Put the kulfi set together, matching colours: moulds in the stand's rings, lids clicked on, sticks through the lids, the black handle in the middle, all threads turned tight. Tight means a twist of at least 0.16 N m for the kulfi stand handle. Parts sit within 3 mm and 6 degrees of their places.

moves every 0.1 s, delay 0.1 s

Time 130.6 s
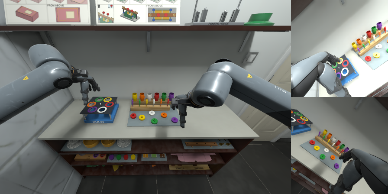C535 R541579331500600499498501600096t517487622i529606624m506607625r482607621e622554273 L435565351500600500501500400096t517513622i529394624m506393625r482393621e381555263 E500535

hold
L500501499
L500504498499501500500
L500512495496503502500
L500523491493505503500
L500537485488508504500
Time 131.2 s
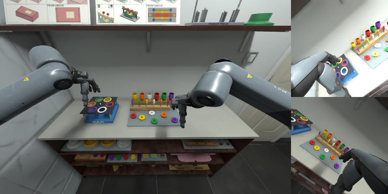C535 R541579331500600499498501600096t517487622i529606624m506607625r482607621e622554273 L435568350499600497500497400096t517513622i529394623m506393625r482393621e381555263 E500535

L500549478484510504500
L500554473482512504500
L500555469482513503500
L501554466482514502500
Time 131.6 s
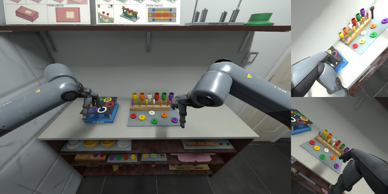C535 R541579331500600499498501600096t517487622i529606624m506607625r482607621e622554273 L435587340491597477486476404096t517513622i529394623m506393625r482393621e380559260 E500535

L501552464482513501500
L502548464482512499500
L502546464483511498500
L503543465485510496500
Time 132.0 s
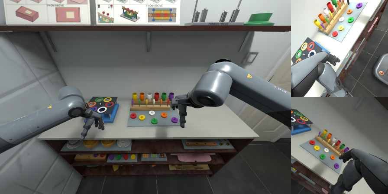C535 R541579331500600499498501600096t517487622i529606624m506607625r482607621e622554273 L435611322483586452467449420096t517513622i529394623m506393625r482393621e379564255 E500535

L504541466486509495500
L505539468487508494500
L505538470488506494500
L506537473490504493500
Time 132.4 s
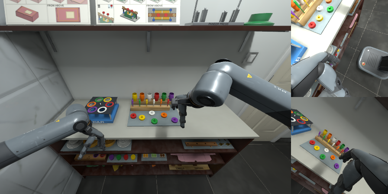C535 R541579331500600499498501600096t517487622i529606624m506607625r482607621e622554273 L437626309482577439455439435096t517513622i529394623m506393625r482393621e379568252 E500535

L508537475491503493500
L509536477493502493500
L509537480494500493500
L510537483495498493500
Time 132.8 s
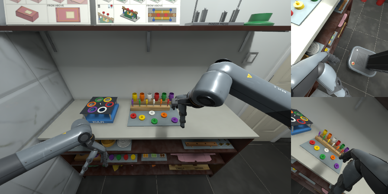C535 R541579331500600499498501600096t517487622i529606624m506607625r482607621e622554273 L440644297487569429444436447096t517513622i529394623m506393625r482393621e380577248 E500535

L511539485497496493500
L512540487498495494500
L514541489499494494500
L514542491500494495500
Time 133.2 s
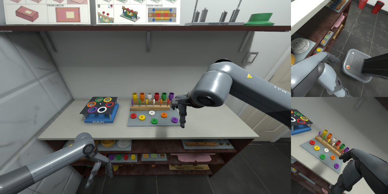C535 R541579331500600499498501600096t517487622i529606624m506607625r482607621e622554273 L445659291496566425441438448096t517513622i529394623m506393625r482393621e382584245 E500535

L515544492501493496500
L516545494503492497500
L517546495504492498500
L518547495504492498500
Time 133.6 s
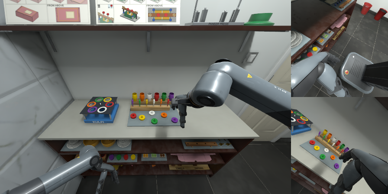C535 R541579331500600499498501600096t517487622i529606624m506607625r482607621e622554273 L452677287508567426443442441096t517513622i529394623m506393625r482393621e387594242 E500535

L519547495505492498500
L521546495506493499500
L523546495507494500500
L526544494508495500500
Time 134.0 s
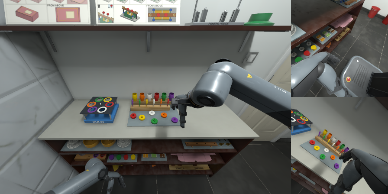C535 R541579331500600499498501600096t517487622i529606624m506607625r482607621e622554273 L462700285518572433449448431096t517513622i529394623m506393625r482393621e398608238 E500535

L528543494508496499500
L529539493509497499500
L530535493509498499500
L529528493509500498500
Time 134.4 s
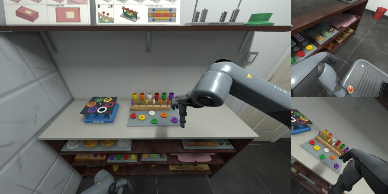C535 R541579331500600499498501600096t517487622i529606624m506607625r482607621e622554273 L472716283522578441452456424096t517513622i529394623m506393625r482393621e407615236 E500535

L524520495507500498500
L516513496505500499500
L509507498503500500500
hold
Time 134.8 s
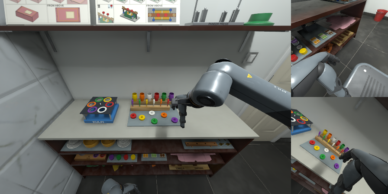C535 R541579331500600499498501600096t517487622i529606624m506607625r482607621e622554273 L483726281524582449451465420096t517513622i529394623m506393625r482393621e416620234 E500535

hold
L500500500
L500500500
hold
B500500504
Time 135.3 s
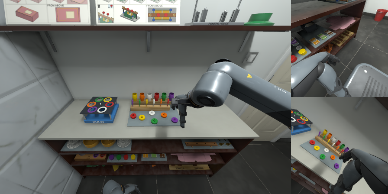C535 R541579331500600499498501600096t517487622i529606624m506607625r482607621e622554273 L484727281524583450451466420096t517513622i529394623m506393625r482393621e417620233 E500535

B500500510
B500500518
B500500526
R499500500 L499500500 B500500533
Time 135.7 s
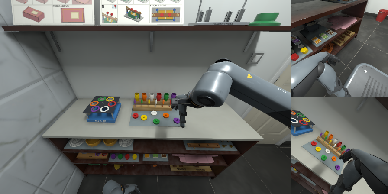C535 R541579331500600499498501600096t517487622i529606624m506607625r482607621e622554272 L484727281524583450451466420096t517513622i529394623m506393625r482393621e417620234 E500535

B500500539
R499500500 B500500544
B500500549
B500500555
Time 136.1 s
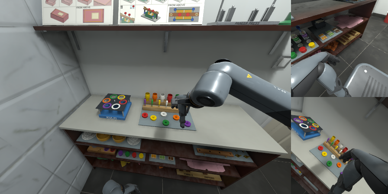C535 R541579331500600499498501600096t517487622i529606624m506607625r482607621e623554271 L483727281524583450451466420096t517513622i529394623m506393625r482393621e417620235 E500535

R499499500 B500500561
B500500566
R499500500 L499500499 B500500570
B500500573
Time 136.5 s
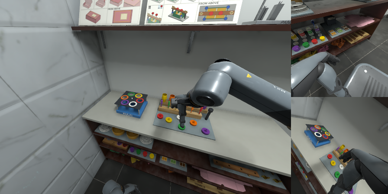C535 R541579331500600499498501600096t517487622i529606624m506607625r482607621e622554274 L483727281524583450451466420096t517513622i529394623m506393625r482393621e417620233 E500535

B500500577
B500500581
B500500584
B500500585
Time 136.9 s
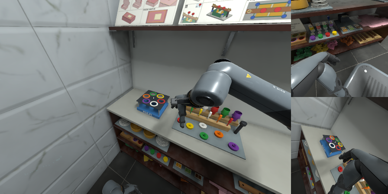C535 R541579331500600499498501600096t517487622i529606624m506607625r482607621e623554270 L483727281524583450451466420096t517513622i529394623m506393625r482393621e417620236 E500535

B500500586
B500500587
B500500587
B500500587
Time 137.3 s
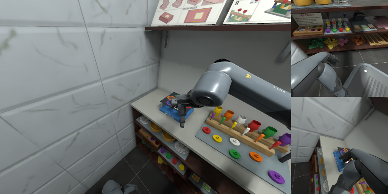C535 R541579331500600499498501600096t517487622i529606624m506607625r482607621e622554274 L483727281524583450451466420096t517513622i529394623m506393625r482393621e417620233 E500535

B500500586
B500500584
B500500581
B500500579
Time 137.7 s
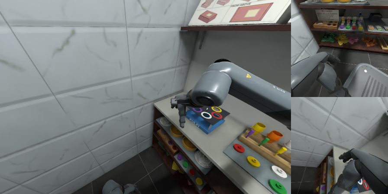C535 R541579331500600499498501600096t517487622i529606624m506607625r482607621e623554270 L483727281524583450451466420096t517513622i529394623m506393625r482393621e417620236 E500535

B500500575
B500500572
B500500567
B500500563
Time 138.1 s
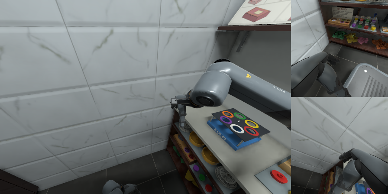C535 R541579331500600499498501600096t517487622i529606624m506607625r482607621e623554271 L483727281524583450451466420096t517513622i529394623m506393625r482393621e417620235 E500535

B500500557
B500500552
B500500546
B500500540
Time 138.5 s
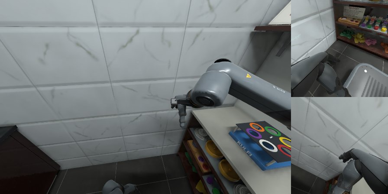C535 R541579331500600499498501600096t517487622i529606624m506607625r482607621e623554272 L483727281524583450451466420096t517513622i529394623m506393625r482393621e417620235 E500535

L501500500 B500500534
R501500500 B500500527
B500500520
B500500513
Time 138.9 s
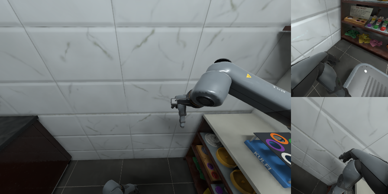C535 R541579331500600499498501600096t517487622i529606624m506607625r482607621e622554273 L484727281524583450451466420096t517513622i529394623m506393625r482393621e417620234 E500535

R501500499 B500500506
B501500499
B503500491
B507500481
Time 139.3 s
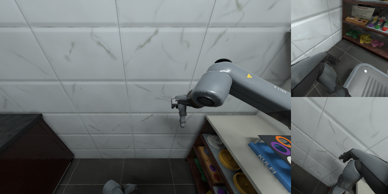C535 R541579331500600499498501600096t517487622i529606624m506607625r482607621e622554274 L484727281524583450451466420096t517513622i529394623m506393625r482393621e417620233 E500535

L500500501 B510500472
R501500501 L501500501 B513500464
R502500501 L501500501 B516499457
B519499450
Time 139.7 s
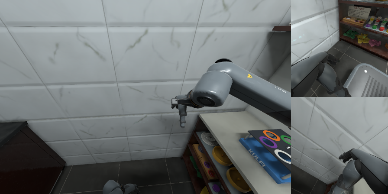C535 R541579331500600499498501600096t517487622i529606624m506607625r482607621e621554274 L484727281524583450451466420096t517513622i529394623m506393625r482393621e417620231 E500535

B522499444
B524499440
L500500500500501500500 B526498433
R501500500 B528498427
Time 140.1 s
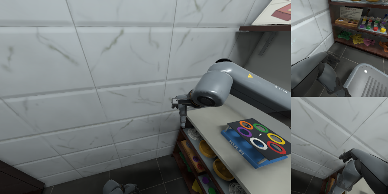C535 R541579331500600499498501600096t517487622i529606624m506607625r482607621e621554274 L484727281524583450451466420096t517513622i529394623m506393625r482393621e417620230 E500535

L501500500 B530498423
L501500500 B531498422
B532497418
B532497416
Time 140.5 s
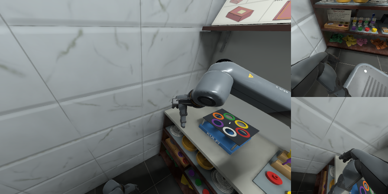C535 R542579331500600499498501600096t517487622i529606623m506607625r482607621e621553275 L484727281524583450450466420096t517513622i529394623m506393625r482393621e417620229 E500535

B532497417
R501500499 B532497418
B532497418
B531497420
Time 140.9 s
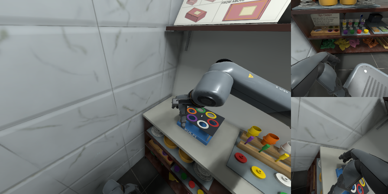C535 R542579331500600499498501600096t517487622i529606624m506607625r482607621e620553275 L484727281524583450450466420096t517513622i529394623m506393625r482393621e417620229 E500535

B530497424
B529498427
B528498431
B526498435
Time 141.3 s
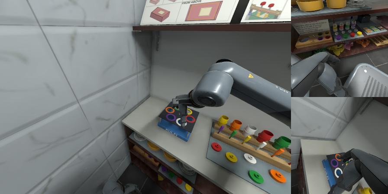C535 R542579330500600499498501600096t517487622i529606624m506607625r482607621e621553274 L484727281524583450450466420096t517513622i529394623m506393625r482393621e417620230 E500535

B523498439
B521498447
B518498454
R499500499 B515499461
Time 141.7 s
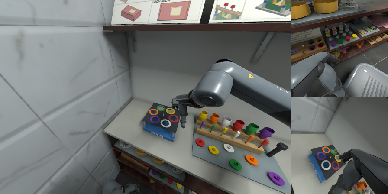C535 R541579330500600499498501600096t517487622i529606624m506607625r482607621e621553273 L484727281524583450450466420096t517513622i529394623m506393625r482393621e417620231 E500535

B512499468
B510499475
R499499500 B506499483
L499500499500499500500 B503499492
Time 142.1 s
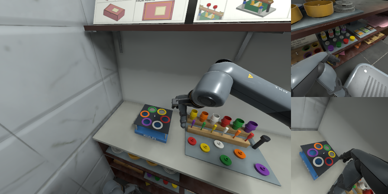C535 R541579330500600499498501600096t517487622i529606624m506607625r482607621e622554273 L484727281524583450450466420096t517513622i529394623m506393625r482393621e417620233 E500535

hold
hold
hold
R500500500
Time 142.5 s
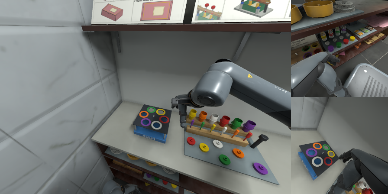C535 R541579331500600499498501600096t517487622i529606623m506607625r482607621e622554273 L484727281524583450451466420096t517513622i529394623m506393625r482393621e417620233 E500535

hold
hold
B500500500
L500497500
R500501500e501495498 L500493500e500493500
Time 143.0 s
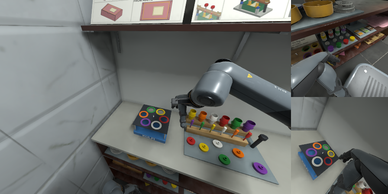C535 R541579331500600499498501600096t517487622i529606624m506607625r482607621e622554273 L484727281524583450451466420096t517513622i529394623m506393625r482393621e417620233 E500535

Re502491497 L500489500e501487501
Re502489496 L500485500e501484501
Re502488496 L500483500e500483500
Re502487496 L500481500e500481500
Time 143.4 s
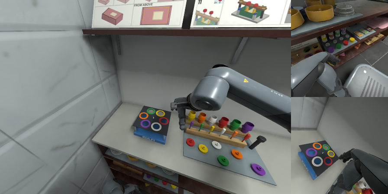C535 R541583331500600499498501600096t517487622i529606623m506607625r482607621e622555272 L484726281524583450451466420096t517513622i529394623m506393625r482393621e417620233 E500535

Re502487496 L500481500e501480500
R500500500e501487497 L500482500e501481500
Re501488497 L500484500e500483500
Re501490498 L500486500e500486500
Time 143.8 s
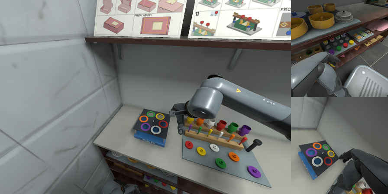C535 R541592331500600499498501600096t517487622i529606623m506607625r482607621e623558271 L484727281524583450451466420096t517513622i529394623m506393625r482393621e417620233 E500535

Re500493498 L500489500e500489500
R500499500 L500494500e500493500
hold
hold
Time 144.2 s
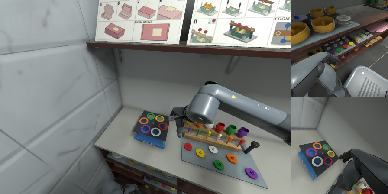C535 R541596331500600499498501600096t517487622i529606623m506607625r482607621e623559270 L484727281524583450451466420096t517513622i529394623m506393625r482393621e417621233 E500535

L500499500 E499500
E486504
E458513
E426523
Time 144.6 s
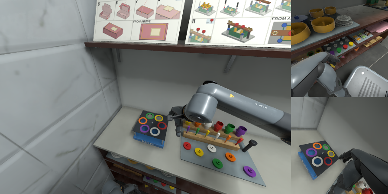C536 R535596333500600499493501600096t517487622i529606623m506607625r482607621e621559276 L481726280527583451456466417096t517513622i529394623m506393625r482393621e417620229 E496536

E401531
E395532
E410528
R500500500 E442518
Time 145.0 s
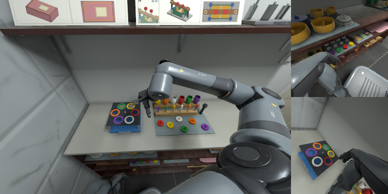C543 R491593338500600499453501588096t517487622i529606623m506607625r482607621e592556321 L462724268544583466493466406096t517513622i529394623m506393625r482393621e424617195 E473543

hold
hold
hold
hold
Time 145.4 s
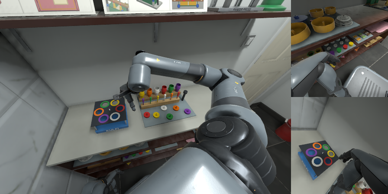C545 R480593337500600499445501583096t517487622i529606623m506607625r482607621e582555330 L458723264547583471502466406096t517513622i529394623m506393625r482393621e428617188 E467545

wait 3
R499500499499500500500
R498501496497500501500
R497503491494500503500
R495504486491501505500e502503498
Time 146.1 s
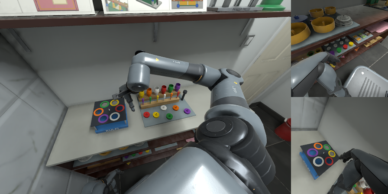C545 R479593336499600496445503583096t517487622i529606623m506607625r482607621e582556330 L458723264547583471502466406096t517513622i529394623m506393625r482393621e428617188 E467545

R493504481487501506500e502501499
R491504477483502508500e502503498
R489502473479503509500e503505498
R488499469476505510500e503507497
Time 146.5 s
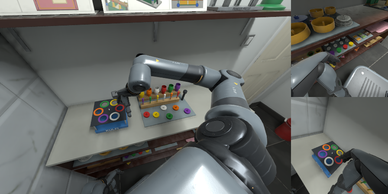C545 R476594326489596475446515583096t517487622i529606623m506607625r482607621e582557330 L458723264547583471502466406096t517513622i529394623m506393625r482393621e428617188 E467545

R487495467472506511500e505510496
R486490467468508512500e506510495
R484484469465511513500e505509495
R483477472462513513500e504508495
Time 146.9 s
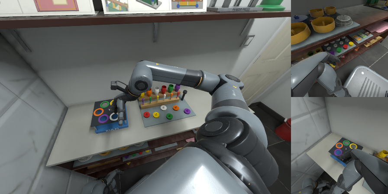C545 R469591311470574440450541576096t517487622i529606623m506607625r482607621e584561328 L458723264547583471502466406096t517513622i529394623m506393625r482393621e428617188 E467545

R483470478458515512500e506510494
R483464488454518511500e506511493
R483461500452521511500e506510492
R484460514449523510500e507512491
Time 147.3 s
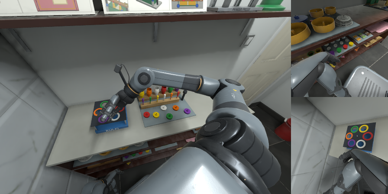C545 R460573303440512421457578545096t517487622i529606623m506607625r482607621e587565325 L458723264547583471502466406096t517513622i529394623m506393625r482393621e428617188 E467545

R486461528446524508500e507513491
R489465542443526507500e507513490
R494473554441527506500e508513489
R499482564440527505500e508513489
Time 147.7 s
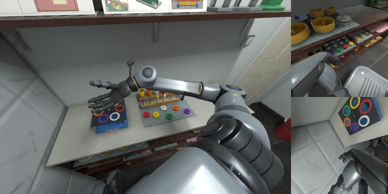C545 R454557318420459456457590496096t517487622i529606623m506607625r482607621e589569322 L458723264547583471502466406096t517513622i529394623m506393625r482393621e428617188 E467545

R504492569438526505500e506514489
R509502570436525505500e505515489
R513513567435524505500e504515489
R516523561433523505500e503515489
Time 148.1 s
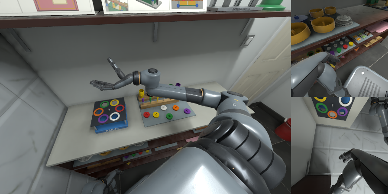C545 R457555350420450534440557443096t517487622i529606623m506607625r482607621e592574318 L458723264547583471502466406096t517513622i529394623m506393625r482393621e428617188 E467545

R518531553431523506500
R519536543432523505500
R518538532435523504500e497514495
R518535521441522503500
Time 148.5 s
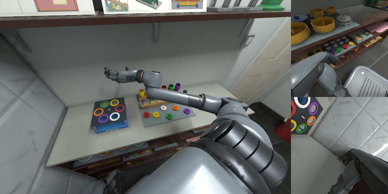C545 R465571374444510582418490444096t517487622i529606623m506607625r482607621e592580314 L458723264547583471502466406096t517513622i529394623m506393625r482393621e428617188 E467545

R517530512449521502500
R518524507456521500500
R518521503462520499500e493508501
R518517499466520498500e492507502
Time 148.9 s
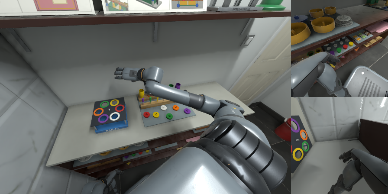C545 R474586378468566568407463492096t517487622i529606623m506607625r482607621e591583314 L458723264547583471502466406096t517513622i529394623m506393625r482393621e428617188 E467545

R518514497469519498500e493505503
R518511495472518498500e494503503
R518510493475517497500e494503503
R516508491478516497500e494502503
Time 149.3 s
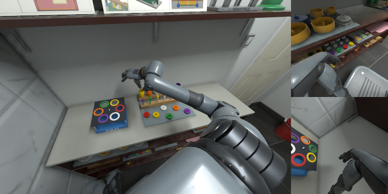C545 R482593375485591538410471533096t517487622i529606623m506607625r482607621e588586314 L458723264547583471502466406096t517513622i529394623m506393625r482393621e428617188 E467545

R515507490481515497500e495502502
R513504491483513496500e495501503
R512503492486511496500e495501503
R510503493488509497500e497501502
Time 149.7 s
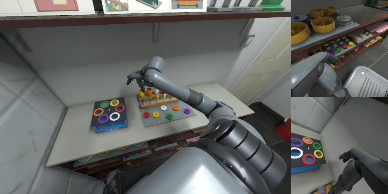C545 R488596370495599514418488556096t517487622i529606623m506607625r482607621e586587315 L458723264547583471502466406096t517513622i529394623m506393625r482393621e428617188 E467545

R508502493491507498500e498500502
R506501495493506498500e498501501
R505500496495504498500
R502500498497502499500
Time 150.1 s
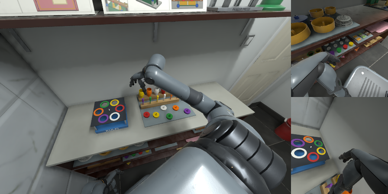C545 R492597367500600501425499566096t517487622i529606623m506607625r482607621e584588316 L458723264547583471502466406096t517513622i529394623m506393625r482393621e428617188 E467545

hold
R500500500
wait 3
Rr500498500
Rr502475501
Rr505445485
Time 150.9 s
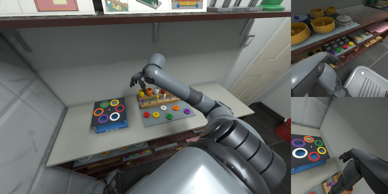C545 R492597367500600500425500566096t517487622i529606623m506607625r482606621e584588316 L458723264547583471502466406096t517513622i529394623m506393625r482393621e428617188 E467545

Rr505440460
Rr502460446
Rr501485464
hold
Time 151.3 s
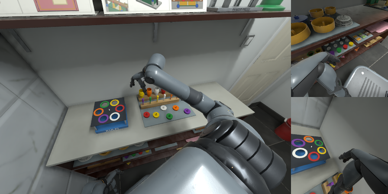C545 R492597367500600500425500566096t517487622i529606623m506607625r487540577e584588316 L458723264547583471502466406096t517513622i529394623m506393625r482393621e428617188 E467545

Rr500500495
Rt500503501i500497501m500497500r500501496
R500501501t500508502i499492501m500491500
R500501504t500512502i499489501m500488500
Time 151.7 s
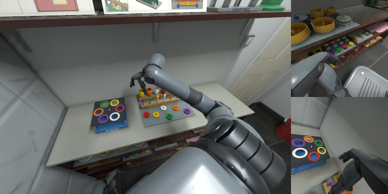C545 R492597367500600500425500566096t517487622i529605624m506607625r487540568e584588316 L458723264547583471502466406096t517513622i529394623m506393625r482393621e428617188 E467545

R501502510t500510501i499488500m500488500
R501503517500501500500t500511500i499489500m500488500
R501504526t500509500i500495500m500495500
R501504534t500503500i500496500m500495500
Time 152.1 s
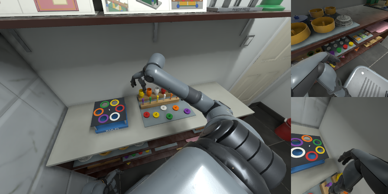C545 R493598371500600500426500567074t517500624i528591625m506592625r487540567e583587317 L458723264547583471502466406096t517513622i529394623m506393625r482393621e428617188 E467545

R501508540501501500500i500499500m500499500
R501513544501502500500t500507500i500495500m500495500r500500498
R502521543t500501500i500499500m500498500r500500499
R502529539t500505500i500497500m500497500
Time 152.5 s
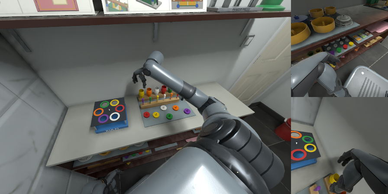C545 R493601387500600500427500568065t517505624i527587625m506588625r487540567e578586322 L458723264547583471502466406096t517513622i529394623m506393625r482393621e428617188 E467545

R501534531501501500500t500499500i500501500m500501500r500500501
R501533523
R501529514m500501500
R500522507
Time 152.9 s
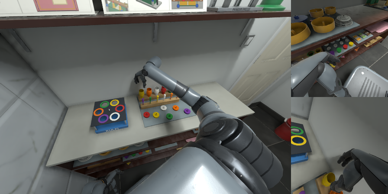C545 R494616402500600500427500569062t517508624i527586625m506586625r487540567e572588323 L458723264547583471502466406096t517513622i529394623m506393625r482393621e428617188 E467545

R500513502
R500506500500501500500
hold
hold
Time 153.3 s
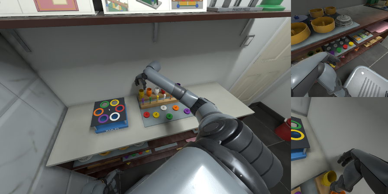C545 R493621403500600500428500569062t517508624i527586625m506587625r487540567e571589323 L458723264547583471502466406096t517513622i529394623m506393625r482393621e428617188 E467545

hold
R500504499
R501509499
R501517498
R501522498
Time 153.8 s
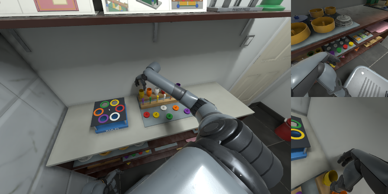C545 R494622403500600500428500569062t517508624i527586625m506587625r487540567e571590322 L458723264547583471502466406096t517513622i529394623m506393625r482393621e428617188 E467545

R501524498
R501522499
R500516500
R500508500
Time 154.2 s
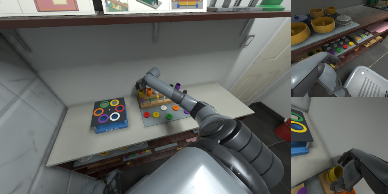C545 R494633402500600500428500569062t517507624i527586625m506587625r487540567e571593320 L458723264547583471502466406096t517513622i529394623m506393625r482393621e428617188 E467545

R500503500
hold
hold
hold
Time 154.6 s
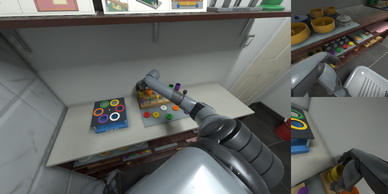C545 R494634402500600500428500569062t517507624i527586625m506587625r487540567e571594320 L458723264547583471502466406096t517513622i529394623m506393625r482393621e428617188 E467545

Rt500503500i500495500m500495500
hold
Rm500495500
Rt500503500i500495500m500495500
Ri500495500m500495500
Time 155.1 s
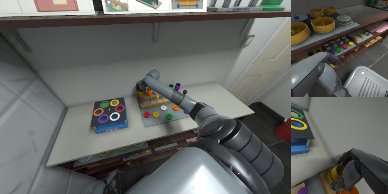C545 R494634402500600500428500569054t517510624i527581625m506581625r487540567e571594320 L458723264547583471502466406096t517513622i529394623m506393625r482393621e428617188 E467545

Rt500503500i500495500m500495500
Rt500503500i500495500m500495500
Rt500504500i500495500m500495500
Rt500504500i500495500m500495500
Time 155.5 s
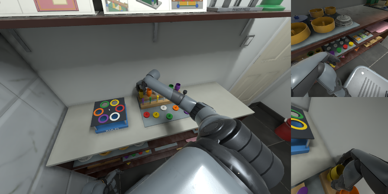C545 R494634402500600500428500569045t517513624i526575625m506575625r487540567e571594320 L458723264547583471502466406096t517513622i529394623m506393625r482393621e428617188 E467545

Rt500505500i499495500m500495500
Rt500505500i499495500m500495500
Rt500506500i499494500m500495500
Rt500504499i500498499m500499499
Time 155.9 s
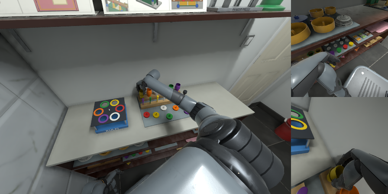C545 R494634402500600500428500569037t517517624i526570625m506570625r487540567e571594320 L458723264547583471502466406096t517513622i529394623m506393625r482393621e428617188 E467545

Rt500508499i500497499m500497499r500500498
Rt501513498i500496499m500496498r500500497
Rt501513498i500495499m500495498
R500499500t501513498i499493499m500493498r500500497
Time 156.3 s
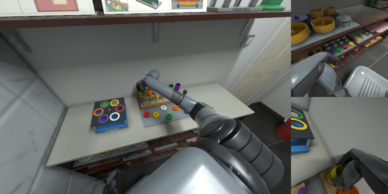C545 R494634402500600500428500569034t517519624i526570625m506570625r487540565e571594319 L458723264547583471502466406096t517513622i529394623m506393625r482393621e428617188 E467545

R500497500i499492498m500492498r500500497
R499490499t501511498i499493498m500493498
R498480498t501509499i500495499m500495499r500500497
R494469496500499500500
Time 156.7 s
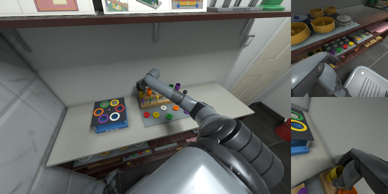C545 R494632402500600500428500569033t517519624i525569624m506569624r487540561e571593320 L458723264547583471502466406096t517513622i529394623m506393625r482393621e428617188 E467545

R488460492500498500500r500500497
R479456487500497500500t501510498r500501497
R470455480500496500500
R460460474500495500500
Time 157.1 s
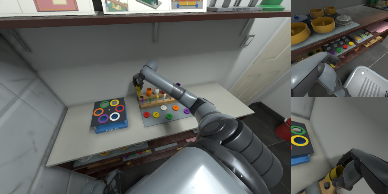C545 R487615398500600500426500567034t517519624i526569625m506569625r487541558e570589323 L458723264547583471502466406096t517513622i529394623m506393625r482393621e428617188 E467545

R453467470500494500500r500501499
R449478467500493500500t501512498i500494499m500494498
R447489466499492500500t501510499m500495498r500501499
R449496467499493500500i500495499
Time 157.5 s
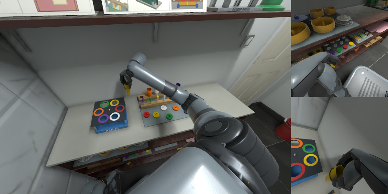C545 R467603385500600501420500560034t517519624i526569625m506569625r487542557e561587328 L458723264547583471502466406096t517513622i529394623m506393625r482393621e428617188 E467545

R454499470500494501500
R462500475500495501500
R470501480500496500500
R480501487500497500500
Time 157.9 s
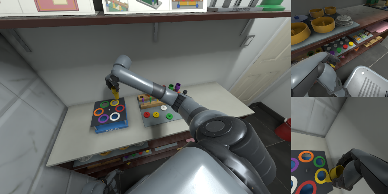C545 R449602373500600500415500553034t517518624i525569625m506569624r486543556e549588329 L458723264547583471502466406096t517513622i529394623m506393625r482393621e428617188 E467545

R489503493
R495503497500499501500
R499503499
hold
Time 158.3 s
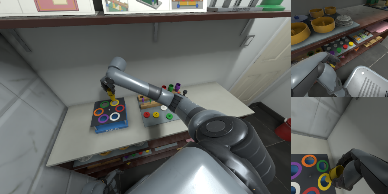C545 R444603370500600500414500551034t517518624i525569625m506569624r486543556e544588329 L458723264547583471502466406096t517513622i529394623m506393625r482393621e428617188 E467545

R500500499
hold
R500500500
hold
hold
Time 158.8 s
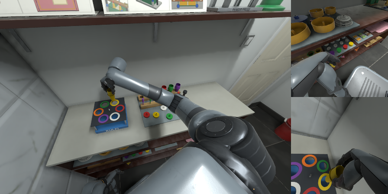C545 R444604370500600500414500551034t517518624i525569625m506569624r486543556e544588329 L458723264547583471502466406096t517513622i529394623m506393625r482393621e428617188 E467545

hold
R500506500
R500515501
R501528501
R501538501
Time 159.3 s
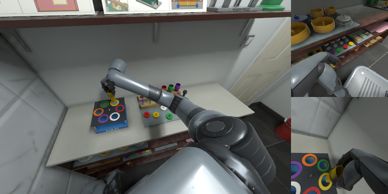C545 R444608370500600500414499551034t517518624i525569625m506569624r486543556e545591328 L458723264547583471502466406096t517513622i529394623m506393625r482393621e428617188 E467545

R500541500
R500538500
R500526500
R501515500
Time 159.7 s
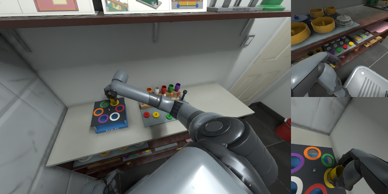C545 R444623370500600500414500551034t517518624i525569625m506569624r486543556e547595324 L458723264547583471502466406096t517513622i529394623m506393625r482393621e428617188 E467545

R501508500
R500505500
hold
R500501499
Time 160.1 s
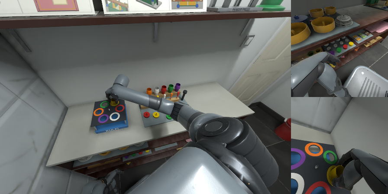C545 R445627370499600500414499551034t517519624i526569625m506569624r486543556e547596323 L458723264547583471502466406096t517513622i529394623m506393625r482393621e428617188 E467545

Rt502512498i500494499m500494499
Rt502510499i500495499m500495499
Rt502508499i500496499m500496499
Rt500502500i500498500m500498500
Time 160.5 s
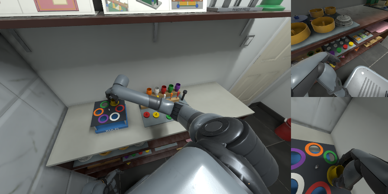C545 R445627370500600500414500551034t517519624i526569625m506569625r486543556e547596323 L458723264547583471502466406096t517513622i529394623m506393625r482393621e428617188 E467545

R500500500t500499500i500501500m500500499
R500499500t500498500i500501500m500501500
Rt500498500i500502500m500502500
R500497500t500498500i500502500m500503500
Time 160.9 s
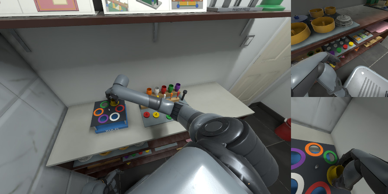C545 R445627370500600500414500551037t517517624i526570625m506571625r486543556e547596323 L458723264547583471502466406096t517513622i529394623m506393625r482393621e428617188 E467545

R500494500t500495500i501507500m500507500r500499502
R501488501t500492500i501511500m500511500r500499505
R503484502t500495500r500497506
R507481504500501500500t500498500r500498506
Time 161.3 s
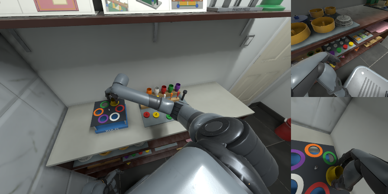C545 R445625370499600500414499551048t517513624i526577625m506578625r487542558e547596324 L458723264547583471502466406096t517513622i529394623m506393625r482393621e428617188 E467545

R513482507500502500500r500499505
R522488512500503499500r500500504
R530493516500503500500
R538498521500504500500
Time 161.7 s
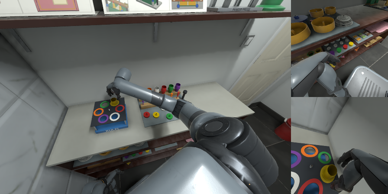C545 R452618374500600500416500554055t517510624i527582625m506583625r487540565e553593325 L458723264547583471502466406096t517513622i529394623m506393625r482393621e428617188 E467545

R545499525500505500500r500500501
R550500527500506500500e533493498
R552500528500506500500
R552500528500506499500
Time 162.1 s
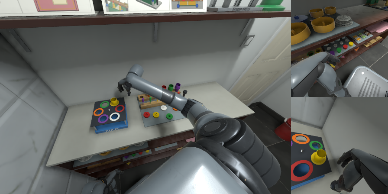C545 R468617384499600501419499559055t517510624i527582625m506583625r487540566e563592324 L458723264547583471502466406096t517513622i529394623m506393625r482393621e428617188 E467545

R552500528500506499500
R551500528500506500500
R549500527500505500500
R545501525500505499500
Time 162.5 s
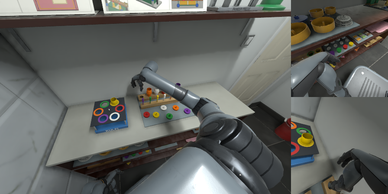C545 R490617396500600500425499566055t517510624i527582625m506583625r487540567e575588322 L458723264547583471502466406096t517513622i529394623m506393625r482393621e428617188 E467545

R538501522500504499500
R529504516500503500500
R521507511500503500500
R513510507
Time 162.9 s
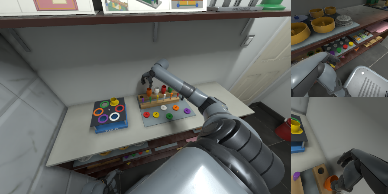C545 R507618405500600500428500570055t517510624i527582625m506583625r487540567e580585320 L458723264547583471502466406096t517513622i529394623m506393625r482393621e428617188 E467545

R507511503
R502508501
R500504500
R499501500
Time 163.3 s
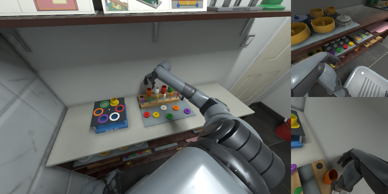C545 R511622407500600500430500571055t517510624i527582625m506583625r487540567e581586319 L458723264547583471502466406096t517513622i529394623m506393625r482393621e428617188 E467545

hold
hold
R500503500
R500507499
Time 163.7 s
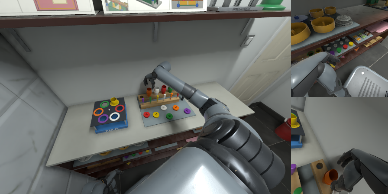C545 R510622407500600500430500571055t517510624i527582625m506583625r487540567e581586319 L458723264547583471502466406096t517513622i529394623m506393625r482393621e428617188 E467545

R499514499
R499519498
R499521499
R500519500
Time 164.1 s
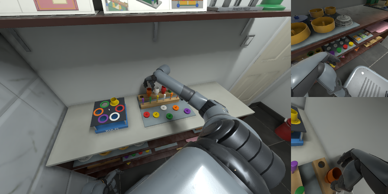C545 R510629406500600500430500571055t517510624i527582625m506583625r487540567e580588318 L458723264547583471502466406096t517513622i529394623m506393625r482393621e428617188 E467545

R500513500
R500507499
R500503499
R500501500
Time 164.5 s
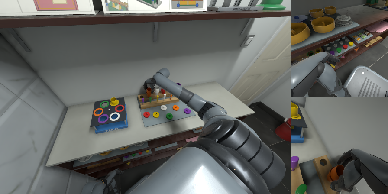C545 R510634406500600500430500571055t517510624i527582625m506583625r487540567e580590317 L458723264547583471502466406096t517513622i529394623m506393625r482393621e428617188 E467545

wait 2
Rt500502500i500497500m500497500
Rt500504500i500495500m500494500
Rt500504500
Rt500504500i500495500m500494500
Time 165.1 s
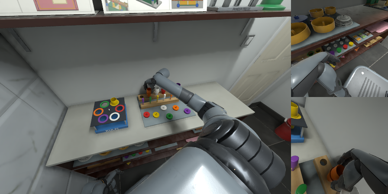C545 R510634407500600500430500571052t517512624i527580625m506580625r487540567e579590317 L458723264547583471502466406096t517513622i529394623m506393625r482393621e428617188 E467545

Rt500504500i499494500m500494500
Rt500504500i499494500m500494500
Rt500504500i499494500m500494500
Rt500504500i499494500m500494500
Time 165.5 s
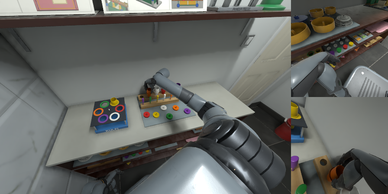C545 R510634407500600500430500571040t517517624i526573625m506573625r487540567e580590317 L458723264547583471502466406096t517513622i529394623m506393625r482393621e428617188 E467545

Rt499500500i499493500m500499500
Rt500503499i500498499m500498499
Rt500508499i500497499m500497499r500501499
Rt501511498m500496498r500500497
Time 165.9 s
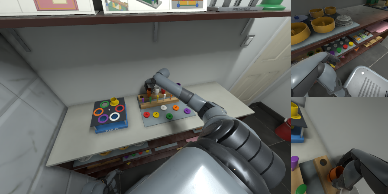C545 R510634407500600500430500571036t517516624i525568625m506570625r487540567e580590317 L458723264547583471502466406096t517513622i529394623m506393625r482393621e428617188 E467545

Ri500496499
R500498500t501510499i500495499m500494499r500500497
R500494500m500494499r500500497
R499486499r500500497
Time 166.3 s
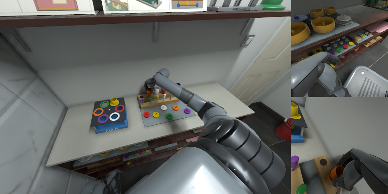C545 R510634407500600500430500571034t517519623i526569625m506570625r487540564e580590317 L458723264547583471502466406096t517513622i529394623m506393625r482393621e428617188 E467545

R497478498
R492468495500499500500r500500497
R487460491500498500500
R478456485500497500500
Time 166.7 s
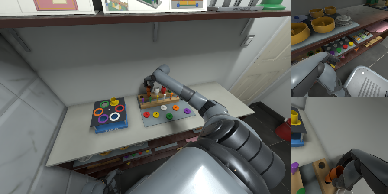C545 R508625406500600500429500571034t517519624i525569625m506569625r487540560e580588319 L458723264547583471502466406096t517513622i529394623m506393625r482393621e428617188 E467545

R469456480500497500500r500501498
R461458475499496500500
R455461471499494500500t501511498i500495499 L500500500
R451469468500494500500t501512498i500494499m500494498r500501499
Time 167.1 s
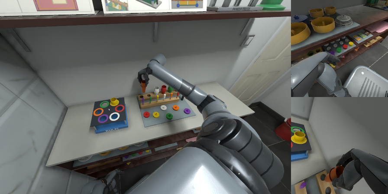C545 R496606398500600500426500567034t517519624i525569625m506569625r487541558e577584323 L458723264547583471502466406096t517513622i529394623m506393625r482393621e428617188 E467545

R449480466500494500500t502513498m500493498
R449489466500493500500r500501499
R448495467499493500500r500501499
R449499467499494501500t501511498m500494498
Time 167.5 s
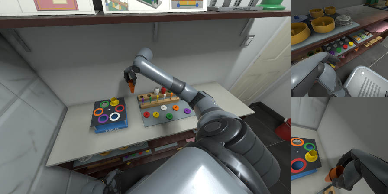C545 R473596382501600501419500559033t517519624i525568625m506569625r487542557e564583329 L458723264547583471502466406096t517513622i529394623m506393625r482393621e428617188 E467545

R449500467500494501500t501510498i500495499m500495498
R449500466500494500500t500509499
R449500466500494500500
R449500467500494501500
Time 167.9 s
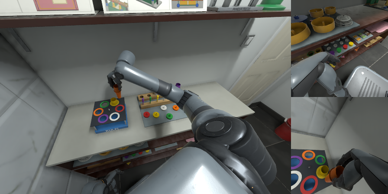C545 R454596369501600500415501553033t517519624i525568625m506569625r486543556e553584331 L458723264547583471502466406096t517513622i529394623m506393625r482393621e428617188 E467545

R451500468500494501500
R456500471500494500500
R462500475500495500500
R471500480500496501500t501511498
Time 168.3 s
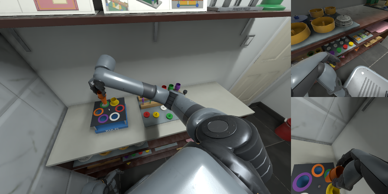C545 R433596355501600500411501545034t517518624i525568625m506569625r486543556e536584331 L458723264547583471502466406096t517513622i529394623m506393625r482393621e428617188 E467545

R479501485500497501500
R488502492
R494504496
hold
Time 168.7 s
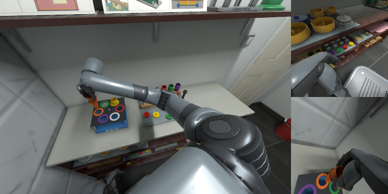C545 R423597349500600500409500541033t517519624i525568625m506569625r486543556e528583330 L458723264547583471502466406096t517513622i529394623m506393625r482393621e428617188 E467545

hold
hold
R500500500
hold
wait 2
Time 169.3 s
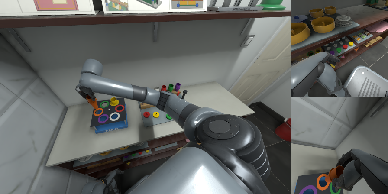C545 R422598349500600500409500541033t517519624i525568625m506569625r486543556e528583330 L458723264547583471502466406096t517513622i529394623m506393625r482393621e428617188 E467545

R500506500
R500513500
R500524500
R499532500
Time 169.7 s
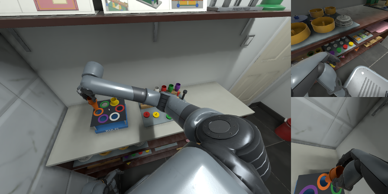C545 R422602349500600500409500541033t517519624i525568625m506569625r486543556e528584329 L458723264547583471502466406096t517513622i529394623m506393625r482393621e428617188 E467545

R499538500
R500540500
R500537500t502510499m500496499
R500532500e505508495
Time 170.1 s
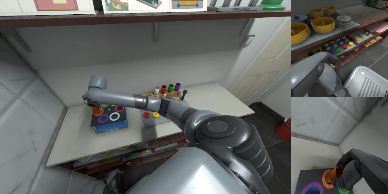C545 R422618349500600500409500541033t517519624i525568625m506569625r486543556e531590326 L458723264547583471502466406096t517513622i529394623m506393625r482393621e428617188 E467545

R500522500
R501512500
R500507500
R500505500
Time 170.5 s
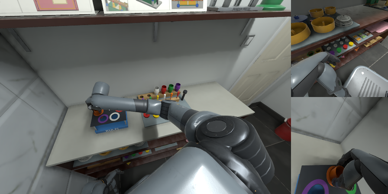C545 R422626349500600500409500541033t518519624i525568625m506569625r486543556e532593324 L458723264547583471502466406096t517513622i529394623m506393625r482393621e428617188 E467545

hold
hold
Rt500507499i500496499m500496499
R500500499t500502500i500499500m500499500
Rt500499500i500501500m500501500
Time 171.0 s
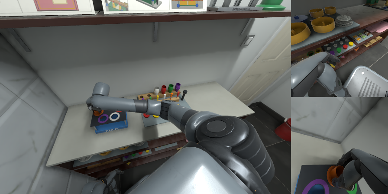C545 R422627349500600500409500541034t518519624i525569625m506569625r486543556e532593324 L458723264547583471502466406096t517513622i529394623m506393625r482393621e428617188 E467545

R500499499t500499500i500501500m500501500
R501497500t500498500i500502500m500502500
R501494500t500497500i500502500m500502500
R501487501t500494500i501507500m500507500r500499502
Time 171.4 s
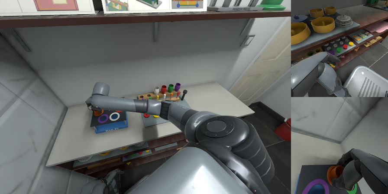C545 R422626349500600500409500541038t517517624i526571625m506572625r486543556e532593324 L458723264547583471502466406096t517513622i529394623m506393625r482393621e428617188 E467545

R503481502t500491499i501512499m500511499r500499505
R508478505t500495499r500498508
R515480508500501500500t500499500i501506500r500498507
R525486514500503500500r500499505
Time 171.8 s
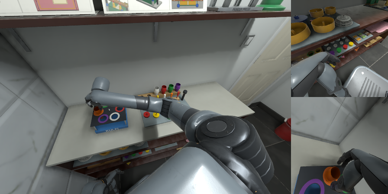C545 R425618350500600500409500541056t517509623i527582624m506582624r487541562e533591326 L458723264547583471502466406096t517513622i529394623m506393625r482393621e428617188 E467545

R533493520500504500500r500500503
R542498525500505500500i500499500
R548499528500505500500
R552500531500505499500r500500501
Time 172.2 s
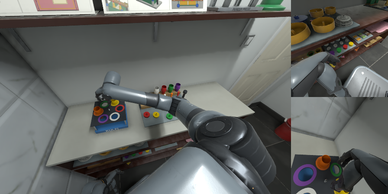C545 R440616359500600500412499547055t517511624i527583625m506583624r487540566e544591327 L458723264547583471502466406096t517513622i529394623m506393625r482393621e428617188 E467545

R553500532500506499500
R553500532500506500500
R554500532500506500500
R553500531500506500500e537489494
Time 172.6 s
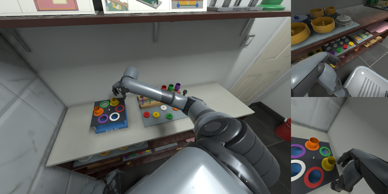C545 R462616373500600500416499554055t517511624i527582625m506583624r487540567e561590326 L458723264547583471502466406096t517513622i529394623m506393625r482393621e428617188 E467545

R554500531500506499500
R553500532500506499500
R554500532500506500500
R554500532500506500500
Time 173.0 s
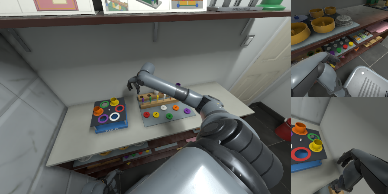C545 R485616386500600500421500562055t517511624i527582625m506583624r487540567e576585323 L458723264547583471502466406096t517513622i529394623m506393625r482393621e428617188 E467545

R553500531500506499500
R553500531500506499500
R551500530500505500500
R548500528500505500500
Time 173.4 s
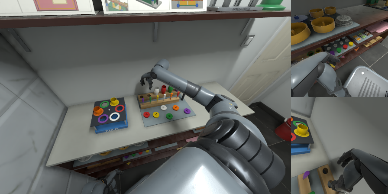C545 R508616400500600500427500568055t517511624i527582625m506583624r487540567e586581319 L458723264547583471502466406096t517513622i529394623m506393625r482393621e428617188 E467545

R542502525500505500500
R532506519500504499500
R523510513
R514512508500502499500
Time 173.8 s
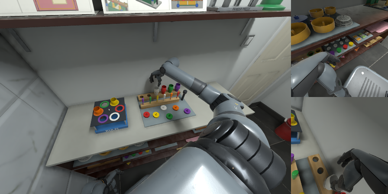C545 R524617410500600500431500572055t517511624i527582625m506583624r487540567e589578318 L458723264547583471502466406096t517513622i529394623m506393625r482393621e428617188 E467545

R507513504
R503510502
R501506500
hold
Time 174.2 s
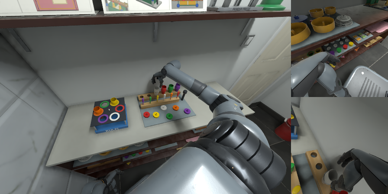C545 R527622411500600500432500573055t517511624i527582625m506583624r487540567e589579318 L458723264547583471502466406096t517513622i529394623m506393625r482393621e428617188 E467545

hold
hold
R500503500
R500507499
R499514498
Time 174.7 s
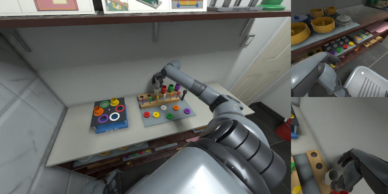C545 R527623411500600500432500573055t517511624i527582625m506583624r487540567e589579318 L458723264547583471502466406096t517513622i529394623m506393625r482393621e428617188 E467545

R499519498
R499520498
R499518499
R500513500
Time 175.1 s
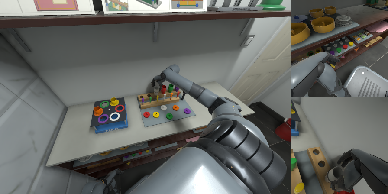C545 R527630410501600500432501573055t517511624i527582625m506583624r487540567e588582316 L458723264547583471502466406096t517513622i529394623m506393625r482393621e428617188 E467545

R501508500
hold
hold
hold
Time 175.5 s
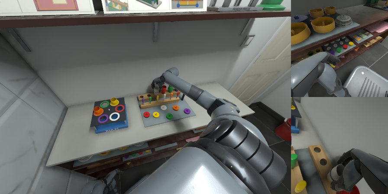C545 R527634410500600500432500573055t517511624i527582625m506583624r487540567e588584316 L458723264547583471502466406096t517513622i529394623m506393625r482393621e428617188 E467545

hold
Rt499503500i500497500m500497500
Rt499505500i500495500m500495500
hold
Rt500504500i500495500m500495500
Rt500504500i500495500m500495500
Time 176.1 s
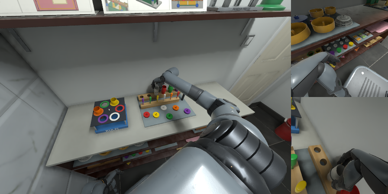C545 R527634410500600500432500573047t516515624i526578625m506579624r487540567e588584316 L458723264547583471502466406096t517513622i529394623m506393625r482393621e428617188 E467545

Rt500504500i499494500m500495500
Rt500504500i499494500m500495500
Rt500504500i499494500m500495500
Rt500500499i500497500m500495500
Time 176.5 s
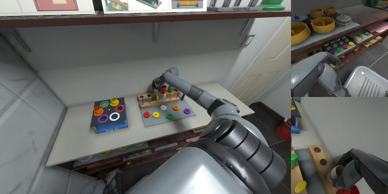C545 R527634410500600500432500573038t517519624i526572625m506573624r487540567e588584316 L458723264547583471502466406096t517513622i529394623m506393625r482393621e428617188 E467545

Rt500503499m500499499
Rt501509499i500497499m500499499r500500498
Rt501514498i500495499m500497499r500500497
Rm500496499
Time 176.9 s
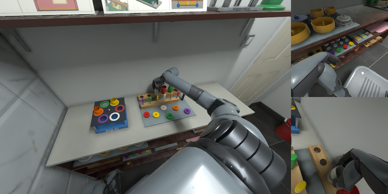C545 R527634410500600500432500573036t517519623i526570625m506572624r487540567e588584316 L458723264547583471502466406096t517513622i529394623m506393625r482393621e428617188 E467545

R499498500t501512498i499492499m500494499r500500497
R499495500i499492498m500493498r500500497
R499487499
R498478498r500500497
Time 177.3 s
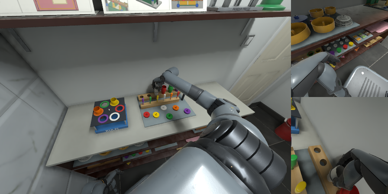C545 R526633410500600500432500573033t516521623i526570625m506571624r487540563e588583316 L458723264547583471502466406096t517513622i529394623m506393625r482393621e428617188 E467545

R495469494500499500500
R489461489
R482457483500498500500m500495499r500501497
R474456476500496500500
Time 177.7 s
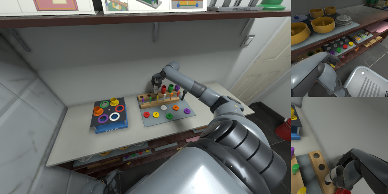C545 R524620408500600500431500573033t516521623i526569625m506571624r487540560e590579317 L458723264547583471502466406096t517513622i529394623m506393625r482393621e428617188 E467545

R467457469500495500500
R462461464499495501500
R458469461499495501500r500501499
R456478459500495500500
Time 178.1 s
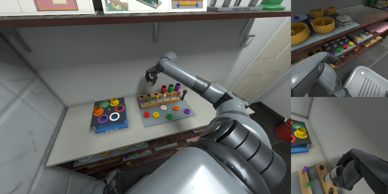C545 R511603396500600500427500568033t516521623i526569625m506571624r487541557e591575318 L458723264547583471502466406096t517513622i529394623m506393625r482393621e428617188 E467545

R456488459500494500500
R456495459499494500500
R456499459499494501500
R456499459500495501500
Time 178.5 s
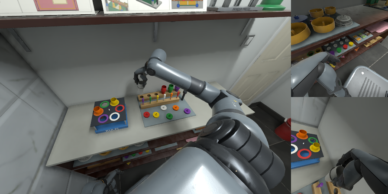C545 R493596378501600500422500562033t516521623i526569625m506571624r486542556e587576321 L458723264547583471502466406096t517513622i529394623m506393625r482393621e428617188 E467545

R456500459500495500500
R456500459499494500500
R456500459499494501500
R458500460500495501500
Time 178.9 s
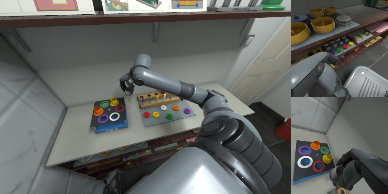C545 R474596360501600500417500556033t516521623i526569625m506571624r486542556e576579326 L458723264547583471502466406096t517513622i529394623m506393625r482393621e428617188 E467545

R463500464500495500500
R468500469500495500500
R475501477
R482501483500498501500
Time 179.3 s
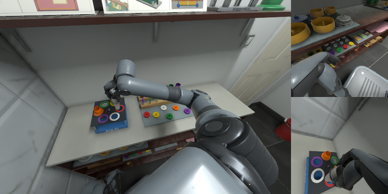C545 R456596344500600501413500549033t516521623i526569625m506571624r486542556e561583330 L458723264547583471502466406096t517513622i529394623m506393625r482393621e428617188 E467545

R490502490
R495503495
R498503498499499500500
hold
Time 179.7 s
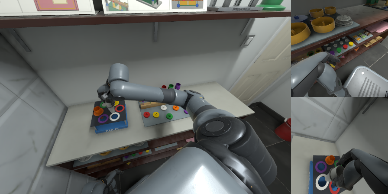C545 R452597340500600501412500548033t516521623i526569625m506571624r486542556e558584330 L458723264547583471502466406096t517513622i529394623m506393625r482393621e428617188 E467545

R500500500500500500500
hold
hold
R501506500
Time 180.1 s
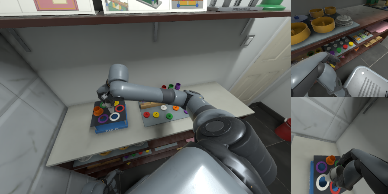C545 R452598340500600500412500548033t516521623i526569625m506571624r486542556e558584330 L458723264547583471502466406096t517513622i529394623m506393625r482393621e428617188 E467545

R501513500
R500524500
R500533500
R500539500
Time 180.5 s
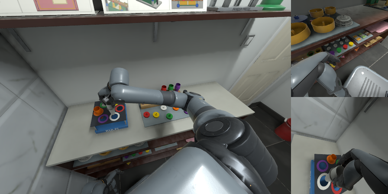C545 R452605340500600500412500548033t516521623i526569625m506571624r486542556e560587328 L458723264547583471502466406096t517513622i529394623m506393625r482393621e428617188 E467545

R500540500e508511490
R500538499e507509491
R501533500
R500523500
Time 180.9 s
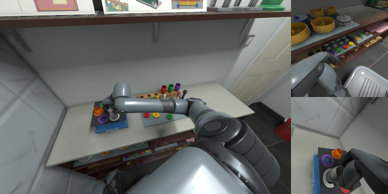C545 R452620339500600500412500548033t516521623i526569625m506571624r486542556e562591325 L458723264547583471502466406096t517513622i529394623m506393625r482393621e428617188 E467545

R500512500
R500506499
R500504500
R500503500
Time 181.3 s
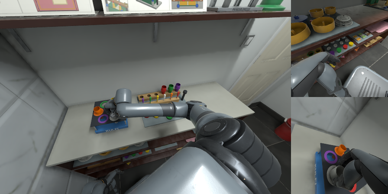C545 R452627339500600500412500548033t516521623i526569625m506571624r486542556e563593323 L458723264547583471502466406096t517513622i529394623m506393625r482393621e428617188 E467545

hold
hold
Rt502509499i500495499m500496499
R501501500t501503500i500498500m500498500
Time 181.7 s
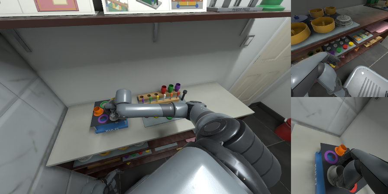C545 R452627340500600500412500548033t516521623i526570625m506571624r486542556e563593323 L458723264547583471502466406096t517513622i529394623m506393625r482393621e428617188 E467545

R501500500t500499500i500501500m500501500
Rt500499500i500501500m500501500
R500498500t500498500i500502500m500502500
R500495500t500497500i500502500m500502500
R501488500t500494500i501507500m500505500r500499502
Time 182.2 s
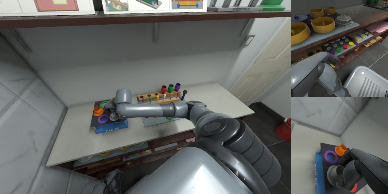C545 R452627339500600500412500548037t516519624i526572625m506573625r486542556e563593323 L458723264547583471502466406096t517513622i529394623m506393625r482393621e428617188 E467545

R503482502t500492500i501510500m500509500r500499505
R507480506500501500500t500494500r500499505
R512482510500502500500r500499506
R521488517500503500500r500499505
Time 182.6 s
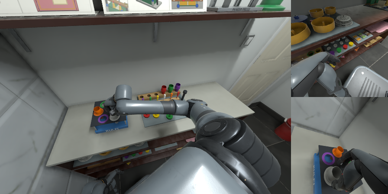C545 R454621341500600500412500548052t516512624i527581625m506581625r487541560e564591324 L458723264547583471502466406096t517513622i529394623m506393625r482393621e428617188 E467545

R528494523500504500500r500499504
R536498530500505500500r500500503
R542500534500505500500
R545500537500506499500
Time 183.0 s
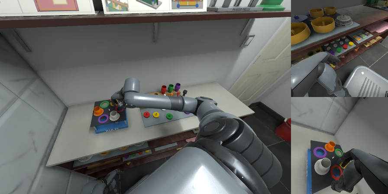C545 R467617352499600500416500554055t516511624i527582625m506583625r487540566e578585322 L458723264547583471502466406096t517513622i529394623m506393625r482393621e428617188 E467545

R547500538500507499500
R547500539500506500500
R547500539500506500500
R547500539501507500500e523478491
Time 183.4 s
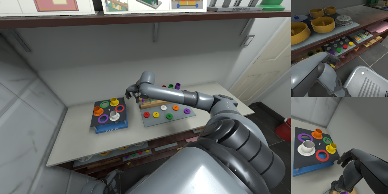C545 R485617366500600500420500560055t516511624i527582625m506583625r487540567e588579319 L458723264547583471502466406096t517513622i529394623m506393625r482393621e428617188 E467545

R547500539501507499500e520480491
R547500539500507499500
R547500539500506500500
R548500539500506500500
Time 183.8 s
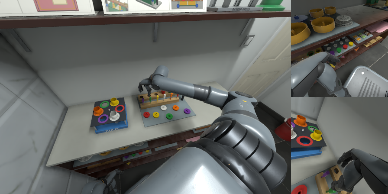C545 R504617383500600500427500568055t516511624i527582625m506583625r487540567e596571315 L458723264547583471502466406096t517513622i529394623m506393625r482393621e428617188 E467545

R548500539500507500500
R547500538500507499500
R545499537501506499500
R540500533501506500500
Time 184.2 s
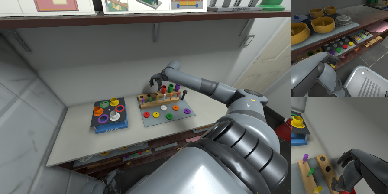C545 R527617402500600500434500575055t516511624i527582625m506583625r487540567e599567314 L458723264547583471502466406096t517513622i529394623m506393625r482393621e428617188 E467545

R535501529500505500500
R527504522500504499500
R520507516500503499500
R512510510
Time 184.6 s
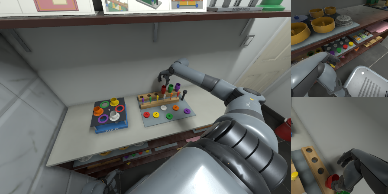C545 R540618412500600500439500579055t516511624i527582625m506583625r487540567e597567315 L458723264547583471502466406096t517513622i529394623m506393625r482393621e428617188 E467545

R506510505501501500500
R502508501
R501505500
hold
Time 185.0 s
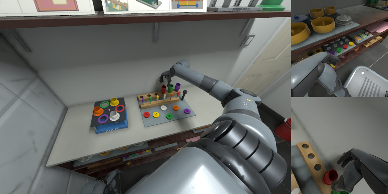C545 R543622415500600500440500580055t516511624i527582625m506583625r487540567e596569315 L458723264547583471502466406096t517513622i529394623m506393625r482393621e428617188 E467545

hold
hold
R500503500
R499507499
R499514499
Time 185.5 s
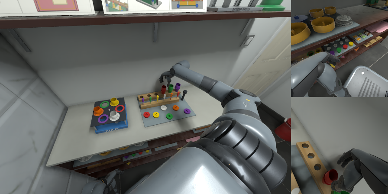C545 R543623416500600501440500580055t516511624i527582625m506583625r487540567e596570316 L458723264547583471502466406096t517513622i529394623m506393625r482393621e428617188 E467545

R499519499
R499522499
R500520499
R500513500
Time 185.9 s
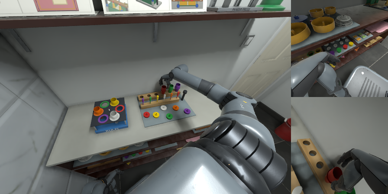C545 R543630415500600500440500580055t516511624i527582625m506583625r487540567e595573315 L458723264547583471502466406096t517513622i529394623m506393625r482393621e428617188 E467545

R500507500
hold
hold
hold
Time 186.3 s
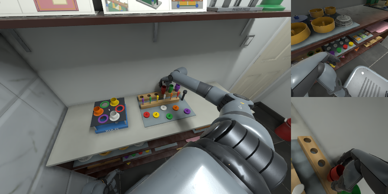C545 R543634415500600501440499580055t516511624i527582625m506583625r487540567e594575315 L458723264547583471502466406096t517513622i529394623m506393625r482393621e428617188 E467545

Rt501505500i500495500m500495500
hold
Rt500505500m500495500
Rt500504500i499494500m500494500
Rt500504500m500495500
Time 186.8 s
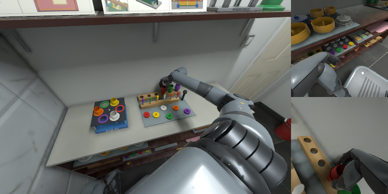C545 R543634415500600501440499580046t517515624i526578625m506578625r487540567e594575315 L458723264547583471502466406096t517513622i529394623m506393625r482393621e428617188 E467545

Rt500504500i499494500m500494500
Rt500504500i499494500m500494500
Rt500504500i499494500m500497500
R500500500t500499500i499493500m500500499
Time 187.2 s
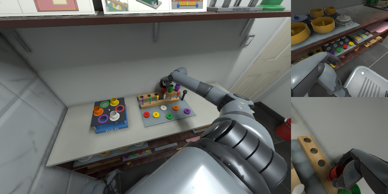C545 R543634415500600501440499580036t517519624i526571625m506572625r487540567e594575315 L458723264547583471502466406096t517513622i529394623m506393625r482393621e428617188 E467545

Rt500504499i500498499m500497499
Rt501509498i500497498m500495498r500500497
Rt501509499i500499499m500496499
R500499500t501509499i500497499r500500497
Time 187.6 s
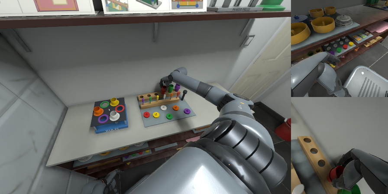C545 R543634415500600501440499580034t517519623i526569624m506571624r487541565e594575315 L458723264547583471502466406096t517513622i529394623m506393625r482393621e428617188 E467545

R500497500m500496499r500500497
R500490500i500496499r500500497
R499482499r500500497
R497472498500499500500t500508499r500500497
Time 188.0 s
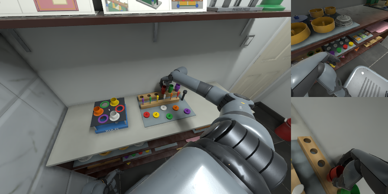C545 R543632415500600500440500580034t517520623i526569624m506571624r487541561e595573315 L458723264547583471502466406096t517513622i529394623m506393625r482393621e428617188 E467545

R493463495500498500500
R486457490500496500500r500501497e508478500
R478455485499493500500
R469455479499490500500
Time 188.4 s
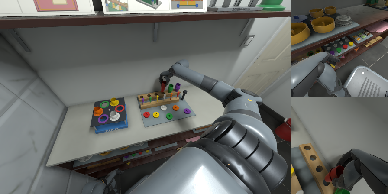C545 R539616412500600501437499577034t517520623i526569624m506571624r487541558e598565315 L458723264547583471502466406096t517513622i529394623m506393625r482393621e428617188 E467545

R460458474500488500500t501509499m500495499r500501499
R454466470500486500500t501510498i500495499
R451475467499485500500t501512498m500494498r500501499
R450485466499485500500t501510498m500495498
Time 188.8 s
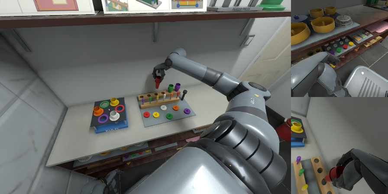C545 R524601402500600501425500567034t517520624i526569624m506571625r487542557e598561317 L458723264547583471502466406096t517513622i529394623m506393625r482393621e428617188 E467545

R449493466500484501500t501510498m500494498
R449497466500484501500t501509499m500495499
R449499465500484500500t501508499i500496500m500496499
R448500465500484500500t501507499
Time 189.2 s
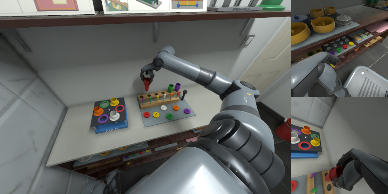C545 R503596387500600500412500548033t517520623i526569624m506571624r486543556e593563321 L458723264547583471502466406096t517513622i529394623m506393625r482393621e428617188 E467545

R448500465499485500500
R449500466499485501500
R450500467500485501500
R453500468500485500500
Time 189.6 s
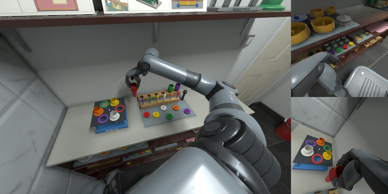C545 R481596372500600500403500526034t517520623i526569625m506571624r486543556e582569328 L458723264547583471502466406096t517513622i529394623m506393625r482393621e428617188 E467545

R458499471500487500500
R466500476500490501500
R474501482500492501500
R483502488500494500500
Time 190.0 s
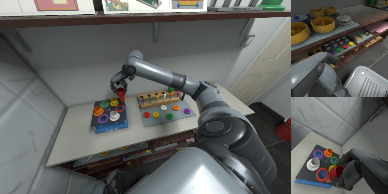C545 R462597359500600500400500506034t517520623i526569625m506571624r486543556e567573333 L459723264547583471502466406096t517513622i529394623m506393625r482393621e428617188 E467545

R491503494
R495503497500499501500
hold
R500501499
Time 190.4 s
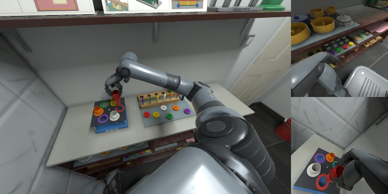C545 R458598357500600500400500502034t517520623i526569625m506571624r486543556e564574334 L458723264547583471502466406096t517513622i529394623m506393625r482393621e428617188 E467545

R501500500
hold
R500500500
hold
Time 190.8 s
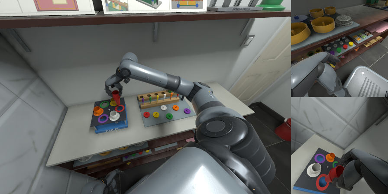C545 R458598357500600500400500502034t517520623i526569625m506571624r486543556e564574333 L458723264547583471502466406096t517513622i529394623m506393625r482393621e428617188 E467545

hold
R500505500
R500513500
R500524500
R500533500t499508499
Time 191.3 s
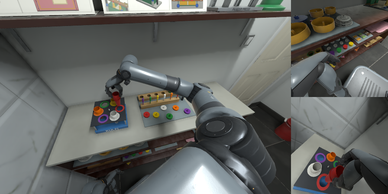C545 R458602357500600500400500502034t517520623i526569625m506571624r486543556e565575333 L458723264547583471502466406096t517513622i529394623m506393625r482393621e428617188 E467545

R500538499
R500540500
R500538500
R500534500
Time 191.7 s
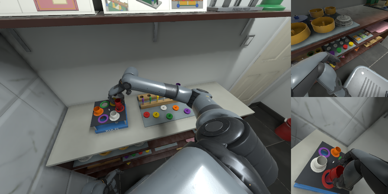C545 R458618356500600500400500502034t516519623i525569625m506571624r486543556e566581330 L458723264547583471502466406096t517513622i529394623m506393625r482393621e428617188 E467545

R501522500
R500512500
R500506500t502508499i500497499
R500504500
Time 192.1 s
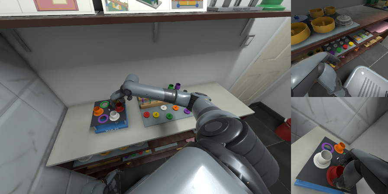C545 R458627356500600500400500501034t516519624i525569625m506571624r486543556e566585328 L458723264547583471502466406096t517513622i529394623m506393625r482393621e428617188 E467545

R500502500
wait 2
Rt501504500i500498500m500498500
R500500499t500499500i500499500m500499500
Ri500501500m500501500
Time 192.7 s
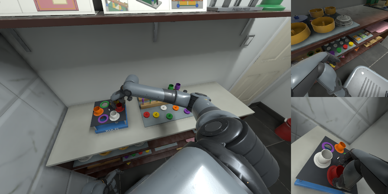C545 R458627357500600500400500502034t516519624i526569625m506571625r486543556e565585328 L458723264547583471502466406096t517513622i529394623m506393625r482393621e428617188 E467545

R501499500t500498500i500502500m500502500
R501497500t500498500i500503500m500503500
R500494500t500497500i500503500m500503500
R500488500t500493500i501510500m500508500r500499504
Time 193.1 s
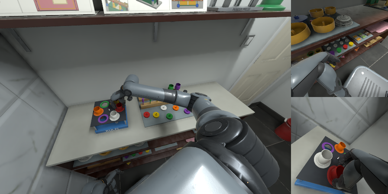C545 R458627356500600500400500502038t516517624i526571625m506573625r486543556e566585328 L458723264547583471502466406096t517513622i529394623m506393625r482393621e428617188 E467545

R501482501i501510500m500508500r500499505
R506480503500501500500r500499505e505488505
R511482507500503500500t501499500r500499506
R520488512500505500500r500499505
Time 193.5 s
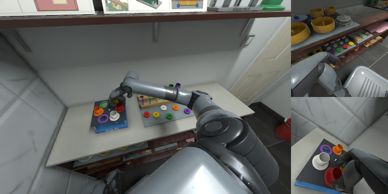C545 R459620357500600500400500502054t516511624i527581625m506581625r487542561e567582329 L458723264547583471502466406096t517513622i529394623m506393625r482393621e428617188 E467545

R529495517500507500500r500499504
R539499524499510500500
R546500528499512500500r500500501
R550500531500513499500
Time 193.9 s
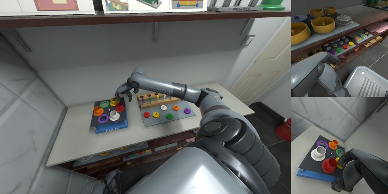C545 R470617364500600500401500513054t517511624i527582625m506582625r487540566e576578327 L458723264547583471502466406096t517513622i529394623m506393625r482393621e428617188 E467545

R552500532500514499500
R554500533500514500500
R554500532500514500500
R554500533500514499500
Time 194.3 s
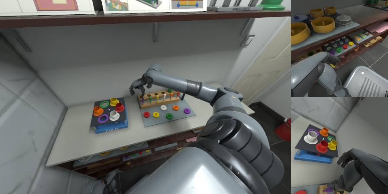C545 R492617378500600500405500532054t517511624i527582625m506582625r487540566e589572321 L458723264547583471502466406096t517513622i529394623m506393625r482393621e428617188 E467545

R553500533500514499500
R553500533500514500500
R553500532500514500500
R553500532500514500500e509487494
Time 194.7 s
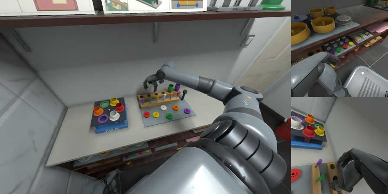C545 R515617392500600499414500551054t517511624i527582625m506582625r487540566e597566316 L458723264547583471502466406096t517513622i529394623m506393625r482393621e428617188 E467545

R553500532500514499500
R553499533501514499500
R552501531500514499500
R547500529500513500500
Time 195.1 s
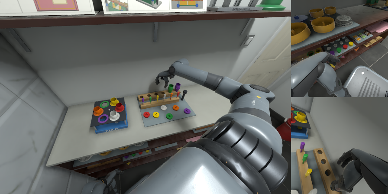C545 R538617406500600500427500568054t517511624i527582625m506582625r487540566e600562314 L458723264547583471502466406096t517513622i529394623m506393625r482393621e428617188 E467545

R541501525500511500500
R533504520500508499500
R524508514500506499500
R514510509501504499500
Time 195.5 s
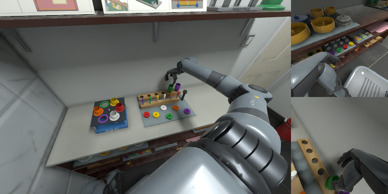C545 R555618417500600499439500579054t517511624i527582625m506582625r487540566e599563315 L458723264547583471502466406096t517513622i529394623m506393625r482393621e428617188 E467545

R507511504501503500500
R503508502
R501505500
hold
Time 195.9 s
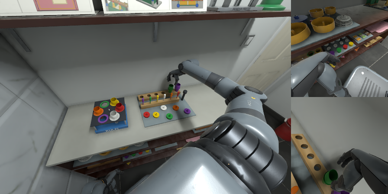C545 R560622420500600500442500582054t517511624i527582625m506582625r487540566e598566315 L458723264547583471502466406096t517513622i529394623m506393625r482393621e428617188 E467545

hold
hold
R500503500
R499507500
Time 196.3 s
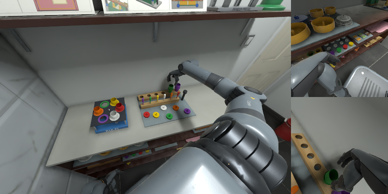C545 R560622420500600500442500582054t517511624i527582625m506582625r487540566e598566315 L458723264547583471502466406096t517513622i529394623m506393625r482393621e428617188 E467545

R499514499
R499519499
R499522499
R499519500
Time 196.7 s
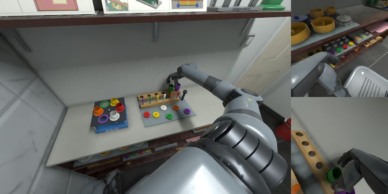C545 R559629419500600500442500582054t517511624i527582625m506582625r487540566e597568315 L458723264547583471502466406096t517513622i529394623m506393625r482393621e428617188 E467545

R500513500
R500507500
hold
hold
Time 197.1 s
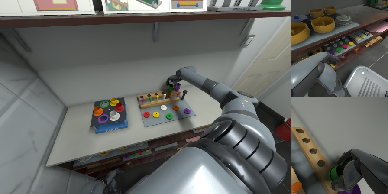C545 R559634419500600500442500582054t517511624i527582625m506582625r487540566e596571315 L458723264547583471502466406096t517513622i529394623m506393625r482393621e428617188 E467545

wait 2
Rt500503500i500497500m500497500
Rt500505500i500495500m500495500
Rm500495500
Rt500504500i500495500m500495500
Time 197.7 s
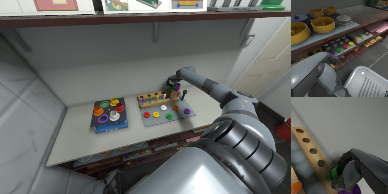C545 R559634419500600500442500582046t517515624i526578625m506578625r487540566e596571315 L458723264547583471502466406096t517513622i529394623m506393625r482393621e428617188 E467545

Rt500504500i499495500m500494500
Rt500504500i499494500m500494500
Rt500504500i499494500m500494500
Rt500504500i499494500m500497500
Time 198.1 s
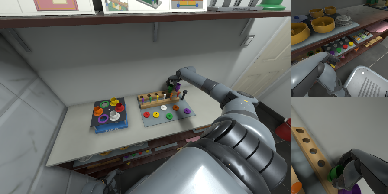C545 R559634419500600500442500582038t517518624i526572625m506573625r487540566e596571315 L458723264547583471502466406096t517513622i529394623m506393625r482393621e428617188 E467545

Rt500499500i499494500m500500499
Rt500501499i500498499m500498499
Rt500507499i500497499m500496499r500500499
Rt501513498i500496499m500494499r500500497
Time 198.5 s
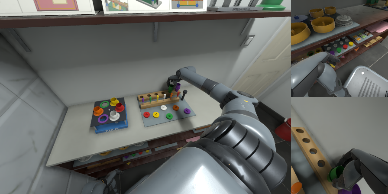C545 R559634419500600500442500582036t517517624i525569625m506571624r487540566e596571315 L458723264547583471502466406096t517513622i529394623m506393625r482393621e428617188 E467545

Rt501510499i500496499m500495499
R500498500r500500497
R500495500t500509499i500495499r500500497
R499487499
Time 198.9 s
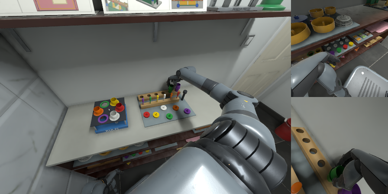C545 R559634419500600500442500582034t517519624i525569625m506570625r487540563e596571315 L458723264547583471502466406096t517513622i529394623m506393625r482393621e428617188 E467545

R497479498m500495498r500500497
R492468497500499500500t501510498r500500497e506483500
R486461495500498500500e507478499
R477456490500497500500t501511498m500495499r500501497
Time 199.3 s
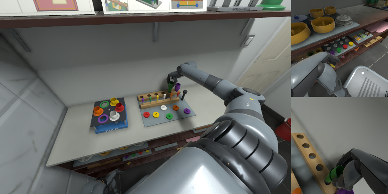C545 R557623419500600500442500581033t517519624i525568625m506570624r487541559e598567315 L458723264547583471502466406096t517513622i529394623m506393625r482393621e428617188 E467545

R467456486499497500500
R458456483499496500500t501512498i500495499m500494498
R451459481500495500500i500494499m500493498r500501499
R447467479500495500500
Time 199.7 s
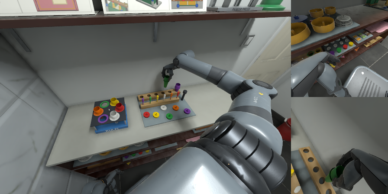C545 R542605412500600500438500578033t517520623i525568625m506570625r487542557e600558315 L458723264547583471502466406096t517513622i529394623m506393625r482393621e428617188 E467545

R444475477500495501500
R443485477500495501500
R444493478500495500500
R444498478499495500500
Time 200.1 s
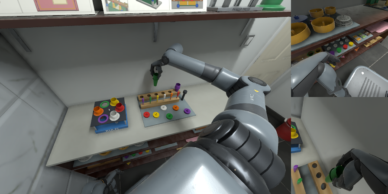C545 R518596403500600500432500573033t517520623i525568625m506570624r486542556e596557319 L458723264547583471502466406096t517513622i529394623m506393625r482393621e428617188 E467545

R443500477499494501500
R444500477500494501500
R445500477500495501500
R444500477500495500500
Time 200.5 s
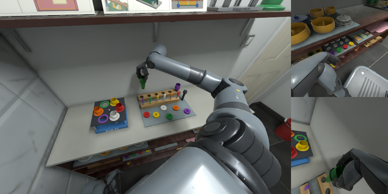C545 R495595393500600500426500568033t517520623i525568625m506570624r486542556e587563325 L458723264547583471502466406096t517513622i529394623m506393625r482393621e428617188 E467545

R444500478500495500500
R443500478500495501500
R444500477500495501500
R444500477500494500500
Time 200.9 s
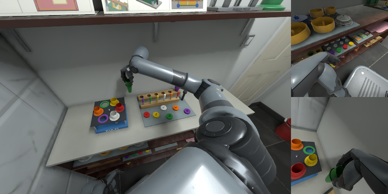C545 R471596383500600499422500562033t517520623i525568625m506570624r486542556e572569332 L458723264547583471502466406096t517513622i529394623m506393625r482393621e428617188 E467545

R445499477500494500500
R446500477500495500500e458501508
R447500478500495501500
R452500481501496501500
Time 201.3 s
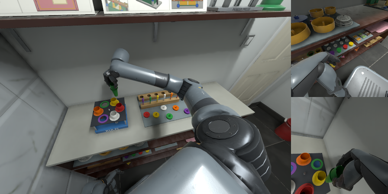C545 R447596373501600499417501556033t517520623i525568625m506570624r486542556e553571337 L458723264547583471502466406096t517513622i529394623m506393625r482393621e428617188 E467545

R458500483500496501500
R468501487500497501500
R478503490500498500500
R487505494
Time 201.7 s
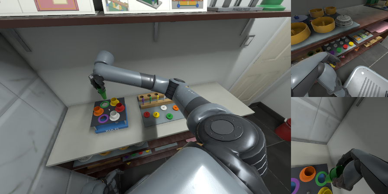C545 R430596366501600499414501551033t517520623i525568625m506570624r486542556e537571337 L459723264547583471502466406096t517513622i529394623m506393625r482393621e428617188 E467545

R493505497500499501500
R498505499
R500503500
hold
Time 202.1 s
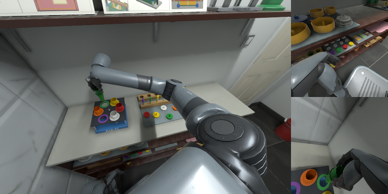C545 R428598366500600499413500550033t517520623i525568625m506570624r486542556e535572336 L458723264547583471502466406096t517513622i529394623m506393625r482393621e428617188 E467545

hold
hold
R500505500
R500513501
R500524501
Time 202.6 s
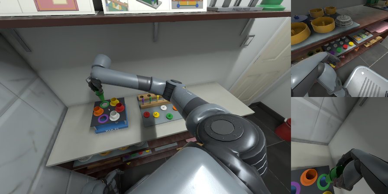C545 R428600366500600499413500550033t517520623i525568625m506570624r486542556e535573336 L458723264547583471502466406096t517513622i529394623m506393625r482393621e428617188 E467545

R499533500
R499539500
R500540500
R500537500501500500500e502511495
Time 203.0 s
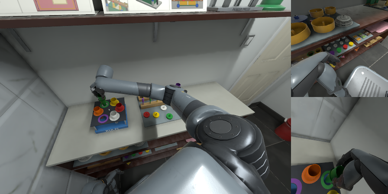C545 R427614366500600499413500550033t517520623i525568625m506570624r486542556e536578334 L458723264547583471502466406096t517513622i529394623m506393625r482393621e428617188 E467545

R500534500
R500522500
R501513500
R500506500500500500500
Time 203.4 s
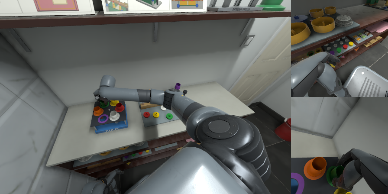C545 R427626366500600500413500550033t517520623i525568625m506570624r486542556e536583332 L458723264547583471502466406096t517513622i529394623m506393625r482393621e428617188 E467545

R500504500
hold
hold
Rt501509499i500496499m500495498
Rt500503500i500499500m500498500
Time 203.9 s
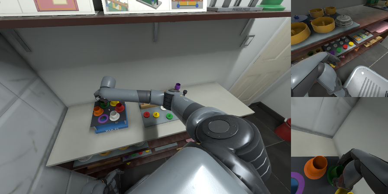C545 R427627366500600500413500550033t517520623i525568625m506570625r486542556e536583332 L458723264547583471502466406096t517513622i529394623m506393625r482393621e428617188 E467545

R501500499t500499500i500501500m500501500
R501499499t500499500i500501500m500501500
R500497500t500498500i500502500m500502500
R500494500t500497500i500502500m500502500
R501487500t500494500i501507500m500506500r500499502
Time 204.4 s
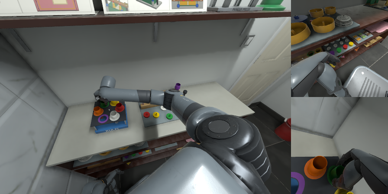C545 R428627366500600500414500550037t517518624i526571625m506573625r486542556e536583332 L458723264547583471502466406096t517513622i529394623m506393625r482393621e428617188 E467545

R503481501t500491500i501512500m500510500r500499505
R508478503500501500500t500494500r500498506
R515480506500503500500t500498500r500499506
R526486510500504500500r500499505
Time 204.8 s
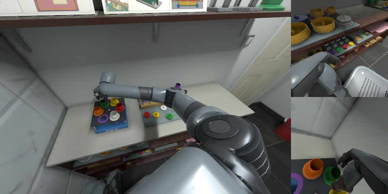C545 R430619367500600500414500551055t517510624i527582625m506582625r487541562e538581333 L458723264547583471502466406096t517513622i529394623m506393625r482393621e428617188 E467545

R535493513500504500500r500500504
R545497517500506500500
R551499520500507500500
R555500522499507500500e544493496
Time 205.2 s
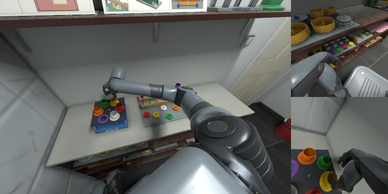C545 R446616373500600500418500558055t517511624i527583625m506583625r487540566e550580334 L458723264547583471502466406096t517513622i529394623m506393625r482393621e428617188 E467545

R557500522499507499500e545489494
R558500522500508499500e543487492
R557500522500508500500
R557500522500508500500
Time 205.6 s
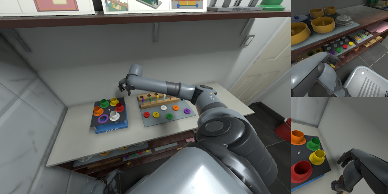C545 R470616383500600500425500567055t517511624i527583625m506583625r487540566e569576331 L458723264547583471502466406096t517513622i529394623m506393625r482393621e428617188 E467545

R557500522500508499500
R557500522500507499500
R557500523500507500500
R557500523500508500500
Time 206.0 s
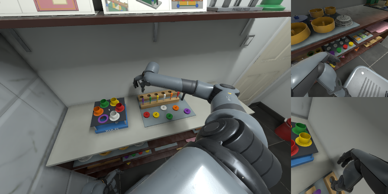C545 R495616392500600500433500574055t517511624i527583625m506583625r487540566e585570325 L458723264547583471502466406096t517513622i529394623m506393625r482393621e428617188 E467545

R558500522500508499500
R558500522500508499500
R557500522500508500500e518478487
R557500522500508500500e515478488
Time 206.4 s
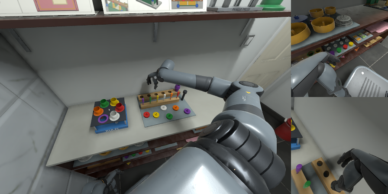C545 R519616402500600500443500582055t517511624i527583625m506583625r487540566e595562319 L458723264547583471502466406096t517513622i529394623m506393625r482393621e428617188 E467545

R557499522500508500500e511481491
R557500522500508499500
R557500522500508499500
R557500522500507500500
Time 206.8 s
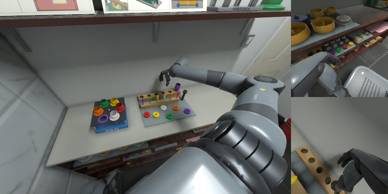C545 R544616412500600500453500588055t517511624i527583625m506583625r487540566e601553314 L458723264547583471502466406096t517513622i529394623m506393625r482393621e428617188 E467545

R555500521500507500500
R551501519500507499500
R544503517500506499500
R534506513500505499500
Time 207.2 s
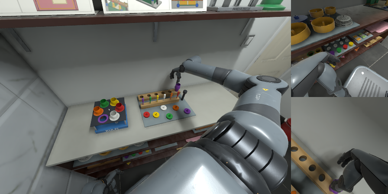C545 R568616421500600500463500593055t517511624i527583625m506583625r487540566e601554314 L458723264547583471502466406096t517513622i529394623m506393625r482393621e428617188 E467545

R524509509500504499500
R515512506
R508513503500501500500
R503510501
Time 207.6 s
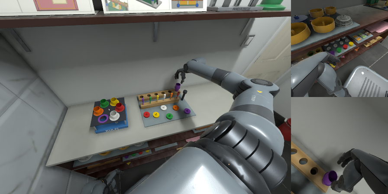C545 R576620424500600499466501594055t517511624i527583625m506583625r487540566e600557315 L458723264547583471502466406096t517513622i529394623m506393625r482393621e428617188 E467545

R501504500
R500501500
hold
hold
R499503500
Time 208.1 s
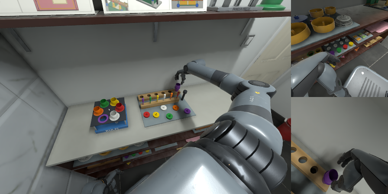C545 R576622424500600499466501594055t517511624i527583625m506583625r487540566e599558315 L458723264547583471502466406096t517513622i529394623m506393625r482393621e428617188 E467545

R499507499
R499514499
R498519499
R499520499
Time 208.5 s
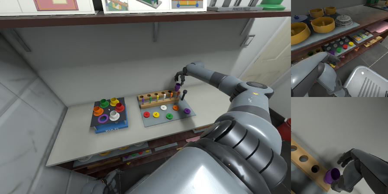C545 R576627424500600499466501594055t517511624i527583625m506583625r487540566e599560315 L458723264547583471502466406096t517513622i529394623m506393625r482393621e428617188 E467545

R500519499
R500513500
R499506500
R500502500
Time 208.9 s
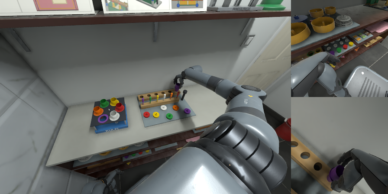C545 R575633424500600499466501594055t517511624i527583625m506583625r487540566e598564316 L458723264547583471502466406096t517513622i529394623m506393625r482393621e428617188 E467545

hold
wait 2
Rt500505500i500496500m500495500
hold
Rt500505500i500496500m500495500
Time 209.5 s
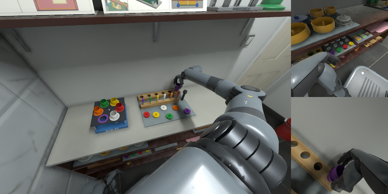C545 R575634424500600500466500594051t517513624i527581625m506581625r487540566e598565316 L458723264547583471502466406096t517513622i529394623m506393625r482393621e428617188 E467545

Rt500504500i500495500m500494500
Rt500504500i499494500m500494500
Rt500504500i499494500m500494500
Rt500504500i499493500m500494500
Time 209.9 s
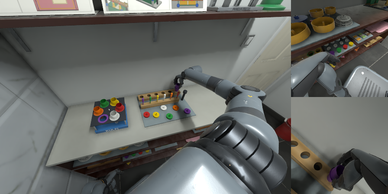C545 R575634424500600500466501594040t517518624i526575625m506574625r487540566e598565316 L458723264547583471502466406096t517513622i529394623m506393625r482393621e428617188 E467545

Rt500499500i499493500m500499500
Ri499493500
Rt500504499i500498499m500497499
Rt501510499i500498499m500495499r500500498
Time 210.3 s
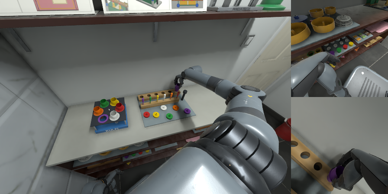C545 R575634424500600500466500594037t517517624i526569625m506572625r487540566e598565316 L458723264547583471502466406096t517513622i529394623m506393625r482393621e428617188 E467545

Rr500500497
R500498500t501509499i500497499m500496499
R500496500t500509499i500496499m500495498r500500497
R499490500r500500497
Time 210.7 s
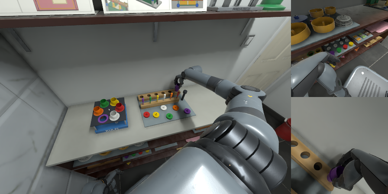C545 R575633424500600499466501594035t517519624i526569625m506571625r487540564e598564316 L458723264547583471502466406096t517513622i529394623m506393625r482393621e428617188 E467545

R498481499
R494470498r500500497e506479498
R488461497500501500500
R479455495
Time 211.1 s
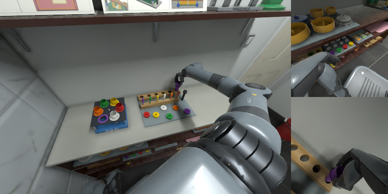C545 R574626423500600500466500594034t516519624i526569625m506571625r487540561e599560315 L458723264547583471502466406096t517513622i529394623m506393625r482393621e428617188 E467545

R470453493500502500500t501509499r500501498
R460455490500502500500t501510498m500494498r500501498
R453459487500502500500t501511498i500495499
R448468484500503500500t501512498r500501499
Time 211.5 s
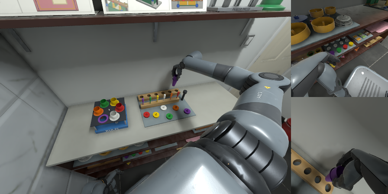C545 R562607421501600500469500595034t517519624i526569625m506571625r487541558e601549314 L458723264547583471502466406096t517513622i529394623m506393625r482393621e428617188 E467545

R446478482500503501500
R446489480500503501500m500493498r500501499
R446496478500503501500
R445499476499503501500
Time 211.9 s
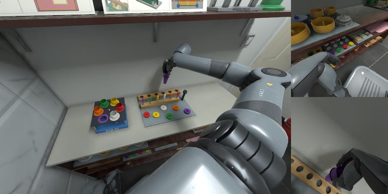C545 R540597413501600500473500596033t517520624i526569625m506571625r487542557e600547316 L458723264547583471502466406096t517513622i529394623m506393625r482393621e428617188 E467545

R446500474499503500500
R446500472500503500500
R446500471500503501500
R446500469500503501500e475518518
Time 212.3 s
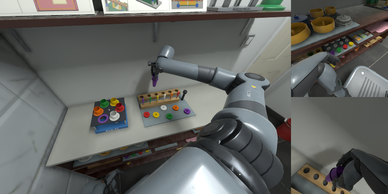C545 R517597402501600500478500598033t517520624i526569625m506571625r486542556e594555321 L458723264547583471502466406096t517513622i529394623m506393625r482393621e428617188 E467545

R446500467500503500500e472518518
R446500464499503500500e468519518
R445500463499503500500e462519518
R445500461500503500500e458518517
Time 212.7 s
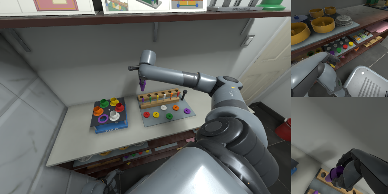C545 R494597388500600500483500599033t517520624i526569625m506571625r486542556e582563329 L458723264547583471502466406096t517513622i529394623m506393625r482393621e428617188 E467545

R446500459500503500500e454516515
R447501457499503501500e451515512
R447500455499503501500e447513509
R447500453499503500500e443510506
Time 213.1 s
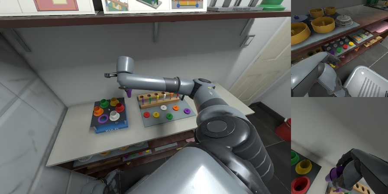C545 R471597371500600500488500599033t517520624i526569625m506571625r486542556e563570335 L458723264547583471502466406096t517513622i529394623m506393625r482393621e428617188 E467545

R447500453500503500500e440507502
R449500453500503500500e442504498
R454500455e449490499
R462500462499502500500e460478501
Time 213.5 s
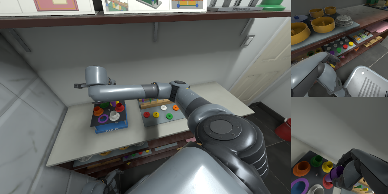C545 R446597348500600500493500600033t517520624i526569625m506571625r486542556e533572336 L458723264547583471502466406096t517513622i529394623m506393625r482393621e428617188 E467545

R472501471e468474501
R482502480e480479501
R490503489500501501500e488487500
R495503495e494492500
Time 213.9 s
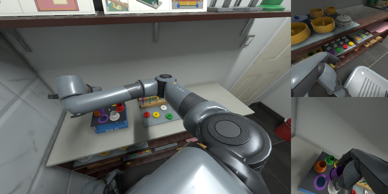C545 R436597337501600500495500600033t517520624i526569625m506571625r486542556e524564336 L459723264547583471502466406096t517513622i529394623m506393625r482393621e428617188 E467545

R498502498e498492501
Re501493502
hold
hold
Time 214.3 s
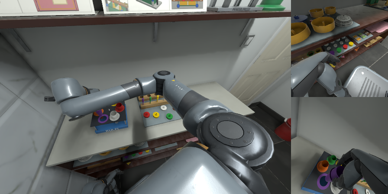C545 R434598336500600500496500600033t517520624i526569625m506571625r486542556e523561337 L458723264547583471502466406096t517513622i529394623m506393625r482393621e428617188 E467545

hold
R500506500
R500513500e501497501
R499523501e500495501
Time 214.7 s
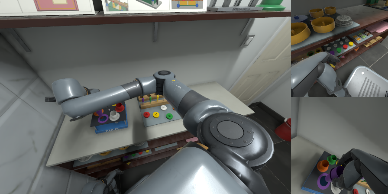C545 R434600336500600500495500600033t517520624i526569625m506571625r486542556e523561337 L458723264547583471502466406096t517513622i529394623m506393625r482393621e428617188 E467545

R499531502e502502500
R499537502
R500540501
R500537500
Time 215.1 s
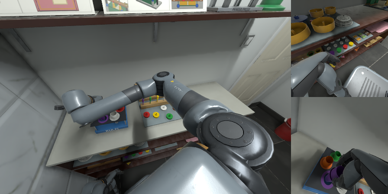C545 R434614337500600500496500600033t517520624i526569625m506571625r486542556e523563337 L458723264547583471502466406096t517513622i529394623m506393625r482393621e428617188 E467545

R500532499
R500521499
R500513500
R500506500
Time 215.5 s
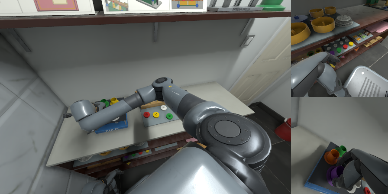C545 R434626336500600500496500600033t517520624i526569625m506571625r486542556e523569335 L458723264547583471502466406096t517513622i529394623m506393625r482393621e428617188 E467545

R500504500
R500502500
hold
hold
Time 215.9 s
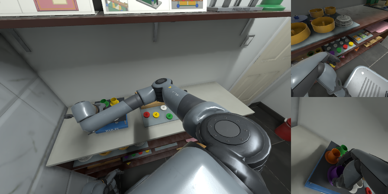C545 R434627337500600500496500600033t517520623i526569625m506571625r486542556e523570335 L458723264547583471502466406096t517513622i529394623m506393625r482393621e428617188 E467545

Rt501506499i500498499m500497499
Rt500499500i500499500m500499500
R500499499i500501500m500501500
Rt500498500i500502500m500502500
R500497500t500498500i500502500m500502500
R500494500t500497500i500503500m500503500e499494502
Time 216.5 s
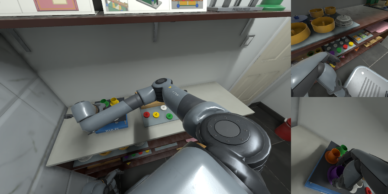C545 R434627336500600500496500600038t517518624i526571625m506573625r486542556e523570335 L458723264547583471502466406096t517513622i529394623m506393625r482393621e428617188 E467545

R500488500t500493500i501510500m500509500r500499504
R502482500500499500500t500491500i501513500m500511500r500498506
R506479502500498500500t500493500r500498507
R511479504500496500500r500499506
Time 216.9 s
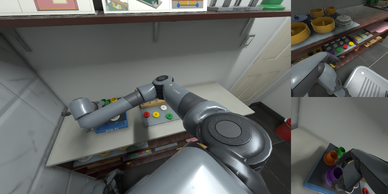C545 R435621337500600500495500600055t517510624i527582625m506583625r487541561e524567336 L458723264547583471502466406096t517513622i529394623m506393625r482393621e428617188 E467545

R520485506500492499500r500500504
R529492509500488499500r500500503
R539497512500485500500e554487508
R548499514500482500500e566483504
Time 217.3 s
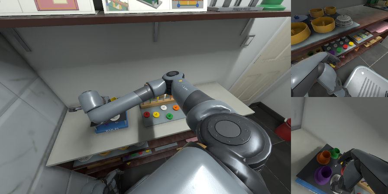C545 R444616340501600500481500598060t516508624i527585625m506585625r487540566e535563339 L459723264548583471502466406096t517513622i529394623m506393625r482393621e428617188 E467545

R554500516500479500500e575479497
R557501517500477500500
R558502517500477500500
R558504517501477499500
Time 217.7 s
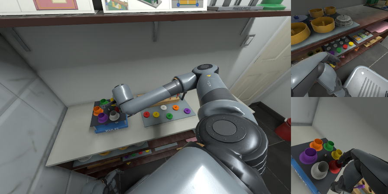C545 R470616347500600500448500585060t516508624i527585625m506585625r487540567e573552335 L458722264547583471502466406096t517513622i529394623m506393625r482393621e428617188 E467545

R558513517501477499500
R556521517500478500500
R550531516499480500500
R543537514500483500500
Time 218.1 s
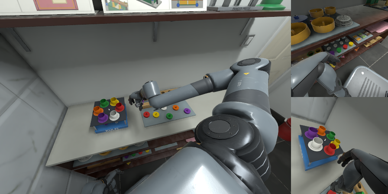C545 R491622354500600500426500567060t516508624i527585625m506585625r487540567e591542324 L458722264547583471502466406096t517513622i529394623m506393625r482393621e428617188 E467545

R533541511500487500500
R524539508500491500500
R514532504500494500500
R507523502500497500500
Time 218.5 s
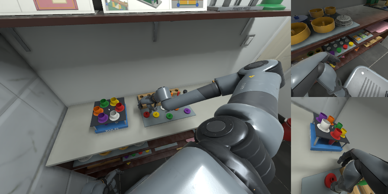C545 R504639358500600500415500553060t516508624i527585625m506585625r487540567e596542319 L458722264547583471502466406096t517513622i529394623m506393625r482393621e428617188 E467545

R503514501
R500507500
hold
R500500500500500500500
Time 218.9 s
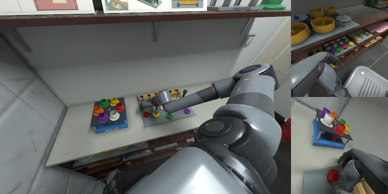C545 R505644358500600500414500551060t516508624i527585625m506585625r487540567e596546319 L458722264547583471502466406096t517513622i529394623m506393625r482393621e428617188 E467545

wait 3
R500502501
R501506501e497500503
R501512501e496506504
R501517502
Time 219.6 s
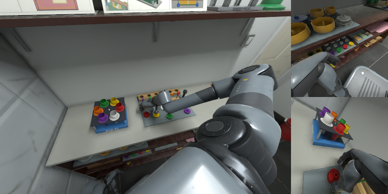C545 R506645358500600500414500551060t516508624i527585625m506585625r487540567e595546320 L458723264547583471502466406096t517513622i529394623m506393625r482393621e428617188 E467545

R501519501
R501516501
R500511500
R500506500
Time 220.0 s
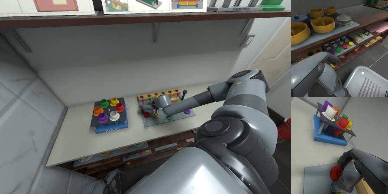C545 R506653359500600500414500551060t516508624i527585625m506585625r487540567e594552321 L458723264547583471502466406096t517513622i529394623m506393625r482393621e428617188 E467545

hold
hold
Rt500503500i500497500m500497500
Rt500505500i500495500m500495500
Rm500495500
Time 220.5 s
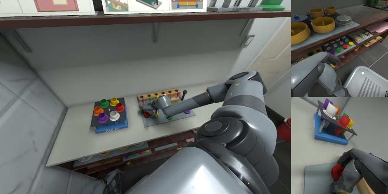C545 R506655359500600500414500551060t517508624i527584625m506584625r487540567e594554321 L458723264547583471502466406096t517513622i529394623m506393625r482393621e428617188 E467545

Rt500505500i500495500m500495500
Rt500505500i500495500m500495500
Ri500495500m500495500
Rt500505500i500495500m500495500
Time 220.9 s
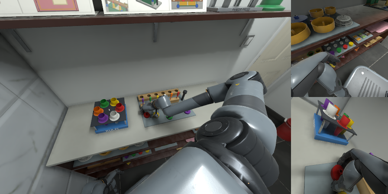C545 R506654359500600500414500551050t516512624i526578625m506578625r487540567e594553321 L458723264547583471502466406096t517513622i529394623m506393625r482393621e428617188 E467545

Ri500495500m500494500
Rt501500500i500495500m500500499
Rt501504500i500499500m500498499
R500501500t501511499i500497499m500496498r500500498
Rt501518497i500494498m500492498r500500497
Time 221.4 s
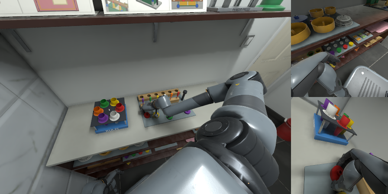C545 R506654359500600500414500551045t517512624i526573625m506574624r487540567e594553321 L458723264547583471502466406096t517513622i529394623m506393625r482393621e428617188 E467545

Rt501520497i499493498m500492498
R499499500t501520497i499492499m500492498r500500497
R499496500m500491498r500500497
R499488500t502518498i499491499
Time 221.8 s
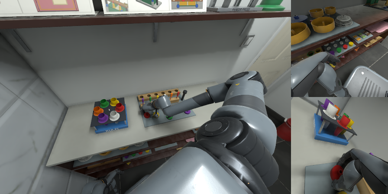C545 R506654359500600500414500551042t516515623i526573624m506574624r487540563e594553321 L458723264547583471502466406096t517513622i529394623m506393625r482393621e428617188 E467545

R497479500500499500500r500500497
R492470500500498500500
R485463500500496500500
R476458500500494500500r500501498
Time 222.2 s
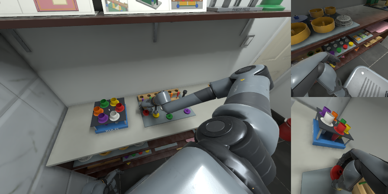C545 R503644359500600500413500549042t516514624i526573625m506574624r487540560e594547321 L458723264547583471502466406096t517513622i529394623m506393625r482393621e428617188 E467545

R467457499500492500500
R458457499500489499500
R450458498500488499500r500501498
R447464498500487500500
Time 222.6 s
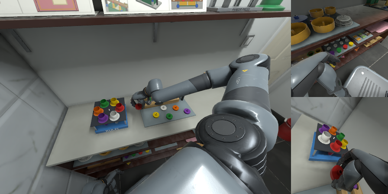C545 R488626359500600500407500537042t516514624i526573625m506574624r487541558e589540324 L458723264547583471502466406096t517513622i529394623m506393625r482393621e428617188 E467545

R447471499500487500500
R451480499500488500500
R457489498500489500500
R466497499500491500500
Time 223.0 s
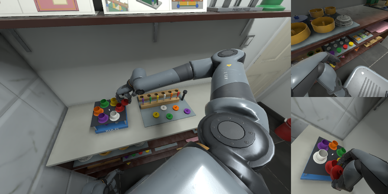C545 R465615358501600500401501517042t516514624i526573625m506574624r487542556e572540335 L458723264547583471502466406096t517513622i529394623m506393625r482393621e428617188 E467545

R476502500500494500500e477503509
R486505500500497501500e486502505
R493506500
R498505500
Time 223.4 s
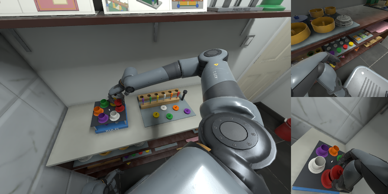C545 R458616358500600500401500510042t516514624i526573625m506574624r487542556e565540338 L459723264547583471502466406096t517513622i529394623m506393625r482393621e428617188 E467545

R500503500500500500500
hold
hold
hold
R501506500
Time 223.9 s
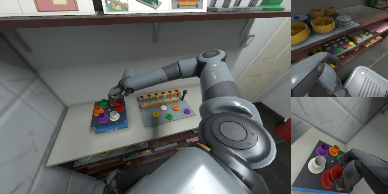C545 R457618358500600500401500511042t516514624i526573625m506574624r487542556e564541338 L458723264547583471502466406096t517513622i529394623m506393625r482393621e428617188 E467545

R502512500
R501511500
R501506500
R500504500
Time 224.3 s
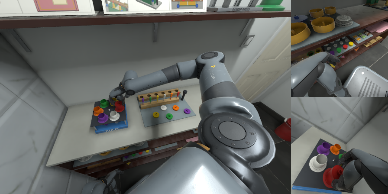C545 R458621358500600500401500511042t516514624i526573625m506574624r487542556e564543338 L458723264547583471502466406096t517513622i529394623m506393625r482393621e428617188 E467545

R500504499
R500505500
R500505500
hold
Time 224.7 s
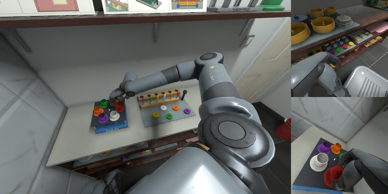C545 R458623358500600500401500511042t516514624i526573625m506574624r487542556e564544338 L458723264547583471502466406096t517513622i529394623m506393625r482393621e428617188 E467545

hold
hold
R500503500t502528494i499486497m500487497
R500506500t503536490i499482495m500483495r500501500
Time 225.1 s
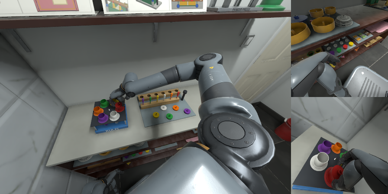C545 R458624358500600500401500511042t516514624i526573625m506574624r487542556e564544338 L458723264547583471502466406096t517513622i529394623m506393625r482393621e428617188 E467545

R501508500t503537489
R501511500t504539489i498481495m500481494
R501514500t504538489
R501516500
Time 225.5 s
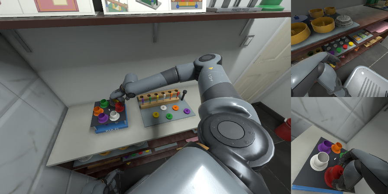C545 R457625358499600501401499511041t515515623i526572624m506573624r486543556e563545339 L458723264547583471502466406096t517513622i529394623m506393625r482393621e428617189 E467545

R501516501
R501517501
hold
hold
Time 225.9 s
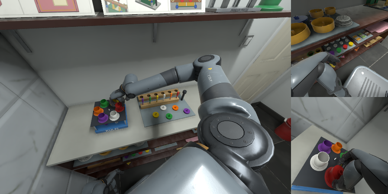C545 R457625359499600501401499511041t515514623i526571624m506572624r486543556e563546340 L458723265547583471502466406096t517513622i529394623m506393625r482393621e427617189 E467545

R502513501
R502510501
R501505501
R501501500
R501497500
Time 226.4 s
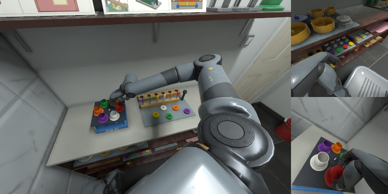C545 R457624358500600500401500511041t515514623i526571624m506572624r486543556e563545339 L458723264547583471502466406096t517513622i529394623m506393625r482393621e428617189 E467545

R501494500
R501494500
hold
R500499500m500481493
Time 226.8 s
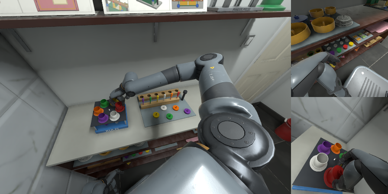C545 R458623358500600500401500511041t515515623i526572625m506573625r486543556e564544338 L458723264547583471502466406096t517513622i529394623m506393625r482393621e428617188 E467545

hold
hold
hold
hold
Re503510500
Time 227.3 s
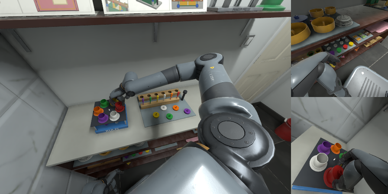C545 R458623358500600500401500511041t515515623i526572625m506573625r486543556e564544338 L458723264547583471502466406096t517513622i529394623m506393625r482393621e428617188 E467545

Re508521497
Re507529497
R501500500e506533496
Re505531495
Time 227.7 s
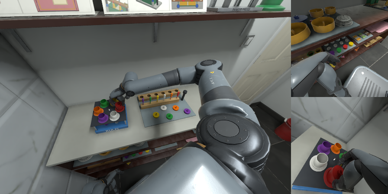C545 R457623357500600500401500510041t515515623i526572625m506573625r486543556e566552338 L458723264547583471502466406096t517513622i529394623m506393625r482393621e428617188 E467545

Re505533493
Re502535492
Re500537490
R501501501e498538488
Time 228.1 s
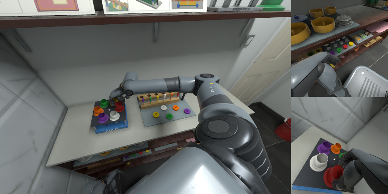C545 R457622357500600500401500510041t515515623i526572625m506573625r486543556e568566335 L458723264547583471502466406096t517513622i529394623m506393625r482393621e428617188 E467545

Re495538487
Re492539485
R501500500e489540482
Rt506538489i498481495m500480492e485539480
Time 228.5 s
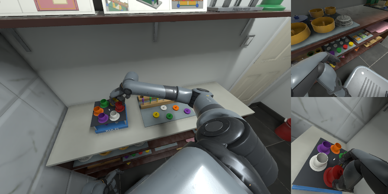C545 R457622358500600500400500510041t515515623i526572625m506573625r486543556e565587327 L458723264547583471502466406096t517513622i529394623m506393625r482393621e428617188 E467545

R502501500500501499500e485532482
Re491518489
hold
hold
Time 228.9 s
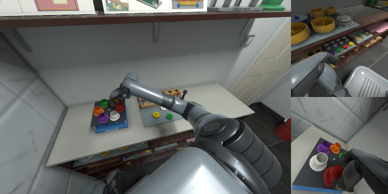C545 R458622358500600500401500511041t516515623i526572625m506573625r486543556e561595322 L459723264547583471502466406096t517513622i529394623m506393625r482393621e428617188 E467545

hold
R501504500t502520497i499490498m500490497
R501507500t499500500i500499500m500499500
R502506500t500499500i500501500m500501500
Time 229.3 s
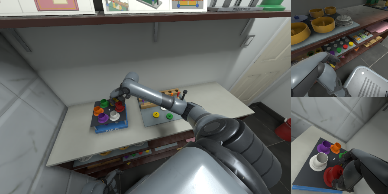C545 R457623358500600500401500511041t517515623i526572625m506573625r486543556e561596322 L459723264547583471502466406096t517513622i529394623m506393625r482393621e428617188 E467545

Rt500498500i500501500m500501500
Rt500498500i500501500m500501500
R501500501t500497500i500501500m500501500
R501499501t500494500i501507500m500507500r500499504
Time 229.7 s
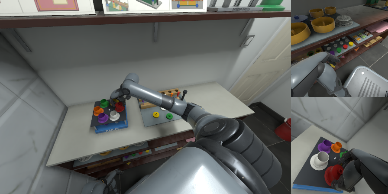C545 R458624358500600500401500511047t516513623i526576625m506576625r486543556e561596322 L458723264547583471502466406096t517513622i529394623m506393625r482393621e428617188 E467545

R500496500i501511499m500511499r500499505
R500489500t500497500i501511499r500499505
R501483500500501500500i500504500m500504500r500499505
R504481500500504500500t500501500i500499500m500499500r500499505
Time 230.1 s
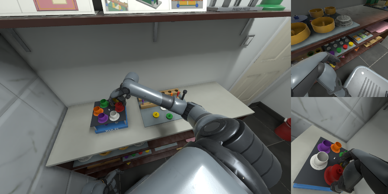C545 R458621358500600500401500511063t516507624i527587624m506587624r487542561e561594323 L458723264547583471502466406096t517513622i529394623m506393625r482393621e428617188 E467545

R507483501500507500500r500499504
R512489502500511500500i500498500
R517495504500516500500
R523499505500521500500r500500501
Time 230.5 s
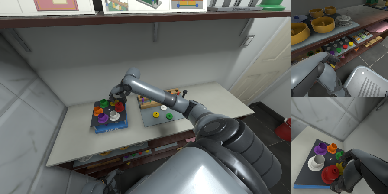C545 R461615358501600500402501521060t516508624i527585624m506585624r487541566e563594322 L458723264547583471502466406096t517513622i529394623m506393625r482393621e428617188 E467545

R527500505500524500500
R529500505500527500500
R529500505500528500500
R529500506500528500500
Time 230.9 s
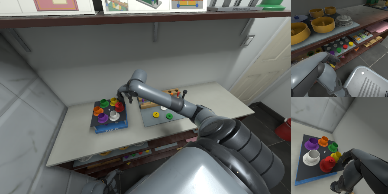C545 R472615361500600500415500553060t516508624i527585624m506585624r487541567e571596317 L458723264547583471502466406096t517513622i529394623m506393625r482393621e428617188 E467545

R530500506500528500500
R530500506500527500500
R529500506500527500500
R529501506499528499500
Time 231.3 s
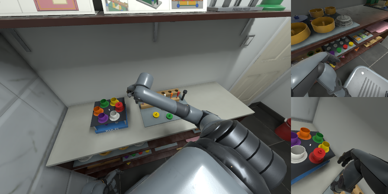C545 R485615363500600500444500583060t516508624i527585624m506585624r487541567e577599311 L458723264547583471502466406096t517513622i529394623m506393625r482393621e428617188 E467545

R529501506499528499500
R529501506500528499500
R530500506500528500500
R530500506500528500500
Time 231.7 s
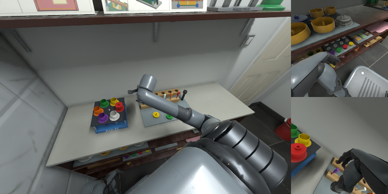C545 R497615366500600500483500598060t516508624i527585624m506585624r487541567e578602307 L458723264547583471502466406096t517513622i529394623m506393625r482393621e428617188 E467545

R530501506499528499500
R529501506499528499500
R528501506500526499500e496503499
R523500505500521499500e497501501
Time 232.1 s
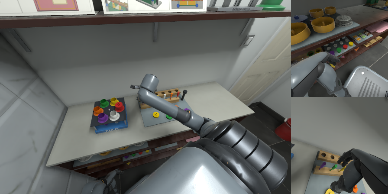C545 R510615369500600500524500597060t516508624i527585624m506585624r487541567e576605304 L458723264547583471502466406096t517513622i529394623m506393625r482393621e428617188 E467545

R517500503499516500500e497500502
R512500503500513500500e505492507
R511500504500512500500e528463522
R517502505499517500500e538444529
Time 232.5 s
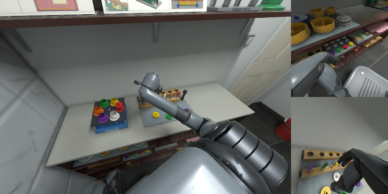C545 R518615371500600500549500587060t516508624i527585624m506585624r487541567e577604305 L458723264547583471502466406096t517513622i529394623m506393625r482393621e428617188 E467545

R527505505499524500500e534441525
R530511506499527500500e522455516
R530519506500527500500e513471508
R526529505500525501500e507482504
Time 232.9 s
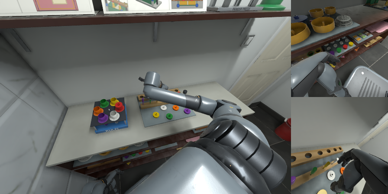C545 R528617373500600499574500568060t516508624i527585624m506585624r487541567e590582315 L458723264547583471502466406096t517513622i529394623m506393625r482393621e428617188 E467545

R523537505500523501500e504486504
R519540505500518500500e500490505
R514540503500513500500e497501502
R509534501500508500500
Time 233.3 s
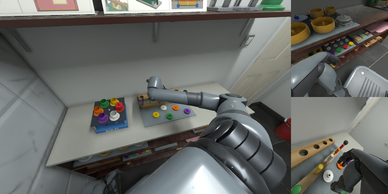C545 R538632375500600500592500540060t516508624i527585624m506585624r487541567e592576317 L458723264547583471502466406096t517513622i529394623m506393625r482393621e428617188 E467545

R504527500500505500500
R502516501
R500509500
R500503500
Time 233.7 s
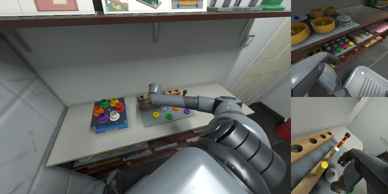C545 R541644376500600500595500531060t516508624i527585624m506585624r487541567e590580317 L458723264547583471502466406096t517513622i529394623m506393625r482393621e428617188 E467545

hold
hold
R499502500
R499506501
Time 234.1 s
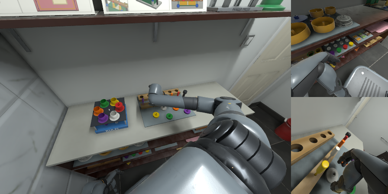C545 R541645376500600500595500531060t516508624i527585624m506585624r487541567e590580316 L458723264547583471502466406096t517513622i529394623m506393625r482393621e428617188 E467545

R498512503
R497517504
R498518503
R499517501
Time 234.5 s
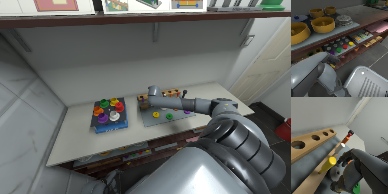C545 R540651377500600500595500531060t516508624i527585624m506585624r487541567e587583317 L458723264547583471502466406096t517513622i529394623m506393625r482393621e428617188 E467545

R500512500
R500506500
hold
hold
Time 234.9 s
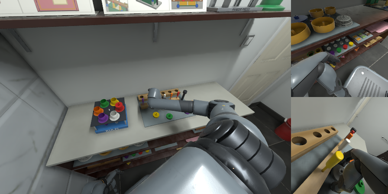C545 R540654377500600500595500531060t516508624i527585625m506585624r487541567e586585317 L458723264547583471502466406096t517513622i529394623m506393625r482393621e428617188 E467545

hold
Rt500505500i499495500m500495501
hold
Ri499495500
Rt500504500i500495500m500495500
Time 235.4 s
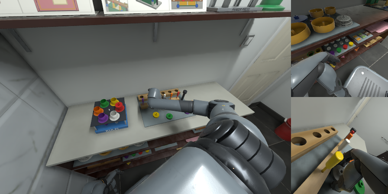C545 R540654377501600500595499531053t516512624i527581625m506583625r487541567e586585317 L458723264547583471502466406096t517513622i529394623m506393625r482393621e428617188 E467545

Rt500504500i500495500m500495500
Rt500504500i500495500m500495500
Rt500504500i500495500
Rt501500500i500500501m500495500
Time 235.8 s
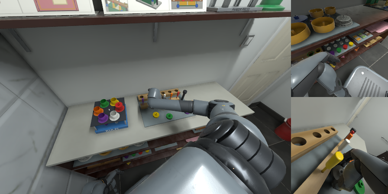C545 R540654377501600500595499531048t516515624i526576625m506583625r487541567e586585317 L458723264547583471502466406096t517513622i529394623m506393625r482393621e428617188 E467545

Ri500501500m500495500
Rm500495500
Rm500495500
hold
Rm500495500
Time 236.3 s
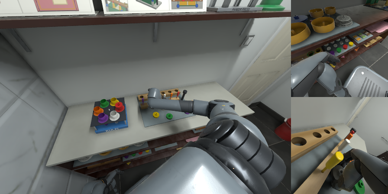C545 R540654377501600500595499531048t517514624i526577625m506581625r487541567e586585317 L458723264547583471502466406096t517513622i529394623m506393625r482393621e428617188 E467545

Rm500495500
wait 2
R498503499t500503500i500499500m500498500
Rt500509499i500495499m500495499r500500498
Rt501516498i499492499m500492498r500500497
Rt501517497i499491499m500490498
R500501499t501517497i499490498r500500497
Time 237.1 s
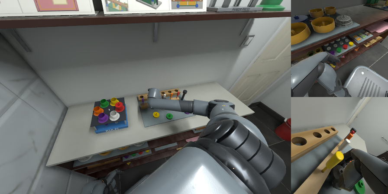C545 R540654377500600500595500532043t517517623i526576624m506578624r487541565e586585317 L458723264547583471502466406096t517513622i529394623m506393625r482393621e428617188 E467545

R500499499m500492498r500500497
R499492499i499489498
R499482500i499490499m500492499r500500497
R498470499500498500500e506486504
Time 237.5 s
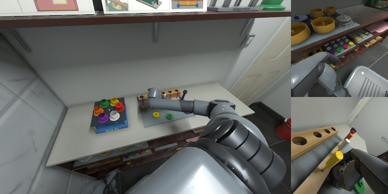C545 R540653377500600500595500532042t516518623i526575624m506578624r487541562e587584316 L458723264547583471502466406096t517513622i529394623m506393625r482393621e428617188 E467545

R494461497500495500500e508481505
R489455496500491500500t503517497r500501497
R483453493499487500500
R476454490500481500500e504474508
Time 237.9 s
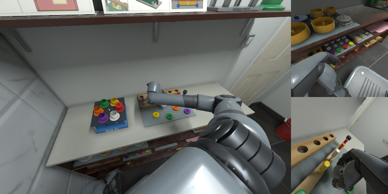C545 R537638376500600500592500538042t516518623i526575625m506578625r487541559e590577318 L458723264547583471502466406096t517513622i529394623m506393625r482393621e428617188 E467545

R470455487500476500500e503468510
R466461486500474500500r500501499e501476508
R464470485500472500500e498486506
R463481485500471500500
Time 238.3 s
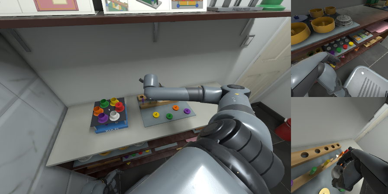C545 R525619371500600500575500566042t517518623i526575625m506577625r487542557e591567321 L458723264547583471502466406096t517513622i529394623m506393625r482393621e428617188 E467545

R463490485500471500500
R463497485500471500500
R463499485500471500500
R463499485500470500500
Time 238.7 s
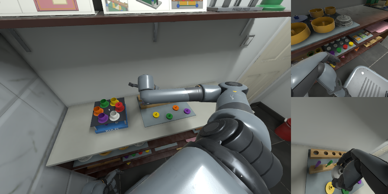C545 R508614363501600500536500593042t517518623i526575625m506577625r486543556e588566324 L458723264547583471502466406096t517513622i529394623m506393625r482393621e428617188 E467545

R464500484500471500500
R464500484500471500500
R463500485500471501500
R463500485500471501500
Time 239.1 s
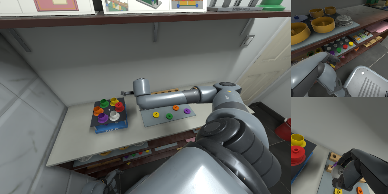C545 R494614358501600500498500600042t517518623i526575625m506577625r486543556e585568325 L458723264547583471502466406096t517513622i529394623m506393625r482393621e428617188 E467545

R464500485500471500500
R463500485500471500500
R463500485500471501500
R463500485500471501500
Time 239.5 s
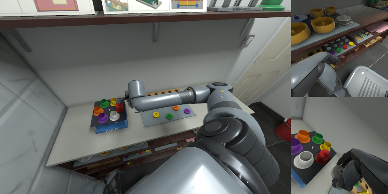C545 R478614351501600500456500590042t517518623i526575625m506577625r486543556e580570328 L458723264547583471502466406096t517513622i529394623m506393625r482393621e428617188 E467545

R464500485500471500500
R466500486500473500500
R469500488499476501500
R474501490499480501500
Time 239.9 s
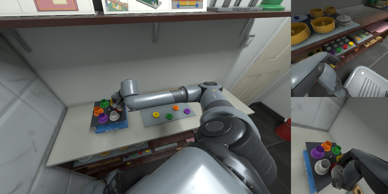C545 R463614345501600501423500563042t517518623i526575625m506577625r486543556e572572331 L458723264547583471502466406096t517513622i529394623m506393625r482393621e428617188 E467545

R480504492500484500500
R487506494500489500500
R493508497500494501500
R497508499500497501500
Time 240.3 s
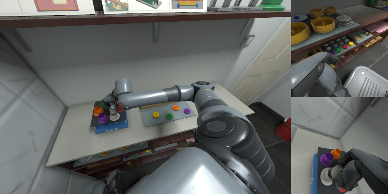C545 R454615341501600500409501542042t517518623i526575625m506577625r486543556e566573333 L458723264547583471502466406096t517513622i529394623m506393625r482393621e428617188 E467545

R499506499
hold
R500501500
hold
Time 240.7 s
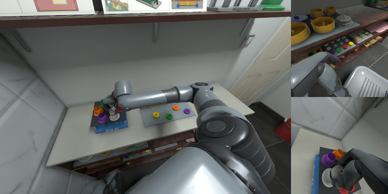C545 R453618340500600500408500540042t517518623i526575625m506577625r486543556e566574333 L458723264547583471502466406096t517513622i529394623m506393625r482393621e428617188 E467545

hold
hold
R500503499
R499505498
R499507497
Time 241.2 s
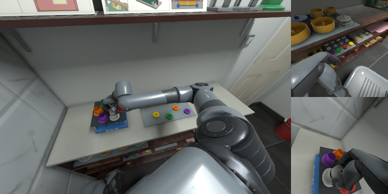C545 R453619340500600500408500540042t517518623i526575625m506577625r486543556e566574333 L458723264547583471502466406096t517513622i529394623m506393625r482393621e428617188 E467545

R499506497
R499505498
R500504500
R500504500
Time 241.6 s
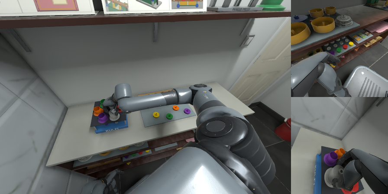C545 R452621339500600500408500540042t517518623i526575625m506577625r486543556e566576332 L458723264547583471502466406096t517513622i529394623m506393625r482393621e428617188 E467545

R500504500
R500504500
R500505500
hold
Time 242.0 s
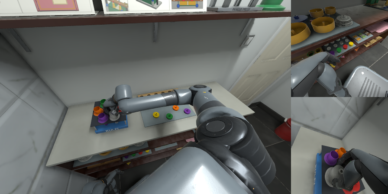C545 R452623340500600500408500540042t517518623i526575625m506577625r486543556e566576332 L458723264547583471502466406096t517513622i529394623m506393625r482393621e428617188 E467545

hold
hold
R500503500t502526494i499485497m500488497
R500506500t503535489i499481495m500484495
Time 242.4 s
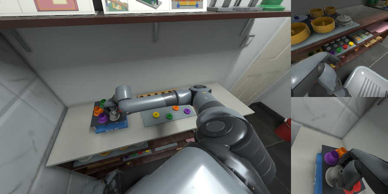C545 R452624339500600500408500540042t517518623i526575625m506577625r486543556e566577332 L458723264547583471502466406096t517513622i529394623m506393625r482393621e428617188 E467545

R500508500t503536489
R501511500t504537489i498480495m500483495
R501513500t504537488
R501516501
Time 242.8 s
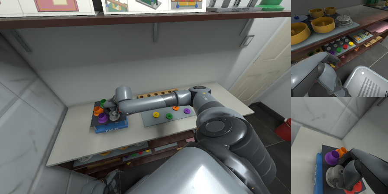C545 R452624340499600501408499540040t516518623i526574624m506577624r486543556e565578332 L458723264547583471502466406096t517513622i529394623m506393625r482393621e428617189 E467545

R501516501
R501516501
R501516501
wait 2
R501513501
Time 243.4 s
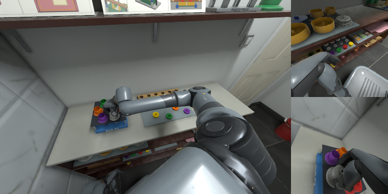C545 R451625340499600501408498540040t516518623i526573624m506576624r486543556e565578332 L458723265547583471502466406096t517513622i529394623m506393625r482393621e427617189 E467545

R501509501
R501505501e500496502
R501501501
R501498501
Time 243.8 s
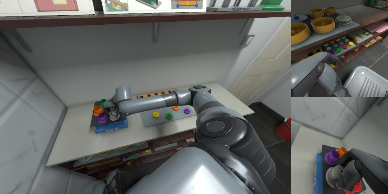C545 R452624340500600501408499540040t516518623i526573624m506576624r486543556e565577332 L458723264547583471502466406096t517513622i529394623m506393625r482393621e428617188 E467545

R501495500
R501494500t504534490i499483496
Rt503527494i499486498m500487497
R500498500
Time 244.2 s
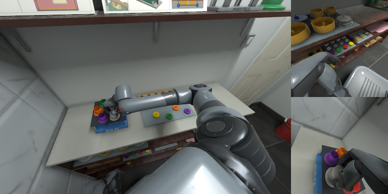C545 R452623339500600500408500540041t516518623i526574624m506577624r486543556e566576332 L458723264547583471502466406096t517513622i529394623m506393625r482393621e428617188 E467545

Ri499486497
hold
hold
R500503500t502514498i499493499m500493499
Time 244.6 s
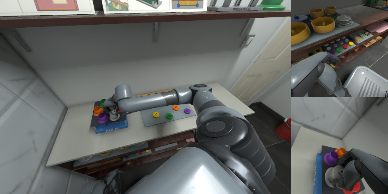C545 R452622339500600500408500540041t516518624i526574625m506577625r486543556e566576332 L458723264547583471502466406096t517513622i529394623m506393625r482393621e428617188 E467545

R500505500t500501500i500501500m500501500
Rt500499500
Rt500499500i500502500m500502500
Rt500499500i500502500m500502500
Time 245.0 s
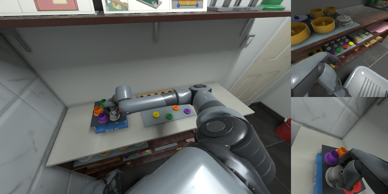C545 R452624340500600500408500540045t516516624i526576625m506579625r486543556e566576332 L458723264547583471502466406096t517513622i529394623m506393625r482393621e428617188 E467545

R501499500t500498500i500503500m500503500
R500497500t501492500i501508500m500508500r500499504
R500494500i501508500r500498506
R500488500m500504500r500498508
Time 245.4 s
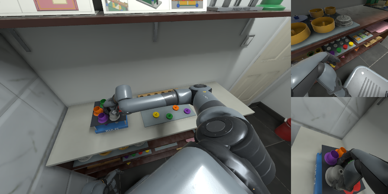C545 R452622339500600500408500540058t516510624i527583625m506586625r487541560e566576332 L458723264547583471502466406096t517513622i529394623m506393625r482393621e428617188 E467545

R502482501t500498500m500499500
R507480505500499500500r500500504
R513482510500497500500t500501500
R522487517500495500500
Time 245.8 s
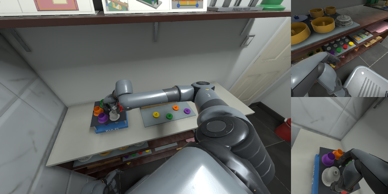C545 R454616341500600500408500539061t516508624i527585625m506585625r487540565e567573333 L458723264547583471502466406096t517513622i529394623m506393625r482393621e428617188 E467545

R532494525500494499500r500500501
R543498532500492499500
R551500536500490500500
R556500536500489500500
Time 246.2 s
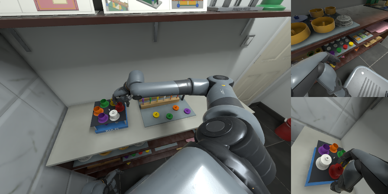C545 R469613352501600500404500529060t516508624i527585625m506585625r487541567e579563331 L458723264547583471502466406096t517513622i529394623m506393625r482393621e428617188 E467545

R558500535500489500500
R559500532500489499500
R559500529500489499500
R559500525500488499500
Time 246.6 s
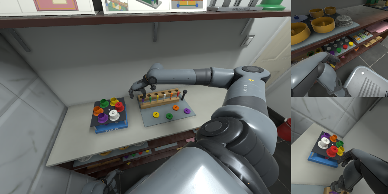C545 R497613368500600500401500511060t516508624i527585625m506585625r487541567e595546321 L458723264547583471502466406096t517513622i529394623m506393625r482393621e428617188 E467545

R560501521500488499500
R560501517500488499500
R560501514499488499500
R560504510499488499500
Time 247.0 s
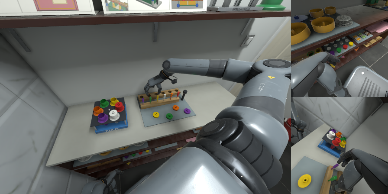C545 R523613377500600501400500494060t516508624i527585625m506585625r487541567e599539315 L458723264547583471502466406096t517513622i529394623m506393625r482393621e428617188 E467545

R560508507499488499500e503490494
R559516504500488499500
R558524501500488499500
R553535497499489499500
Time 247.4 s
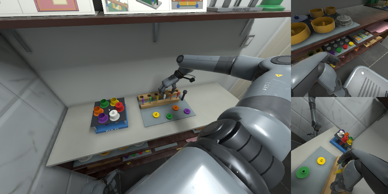C545 R545618379500600501402500479060t516508624i527585625m506585625r487541567e600536313 L458723264547583471502466406096t517513622i529394623m506393625r482393621e428617188 E467545

R547542496499490499500
R537544495500493499500
R527542495500495499500
R516534496500496499500
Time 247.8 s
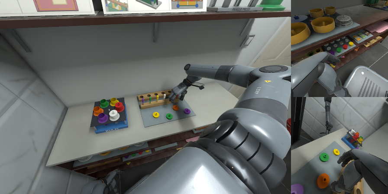C545 R563635377499600500406500467060t516508624i527585625m506585625r487541567e601543313 L458723264547583471502466406096t517513622i529394623m506393625r482393621e428617188 E467545

R508525498
R503515500
R500507500
R500502500
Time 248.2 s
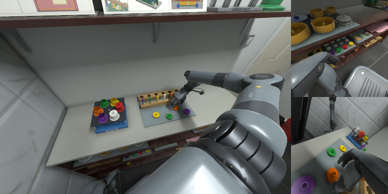C545 R567644376500600500407500464060t516508624i527585625m506585625r487541567e600551315 L458723264547583471502466406096t517513622i529394623m506393625r482393621e428617188 E467545

hold
hold
R500503499
R500506499
R500512498
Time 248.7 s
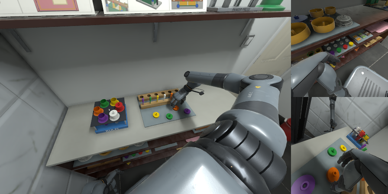C545 R567645376500600500407500464060t516508624i527585625m506585625r487541567e600552315 L458723264547583471502466406096t517513622i529394623m506393625r482393621e428617188 E467545

R500517498
R499519498e496510504
R500517500
R499511500
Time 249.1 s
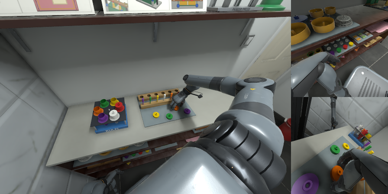C545 R567653376500600500407500464060t516508624i527585625m506585625r487541567e599556316 L458723264547583471502466406096t517513622i529394623m506393625r482393621e428617188 E467545

R500506499
R501503500m500501500
hold
hold
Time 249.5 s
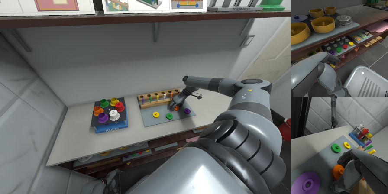C545 R567654376500600500407500464060t516508624i527585625m506585625r487541567e599557317 L458723264547583471502466406096t517513622i529394623m506393625r482393621e428617188 E467545

R500502500m500501500
R500500500i500499500
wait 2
Rt500504500i500495500m500495500
hold
Rm500495500
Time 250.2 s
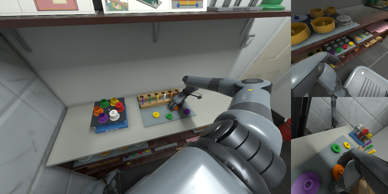C545 R566654376500600500407500464059t516509624i527585625m506585625r487541567e599557316 L458723264547583471502466406096t517513622i529394623m506393625r482393621e428617188 E467545

Rt500504500i500495500m500495500
Rm500495500
Rt500504500i500495500m500495500
Rt500504500i500495500m500495500
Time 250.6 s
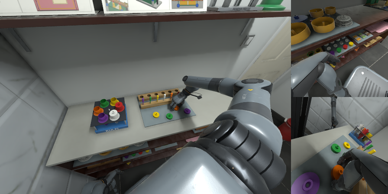C545 R566654376500600500407500464048t517514624i527580625m506577625r487541567e599557316 L458723264547583471502466406096t517513622i529394623m506393625r482393621e428617188 E467545

Rt500499500i500495500m500501500
Ri499495500m500501500
Ri499494500
Ri499494500
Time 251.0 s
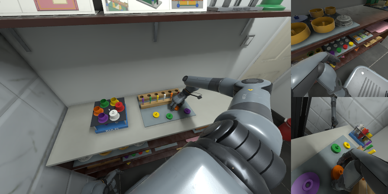C545 R566654376500600500407500464047t517513624i526577625m506577625r487541567e599557316 L458723264547583471502466406096t517513622i529394623m506393625r482393621e428617188 E467545

Ri499493500
Ri499493500
Rt501505499i500496499m500497499
Rt501513498i500494498m500494498r500500498
Rt501519497i499492498m500492498r500500497
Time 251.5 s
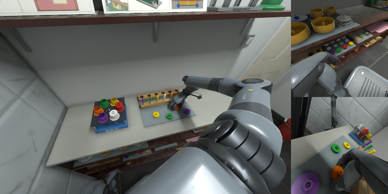C545 R567653376500600500407500464045t517513624i526574625m506576624r487541567e599557316 L458723264547583471502466406096t517513622i529394623m506393625r482393621e428617188 E467545

R500500500i499490498
R499498500t501517498i499488498m500492499r500500497
R496491499m500491498r500500497
R491481498i499489498
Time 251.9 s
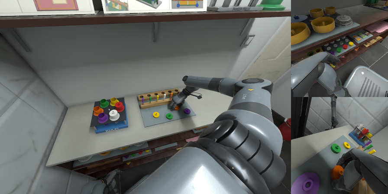C545 R566653376500600500407500465042t516515623i526573625m506575624r487541563e599557316 L458723264547583471502466406096t517513622i529394623m506393625r482393621e428617188 E467545

R482471497t503518497i499490498r500500497
R471462495500501500500
R460456493500502500500
R451453491m500493498r500501497
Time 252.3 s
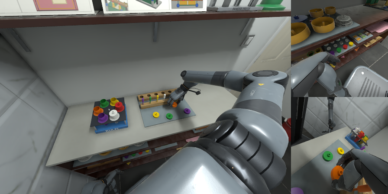C545 R557640374501600501406501465042t516515623i526572625m506574624r487541560e600548315 L458723264547583471502466406096t517513622i529394623m506393625r482393621e428617188 E467545

R445454489500502501500
R440455489500502501500
R438461489499502501500
R438470488499502501500r500501499
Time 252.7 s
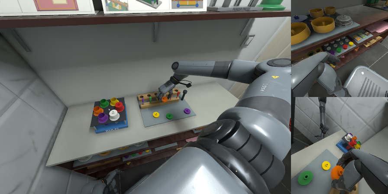C545 R533620370501600501405501468042t517515623i526572625m506574624r487542557e600538313 L458723264547583471502466406096t517513622i529394623m506393625r482393621e428617188 E467545

R438481489500502501500e489512515
R439490489500503501500e486518518
R438495489
R438499488500502501500
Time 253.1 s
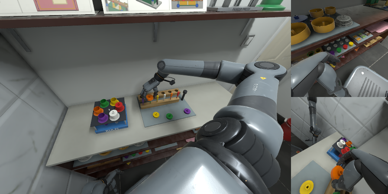C545 R507613365501600500404501471042t517515623i526572625m506574624r486543556e596543319 L458723264547583471502466406096t517513622i529394623m506393625r482393621e428617188 E467545

R438500489500503501500
R439500488
R439500488500502501500
R438500488500502501500
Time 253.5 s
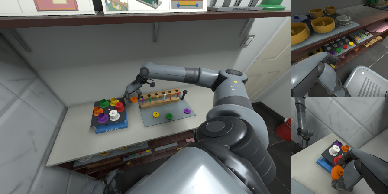C545 R480613360501600500404500474042t517515623i526572625m506574624r486543556e584555329 L458723264547583471502466406096t517513622i529394623m506393625r482393621e428617188 E467545

R439500489500503500500e455516518
R439501489500503500500e451512516
R439501489
R440501489500502501500
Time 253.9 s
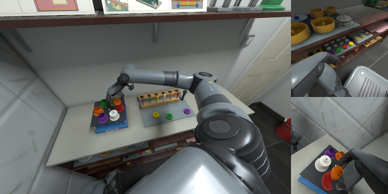C545 R451613354501600500403501477042t517515623i526572625m506574624r486543556e559564338 L458723264547583471502466406096t517513622i529394623m506393625r482393621e428617188 E467545

R444501490500502501500
R449501491501502501500
R458502492501502500500
R468505494500502500500
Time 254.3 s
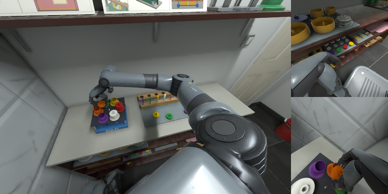C545 R431613350501600500402501479042t517515623i526572625m506574624r486543556e543566339 L458723264547583471502466406096t517513622i529394623m506393625r482393621e428617188 E467545

R480508497
R489510499
R495509500
R499506500
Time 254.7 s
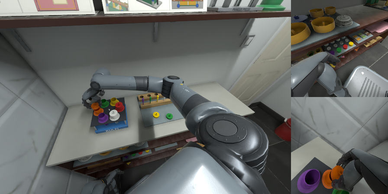C545 R422617349501600500402501481042t517515623i526572625m506574624r486543556e532568337 L458723264547583471502466406096t517513622i529394623m506393625r482393621e428617188 E467545

hold
R501501500
hold
hold
hold
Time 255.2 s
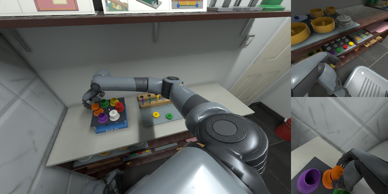C545 R422618349501600500402501481042t517515623i526572625m506574624r486543556e533569337 L458723264547583471502466406096t517513622i529394623m506393625r482393621e428617188 E467545

R500505500
R501510500
R501510499t501518497
R500505500
R500503500
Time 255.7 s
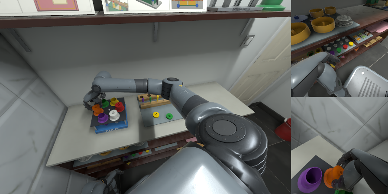C545 R423621349501600500402500481042t516515623i526572625m506574624r486543556e533570337 L458723264547583471502466406096t517513622i529394623m506393625r482393621e428617188 E467545

R500504500
R500505500
R500505500
hold
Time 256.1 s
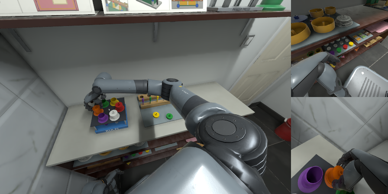C545 R423622349501600500402501481042t516515623i526572625m506574624r486543556e533571336 L458723264547583471502466406096t517513622i529394623m506393625r482393621e428617188 E467545

hold
hold
R500503500t503528494i499486497m500488497r500500501e500497501
R500506500t504537490i499481495m500484495
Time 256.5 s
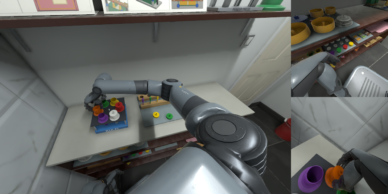C545 R423623349501600500402501481042t516515623i526572625m506574624r486543556e533571336 L458723264547583471502466406096t517513622i529394623m506393625r482393621e428617188 E467545

R500507500t504534491i499483495m500485495
R501510500t504537490i499481495m500483495
R501513500t505538489i498480495r500500499
R501516500
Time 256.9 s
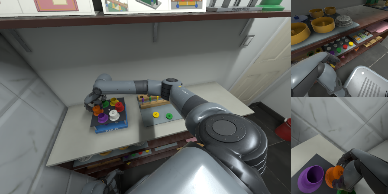C545 R422624349500600501402500481041t515515623i526572625m506574624r486543557e532571337 L458723264547583471502466406096t517513622i529394623m506393625r482393621e428617189 E467545

R501517501
R501517501
hold
hold
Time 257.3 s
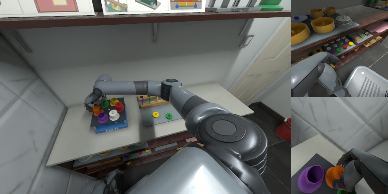C545 R422625349499600501402499481041t516515623i526571625m506574624r486543556e531571337 L458723265547583471502466406096t517513622i529394623m506393625r482393621e427617189 E467545

R501513501
R501509501
R500505501
R500501501
R501497500
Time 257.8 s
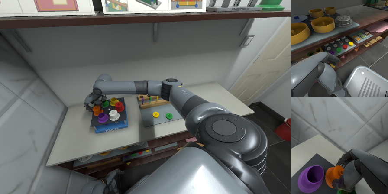C545 R422624349500600500402500481041t516515624i526571625m506574624r486543556e532571337 L458723264547583471502466406096t517513622i529394623m506393625r482393621e428617189 E467545

R501494500500500500500
R500494500t504535491i498481495m500484495
R500496500t503527494i499485496m500487496r500501500
hold
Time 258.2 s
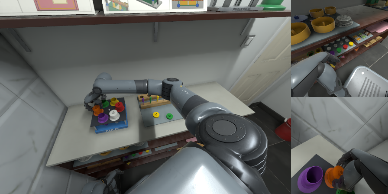C545 R423622349500600500402500481041t516516624i526572625m506574624r486543556e533570337 L458723264547583471502466406096t517513622i529394623m506393625r482393621e428617188 E467545

hold
Rt503528494
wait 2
R500503500t501515498i499493498m500493498
R500506500t501500500i500500501m500499500
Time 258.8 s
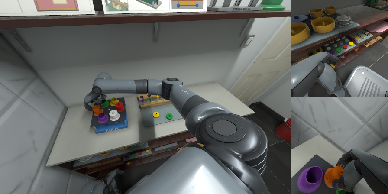C545 R423622349500600500402500481041t516515624i526572625m506574624r486543556e533570337 L458723264547583471502466406096t517513622i529394623m506393625r482393621e428617188 E467545

Rt500499500i500501500m500501500
Rt500499500i500502500m500502500
Rt500499500m500502500
Rt500498500i500503500m500503500
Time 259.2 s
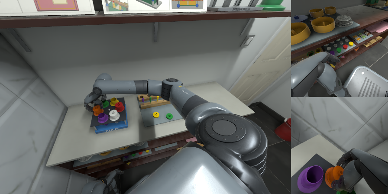C545 R422624349500600500402500481045t516513624i526574625m506576625r486543556e533571336 L458723264547583471502466406096t517513622i529394623m506393625r482393621e428617188 E467545

R500498500t501494500i501510500m500508500r500498504
R500495500i501511500m500508500r500499505
R501488500t501497500i501508500r500499505
R502483501r500499506
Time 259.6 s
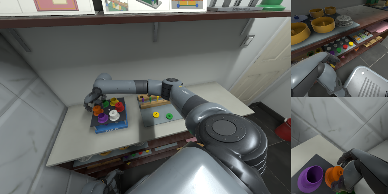C545 R423623349500600500402500481058t516508624i527582625m506583625r487542559e533570337 L458723264547583471502466406096t517513622i529394623m506393625r482393621e428617188 E467545

R505482503t500501500
R510484507500501500500r500499504
R518489513
R527495518500502500500r500499502
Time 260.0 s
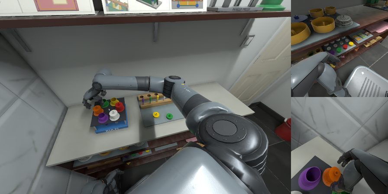C545 R425616350500600500402500481060t517508624i527585625m506585625r487541565e535568338 L458723264547583471502466406096t517513622i529394623m506393625r482393621e428617188 E467545

R537499522500503500500
R546500525500503500500e539494501
R551500524500503500500e543491499
R555500522500504500500
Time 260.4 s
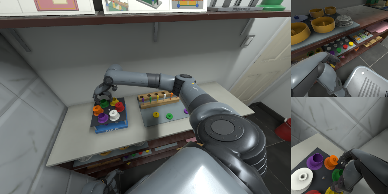C545 R440614359500600501401500485060t517508624i527585625m506585625r487540567e548566339 L458723264547583471502466406096t517513622i529394623m506393625r482393621e428617188 E467545

R558500517499504499500
R559500513499503499500
R560500509500503500500
R561501505500504500500
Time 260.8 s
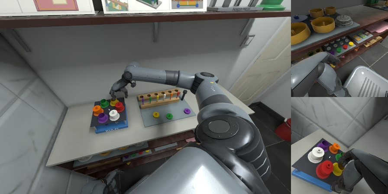C545 R467614367500600500400500491060t517508624i527585625m506585625r487540567e574561333 L458723264547583471502466406096t517513622i529394623m506393625r482393621e428617188 E467545

R563503500500504499500e546475477
R563506496500503499500e545467473
R564513491500503499500
R562522487499503500500
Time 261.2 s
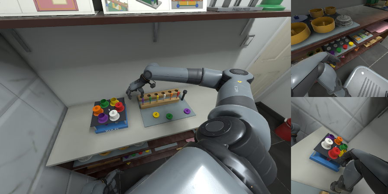C545 R490616367500600501400500496060t517508624i527585625m506585625r487540567e589552325 L458723264547583471502466406096t517513622i529394623m506393625r482393621e428617188 E467545

R557532486499503500500
R551539486500503499500
R541542487500502499500
R530540490
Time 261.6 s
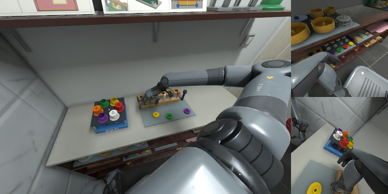C545 R515628362500600501400500501060t517508624i527585625m506585625r487540567e600539314 L458723264547583471502466406096t517513622i529394623m506393625r482393621e428617188 E467545

R518532494499501500500
R510525496
R504515498
R501507499
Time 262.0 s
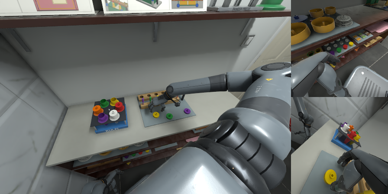C545 R524642358499600500400499502060t517508624i527585625m506585625r487540567e601541313 L458723264547583471502466406096t517513622i529394623m506393625r482393621e428617188 E467545

hold
hold
hold
hold
Re504506496
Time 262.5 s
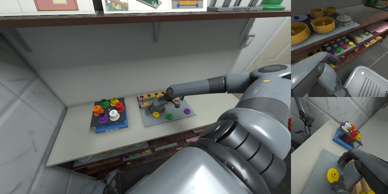C545 R525644358500600500400500502060t517508624i527585625m506585625r487540567e601543313 L458723264547583471502466406096t517513622i529394623m506393625r482393621e428617188 E467545

Re506511494
Re507516493
Re508518491
Re509521489
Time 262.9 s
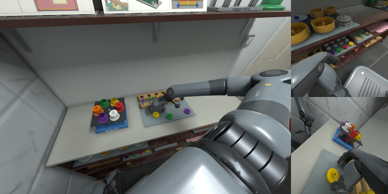C545 R524644358500600500400500502060t517508624i527585625m506585625r487540567e604547311 L458723264547583471502466406096t517513622i529394623m506393625r482393621e428617188 E467545

Re508525488
Re508528486
Re506535484
R501500500e504539482
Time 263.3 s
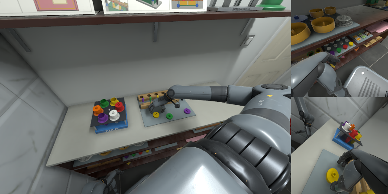C545 R524644358499600500400499502060t517508624i527585625m506585625r487540567e607557306 L458723264547583471502466406096t517513622i529394623m506393625r482393621e428617188 E467545

R501500501501501499500e501541481
Re497543480
R500500500e493544480
Re488544481
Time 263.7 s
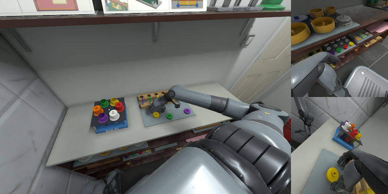C545 R524644358500600501400500503060t517508624i527585625m506585625r487540567e608575298 L458723264547583471502466406096t517513622i529394623m506393625r482393621e428617188 E467545

R500501499e484543481
Re480541482
R500500500499500500500e484528488
R500500500e492512496
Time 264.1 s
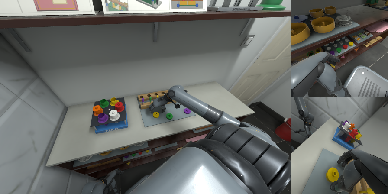C545 R524644358500600501400500502060t517508624i527585625m506585625r487540567e601593289 L458723264547583471502466406096t517513622i529394623m506393625r482393621e428617188 E467545

hold
hold
hold
R499502499
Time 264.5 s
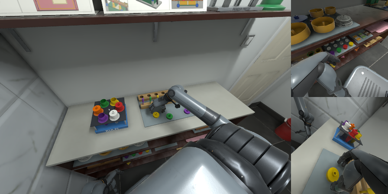C545 R525644358500600500400500502060t517508624i527585625m506585625r487540567e599596288 L458723264547583471502466406096t517513622i529394623m506393625r482393621e428617188 E467545

R499506499
R499513499
R499517499
R499518499
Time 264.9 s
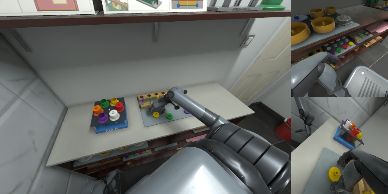C545 R524649358500600500400500502060t517508624i527585625m506585625r487540567e598597288 L458723264547583471502466406096t517513622i529394623m506393625r482393621e428617188 E467545

R499517499
R500512499
R500506500
hold
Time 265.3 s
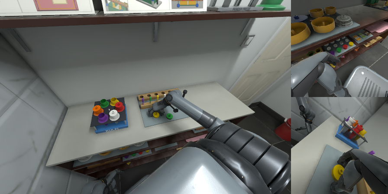C545 R524654358500600500400500502060t517508624i527585625m506585625r487540567e597598287 L458723264547583471502466406096t517513622i529394623m506393625r482393621e428617188 E467545

hold
Rt500503500i500498500m500497500
Rt500505500i500496500m500495500
hold
Rt500505500i500496500m500495500
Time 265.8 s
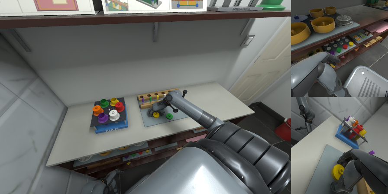C545 R524654358500600500400500502055t517511624i527583625m506581625r487540567e597599287 L458723264547583471502466406096t517513622i529394623m506393625r482393621e428617188 E467545

Rt500504500i500496500m500495500
Rt500504500i500495500m500495500
Rt500504500m500495500
Rt500504500i500495500m500498500
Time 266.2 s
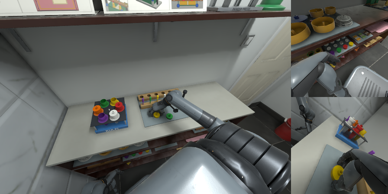C545 R524654358500600500400500502048t517513624i526579625m506576625r487540567e597599287 L458723264547583471502466406096t517513622i529394623m506393625r482393621e428617188 E467545

R500501500t500499500i499494500m500501500
Rm500501500
Ri499494500
Ri499493500
Ri499492499
Ri499491499
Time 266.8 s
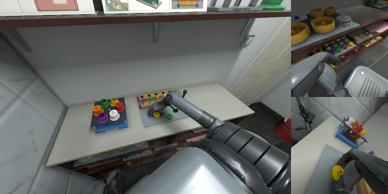C545 R524654358499600500400499502047t516512624i526575626m506577625r487540567e597599287 L458723264547583471502466406096t517513622i529394623m506393625r482393621e428617188 E467545

Rt501505500i500495499m500498500
Rt501513499i500494499m500495499r500501498
Rt501519498i499491498m500492498r500500497
Rt501519497i499490497
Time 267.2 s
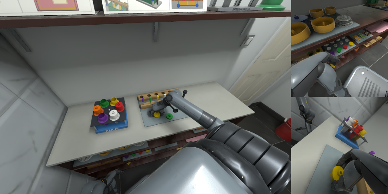C545 R524654358499600500400499502044t517512624i526572625m506575625r487540567e597599287 L458723264547583471502466406096t517513622i529394623m506393625r482393621e428617188 E467545

Rt502519497i499487497m500491498r500500497
R500499500r500500497
R498496500r500500497
R493487501500501500500r500500497
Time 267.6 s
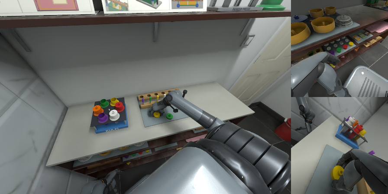C545 R524654358500600500400500502042t516514624i526572625m506574625r487540563e597599287 L458723264547583471502466406096t517513622i529394623m506393625r482393621e428617188 E467545

R487476502
R477465504501502500500r500500497
R467458506500503500500
R456455508500504500500
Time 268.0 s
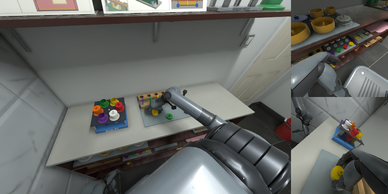C545 R516642359500600500400500505042t516514624i526571625m506574625r487540559e595597293 L458723264547583471502466406096t517513622i529394623m506393625r482393621e428617188 E467545

R447455509500505500500i499489498r500501499
R441456509500506501500
R439459510500506501500
R439467510500506501500r500501499e454500536
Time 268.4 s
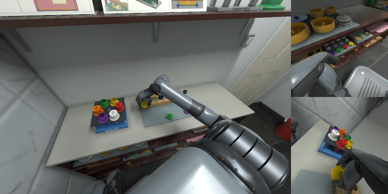C545 R497626362500600500401500511042t516514624i526571625m506574625r487541558e587597305 L458723264547583471502466406096t517513622i529394623m506393625r482393621e428617188 E467545

R438476510500506501500
R438487509500505501500
R441494509500505500500
R446499509500505500500
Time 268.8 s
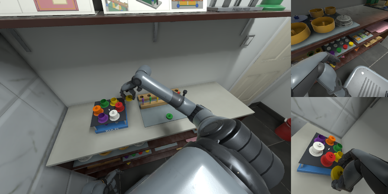C545 R468615367500600500402500521042t516514624i526571625m506574625r487542557e561596322 L458723264547583471502466406096t517513622i529394623m506393625r482393621e428617188 E467545

R452500508501505501500
R463502506501504501500
R473504504
R484507503500501501500
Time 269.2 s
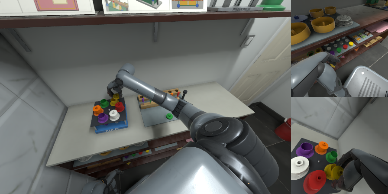C545 R449615370501600500404501527042t516514624i526571625m506574625r487542557e546594325 L459723264547583471502466406096t517513622i529394623m506393625r482393621e428617188 E467545

R492507502
R497506501
R500503500
hold
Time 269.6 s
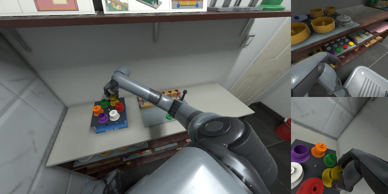C545 R445617371500600500404500528042t516514624i526571625m506574625r487542557e544594325 L458723264547583471502466406096t517513622i529394623m506393625r482393621e428617188 E467545

hold
R500500500
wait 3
R500502499
R499504499
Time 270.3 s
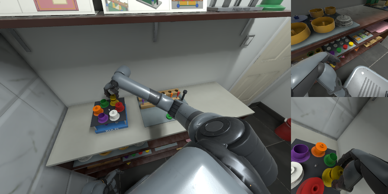C545 R445617371500600500404500528042t516514624i526571625m506574625r487542557e544594325 L458723264547583471502466406096t517513622i529394623m506393625r482393621e428617188 E467545

R497505498
R496504498
R497504498
R498504498
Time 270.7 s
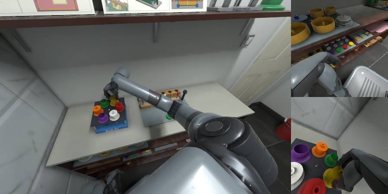C545 R444619370500600500404500528042t516514624i526571625m506574625r487542557e544595324 L458723264547583471502466406096t517513622i529394623m506393625r482393621e428617188 E467545

R500504499
R500503500
R500504500
R500504500
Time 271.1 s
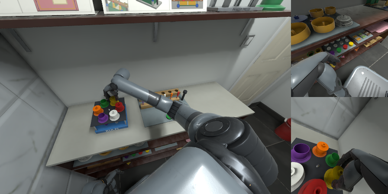C545 R444621370500600500404500528042t516514624i526571625m506574625r487542557e544595324 L458723264547583471502466406096t517513622i529394623m506393625r482393621e428617188 E467545

R500505500
R500505500
hold
hold
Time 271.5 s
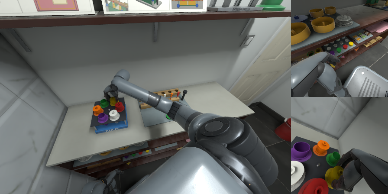C545 R444623370500600500404500528042t516514624i526571625m506574625r487542557e544596323 L458723264547583471502466406096t517513622i529394623m506393625r482393621e428617188 E467545

hold
R500502500t503529494i499484496m500488496r500501500
R500505500t504538490i498479494m500483494
R501508500t504538489
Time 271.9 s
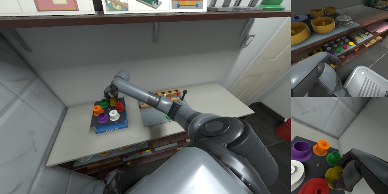C545 R444623370500600500404500528042t516514624i526571625m506574624r486542557e544596323 L458723264547583471502466406096t517513622i529394623m506393625r482393621e428617188 E467545

R501511500t504539489i498479494m500483494
R501513500
R501516500
R501516500
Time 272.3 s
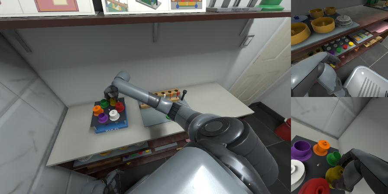C545 R443624370499600501404498528041t515515623i526571625m506573624r486543557e544597324 L458723264547583471502466406096t517513622i529394623m506393625r482393621e428617189 E467545

R501516500
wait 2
R501513500
R501510500
R501505500
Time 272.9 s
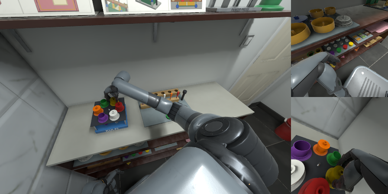C545 R443624370499600501404499528041t515515623i526570625m506573624r486543557e544597324 L458723264547583471502466406096t517513622i529394623m506393625r482393621e428617189 E467545

R501501500
R501497500
R501494500
R500494500
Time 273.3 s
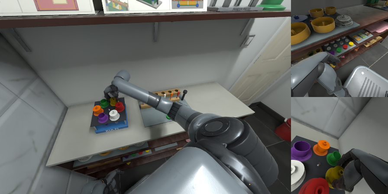C545 R444623369500600500404500528041t515515624i526570625m506573624r486543557e544596323 L458723264547583471502466406096t517513622i529394623m506393625r482393621e428617188 E467545

R500496500
hold
hold
hold
R500503500t502520497i499489498m500491498
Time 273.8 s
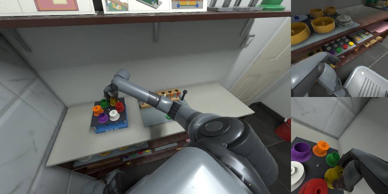C545 R444622370500600500404500528041t515514624i526570625m506573624r486543557e544596324 L458723264547583471502466406096t517513622i529394623m506393625r482393621e428617188 E467545

R500506500t500499500i500499500m500499500
R500506499i500501500m500501500
Rt500499500i500502500m500501500
R500500500t500499500i500502500m500502500
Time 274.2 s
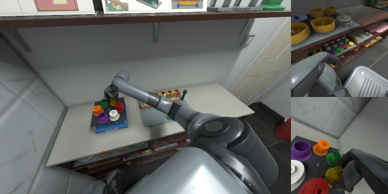C545 R444624370500600500404500528044t515512624i526571625m506574624r486543557e544596323 L458723264547583471502466406096t517513622i529394623m506393625r482393621e428617188 E467545

R500499500t500498500i500503500m500503500
R500497500t501495499i501512499m500509499r500499504
R500494500t502494500i501512499m500511500r500499505
R501489500500501500500t502498500m500507500r500499505
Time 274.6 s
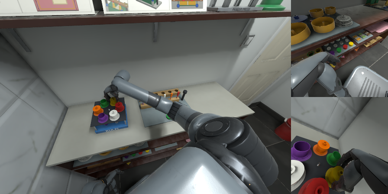C545 R444623370500600500404500528051t515510623i526576625m506579624r486543557e544596323 L458723264547583471502466406096t517513622i529394623m506393625r482393621e428617188 E467545

R503484499i500503500r500499505
R509482498500501500500m500499500r500499505
R516483497500502500500r500499504
R528489497500504500500t500501500
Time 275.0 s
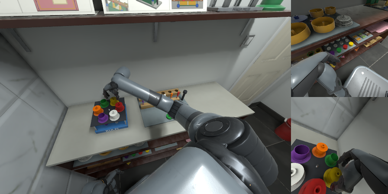C545 R446617369500600500404500529061t517507623i527585625m506586624r487541564e545595324 L458723264547583471502466406096t517513622i529394623m506393625r482393621e428617188 E467545

R538495495500505500500
R547499494500507499500
R554500493500508499500
R559501492500508500500
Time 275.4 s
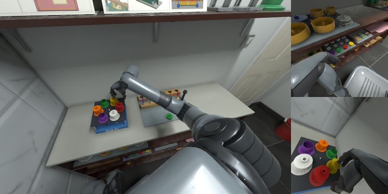C545 R461614367500600501407500536060t517508623i527585625m506585624r487540566e558597321 L458723264547583471502466406096t517513622i529394623m506393625r482393621e428617188 E467545

R561501491499508500500
R561500491499509499500
R561500492500509499500e543501465
R561501492500509499500e540501461
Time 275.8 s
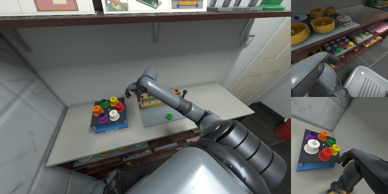C545 R486614364500600500412499547060t517508623i527585625m506585624r487540566e579599310 L458723264547583471502466406096t517513622i529394623m506393625r482393621e428617188 E467545

R561501491499509499500
R561503491499509500500
R562506492500508500500
R562514492500508499500
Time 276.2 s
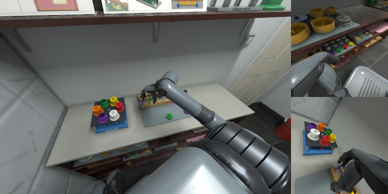C545 R512614360499600501419499559060t517508623i527585625m506585624r487540566e595599292 L458723264547583471502466406096t517513622i529394623m506393625r482393621e428617188 E467545

R560522492499509499500
R554533492499508499500
R547539493500507499500
R537542495500505499500
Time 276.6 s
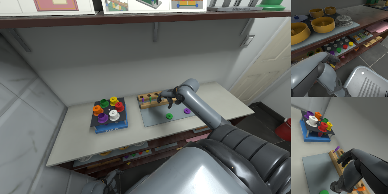C545 R537623357499600500427499568060t517508623i527585625m506585624r487540566e603598270 L458723264547583471502466406096t517513622i529394623m506393625r482393621e428617188 E467545

R527541497500504499500
R516533498
R508524499
R503515499
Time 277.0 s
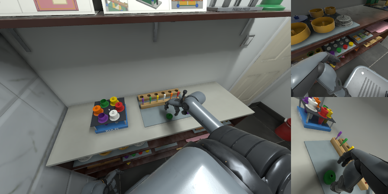C545 R549640355500600500431500572060t517508623i527585625m506585624r487540566e602599258 L458723264547583471502466406096t517513622i529394623m506393625r482393621e428617188 E467545

R501508500500501500500
hold
hold
hold
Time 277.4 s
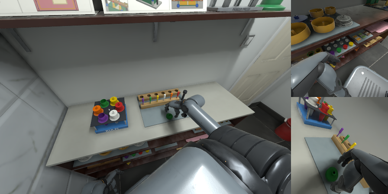C545 R550644355500600500431500573060t517508623i527585625m506585624r487540566e602599257 L458723264547583471502466406096t517513622i529394623m506393625r482393621e428617188 E467545

R499503499
R498507499
R497513499
R496517499
R497519499e493507498
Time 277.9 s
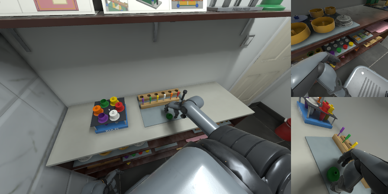C545 R549648355500600500431500573060t517508623i527585625m506585624r487540566e600601256 L458723264547583471502466406096t517513622i529394623m506393625r482393621e428617188 E467545

R498518500e493507499
R500512500
R500506500
R500503500
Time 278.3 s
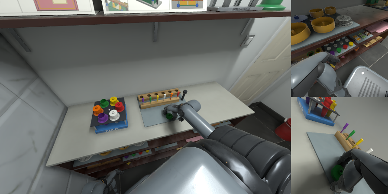C545 R548654355500600500431500573060t517508623i527585625m506585624r487540566e599602256 L458723264547583471502466406096t517513622i529394623m506393625r482393621e428617188 E467545

hold
hold
Rt500503500i500497500m500497500
Rt500505500i500495500m500495500
Rt500501500
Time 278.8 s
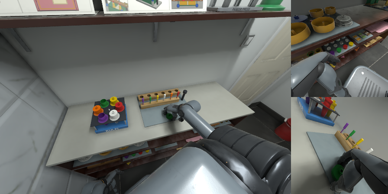C545 R548654355499600501431499573059t517508623i527584625m506584624r487540566e599602256 L458723264547583471502466406096t517513622i529394623m506393625r482393621e428617188 E467545

R501502499499500499500m500495500
Rm500495500
Rm500495500
R501502499i500499500m500495500
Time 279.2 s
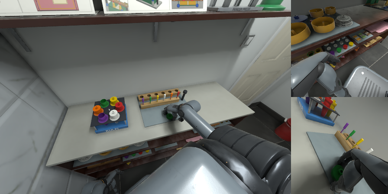C545 R548654355500600501431499573056t517508623i527584625m506578624r487540566e599602256 L458723264547583471502466406096t517513622i529394623m506393625r482393621e428617188 E467545

Rm500495500
Rm500495500
Ri500499500m500495500
Rm500495500
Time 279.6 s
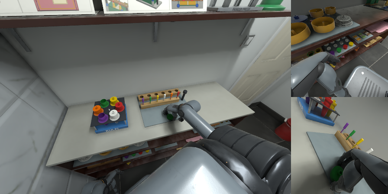C545 R548654355500600501431499573053t517508623i527584625m506573625r487540566e599602256 L458723264547583471502466406096t517513622i529394623m506393625r482393621e428617188 E467545

Rm500495500
Rm500495500
R501502499m500494500
Rm500497500
Rt500508500i500497500m500497499
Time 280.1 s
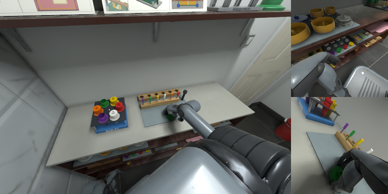C545 R548654355500600501431499573052t517508623i527583625m506572625r487540566e599602256 L458723264547583471502466406096t517513622i529394623m506393625r482393621e428617188 E467545

Rt501515499i500494499m500494497r500500497
Rt501519498i499491499m500491496
Rm500490497r500500497
R500500500t501518498i500494500m500487497r500500497
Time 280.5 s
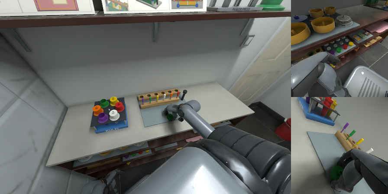C545 R548654355500600500431500573045t517512623i526576624m506572624r487540564e599602256 L458723264547583471502466406096t517513622i529394623m506393625r482393621e428617188 E467545

R498496500t501518498i500496500m500486497r500500497
R493487501500499500500
R487477502500498500500t500517498m500484496r500500497
R476466502500497500500
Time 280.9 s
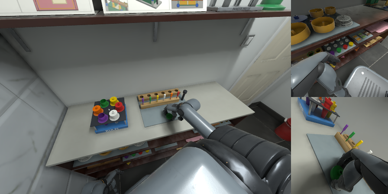C545 R546651355500600500430500572043t517514624i526573624m506573626r487540561e599602257 L458723264547583471502466406096t517513622i529394623m506393625r482393621e428617188 E467545

R465458503500497500500
R454454505500495500500m500485495r500501498
R445453506500494501500
R440455506499494501500
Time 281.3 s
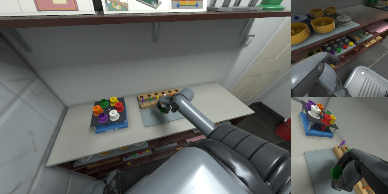C545 R527630357500600501425500567043t517513624i526573624m506572626r487541558e597603272 L458723264547583471502466406096t517513622i529394623m506393625r482393621e428617188 E467545

R438457506499493500500r500501499
R437464506500493500500e470502558
R437473506500493501500
R436484506500493501500
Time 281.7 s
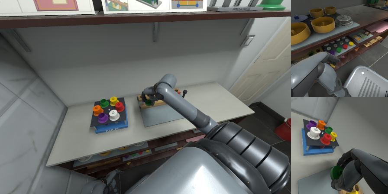C545 R500615359501600500419501559043t517513624i526573624m506572626r487542557e585604297 L458723264547583471502466406096t517513622i529394623m506393625r482393621e428617188 E467545

R437492506500493501500
R437497506500493501500
R437499505500493501500
R436500505500493501500
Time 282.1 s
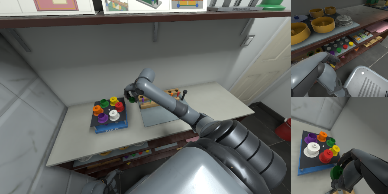C545 R477613361501600500414501551043t517513624i526573624m506572626r487542557e572603310 L458723264547583471502466406096t517513622i529394623m506393625r482393621e428617188 E467545

R436501506501493501500
R437501506501493501500
R438500505500493502500
R443500505500494502500
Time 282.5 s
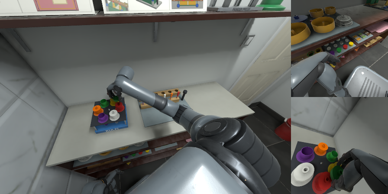C545 R450613364501600500410501543043t517513624i526573624m506572626r487542557e551599320 L458723264547583471502466406096t517513622i529394623m506393625r482393621e428617188 E467545

R450501504500495501500
R461504503500496501500
R471506502501496501500
R482509502
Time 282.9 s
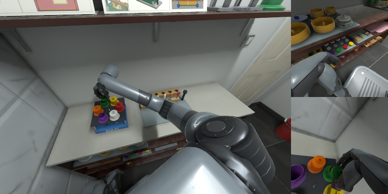C545 R431614365501600500407501536043t517513624i526573624m506572626r487542557e533593324 L459723264547583471502466406096t517513622i529394623m506393625r482393621e428617188 E467545

R491509501
R497508500
R499505500
Rt499518498m500485494r500501500
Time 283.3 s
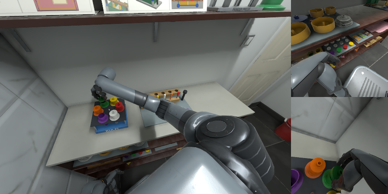C545 R427617366501600500406500535043t517513624i526573624m506572626r487542557e528593324 L458723264547583471502466406096t517513622i529394623m506393625r482393621e428617188 E467545

hold
hold
R500503500502500500500
R500506500504500500500
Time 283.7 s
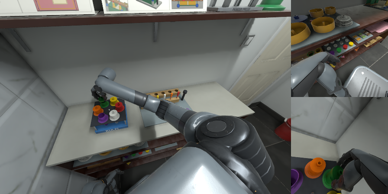C545 R427617366500600501406500535043t517513624i526573624m506572625r486543557e529593324 L458723264547583471502466406096t517513622i529394623m506393625r482393621e428617188 E467545

R500507500504500500500
R499506500504500501500
R499505500
R500504500501500500500
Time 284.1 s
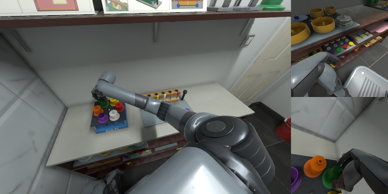C545 R427620366500600507406497535043t517513624i526573624m506572625r486543557e530594323 L458723264547583471502466406096t517513622i529394623m506393625r482393621e428617188 E467545

R501504500
R500504500
R500504500
R500504500
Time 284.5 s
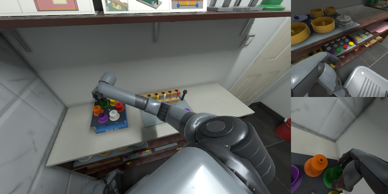C545 R427622366500600507406497535043t517513624i526573624m506572625r486543557e530595322 L458723264547583471502466406096t517513622i529394623m506393625r482393621e428617188 E467545

hold
R500501500
hold
hold
R500503500t500522496i500497500m500483494
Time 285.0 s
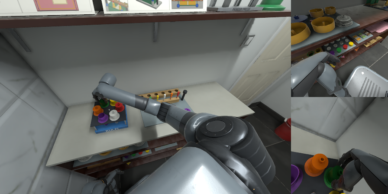C545 R427623366500600507406497535043t517513624i526573624m506572625r486543557e530596322 L458723264547583471502466406096t517513622i529394623m506393625r482393621e428617188 E467545

R500506500t502534492i500491498m500478491
R501508500t502537490i499489498m500476490
R501510500t503539489i499488497m500473489
R500513500
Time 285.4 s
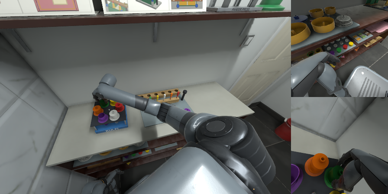C545 R426624367499600508406497535041t516514624i526572624m506572625r486543557e530596322 L458723264547583471502466406096t517513622i529394623m506393625r482393621e428617188 E467545

R500515500
R501516500
R501516501t504539488i499488497m500476491
hold
hold
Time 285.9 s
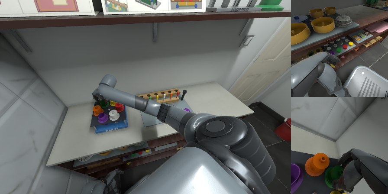C545 R426624367499600508406496535041t515514623i526571624m506572625r486543557e529596322 L458723265547583471502466406096t517513622i529394623m506393625r482393621e427617189 E467545

R501513501
R501509501
R500505501
R500501501
R501497501
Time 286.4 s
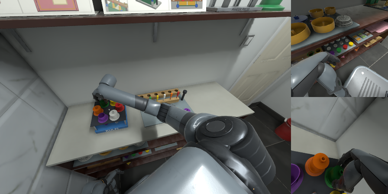C545 R426624366500600508406497535041t516514623i526571624m506572625r486543557e530596322 L458723264547583471502466406096t517513622i529394623m506393625r482393621e428617188 E467545

R500494501
R500494500
R500496499
hold
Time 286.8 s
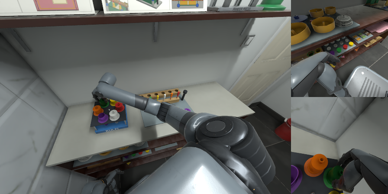C545 R427622366500600507406497535041t516514623i526571624m506573626r486543557e530595322 L458723264547583471502466406096t517513622i529394623m506393625r482393621e428617188 E467545

R500499500
hold
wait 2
R500503500t502521497i500494499m500487496
R500506500t499500500i500499500m500499500
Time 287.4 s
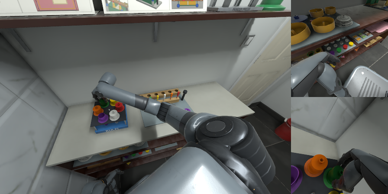C545 R427622366500600507406497535041t516514623i526571624m506573626r486543557e530595322 L458723264547583471502466406096t517513622i529394623m506393625r482393621e428617188 E467545

R500506500t500499500i500501500m500501500
Rt500499500i500502500m500502500
R501500500t500499500i500503500m500502500
R501498500t500498500i500503500m500502500
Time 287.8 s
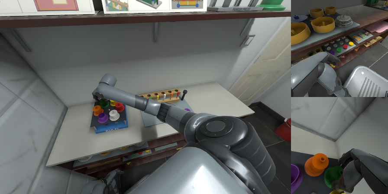C545 R427624366500600507406497535046t515511623i526573624m506575626r486543557e530596322 L458723264547583471502466406096t517513622i529394623m506393625r482393621e428617188 E467545

R500497500t501495500i501509501m500511499r500498504
R500494500i501510501m500511499r500498506
R501488499t501498500m500508499r500498507
R503482500r500499505
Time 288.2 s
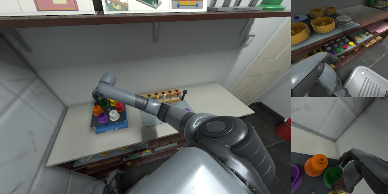C545 R427621366500600507406497535061t516507623i527584625m506586625r487541562e530595322 L458723264547583471502466406096t517513622i529394623m506393625r482393621e428617188 E467545

R509480500500501500500r500499504
R517482500500502500500t500501501m500499500
R528488500499503500500r500500502
R538493501499505500500t500501500
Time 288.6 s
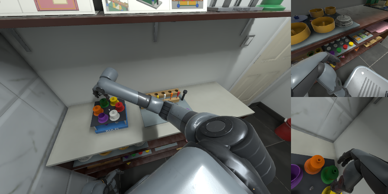C545 R434613366500600507407497537060t516508624i527584625m506585625r487540566e535595323 L459723264547583471502466406096t517513622i529394623m506393625r482393621e428617188 E467545

R548498501499506500500
R555500500499507499500
R559500500499508499500
R561500501499508500500
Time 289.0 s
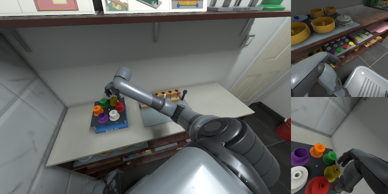C545 R453613366500600506411498545059t516509623i527584625m506585625r487540567e548599321 L458723264547583471502466406096t517513622i529394623m506393625r482393621e428617188 E467545

R562501501499508500500
R562501500499507499500
R562500500499507499500
R563500501499508500500e540502472
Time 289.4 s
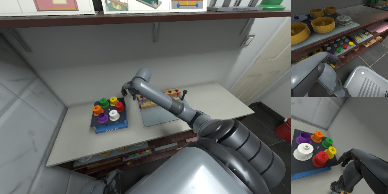C545 R479613367501600505416498555059t516508623i527584625m506585625r487540567e568602313 L458723264547583471502466406096t517513622i529394623m506393625r482393621e428617188 E467545

R563501501499508500500
R563501501499508499500
R562500501499508499500
R562500501498508500500
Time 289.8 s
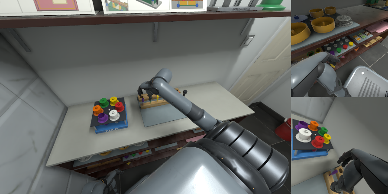C545 R505613367501600504423498564059t516508623i527584625m506585625r487540567e585602300 L458723264547583471502466406096t517513622i529394623m506393625r482393621e428617188 E467545

R563501501499508500500
R563501500499508500500
R563501500499508500500
R562501501499508499500
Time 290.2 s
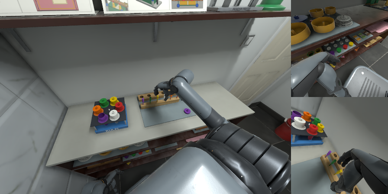C545 R532613367500600502431498573059t516508623i527584625m506585625r487540567e597601285 L458723264547583471502466406096t517513622i529394623m506393625r482393621e428617188 E467545

R562503501499508499500e508499472
R562507500499508500500
R562516500499508500500
R560525500499508500500
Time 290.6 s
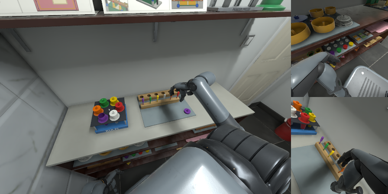C545 R558615368500600502440499580059t516508623i527584625m506585625r487540567e601600272 L458723264547583471502466406096t517513622i529394623m506393625r482393621e428617188 E467545

R555534500499507500500
R548540500499506499500
R537542500500505499500
R526541500500504499500
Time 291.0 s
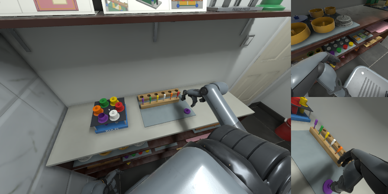C545 R580630368500600500448500586059t516508623i527584625m506585625r487540567e601601262 L458723264547583471502466406096t517513622i529394623m506393625r482393621e428617188 E467545

R516534500
R508524500500501500500
R503514500
R500507500
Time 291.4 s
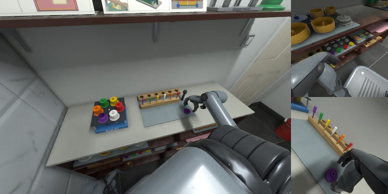C545 R587643368499600500451500587059t516508623i527584625m506585625r487540567e599603260 L458723264547583471502466406096t517513622i529394623m506393625r482393621e428617188 E467545

hold
R500500500
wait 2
R499503500
R498507500
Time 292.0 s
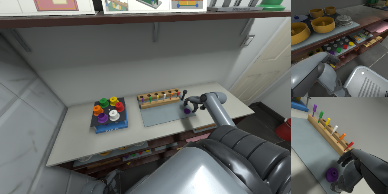C545 R587644368500600500451500587059t516508623i527584625m506585625r487540567e598603260 L458723264547583471502466406096t517513622i529394623m506393625r482393621e428617188 E467545

R497512499
R497516499
R498518500
R499517500
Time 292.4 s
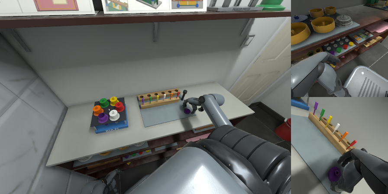C545 R586649368500600500451500587059t516508623i527584625m506585625r487540567e597604259 L458723264547583471502466406096t517513622i529394623m506393625r482393621e428617188 E467545

R499512500
R500506500
R500502500
hold
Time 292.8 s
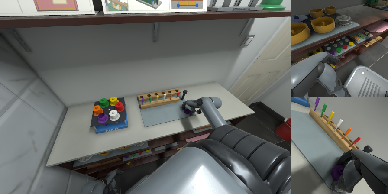C545 R585654368500600500451500587059t516508623i527584625m506585625r487540567e596605259 L458723264547583471502466406096t517513622i529394623m506393625r482393621e428617188 E467545

hold
Rt501505500i500496500m500495500
hold
Ri500496500
Rt500505500i500495500m500495500
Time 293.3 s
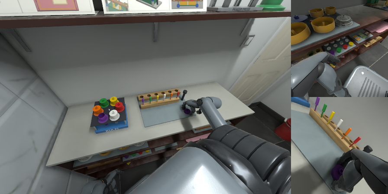C545 R585654368500600500451500587054t517511623i527581625m506582625r487540567e596605259 L458723264547583471502466406096t517513622i529394623m506393625r482393621e428617188 E467545

Ri500495500m500494500
Rt500505500i500495500
Ri499495500m500494500
Rt500505500i499494500m500494500
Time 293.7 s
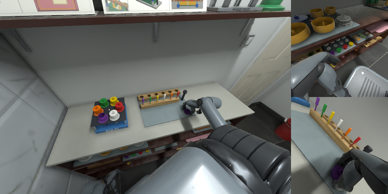C545 R585654368500600500451500587046t517514624i526575625m506577625r487540567e596605259 L458723264547583471502466406096t517513622i529394623m506393625r482393621e428617188 E467545

Rt500499500i500497500m500499500
Rt501507499i500497499m500497498r500500499
Rt501514499i500495499m500494498r500500497
Rt501519497i499492498m500492497
R500500500r500500497
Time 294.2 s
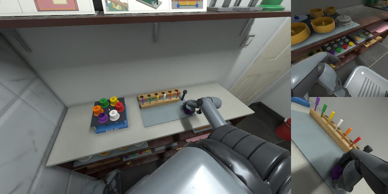C545 R585654368500600500451500587043t517515624i526573625m506576624r487540565e596605259 L458723264547583471502466406096t517513622i529394623m506393625r482393621e428617188 E467545

R499498500t501519497i499491498m500491498r500500497
R496492500500499500500r500500497
R492483499500497500500t502518497r500500497
R484472497500494500500r500500497
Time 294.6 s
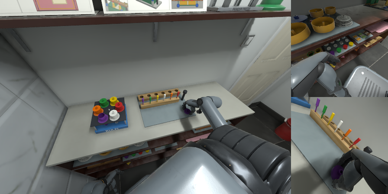C545 R584650367500600500449500586042t516515623i526573624m506576624r487540561e596605259 L458723264547583471502466406096t517513622i529394623m506393625r482393621e428617188 E467545

R474464494500491500500
R463458492500487500500r500501497
R454456491500484500500
R447455490500481500500e506495517
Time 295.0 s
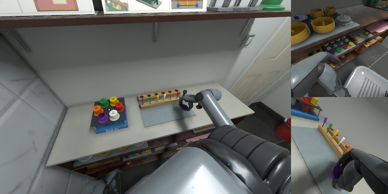C545 R572636365500600500437500578042t516515623i526573624m506575624r487541558e599602260 L458723264547583471502466406096t517513622i529394623m506393625r482393621e428617188 E467545

R442456489500479500500r500501499
R439460488500478500500
R439467488499478501500
R439477488499478501500
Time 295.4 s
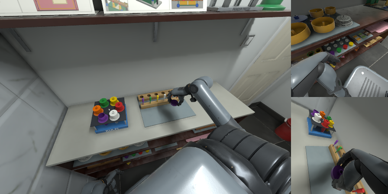C545 R545617359501600500415500552042t516515623i526573624m506575624r487542557e602599273 L458723264547583471502466406096t517513622i529394623m506393625r482393621e428617188 E467545

R439487488500478501500
R439494488500479501500
R439497488500479501500
R439499488500478500500e480500540
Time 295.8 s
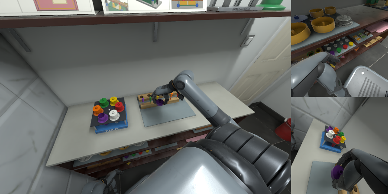C545 R522613354501600500404500527042t516515623i526573624m506575624r487542557e599598284 L458723264547583471502466406096t517513622i529394623m506393625r482393621e428617188 E467545

R439500488500478500500e474501541
R438500487499478501500
R439500487500479501500
R439499488500479501500
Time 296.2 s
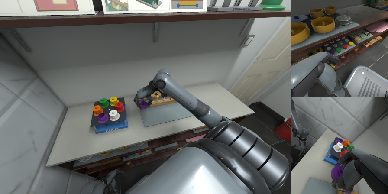C545 R497613348501600500400501494042t516515623i526573624m506575624r487542557e589597302 L458723264547583471502466406096t517513622i529394623m506393625r482393621e428617188 E467545

R439499488500478501500
R438500487500478501500e447501531
R438500487500479501500
R439500487500479501500
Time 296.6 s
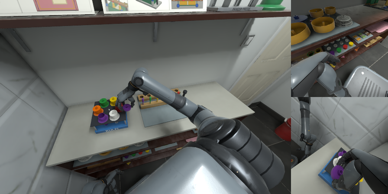C545 R471613343501600500407501463042t516515623i526573624m506575624r487542557e570597317 L458723264547583471502466406096t517513622i529394623m506393625r482393621e428617188 E467545

R441499487500479501500
R445499488500480501500
R451500489500482501500
R460502491501486501500
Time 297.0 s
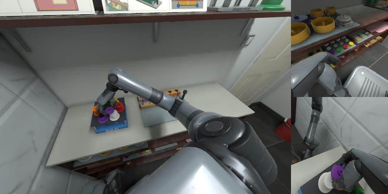C545 R445613337501600500424500435042t516515623i526573624m506575624r487542557e540591327 L458723264547583471502466406096t517513622i529394623m506393625r482393621e428617188 E467545

R470504493501490501500
R480506495500493501500
R489507498500496501500
R496507499
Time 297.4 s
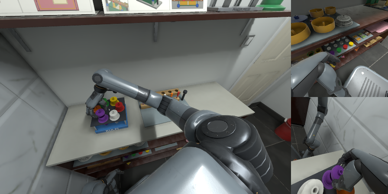C545 R435615335500600500432500427042t516515623i526573624m506575624r487542557e531589327 L458723264547583471502466406096t517513622i529394623m506393625r482393621e428617188 E467545

R499505500
R500503500500500500500
hold
hold
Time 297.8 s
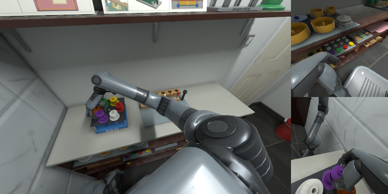C545 R435617335500600500433500426042t516515623i526573624m506575624r487542557e529589327 L458723264547583471502466406096t517513622i529394623m506393625r482393621e428617188 E467545

hold
R501502501
R502505501
R502507501
R501507501
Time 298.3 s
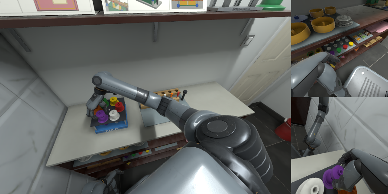C545 R435619335500600500433500426042t516515623i526573624m506575624r487542557e530590326 L458723264547583471502466406096t517513622i529394623m506393625r482393621e428617188 E467545

R501505501
R501504500
R500504500
R500504500
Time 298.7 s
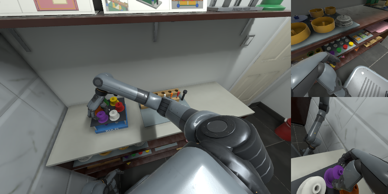C545 R435621335500600500433500426042t516515623i526573624m506575624r487542557e530590326 L458723264547583471502466406096t517513622i529394623m506393625r482393621e428617188 E467545

R500504500
R500505500
hold
hold
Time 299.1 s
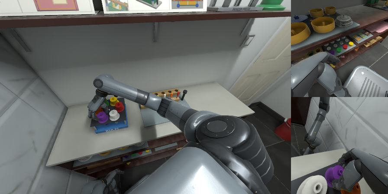C545 R435623336500600500433500426042t516515623i526573624m506575624r487542557e530591326 L458723264547583471502466406096t517513622i529394623m506393625r482393621e428617188 E467545

hold
R500503499t503528494i499486497m500487497
R500506500t504537489i499482495m500483495
R500508500m500483495r500501500
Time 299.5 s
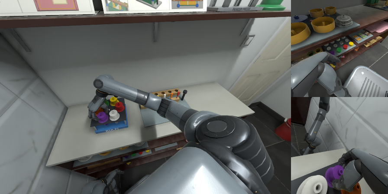C545 R435623336500600500433500426041t516516623i526573624m506575624r487542557e530591326 L458723264547583471502466406096t517513622i529394623m506393625r482393621e428617188 E467545

R500511500t505538489i499481496m500482495
R500513500
R500515500t504537489i498481495m500482494
R500516500
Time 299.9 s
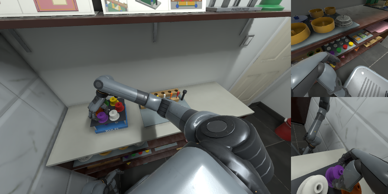C545 R434624336499600501433500426041t516516623i526572625m506575624r486543557e529591326 L458723264547583471502466406096t517513622i529394623m506393625r482393621e427617189 E467545

R500517500
hold
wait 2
R501512501
R501509501
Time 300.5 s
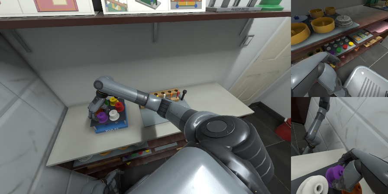C545 R434624336499600501433500426041t516515623i526571624m506573623r486543557e529592326 L458723265547583471502466406096t517513622i529394623m506393625r482393621e427617189 E467545

R501505501
R501500501
R500497501
R500494501
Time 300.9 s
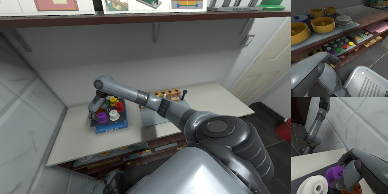C545 R435624335500600500433500426041t516515623i526571624m506574624r486543557e530591325 L458723264547583471502466406096t517513622i529394623m506393625r482393621e428617188 E467545

R500493500
hold
hold
hold
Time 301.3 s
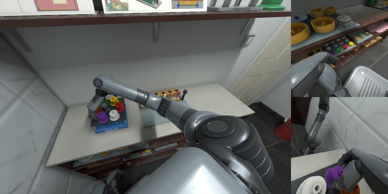C545 R435622335500600500433500426041t516515623i526571624m506574624r486543557e530591326 L458723264547583471502466406096t517513622i529394623m506393625r482393621e428617188 E467545

hold
R501503500t502520497i499491498m500491498
R501506500t501500500i500499500m500499500
R500505500t500499500i500501500m500501500
Rt500499500i500501500m500501500
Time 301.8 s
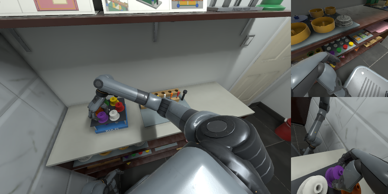C545 R435623335500600500433500426044t516513624i526572624m506575624r486543557e530591326 L458723264547583471502466406096t517513622i529394623m506393625r482393621e428617188 E467545

Rt500499500i500502500m500502500
R500498500t500498500i500502500m500502500
R500497500t500495500i501509500m500508500r500499504
R500494500t500497500r500498506
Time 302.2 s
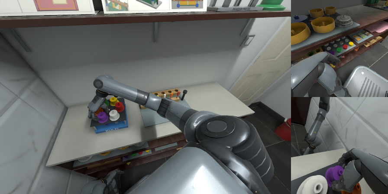C545 R435623335500600500433500426048t516511624i526575624m506577624r486543557e530591325 L458723264547583471502466406096t517513622i529394623m506393625r482393621e428617188 E467545

R501488500t501499500m500504500r500497507
R502482500t501502500r500498506
R506480502500502500500
R512481506500505500500
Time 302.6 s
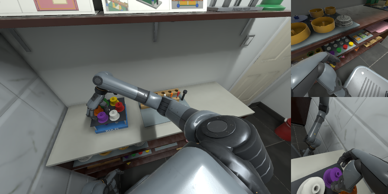C545 R436617335500600500432500426056t517510624i527582624m506583624r487540565e530590326 L458723264547583471502466406096t517513622i529394623m506393625r482393621e428617188 E467545

R521488510500508500500r500500501
R531494514500510500500
R541498519500514500500
R548500523500517500500
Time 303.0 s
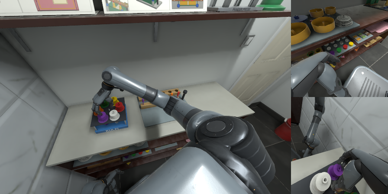C545 R446613340500600501424500436055t517511624i527582624m506583624r487540566e539590327 L458723264547583471502466406096t517513622i529394623m506393625r482393621e428617188 E467545

R553500525499519500500r500500501
R556500526499520500500
R557500527500520499500
R557500527500520499500e544502482
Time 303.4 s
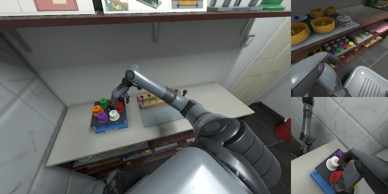C545 R469613351499600500408499460055t517511624i527582624m506583624r487540567e560593324 L458723264547583471502466406096t517513622i529394623m506393625r482393621e428617188 E467545

R557500527500520500500
R556501526500520500500
R557501526500520499500
R557500526500520499500
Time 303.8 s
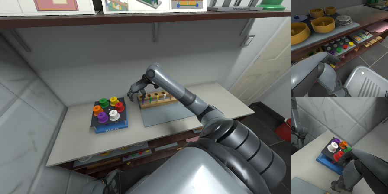C545 R493613363499600500401499489055t517511624i527582624m506583624r487540567e579594315 L458723264547583471502466406096t517513622i529394623m506393625r482393621e428617188 E467545

R557500527500520499500
R556500527500520500500
R556500527500520500500
R556501526500520499500
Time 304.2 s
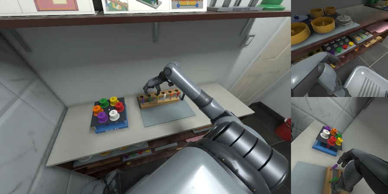C545 R517613375499600500402499519055t517511624i527582624m506583624r487540567e591592306 L458723264547583471502466406096t517513622i529394623m506393625r482393621e428617188 E467545

R556500525500520499500
R555500525500519500500
R551501523500517500500
R544503520500516499500
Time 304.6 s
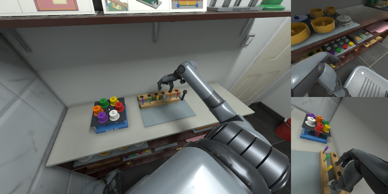C545 R540613386499600500411499546055t517511624i527582624m506583624r487540567e597591300 L458723264547583471502466406096t517513622i529394623m506393625r482393621e428617188 E467545

R534508516500513499500
R525513512500509499500
R515516507500505499500
R507515504500503500500
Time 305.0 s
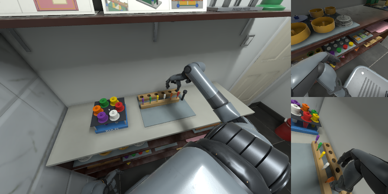C545 R555618392500600500421500561055t517511624i527582624m506583624r487540567e599591297 L458723264547583471502466406096t517513622i529394623m506393625r482393621e428617188 E467545

R502511501
R500506500
R500502500
hold
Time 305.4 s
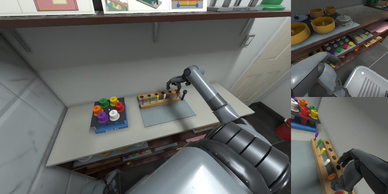C545 R555621393500600500422500562055t517511624i527582624m506583624r487540567e598592296 L458723264547583471502466406096t517513622i529394623m506393625r482393621e428617188 E467545

hold
R500503499t500503500i500497500m500498500
R500507499t500508500i499491500m500492500
R500513499t500512500i499488500m500488500
R500517499t500511500i499490500m500489500
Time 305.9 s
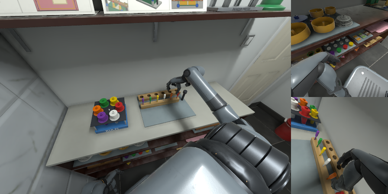C545 R555623393500600500422500562046t517515624i526577625m506578624r487540567e598592296 L458723264547583471502466406096t517513622i529394623m506393625r482393621e428617188 E467545

R500519499t501508499i500497500m500497500r500500499
R500518499t500499500i500499500m500499500r500501500
R500512500t500499500
R500506500t501511498i499493499m500493498r500500499
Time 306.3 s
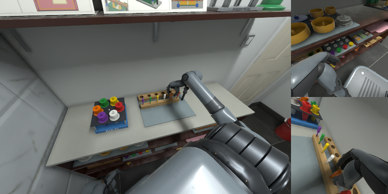C545 R555631392500600500422500562032t517523623i526571624m506572624r487540567e597595294 L458723264547583471502466406096t517513622i529394623m506393625r482393621e428617188 E467545

R500502500t500501500i500498500m500498500r500499500
Rt500507499i500497500m500497500r500500499
Rt499496501i500502501m500502501r500500501
hold
Rt500499501i500498500m500498501
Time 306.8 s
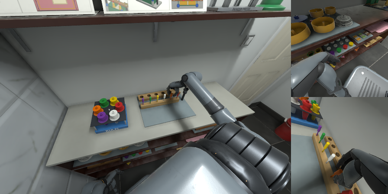C545 R555632392500600500422500562026t517526623i525568625m506569624r487540567e597595294 L458723264547583471502466406096t517513622i529394623m506393625r482393621e428617188 E467545

Rt500504500i499494499m500496500
Rt500505500i499494500m500495500
Rt500505500i500495500m500494500
Rt500504500i500496500m500495500
Rt500504500i499495500m500495500
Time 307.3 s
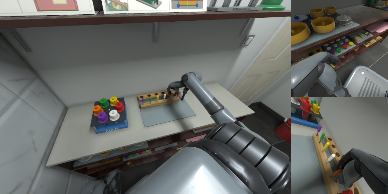C545 R555632392500600500422500562016t517530624i525563625m506564625r487540567e597595294 L458723264547583471502466406096t517513622i529394623m506393625r482393621e428617188 E467545

Rt500504500i500495500m500495500
Rt500504500i500495500m500495500
Rt500499500i499495500m500500499
Ri499495500m500501499
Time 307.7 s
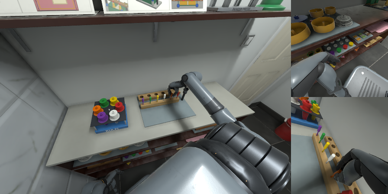C545 R555631392500600500422500562008t517533624i524557625m506559625r487540567e597595294 L458723264547583471502466406096t517513622i529394623m506393625r482393621e428617188 E467545

Rt500505499i500499499m500497499r500500499
Rt501511497i500498498m500494498r500500497
Rm500494499
R500498500t501510497i500497499m500494498r500500497
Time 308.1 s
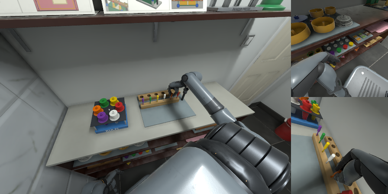C545 R555631392500600500422500562006t517533624i524555624m506558625r487540566e597595294 L458723264547583471502466406096t517513622i529394623m506393625r482393621e428617188 E467545

R500495500t501510497r500500497
R500486500m500493497r500500497
R499477499r500500497
R497466499r500500497
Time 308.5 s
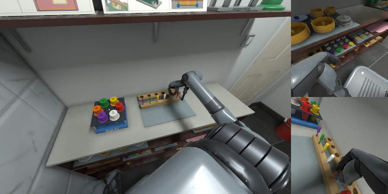C545 R555629392500600500422500562005t517535623i524555624m506558625r487540562e597594294 L458723264547583471502466406096t517513622i529394623m506393625r482393621e428617188 E467545

R495459498500499500500t500511497i500496499
R487455496500497500500m500493497r500501497
R479454493500496500500
R468455490500494500500m500492497
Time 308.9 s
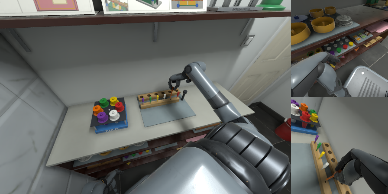C545 R553613391500600500420500561005t517535624i524555625m506558625r487541559e599590298 L458723264547583471502466406096t517513622i529394623m506393625r482393621e428617188 E467545

R458457487500492500500i500496498r500501499
R449464484500491500500t501512496
R444472483499490500500m500492496r500501499
R441483482499489500500t501513496m500491496r500501499
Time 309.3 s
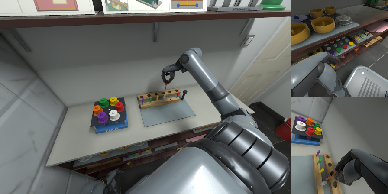C545 R536595386501600501414500552005t517535624i524554624m506558625r487542557e597585305 L458723264547583471502466406096t517513622i529394623m506393625r482393621e428617188 E467545

R441492482500489500500e481499521
R440497481500489501500
R440499481500489501500
R440500481500489501500
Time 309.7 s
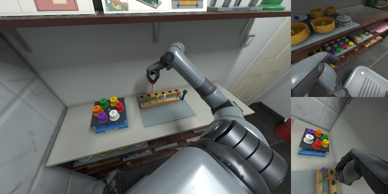C545 R511590378501600500407501537005t517535623i524554624m506558625r486543556e589583315 L458723264547583471502466406096t517513622i529394623m506393625r482393621e428617188 E467545

R440500481500489501500
R440500481500489501500
R441500482500489501500
R441500481500489501500
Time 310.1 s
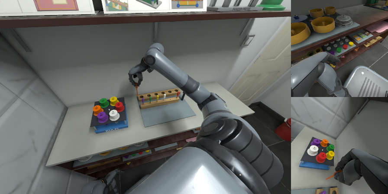C545 R485590370501600500402501522005t517535623i524554624m506558625r486543556e576582325 L458723264547583471502466406096t517513622i529394623m506393625r482393621e428617188 E467545

R440500481500489501500
R440500481500489501500
R440500481500489501500
R441500481500489501500
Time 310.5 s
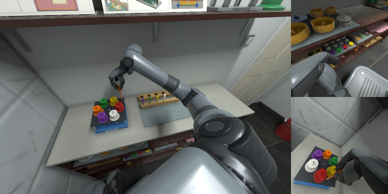C545 R457590360501600500400501503005t517535623i524554624m506558625r486543556e552581333 L458723264547583471502466406096t517513622i529394623m506393625r482393621e428617188 E467545

R442500482500489501500
R447500483500490501500
R454500485501492501500t500512496m500490495
R464501488501494501500
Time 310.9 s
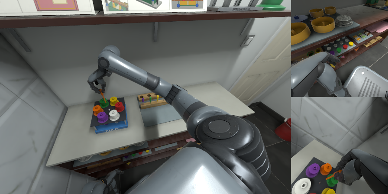C545 R436590354501600500401501489005t517535623i524554624m506558625r486543556e537578334 L458723264547583471502466406096t517513622i529394623m506393625r482393621e428617188 E467545

R474501492500495501500
R485502495500497501500
R493504498
R497503500
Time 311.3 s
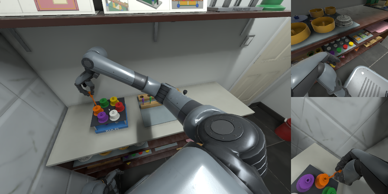C545 R424591349500600500402500482005t517535623i524554624m506558625r486543556e526576333 L458723264547583471502466406096t517513622i529394623m506393625r482393621e428617188 E467545

R499501500
R500500500
R501500500500499500500
R501500500
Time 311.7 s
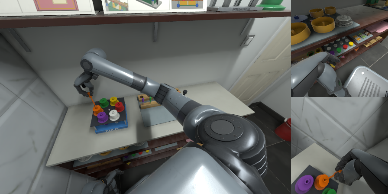C545 R423592349500600500402500482005t517535623i524554624m506558625r486543556e526576333 L458723264547583471502466406096t517513622i529394623m506393625r482393621e428617188 E467545

hold
hold
R499505500
R499510499
R499509499
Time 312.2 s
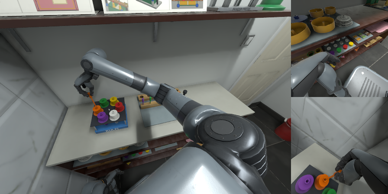C545 R423592350500600500402500481005t517535623i524554624m506558625r486543556e526576333 L458723264547583471502466406096t517513622i529394623m506393625r482393621e428617188 E467545

R500505500
R501503500
R501503500
R500503500i500497499
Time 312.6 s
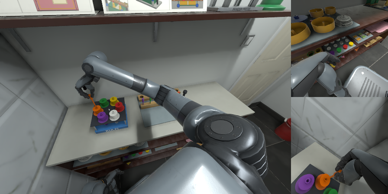C545 R423595349500600500402500481005t517535623i524554624m506558625r486543556e526578332 L458723264547583471502466406096t517513622i529394623m506393625r482393621e428617188 E467545

R500504500
hold
hold
hold
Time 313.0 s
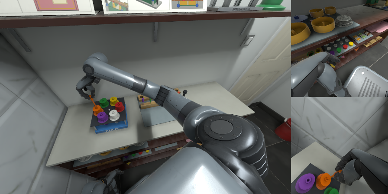C545 R423597349500600500402500481005t517535623i524555624m506558625r486543556e527578332 L458723264547583471502466406096t517513622i529394623m506393625r482393621e428617188 E467545

R500505499
R500511499
R500522499
R500530499
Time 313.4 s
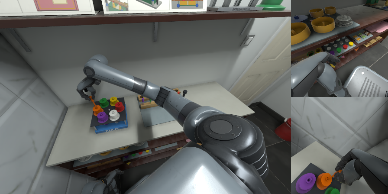C545 R423600349500600500402500481005t517535623i524555624m506558625r486543556e527579332 L458723264547583471502466406096t517513622i529394623m506393625r482393621e428617188 E467545

R500533499
R500529499
R500520500
R500511500
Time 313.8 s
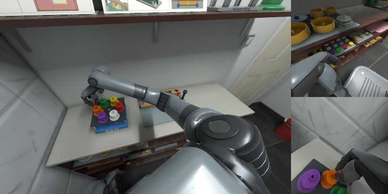C545 R423613349500600500402500481005t517535623i524555624m506558625r486543556e528584329 L458723264547583471502466406096t517513622i529394623m506393625r482393621e428617188 E467545

hold
hold
hold
Rt499509497i500498499m500492496
Rt500503499i500499500m500497499
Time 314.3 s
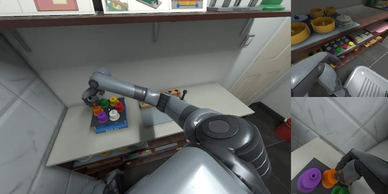C545 R423614349500600500402500481005t517535623i524554624m506558625r486543556e529585329 L458723264547583471502466406096t517513622i529394623m506393625r482393621e428617188 E467545

R501500500t500499500i500501500m500501500
R501499500t500499500i500502500m500501500
R500497500t500498500i500502500m500502500
R500495500t500498500i500503500m500502500
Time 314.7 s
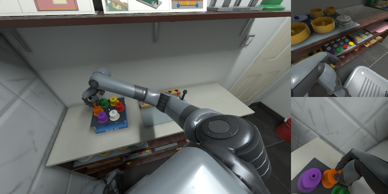C545 R423614349500600500402500481008t517533624i524555624m506559625r486543556e529585329 L458723264547583471502466406096t517513622i529394623m506393625r482393621e428617188 E467545

R500488500t500495500i501508500m500506500r500499502
R502482501500501500500t500492500i501511501m500509500r500499505
R506480503500502500500t500494500i501510501r500499505
R513484504500503500500r500499505
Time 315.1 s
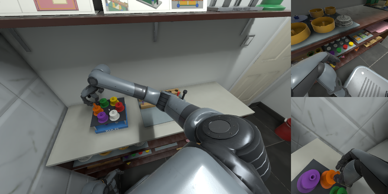C545 R423609349500600500402500481019t517528624i525563624m506565625r487542558e529584330 L458723264547583471502466406096t517513622i529394623m506393625r482393621e428617188 E467545

R522490508500505500500r500499505
R532496512500508500500r500499505
R542499516500510500500
R550499519499512500500
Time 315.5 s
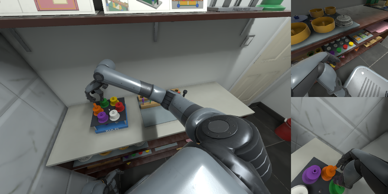C545 R434605353500600501400500491027t517525624i525569625m506569625r487541565e541585331 L458723264547583471502466406096t517513622i529394623m506393625r482393621e428617188 E467545

R556500521499514500500
R558500521500514500500
R559500521500514499500
R558500521500514499500
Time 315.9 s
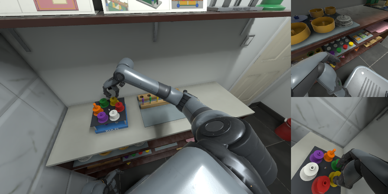C545 R455605361499600500400499509028t517525624i525569625m506569625r487540566e557587329 L458723264547583471502466406096t517513622i529394623m506393625r482393621e428617188 E467545

R557501522500514500500
R557502522500514500500
R552508519499513499500
R546515517499511499500e527503480
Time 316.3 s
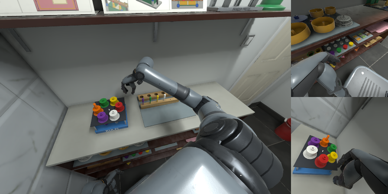C545 R479605370499600501404499529028t517525624i525569625m506569625r487540566e576587322 L458723264547583471502466406096t517513622i529394623m506393625r482393621e428617188 E467545

R536523513500509499500
R526528510500507499500
R516527506
R508524504500502500500
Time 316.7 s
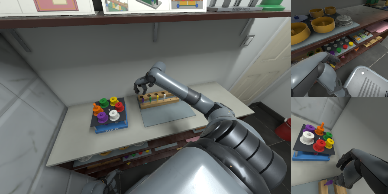C545 R495614376500600500409500542028t517525624i525569625m506569625r487540566e586589314 L458723264547583471502466406096t517513622i529394623m506393625r482393621e428617188 E467545

R503516502
R500508500
hold
hold
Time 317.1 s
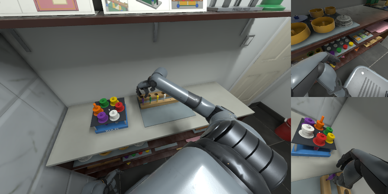C545 R498621377500600500410500544028t517525624i525569625m506569625r487540566e587591311 L458723264547583471502466406096t517513622i529394623m506393625r482393621e428617188 E467545

hold
R500503500
R501507499
R502513498
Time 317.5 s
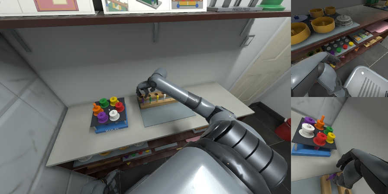C545 R498622377500600500410500544028t517525624i525569625m506569625r487540566e587591311 L458723264547583471502466406096t517513622i529394623m506393625r482393621e428617188 E467545

R502517499
R502519499
R501518499
R500512500
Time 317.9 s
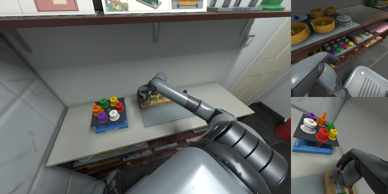C545 R498629376500600500410500544028t517525624i525569625m506569625r487540566e587593309 L458723264547583471502466406096t517513622i529394623m506393625r482393621e428617188 E467545

R500506500
hold
hold
hold
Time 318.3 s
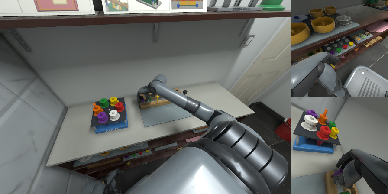C545 R498632376500600500410500544028t517525624i525569625m506569625r487540566e587594308 L458723264547583471502466406096t517513622i529394623m506393625r482393621e428617188 E467545

Rt500505500i499493500m500494500
hold
Rt500505500i499493500m500494500
Rt500504500i499493499m500494499
Rt500504500i499493499m500494499
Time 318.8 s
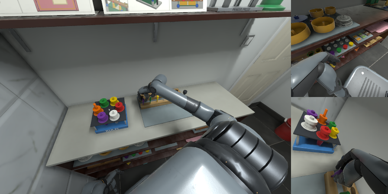C545 R498632376500600500410500544016t517530624i525561625m506563625r487540566e587594308 L458723264547583471502466406096t517513622i529394623m506393625r482393621e428617188 E467545

Rt500504500i499493500m500494500
Rt500505500m500500499
Rt500505500i500495500m500501500
Rt500503499i500498499m500497499
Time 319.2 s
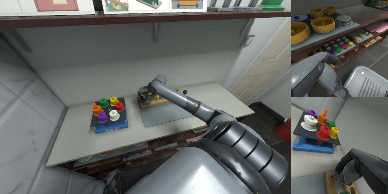C545 R498632376500600500410500544007t517534624i524555625m506560625r487540566e587594308 L458723264547583471502466406096t517513622i529394623m506393625r482393621e428617188 E467545

Rt501506498i500496498m500493498r500500498
Rt501508497m500491497r500500497
Rt501509497i500495498
R500499500r500500497
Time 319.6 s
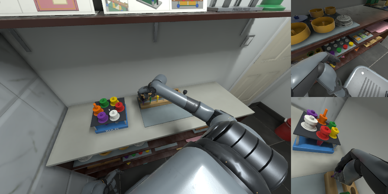C545 R498632376500600500410500544005t517535623i524553624m506559625r487541564e587594308 L458723264547583471502466406096t517513622i529394623m506393625r482393621e428617188 E467545

R500497500r500500497
R500490500
R500480500r500500497
R499470499
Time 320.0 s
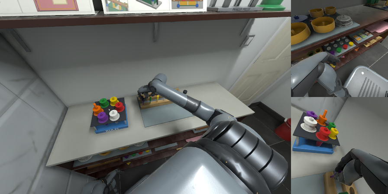C545 R498629376500600500410500544004t517535623i524552624m506559625r487541561e587593309 L458723264547583471502466406096t517513622i529394623m506393625r482393621e428617188 E467545

R497462497500499500500
R491457494500498500500i500497499r500501498
R484453490500496500500
R475454484500493499500
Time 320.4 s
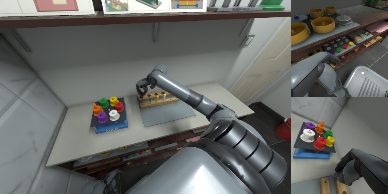C545 R496613375500600500409500542004t517535623i524553624m506559625r487541558e587589313 L458723264547583471502466406096t517513622i529394623m506393625r482393621e428617188 E467545

R466455479500491500500r500501499
R457461474500489500500
R451469469500487500500
R447479467499486500500
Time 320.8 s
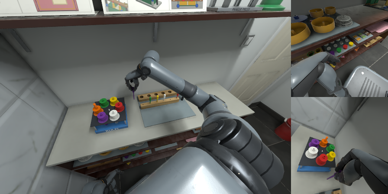C545 R478593363500600501403500526004t517535623i524553624m506559625r487542557e575583325 L458723264547583471502466406096t517513622i529394623m506393625r482393621e428617188 E467545

R446488466499486500500
R447496466500486501500
R447499466500486501500t500510497i500496499m500492497r500501499
R450500468500487501500t500511497
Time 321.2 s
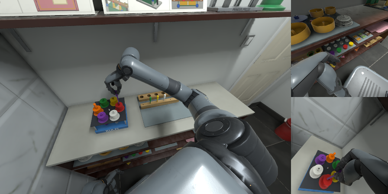C545 R458590351500600500400500508004t517535623i524553624m506559625r486542557e562582330 L458723264547583471502466406096t517513622i529394623m506393625r482393621e428617188 E467545

R454500471500488501500t500513496i500495498m500491496
R463500476500490500500
R472501482500492500500
R481502488500495501500t501510497i500498499m500492497
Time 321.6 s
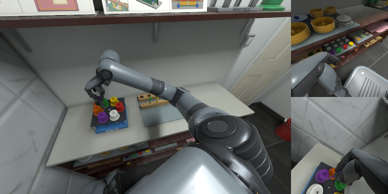C545 R440590339501600500400501492003t517535623i524551624m506559625r486543556e545581333 L459723264547583471502466406096t517513622i529394623m506393625r482393621e428617188 E467545

R489503493500497501500t501509498i500499500m500493497
R495502497
R499502499
Ri500498499
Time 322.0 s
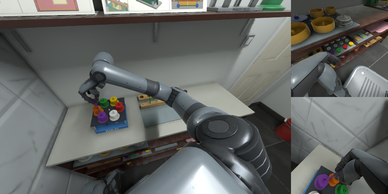C545 R435592336500600500401500487004t517535624i524552624m506559625r486543556e540581333 L458723264547583471502466406096t517513622i529394623m506393625r482393621e428617188 E467545

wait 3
R500500500
hold
hold
R500506499
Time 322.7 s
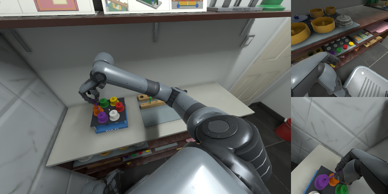C545 R436592336500600500401500488004t517535624i524552624m506559625r486543556e540581333 L458723264547583471502466406096t517513622i529394623m506393625r482393621e428617188 E467545

R501510498
R501509499
R500505500
R500503500
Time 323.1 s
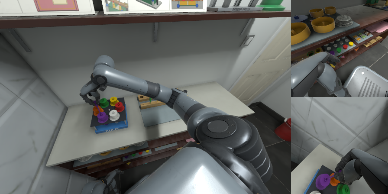C545 R436595336500600500401500488004t517535624i524552624m506559625r486543556e541583332 L458723264547583471502466406096t517513622i529394623m506393625r482393621e428617188 E467545

R500503500
R500504500
R500504500
hold
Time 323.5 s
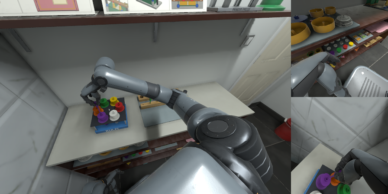C545 R436596336500600500401500488004t517535624i524552624m506559625r486543556e541583332 L458723264547583471502466406096t517513622i529394623m506393625r482393621e428617188 E467545

hold
hold
R500505500
R500512500
R500522499
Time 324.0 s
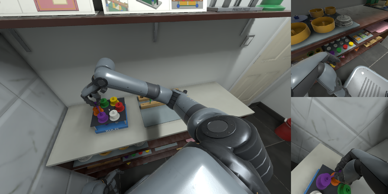C545 R436598336500600500401500488004t517535624i524552624m506559625r486543556e541584332 L458723264547583471502466406096t517513622i529394623m506393625r482393621e428617188 E467545

R499529499
R499532499
R499530499
R500520499t500509497i500499500m500492496
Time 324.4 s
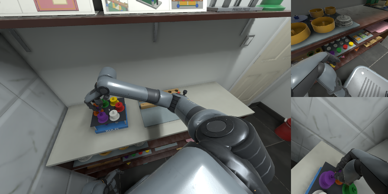C545 R435609336500600500401500488004t517535624i524552624m506559625r486543556e543588329 L458723264547583471502466406096t517513622i529394623m506393625r482393621e428617188 E467545

R500511499
hold
hold
Rt500511496i500498499m500491496
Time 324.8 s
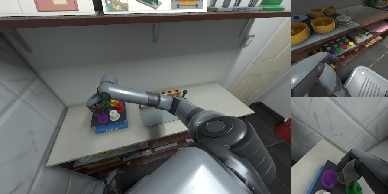C545 R435614335500600500401500488004t517536623i524552625m506559625r486543556e544590328 L458723264547583471502466406096t517513622i529394623m506393625r482393621e428617188 E467545

Rt500512496i500497499m500490496
Rt500509497i500498499m500492497
Rt500503499i500499500m500497499
R500501501t500499500i500501500m500501500
R500500501t500499500i500502500
Rt500498500i500503500m500502500
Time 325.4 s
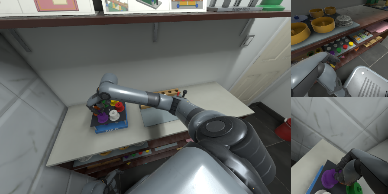C545 R435614335500600500401500488005t517534623i524552624m506560625r486543556e544590328 L458723264547583471502466406096t517513622i529394623m506393625r482393621e428617188 E467545

R500498500t500498500i500503500m500502500
R500495500t500494500i501508500m500506499r500499502
R501488500t500490500i501515500m500510499r500498505
R502483501t500493500m500507499r500497506
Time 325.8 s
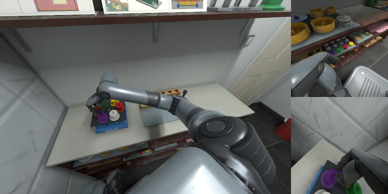C545 R435613335500600500401500488014t517530623i524558624m506564625r486543557e544590328 L458723264547583471502466406096t517513622i529394623m506393625r482393621e428617188 E467545

R505481503500501500500m500503500r500498507
R510483505500502500500r500499505
R519489511500505500500r500500504
R528496516500507500500
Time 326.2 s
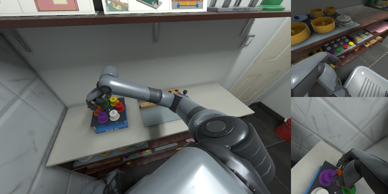C545 R438605337500600500401500490028t517525623i526569624m506569624r487540565e545587330 L458723264547583471502466406096t517513622i529394623m506393625r482393621e428617188 E467545

R537499522500509500500
R544499525500511500500
R549500528500513500500e541501490
R552500530500514500500e542500487
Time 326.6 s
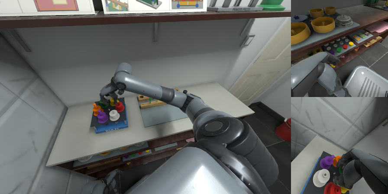C545 R455605347499600501400499505028t517525623i526569624m506569624r487540566e558587328 L458723264547583471502466406096t517513622i529394623m506393625r482393621e428617188 E467545

R553500531500514499500
R553500530500514499500
R553500530500514499500
R553500531500514500500
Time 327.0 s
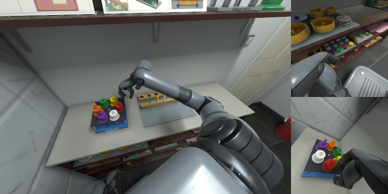C545 R477605360500600500403500526028t517525623i526569624m506569624r487540566e576586322 L458723264547583471502466406096t517513622i529394623m506393625r482393621e428617188 E467545

R552501531500513500500
R551503529500513499500
R546509527500512499500
R540516523500511499500
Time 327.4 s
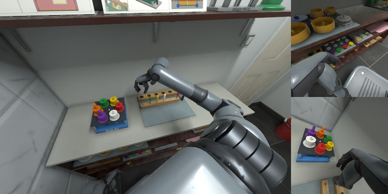C545 R501606374500600500411500546028t517525623i526569624m506569624r487540566e592583313 L458723264547583471502466406096t517513622i529394623m506393625r482393621e428617188 E467545

R531523518500508499500
R523527513500506500500
R514527508500504500500
R507523504
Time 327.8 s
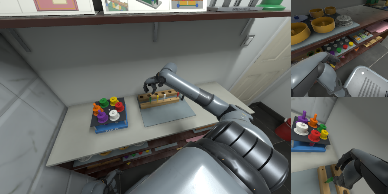C545 R511616380500600500416500554028t517525623i526569624m506569624r487540566e595585308 L458723264547583471502466406096t517513622i529394623m506393625r482393621e428617188 E467545

R502515502
R500507500
R500502500
hold
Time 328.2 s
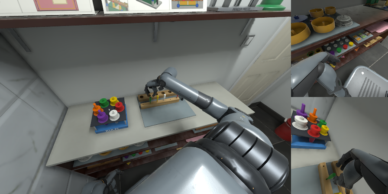C545 R512621381500600500416500555028t517525623i526569624m506569624r487540566e596586306 L458723264547583471502466406096t517513622i529394623m506393625r482393621e428617188 E467545

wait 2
R500503500
R500507499
R500513499
R500517499
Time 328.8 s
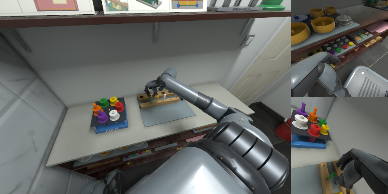C545 R513622381500600500416500555028t517525623i526569624m506569624r487540566e595587306 L458723264547583471502466406096t517513622i529394623m506393625r482393621e428617188 E467545

R500519499
R500518500
R500512500
R500506500
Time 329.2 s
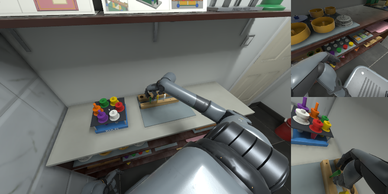C545 R513630381500600500416500555028t517525623i526569624m506569624r487540566e595589304 L458723264547583471502466406096t517513622i529394623m506393625r482393621e428617188 E467545

R500502500
hold
hold
Rt500505500i500496500m500495500
hold
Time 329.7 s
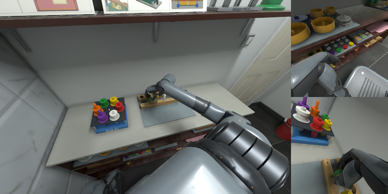C545 R513632380500600500416500555028t517525623i526569624m506569624r487540566e595590304 L458723264547583471502466406096t517513622i529394623m506393625r482393621e428617188 E467545

Ri500496500m500495500
Rt500504500i500496500m500495500
Rt500503500i500496500m500495500
Rt500503500i500496500m500495500
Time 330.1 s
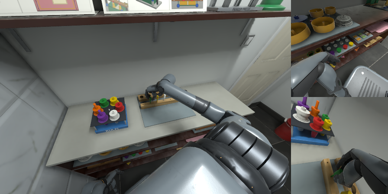C545 R513632380500600500416500555018t517530623i525565624m506563625r487540566e595590304 L458723264547583471502466406096t517513622i529394623m506393625r482393621e428617188 E467545

Rt500504500i500496500m500495500
Rt500504500i500496500m500495500
Rt500499500i500496500m500500499
Ri500496500m500501499
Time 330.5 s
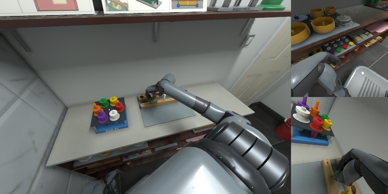C545 R513632381500600500416500555009t517533624i525559624m506559625r487540566e595590304 L458723264547583471502466406096t517513622i529394623m506393625r482393621e428617188 E467545

Ri500496500
Ri500495500
Ri500495500
Rt500503500i500499500m500499500
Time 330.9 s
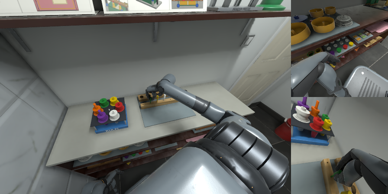C545 R513632380500600500416500555009t517531624i524555625m506560624r487540566e595590304 L458723264547583471502466406096t517513622i529394623m506393625r482393621e428617188 E467545

Rt501507498i500498498m500497499r500500498
Rr500500497
R500499500t500507498i500498499m500497499
R500497500t500507498i500497499m500496498r500500497
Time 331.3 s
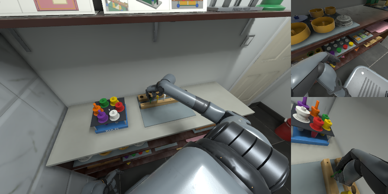C545 R513632380500600500416500555006t517534623i524554624m506559624r487540565e595590304 L458723264547583471502466406096t517513622i529394623m506393625r482393621e428617188 E467545

R500490500t500508498i500496499m500495498r500500497
R500482500
R499472499r500500497
R496463499
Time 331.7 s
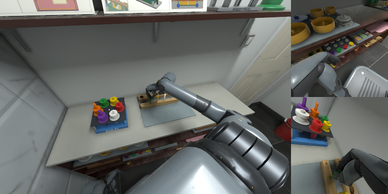C545 R513628381500600500416500555005t517534623i524554624m506559624r487540561e595589304 L458723264547583471502466406096t517513622i529394623m506393625r482393621e428617188 E467545

R490456498500498500500
R483454497500496500500r500501498
R472454495500494500500
R462456494499492500500
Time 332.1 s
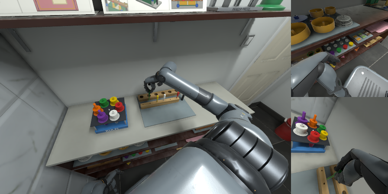C545 R508610380500600501415500552005t517534623i524553624m506559624r487541559e594583310 L458723264547583471502466406096t517513622i529394623m506393625r482393621e428617188 E467545

R452461492499489500500r500501499
R445468491500487500500
R440478490500487500500e454497530
R438488490500487501500
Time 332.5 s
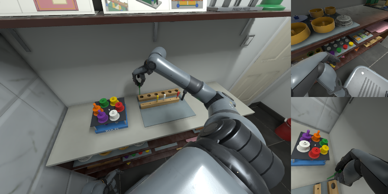C545 R489594377500600500408500539005t517534623i524553624m506559624r487542557e582578324 L458723264547583471502466406096t517513622i529394623m506393625r482393621e428617188 E467545

R438495490500486501500
R438499490500486501500t501509498m500494498r500501499
R439500490500486501500t501510497
R439500490501486501500t501511497i500495498m500493497
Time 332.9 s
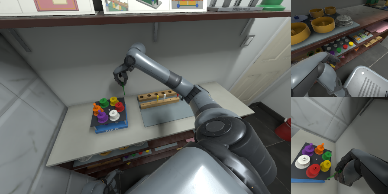C545 R463590372501600500402501519005t517535623i524553624m506559624r486542557e560577333 L458723264547583471502466406096t517513622i529394623m506393625r482393621e428617188 E467545

R442500490501487501500
R448501491500489501500m500492497
R457501493500491501500
R468502495501493501500
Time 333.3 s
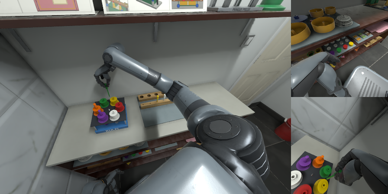C545 R439590368501600500400501500004t517535623i524553624m506559624r486543556e539574336 L458723264547583471502466406096t517513622i529394623m506393625r482393621e428617188 E467545

R479502497501495501500
R488503498
R495503499500499500500t501507498i500498500m500494497
R499502500
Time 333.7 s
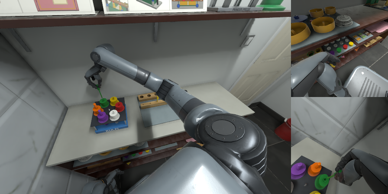C545 R428592366500600500400500492004t517535623i524553624m506559625r486543556e528572335 L458723264547583471502466406096t517513622i529394623m506393625r482393621e428617188 E467545

hold
R500501500
hold
hold
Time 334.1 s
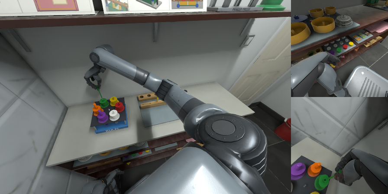C545 R428592366500600500400500492005t517535623i524553624m506559624r486543556e528572335 L458723264547583471502466406096t517513622i529394623m506393625r482393621e428617188 E467545

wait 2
R501502499
R501504498
R501506498
R501506498
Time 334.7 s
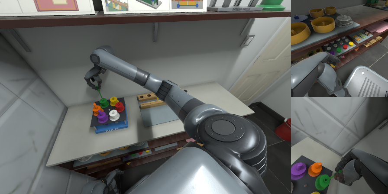C545 R428593366500600500400500492005t517535623i524553624m506559624r486543556e529572335 L458723264547583471502466406096t517513622i529394623m506393625r482393621e428617188 E467545

R501505499
R500503499
R500502500
R500503500
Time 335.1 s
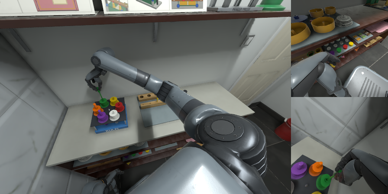C545 R428595365500600500400500492005t517535623i524553624m506559624r486543556e529573335 L458723264547583471502466406096t517513622i529394623m506393625r482393621e428617188 E467545

R500504500
R500504500t499508498
hold
hold
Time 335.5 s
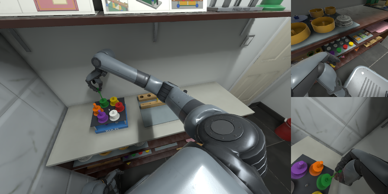C545 R428597366500600500400500492005t517534623i524553624m506559624r486543556e529574335 L458723264547583471502466406096t517513622i529394623m506393625r482393621e428617188 E467545

hold
R500505499
R500511499
R500521500
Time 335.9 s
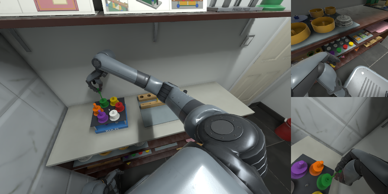C545 R428598365500600500400500492005t516534623i524553624m506559624r486543556e530575335 L458723264547583471502466406096t517513622i529394623m506393625r482393621e428617188 E467545

R500529500
R499532500
R499530500
R500521500
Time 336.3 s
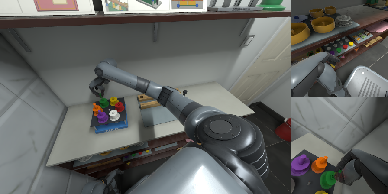C545 R428610365500600500400500492005t516534623i524553624m506559624r486543556e530579333 L458723264547583471502466406096t517513622i529394623m506393625r482393621e428617188 E467545

R500511500
R500503500
hold
Rt501509497m500493496
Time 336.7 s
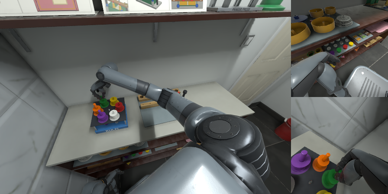C545 R428614365500600500400500492005t516535623i524553624m506559624r486543556e530581332 L458723264547583471502466406096t517513622i529394623m506393625r482393621e428617188 E467545

Rt501508498i500499499m500493497
Rt501506498m500495497
Rt500502500i500499500m500498500
R500500500t500499500i500500501m500501500
R500499500t500498500i500501500m500501500
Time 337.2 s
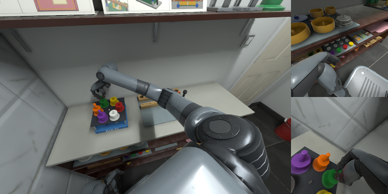C545 R428614365500600500400500492006t517534624i524553624m506560625r486543556e530581332 L458723264547583471502466406096t517513622i529394623m506393625r482393621e428617188 E467545

R500499500t500498500i500502500m500502500
R500497500t500498500i500503500m500502500
R500494500t500495500i501509500m500506500r500499502
R501488500t500492500i501514500m500509500r500499505
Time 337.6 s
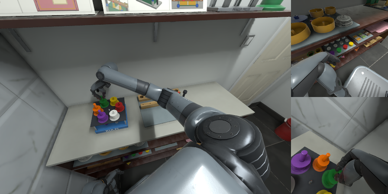C545 R428613365500600500400500492010t516532624i524556625m506562625r486543556e531581332 L458723264547583471502466406096t517513622i529394623m506393625r482393621e428617188 E467545

R502483500m500506500r500499505
R506482501500501500500t500496500r500499505
R512484502500503500500r500499505
R521489504500505500500r500499505
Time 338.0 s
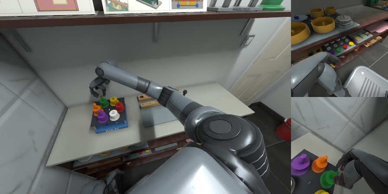C545 R429607366500600500400500492027t516525624i525568625m506569625r487542561e531579333 L458723264547583471502466406096t517513622i529394623m506393625r482393621e428617188 E467545

R531495506500507500500
R541498509500509500500
R550500510499511500500
R556500511499513500500
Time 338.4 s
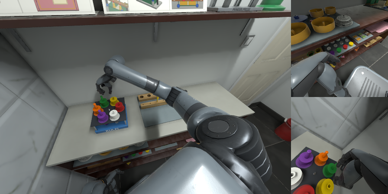C545 R442604368500600501400500503028t516524624i526569625m506569625r487541566e543581333 L458723264547583471502466406096t517513622i529394623m506393625r482393621e428617188 E467545

R559500512500514500500
R560500512500514500500
R560500512500513500500
R560500512499513500500
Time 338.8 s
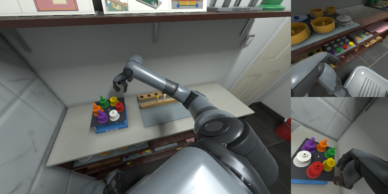C545 R466604373499600501403499522028t516524624i526569625m506569625r487541566e565584329 L458723264547583471502466406096t517513622i529394623m506393625r482393621e428617188 E467545

R560500512499514499500e545492481
R560500512500514499500
R560500512500513499500
R560500512500513500500
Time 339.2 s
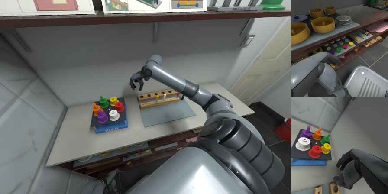C545 R492604378500600500409499542028t516524624i526569625m506569625r487541566e585581320 L458723264547583471502466406096t517513622i529394623m506393625r482393621e428617188 E467545

R560500512500514500500
R559501512499514499500
R557503512499513499500
R552510511500512499500
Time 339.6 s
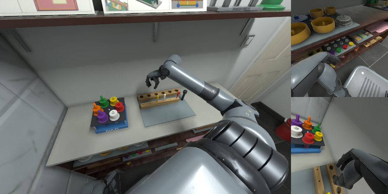C545 R517604384499600500419499559028t516524624i526569625m506569625r487541566e599578308 L458723264547583471502466406096t517513622i529394623m506393625r482393621e428617188 E467545

R546517509500511499500
R536524507500508500500
R526528505500506500500
R515527503
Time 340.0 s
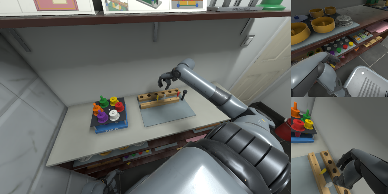C545 R537611388499600500430499571028t516524624i526569625m506569625r487541566e604581299 L458723264547583471502466406096t517513622i529394623m506393625r482393621e428617188 E467545

R507523502500502499500
R502515501
R501507500
hold
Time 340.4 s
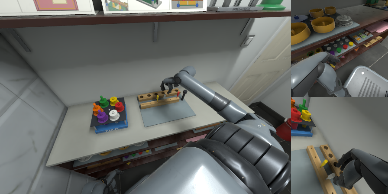C545 R541620389500600500432500574028t516524624i526569625m506569625r487541566e604584296 L458723264547583471502466406096t517513622i529394623m506393625r482393621e428617188 E467545

R500501499
hold
R499500500
hold
hold
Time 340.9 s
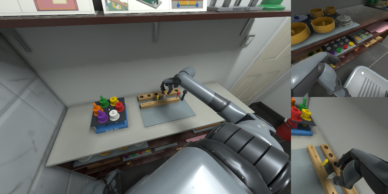C545 R541621389500600500432500574028t516524624i526569625m506569625r487541566e604584296 L458723264547583471502466406096t517513622i529394623m506393625r482393621e428617188 E467545

R500503500
R500506500
R499512500
R498517500
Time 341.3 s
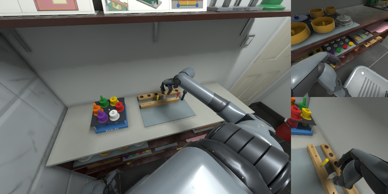C545 R541623389500600500432500574028t516524624i526569625m506569625r487541566e604584296 L458723264547583471502466406096t517513622i529394623m506393625r482393621e428617188 E467545

R498519499
R499517499
R500512500
R500507500
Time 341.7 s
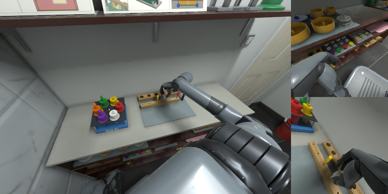C545 R541630388500600500432500574028t516524624i526569625m506569625r487541566e603587295 L458723264547583471502466406096t517513622i529394623m506393625r482393621e428617188 E467545

hold
hold
hold
Rt500505500i500495500m500495500
hold
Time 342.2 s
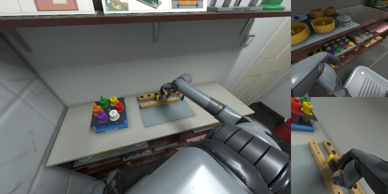C545 R541631388500600500432500574028t516524624i526569625m506569625r487541566e603587294 L458723264547583471502466406096t517513622i529394623m506393625r482393621e428617188 E467545

Rt500505500i500495500m500495500
Rt500504500i500495500m500495500
Rt500504500i500495500m500495500
Rt500504500i500495500m500495500
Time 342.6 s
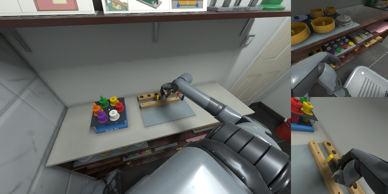C545 R541631388500600500432500574015t516530624i525562625m506562625r487541566e603587294 L458723264547583471502466406096t517513622i529394623m506393625r482393621e428617188 E467545

Rt500504500i500495500m500495500
Rt500505500i500495500m500495500
Rt500499500i499495500m500500499
Ri499494500
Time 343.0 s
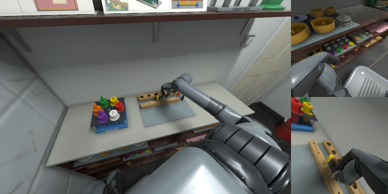C545 R541631388500600500432500574008t517533624i524557625m506558626r487541566e603587294 L458723264547583471502466406096t517513622i529394623m506393625r482393621e428617188 E467545

Rt501505498i500499499m500496498
Rt501512497i500498498m500494498r500500498
Rm500494499r500500497
Rt501511497i500497499
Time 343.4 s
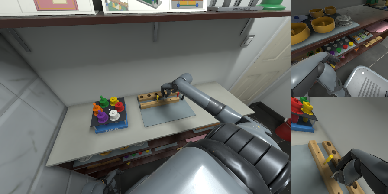C545 R541631388500600500432500574006t517534623i524555624m506558625r487541565e603587294 L458723264547583471502466406096t517513622i529394623m506393625r482393621e428617188 E467545

R500499500m500493498r500500497
R500497500m500493497r500500497
R500491500
R500481499r500500497
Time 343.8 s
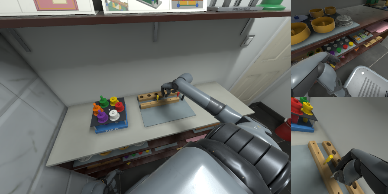C545 R541631388500600500432500574005t517534623i524555624m506558625r487541562e603587294 L458723264547583471502466406096t517513622i529394623m506393625r482393621e428617188 E467545

R499471499
R497462498500499500500
R491456496500498500500r500501498
R484454491499496500500
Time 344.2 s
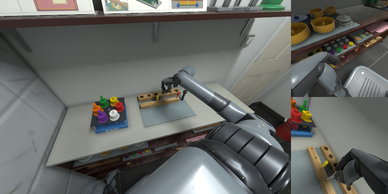C545 R539615388500600501431499573005t517534623i524555624m506558625r487541559e605582297 L458723264547583471502466406096t517513622i529394623m506393625r482393621e428617188 E467545

R475454486499494500500
R466456481500491500500m500493497r500501498
R457461477500489500500
R450468473500488500500
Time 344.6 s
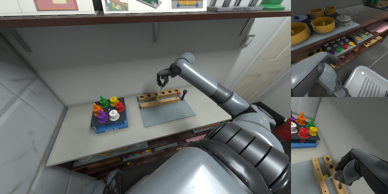C545 R528598381500600501424500565005t517534623i524555624m506558625r487542557e604578301 L458723264547583471502466406096t517513622i529394623m506393625r482393621e428617188 E467545

R446479472500487500500t500511497m500492497
R444489471500486501500t500512496i500496498m500491496
R444496470499486501500t500514496i500495498
R444499470499486501500
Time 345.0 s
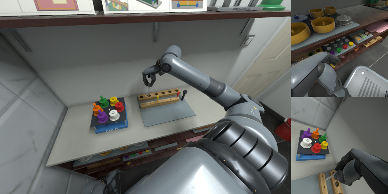C545 R505590369500600500413500550005t517534623i524554624m506558625r486543556e599573311 L458723264547583471502466406096t517513622i529394623m506393625r482393621e428617188 E467545

R444500470500486501500
R444500470500486501500t501513496m500490495
R444500470500486501500
R444500470500486501500
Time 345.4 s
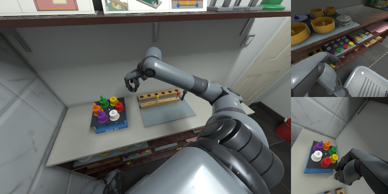C545 R482590356501600500405501531005t517535624i524554624m506558625r486543556e587573322 L458723264547583471502466406096t517513622i529394623m506393625r482393621e428617188 E467545

R447501472500487501500
R452500474500488501500
R460500478500490501500
R470501484500493501500
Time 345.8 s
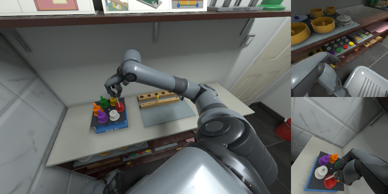C545 R461590344500600500401500513005t517535624i524554624m506558625r486543556e569575331 L458723264547583471502466406096t517513622i529394623m506393625r482393621e428617188 E467545

R481502489500495501500t500511497i500498499m500491496
R490503494t500509497m500492496
R495503497500499500500
R498502499i500498500
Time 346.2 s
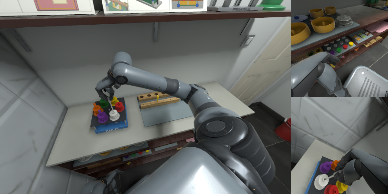C545 R453591340500600500400500507005t517534624i524554624m506558625r486543556e561577333 L458723264547583471502466406096t517513622i529394623m506393625r482393621e428617188 E467545

R500501500
hold
hold
hold
R500500500
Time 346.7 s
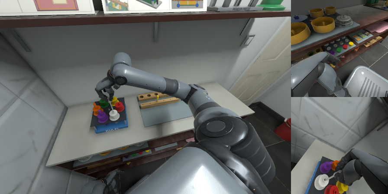C545 R453592340500600500400500506005t517534624i524554625m506558625r486543556e560577333 L458723264547583471502466406096t517513622i529394623m506393625r482393621e428617188 E467545

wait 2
R499503499
R498505498
R498506498
R498506499
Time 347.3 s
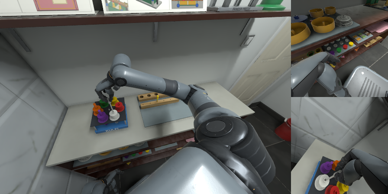C545 R453593340500600500400500506005t517534624i524554625m506558625r486543556e560577333 L458723264547583471502466406096t517513622i529394623m506393625r482393621e428617188 E467545

R499505499
R500503500
R500503500
R500503500
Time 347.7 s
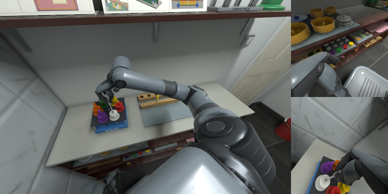C545 R452595340500600500400500506005t517534624i524554625m506558625r486543556e560578333 L458723264547583471502466406096t517513622i529394623m506393625r482393621e428617188 E467545

R500504500
R500504500
hold
hold
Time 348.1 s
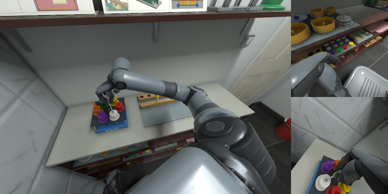C545 R452597340500600500400500506005t517534624i524554625m506558625r486543556e560579332 L458723264547583471502466406096t517513622i529394623m506393625r482393621e428617188 E467545

hold
R500505500
R500512500
R500522500
R500528500
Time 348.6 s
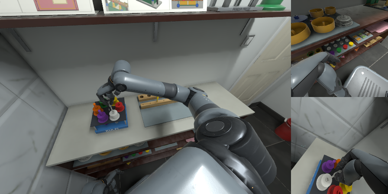C545 R452600340500600500400500506005t517534624i524554625m506558625r486543556e561580332 L458723264547583471502466406096t517513622i529394623m506393625r482393621e428617188 E467545

R501531499
R500529499
R500521499
R500511500
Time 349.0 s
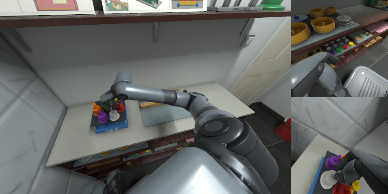C545 R452613339500600500400500506005t517534624i524554625m506558625r486543556e563585329 L458723264547583471502466406096t517513622i529394623m506393625r482393621e428617188 E467545

R500504500
hold
Rt501511497m500491496
Rt501513497i500498499
Rt501510497m500493496
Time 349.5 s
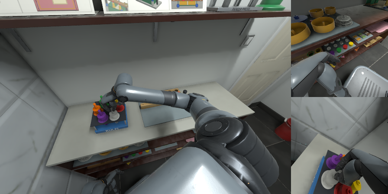C545 R452614339500600500400500506005t517534624i524554624m506557625r486543556e563586328 L458723264547583471502466406096t517513622i529394623m506393625r482393621e428617188 E467545

Rt500503499i500499500m500497499
R500501500t500499500i500501500m500501500
Rt500498500i500502500m500501500
R500500500t500498500i500503500m500502500
R500498500t500498500i500503500m500502500
R500494500t500495500i501507500m500506500r500499502
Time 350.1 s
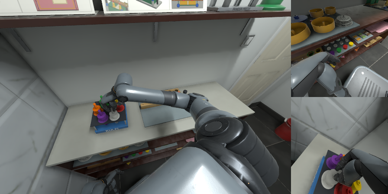C545 R452614339500600500400500506011t517531624i524557624m506560625r486543556e563586328 L458723264547583471502466406096t517513622i529394623m506393625r482393621e428617188 E467545

R500488500t500492500i501512500m500509500r500499505
R501484501t500494500r500497506
R505482503500501500500r500498506
R510483505500502500500r500499505
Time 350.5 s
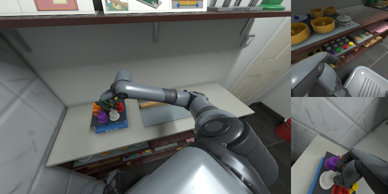C545 R453608340500600500400500507027t517524624i525568624m506569625r487540562e563583329 L458723264547583471502466406096t517513622i529394623m506393625r482393621e428617188 E467545

R518488510500504500500r500500504
R526495515500506500500
R535498521500509500500
R542499526500510500500
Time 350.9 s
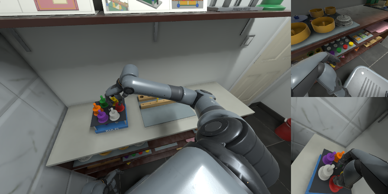C545 R463605346500600500401500516028t516524624i526569624m506569625r487540566e573580327 L458723264547583471502466406096t517513622i529394623m506393625r482393621e428617188 E467545

R548500529499511500500
R551501530500512500500
R552500531500513500500
R552500531500513500500
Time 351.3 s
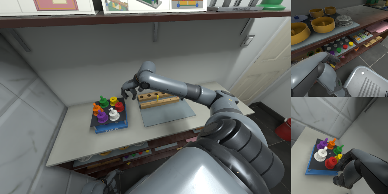C545 R484605359499600500406499533028t516524624i526569624m506569625r487540566e590575319 L458723264547583471502466406096t517513622i529394623m506393625r482393621e428617188 E467545

R552500531500513499500e529488478
R552500531500512499500
R551501531500512499500
R549503530500512499500
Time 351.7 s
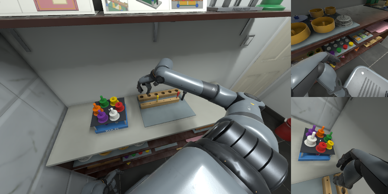C545 R504605371499600500412499548028t516524624i526569624m506569625r487540566e599571312 L458723264547583471502466406096t517513622i529394623m506393625r482393621e428617188 E467545

R544509527500511500500
R539516523500510500500
R531524518500508499500
R522528513500505499500
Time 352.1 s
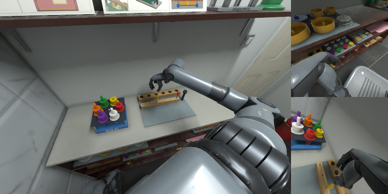C545 R522610382499600500421499561028t516524624i526569624m506569625r487540566e604571305 L458723264547583471502466406096t517513622i529394623m506393625r482393621e428617188 E467545

R512527508500503499500
R506522504
R502514501
R501507500
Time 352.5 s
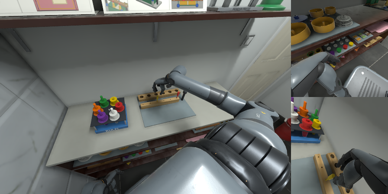C545 R527620385500600499423500564028t516524624i526569624m506569625r487540566e605574303 L458723264547583471502466406096t517513622i529394623m506393625r482393621e428617188 E467545

hold
R500501499
hold
hold
hold
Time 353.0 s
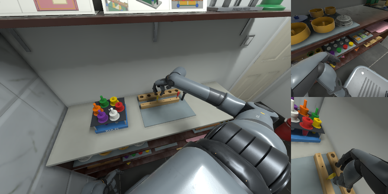C545 R527621385500600500423500564028t516524624i526569624m506569625r487540566e605575302 L458723264547583471502466406096t517513622i529394623m506393625r482393621e428617188 E467545

R500503500
R500506500
R500512499
R499517499
R499519499
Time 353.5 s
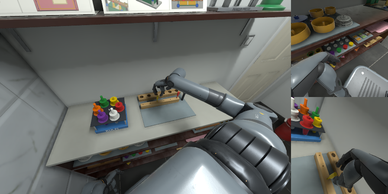C545 R527624384500600500423500564028t516524624i526569624m506569625r487540566e604576302 L458723264547583471502466406096t517513622i529394623m506393625r482393621e428617188 E467545

R500517499
R500512500
R500507500
hold
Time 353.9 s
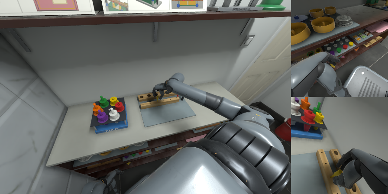C545 R527631384500600500423500564028t516524624i526569624m506569625r487540566e604579301 L458723264547583471502466406096t517513622i529394623m506393625r482393621e428617188 E467545

hold
hold
Rt500506500i500496500m500495500
hold
Rt500506500i500496500m500495500
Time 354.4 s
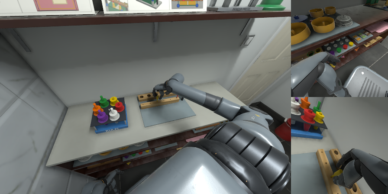C545 R527632384500600500423500564021t517528624i525566624m506566625r487540566e603579301 L458723264547583471502466406096t517513622i529394623m506393625r482393621e428617188 E467545

Rt500505500i500496500m500495500
Rt500505500i500496500m500495500
Rt500505500i500496500m500495500
Rt500505500i500496500m500494500
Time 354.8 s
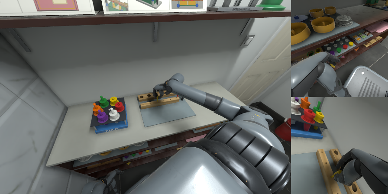C545 R527632384500600500423500564012t517533624i525562624m506561625r487540566e603579301 L458723264547583471502466406096t517513622i529394623m506393625r482393621e428617188 E467545

Rt500500499i500496500m500499499
Rt500500499i500495500m500500499
Ri500495500
Ri500495500
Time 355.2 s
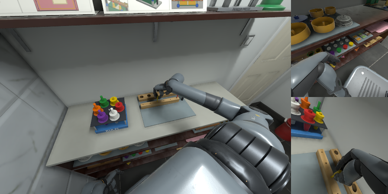C545 R527632384500600500423500564009t517533624i524557625m506560625r487540566e603579301 L458723264547583471502466406096t517513622i529394623m506393625r482393621e428617188 E467545

Ri500495500
Rt501505499i500499499m500498499
Rt501509498i500497498m500496498r500501498
R500499500t501510497m500496498r500500497
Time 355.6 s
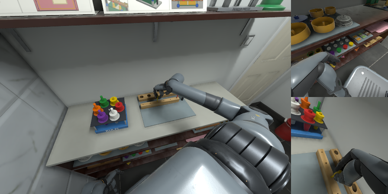C545 R527632384500600500423500564007t517533623i524554625m506560624r487540566e603579301 L458723264547583471502466406096t517513622i529394623m506393625r482393621e428617188 E467545

R500497500i500496499m500495499
R500491500i500496499r500500497
R500483499t500507498m500495498r500500497
R499473499
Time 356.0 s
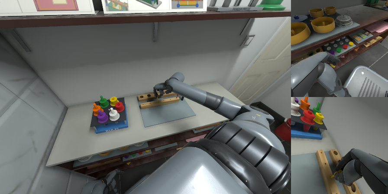C545 R527629384500600500423500564005t517535623i524554624m506559625r487540562e604578301 L458723264547583471502466406096t517513622i529394623m506393625r482393621e428617188 E467545

R497464499r500500497
R492458499500498500500
R484455497500496500500
R474455495500494500500r500501498
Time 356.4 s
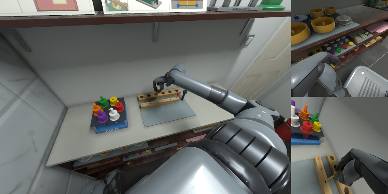C545 R524613384500600500422500563005t517535623i524554624m506559624r487540559e605573304 L458723264547583471502466406096t517513622i529394623m506393625r482393621e428617188 E467545

R463455494500492500500
R454460493500489500500
R447467491500487500500i500497499r500501499
R442477490500486501500
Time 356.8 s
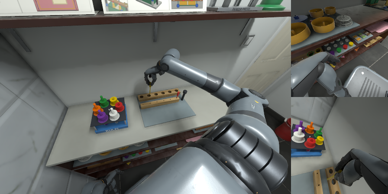C545 R508596381500600500414500551005t517535623i524554624m506559624r487541557e599567313 L458723264547583471502466406096t517513622i529394623m506393625r482393621e428617188 E467545

R440487490500486501500t501509498m500495498r500501499
R439494490500486501500t501510497i500496498m500494497r500501499
R439497490500486500500t501511497i500495498
R439499490500485500500m500493497
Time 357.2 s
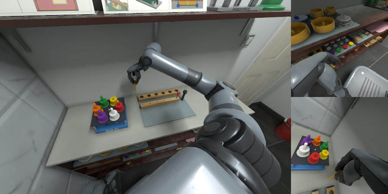C545 R482591377500600500405500533005t517535623i524553624m506559624r486543556e583569327 L458723264547583471502466406096t517513622i529394623m506393625r482393621e428617188 E467545

R440499490500485501500t501512496
R445499490500487501500
R450499491501489501500
R459500493501491501500
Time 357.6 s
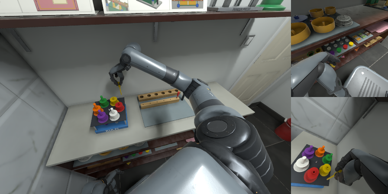C545 R458590372500600499401501512004t517535623i524553624m506559624r486543556e561571335 L458723264547583471502466406096t517513622i529394623m506393625r482393621e428617188 E467545

R470501495500493501500
R481502497500495501500
R489503498501497500500t500509498i500496499
R495503499t500507498i500497499m500494498
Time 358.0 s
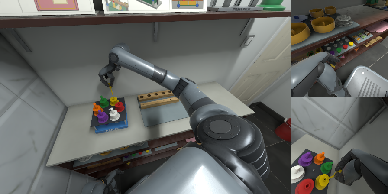C545 R446591370500600500400500502004t517536623i524553624m506559624r486543556e548570337 L459723264547583471502466406096t517513622i529394623m506393625r482393621e428617188 E467545

R499502500500500501500
hold
R501501500i500498499
hold
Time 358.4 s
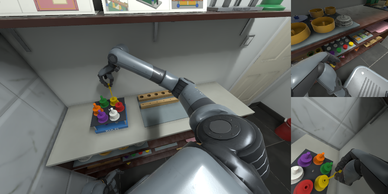C545 R445592370499600500400499502005t517535623i524553624m506559625r486543556e547571337 L458723264547583471502466406096t517513622i529394623m506393625r482393621e428617188 E467545

hold
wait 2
R500502499
R501504499
R502505498
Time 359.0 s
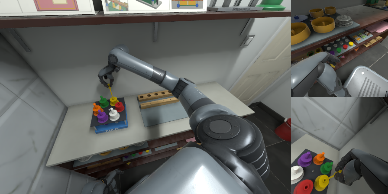C545 R445592370499600500400499502005t517535623i524553624m506559625r486543556e547571337 L458723264547583471502466406096t517513622i529394623m506393625r482393621e428617188 E467545

R502505498
R501504499
R500503500
R500503500
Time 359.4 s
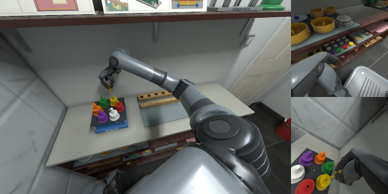C545 R446594370499600500400499502005t517535623i524553624m506559625r486543556e548572337 L458723264547583471502466406096t517513622i529394623m506393625r482393621e428617188 E467545

R500504500
R500504500
R500504500
hold
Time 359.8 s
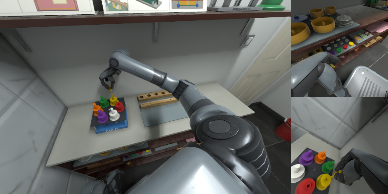C545 R446596370499600500400499502005t517535623i524553624m506559625r486543556e549573337 L458723264547583471502466406096t517513622i529394623m506393625r482393621e428617188 E467545

hold
hold
R500504499
R500511499
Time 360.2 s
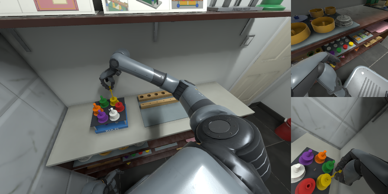C545 R446597370499600500400499502005t517535623i524553624m506559625r486543556e549573336 L458723264547583471502466406096t517513622i529394623m506393625r482393621e428617188 E467545

R500521499
R499529500
R499532500
R500529500
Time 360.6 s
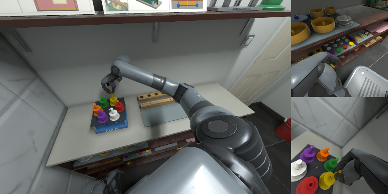C545 R446608369499600500400499502005t517535623i524554624m506559625r486543556e549578334 L458723264547583471502466406096t517513622i529394623m506393625r482393621e428617188 E467545

R500521499
R500511499
hold
R500501500
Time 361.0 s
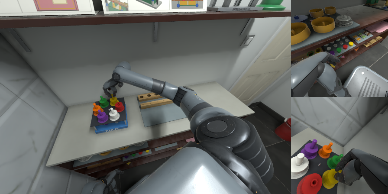C545 R446614369499600500400499502005t517535623i524554624m506559625r486543556e550580333 L458723264547583471502466406096t517513622i529394623m506393625r482393621e428617188 E467545

hold
Ri500499500m500493497
Rt501507498m500495497
R500500500t500502499m500498499
Rt500499500i500500499m500501500
R500499500t500498500i500501499m500501500
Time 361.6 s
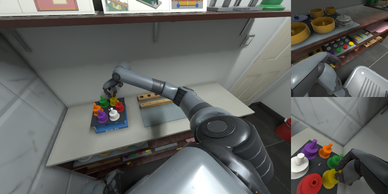C545 R446614369499600500400499502005t517535623i524554624m506560624r486543556e550580333 L458723264547583471502466406096t517513622i529394623m506393625r482393621e428617188 E467545

R500498500t500498500i500502500m500502500
R500497500t500498500i500503500m500503500
R500495500t500495500i501509501m500506500r500499502
R501489500t500492500i501513500m500508500r500499505
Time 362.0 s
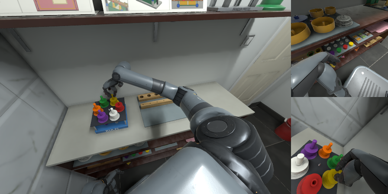C545 R446613369499600500400499502010t517532623i524556624m506562625r486543556e550580333 L458723264547583471502466406096t517513622i529394623m506393625r482393621e428617188 E467545

R502483500i501511501m500506500r500498508
R506481501500501500500m500503500r500498507
R511483502500502499500r500499505
R520489504500504500500i500501500r500500503
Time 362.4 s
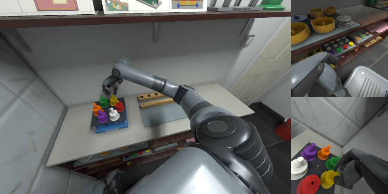C545 R447607369499600500400499503027t516525623i525568625m506569625r487540563e551578334 L458723264547583471502466406096t517513622i529394623m506393625r482393621e428617188 E467545

R530495507500506500500
R541499509500509500500
R550499511500511500500
R555500511499512500500
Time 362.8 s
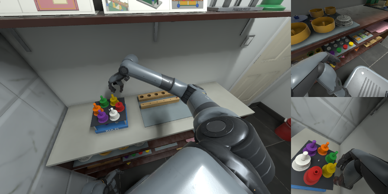C545 R459604372500600500401499512028t516524623i526569625m506569625r487540566e561577333 L458723264547583471502466406096t517513622i529394623m506393625r482393621e428617188 E467545

R558500512499512500500e548490483
R559500512500512499500e547485481
R559500513500513499500
R559500513500513500500
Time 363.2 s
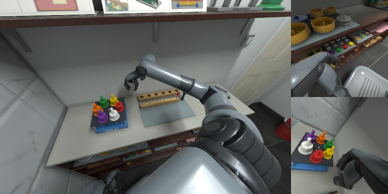C545 R483604377499600500404499530028t516524623i526569625m506569625r487541566e582573326 L458723264547583471502466406096t517513622i529394623m506393625r482393621e428617188 E467545

R559500512500513500500
R560500512500512499500
R559500512499512499500
R560500513499513499500
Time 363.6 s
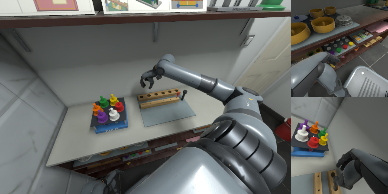C545 R508604383499600501412499547028t516524623i526569625m506569625r487541566e598566315 L458723264547583471502466406096t517513622i529394623m506393625r482393621e428617188 E467545

R560500513500513499500
R560501513500513500500
R560501513500513500500
R559502512500513499500
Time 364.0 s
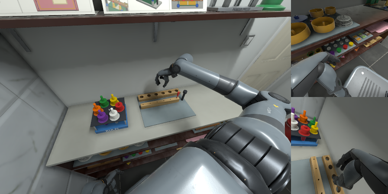C545 R534604388499600500422499563028t516524623i526569625m506569625r487541566e608563303 L458723264547583471502466406096t517513622i529394623m506393625r482393621e428617188 E467545

R558504512500513499500
R552510511499511499500
R545517510499510499500
R535524508500508499500
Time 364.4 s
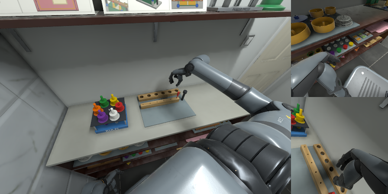C545 R558606394499600500435500576028t516524623i526569625m506569625r487541566e611567295 L458723264547583471502466406096t517513622i529394623m506393625r482393621e428617188 E467545

R525529505500506499500
R515527502
R507522501500501500500
R502514501
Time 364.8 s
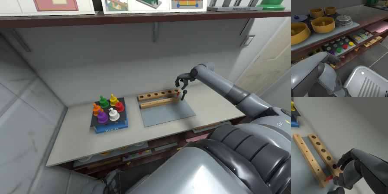C545 R569617396500600500442500581028t516524623i526569625m506569625r487541566e612571292 L458723264547583471502466406096t517513622i529394623m506393625r482393621e428617188 E467545

R500507501
R500503500
hold
hold
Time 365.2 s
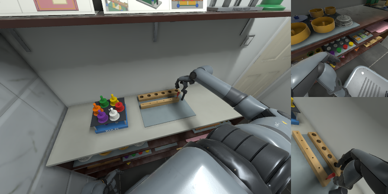C545 R570621396500600500442500582028t516524623i526569625m506569625r487541566e611572292 L458723264547583471502466406096t517513622i529394623m506393625r482393621e428617188 E467545

hold
R499503499
R499506499
R499512498
R499517498
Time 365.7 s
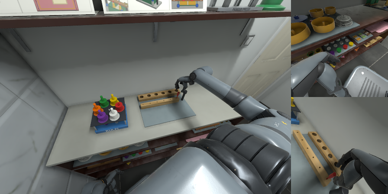C545 R570623396500600500442500582028t516524623i526569625m506569625r487541566e611573292 L458723264547583471502466406096t517513622i529394623m506393625r482393621e428617188 E467545

R499519498e499504499
R500517500e499503500
R500512500
R500507500
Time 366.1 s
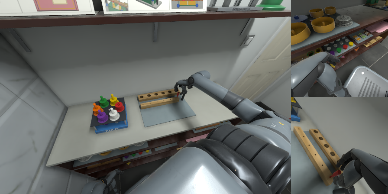C545 R570630396500600500442500582028t516524623i526569625m506569625r487541566e611574292 L458723264547583471502466406096t517513622i529394623m506393625r482393621e428617188 E467545

hold
hold
hold
hold
Rt500502500i500497500m500497500
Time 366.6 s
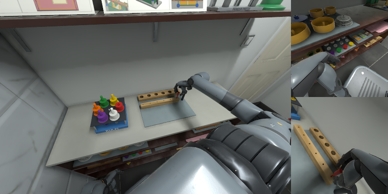C545 R570631396500600500442500582028t516524623i526569625m506569625r487541566e610575292 L458723264547583471502466406096t517513622i529394623m506393625r482393621e428617188 E467545

Rt500504500i500495500m500495500
Rt500504500i500495500m500495500
Rt500504500i499495500m500495500
Rt500503500i499495500m500495500
Rt500503500i499495500m500495500
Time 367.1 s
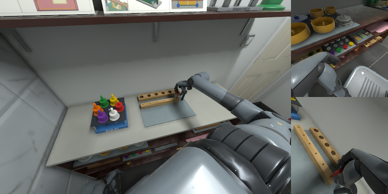C545 R570631396500600500442500582019t517528623i525564625m506564625r487541566e610575292 L458723264547583471502466406096t517513622i529394623m506393625r482393621e428617188 E467545

Rt500503500i499494500m500495500
Rt500504500i499494500m500495500
Ri499494500m500500499
Rt500504500i499494499m500501499
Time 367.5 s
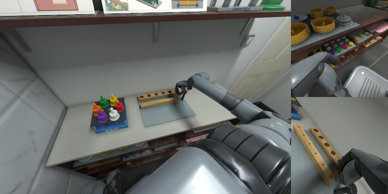C545 R570631396500600500442500582010t517532623i524557625m506559625r487541566e610575292 L458723264547583471502466406096t517513622i529394623m506393625r482393621e428617188 E467545

Rt500502500i500497499m500497499
R500500499t501506498i500497498m500493498r500500498
Rt501508497i500496498m500492498r500500497
R500498499t501508497
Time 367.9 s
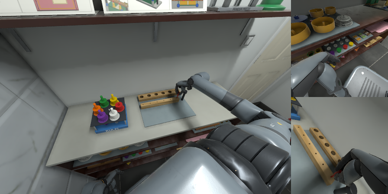C545 R570631396500600500442500582007t516533624i524555625m506559625r487541566e610575292 L458723264547583471502466406096t517513622i529394623m506393625r482393621e428617188 E467545

R500495499t501509497i500495498r500500497
R500487499t501508498i500496499r500500497
R499478499t501507498
R498469499m500495498r500500497
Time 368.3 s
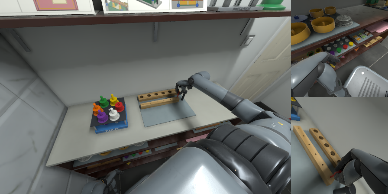C545 R570629395500600500442500582005t517534623i524554624m506558625r487541562e611574291 L458723264547583471502466406096t517513622i529394623m506393625r482393621e428617188 E467545

R496462498i500497499
R489457497500498500500r500501497
R482456494500496500500
R472456490500494500500
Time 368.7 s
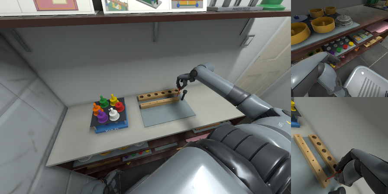C545 R567614395500600500441500581005t517533623i524554625m506558625r487541559e612570292 L458723264547583471502466406096t517513622i529394623m506393625r482393621e428617188 E467545

R463457487500492500500r500501499e500483509
R454463485500490500500
R448471483499488500500t500509497m500494497r500501499
R444481482499488500500t500508498m500495498
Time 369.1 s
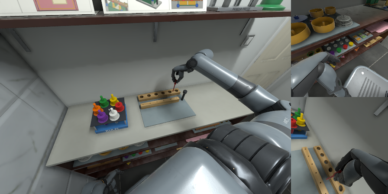C545 R550595389500600500431500572005t517533623i524554625m506558625r487542557e611562297 L458723264547583471502466406096t517513622i529394623m506393625r482393621e428617188 E467545

R443489481500487500500
R442495480500487501500t501510497i500496498m500494497e491481519
R442498480500487501500t501511496e490478519
R442500481500488501500t501512496m500493497e486477523
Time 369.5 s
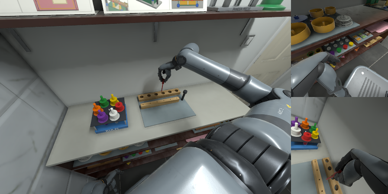C545 R526590380501600500419501558005t517534623i524553624m506558625r486543557e607553306 L458722264547583471502466406096t517513622i529394623m506393625r482393621e428616188 E467545

R442500481500488501500e482484526
R443501481500487501500e478499527
R442499481500487501500e472517531
R442500481500488501500
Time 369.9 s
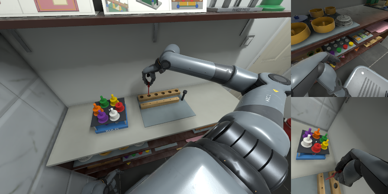C545 R505591373501600500410501545005t517534623i524554624m506558625r486543557e601550314 L458723264547583471502466406096t517513622i529394623m506393625r482393621e428617188 E467545

R441500481500488501500t500509498m500494497
R443500481500487501500t500507498i500497499
R445500481500488501500
R450500483500489501500m500495498
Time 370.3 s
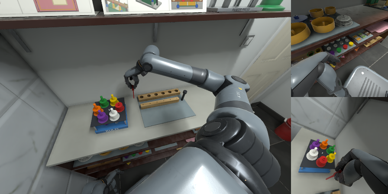C545 R480591365501600500404501527005t516534623i524554624m506558625r486543557e585562327 L458723264547583471502466406096t517513622i529394623m506393625r482393621e428617188 E467545

R458500485501491501500
R468500489501493501500t501509497m500494497
R477501492500495501500t500508498m500494498
R486502495500497500500
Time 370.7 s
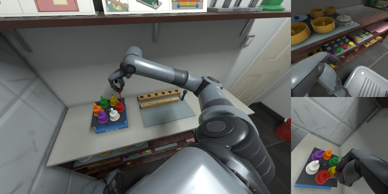C545 R462591358500600500401500514005t517534623i524554624m506558625r486543557e570567334 L458723264547583471502466406096t517513622i529394623m506393625r482393621e428617188 E467545

R494504498
R498503499i500498499
R500502499500500501500
hold
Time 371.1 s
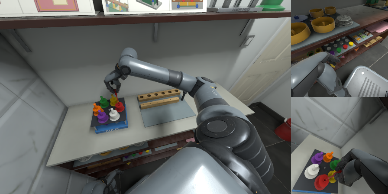C545 R458592357501600500401500511005t516534623i524554624m506558625r486543557e566568335 L458723264547583471502466406096t517513622i529394623m506393625r482393621e428617188 E467545

hold
hold
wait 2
R500501501
R500503502
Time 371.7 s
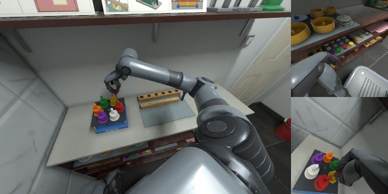C545 R458593357500600500401500511005t516534623i524554624m506558625r486543557e566568335 L458723264547583471502466406096t517513622i529394623m506393625r482393621e428617188 E467545

R499504502
R499504503
R499503502
R500503501
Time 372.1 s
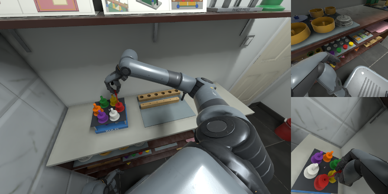C545 R458594358500600500401500511005t516534623i524554624m506558625r486543557e566569335 L458723264547583471502466406096t517513622i529394623m506393625r482393621e428617188 E467545

R500503501
R500503501
R500503500
R500503499
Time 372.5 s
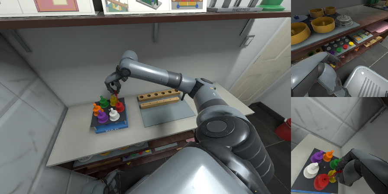C545 R458596358500600500401500511005t516534623i524554624m506558625r486543557e566569335 L458723264547583471502466406096t517513622i529394623m506393625r482393621e428617188 E467545

R500504499
R500504500
hold
hold
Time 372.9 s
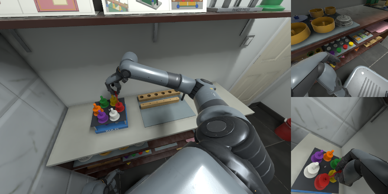C545 R458597358500600500401500511005t516534623i524554624m506558625r486543557e566570334 L458723264547583471502466406096t517513622i529394623m506393625r482393621e428617188 E467545

hold
R500505499
R500511499
R500521498
R500529498
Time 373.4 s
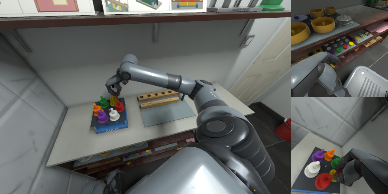C545 R458602358500600500401500511005t516534623i524554624m506558625r486543557e566572333 L458723264547583471502466406096t517513622i529394623m506393625r482393621e428617188 E467545

R500533498
R500529499t501508498i500498500m500493496
R500520498
R500511498
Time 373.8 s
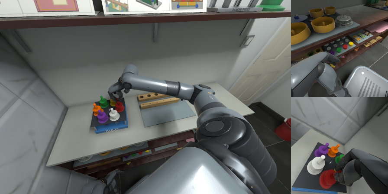C545 R458613357500600500401500511005t517534623i524554624m506558625r486543557e567576332 L458723264547583471502466406096t517513622i529394623m506393625r482393621e428617188 E467545

hold
hold
Rt500510497i500497499m500493497
Rt501511497m500492497
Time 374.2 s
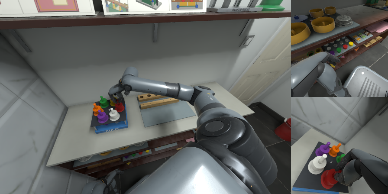C545 R457615357499600501401499511005t517534623i524554625m506558624r486543557e567577331 L458723264547583471502466406096t517513622i529394623m506393625r482393621e428617189 E467545

Rt500509497m500494497
Rt500503499i500499500m500498499
R500500501t500499500i500501500m500501500
Rt500498500i500502500m500501500
R500499500t500498500i500502500m500502500
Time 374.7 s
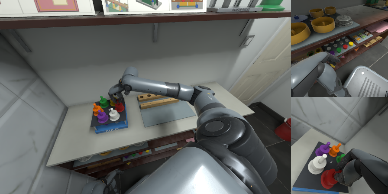C545 R457614357500600500401500511006t517533623i524555625m506559625r486543557e567577331 L458723264547583471502466406096t517513622i529394623m506393625r482393621e428617188 E467545

R500497500t500497500i500503500m500502500
R500494500t500494500i501508500m500506500r500499502
R501488500t500489501i501515500m500511500r500499505
R503483501t500485501i502518500m500515500r500499505
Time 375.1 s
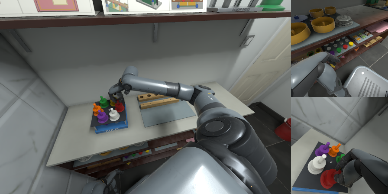C545 R458613357500600500401500511013t517530623i525558625m506562625r486542557e567577331 L458723264547583471502466406096t517513622i529394623m506393625r482393621e428617188 E467545

R509482503500501500500t500488500i501515500m500513500r500499506
R517484505500503500500t500493500r500499505
R527489509500505500500r500499504
R536495512500506500500
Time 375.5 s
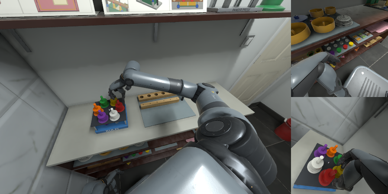C545 R461606358500600501401499513044t517516624i526577625m506577625r487541564e571573331 L459723264547583471502466406096t517513622i529394623m506393625r482393621e428617188 E467545

R546498515500508500500r500500501
R553500517499509499500r500500501e541478482
R557500519499510499500e542472478
R558500520500510500500
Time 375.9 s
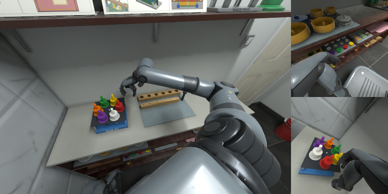C545 R480605365500600500403500524046t517515624i526578625m506578625r487540566e586566325 L458723264547583471502466406096t517513622i529394623m506393625r482393621e428617188 E467545

R558500520500510500500
R559500519500510499500
R556500519500510499500
R554500518500509499500e518479476
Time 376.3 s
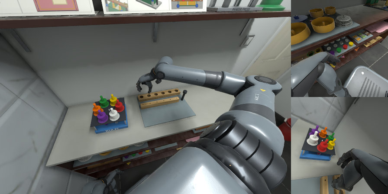C545 R505605373499600500408499538046t517515624i526578625m506578625r487540567e601552314 L458723264547583471502466406096t517513622i529394623m506393625r482393621e428617188 E467545

R555501518500509500500e517504476
R559501519499510500500e518517476
R562501520499511499500
R561501520500511499500
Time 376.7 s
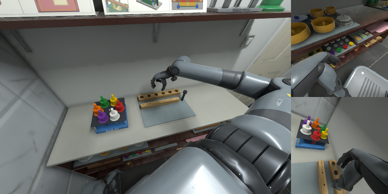C545 R528605381499600500414499551046t517515624i526578625m506578625r487540567e609550303 L458724264547583471502466406096t517513622i529394623m506393625r482393621e428617189 E467545

R560501520500511499500
R560501519500511499500
R560502519499510499500e504507491
R559503519499510499500e503503493
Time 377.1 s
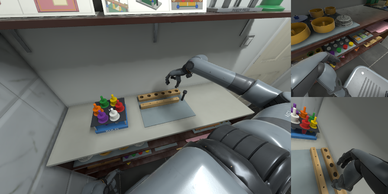C545 R557605391499600500424499565046t517515624i526578625m506578625r487540567e613558295 L458724264547583471502466406096t517513622i529394623m506393625r482393621e428617188 E467545

R553507518500510499500e501504497
R547513515500509499500e500505499
R537521512500506499500e499505500
R528527509500505499500
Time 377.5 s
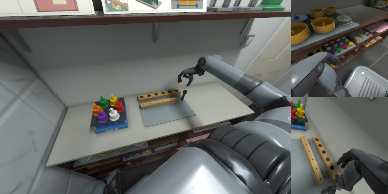C545 R576607397500600500433500574046t517515624i526578625m506578625r487540567e613559294 L458723264547583471502466406096t517513622i529394623m506393625r482393621e428617188 E467545

R517527506
R510525503500502500500
R504517501
R500509500
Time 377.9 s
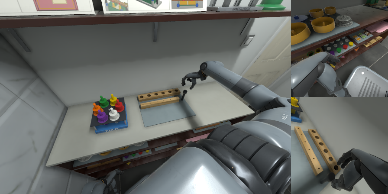C545 R585618400500600500436500577046t517515624i526578625m506578625r487540567e612562295 L458723264547583471502466406096t517513622i529394623m506393625r482393621e428617188 E467545

hold
hold
hold
R500503500
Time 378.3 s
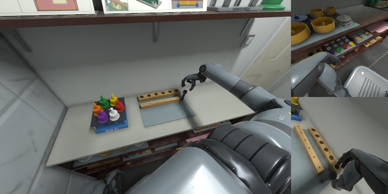C545 R585620400500600500436500577046t517515624i526578625m506578625r487540567e612563295 L458723264547583471502466406096t517513622i529394623m506393625r482393621e428617188 E467545

R500507499
R500512498
R499517498
R499519499
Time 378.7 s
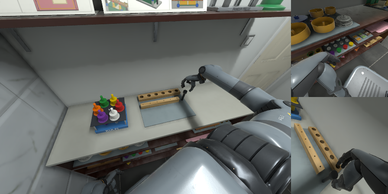C545 R585623400500600500436500577046t517515624i526578625m506578625r487540567e612564295 L458723264547583471502466406096t517513622i529394623m506393625r482393621e428617188 E467545

R499517500
R500511500
R500506499
hold
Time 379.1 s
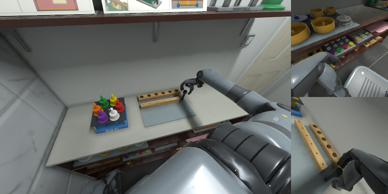C545 R585630400500600500437500577046t517515624i526578625m506578625r487540567e611567295 L458723264547583471502466406096t517513622i529394623m506393625r482393621e428617188 E467545

hold
hold
Rt500506500i500495500m500495500
hold
R500500500i500495500m500494500
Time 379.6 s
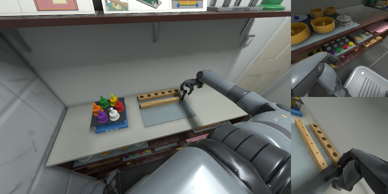C545 R585631400500600500437500577045t517516624i526577625m506577625r487540567e611568295 L458723264547583471502466406096t517513622i529394623m506393625r482393621e428617188 E467545

Rt500505500i499495500m500494500
Rt500505500i499495500m500494500
Rt500505500i499495500m500494500
Rt500505500i499494500m500494500
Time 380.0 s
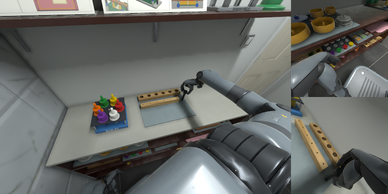C545 R585631400500600500436500577030t517523624i526570625m506569625r487540567e611568295 L458723264547583471502466406096t517513622i529394623m506393625r482393621e428617188 E467545

Rt500501500i499494500m500499500
Ri499494499m500500499
Ri500496500
Rt501513497i500496499m500493498r500500499
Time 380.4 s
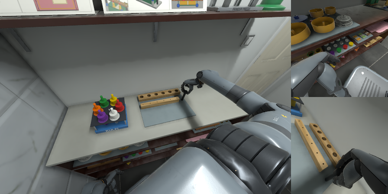C545 R585631400500600500437500577026t517524624i525564625m506568625r487540567e611568295 L458723264547583471502466406096t517513622i529394623m506393625r482393621e428617188 E467545

Rt502521494i499493498m500489497r500500497
R500499500t502519495m500491497
R500497500t502520494i499491497m500490496r500500497
R499490500m500489496r500500497
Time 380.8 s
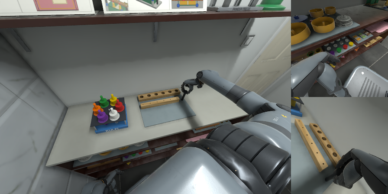C545 R585631400500600500437500577022t517526624i525563625m506566625r487540564e611568295 L458723264547583471502466406096t517513622i529394623m506393625r482393621e428617188 E467545

R499480500r500500497
R496470500500498500500r500500497e503485501
R490461501500496500500e502482503
R481455502500492500500r500500497e499483509
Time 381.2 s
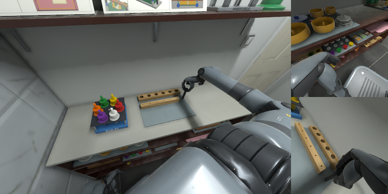C545 R584623400500600500436500577022t517526624i525563625m506566625r487540561e612564295 L458723264547583471502466406096t517513622i529394623m506393625r482393621e428617188 E467545

R471453503500488500500e496484513
R460454504500483500500
R451458504500479500500t501519495r500501499
R444467502500477500500t501520494r500501499
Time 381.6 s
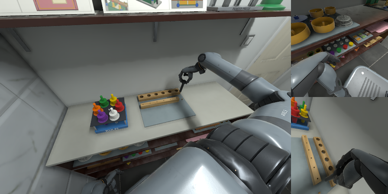C545 R572604401500600500423500564022t517526623i525563625m506566625r487540558e610557300 L458722264547583471502466406096t517513622i529394623m506393625r482393621e428617188 E467545

R441478500500476500500t502522494i499491497m500488496r500501499
R440487497500475500500t502523493i499490496m500487495r500501499
R439494495500474500500t503525492i499489496m500486494r500501499
R438499492500474501500t503526491i499488496r500501499
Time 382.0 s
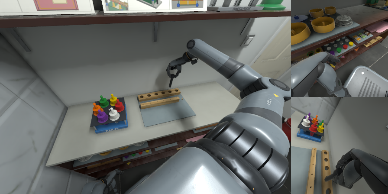C545 R548593401501600500406501534022t517526624i525563624m506566625r487542557e602554313 L458723264547583471502466406096t517513622i529394623m506393625r482393621e428617188 E467545

R438499490500474501500
R438499487500475500500m500486494
R438499484500475500500
R438499480500475500500
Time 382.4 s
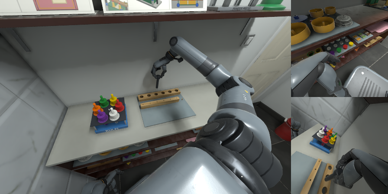C545 R522593396500600500400500496021t517527623i525563624m506566625r486543556e588561325 L458722264547583471502466406096t517513622i529394623m506393625r482393621e428617188 E467545

R438499478500475501500
R439500475500475501500
R439500473500474500500
R439500470500474500500e454500513
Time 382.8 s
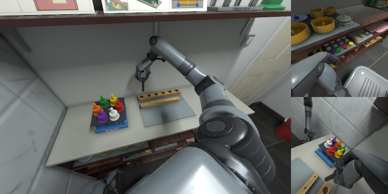C545 R496593387500600500409500459021t517527623i525563624m506566625r486543556e570566334 L458723264547583471502466406096t517513622i529394623m506393625r482393621e428617188 E467545

R439499468500475501500
R439499465500475501500
R439500462500475500500
R442500462500476500500
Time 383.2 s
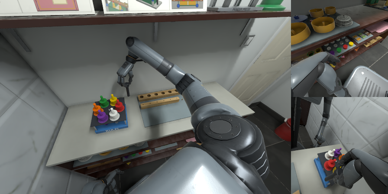C545 R467593371500600500434500424021t517527623i525563624m506566625r486543556e543566339 L458723264547583471502466406096t517513622i529394623m506393625r482393621e428617188 E467545

R447501463501478500500
R457504468501482500500
R467509474500487500500
R478513482500491501500
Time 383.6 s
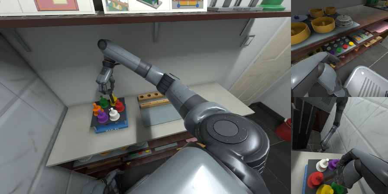C545 R448594358500600501458501409021t517527623i525563624m506566625r486543556e528565337 L459723264547583471502466406096t517513622i529394623m506393625r482393621e428617188 E467545

R488515490500495501500
R495514496500497500500
R499509499
R500504500
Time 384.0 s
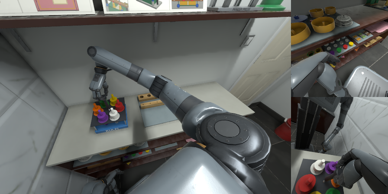C545 R441600353500600500467500406021t517527623i525563624m506566625r486543556e521566335 L458723264547583471502466406096t517513622i529394623m506393625r482393621e428617188 E467545

hold
hold
hold
R500501501
R500502502
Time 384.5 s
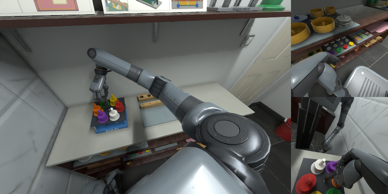C545 R441601353500600500467500406021t517527623i525563624m506566625r486543556e520567335 L458723264547583471502466406096t517513622i529394623m506393625r482393621e428617188 E467545

R500503502
R500503502m500485493
R500503501
R500503500
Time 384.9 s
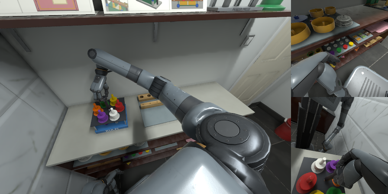C545 R441602354500600500467500406021t517527623i525563624m506566625r486543556e520567334 L458723264547583471502466406096t517513622i529394623m506393625r482393621e428617188 E467545

R500503500
R500504500
R500504500
R500504500
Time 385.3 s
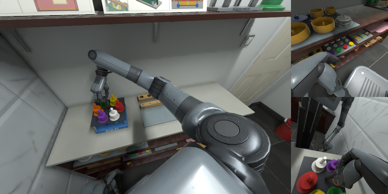C545 R441604354500600500467500406021t517527623i525563624m506566624r486543556e520567334 L458723264547583471502466406096t517513622i529394623m506393625r482393621e428617188 E467545

hold
hold
hold
R500501500
R500503500
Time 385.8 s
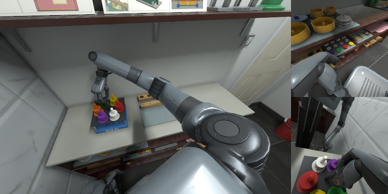C545 R441605354500600500467500406021t517527623i525563624m506566624r486543556e520568334 L458723264547583471502466406096t517513622i529394623m506393625r482393621e428617188 E467545

R500504499
R500502500
R499502502
hold
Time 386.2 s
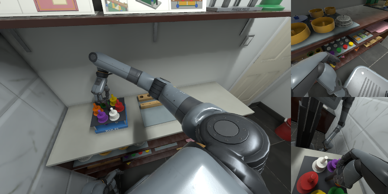C545 R441606354500600500467500406021t517527623i525564625m506567624r486543556e520568334 L458723264547583471502466406096t517513622i529394623m506393625r482393621e428617188 E467545

hold
R499502501500505500500t502524493i499488496
R499502501500512500500e513505503
R499501502499523500500
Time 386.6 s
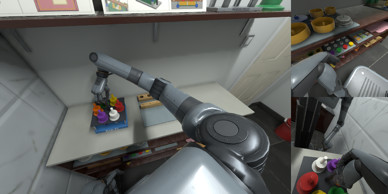C545 R441606354500600501462501407021t517527623i525563625m506566624r486543556e521569334 L458723264547583471502466406096t517513622i529394623m506393625r482393621e428617188 E467545

R499501503499532501500
R500501503500538501500t502523493i499489496m500485494
R500500503500540501500
R500500504499541501500e536511499
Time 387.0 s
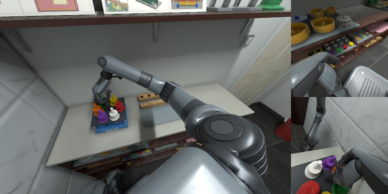C545 R441606353501600501420501440021t518527624i525564625m506567625r486543556e536576336 L458723264547583471502466406096t517513622i529394623m506393625r482393621e428617188 E467545

R500500504499541501500e532509498
R501500504500542501500e527510496
R501500504500542501500t501522493
R501500504500541501500
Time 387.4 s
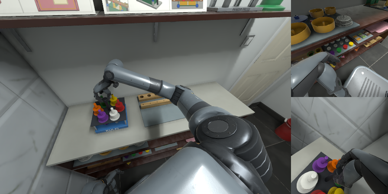C545 R441606353501600500401501488021t518528624i525564625m506567625r486543556e546579335 L458723264547583471502466406096t517513622i529394623m506393625r482393621e428617188 E467545

R502500504500541501500
R502500504500541501500
R503500504500542500500
R503500504500542500500
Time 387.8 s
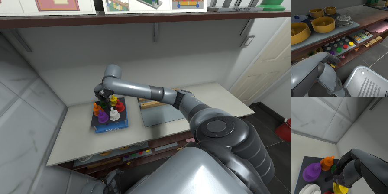C545 R440606353500600500411500545021t518528624i525564625m506567625r486543556e549584332 L459723264547583471502466406096t517513622i529394623m506393625r482393621e428617188 E467545

R504500504500542500500t500521493m500484493
R504500503500542500500
R505500503500541500500
R505501503500540500500
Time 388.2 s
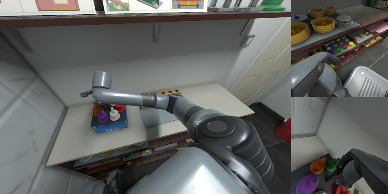C545 R440606353500600499459501591021t518527624i525564624m506567624r486543556e537588329 L459723264548583471502466406096t517513622i529394623m506393625r482393621e429617188 E467545

R505501502500537500500
R505501501501528499500
R505501501501518499500
R506500501500509499500
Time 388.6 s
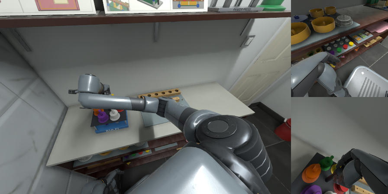C545 R440606354500600500496500600021t518527623i525564624m506567624r486543556e528589326 L459723264548583471502466406096t517513622i529394623m506393625r482393621e429617188 E467545

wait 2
Rt499521493
Rt499516496i499491498m500488496
Rt499506499i500497499m500496499
R506499500500499500500t500499500i500501500m500501500
R506499500500498500500t500499500i500501500m500501500
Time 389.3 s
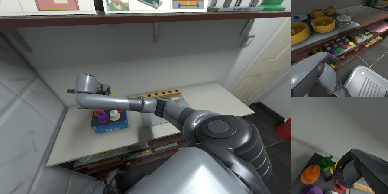C545 R440606354500600500500500600022t518527624i525565625m506567625r486543556e526589325 L459723264548583471502466406096t517513622i529394623m506393625r482393621e429617188 E467545

R506499501500496500500t499498500i500501500m500502500e507497504
R504500501501492500500t499498500i500501500m500502500
R502500500501486500500t499495500i501505500m500506500r500499502
R500500500500473499500t499492499i501510499m500508499r500499505
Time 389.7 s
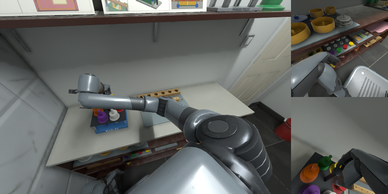C545 R440606354500600500493500600028t518523624i525568625m506569625r486543556e528589326 L458723264547583471502466406096t517513622i529394623m506393625r482393621e428617188 E467545

R499499500500461499500t499493500i501510499m500506500r500497506
R500499500500454500500t499497500i500505500r500498506
R501499500500450501500r500499505
R501499500500450501500i500499500r500500504
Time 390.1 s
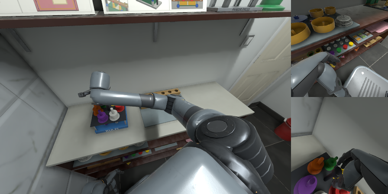C545 R440606354501600500445501583044t517516624i526578624m506576625r487540562e540588329 L458723264547583471502466406096t517513622i529394623m506393625r482393621e428617188 E467545

R500499500500450500500i500499500
R500500501500449500500
R500499501500450501500
R501499502500450501500r500500501
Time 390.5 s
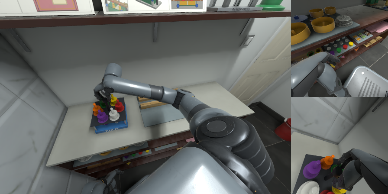C545 R441606354501600500401501515043t517517624i526577625m506576625r487540566e548581333 L458723264547583471502466406096t517513622i529394623m506393625r482393621e428617188 E467545

R500499501500450500500
R499500500500450500500
R498500499500450500500
R499500499500451500500
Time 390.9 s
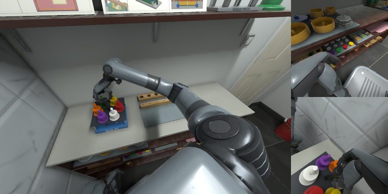C545 R441606354501600501412501453043t517517624i526577625m506576625r487540567e541576336 L458723264547583471502466406096t517513622i529394623m506393625r482393621e428617188 E467545

R500500499500455500500
R500500499500467500500
R500499499500479499500
R501500500501490499500
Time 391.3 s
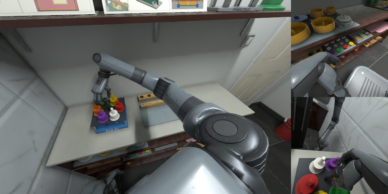C545 R441606354500600500460499408043t517517624i526577625m506576625r487540567e522568335 L459723264547583471502466406096t517513622i529394623m506393625r482393621e428617188 E467545

hold
hold
hold
hold
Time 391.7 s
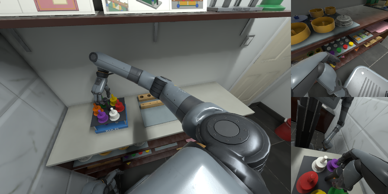C545 R441606354500600500465500406043t517517624i526577625m506576625r487540567e521567335 L458723264547583471502466406096t517513622i529394623m506393625r482393621e428617188 E467545

hold
R501499500
R503499501
hold
hold
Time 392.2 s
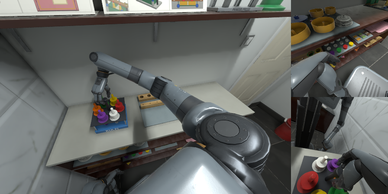C545 R441606354500600500465500406043t517517624i526577625m506576625r487540567e522567335 L458723264547583471502466406096t517513622i529394623m506393625r482393621e428617188 E467545

hold
hold
hold
Rt500505500i500495500m500495500
hold
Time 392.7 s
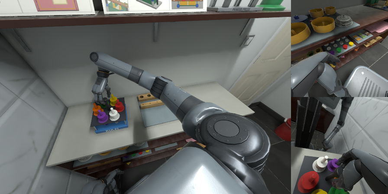C545 R442606354500600500465500406043t517517624i526577625m506576625r487540567e522567335 L458723264547583471502466406096t517513622i529394623m506393625r482393621e428617188 E467545

Rt500505500i500495500m500495500
Rt500505500i500495500m500495500
Rt500504500i500495500m500499500
Rt500504500i500495500
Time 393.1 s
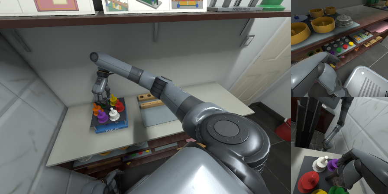C545 R441606354500600500465500406031t517523624i526570625m506571625r487540567e522567335 L458723264547583471502466406096t517513622i529394623m506393625r482393621e428617188 E467545

Rt500505500i500495500
Rt500505500i500499500
Rt500505500
Rt500503499i500496499m500497499
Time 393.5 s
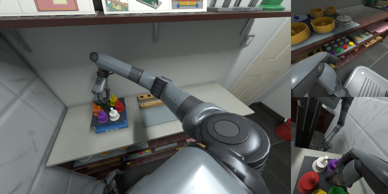C545 R441606354500600500465500406025t517528624i525568625m506572625r487540567e522567335 L458723264547583471502466406096t517513622i529394623m506393625r482393621e428617188 E467545

Rt501511497i499491498m500493498r500501498
Rt501516495i499489497m500490497r500500497
R500501500500503500500m500491497
R500501501500507500500i499490497r500500497
R500501501500516500500t502517495m500491497r500500497
R500501501500527501500t503519494i499489497m500490497r500500497
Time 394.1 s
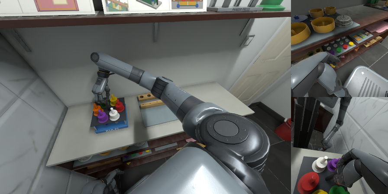C545 R441606354500600500461500408022t516529623i525566625m506570625r487540564e523568335 L458723264547583471502466406096t517513622i529394623m506393625r482393621e428617188 E467545

R500501502500535501500t503521493i499488497m500489497r500500497
R500501503499539501500t503522492i499487496m500488496r500500497
R500501503499541501500
R500501504500541500500t502521493i499486496r500501498e534509498
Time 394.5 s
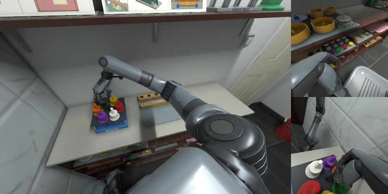C545 R441606354500600500424500435021t517530623i525566625m506570625r487540560e536574336 L458723264547583471502466406096t517513622i529394623m506393625r482393621e428617189 E467545

R500501504500541500500
R500501505500541501500
R501500505500541501500r500501499
R501500506500541500500
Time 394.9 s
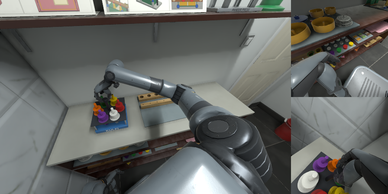C545 R441607353500600500401500489021t518530623i525566625m506570625r487541558e548578335 L458723264547583471502466406096t517513622i529394623m506393625r482393621e428617189 E467545

R501500506500541500500
R502501505500541500500
R502501505501542500500
R503501505501542500500
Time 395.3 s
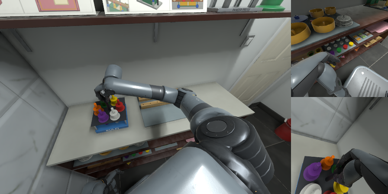C545 R441607353500600499411501546021t518530623i525566625m506570625r487542557e549583333 L459723264547583471502466406096t517513622i529394623m506393625r482393621e428617189 E467545

R503501505500542500500
R504501505500542500500
R505501505500541499500
R505501504500539499500
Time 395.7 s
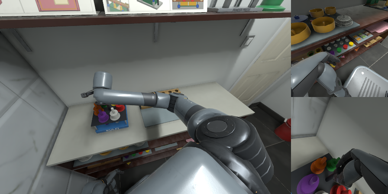C545 R440607354499600499452500588021t518530623i525566625m506570625r487542557e540587330 L459723264548583471502466406096t517513622i529394623m506393625r482393621e429617189 E467545

R505502503500533499500t499521492r500501499e473501494
R505502503500523499500
R506502503500513499500
hold
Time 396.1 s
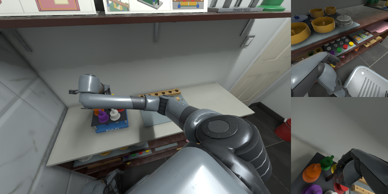C545 R440606354499600500496500600021t518529623i525565625m506569624r486543556e529588327 L459723264548583471502466406096t517513622i529394623m506393625r482393621e429617188 E467545

hold
hold
hold
R506501501500500499500t500512497i500494498m500495498
R506500502500499499500t500501500i500500501m500499500
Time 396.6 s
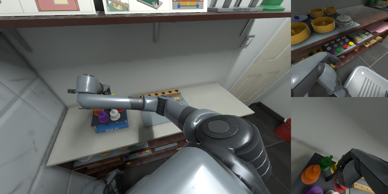C545 R440606354499600500500500600021t518529623i525565625m506569624r486543556e527588327 L459723264548583471502466406096t517513622i529394623m506393625r482393621e429617188 E467545

R506500502500498499500t500499500i500501500m500501500
R506500502500497499500t499499500i500501500m500502500
R505500501500492500500t498499499i500501499m500503500
R503500501500485500500t499499499i500501499m500503500
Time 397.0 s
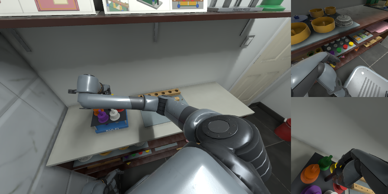C545 R441606354500600500497500600027t519526624i525568625m506570624r486543556e528588327 L459723264548583471502466406096t517513622i529394623m506393625r482393621e428617188 E467545

R502500501500473500500t499492499i501509499m500508500r500499504
R501499500500461500500t498490500i501510499m500506500r500499505
R500499499500453500500t499492500i501507500m500503500r500499505e538491509
R500499500501450500500t499497500i500502500r500499505
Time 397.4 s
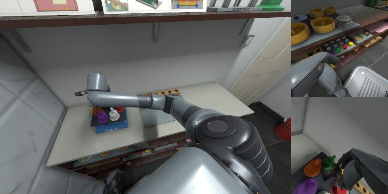C545 R441606354500600500461500592040t517519623i526575624m506577625r487542559e537587329 L458723264547583471502466406096t517513622i529394623m506393625r482393621e428617188 E467545

R501499500501449500500i500499500r500499505
R501499500500449500500t500501500i500499500r500499504
R500499501500450500500r500499503
R500499501500450501500
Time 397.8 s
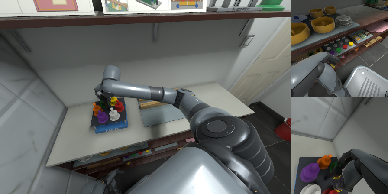C545 R441606354501600500409501541044t517516623i526577624m506577625r487541565e549582333 L458723264547583471502466406096t517513622i529394623m506393625r482393621e428617188 E467545

R500499501500450501500
R501500501500450500500
R500499500500450500500
R499499499500450500500
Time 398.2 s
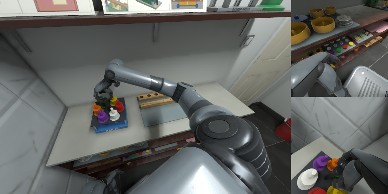C545 R442606354501600501405501469043t517517623i526577624m506577625r487540567e546575336 L458723264547583471502466406096t517513622i529394623m506393625r482393621e428617188 E467545

R499500499500451500500
R500500499500455499500
R500500499500466499500
R500499499500479500500
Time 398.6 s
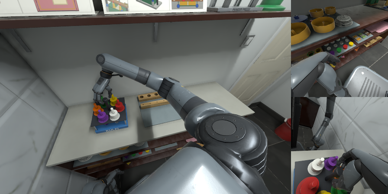C545 R442606354500600500448500415043t517517623i526577624m506577625r487540567e528569336 L458723264547583471502466406096t517513622i529394623m506393625r482393621e428617188 E467545

R501500500500491500500
R501500500
hold
hold
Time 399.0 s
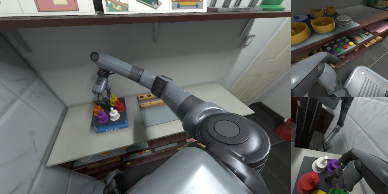C545 R442606354500600500465499406043t517517623i526577624m506577625r487540567e522566335 L458723264547583471502466406096t517513622i529394623m506393625r482393621e428617188 E467545

hold
Rt500505500i500496500m500495500
hold
Ri500496500m500495500
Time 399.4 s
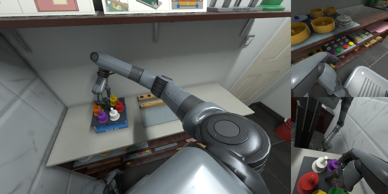C545 R442606354500600500465500406042t517518623i526576624m506576625r487540567e522566335 L458723264547583471502466406096t517513622i529394623m506393625r482393621e428617188 E467545

Rt500503500i500496500m500495500
Rt500503500i500496500m500495500
Ri500496500m500495500
Rt500503501i500496501m500501500
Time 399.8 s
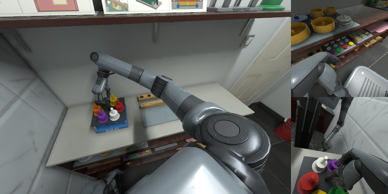C545 R442606354500600500465500406031t517522623i526571624m506570625r487540567e522566335 L458723264547583471502466406096t517513622i529394623m506393625r482393621e428617188 E467545

Rt500503500i500496500
Rt500504500i500495500
Rt500505500i499494500
Ri500499500
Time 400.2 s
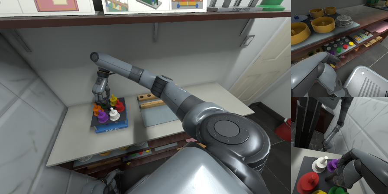C545 R442606354500600500465500406026t517526623i525566625m506571625r487540567e522566335 L458723264547583471502466406096t517513622i529394623m506393625r482393621e428617188 E467545

Rt500503499i500497499m500497499
Rt501512497i499493498m500493498r500500498
Rt502520493i499489496m500489496r500500497
R500500500500502500500t501515495i499491497m500492497
R500500500500507500500t501515496i499491498m500492498r500500497
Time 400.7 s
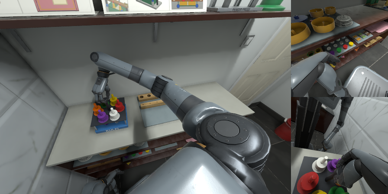C545 R442606354500600500464500407021t517529623i525564624m506569624r487540565e522566335 L458723264547583471502466406096t517513622i529394623m506393625r482393621e428617188 E467545

R500500501500516500500i499491498r500500497
R500500501500527500500t502517496m500492498r500500497
R500501501500535500500m500491497r500500497
R500501502500539501500t502518495i499489497m500490497r500500497
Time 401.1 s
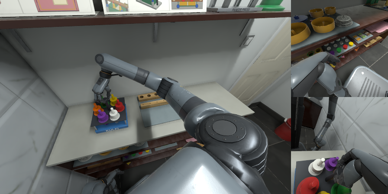C545 R442606354500600500439500421021t517529623i525565625m506569625r487540561e529570337 L458723264547583471502466406096t517513622i529394623m506393625r482393621e428617189 E467545

R500501503500540501500t503520493i499488496m500489496
R500501503500540500500t502521493i499487496m500488496r500501498
R500500504500541500500
R500500504500541501500r500501499
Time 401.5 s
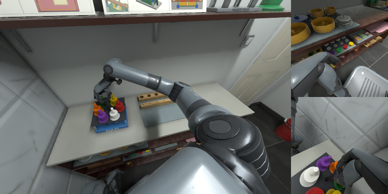C545 R441606354501600500406501467021t517529623i525565625m506569625r487541558e544575336 L458723264547583471502466406096t517513622i529394623m506393625r482393621e428617189 E467545

R501500504500541501500
R501500504500541500500r500501499
R501500505500541500500
R502500505500541500500
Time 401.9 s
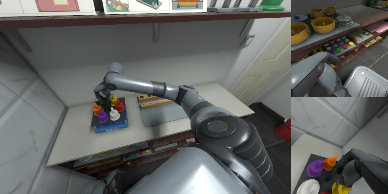C545 R441607353500600499403500526021t517529623i525565625m506569625r487542557e551579334 L459723264547583471502466406096t517513622i529394623m506393625r482393621e428617189 E467545

R503500504500541500500
R503500504500541500500
R503501504500541499500
R504501504500542499500
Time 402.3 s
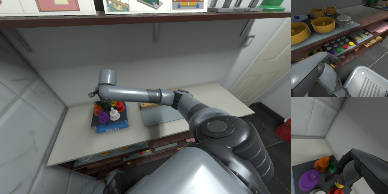C545 R440607353499600499440500580021t518529623i525565625m506569625r487542557e544585332 L459723264548583471502466406096t517513622i529394623m506393625r482393621e429617188 E467545

R505501503500541499500e469504496
R505501503500539499500e469502495
R505501502500532499500
R506501501500523499500
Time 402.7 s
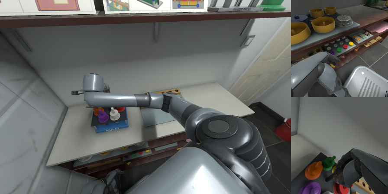C545 R440606354499600499485500599021t518529623i525565625m506569624r487542557e534586330 L459723264548583471502466406096t517513622i529394623m506393625r482393621e429617188 E467545

R506501501500513499500
R506501501500506498500
hold
R506501500500501499500
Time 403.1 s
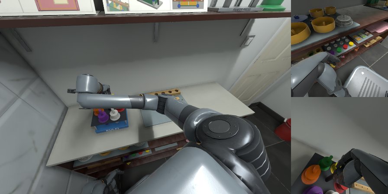C545 R440606354499600500501500600021t518529623i525565625m506569624r487542557e528586328 L459723264548583471502466406096t517513622i529394623m506393625r482393621e429617188 E467545

hold
R506501501500500499500t499511497i499493498m500494498
R506500501500499499500t500501500i500499500m500499500
R506500500500498499500t500499500i500501500m500501500
R506500500500497499500t500499500i500502500m500502500
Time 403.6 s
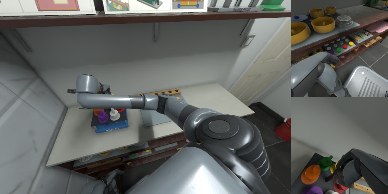C545 R440606354499600500499500600023t519528624i525566625m506569625r487542557e528586328 L459723264548583471502466406096t517513622i529394623m506393625r482393621e429617188 E467545

R505500501500495499500t499498500i500501500m500502500
R504500501500490499500t499498500i500501500m500503500
R502500501500480500500t498491500i501508499m500508500r500499504
R501500500500466500500t498490500i501510499r500499505
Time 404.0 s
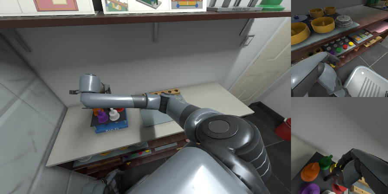C545 R441606354500600500487500599030t519525624i526570626m506572625r487542557e530586329 L458723264547583471502466406096t517513622i529394623m506393625r482393621e428617188 E467545

R501500500500456500500m500504500r500499505e538492509
R501499500501452500500t499497500i500502500m500499500r500499506
R501499500501450500500m500499500
R500499500500449500500i500498500m500499500
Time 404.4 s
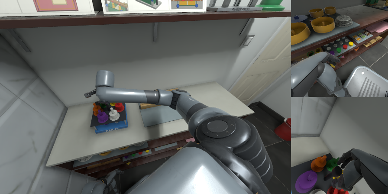C545 R441606354500600500430500572045t517516624i526578625m506577625r487540564e544583332 L458723264547583471502466406096t517513622i529394623m506393625r482393621e428617188 E467545

R500500501500450500500t500501500r500500502
R500500502500450500500
R501500502500450500500
R501499501500450500500
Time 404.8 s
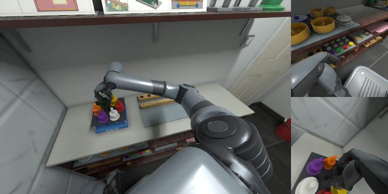C545 R441607354501600500400501506043t517517624i526577625m506577625r487540567e551577335 L458723264547583471502466406096t517513622i529394623m506393625r482393621e428617188 E467545

R500499500500450500500
R499499500500449500500
R499500499500450500500
R500501499500452500500
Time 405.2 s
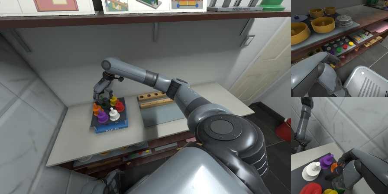C545 R441606354500600501423500437043t517517624i526577625m506577625r487540567e540572337 L458723264547583471502466406096t517513622i529394623m506393625r482393621e428617188 E467545

R500500499500461499500
R500500499500473499500
R500500500500485499500
R501500500
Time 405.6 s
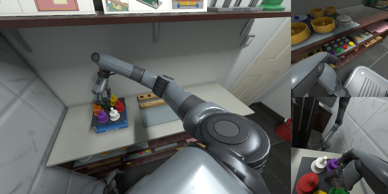C545 R441606354500600500464499407043t517517624i526577625m506577625r487540567e523566336 L459723264547583471502466406096t517513622i529394623m506393625r482393621e428617188 E467545

hold
hold
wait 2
R500500501
R501500502
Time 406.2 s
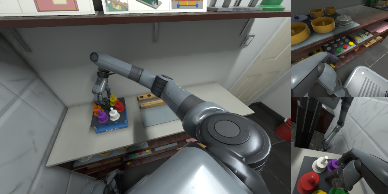C545 R442606354500600500465500406043t517517624i526577625m506577625r487540567e522566335 L458723264547583471502466406096t517513622i529394623m506393625r482393621e428617188 E467545

hold
hold
hold
Rt500506500i500495500m500495500
hold
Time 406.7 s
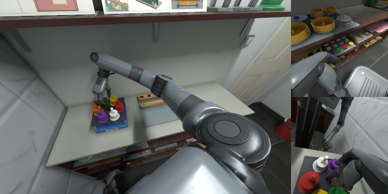C545 R442606355500600500465500406043t517517624i526577625m506577625r487540567e522565335 L458723264547583471502466406096t517513622i529394623m506393625r482393621e428617188 E467545

Ri500495500m500495500
Rt500505500i500495500m500495500
Rt500505500i500495500m500499500
Rt500505500i500495500
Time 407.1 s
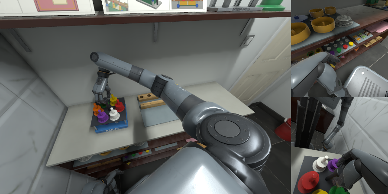C545 R442606355500600500465500406032t517523624i526571625m506572625r487540567e522565336 L458723264547583471502466406096t517513622i529394623m506393625r482393621e428617188 E467545

R500500501t500505500i500495500
Rt500505500i500499500
Rt500505500
Rt500505499i500496499m500496499
Rt501513496i499490498m500492498r500500497
Rt502519493i499487496m500488496
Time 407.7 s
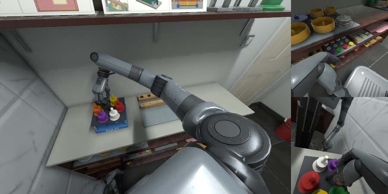C545 R442606355500600500465500406024t517529624i525568625m506572625r487540567e522565336 L458723264547583471502466406096t517513622i529394623m506393625r482393621e428617188 E467545

R500500500500502500500t501515495i499489497m500491497r500500497
R500500500500507500500t501517494i499489497m500491497r500500497
R500500501500516501500i499491497r500500497
R500500501500527501500t502519494i499490497m500490497r500500497
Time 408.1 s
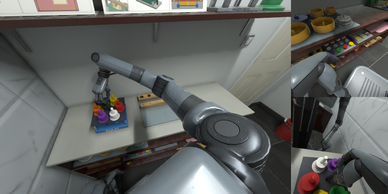C545 R442606354500600500458500409022t517530623i525566625m506570625r487540563e524566336 L458723264547583471502466406096t517513622i529394623m506393625r482393621e428617188 E467545

R500500502500535500500t503521493i499488497r500500497
R499500502500539500500t503522492i499487496m500488496
R499500503500541501500r500501497
R499500503500541501500
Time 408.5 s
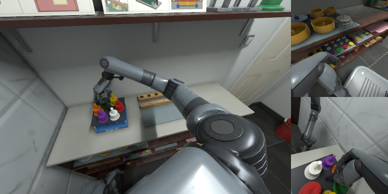C545 R441607354501600500419501441021t518531623i525567625m506571625r487540559e537572337 L458723264547583471502466406096t517513622i529394623m506393625r482393621e428617189 E467545

R500500504500541501500
R500500504500541501500t501521493r500501499
R500500504500541500500
R500500504500541500500
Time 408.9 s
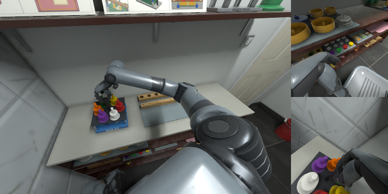C545 R441607354500600500400500496021t518531623i525567625m506570625r487542557e549576336 L458723264547583471502466406096t517513622i529394623m506393625r482393621e428617189 E467545

R501500505500541501500
R501500505500541501500
R502500505500542500500e488507498
R502500504500542500500
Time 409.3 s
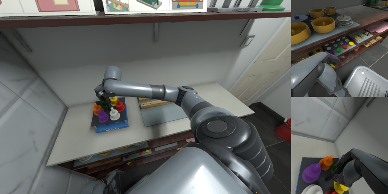C545 R441607353500600499419500559021t518530623i525566625m506570625r487542557e549580334 L459723264547583471502466406096t517513622i529394623m506393625r482393621e428617189 E467545

R502500504500541500500
R503500504500541499500
R503500504500541499500
R504501503500539499500
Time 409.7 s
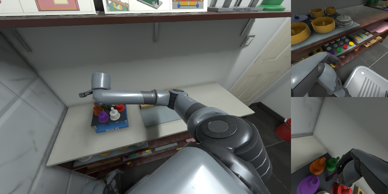C545 R440607354500600499459501591021t518530623i525566625m506570625r487542557e541583332 L459723264548583471502466406096t517513622i529394623m506393625r482393621e429617188 E467545

R505501502500533499500
R505500502500523499500
R506500502500513499500
R506500501
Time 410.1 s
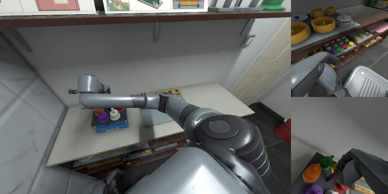C545 R440607354499600499498500600021t518530624i525566625m506570624r487542557e530585329 L459723264548583471502466406096t517513622i529394623m506393625r482393621e429617188 E467545

Rt500522492m500490496r500501499
hold
hold
R506500501500500499500t500511497i500493499m500495499
R506500501500499499500t501500500i500499500m500500501r500499501e504497503
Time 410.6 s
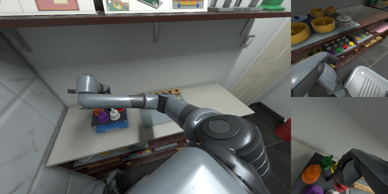C545 R440607354500600500500500600021t518530624i525566625m506570624r486543556e528585329 L459723264548583471502466406096t517513622i529394623m506393625r482393621e429617188 E467545

R506500501500498499500t500499500i500501500m500501500
R506500501500496500500t499499500i500501500m500501500
R505500501500491500500t498499499i500502499m500502499
R504500501500484499500t498498500i500502500m500503500
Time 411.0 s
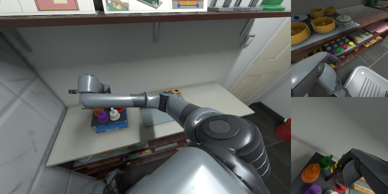C545 R441606354499600500495500600026t519527624i526569625m506571625r487542557e530584330 L459723264548583471502466406096t517513622i529394623m506393625r482393621e428617188 E467545

R502500501500470499500t498490499i501507499m500509500r500499503
R500500501500456500500t498488499i501508499m500507500r500499505
R501499500501448500500t499491500i501506500m500503500r500499505e542489508
R501499500501445500500t500497500i500502500m500498500r500499506
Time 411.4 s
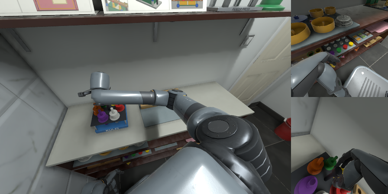C545 R441607354501600500448501585044t517517623i526576624m506579625r487541561e540583332 L458723264547583471502466406096t517513622i529394623m506393625r482393621e428617188 E467545

R501499500500444500500m500498500
R500500501500443500500t500502500i500499500r500500504
R500499501500443501500t500501500
R500499501500444501500
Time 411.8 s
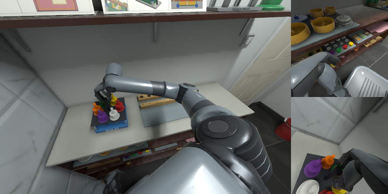C545 R441607354501600500400501509043t517517623i526577624m506577625r487540566e551575336 L458723264547583471502466406096t517513622i529394623m506393625r482393621e428617188 E467545

R500499501500444500500
R501499501500443500500
R500499500499445500500
R500500499499450500500
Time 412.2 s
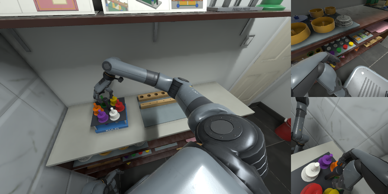C545 R442606355500600501419501441043t517517623i526577624m506577625r487540567e542570337 L458723264547583471502466406096t517513622i529394623m506393625r482393621e428617188 E467545

R500499498500462500500
R500499498500476500500
R501500499500489499500
R501500500
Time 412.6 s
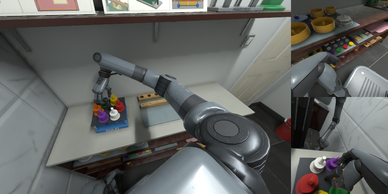C545 R442606355499600500456500410043t517517623i526577624m506577625r487540567e527566337 L459723264547583471502466406096t517513622i529394623m506393625r482393621e428617188 E467545

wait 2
R500500500500500500500
hold
Rt500502500i500498500m500497500
Rt500505500i500495500m500495500
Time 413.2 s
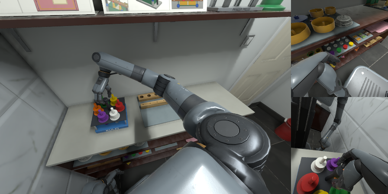C545 R442606355500600500457500410043t517517623i526577624m506577625r487540567e525566336 L458723264547583471502466406096t517513622i529394623m506393625r482393621e428617188 E467545

Rm500495500
Rt500504500i500496500m500495500
Rt500503500i500496500m500495500
Rt500503500i500496500m500500499
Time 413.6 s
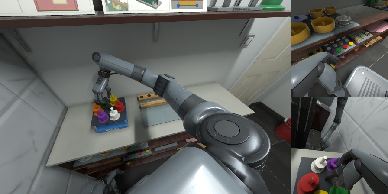C545 R442606355500600500457500410033t517522623i526572624m506571625r487540567e525566336 L458723264547583471502466406096t517513622i529394623m506393625r482393621e428617188 E467545

Rt500503500i500496500m500501500
Rt500504500i500496500
Rt500504500i500498500
R500500500t500504500i500501500
Rt500504500
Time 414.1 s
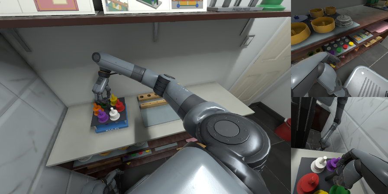C545 R442606355500600500457500410027t517527623i525568625m506572625r487540567e525566336 L458723264547583471502466406096t517513622i529394623m506393625r482393621e428617188 E467545

hold
Rt500502499i500497499m500497499
Rt500508498i499493499m500494499r500500497
Rt501514496i499490498m500491497
Rr500500497
R500500500500501500500t501516495i499491498m500492497r500500497
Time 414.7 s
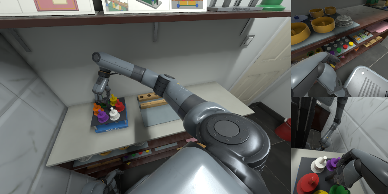C545 R442606355500600500457500410023t517529623i525567624m506570624r487540564e525566336 L458723264547583471502466406096t517513622i529394623m506393625r482393621e428617188 E467545

R500500500500505500500r500500497
R500500501500511500500t502517495r500500497
R500501501500521500500m500491498r500500497
R500501501500531500500t502518494i499490497m500491497
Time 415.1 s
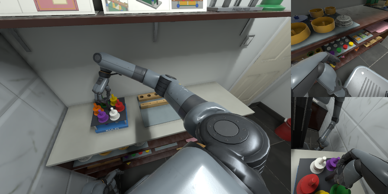C545 R442606355500600500450500413022t517530623i525567625m506570624r487541561e528567337 L458723264547583471502466406096t517513622i529394623m506393625r482393621e428617188 E467545

R499501501500538501500t502520493i499489497m500490497r500501497
R499501502500540501500t502521493m500489496
R499501502500541501500
R499500503500541500500r500501499
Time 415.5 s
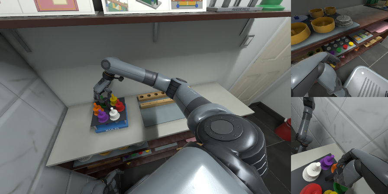C545 R441606354500600500414500448022t517530623i525567625m506570624r487541558e541571338 L458723264547583471502466406096t517513622i529394623m506393625r482393621e428617188 E467545

R499500503500541501500
R500500503500541501500
R500500503500540501500
R500500504500540500500
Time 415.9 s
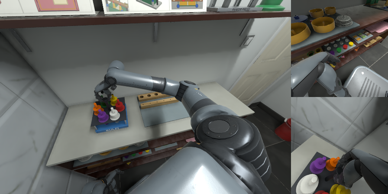C545 R441607354500600500401500513022t517530623i525567625m506570624r487542557e552575336 L458723264547583471502466406096t517513622i529394623m506393625r482393621e428617188 E467545

R501500504500541500500e495507498
R501500503500542500500
R501501503500541500500
R502501503500541500500
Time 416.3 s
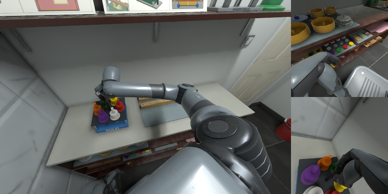C545 R441607354500600499420501560022t518530623i525567625m506570624r486542557e550578335 L459723264547583471502466406096t517513622i529394623m506393625r482393621e428617188 E467545

R502501503500541500500
R502501503500542499500
R503501502500540499500
R504501502500537499500e468502493
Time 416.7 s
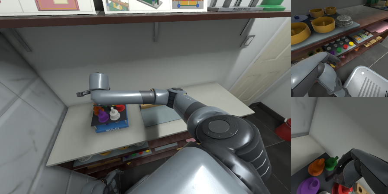C545 R440606354499600499467500594022t518530623i525567625m506570624r487542557e538582333 L459723264547583471502466406096t517513622i529394623m506393625r482393621e428617188 E467545

R504501502500528499500
R505501501500517499500
R505501501500509499500
hold
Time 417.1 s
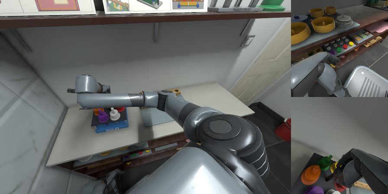C545 R440607354499600500507500600022t518530623i525567625m506570624r486542557e528583330 L459723264548583471502466406096t517513622i529394623m506393625r482393621e429617188 E467545

hold
R505501501500499499500t500516495i499491498m500492498
Rt500505498i500497499m500497499
R505500501500498499500t500499500i500501500m500501500
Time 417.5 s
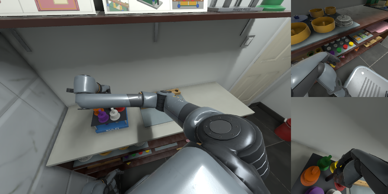C545 R440607354499600500508500600022t518530623i525567625m506570624r487542557e527583330 L459723264548583471502466406096t517513622i529394623m506393625r482393621e429617188 E467545

R505500501500496499500t500499500i500501500m500501500
R505500500500492499500t499499500i500502500m500502500
R503500500500486500500t499499500i500502500m500503500
R502500501500473500500t499494500i500505500m500506500r500499501
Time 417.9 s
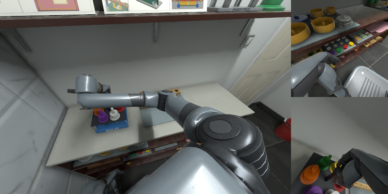C545 R441606354500600500502500600027t519527623i526570625m506571624r486542557e528583330 L459723264547583471502466406096t517513622i529394623m506393625r482393621e428617188 E467545

R502500501500461499500t498489500i501508500m500507500r500499505e537493509
R501500501501453500500i501506500m500504500r500498506
R501500501501450500500t499495500i500503500m500501500r500498506
R501499500500449500500m500499500r500499505
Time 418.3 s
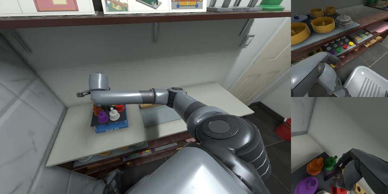C545 R441607354500600500444500583044t517517623i526577625m506578624r487541562e545580334 L458723264547583471502466406096t517513622i529394623m506393625r482393621e428617188 E467545

R500499500500450500500i500499500r500500504
R500499501500450500500
R501499502501449500500
R501499502500449501500
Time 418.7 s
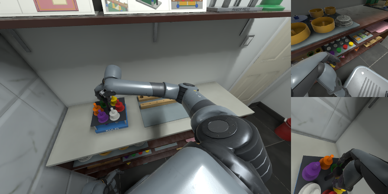C545 R441607354501600500406501533043t517517623i526577625m506577624r487540566e551575335 L458723264547583471502466406096t517513622i529394623m506393625r482393621e428617188 E467545

R501500502500450501500
R500499501500450500500
R499499500500449500500
R499500500500451500500
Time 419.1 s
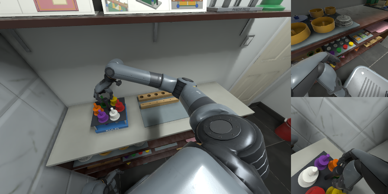C545 R441607355500600501408501460043t517517623i526576625m506577624r487540567e545570338 L458723264547583471502466406096t517513622i529394623m506393625r482393621e428617188 E467545

R500500499500455500500
R501500499500467499500
R501499499500479499500
R501499500500490499500
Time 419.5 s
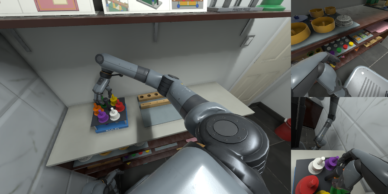C545 R442607355500600500452500412043t517517623i526576625m506577624r487540567e527565337 L459723264547583471502466406096t517513622i529394623m506393625r482393621e428617188 E467545

hold
R500501500
hold
hold
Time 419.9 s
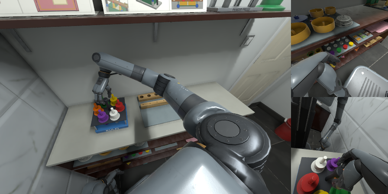C545 R442607355500600500457500410043t517517623i526576625m506577624r487540567e525565337 L458723264547583471502466406096t517513622i529394623m506393625r482393621e428617188 E467545

hold
Rt500505500i499494500m500495500
hold
Ri499494500
Rt500504500i499494499m500495500
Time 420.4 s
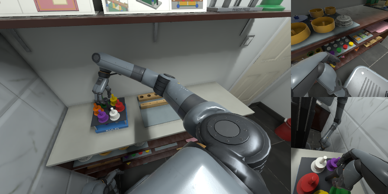C545 R442607355500600500457500410036t517520623i526572625m506573624r487540567e525565337 L458723264547583471502466406096t517513622i529394623m506393625r482393621e428617188 E467545

Ri499494500
Rt500504500i499494500m500501500
Rt500504500i500501500m500501500
Rt500504500i500501499
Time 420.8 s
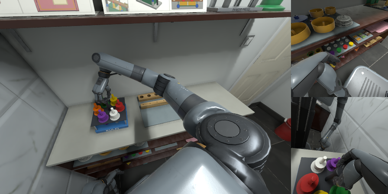C545 R442607355500600500457500410028t517524623i525567625m506571625r487540567e525565337 L458723264547583471502466406096t517513622i529394623m506393625r482393621e428617188 E467545

Rt500504500
Rt500504500
Rt500501500
Rt500506498i500496499m500496499r500500499
Rt501513496i499492499m500492498r500500497
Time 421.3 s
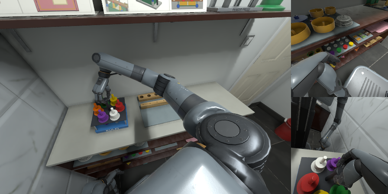C545 R442607355500600500457500410025t517528624i525569624m506572625r487540566e525565337 L458723264547583471502466406096t517513622i529394623m506393625r482393621e428617188 E467545

Rt502520494i499490498m500489497
R500500500500503500500t502519494r500500497
R500500500500507500500t502520494i499489497m500489497r500500497
R500500500500516501500t502520493m500489496r500500497
R500500500500527501500t502521493r500500497
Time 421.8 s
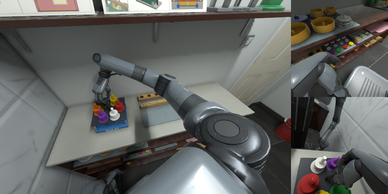C545 R442607355500600500453500412022t517530623i525567624m506570624r487540563e527566337 L458723264547583471502466406096t517513622i529394623m506393625r482393621e428617188 E467545

R500500501500535500500i499489497r500500497
R499500501500538500500m500489496
R499500502500540501500r500501498e536504501
R499500502500540501500r500501498
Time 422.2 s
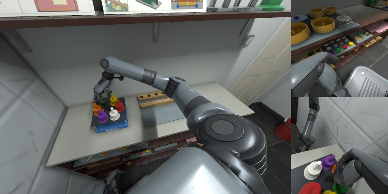C545 R441607354501600500418501442022t517530623i525567624m506570624r487540559e540570338 L458723264547583471502466406096t517513622i529394623m506393625r482393621e428617188 E467545

R499500503500541501500
R500500503500541501500
R500500503500540501500r500501499
R500500503500540500500
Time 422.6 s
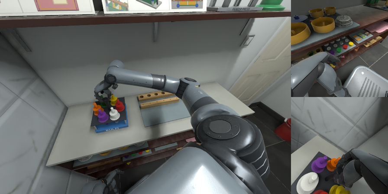C545 R441607354500600500400500498022t517530623i525567625m506570624r487541557e552571338 L458723264547583471502466406096t517513622i529394623m506393625r482393621e428617188 E467545

R500500504500541500500
R500500504500541500500
R501500503500541500500
R501500503500541500500
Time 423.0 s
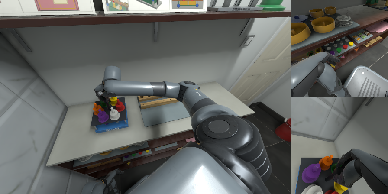C545 R441607354500600499416500554022t517530623i525567625m506570624r487542556e551575336 L458723264547583471502466406096t517513622i529394623m506393625r482393621e428617188 E467545

R502500503500541500500
R502500503500541499500
R503501503500541499500
R503501502500539499500e465504493
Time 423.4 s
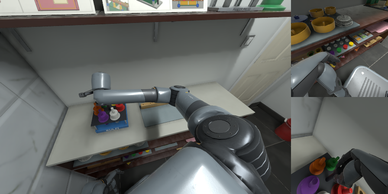C545 R440607354499600499460500592022t517530623i525567625m506570624r487542556e540579334 L459723264547583471502466406096t517513622i529394623m506393625r482393621e428617188 E467545

R504501502500532498500
R504501501500522498500
R504501501500513499500
R505501501500506499500
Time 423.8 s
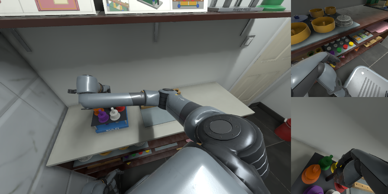C545 R440607354499600500504500600022t517530623i525567625m506570624r487542556e529581331 L459723264548583471502466406096t517513622i529394623m506393625r482393621e429617188 E467545

hold
hold
R505501501500499499500t501516495i499491498m500492498r500501500
R505500501t500506498i500497499m500497499r500501500
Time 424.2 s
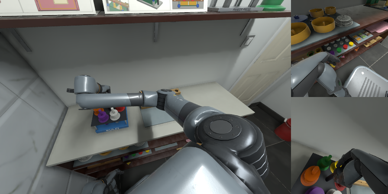C545 R440607354499600500509500600022t518530623i525567625m506569624r487542556e527581331 L459723264548583471502466406096t517513622i529394623m506393625r482393621e429617188 E467545

R505500501500498499500t500499500i500501500m500501500r500499500
R504500501500496499500i500501500m500501500r500499500
R504500500500492499500t499499500i500502500m500502500
R504500500500486499500t499498500i500502500m500503500
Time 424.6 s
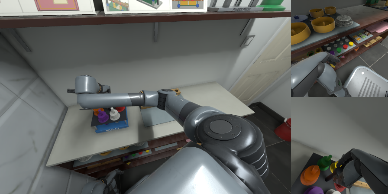C545 R440607354499600500506500600025t519527623i525569625m506570624r487542556e528581331 L459723264548583471502466406096t517513622i529394623m506393625r482393621e428617188 E467545

R503500501500473499500t499493500i500505500m500506500r500500502e526494508
R502500502500460499500t499489500i501508500m500507500r500499505
R501500501500453499500t499491500i501506500m500504500r500499507
R500499500501450500500t499496500i500503500m500501500r500498506
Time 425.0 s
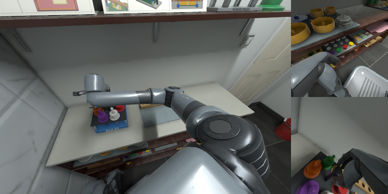C545 R441607354500600500469500595037t518521624i526574625m506576624r487542558e538579334 L458723264547583471502466406096t517513622i529394623m506393625r482393621e428617188 E467545

R500499500501449500500m500499500r500499505
R501499501500449500500i500499500
R501500501500449500500r500500502
R501500502500449500500
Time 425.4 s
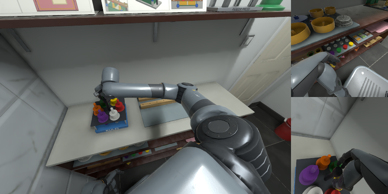C545 R441607354501600500413501550043t517517623i526577625m506577624r487540565e551575336 L458723264547583471502466406096t517513622i529394623m506393625r482393621e428617188 E467545

R501499502501449500500
R501499501500449500500
R500499501500450500500
R499499500500450500500
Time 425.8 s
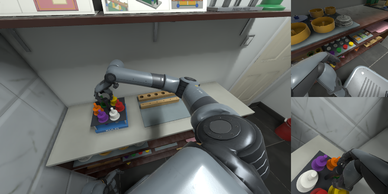C545 R442607355501600501403501478043t517517624i526576625m506577624r487540566e549569338 L458723264547583471502466406096t517513622i529394623m506393625r482393621e428617188 E467545

R500500499500451500500
R500500499500455500500
R500500499500467500500
R500500499500479499500
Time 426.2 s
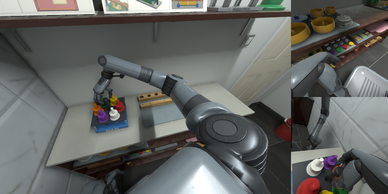C545 R442607355499600500440500420043t517517624i526576625m506577624r487540566e532566338 L458723264547583471502466406096t517513622i529394623m506393625r482393621e428617188 E467545

R501500500500490499500
hold
hold
hold
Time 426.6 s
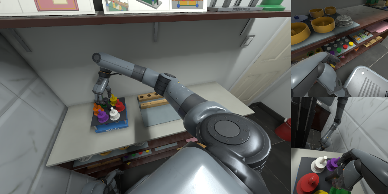C545 R442607355500600500457500410043t517517624i526576625m506577624r487540566e526564337 L458723264547583471502466406096t517513622i529394623m506393625r482393621e428617188 E467545

hold
Rt500503500i500497500m500498500
Rt500505500i499495500m500495500
Ri499495500
Rt500504500i499494500m500495500
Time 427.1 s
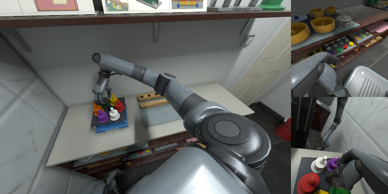C545 R442607355500600500457500410036t517520624i526573625m506574624r487540566e526564337 L458723264547583471502466406096t517513622i529394623m506393625r482393621e428617188 E467545

Rt500504500i499494500m500495500
Rt500504500i499494500m500500501
Rt500504500i499494500m500501500
Rt500504500i500499500
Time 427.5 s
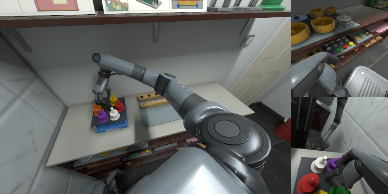C545 R442607355500600500457500410028t517525624i525567625m506571625r487540566e526564337 L458723264547583471502466406096t517513622i529394623m506393625r482393621e428617188 E467545

Rt500504500
Rt500501500i500500499
Rt501510497i499490497m500494498r500501499
Rt502517495i499485496m500490497r500500497
Rt502519494i499485496m500489497
R500500501500505500500t502522492i499484495m500489496r500500497
R500501501500512500500t503526490i499483495m500488496r500500497
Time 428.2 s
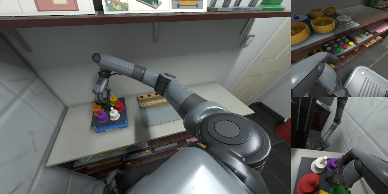C545 R442607355500600500457500410022t517529623i525565625m506570624r487540564e526564337 L458723264547583471502466406096t517513622i529394623m506393625r482393621e428617188 E467545

R500501501500522500500t503528489i499482494m500487495r500500497
R499502501500532500500t504531487i498480493m500485494r500500497e535507503
R499502502500539501500t505534485i498478492m500483493r500500497
R499503503500541501500t505536483i498477491m500482493
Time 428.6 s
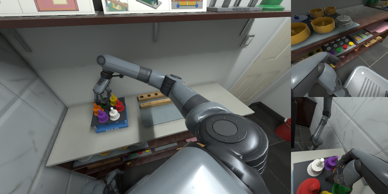C545 R442607354500600500432500427021t517530623i525565625m506569624r487540560e535567338 L458723264547583471502466406096t517513622i529394623m506393625r482393621e428617188 E467545

R499503503500542501500r500501498
R499502504500542500500
R500502504499542500500
R500502504500542501500r500501499
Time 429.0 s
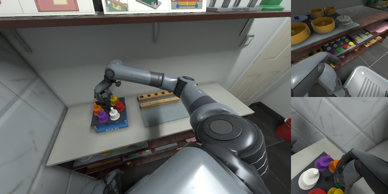C545 R441607354501600500402501478020t517530623i525565625m506569624r487541558e549569339 L458723264547583471502466406096t517513622i529394623m506393625r482393621e428617189 E467545

R500502504500542501500
R500502504500543500500
R501502504500543500500
R501502504500542500500
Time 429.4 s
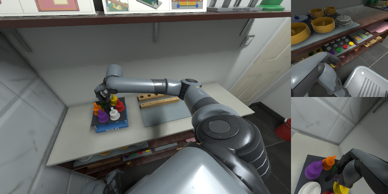C545 R441607354500600500408500538020t517530623i525565625m506570624r487542557e553572337 L458723264547583471502466406096t517513622i529394623m506393625r482393621e428617189 E467545

R502502504500541500500
R503502505500539500500e477507498
R504502505500529499500
R506502505500519499500
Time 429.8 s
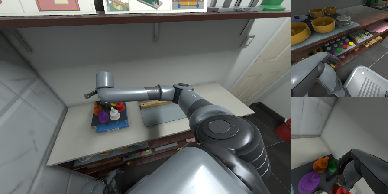C545 R440607353499600500448500585020t512530622i525563625m506570624r487542557e543577336 L459723264548583471502466406096t517513622i529394623m506393625r482393621e429617188 E467545

R506502504500511499500t512536483i498480492m500481492r500501500
hold
R506502503
hold
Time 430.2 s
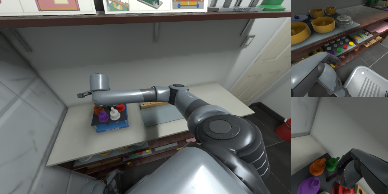C545 R440607354499600500457500591020t511530622i525563624m506570624r486543557e541577335 L459723264548583471502466406096t517513622i529394623m506393625r482393621e429617188 E467545

R505502502t513536483
hold
hold
R505503501500507500500t514536483
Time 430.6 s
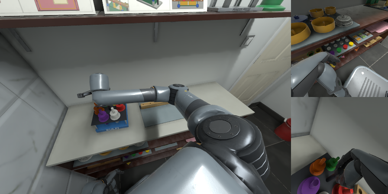C545 R440607354500600500457500590020t512530622i525563624m506570624r486543557e541577335 L459723264548583471502466406096t517513622i529394623m506393625r482393621e429617188 E467545

R505503501499513500500
R505504501499516499500
R505505501499516499500
R505505501500511499500
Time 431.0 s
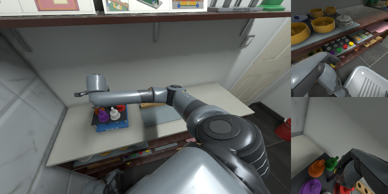C545 R440607354499600500471499596017t516532622i525561624m506571624r486543557e538578334 L459723264548583471502466406096t517513622i529394623m506393625r482393621e429617188 E467545

R506504500t507530485m500479492
Rt498524487i499486494m500480493
Rt496521489i499486494
R504502498499501499500i499485494
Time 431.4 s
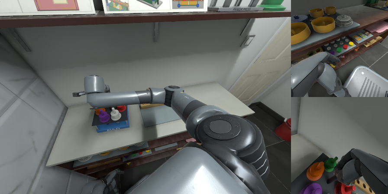C545 R440608354499600501477499597000t526545618i524555622m506566623r486543557e536579333 L459723264548583471502466406096t517513622i529394623m506393625r482393621e429617188 E467545

Rt497522488m500482493
R505503498499502499500i499484493m500481493
R505503498499507500500t497523488i499483493
R505504498499512500500
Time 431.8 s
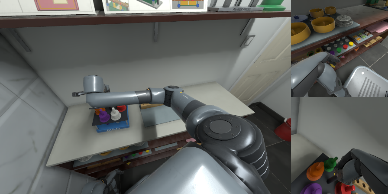C545 R440608354500600501479499598000t525545619i524555623m506567623r486543557e536579333 L459723264548583471502466406096t517513622i529394623m506393625r482393621e429617188 E467545

R505505498499514499500m500480493
R505505498499514499500t498524486i499482492m500479492e490502497
R506506498499509499500t499525486e494500499
R506506497498504499500m500478492
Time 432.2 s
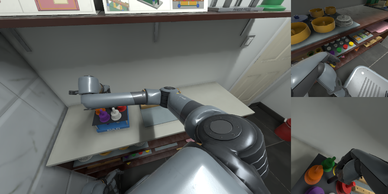C545 R440608355499600501497499600000t523545619i524554624m506567624r486543557e531579332 L459723264548583471502466406096t517513622i529394623m506393625r482393621e429617188 E467545

hold
hold
R506503496499500499500t499521489i499485493m500481493
R505499496499499500500t496501499i500499498m500497498r500498504
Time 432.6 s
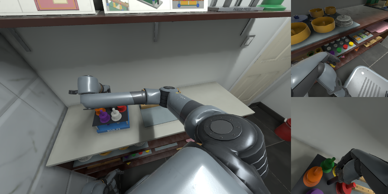C545 R440608355500600501498499600000t523547619i524556624m506561622r486543557e530579332 L459723264548583471502466406096t517513622i529394623m506393625r482393621e428617188 E467545

R503499496499498500500t494479504i501515500m500512502r500497507
R502499497500496500500t494471504i502516500m500516502r500499506
R502499497500491500500t493468504i502517501m500516502r500500506
R503500498500484499500t493471503m500508501r500500504
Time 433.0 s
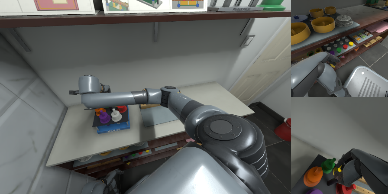C545 R441607354500600500493500600024t520530622i526569624m506572624r487541563e532579333 L459723264548583471502466406096t517513622i529394623m506393625r482393621e429617188 E467545

R502499500500471500500t497488500
R501499502500458500500t500499500 L500500500
R501499501500449500500t501505500m500499500e541488506
R501499500500446500500
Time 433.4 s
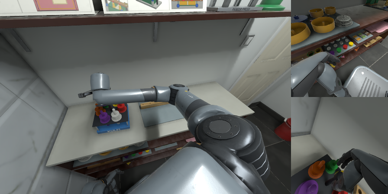C545 R441608354501600500447500585047t516513623i526576625m506577625r487540566e541577335 L458723264547583471502466406096t517513622i529394623m506393625r482393621e428617188 E467545

R502498501501447500500
R502498503501451501500t499504500
R501498504500464501500t498505500
R499499504500478501500t498506500
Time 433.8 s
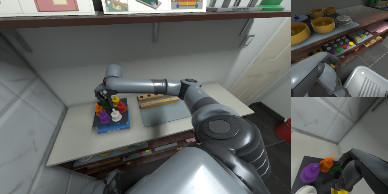C545 R441607354501600501404500528046t518513624i526576625m506576624r487540566e553571337 L458723264547583471502466406096t517513622i529394623m506393625r482393621e428617188 E467545

R498499502500489501500t498506500
Rt498507499
Rt498508499
R499500501
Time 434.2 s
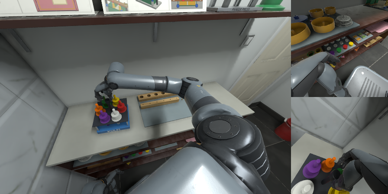C545 R441607354500600500401500514046t517514624i526576625m506576624r487540566e553570337 L458723264547583471502466406096t517513622i529394623m506393625r482393621e428617188 E467545

Rt499509499
hold
R499500500
R505500496t498509499
R510500493t499509499
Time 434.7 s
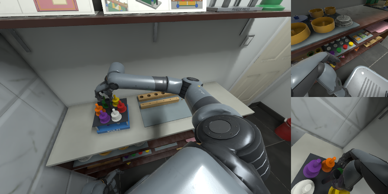C545 R442607354500600500401499514044t517516624i526576625m506576624r487540566e554570337 L458723264547583471502466406096t517513622i529394623m506393625r482393621e428617188 E467545

R508500494
Rt501500500
R501499499t501495501
Rt501494501
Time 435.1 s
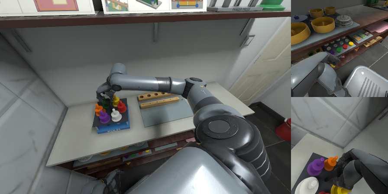C545 R445607352499600500401499514038t516522623i526576625m506576624r487540566e557570337 L458723264547583471502466406096t517513622i529394623m506393625r482393621e428617188 E467545

Rt501501500i500497500m500497500
Rt500505500i500495500m500495500
Rm500495500
Rt500504500i500495500m500495500
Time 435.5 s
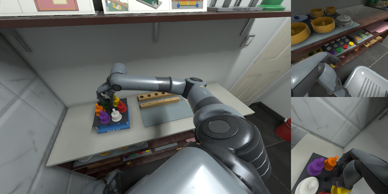C545 R445607352500600500401500514034t517522624i526573625m506573624r487540566e557570336 L458723264547583471502466406096t517513622i529394623m506393625r482393621e428617188 E467545

Rt500504500i500495500m500495500
Rt500504500i500495500m500495500
Rt500504500i500495500m500501500
Rt500499500i500499500m500499500
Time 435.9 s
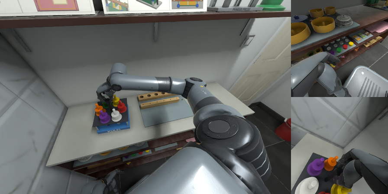C545 R445607352500600500401499514026t517526624i525567625m506570625r487540566e557570337 L458723264547583471502466406096t517513622i529394623m506393625r482393621e428617188 E467545

Rt501514496i499493498m500492497r500500499
Rt503526491i499487496m500485495r500500497
R500500500500501499500t503528490i499486495m500485494
R500501500500506500500i499486495m500485494r500500497
R500502501500511500500i499486496r500500497
R500503501500514500500t504529489i499486496m500484494
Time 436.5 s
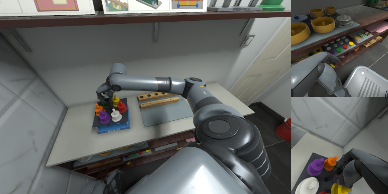C545 R445607352500600500402500517022t516528623i525565624m506568624r487540563e557570337 L458723264547583471502466406096t517513622i529394623m506393625r482393621e428617188 E467545

R500504501500514500500t506532487i499484495m500482493r500500497
R500504502499509500500t508536484i499483494m500480492r500500497e500501500
R500504502499504500500t510538483i499483494m500479491
Rr500501498
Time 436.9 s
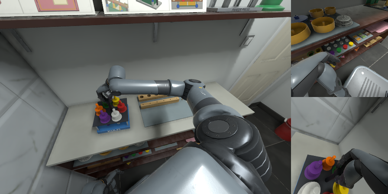C545 R444607352500600500406500534021t512529623i525564624m506568624r487540560e557571337 L458723264547583471502466406096t517513622i529394623m506393625r482393621e428617189 E467545

Rr500501498
hold
hold
R501504503500507499500t512538482r500501499
R500504503500512499500
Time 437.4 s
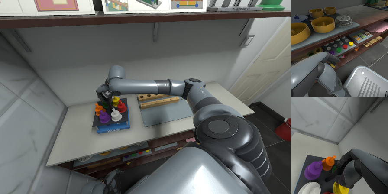C545 R444607352499600500406499534021t512529623i525564624m506568624r487541557e557571337 L458723264547583471502466406096t517513622i529394623m506393625r482393621e428617188 E467545

R500504503500515500500
R500504503499515500500
R501504503499510500500t516539482r500501500
hold
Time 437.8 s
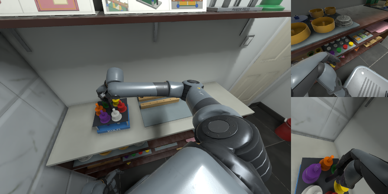C545 R444607352499600500413499550020t509529622i525562624m506569624r486542556e555573337 L458723264547583471502466406096t517513622i529394623m506393625r482393621e428617188 E467545

Rt519539482
hold
hold
R501502504500501499500t509521493i499493497m500489496
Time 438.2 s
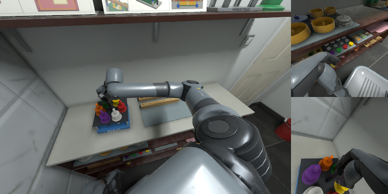C545 R444607352499600500414499552020t513529623i525562624m506569624r486543556e555573336 L458723264547583471502466406096t517513622i529394623m506393625r482393621e428617188 E467545

R502500504500500499500t496500500i500501500m500499500
Rt496499499m500501500
R502499504t496499499i500502500m500501500
R502498503t497499499i500502500m500502500
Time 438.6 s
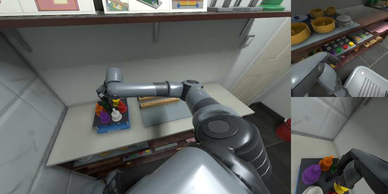C545 R444607352500600500414500551024t511526623i525563624m506570625r486543556e555573336 L459723264547583471502466406096t517513622i529394623m506393625r482393621e428617188 E467545

Rt498498500i500503500m500503500
R501497502t503491500i501509500m500508499r500498504
R501494501t505487501i502516500m500513500r500497506
R502487500t506484501i502522500m500516500r500497507
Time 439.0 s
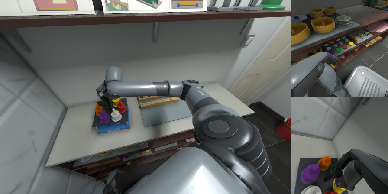C545 R444606352500600500414500552035t510521623i526570624m506576624r487542558e555572336 L458723264547583471502466406096t517513622i529394623m506393625r482393621e428617188 E467545

R505480500t504485500i502517500m500516500r500499506
R513474501t503490500i501509500m500509500r500500504
R521474502m500502500
R532479504r500500501
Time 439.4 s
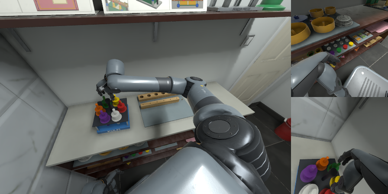C545 R448597353500600500414500552070t516505623i528590624m506592625r487540566e557569337 L459723264547583471502466406096t517513622i529394623m506393625r482393621e428617188 E467545

R541487506500501500500r500500501e540484492
R549494507
R552498507
R549500506
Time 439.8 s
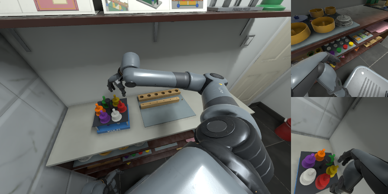C545 R466592355500600500415499553070t516504623i528590624m506591625r487540567e573562333 L458723264547583471502466406096t517513622i529394623m506393625r482393621e428617188 E467545

R544500506500501499500
R535501505
R526502504
R516503502
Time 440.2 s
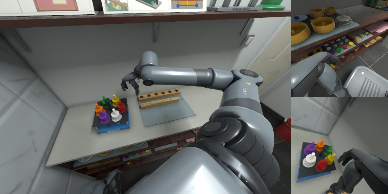C545 R483592358500600500415500553070t516504623i528590624m506591625r487540567e591553324 L458723264547583471502466406096t517513622i529394623m506393625r482393621e428617188 E467545

R508503501
R503503501
hold
R500501500501500500500
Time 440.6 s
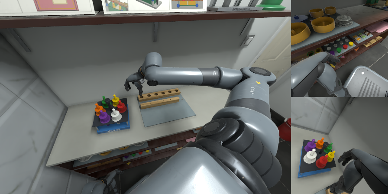C545 R487594358500600500415500553070t516504623i528590624m506591625r487540567e595549321 L458723264547583471502466406096t517513622i529394623m506393625r482393621e428617188 E467545

R500500500
hold
hold
hold
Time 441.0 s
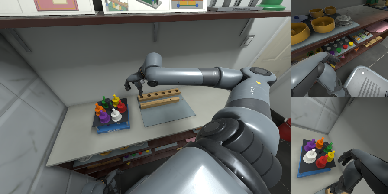C545 R487594358500600501415500553070t516504623i528590624m506591625r487540567e595549320 L458723264547583471502466406096t517513622i529394623m506393625r482393621e428617188 E467545

hold
hold
hold
hold
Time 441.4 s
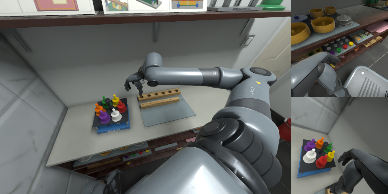C545 R487594358500600501415500553070t516504623i528590624m506591625r487540567e595549320 L458723264547583471502466406096t517513622i529394623m506393625r482393621e428617188 E467545

hold
hold
hold
hold
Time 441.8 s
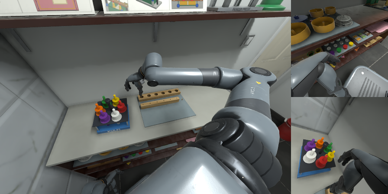C545 R487594358500600501415500553070t516504623i528590624m506591625r487540567e595549320 L458723264547583471502466406096t517513622i529394623m506393625r482393621e428617188 E467545

done
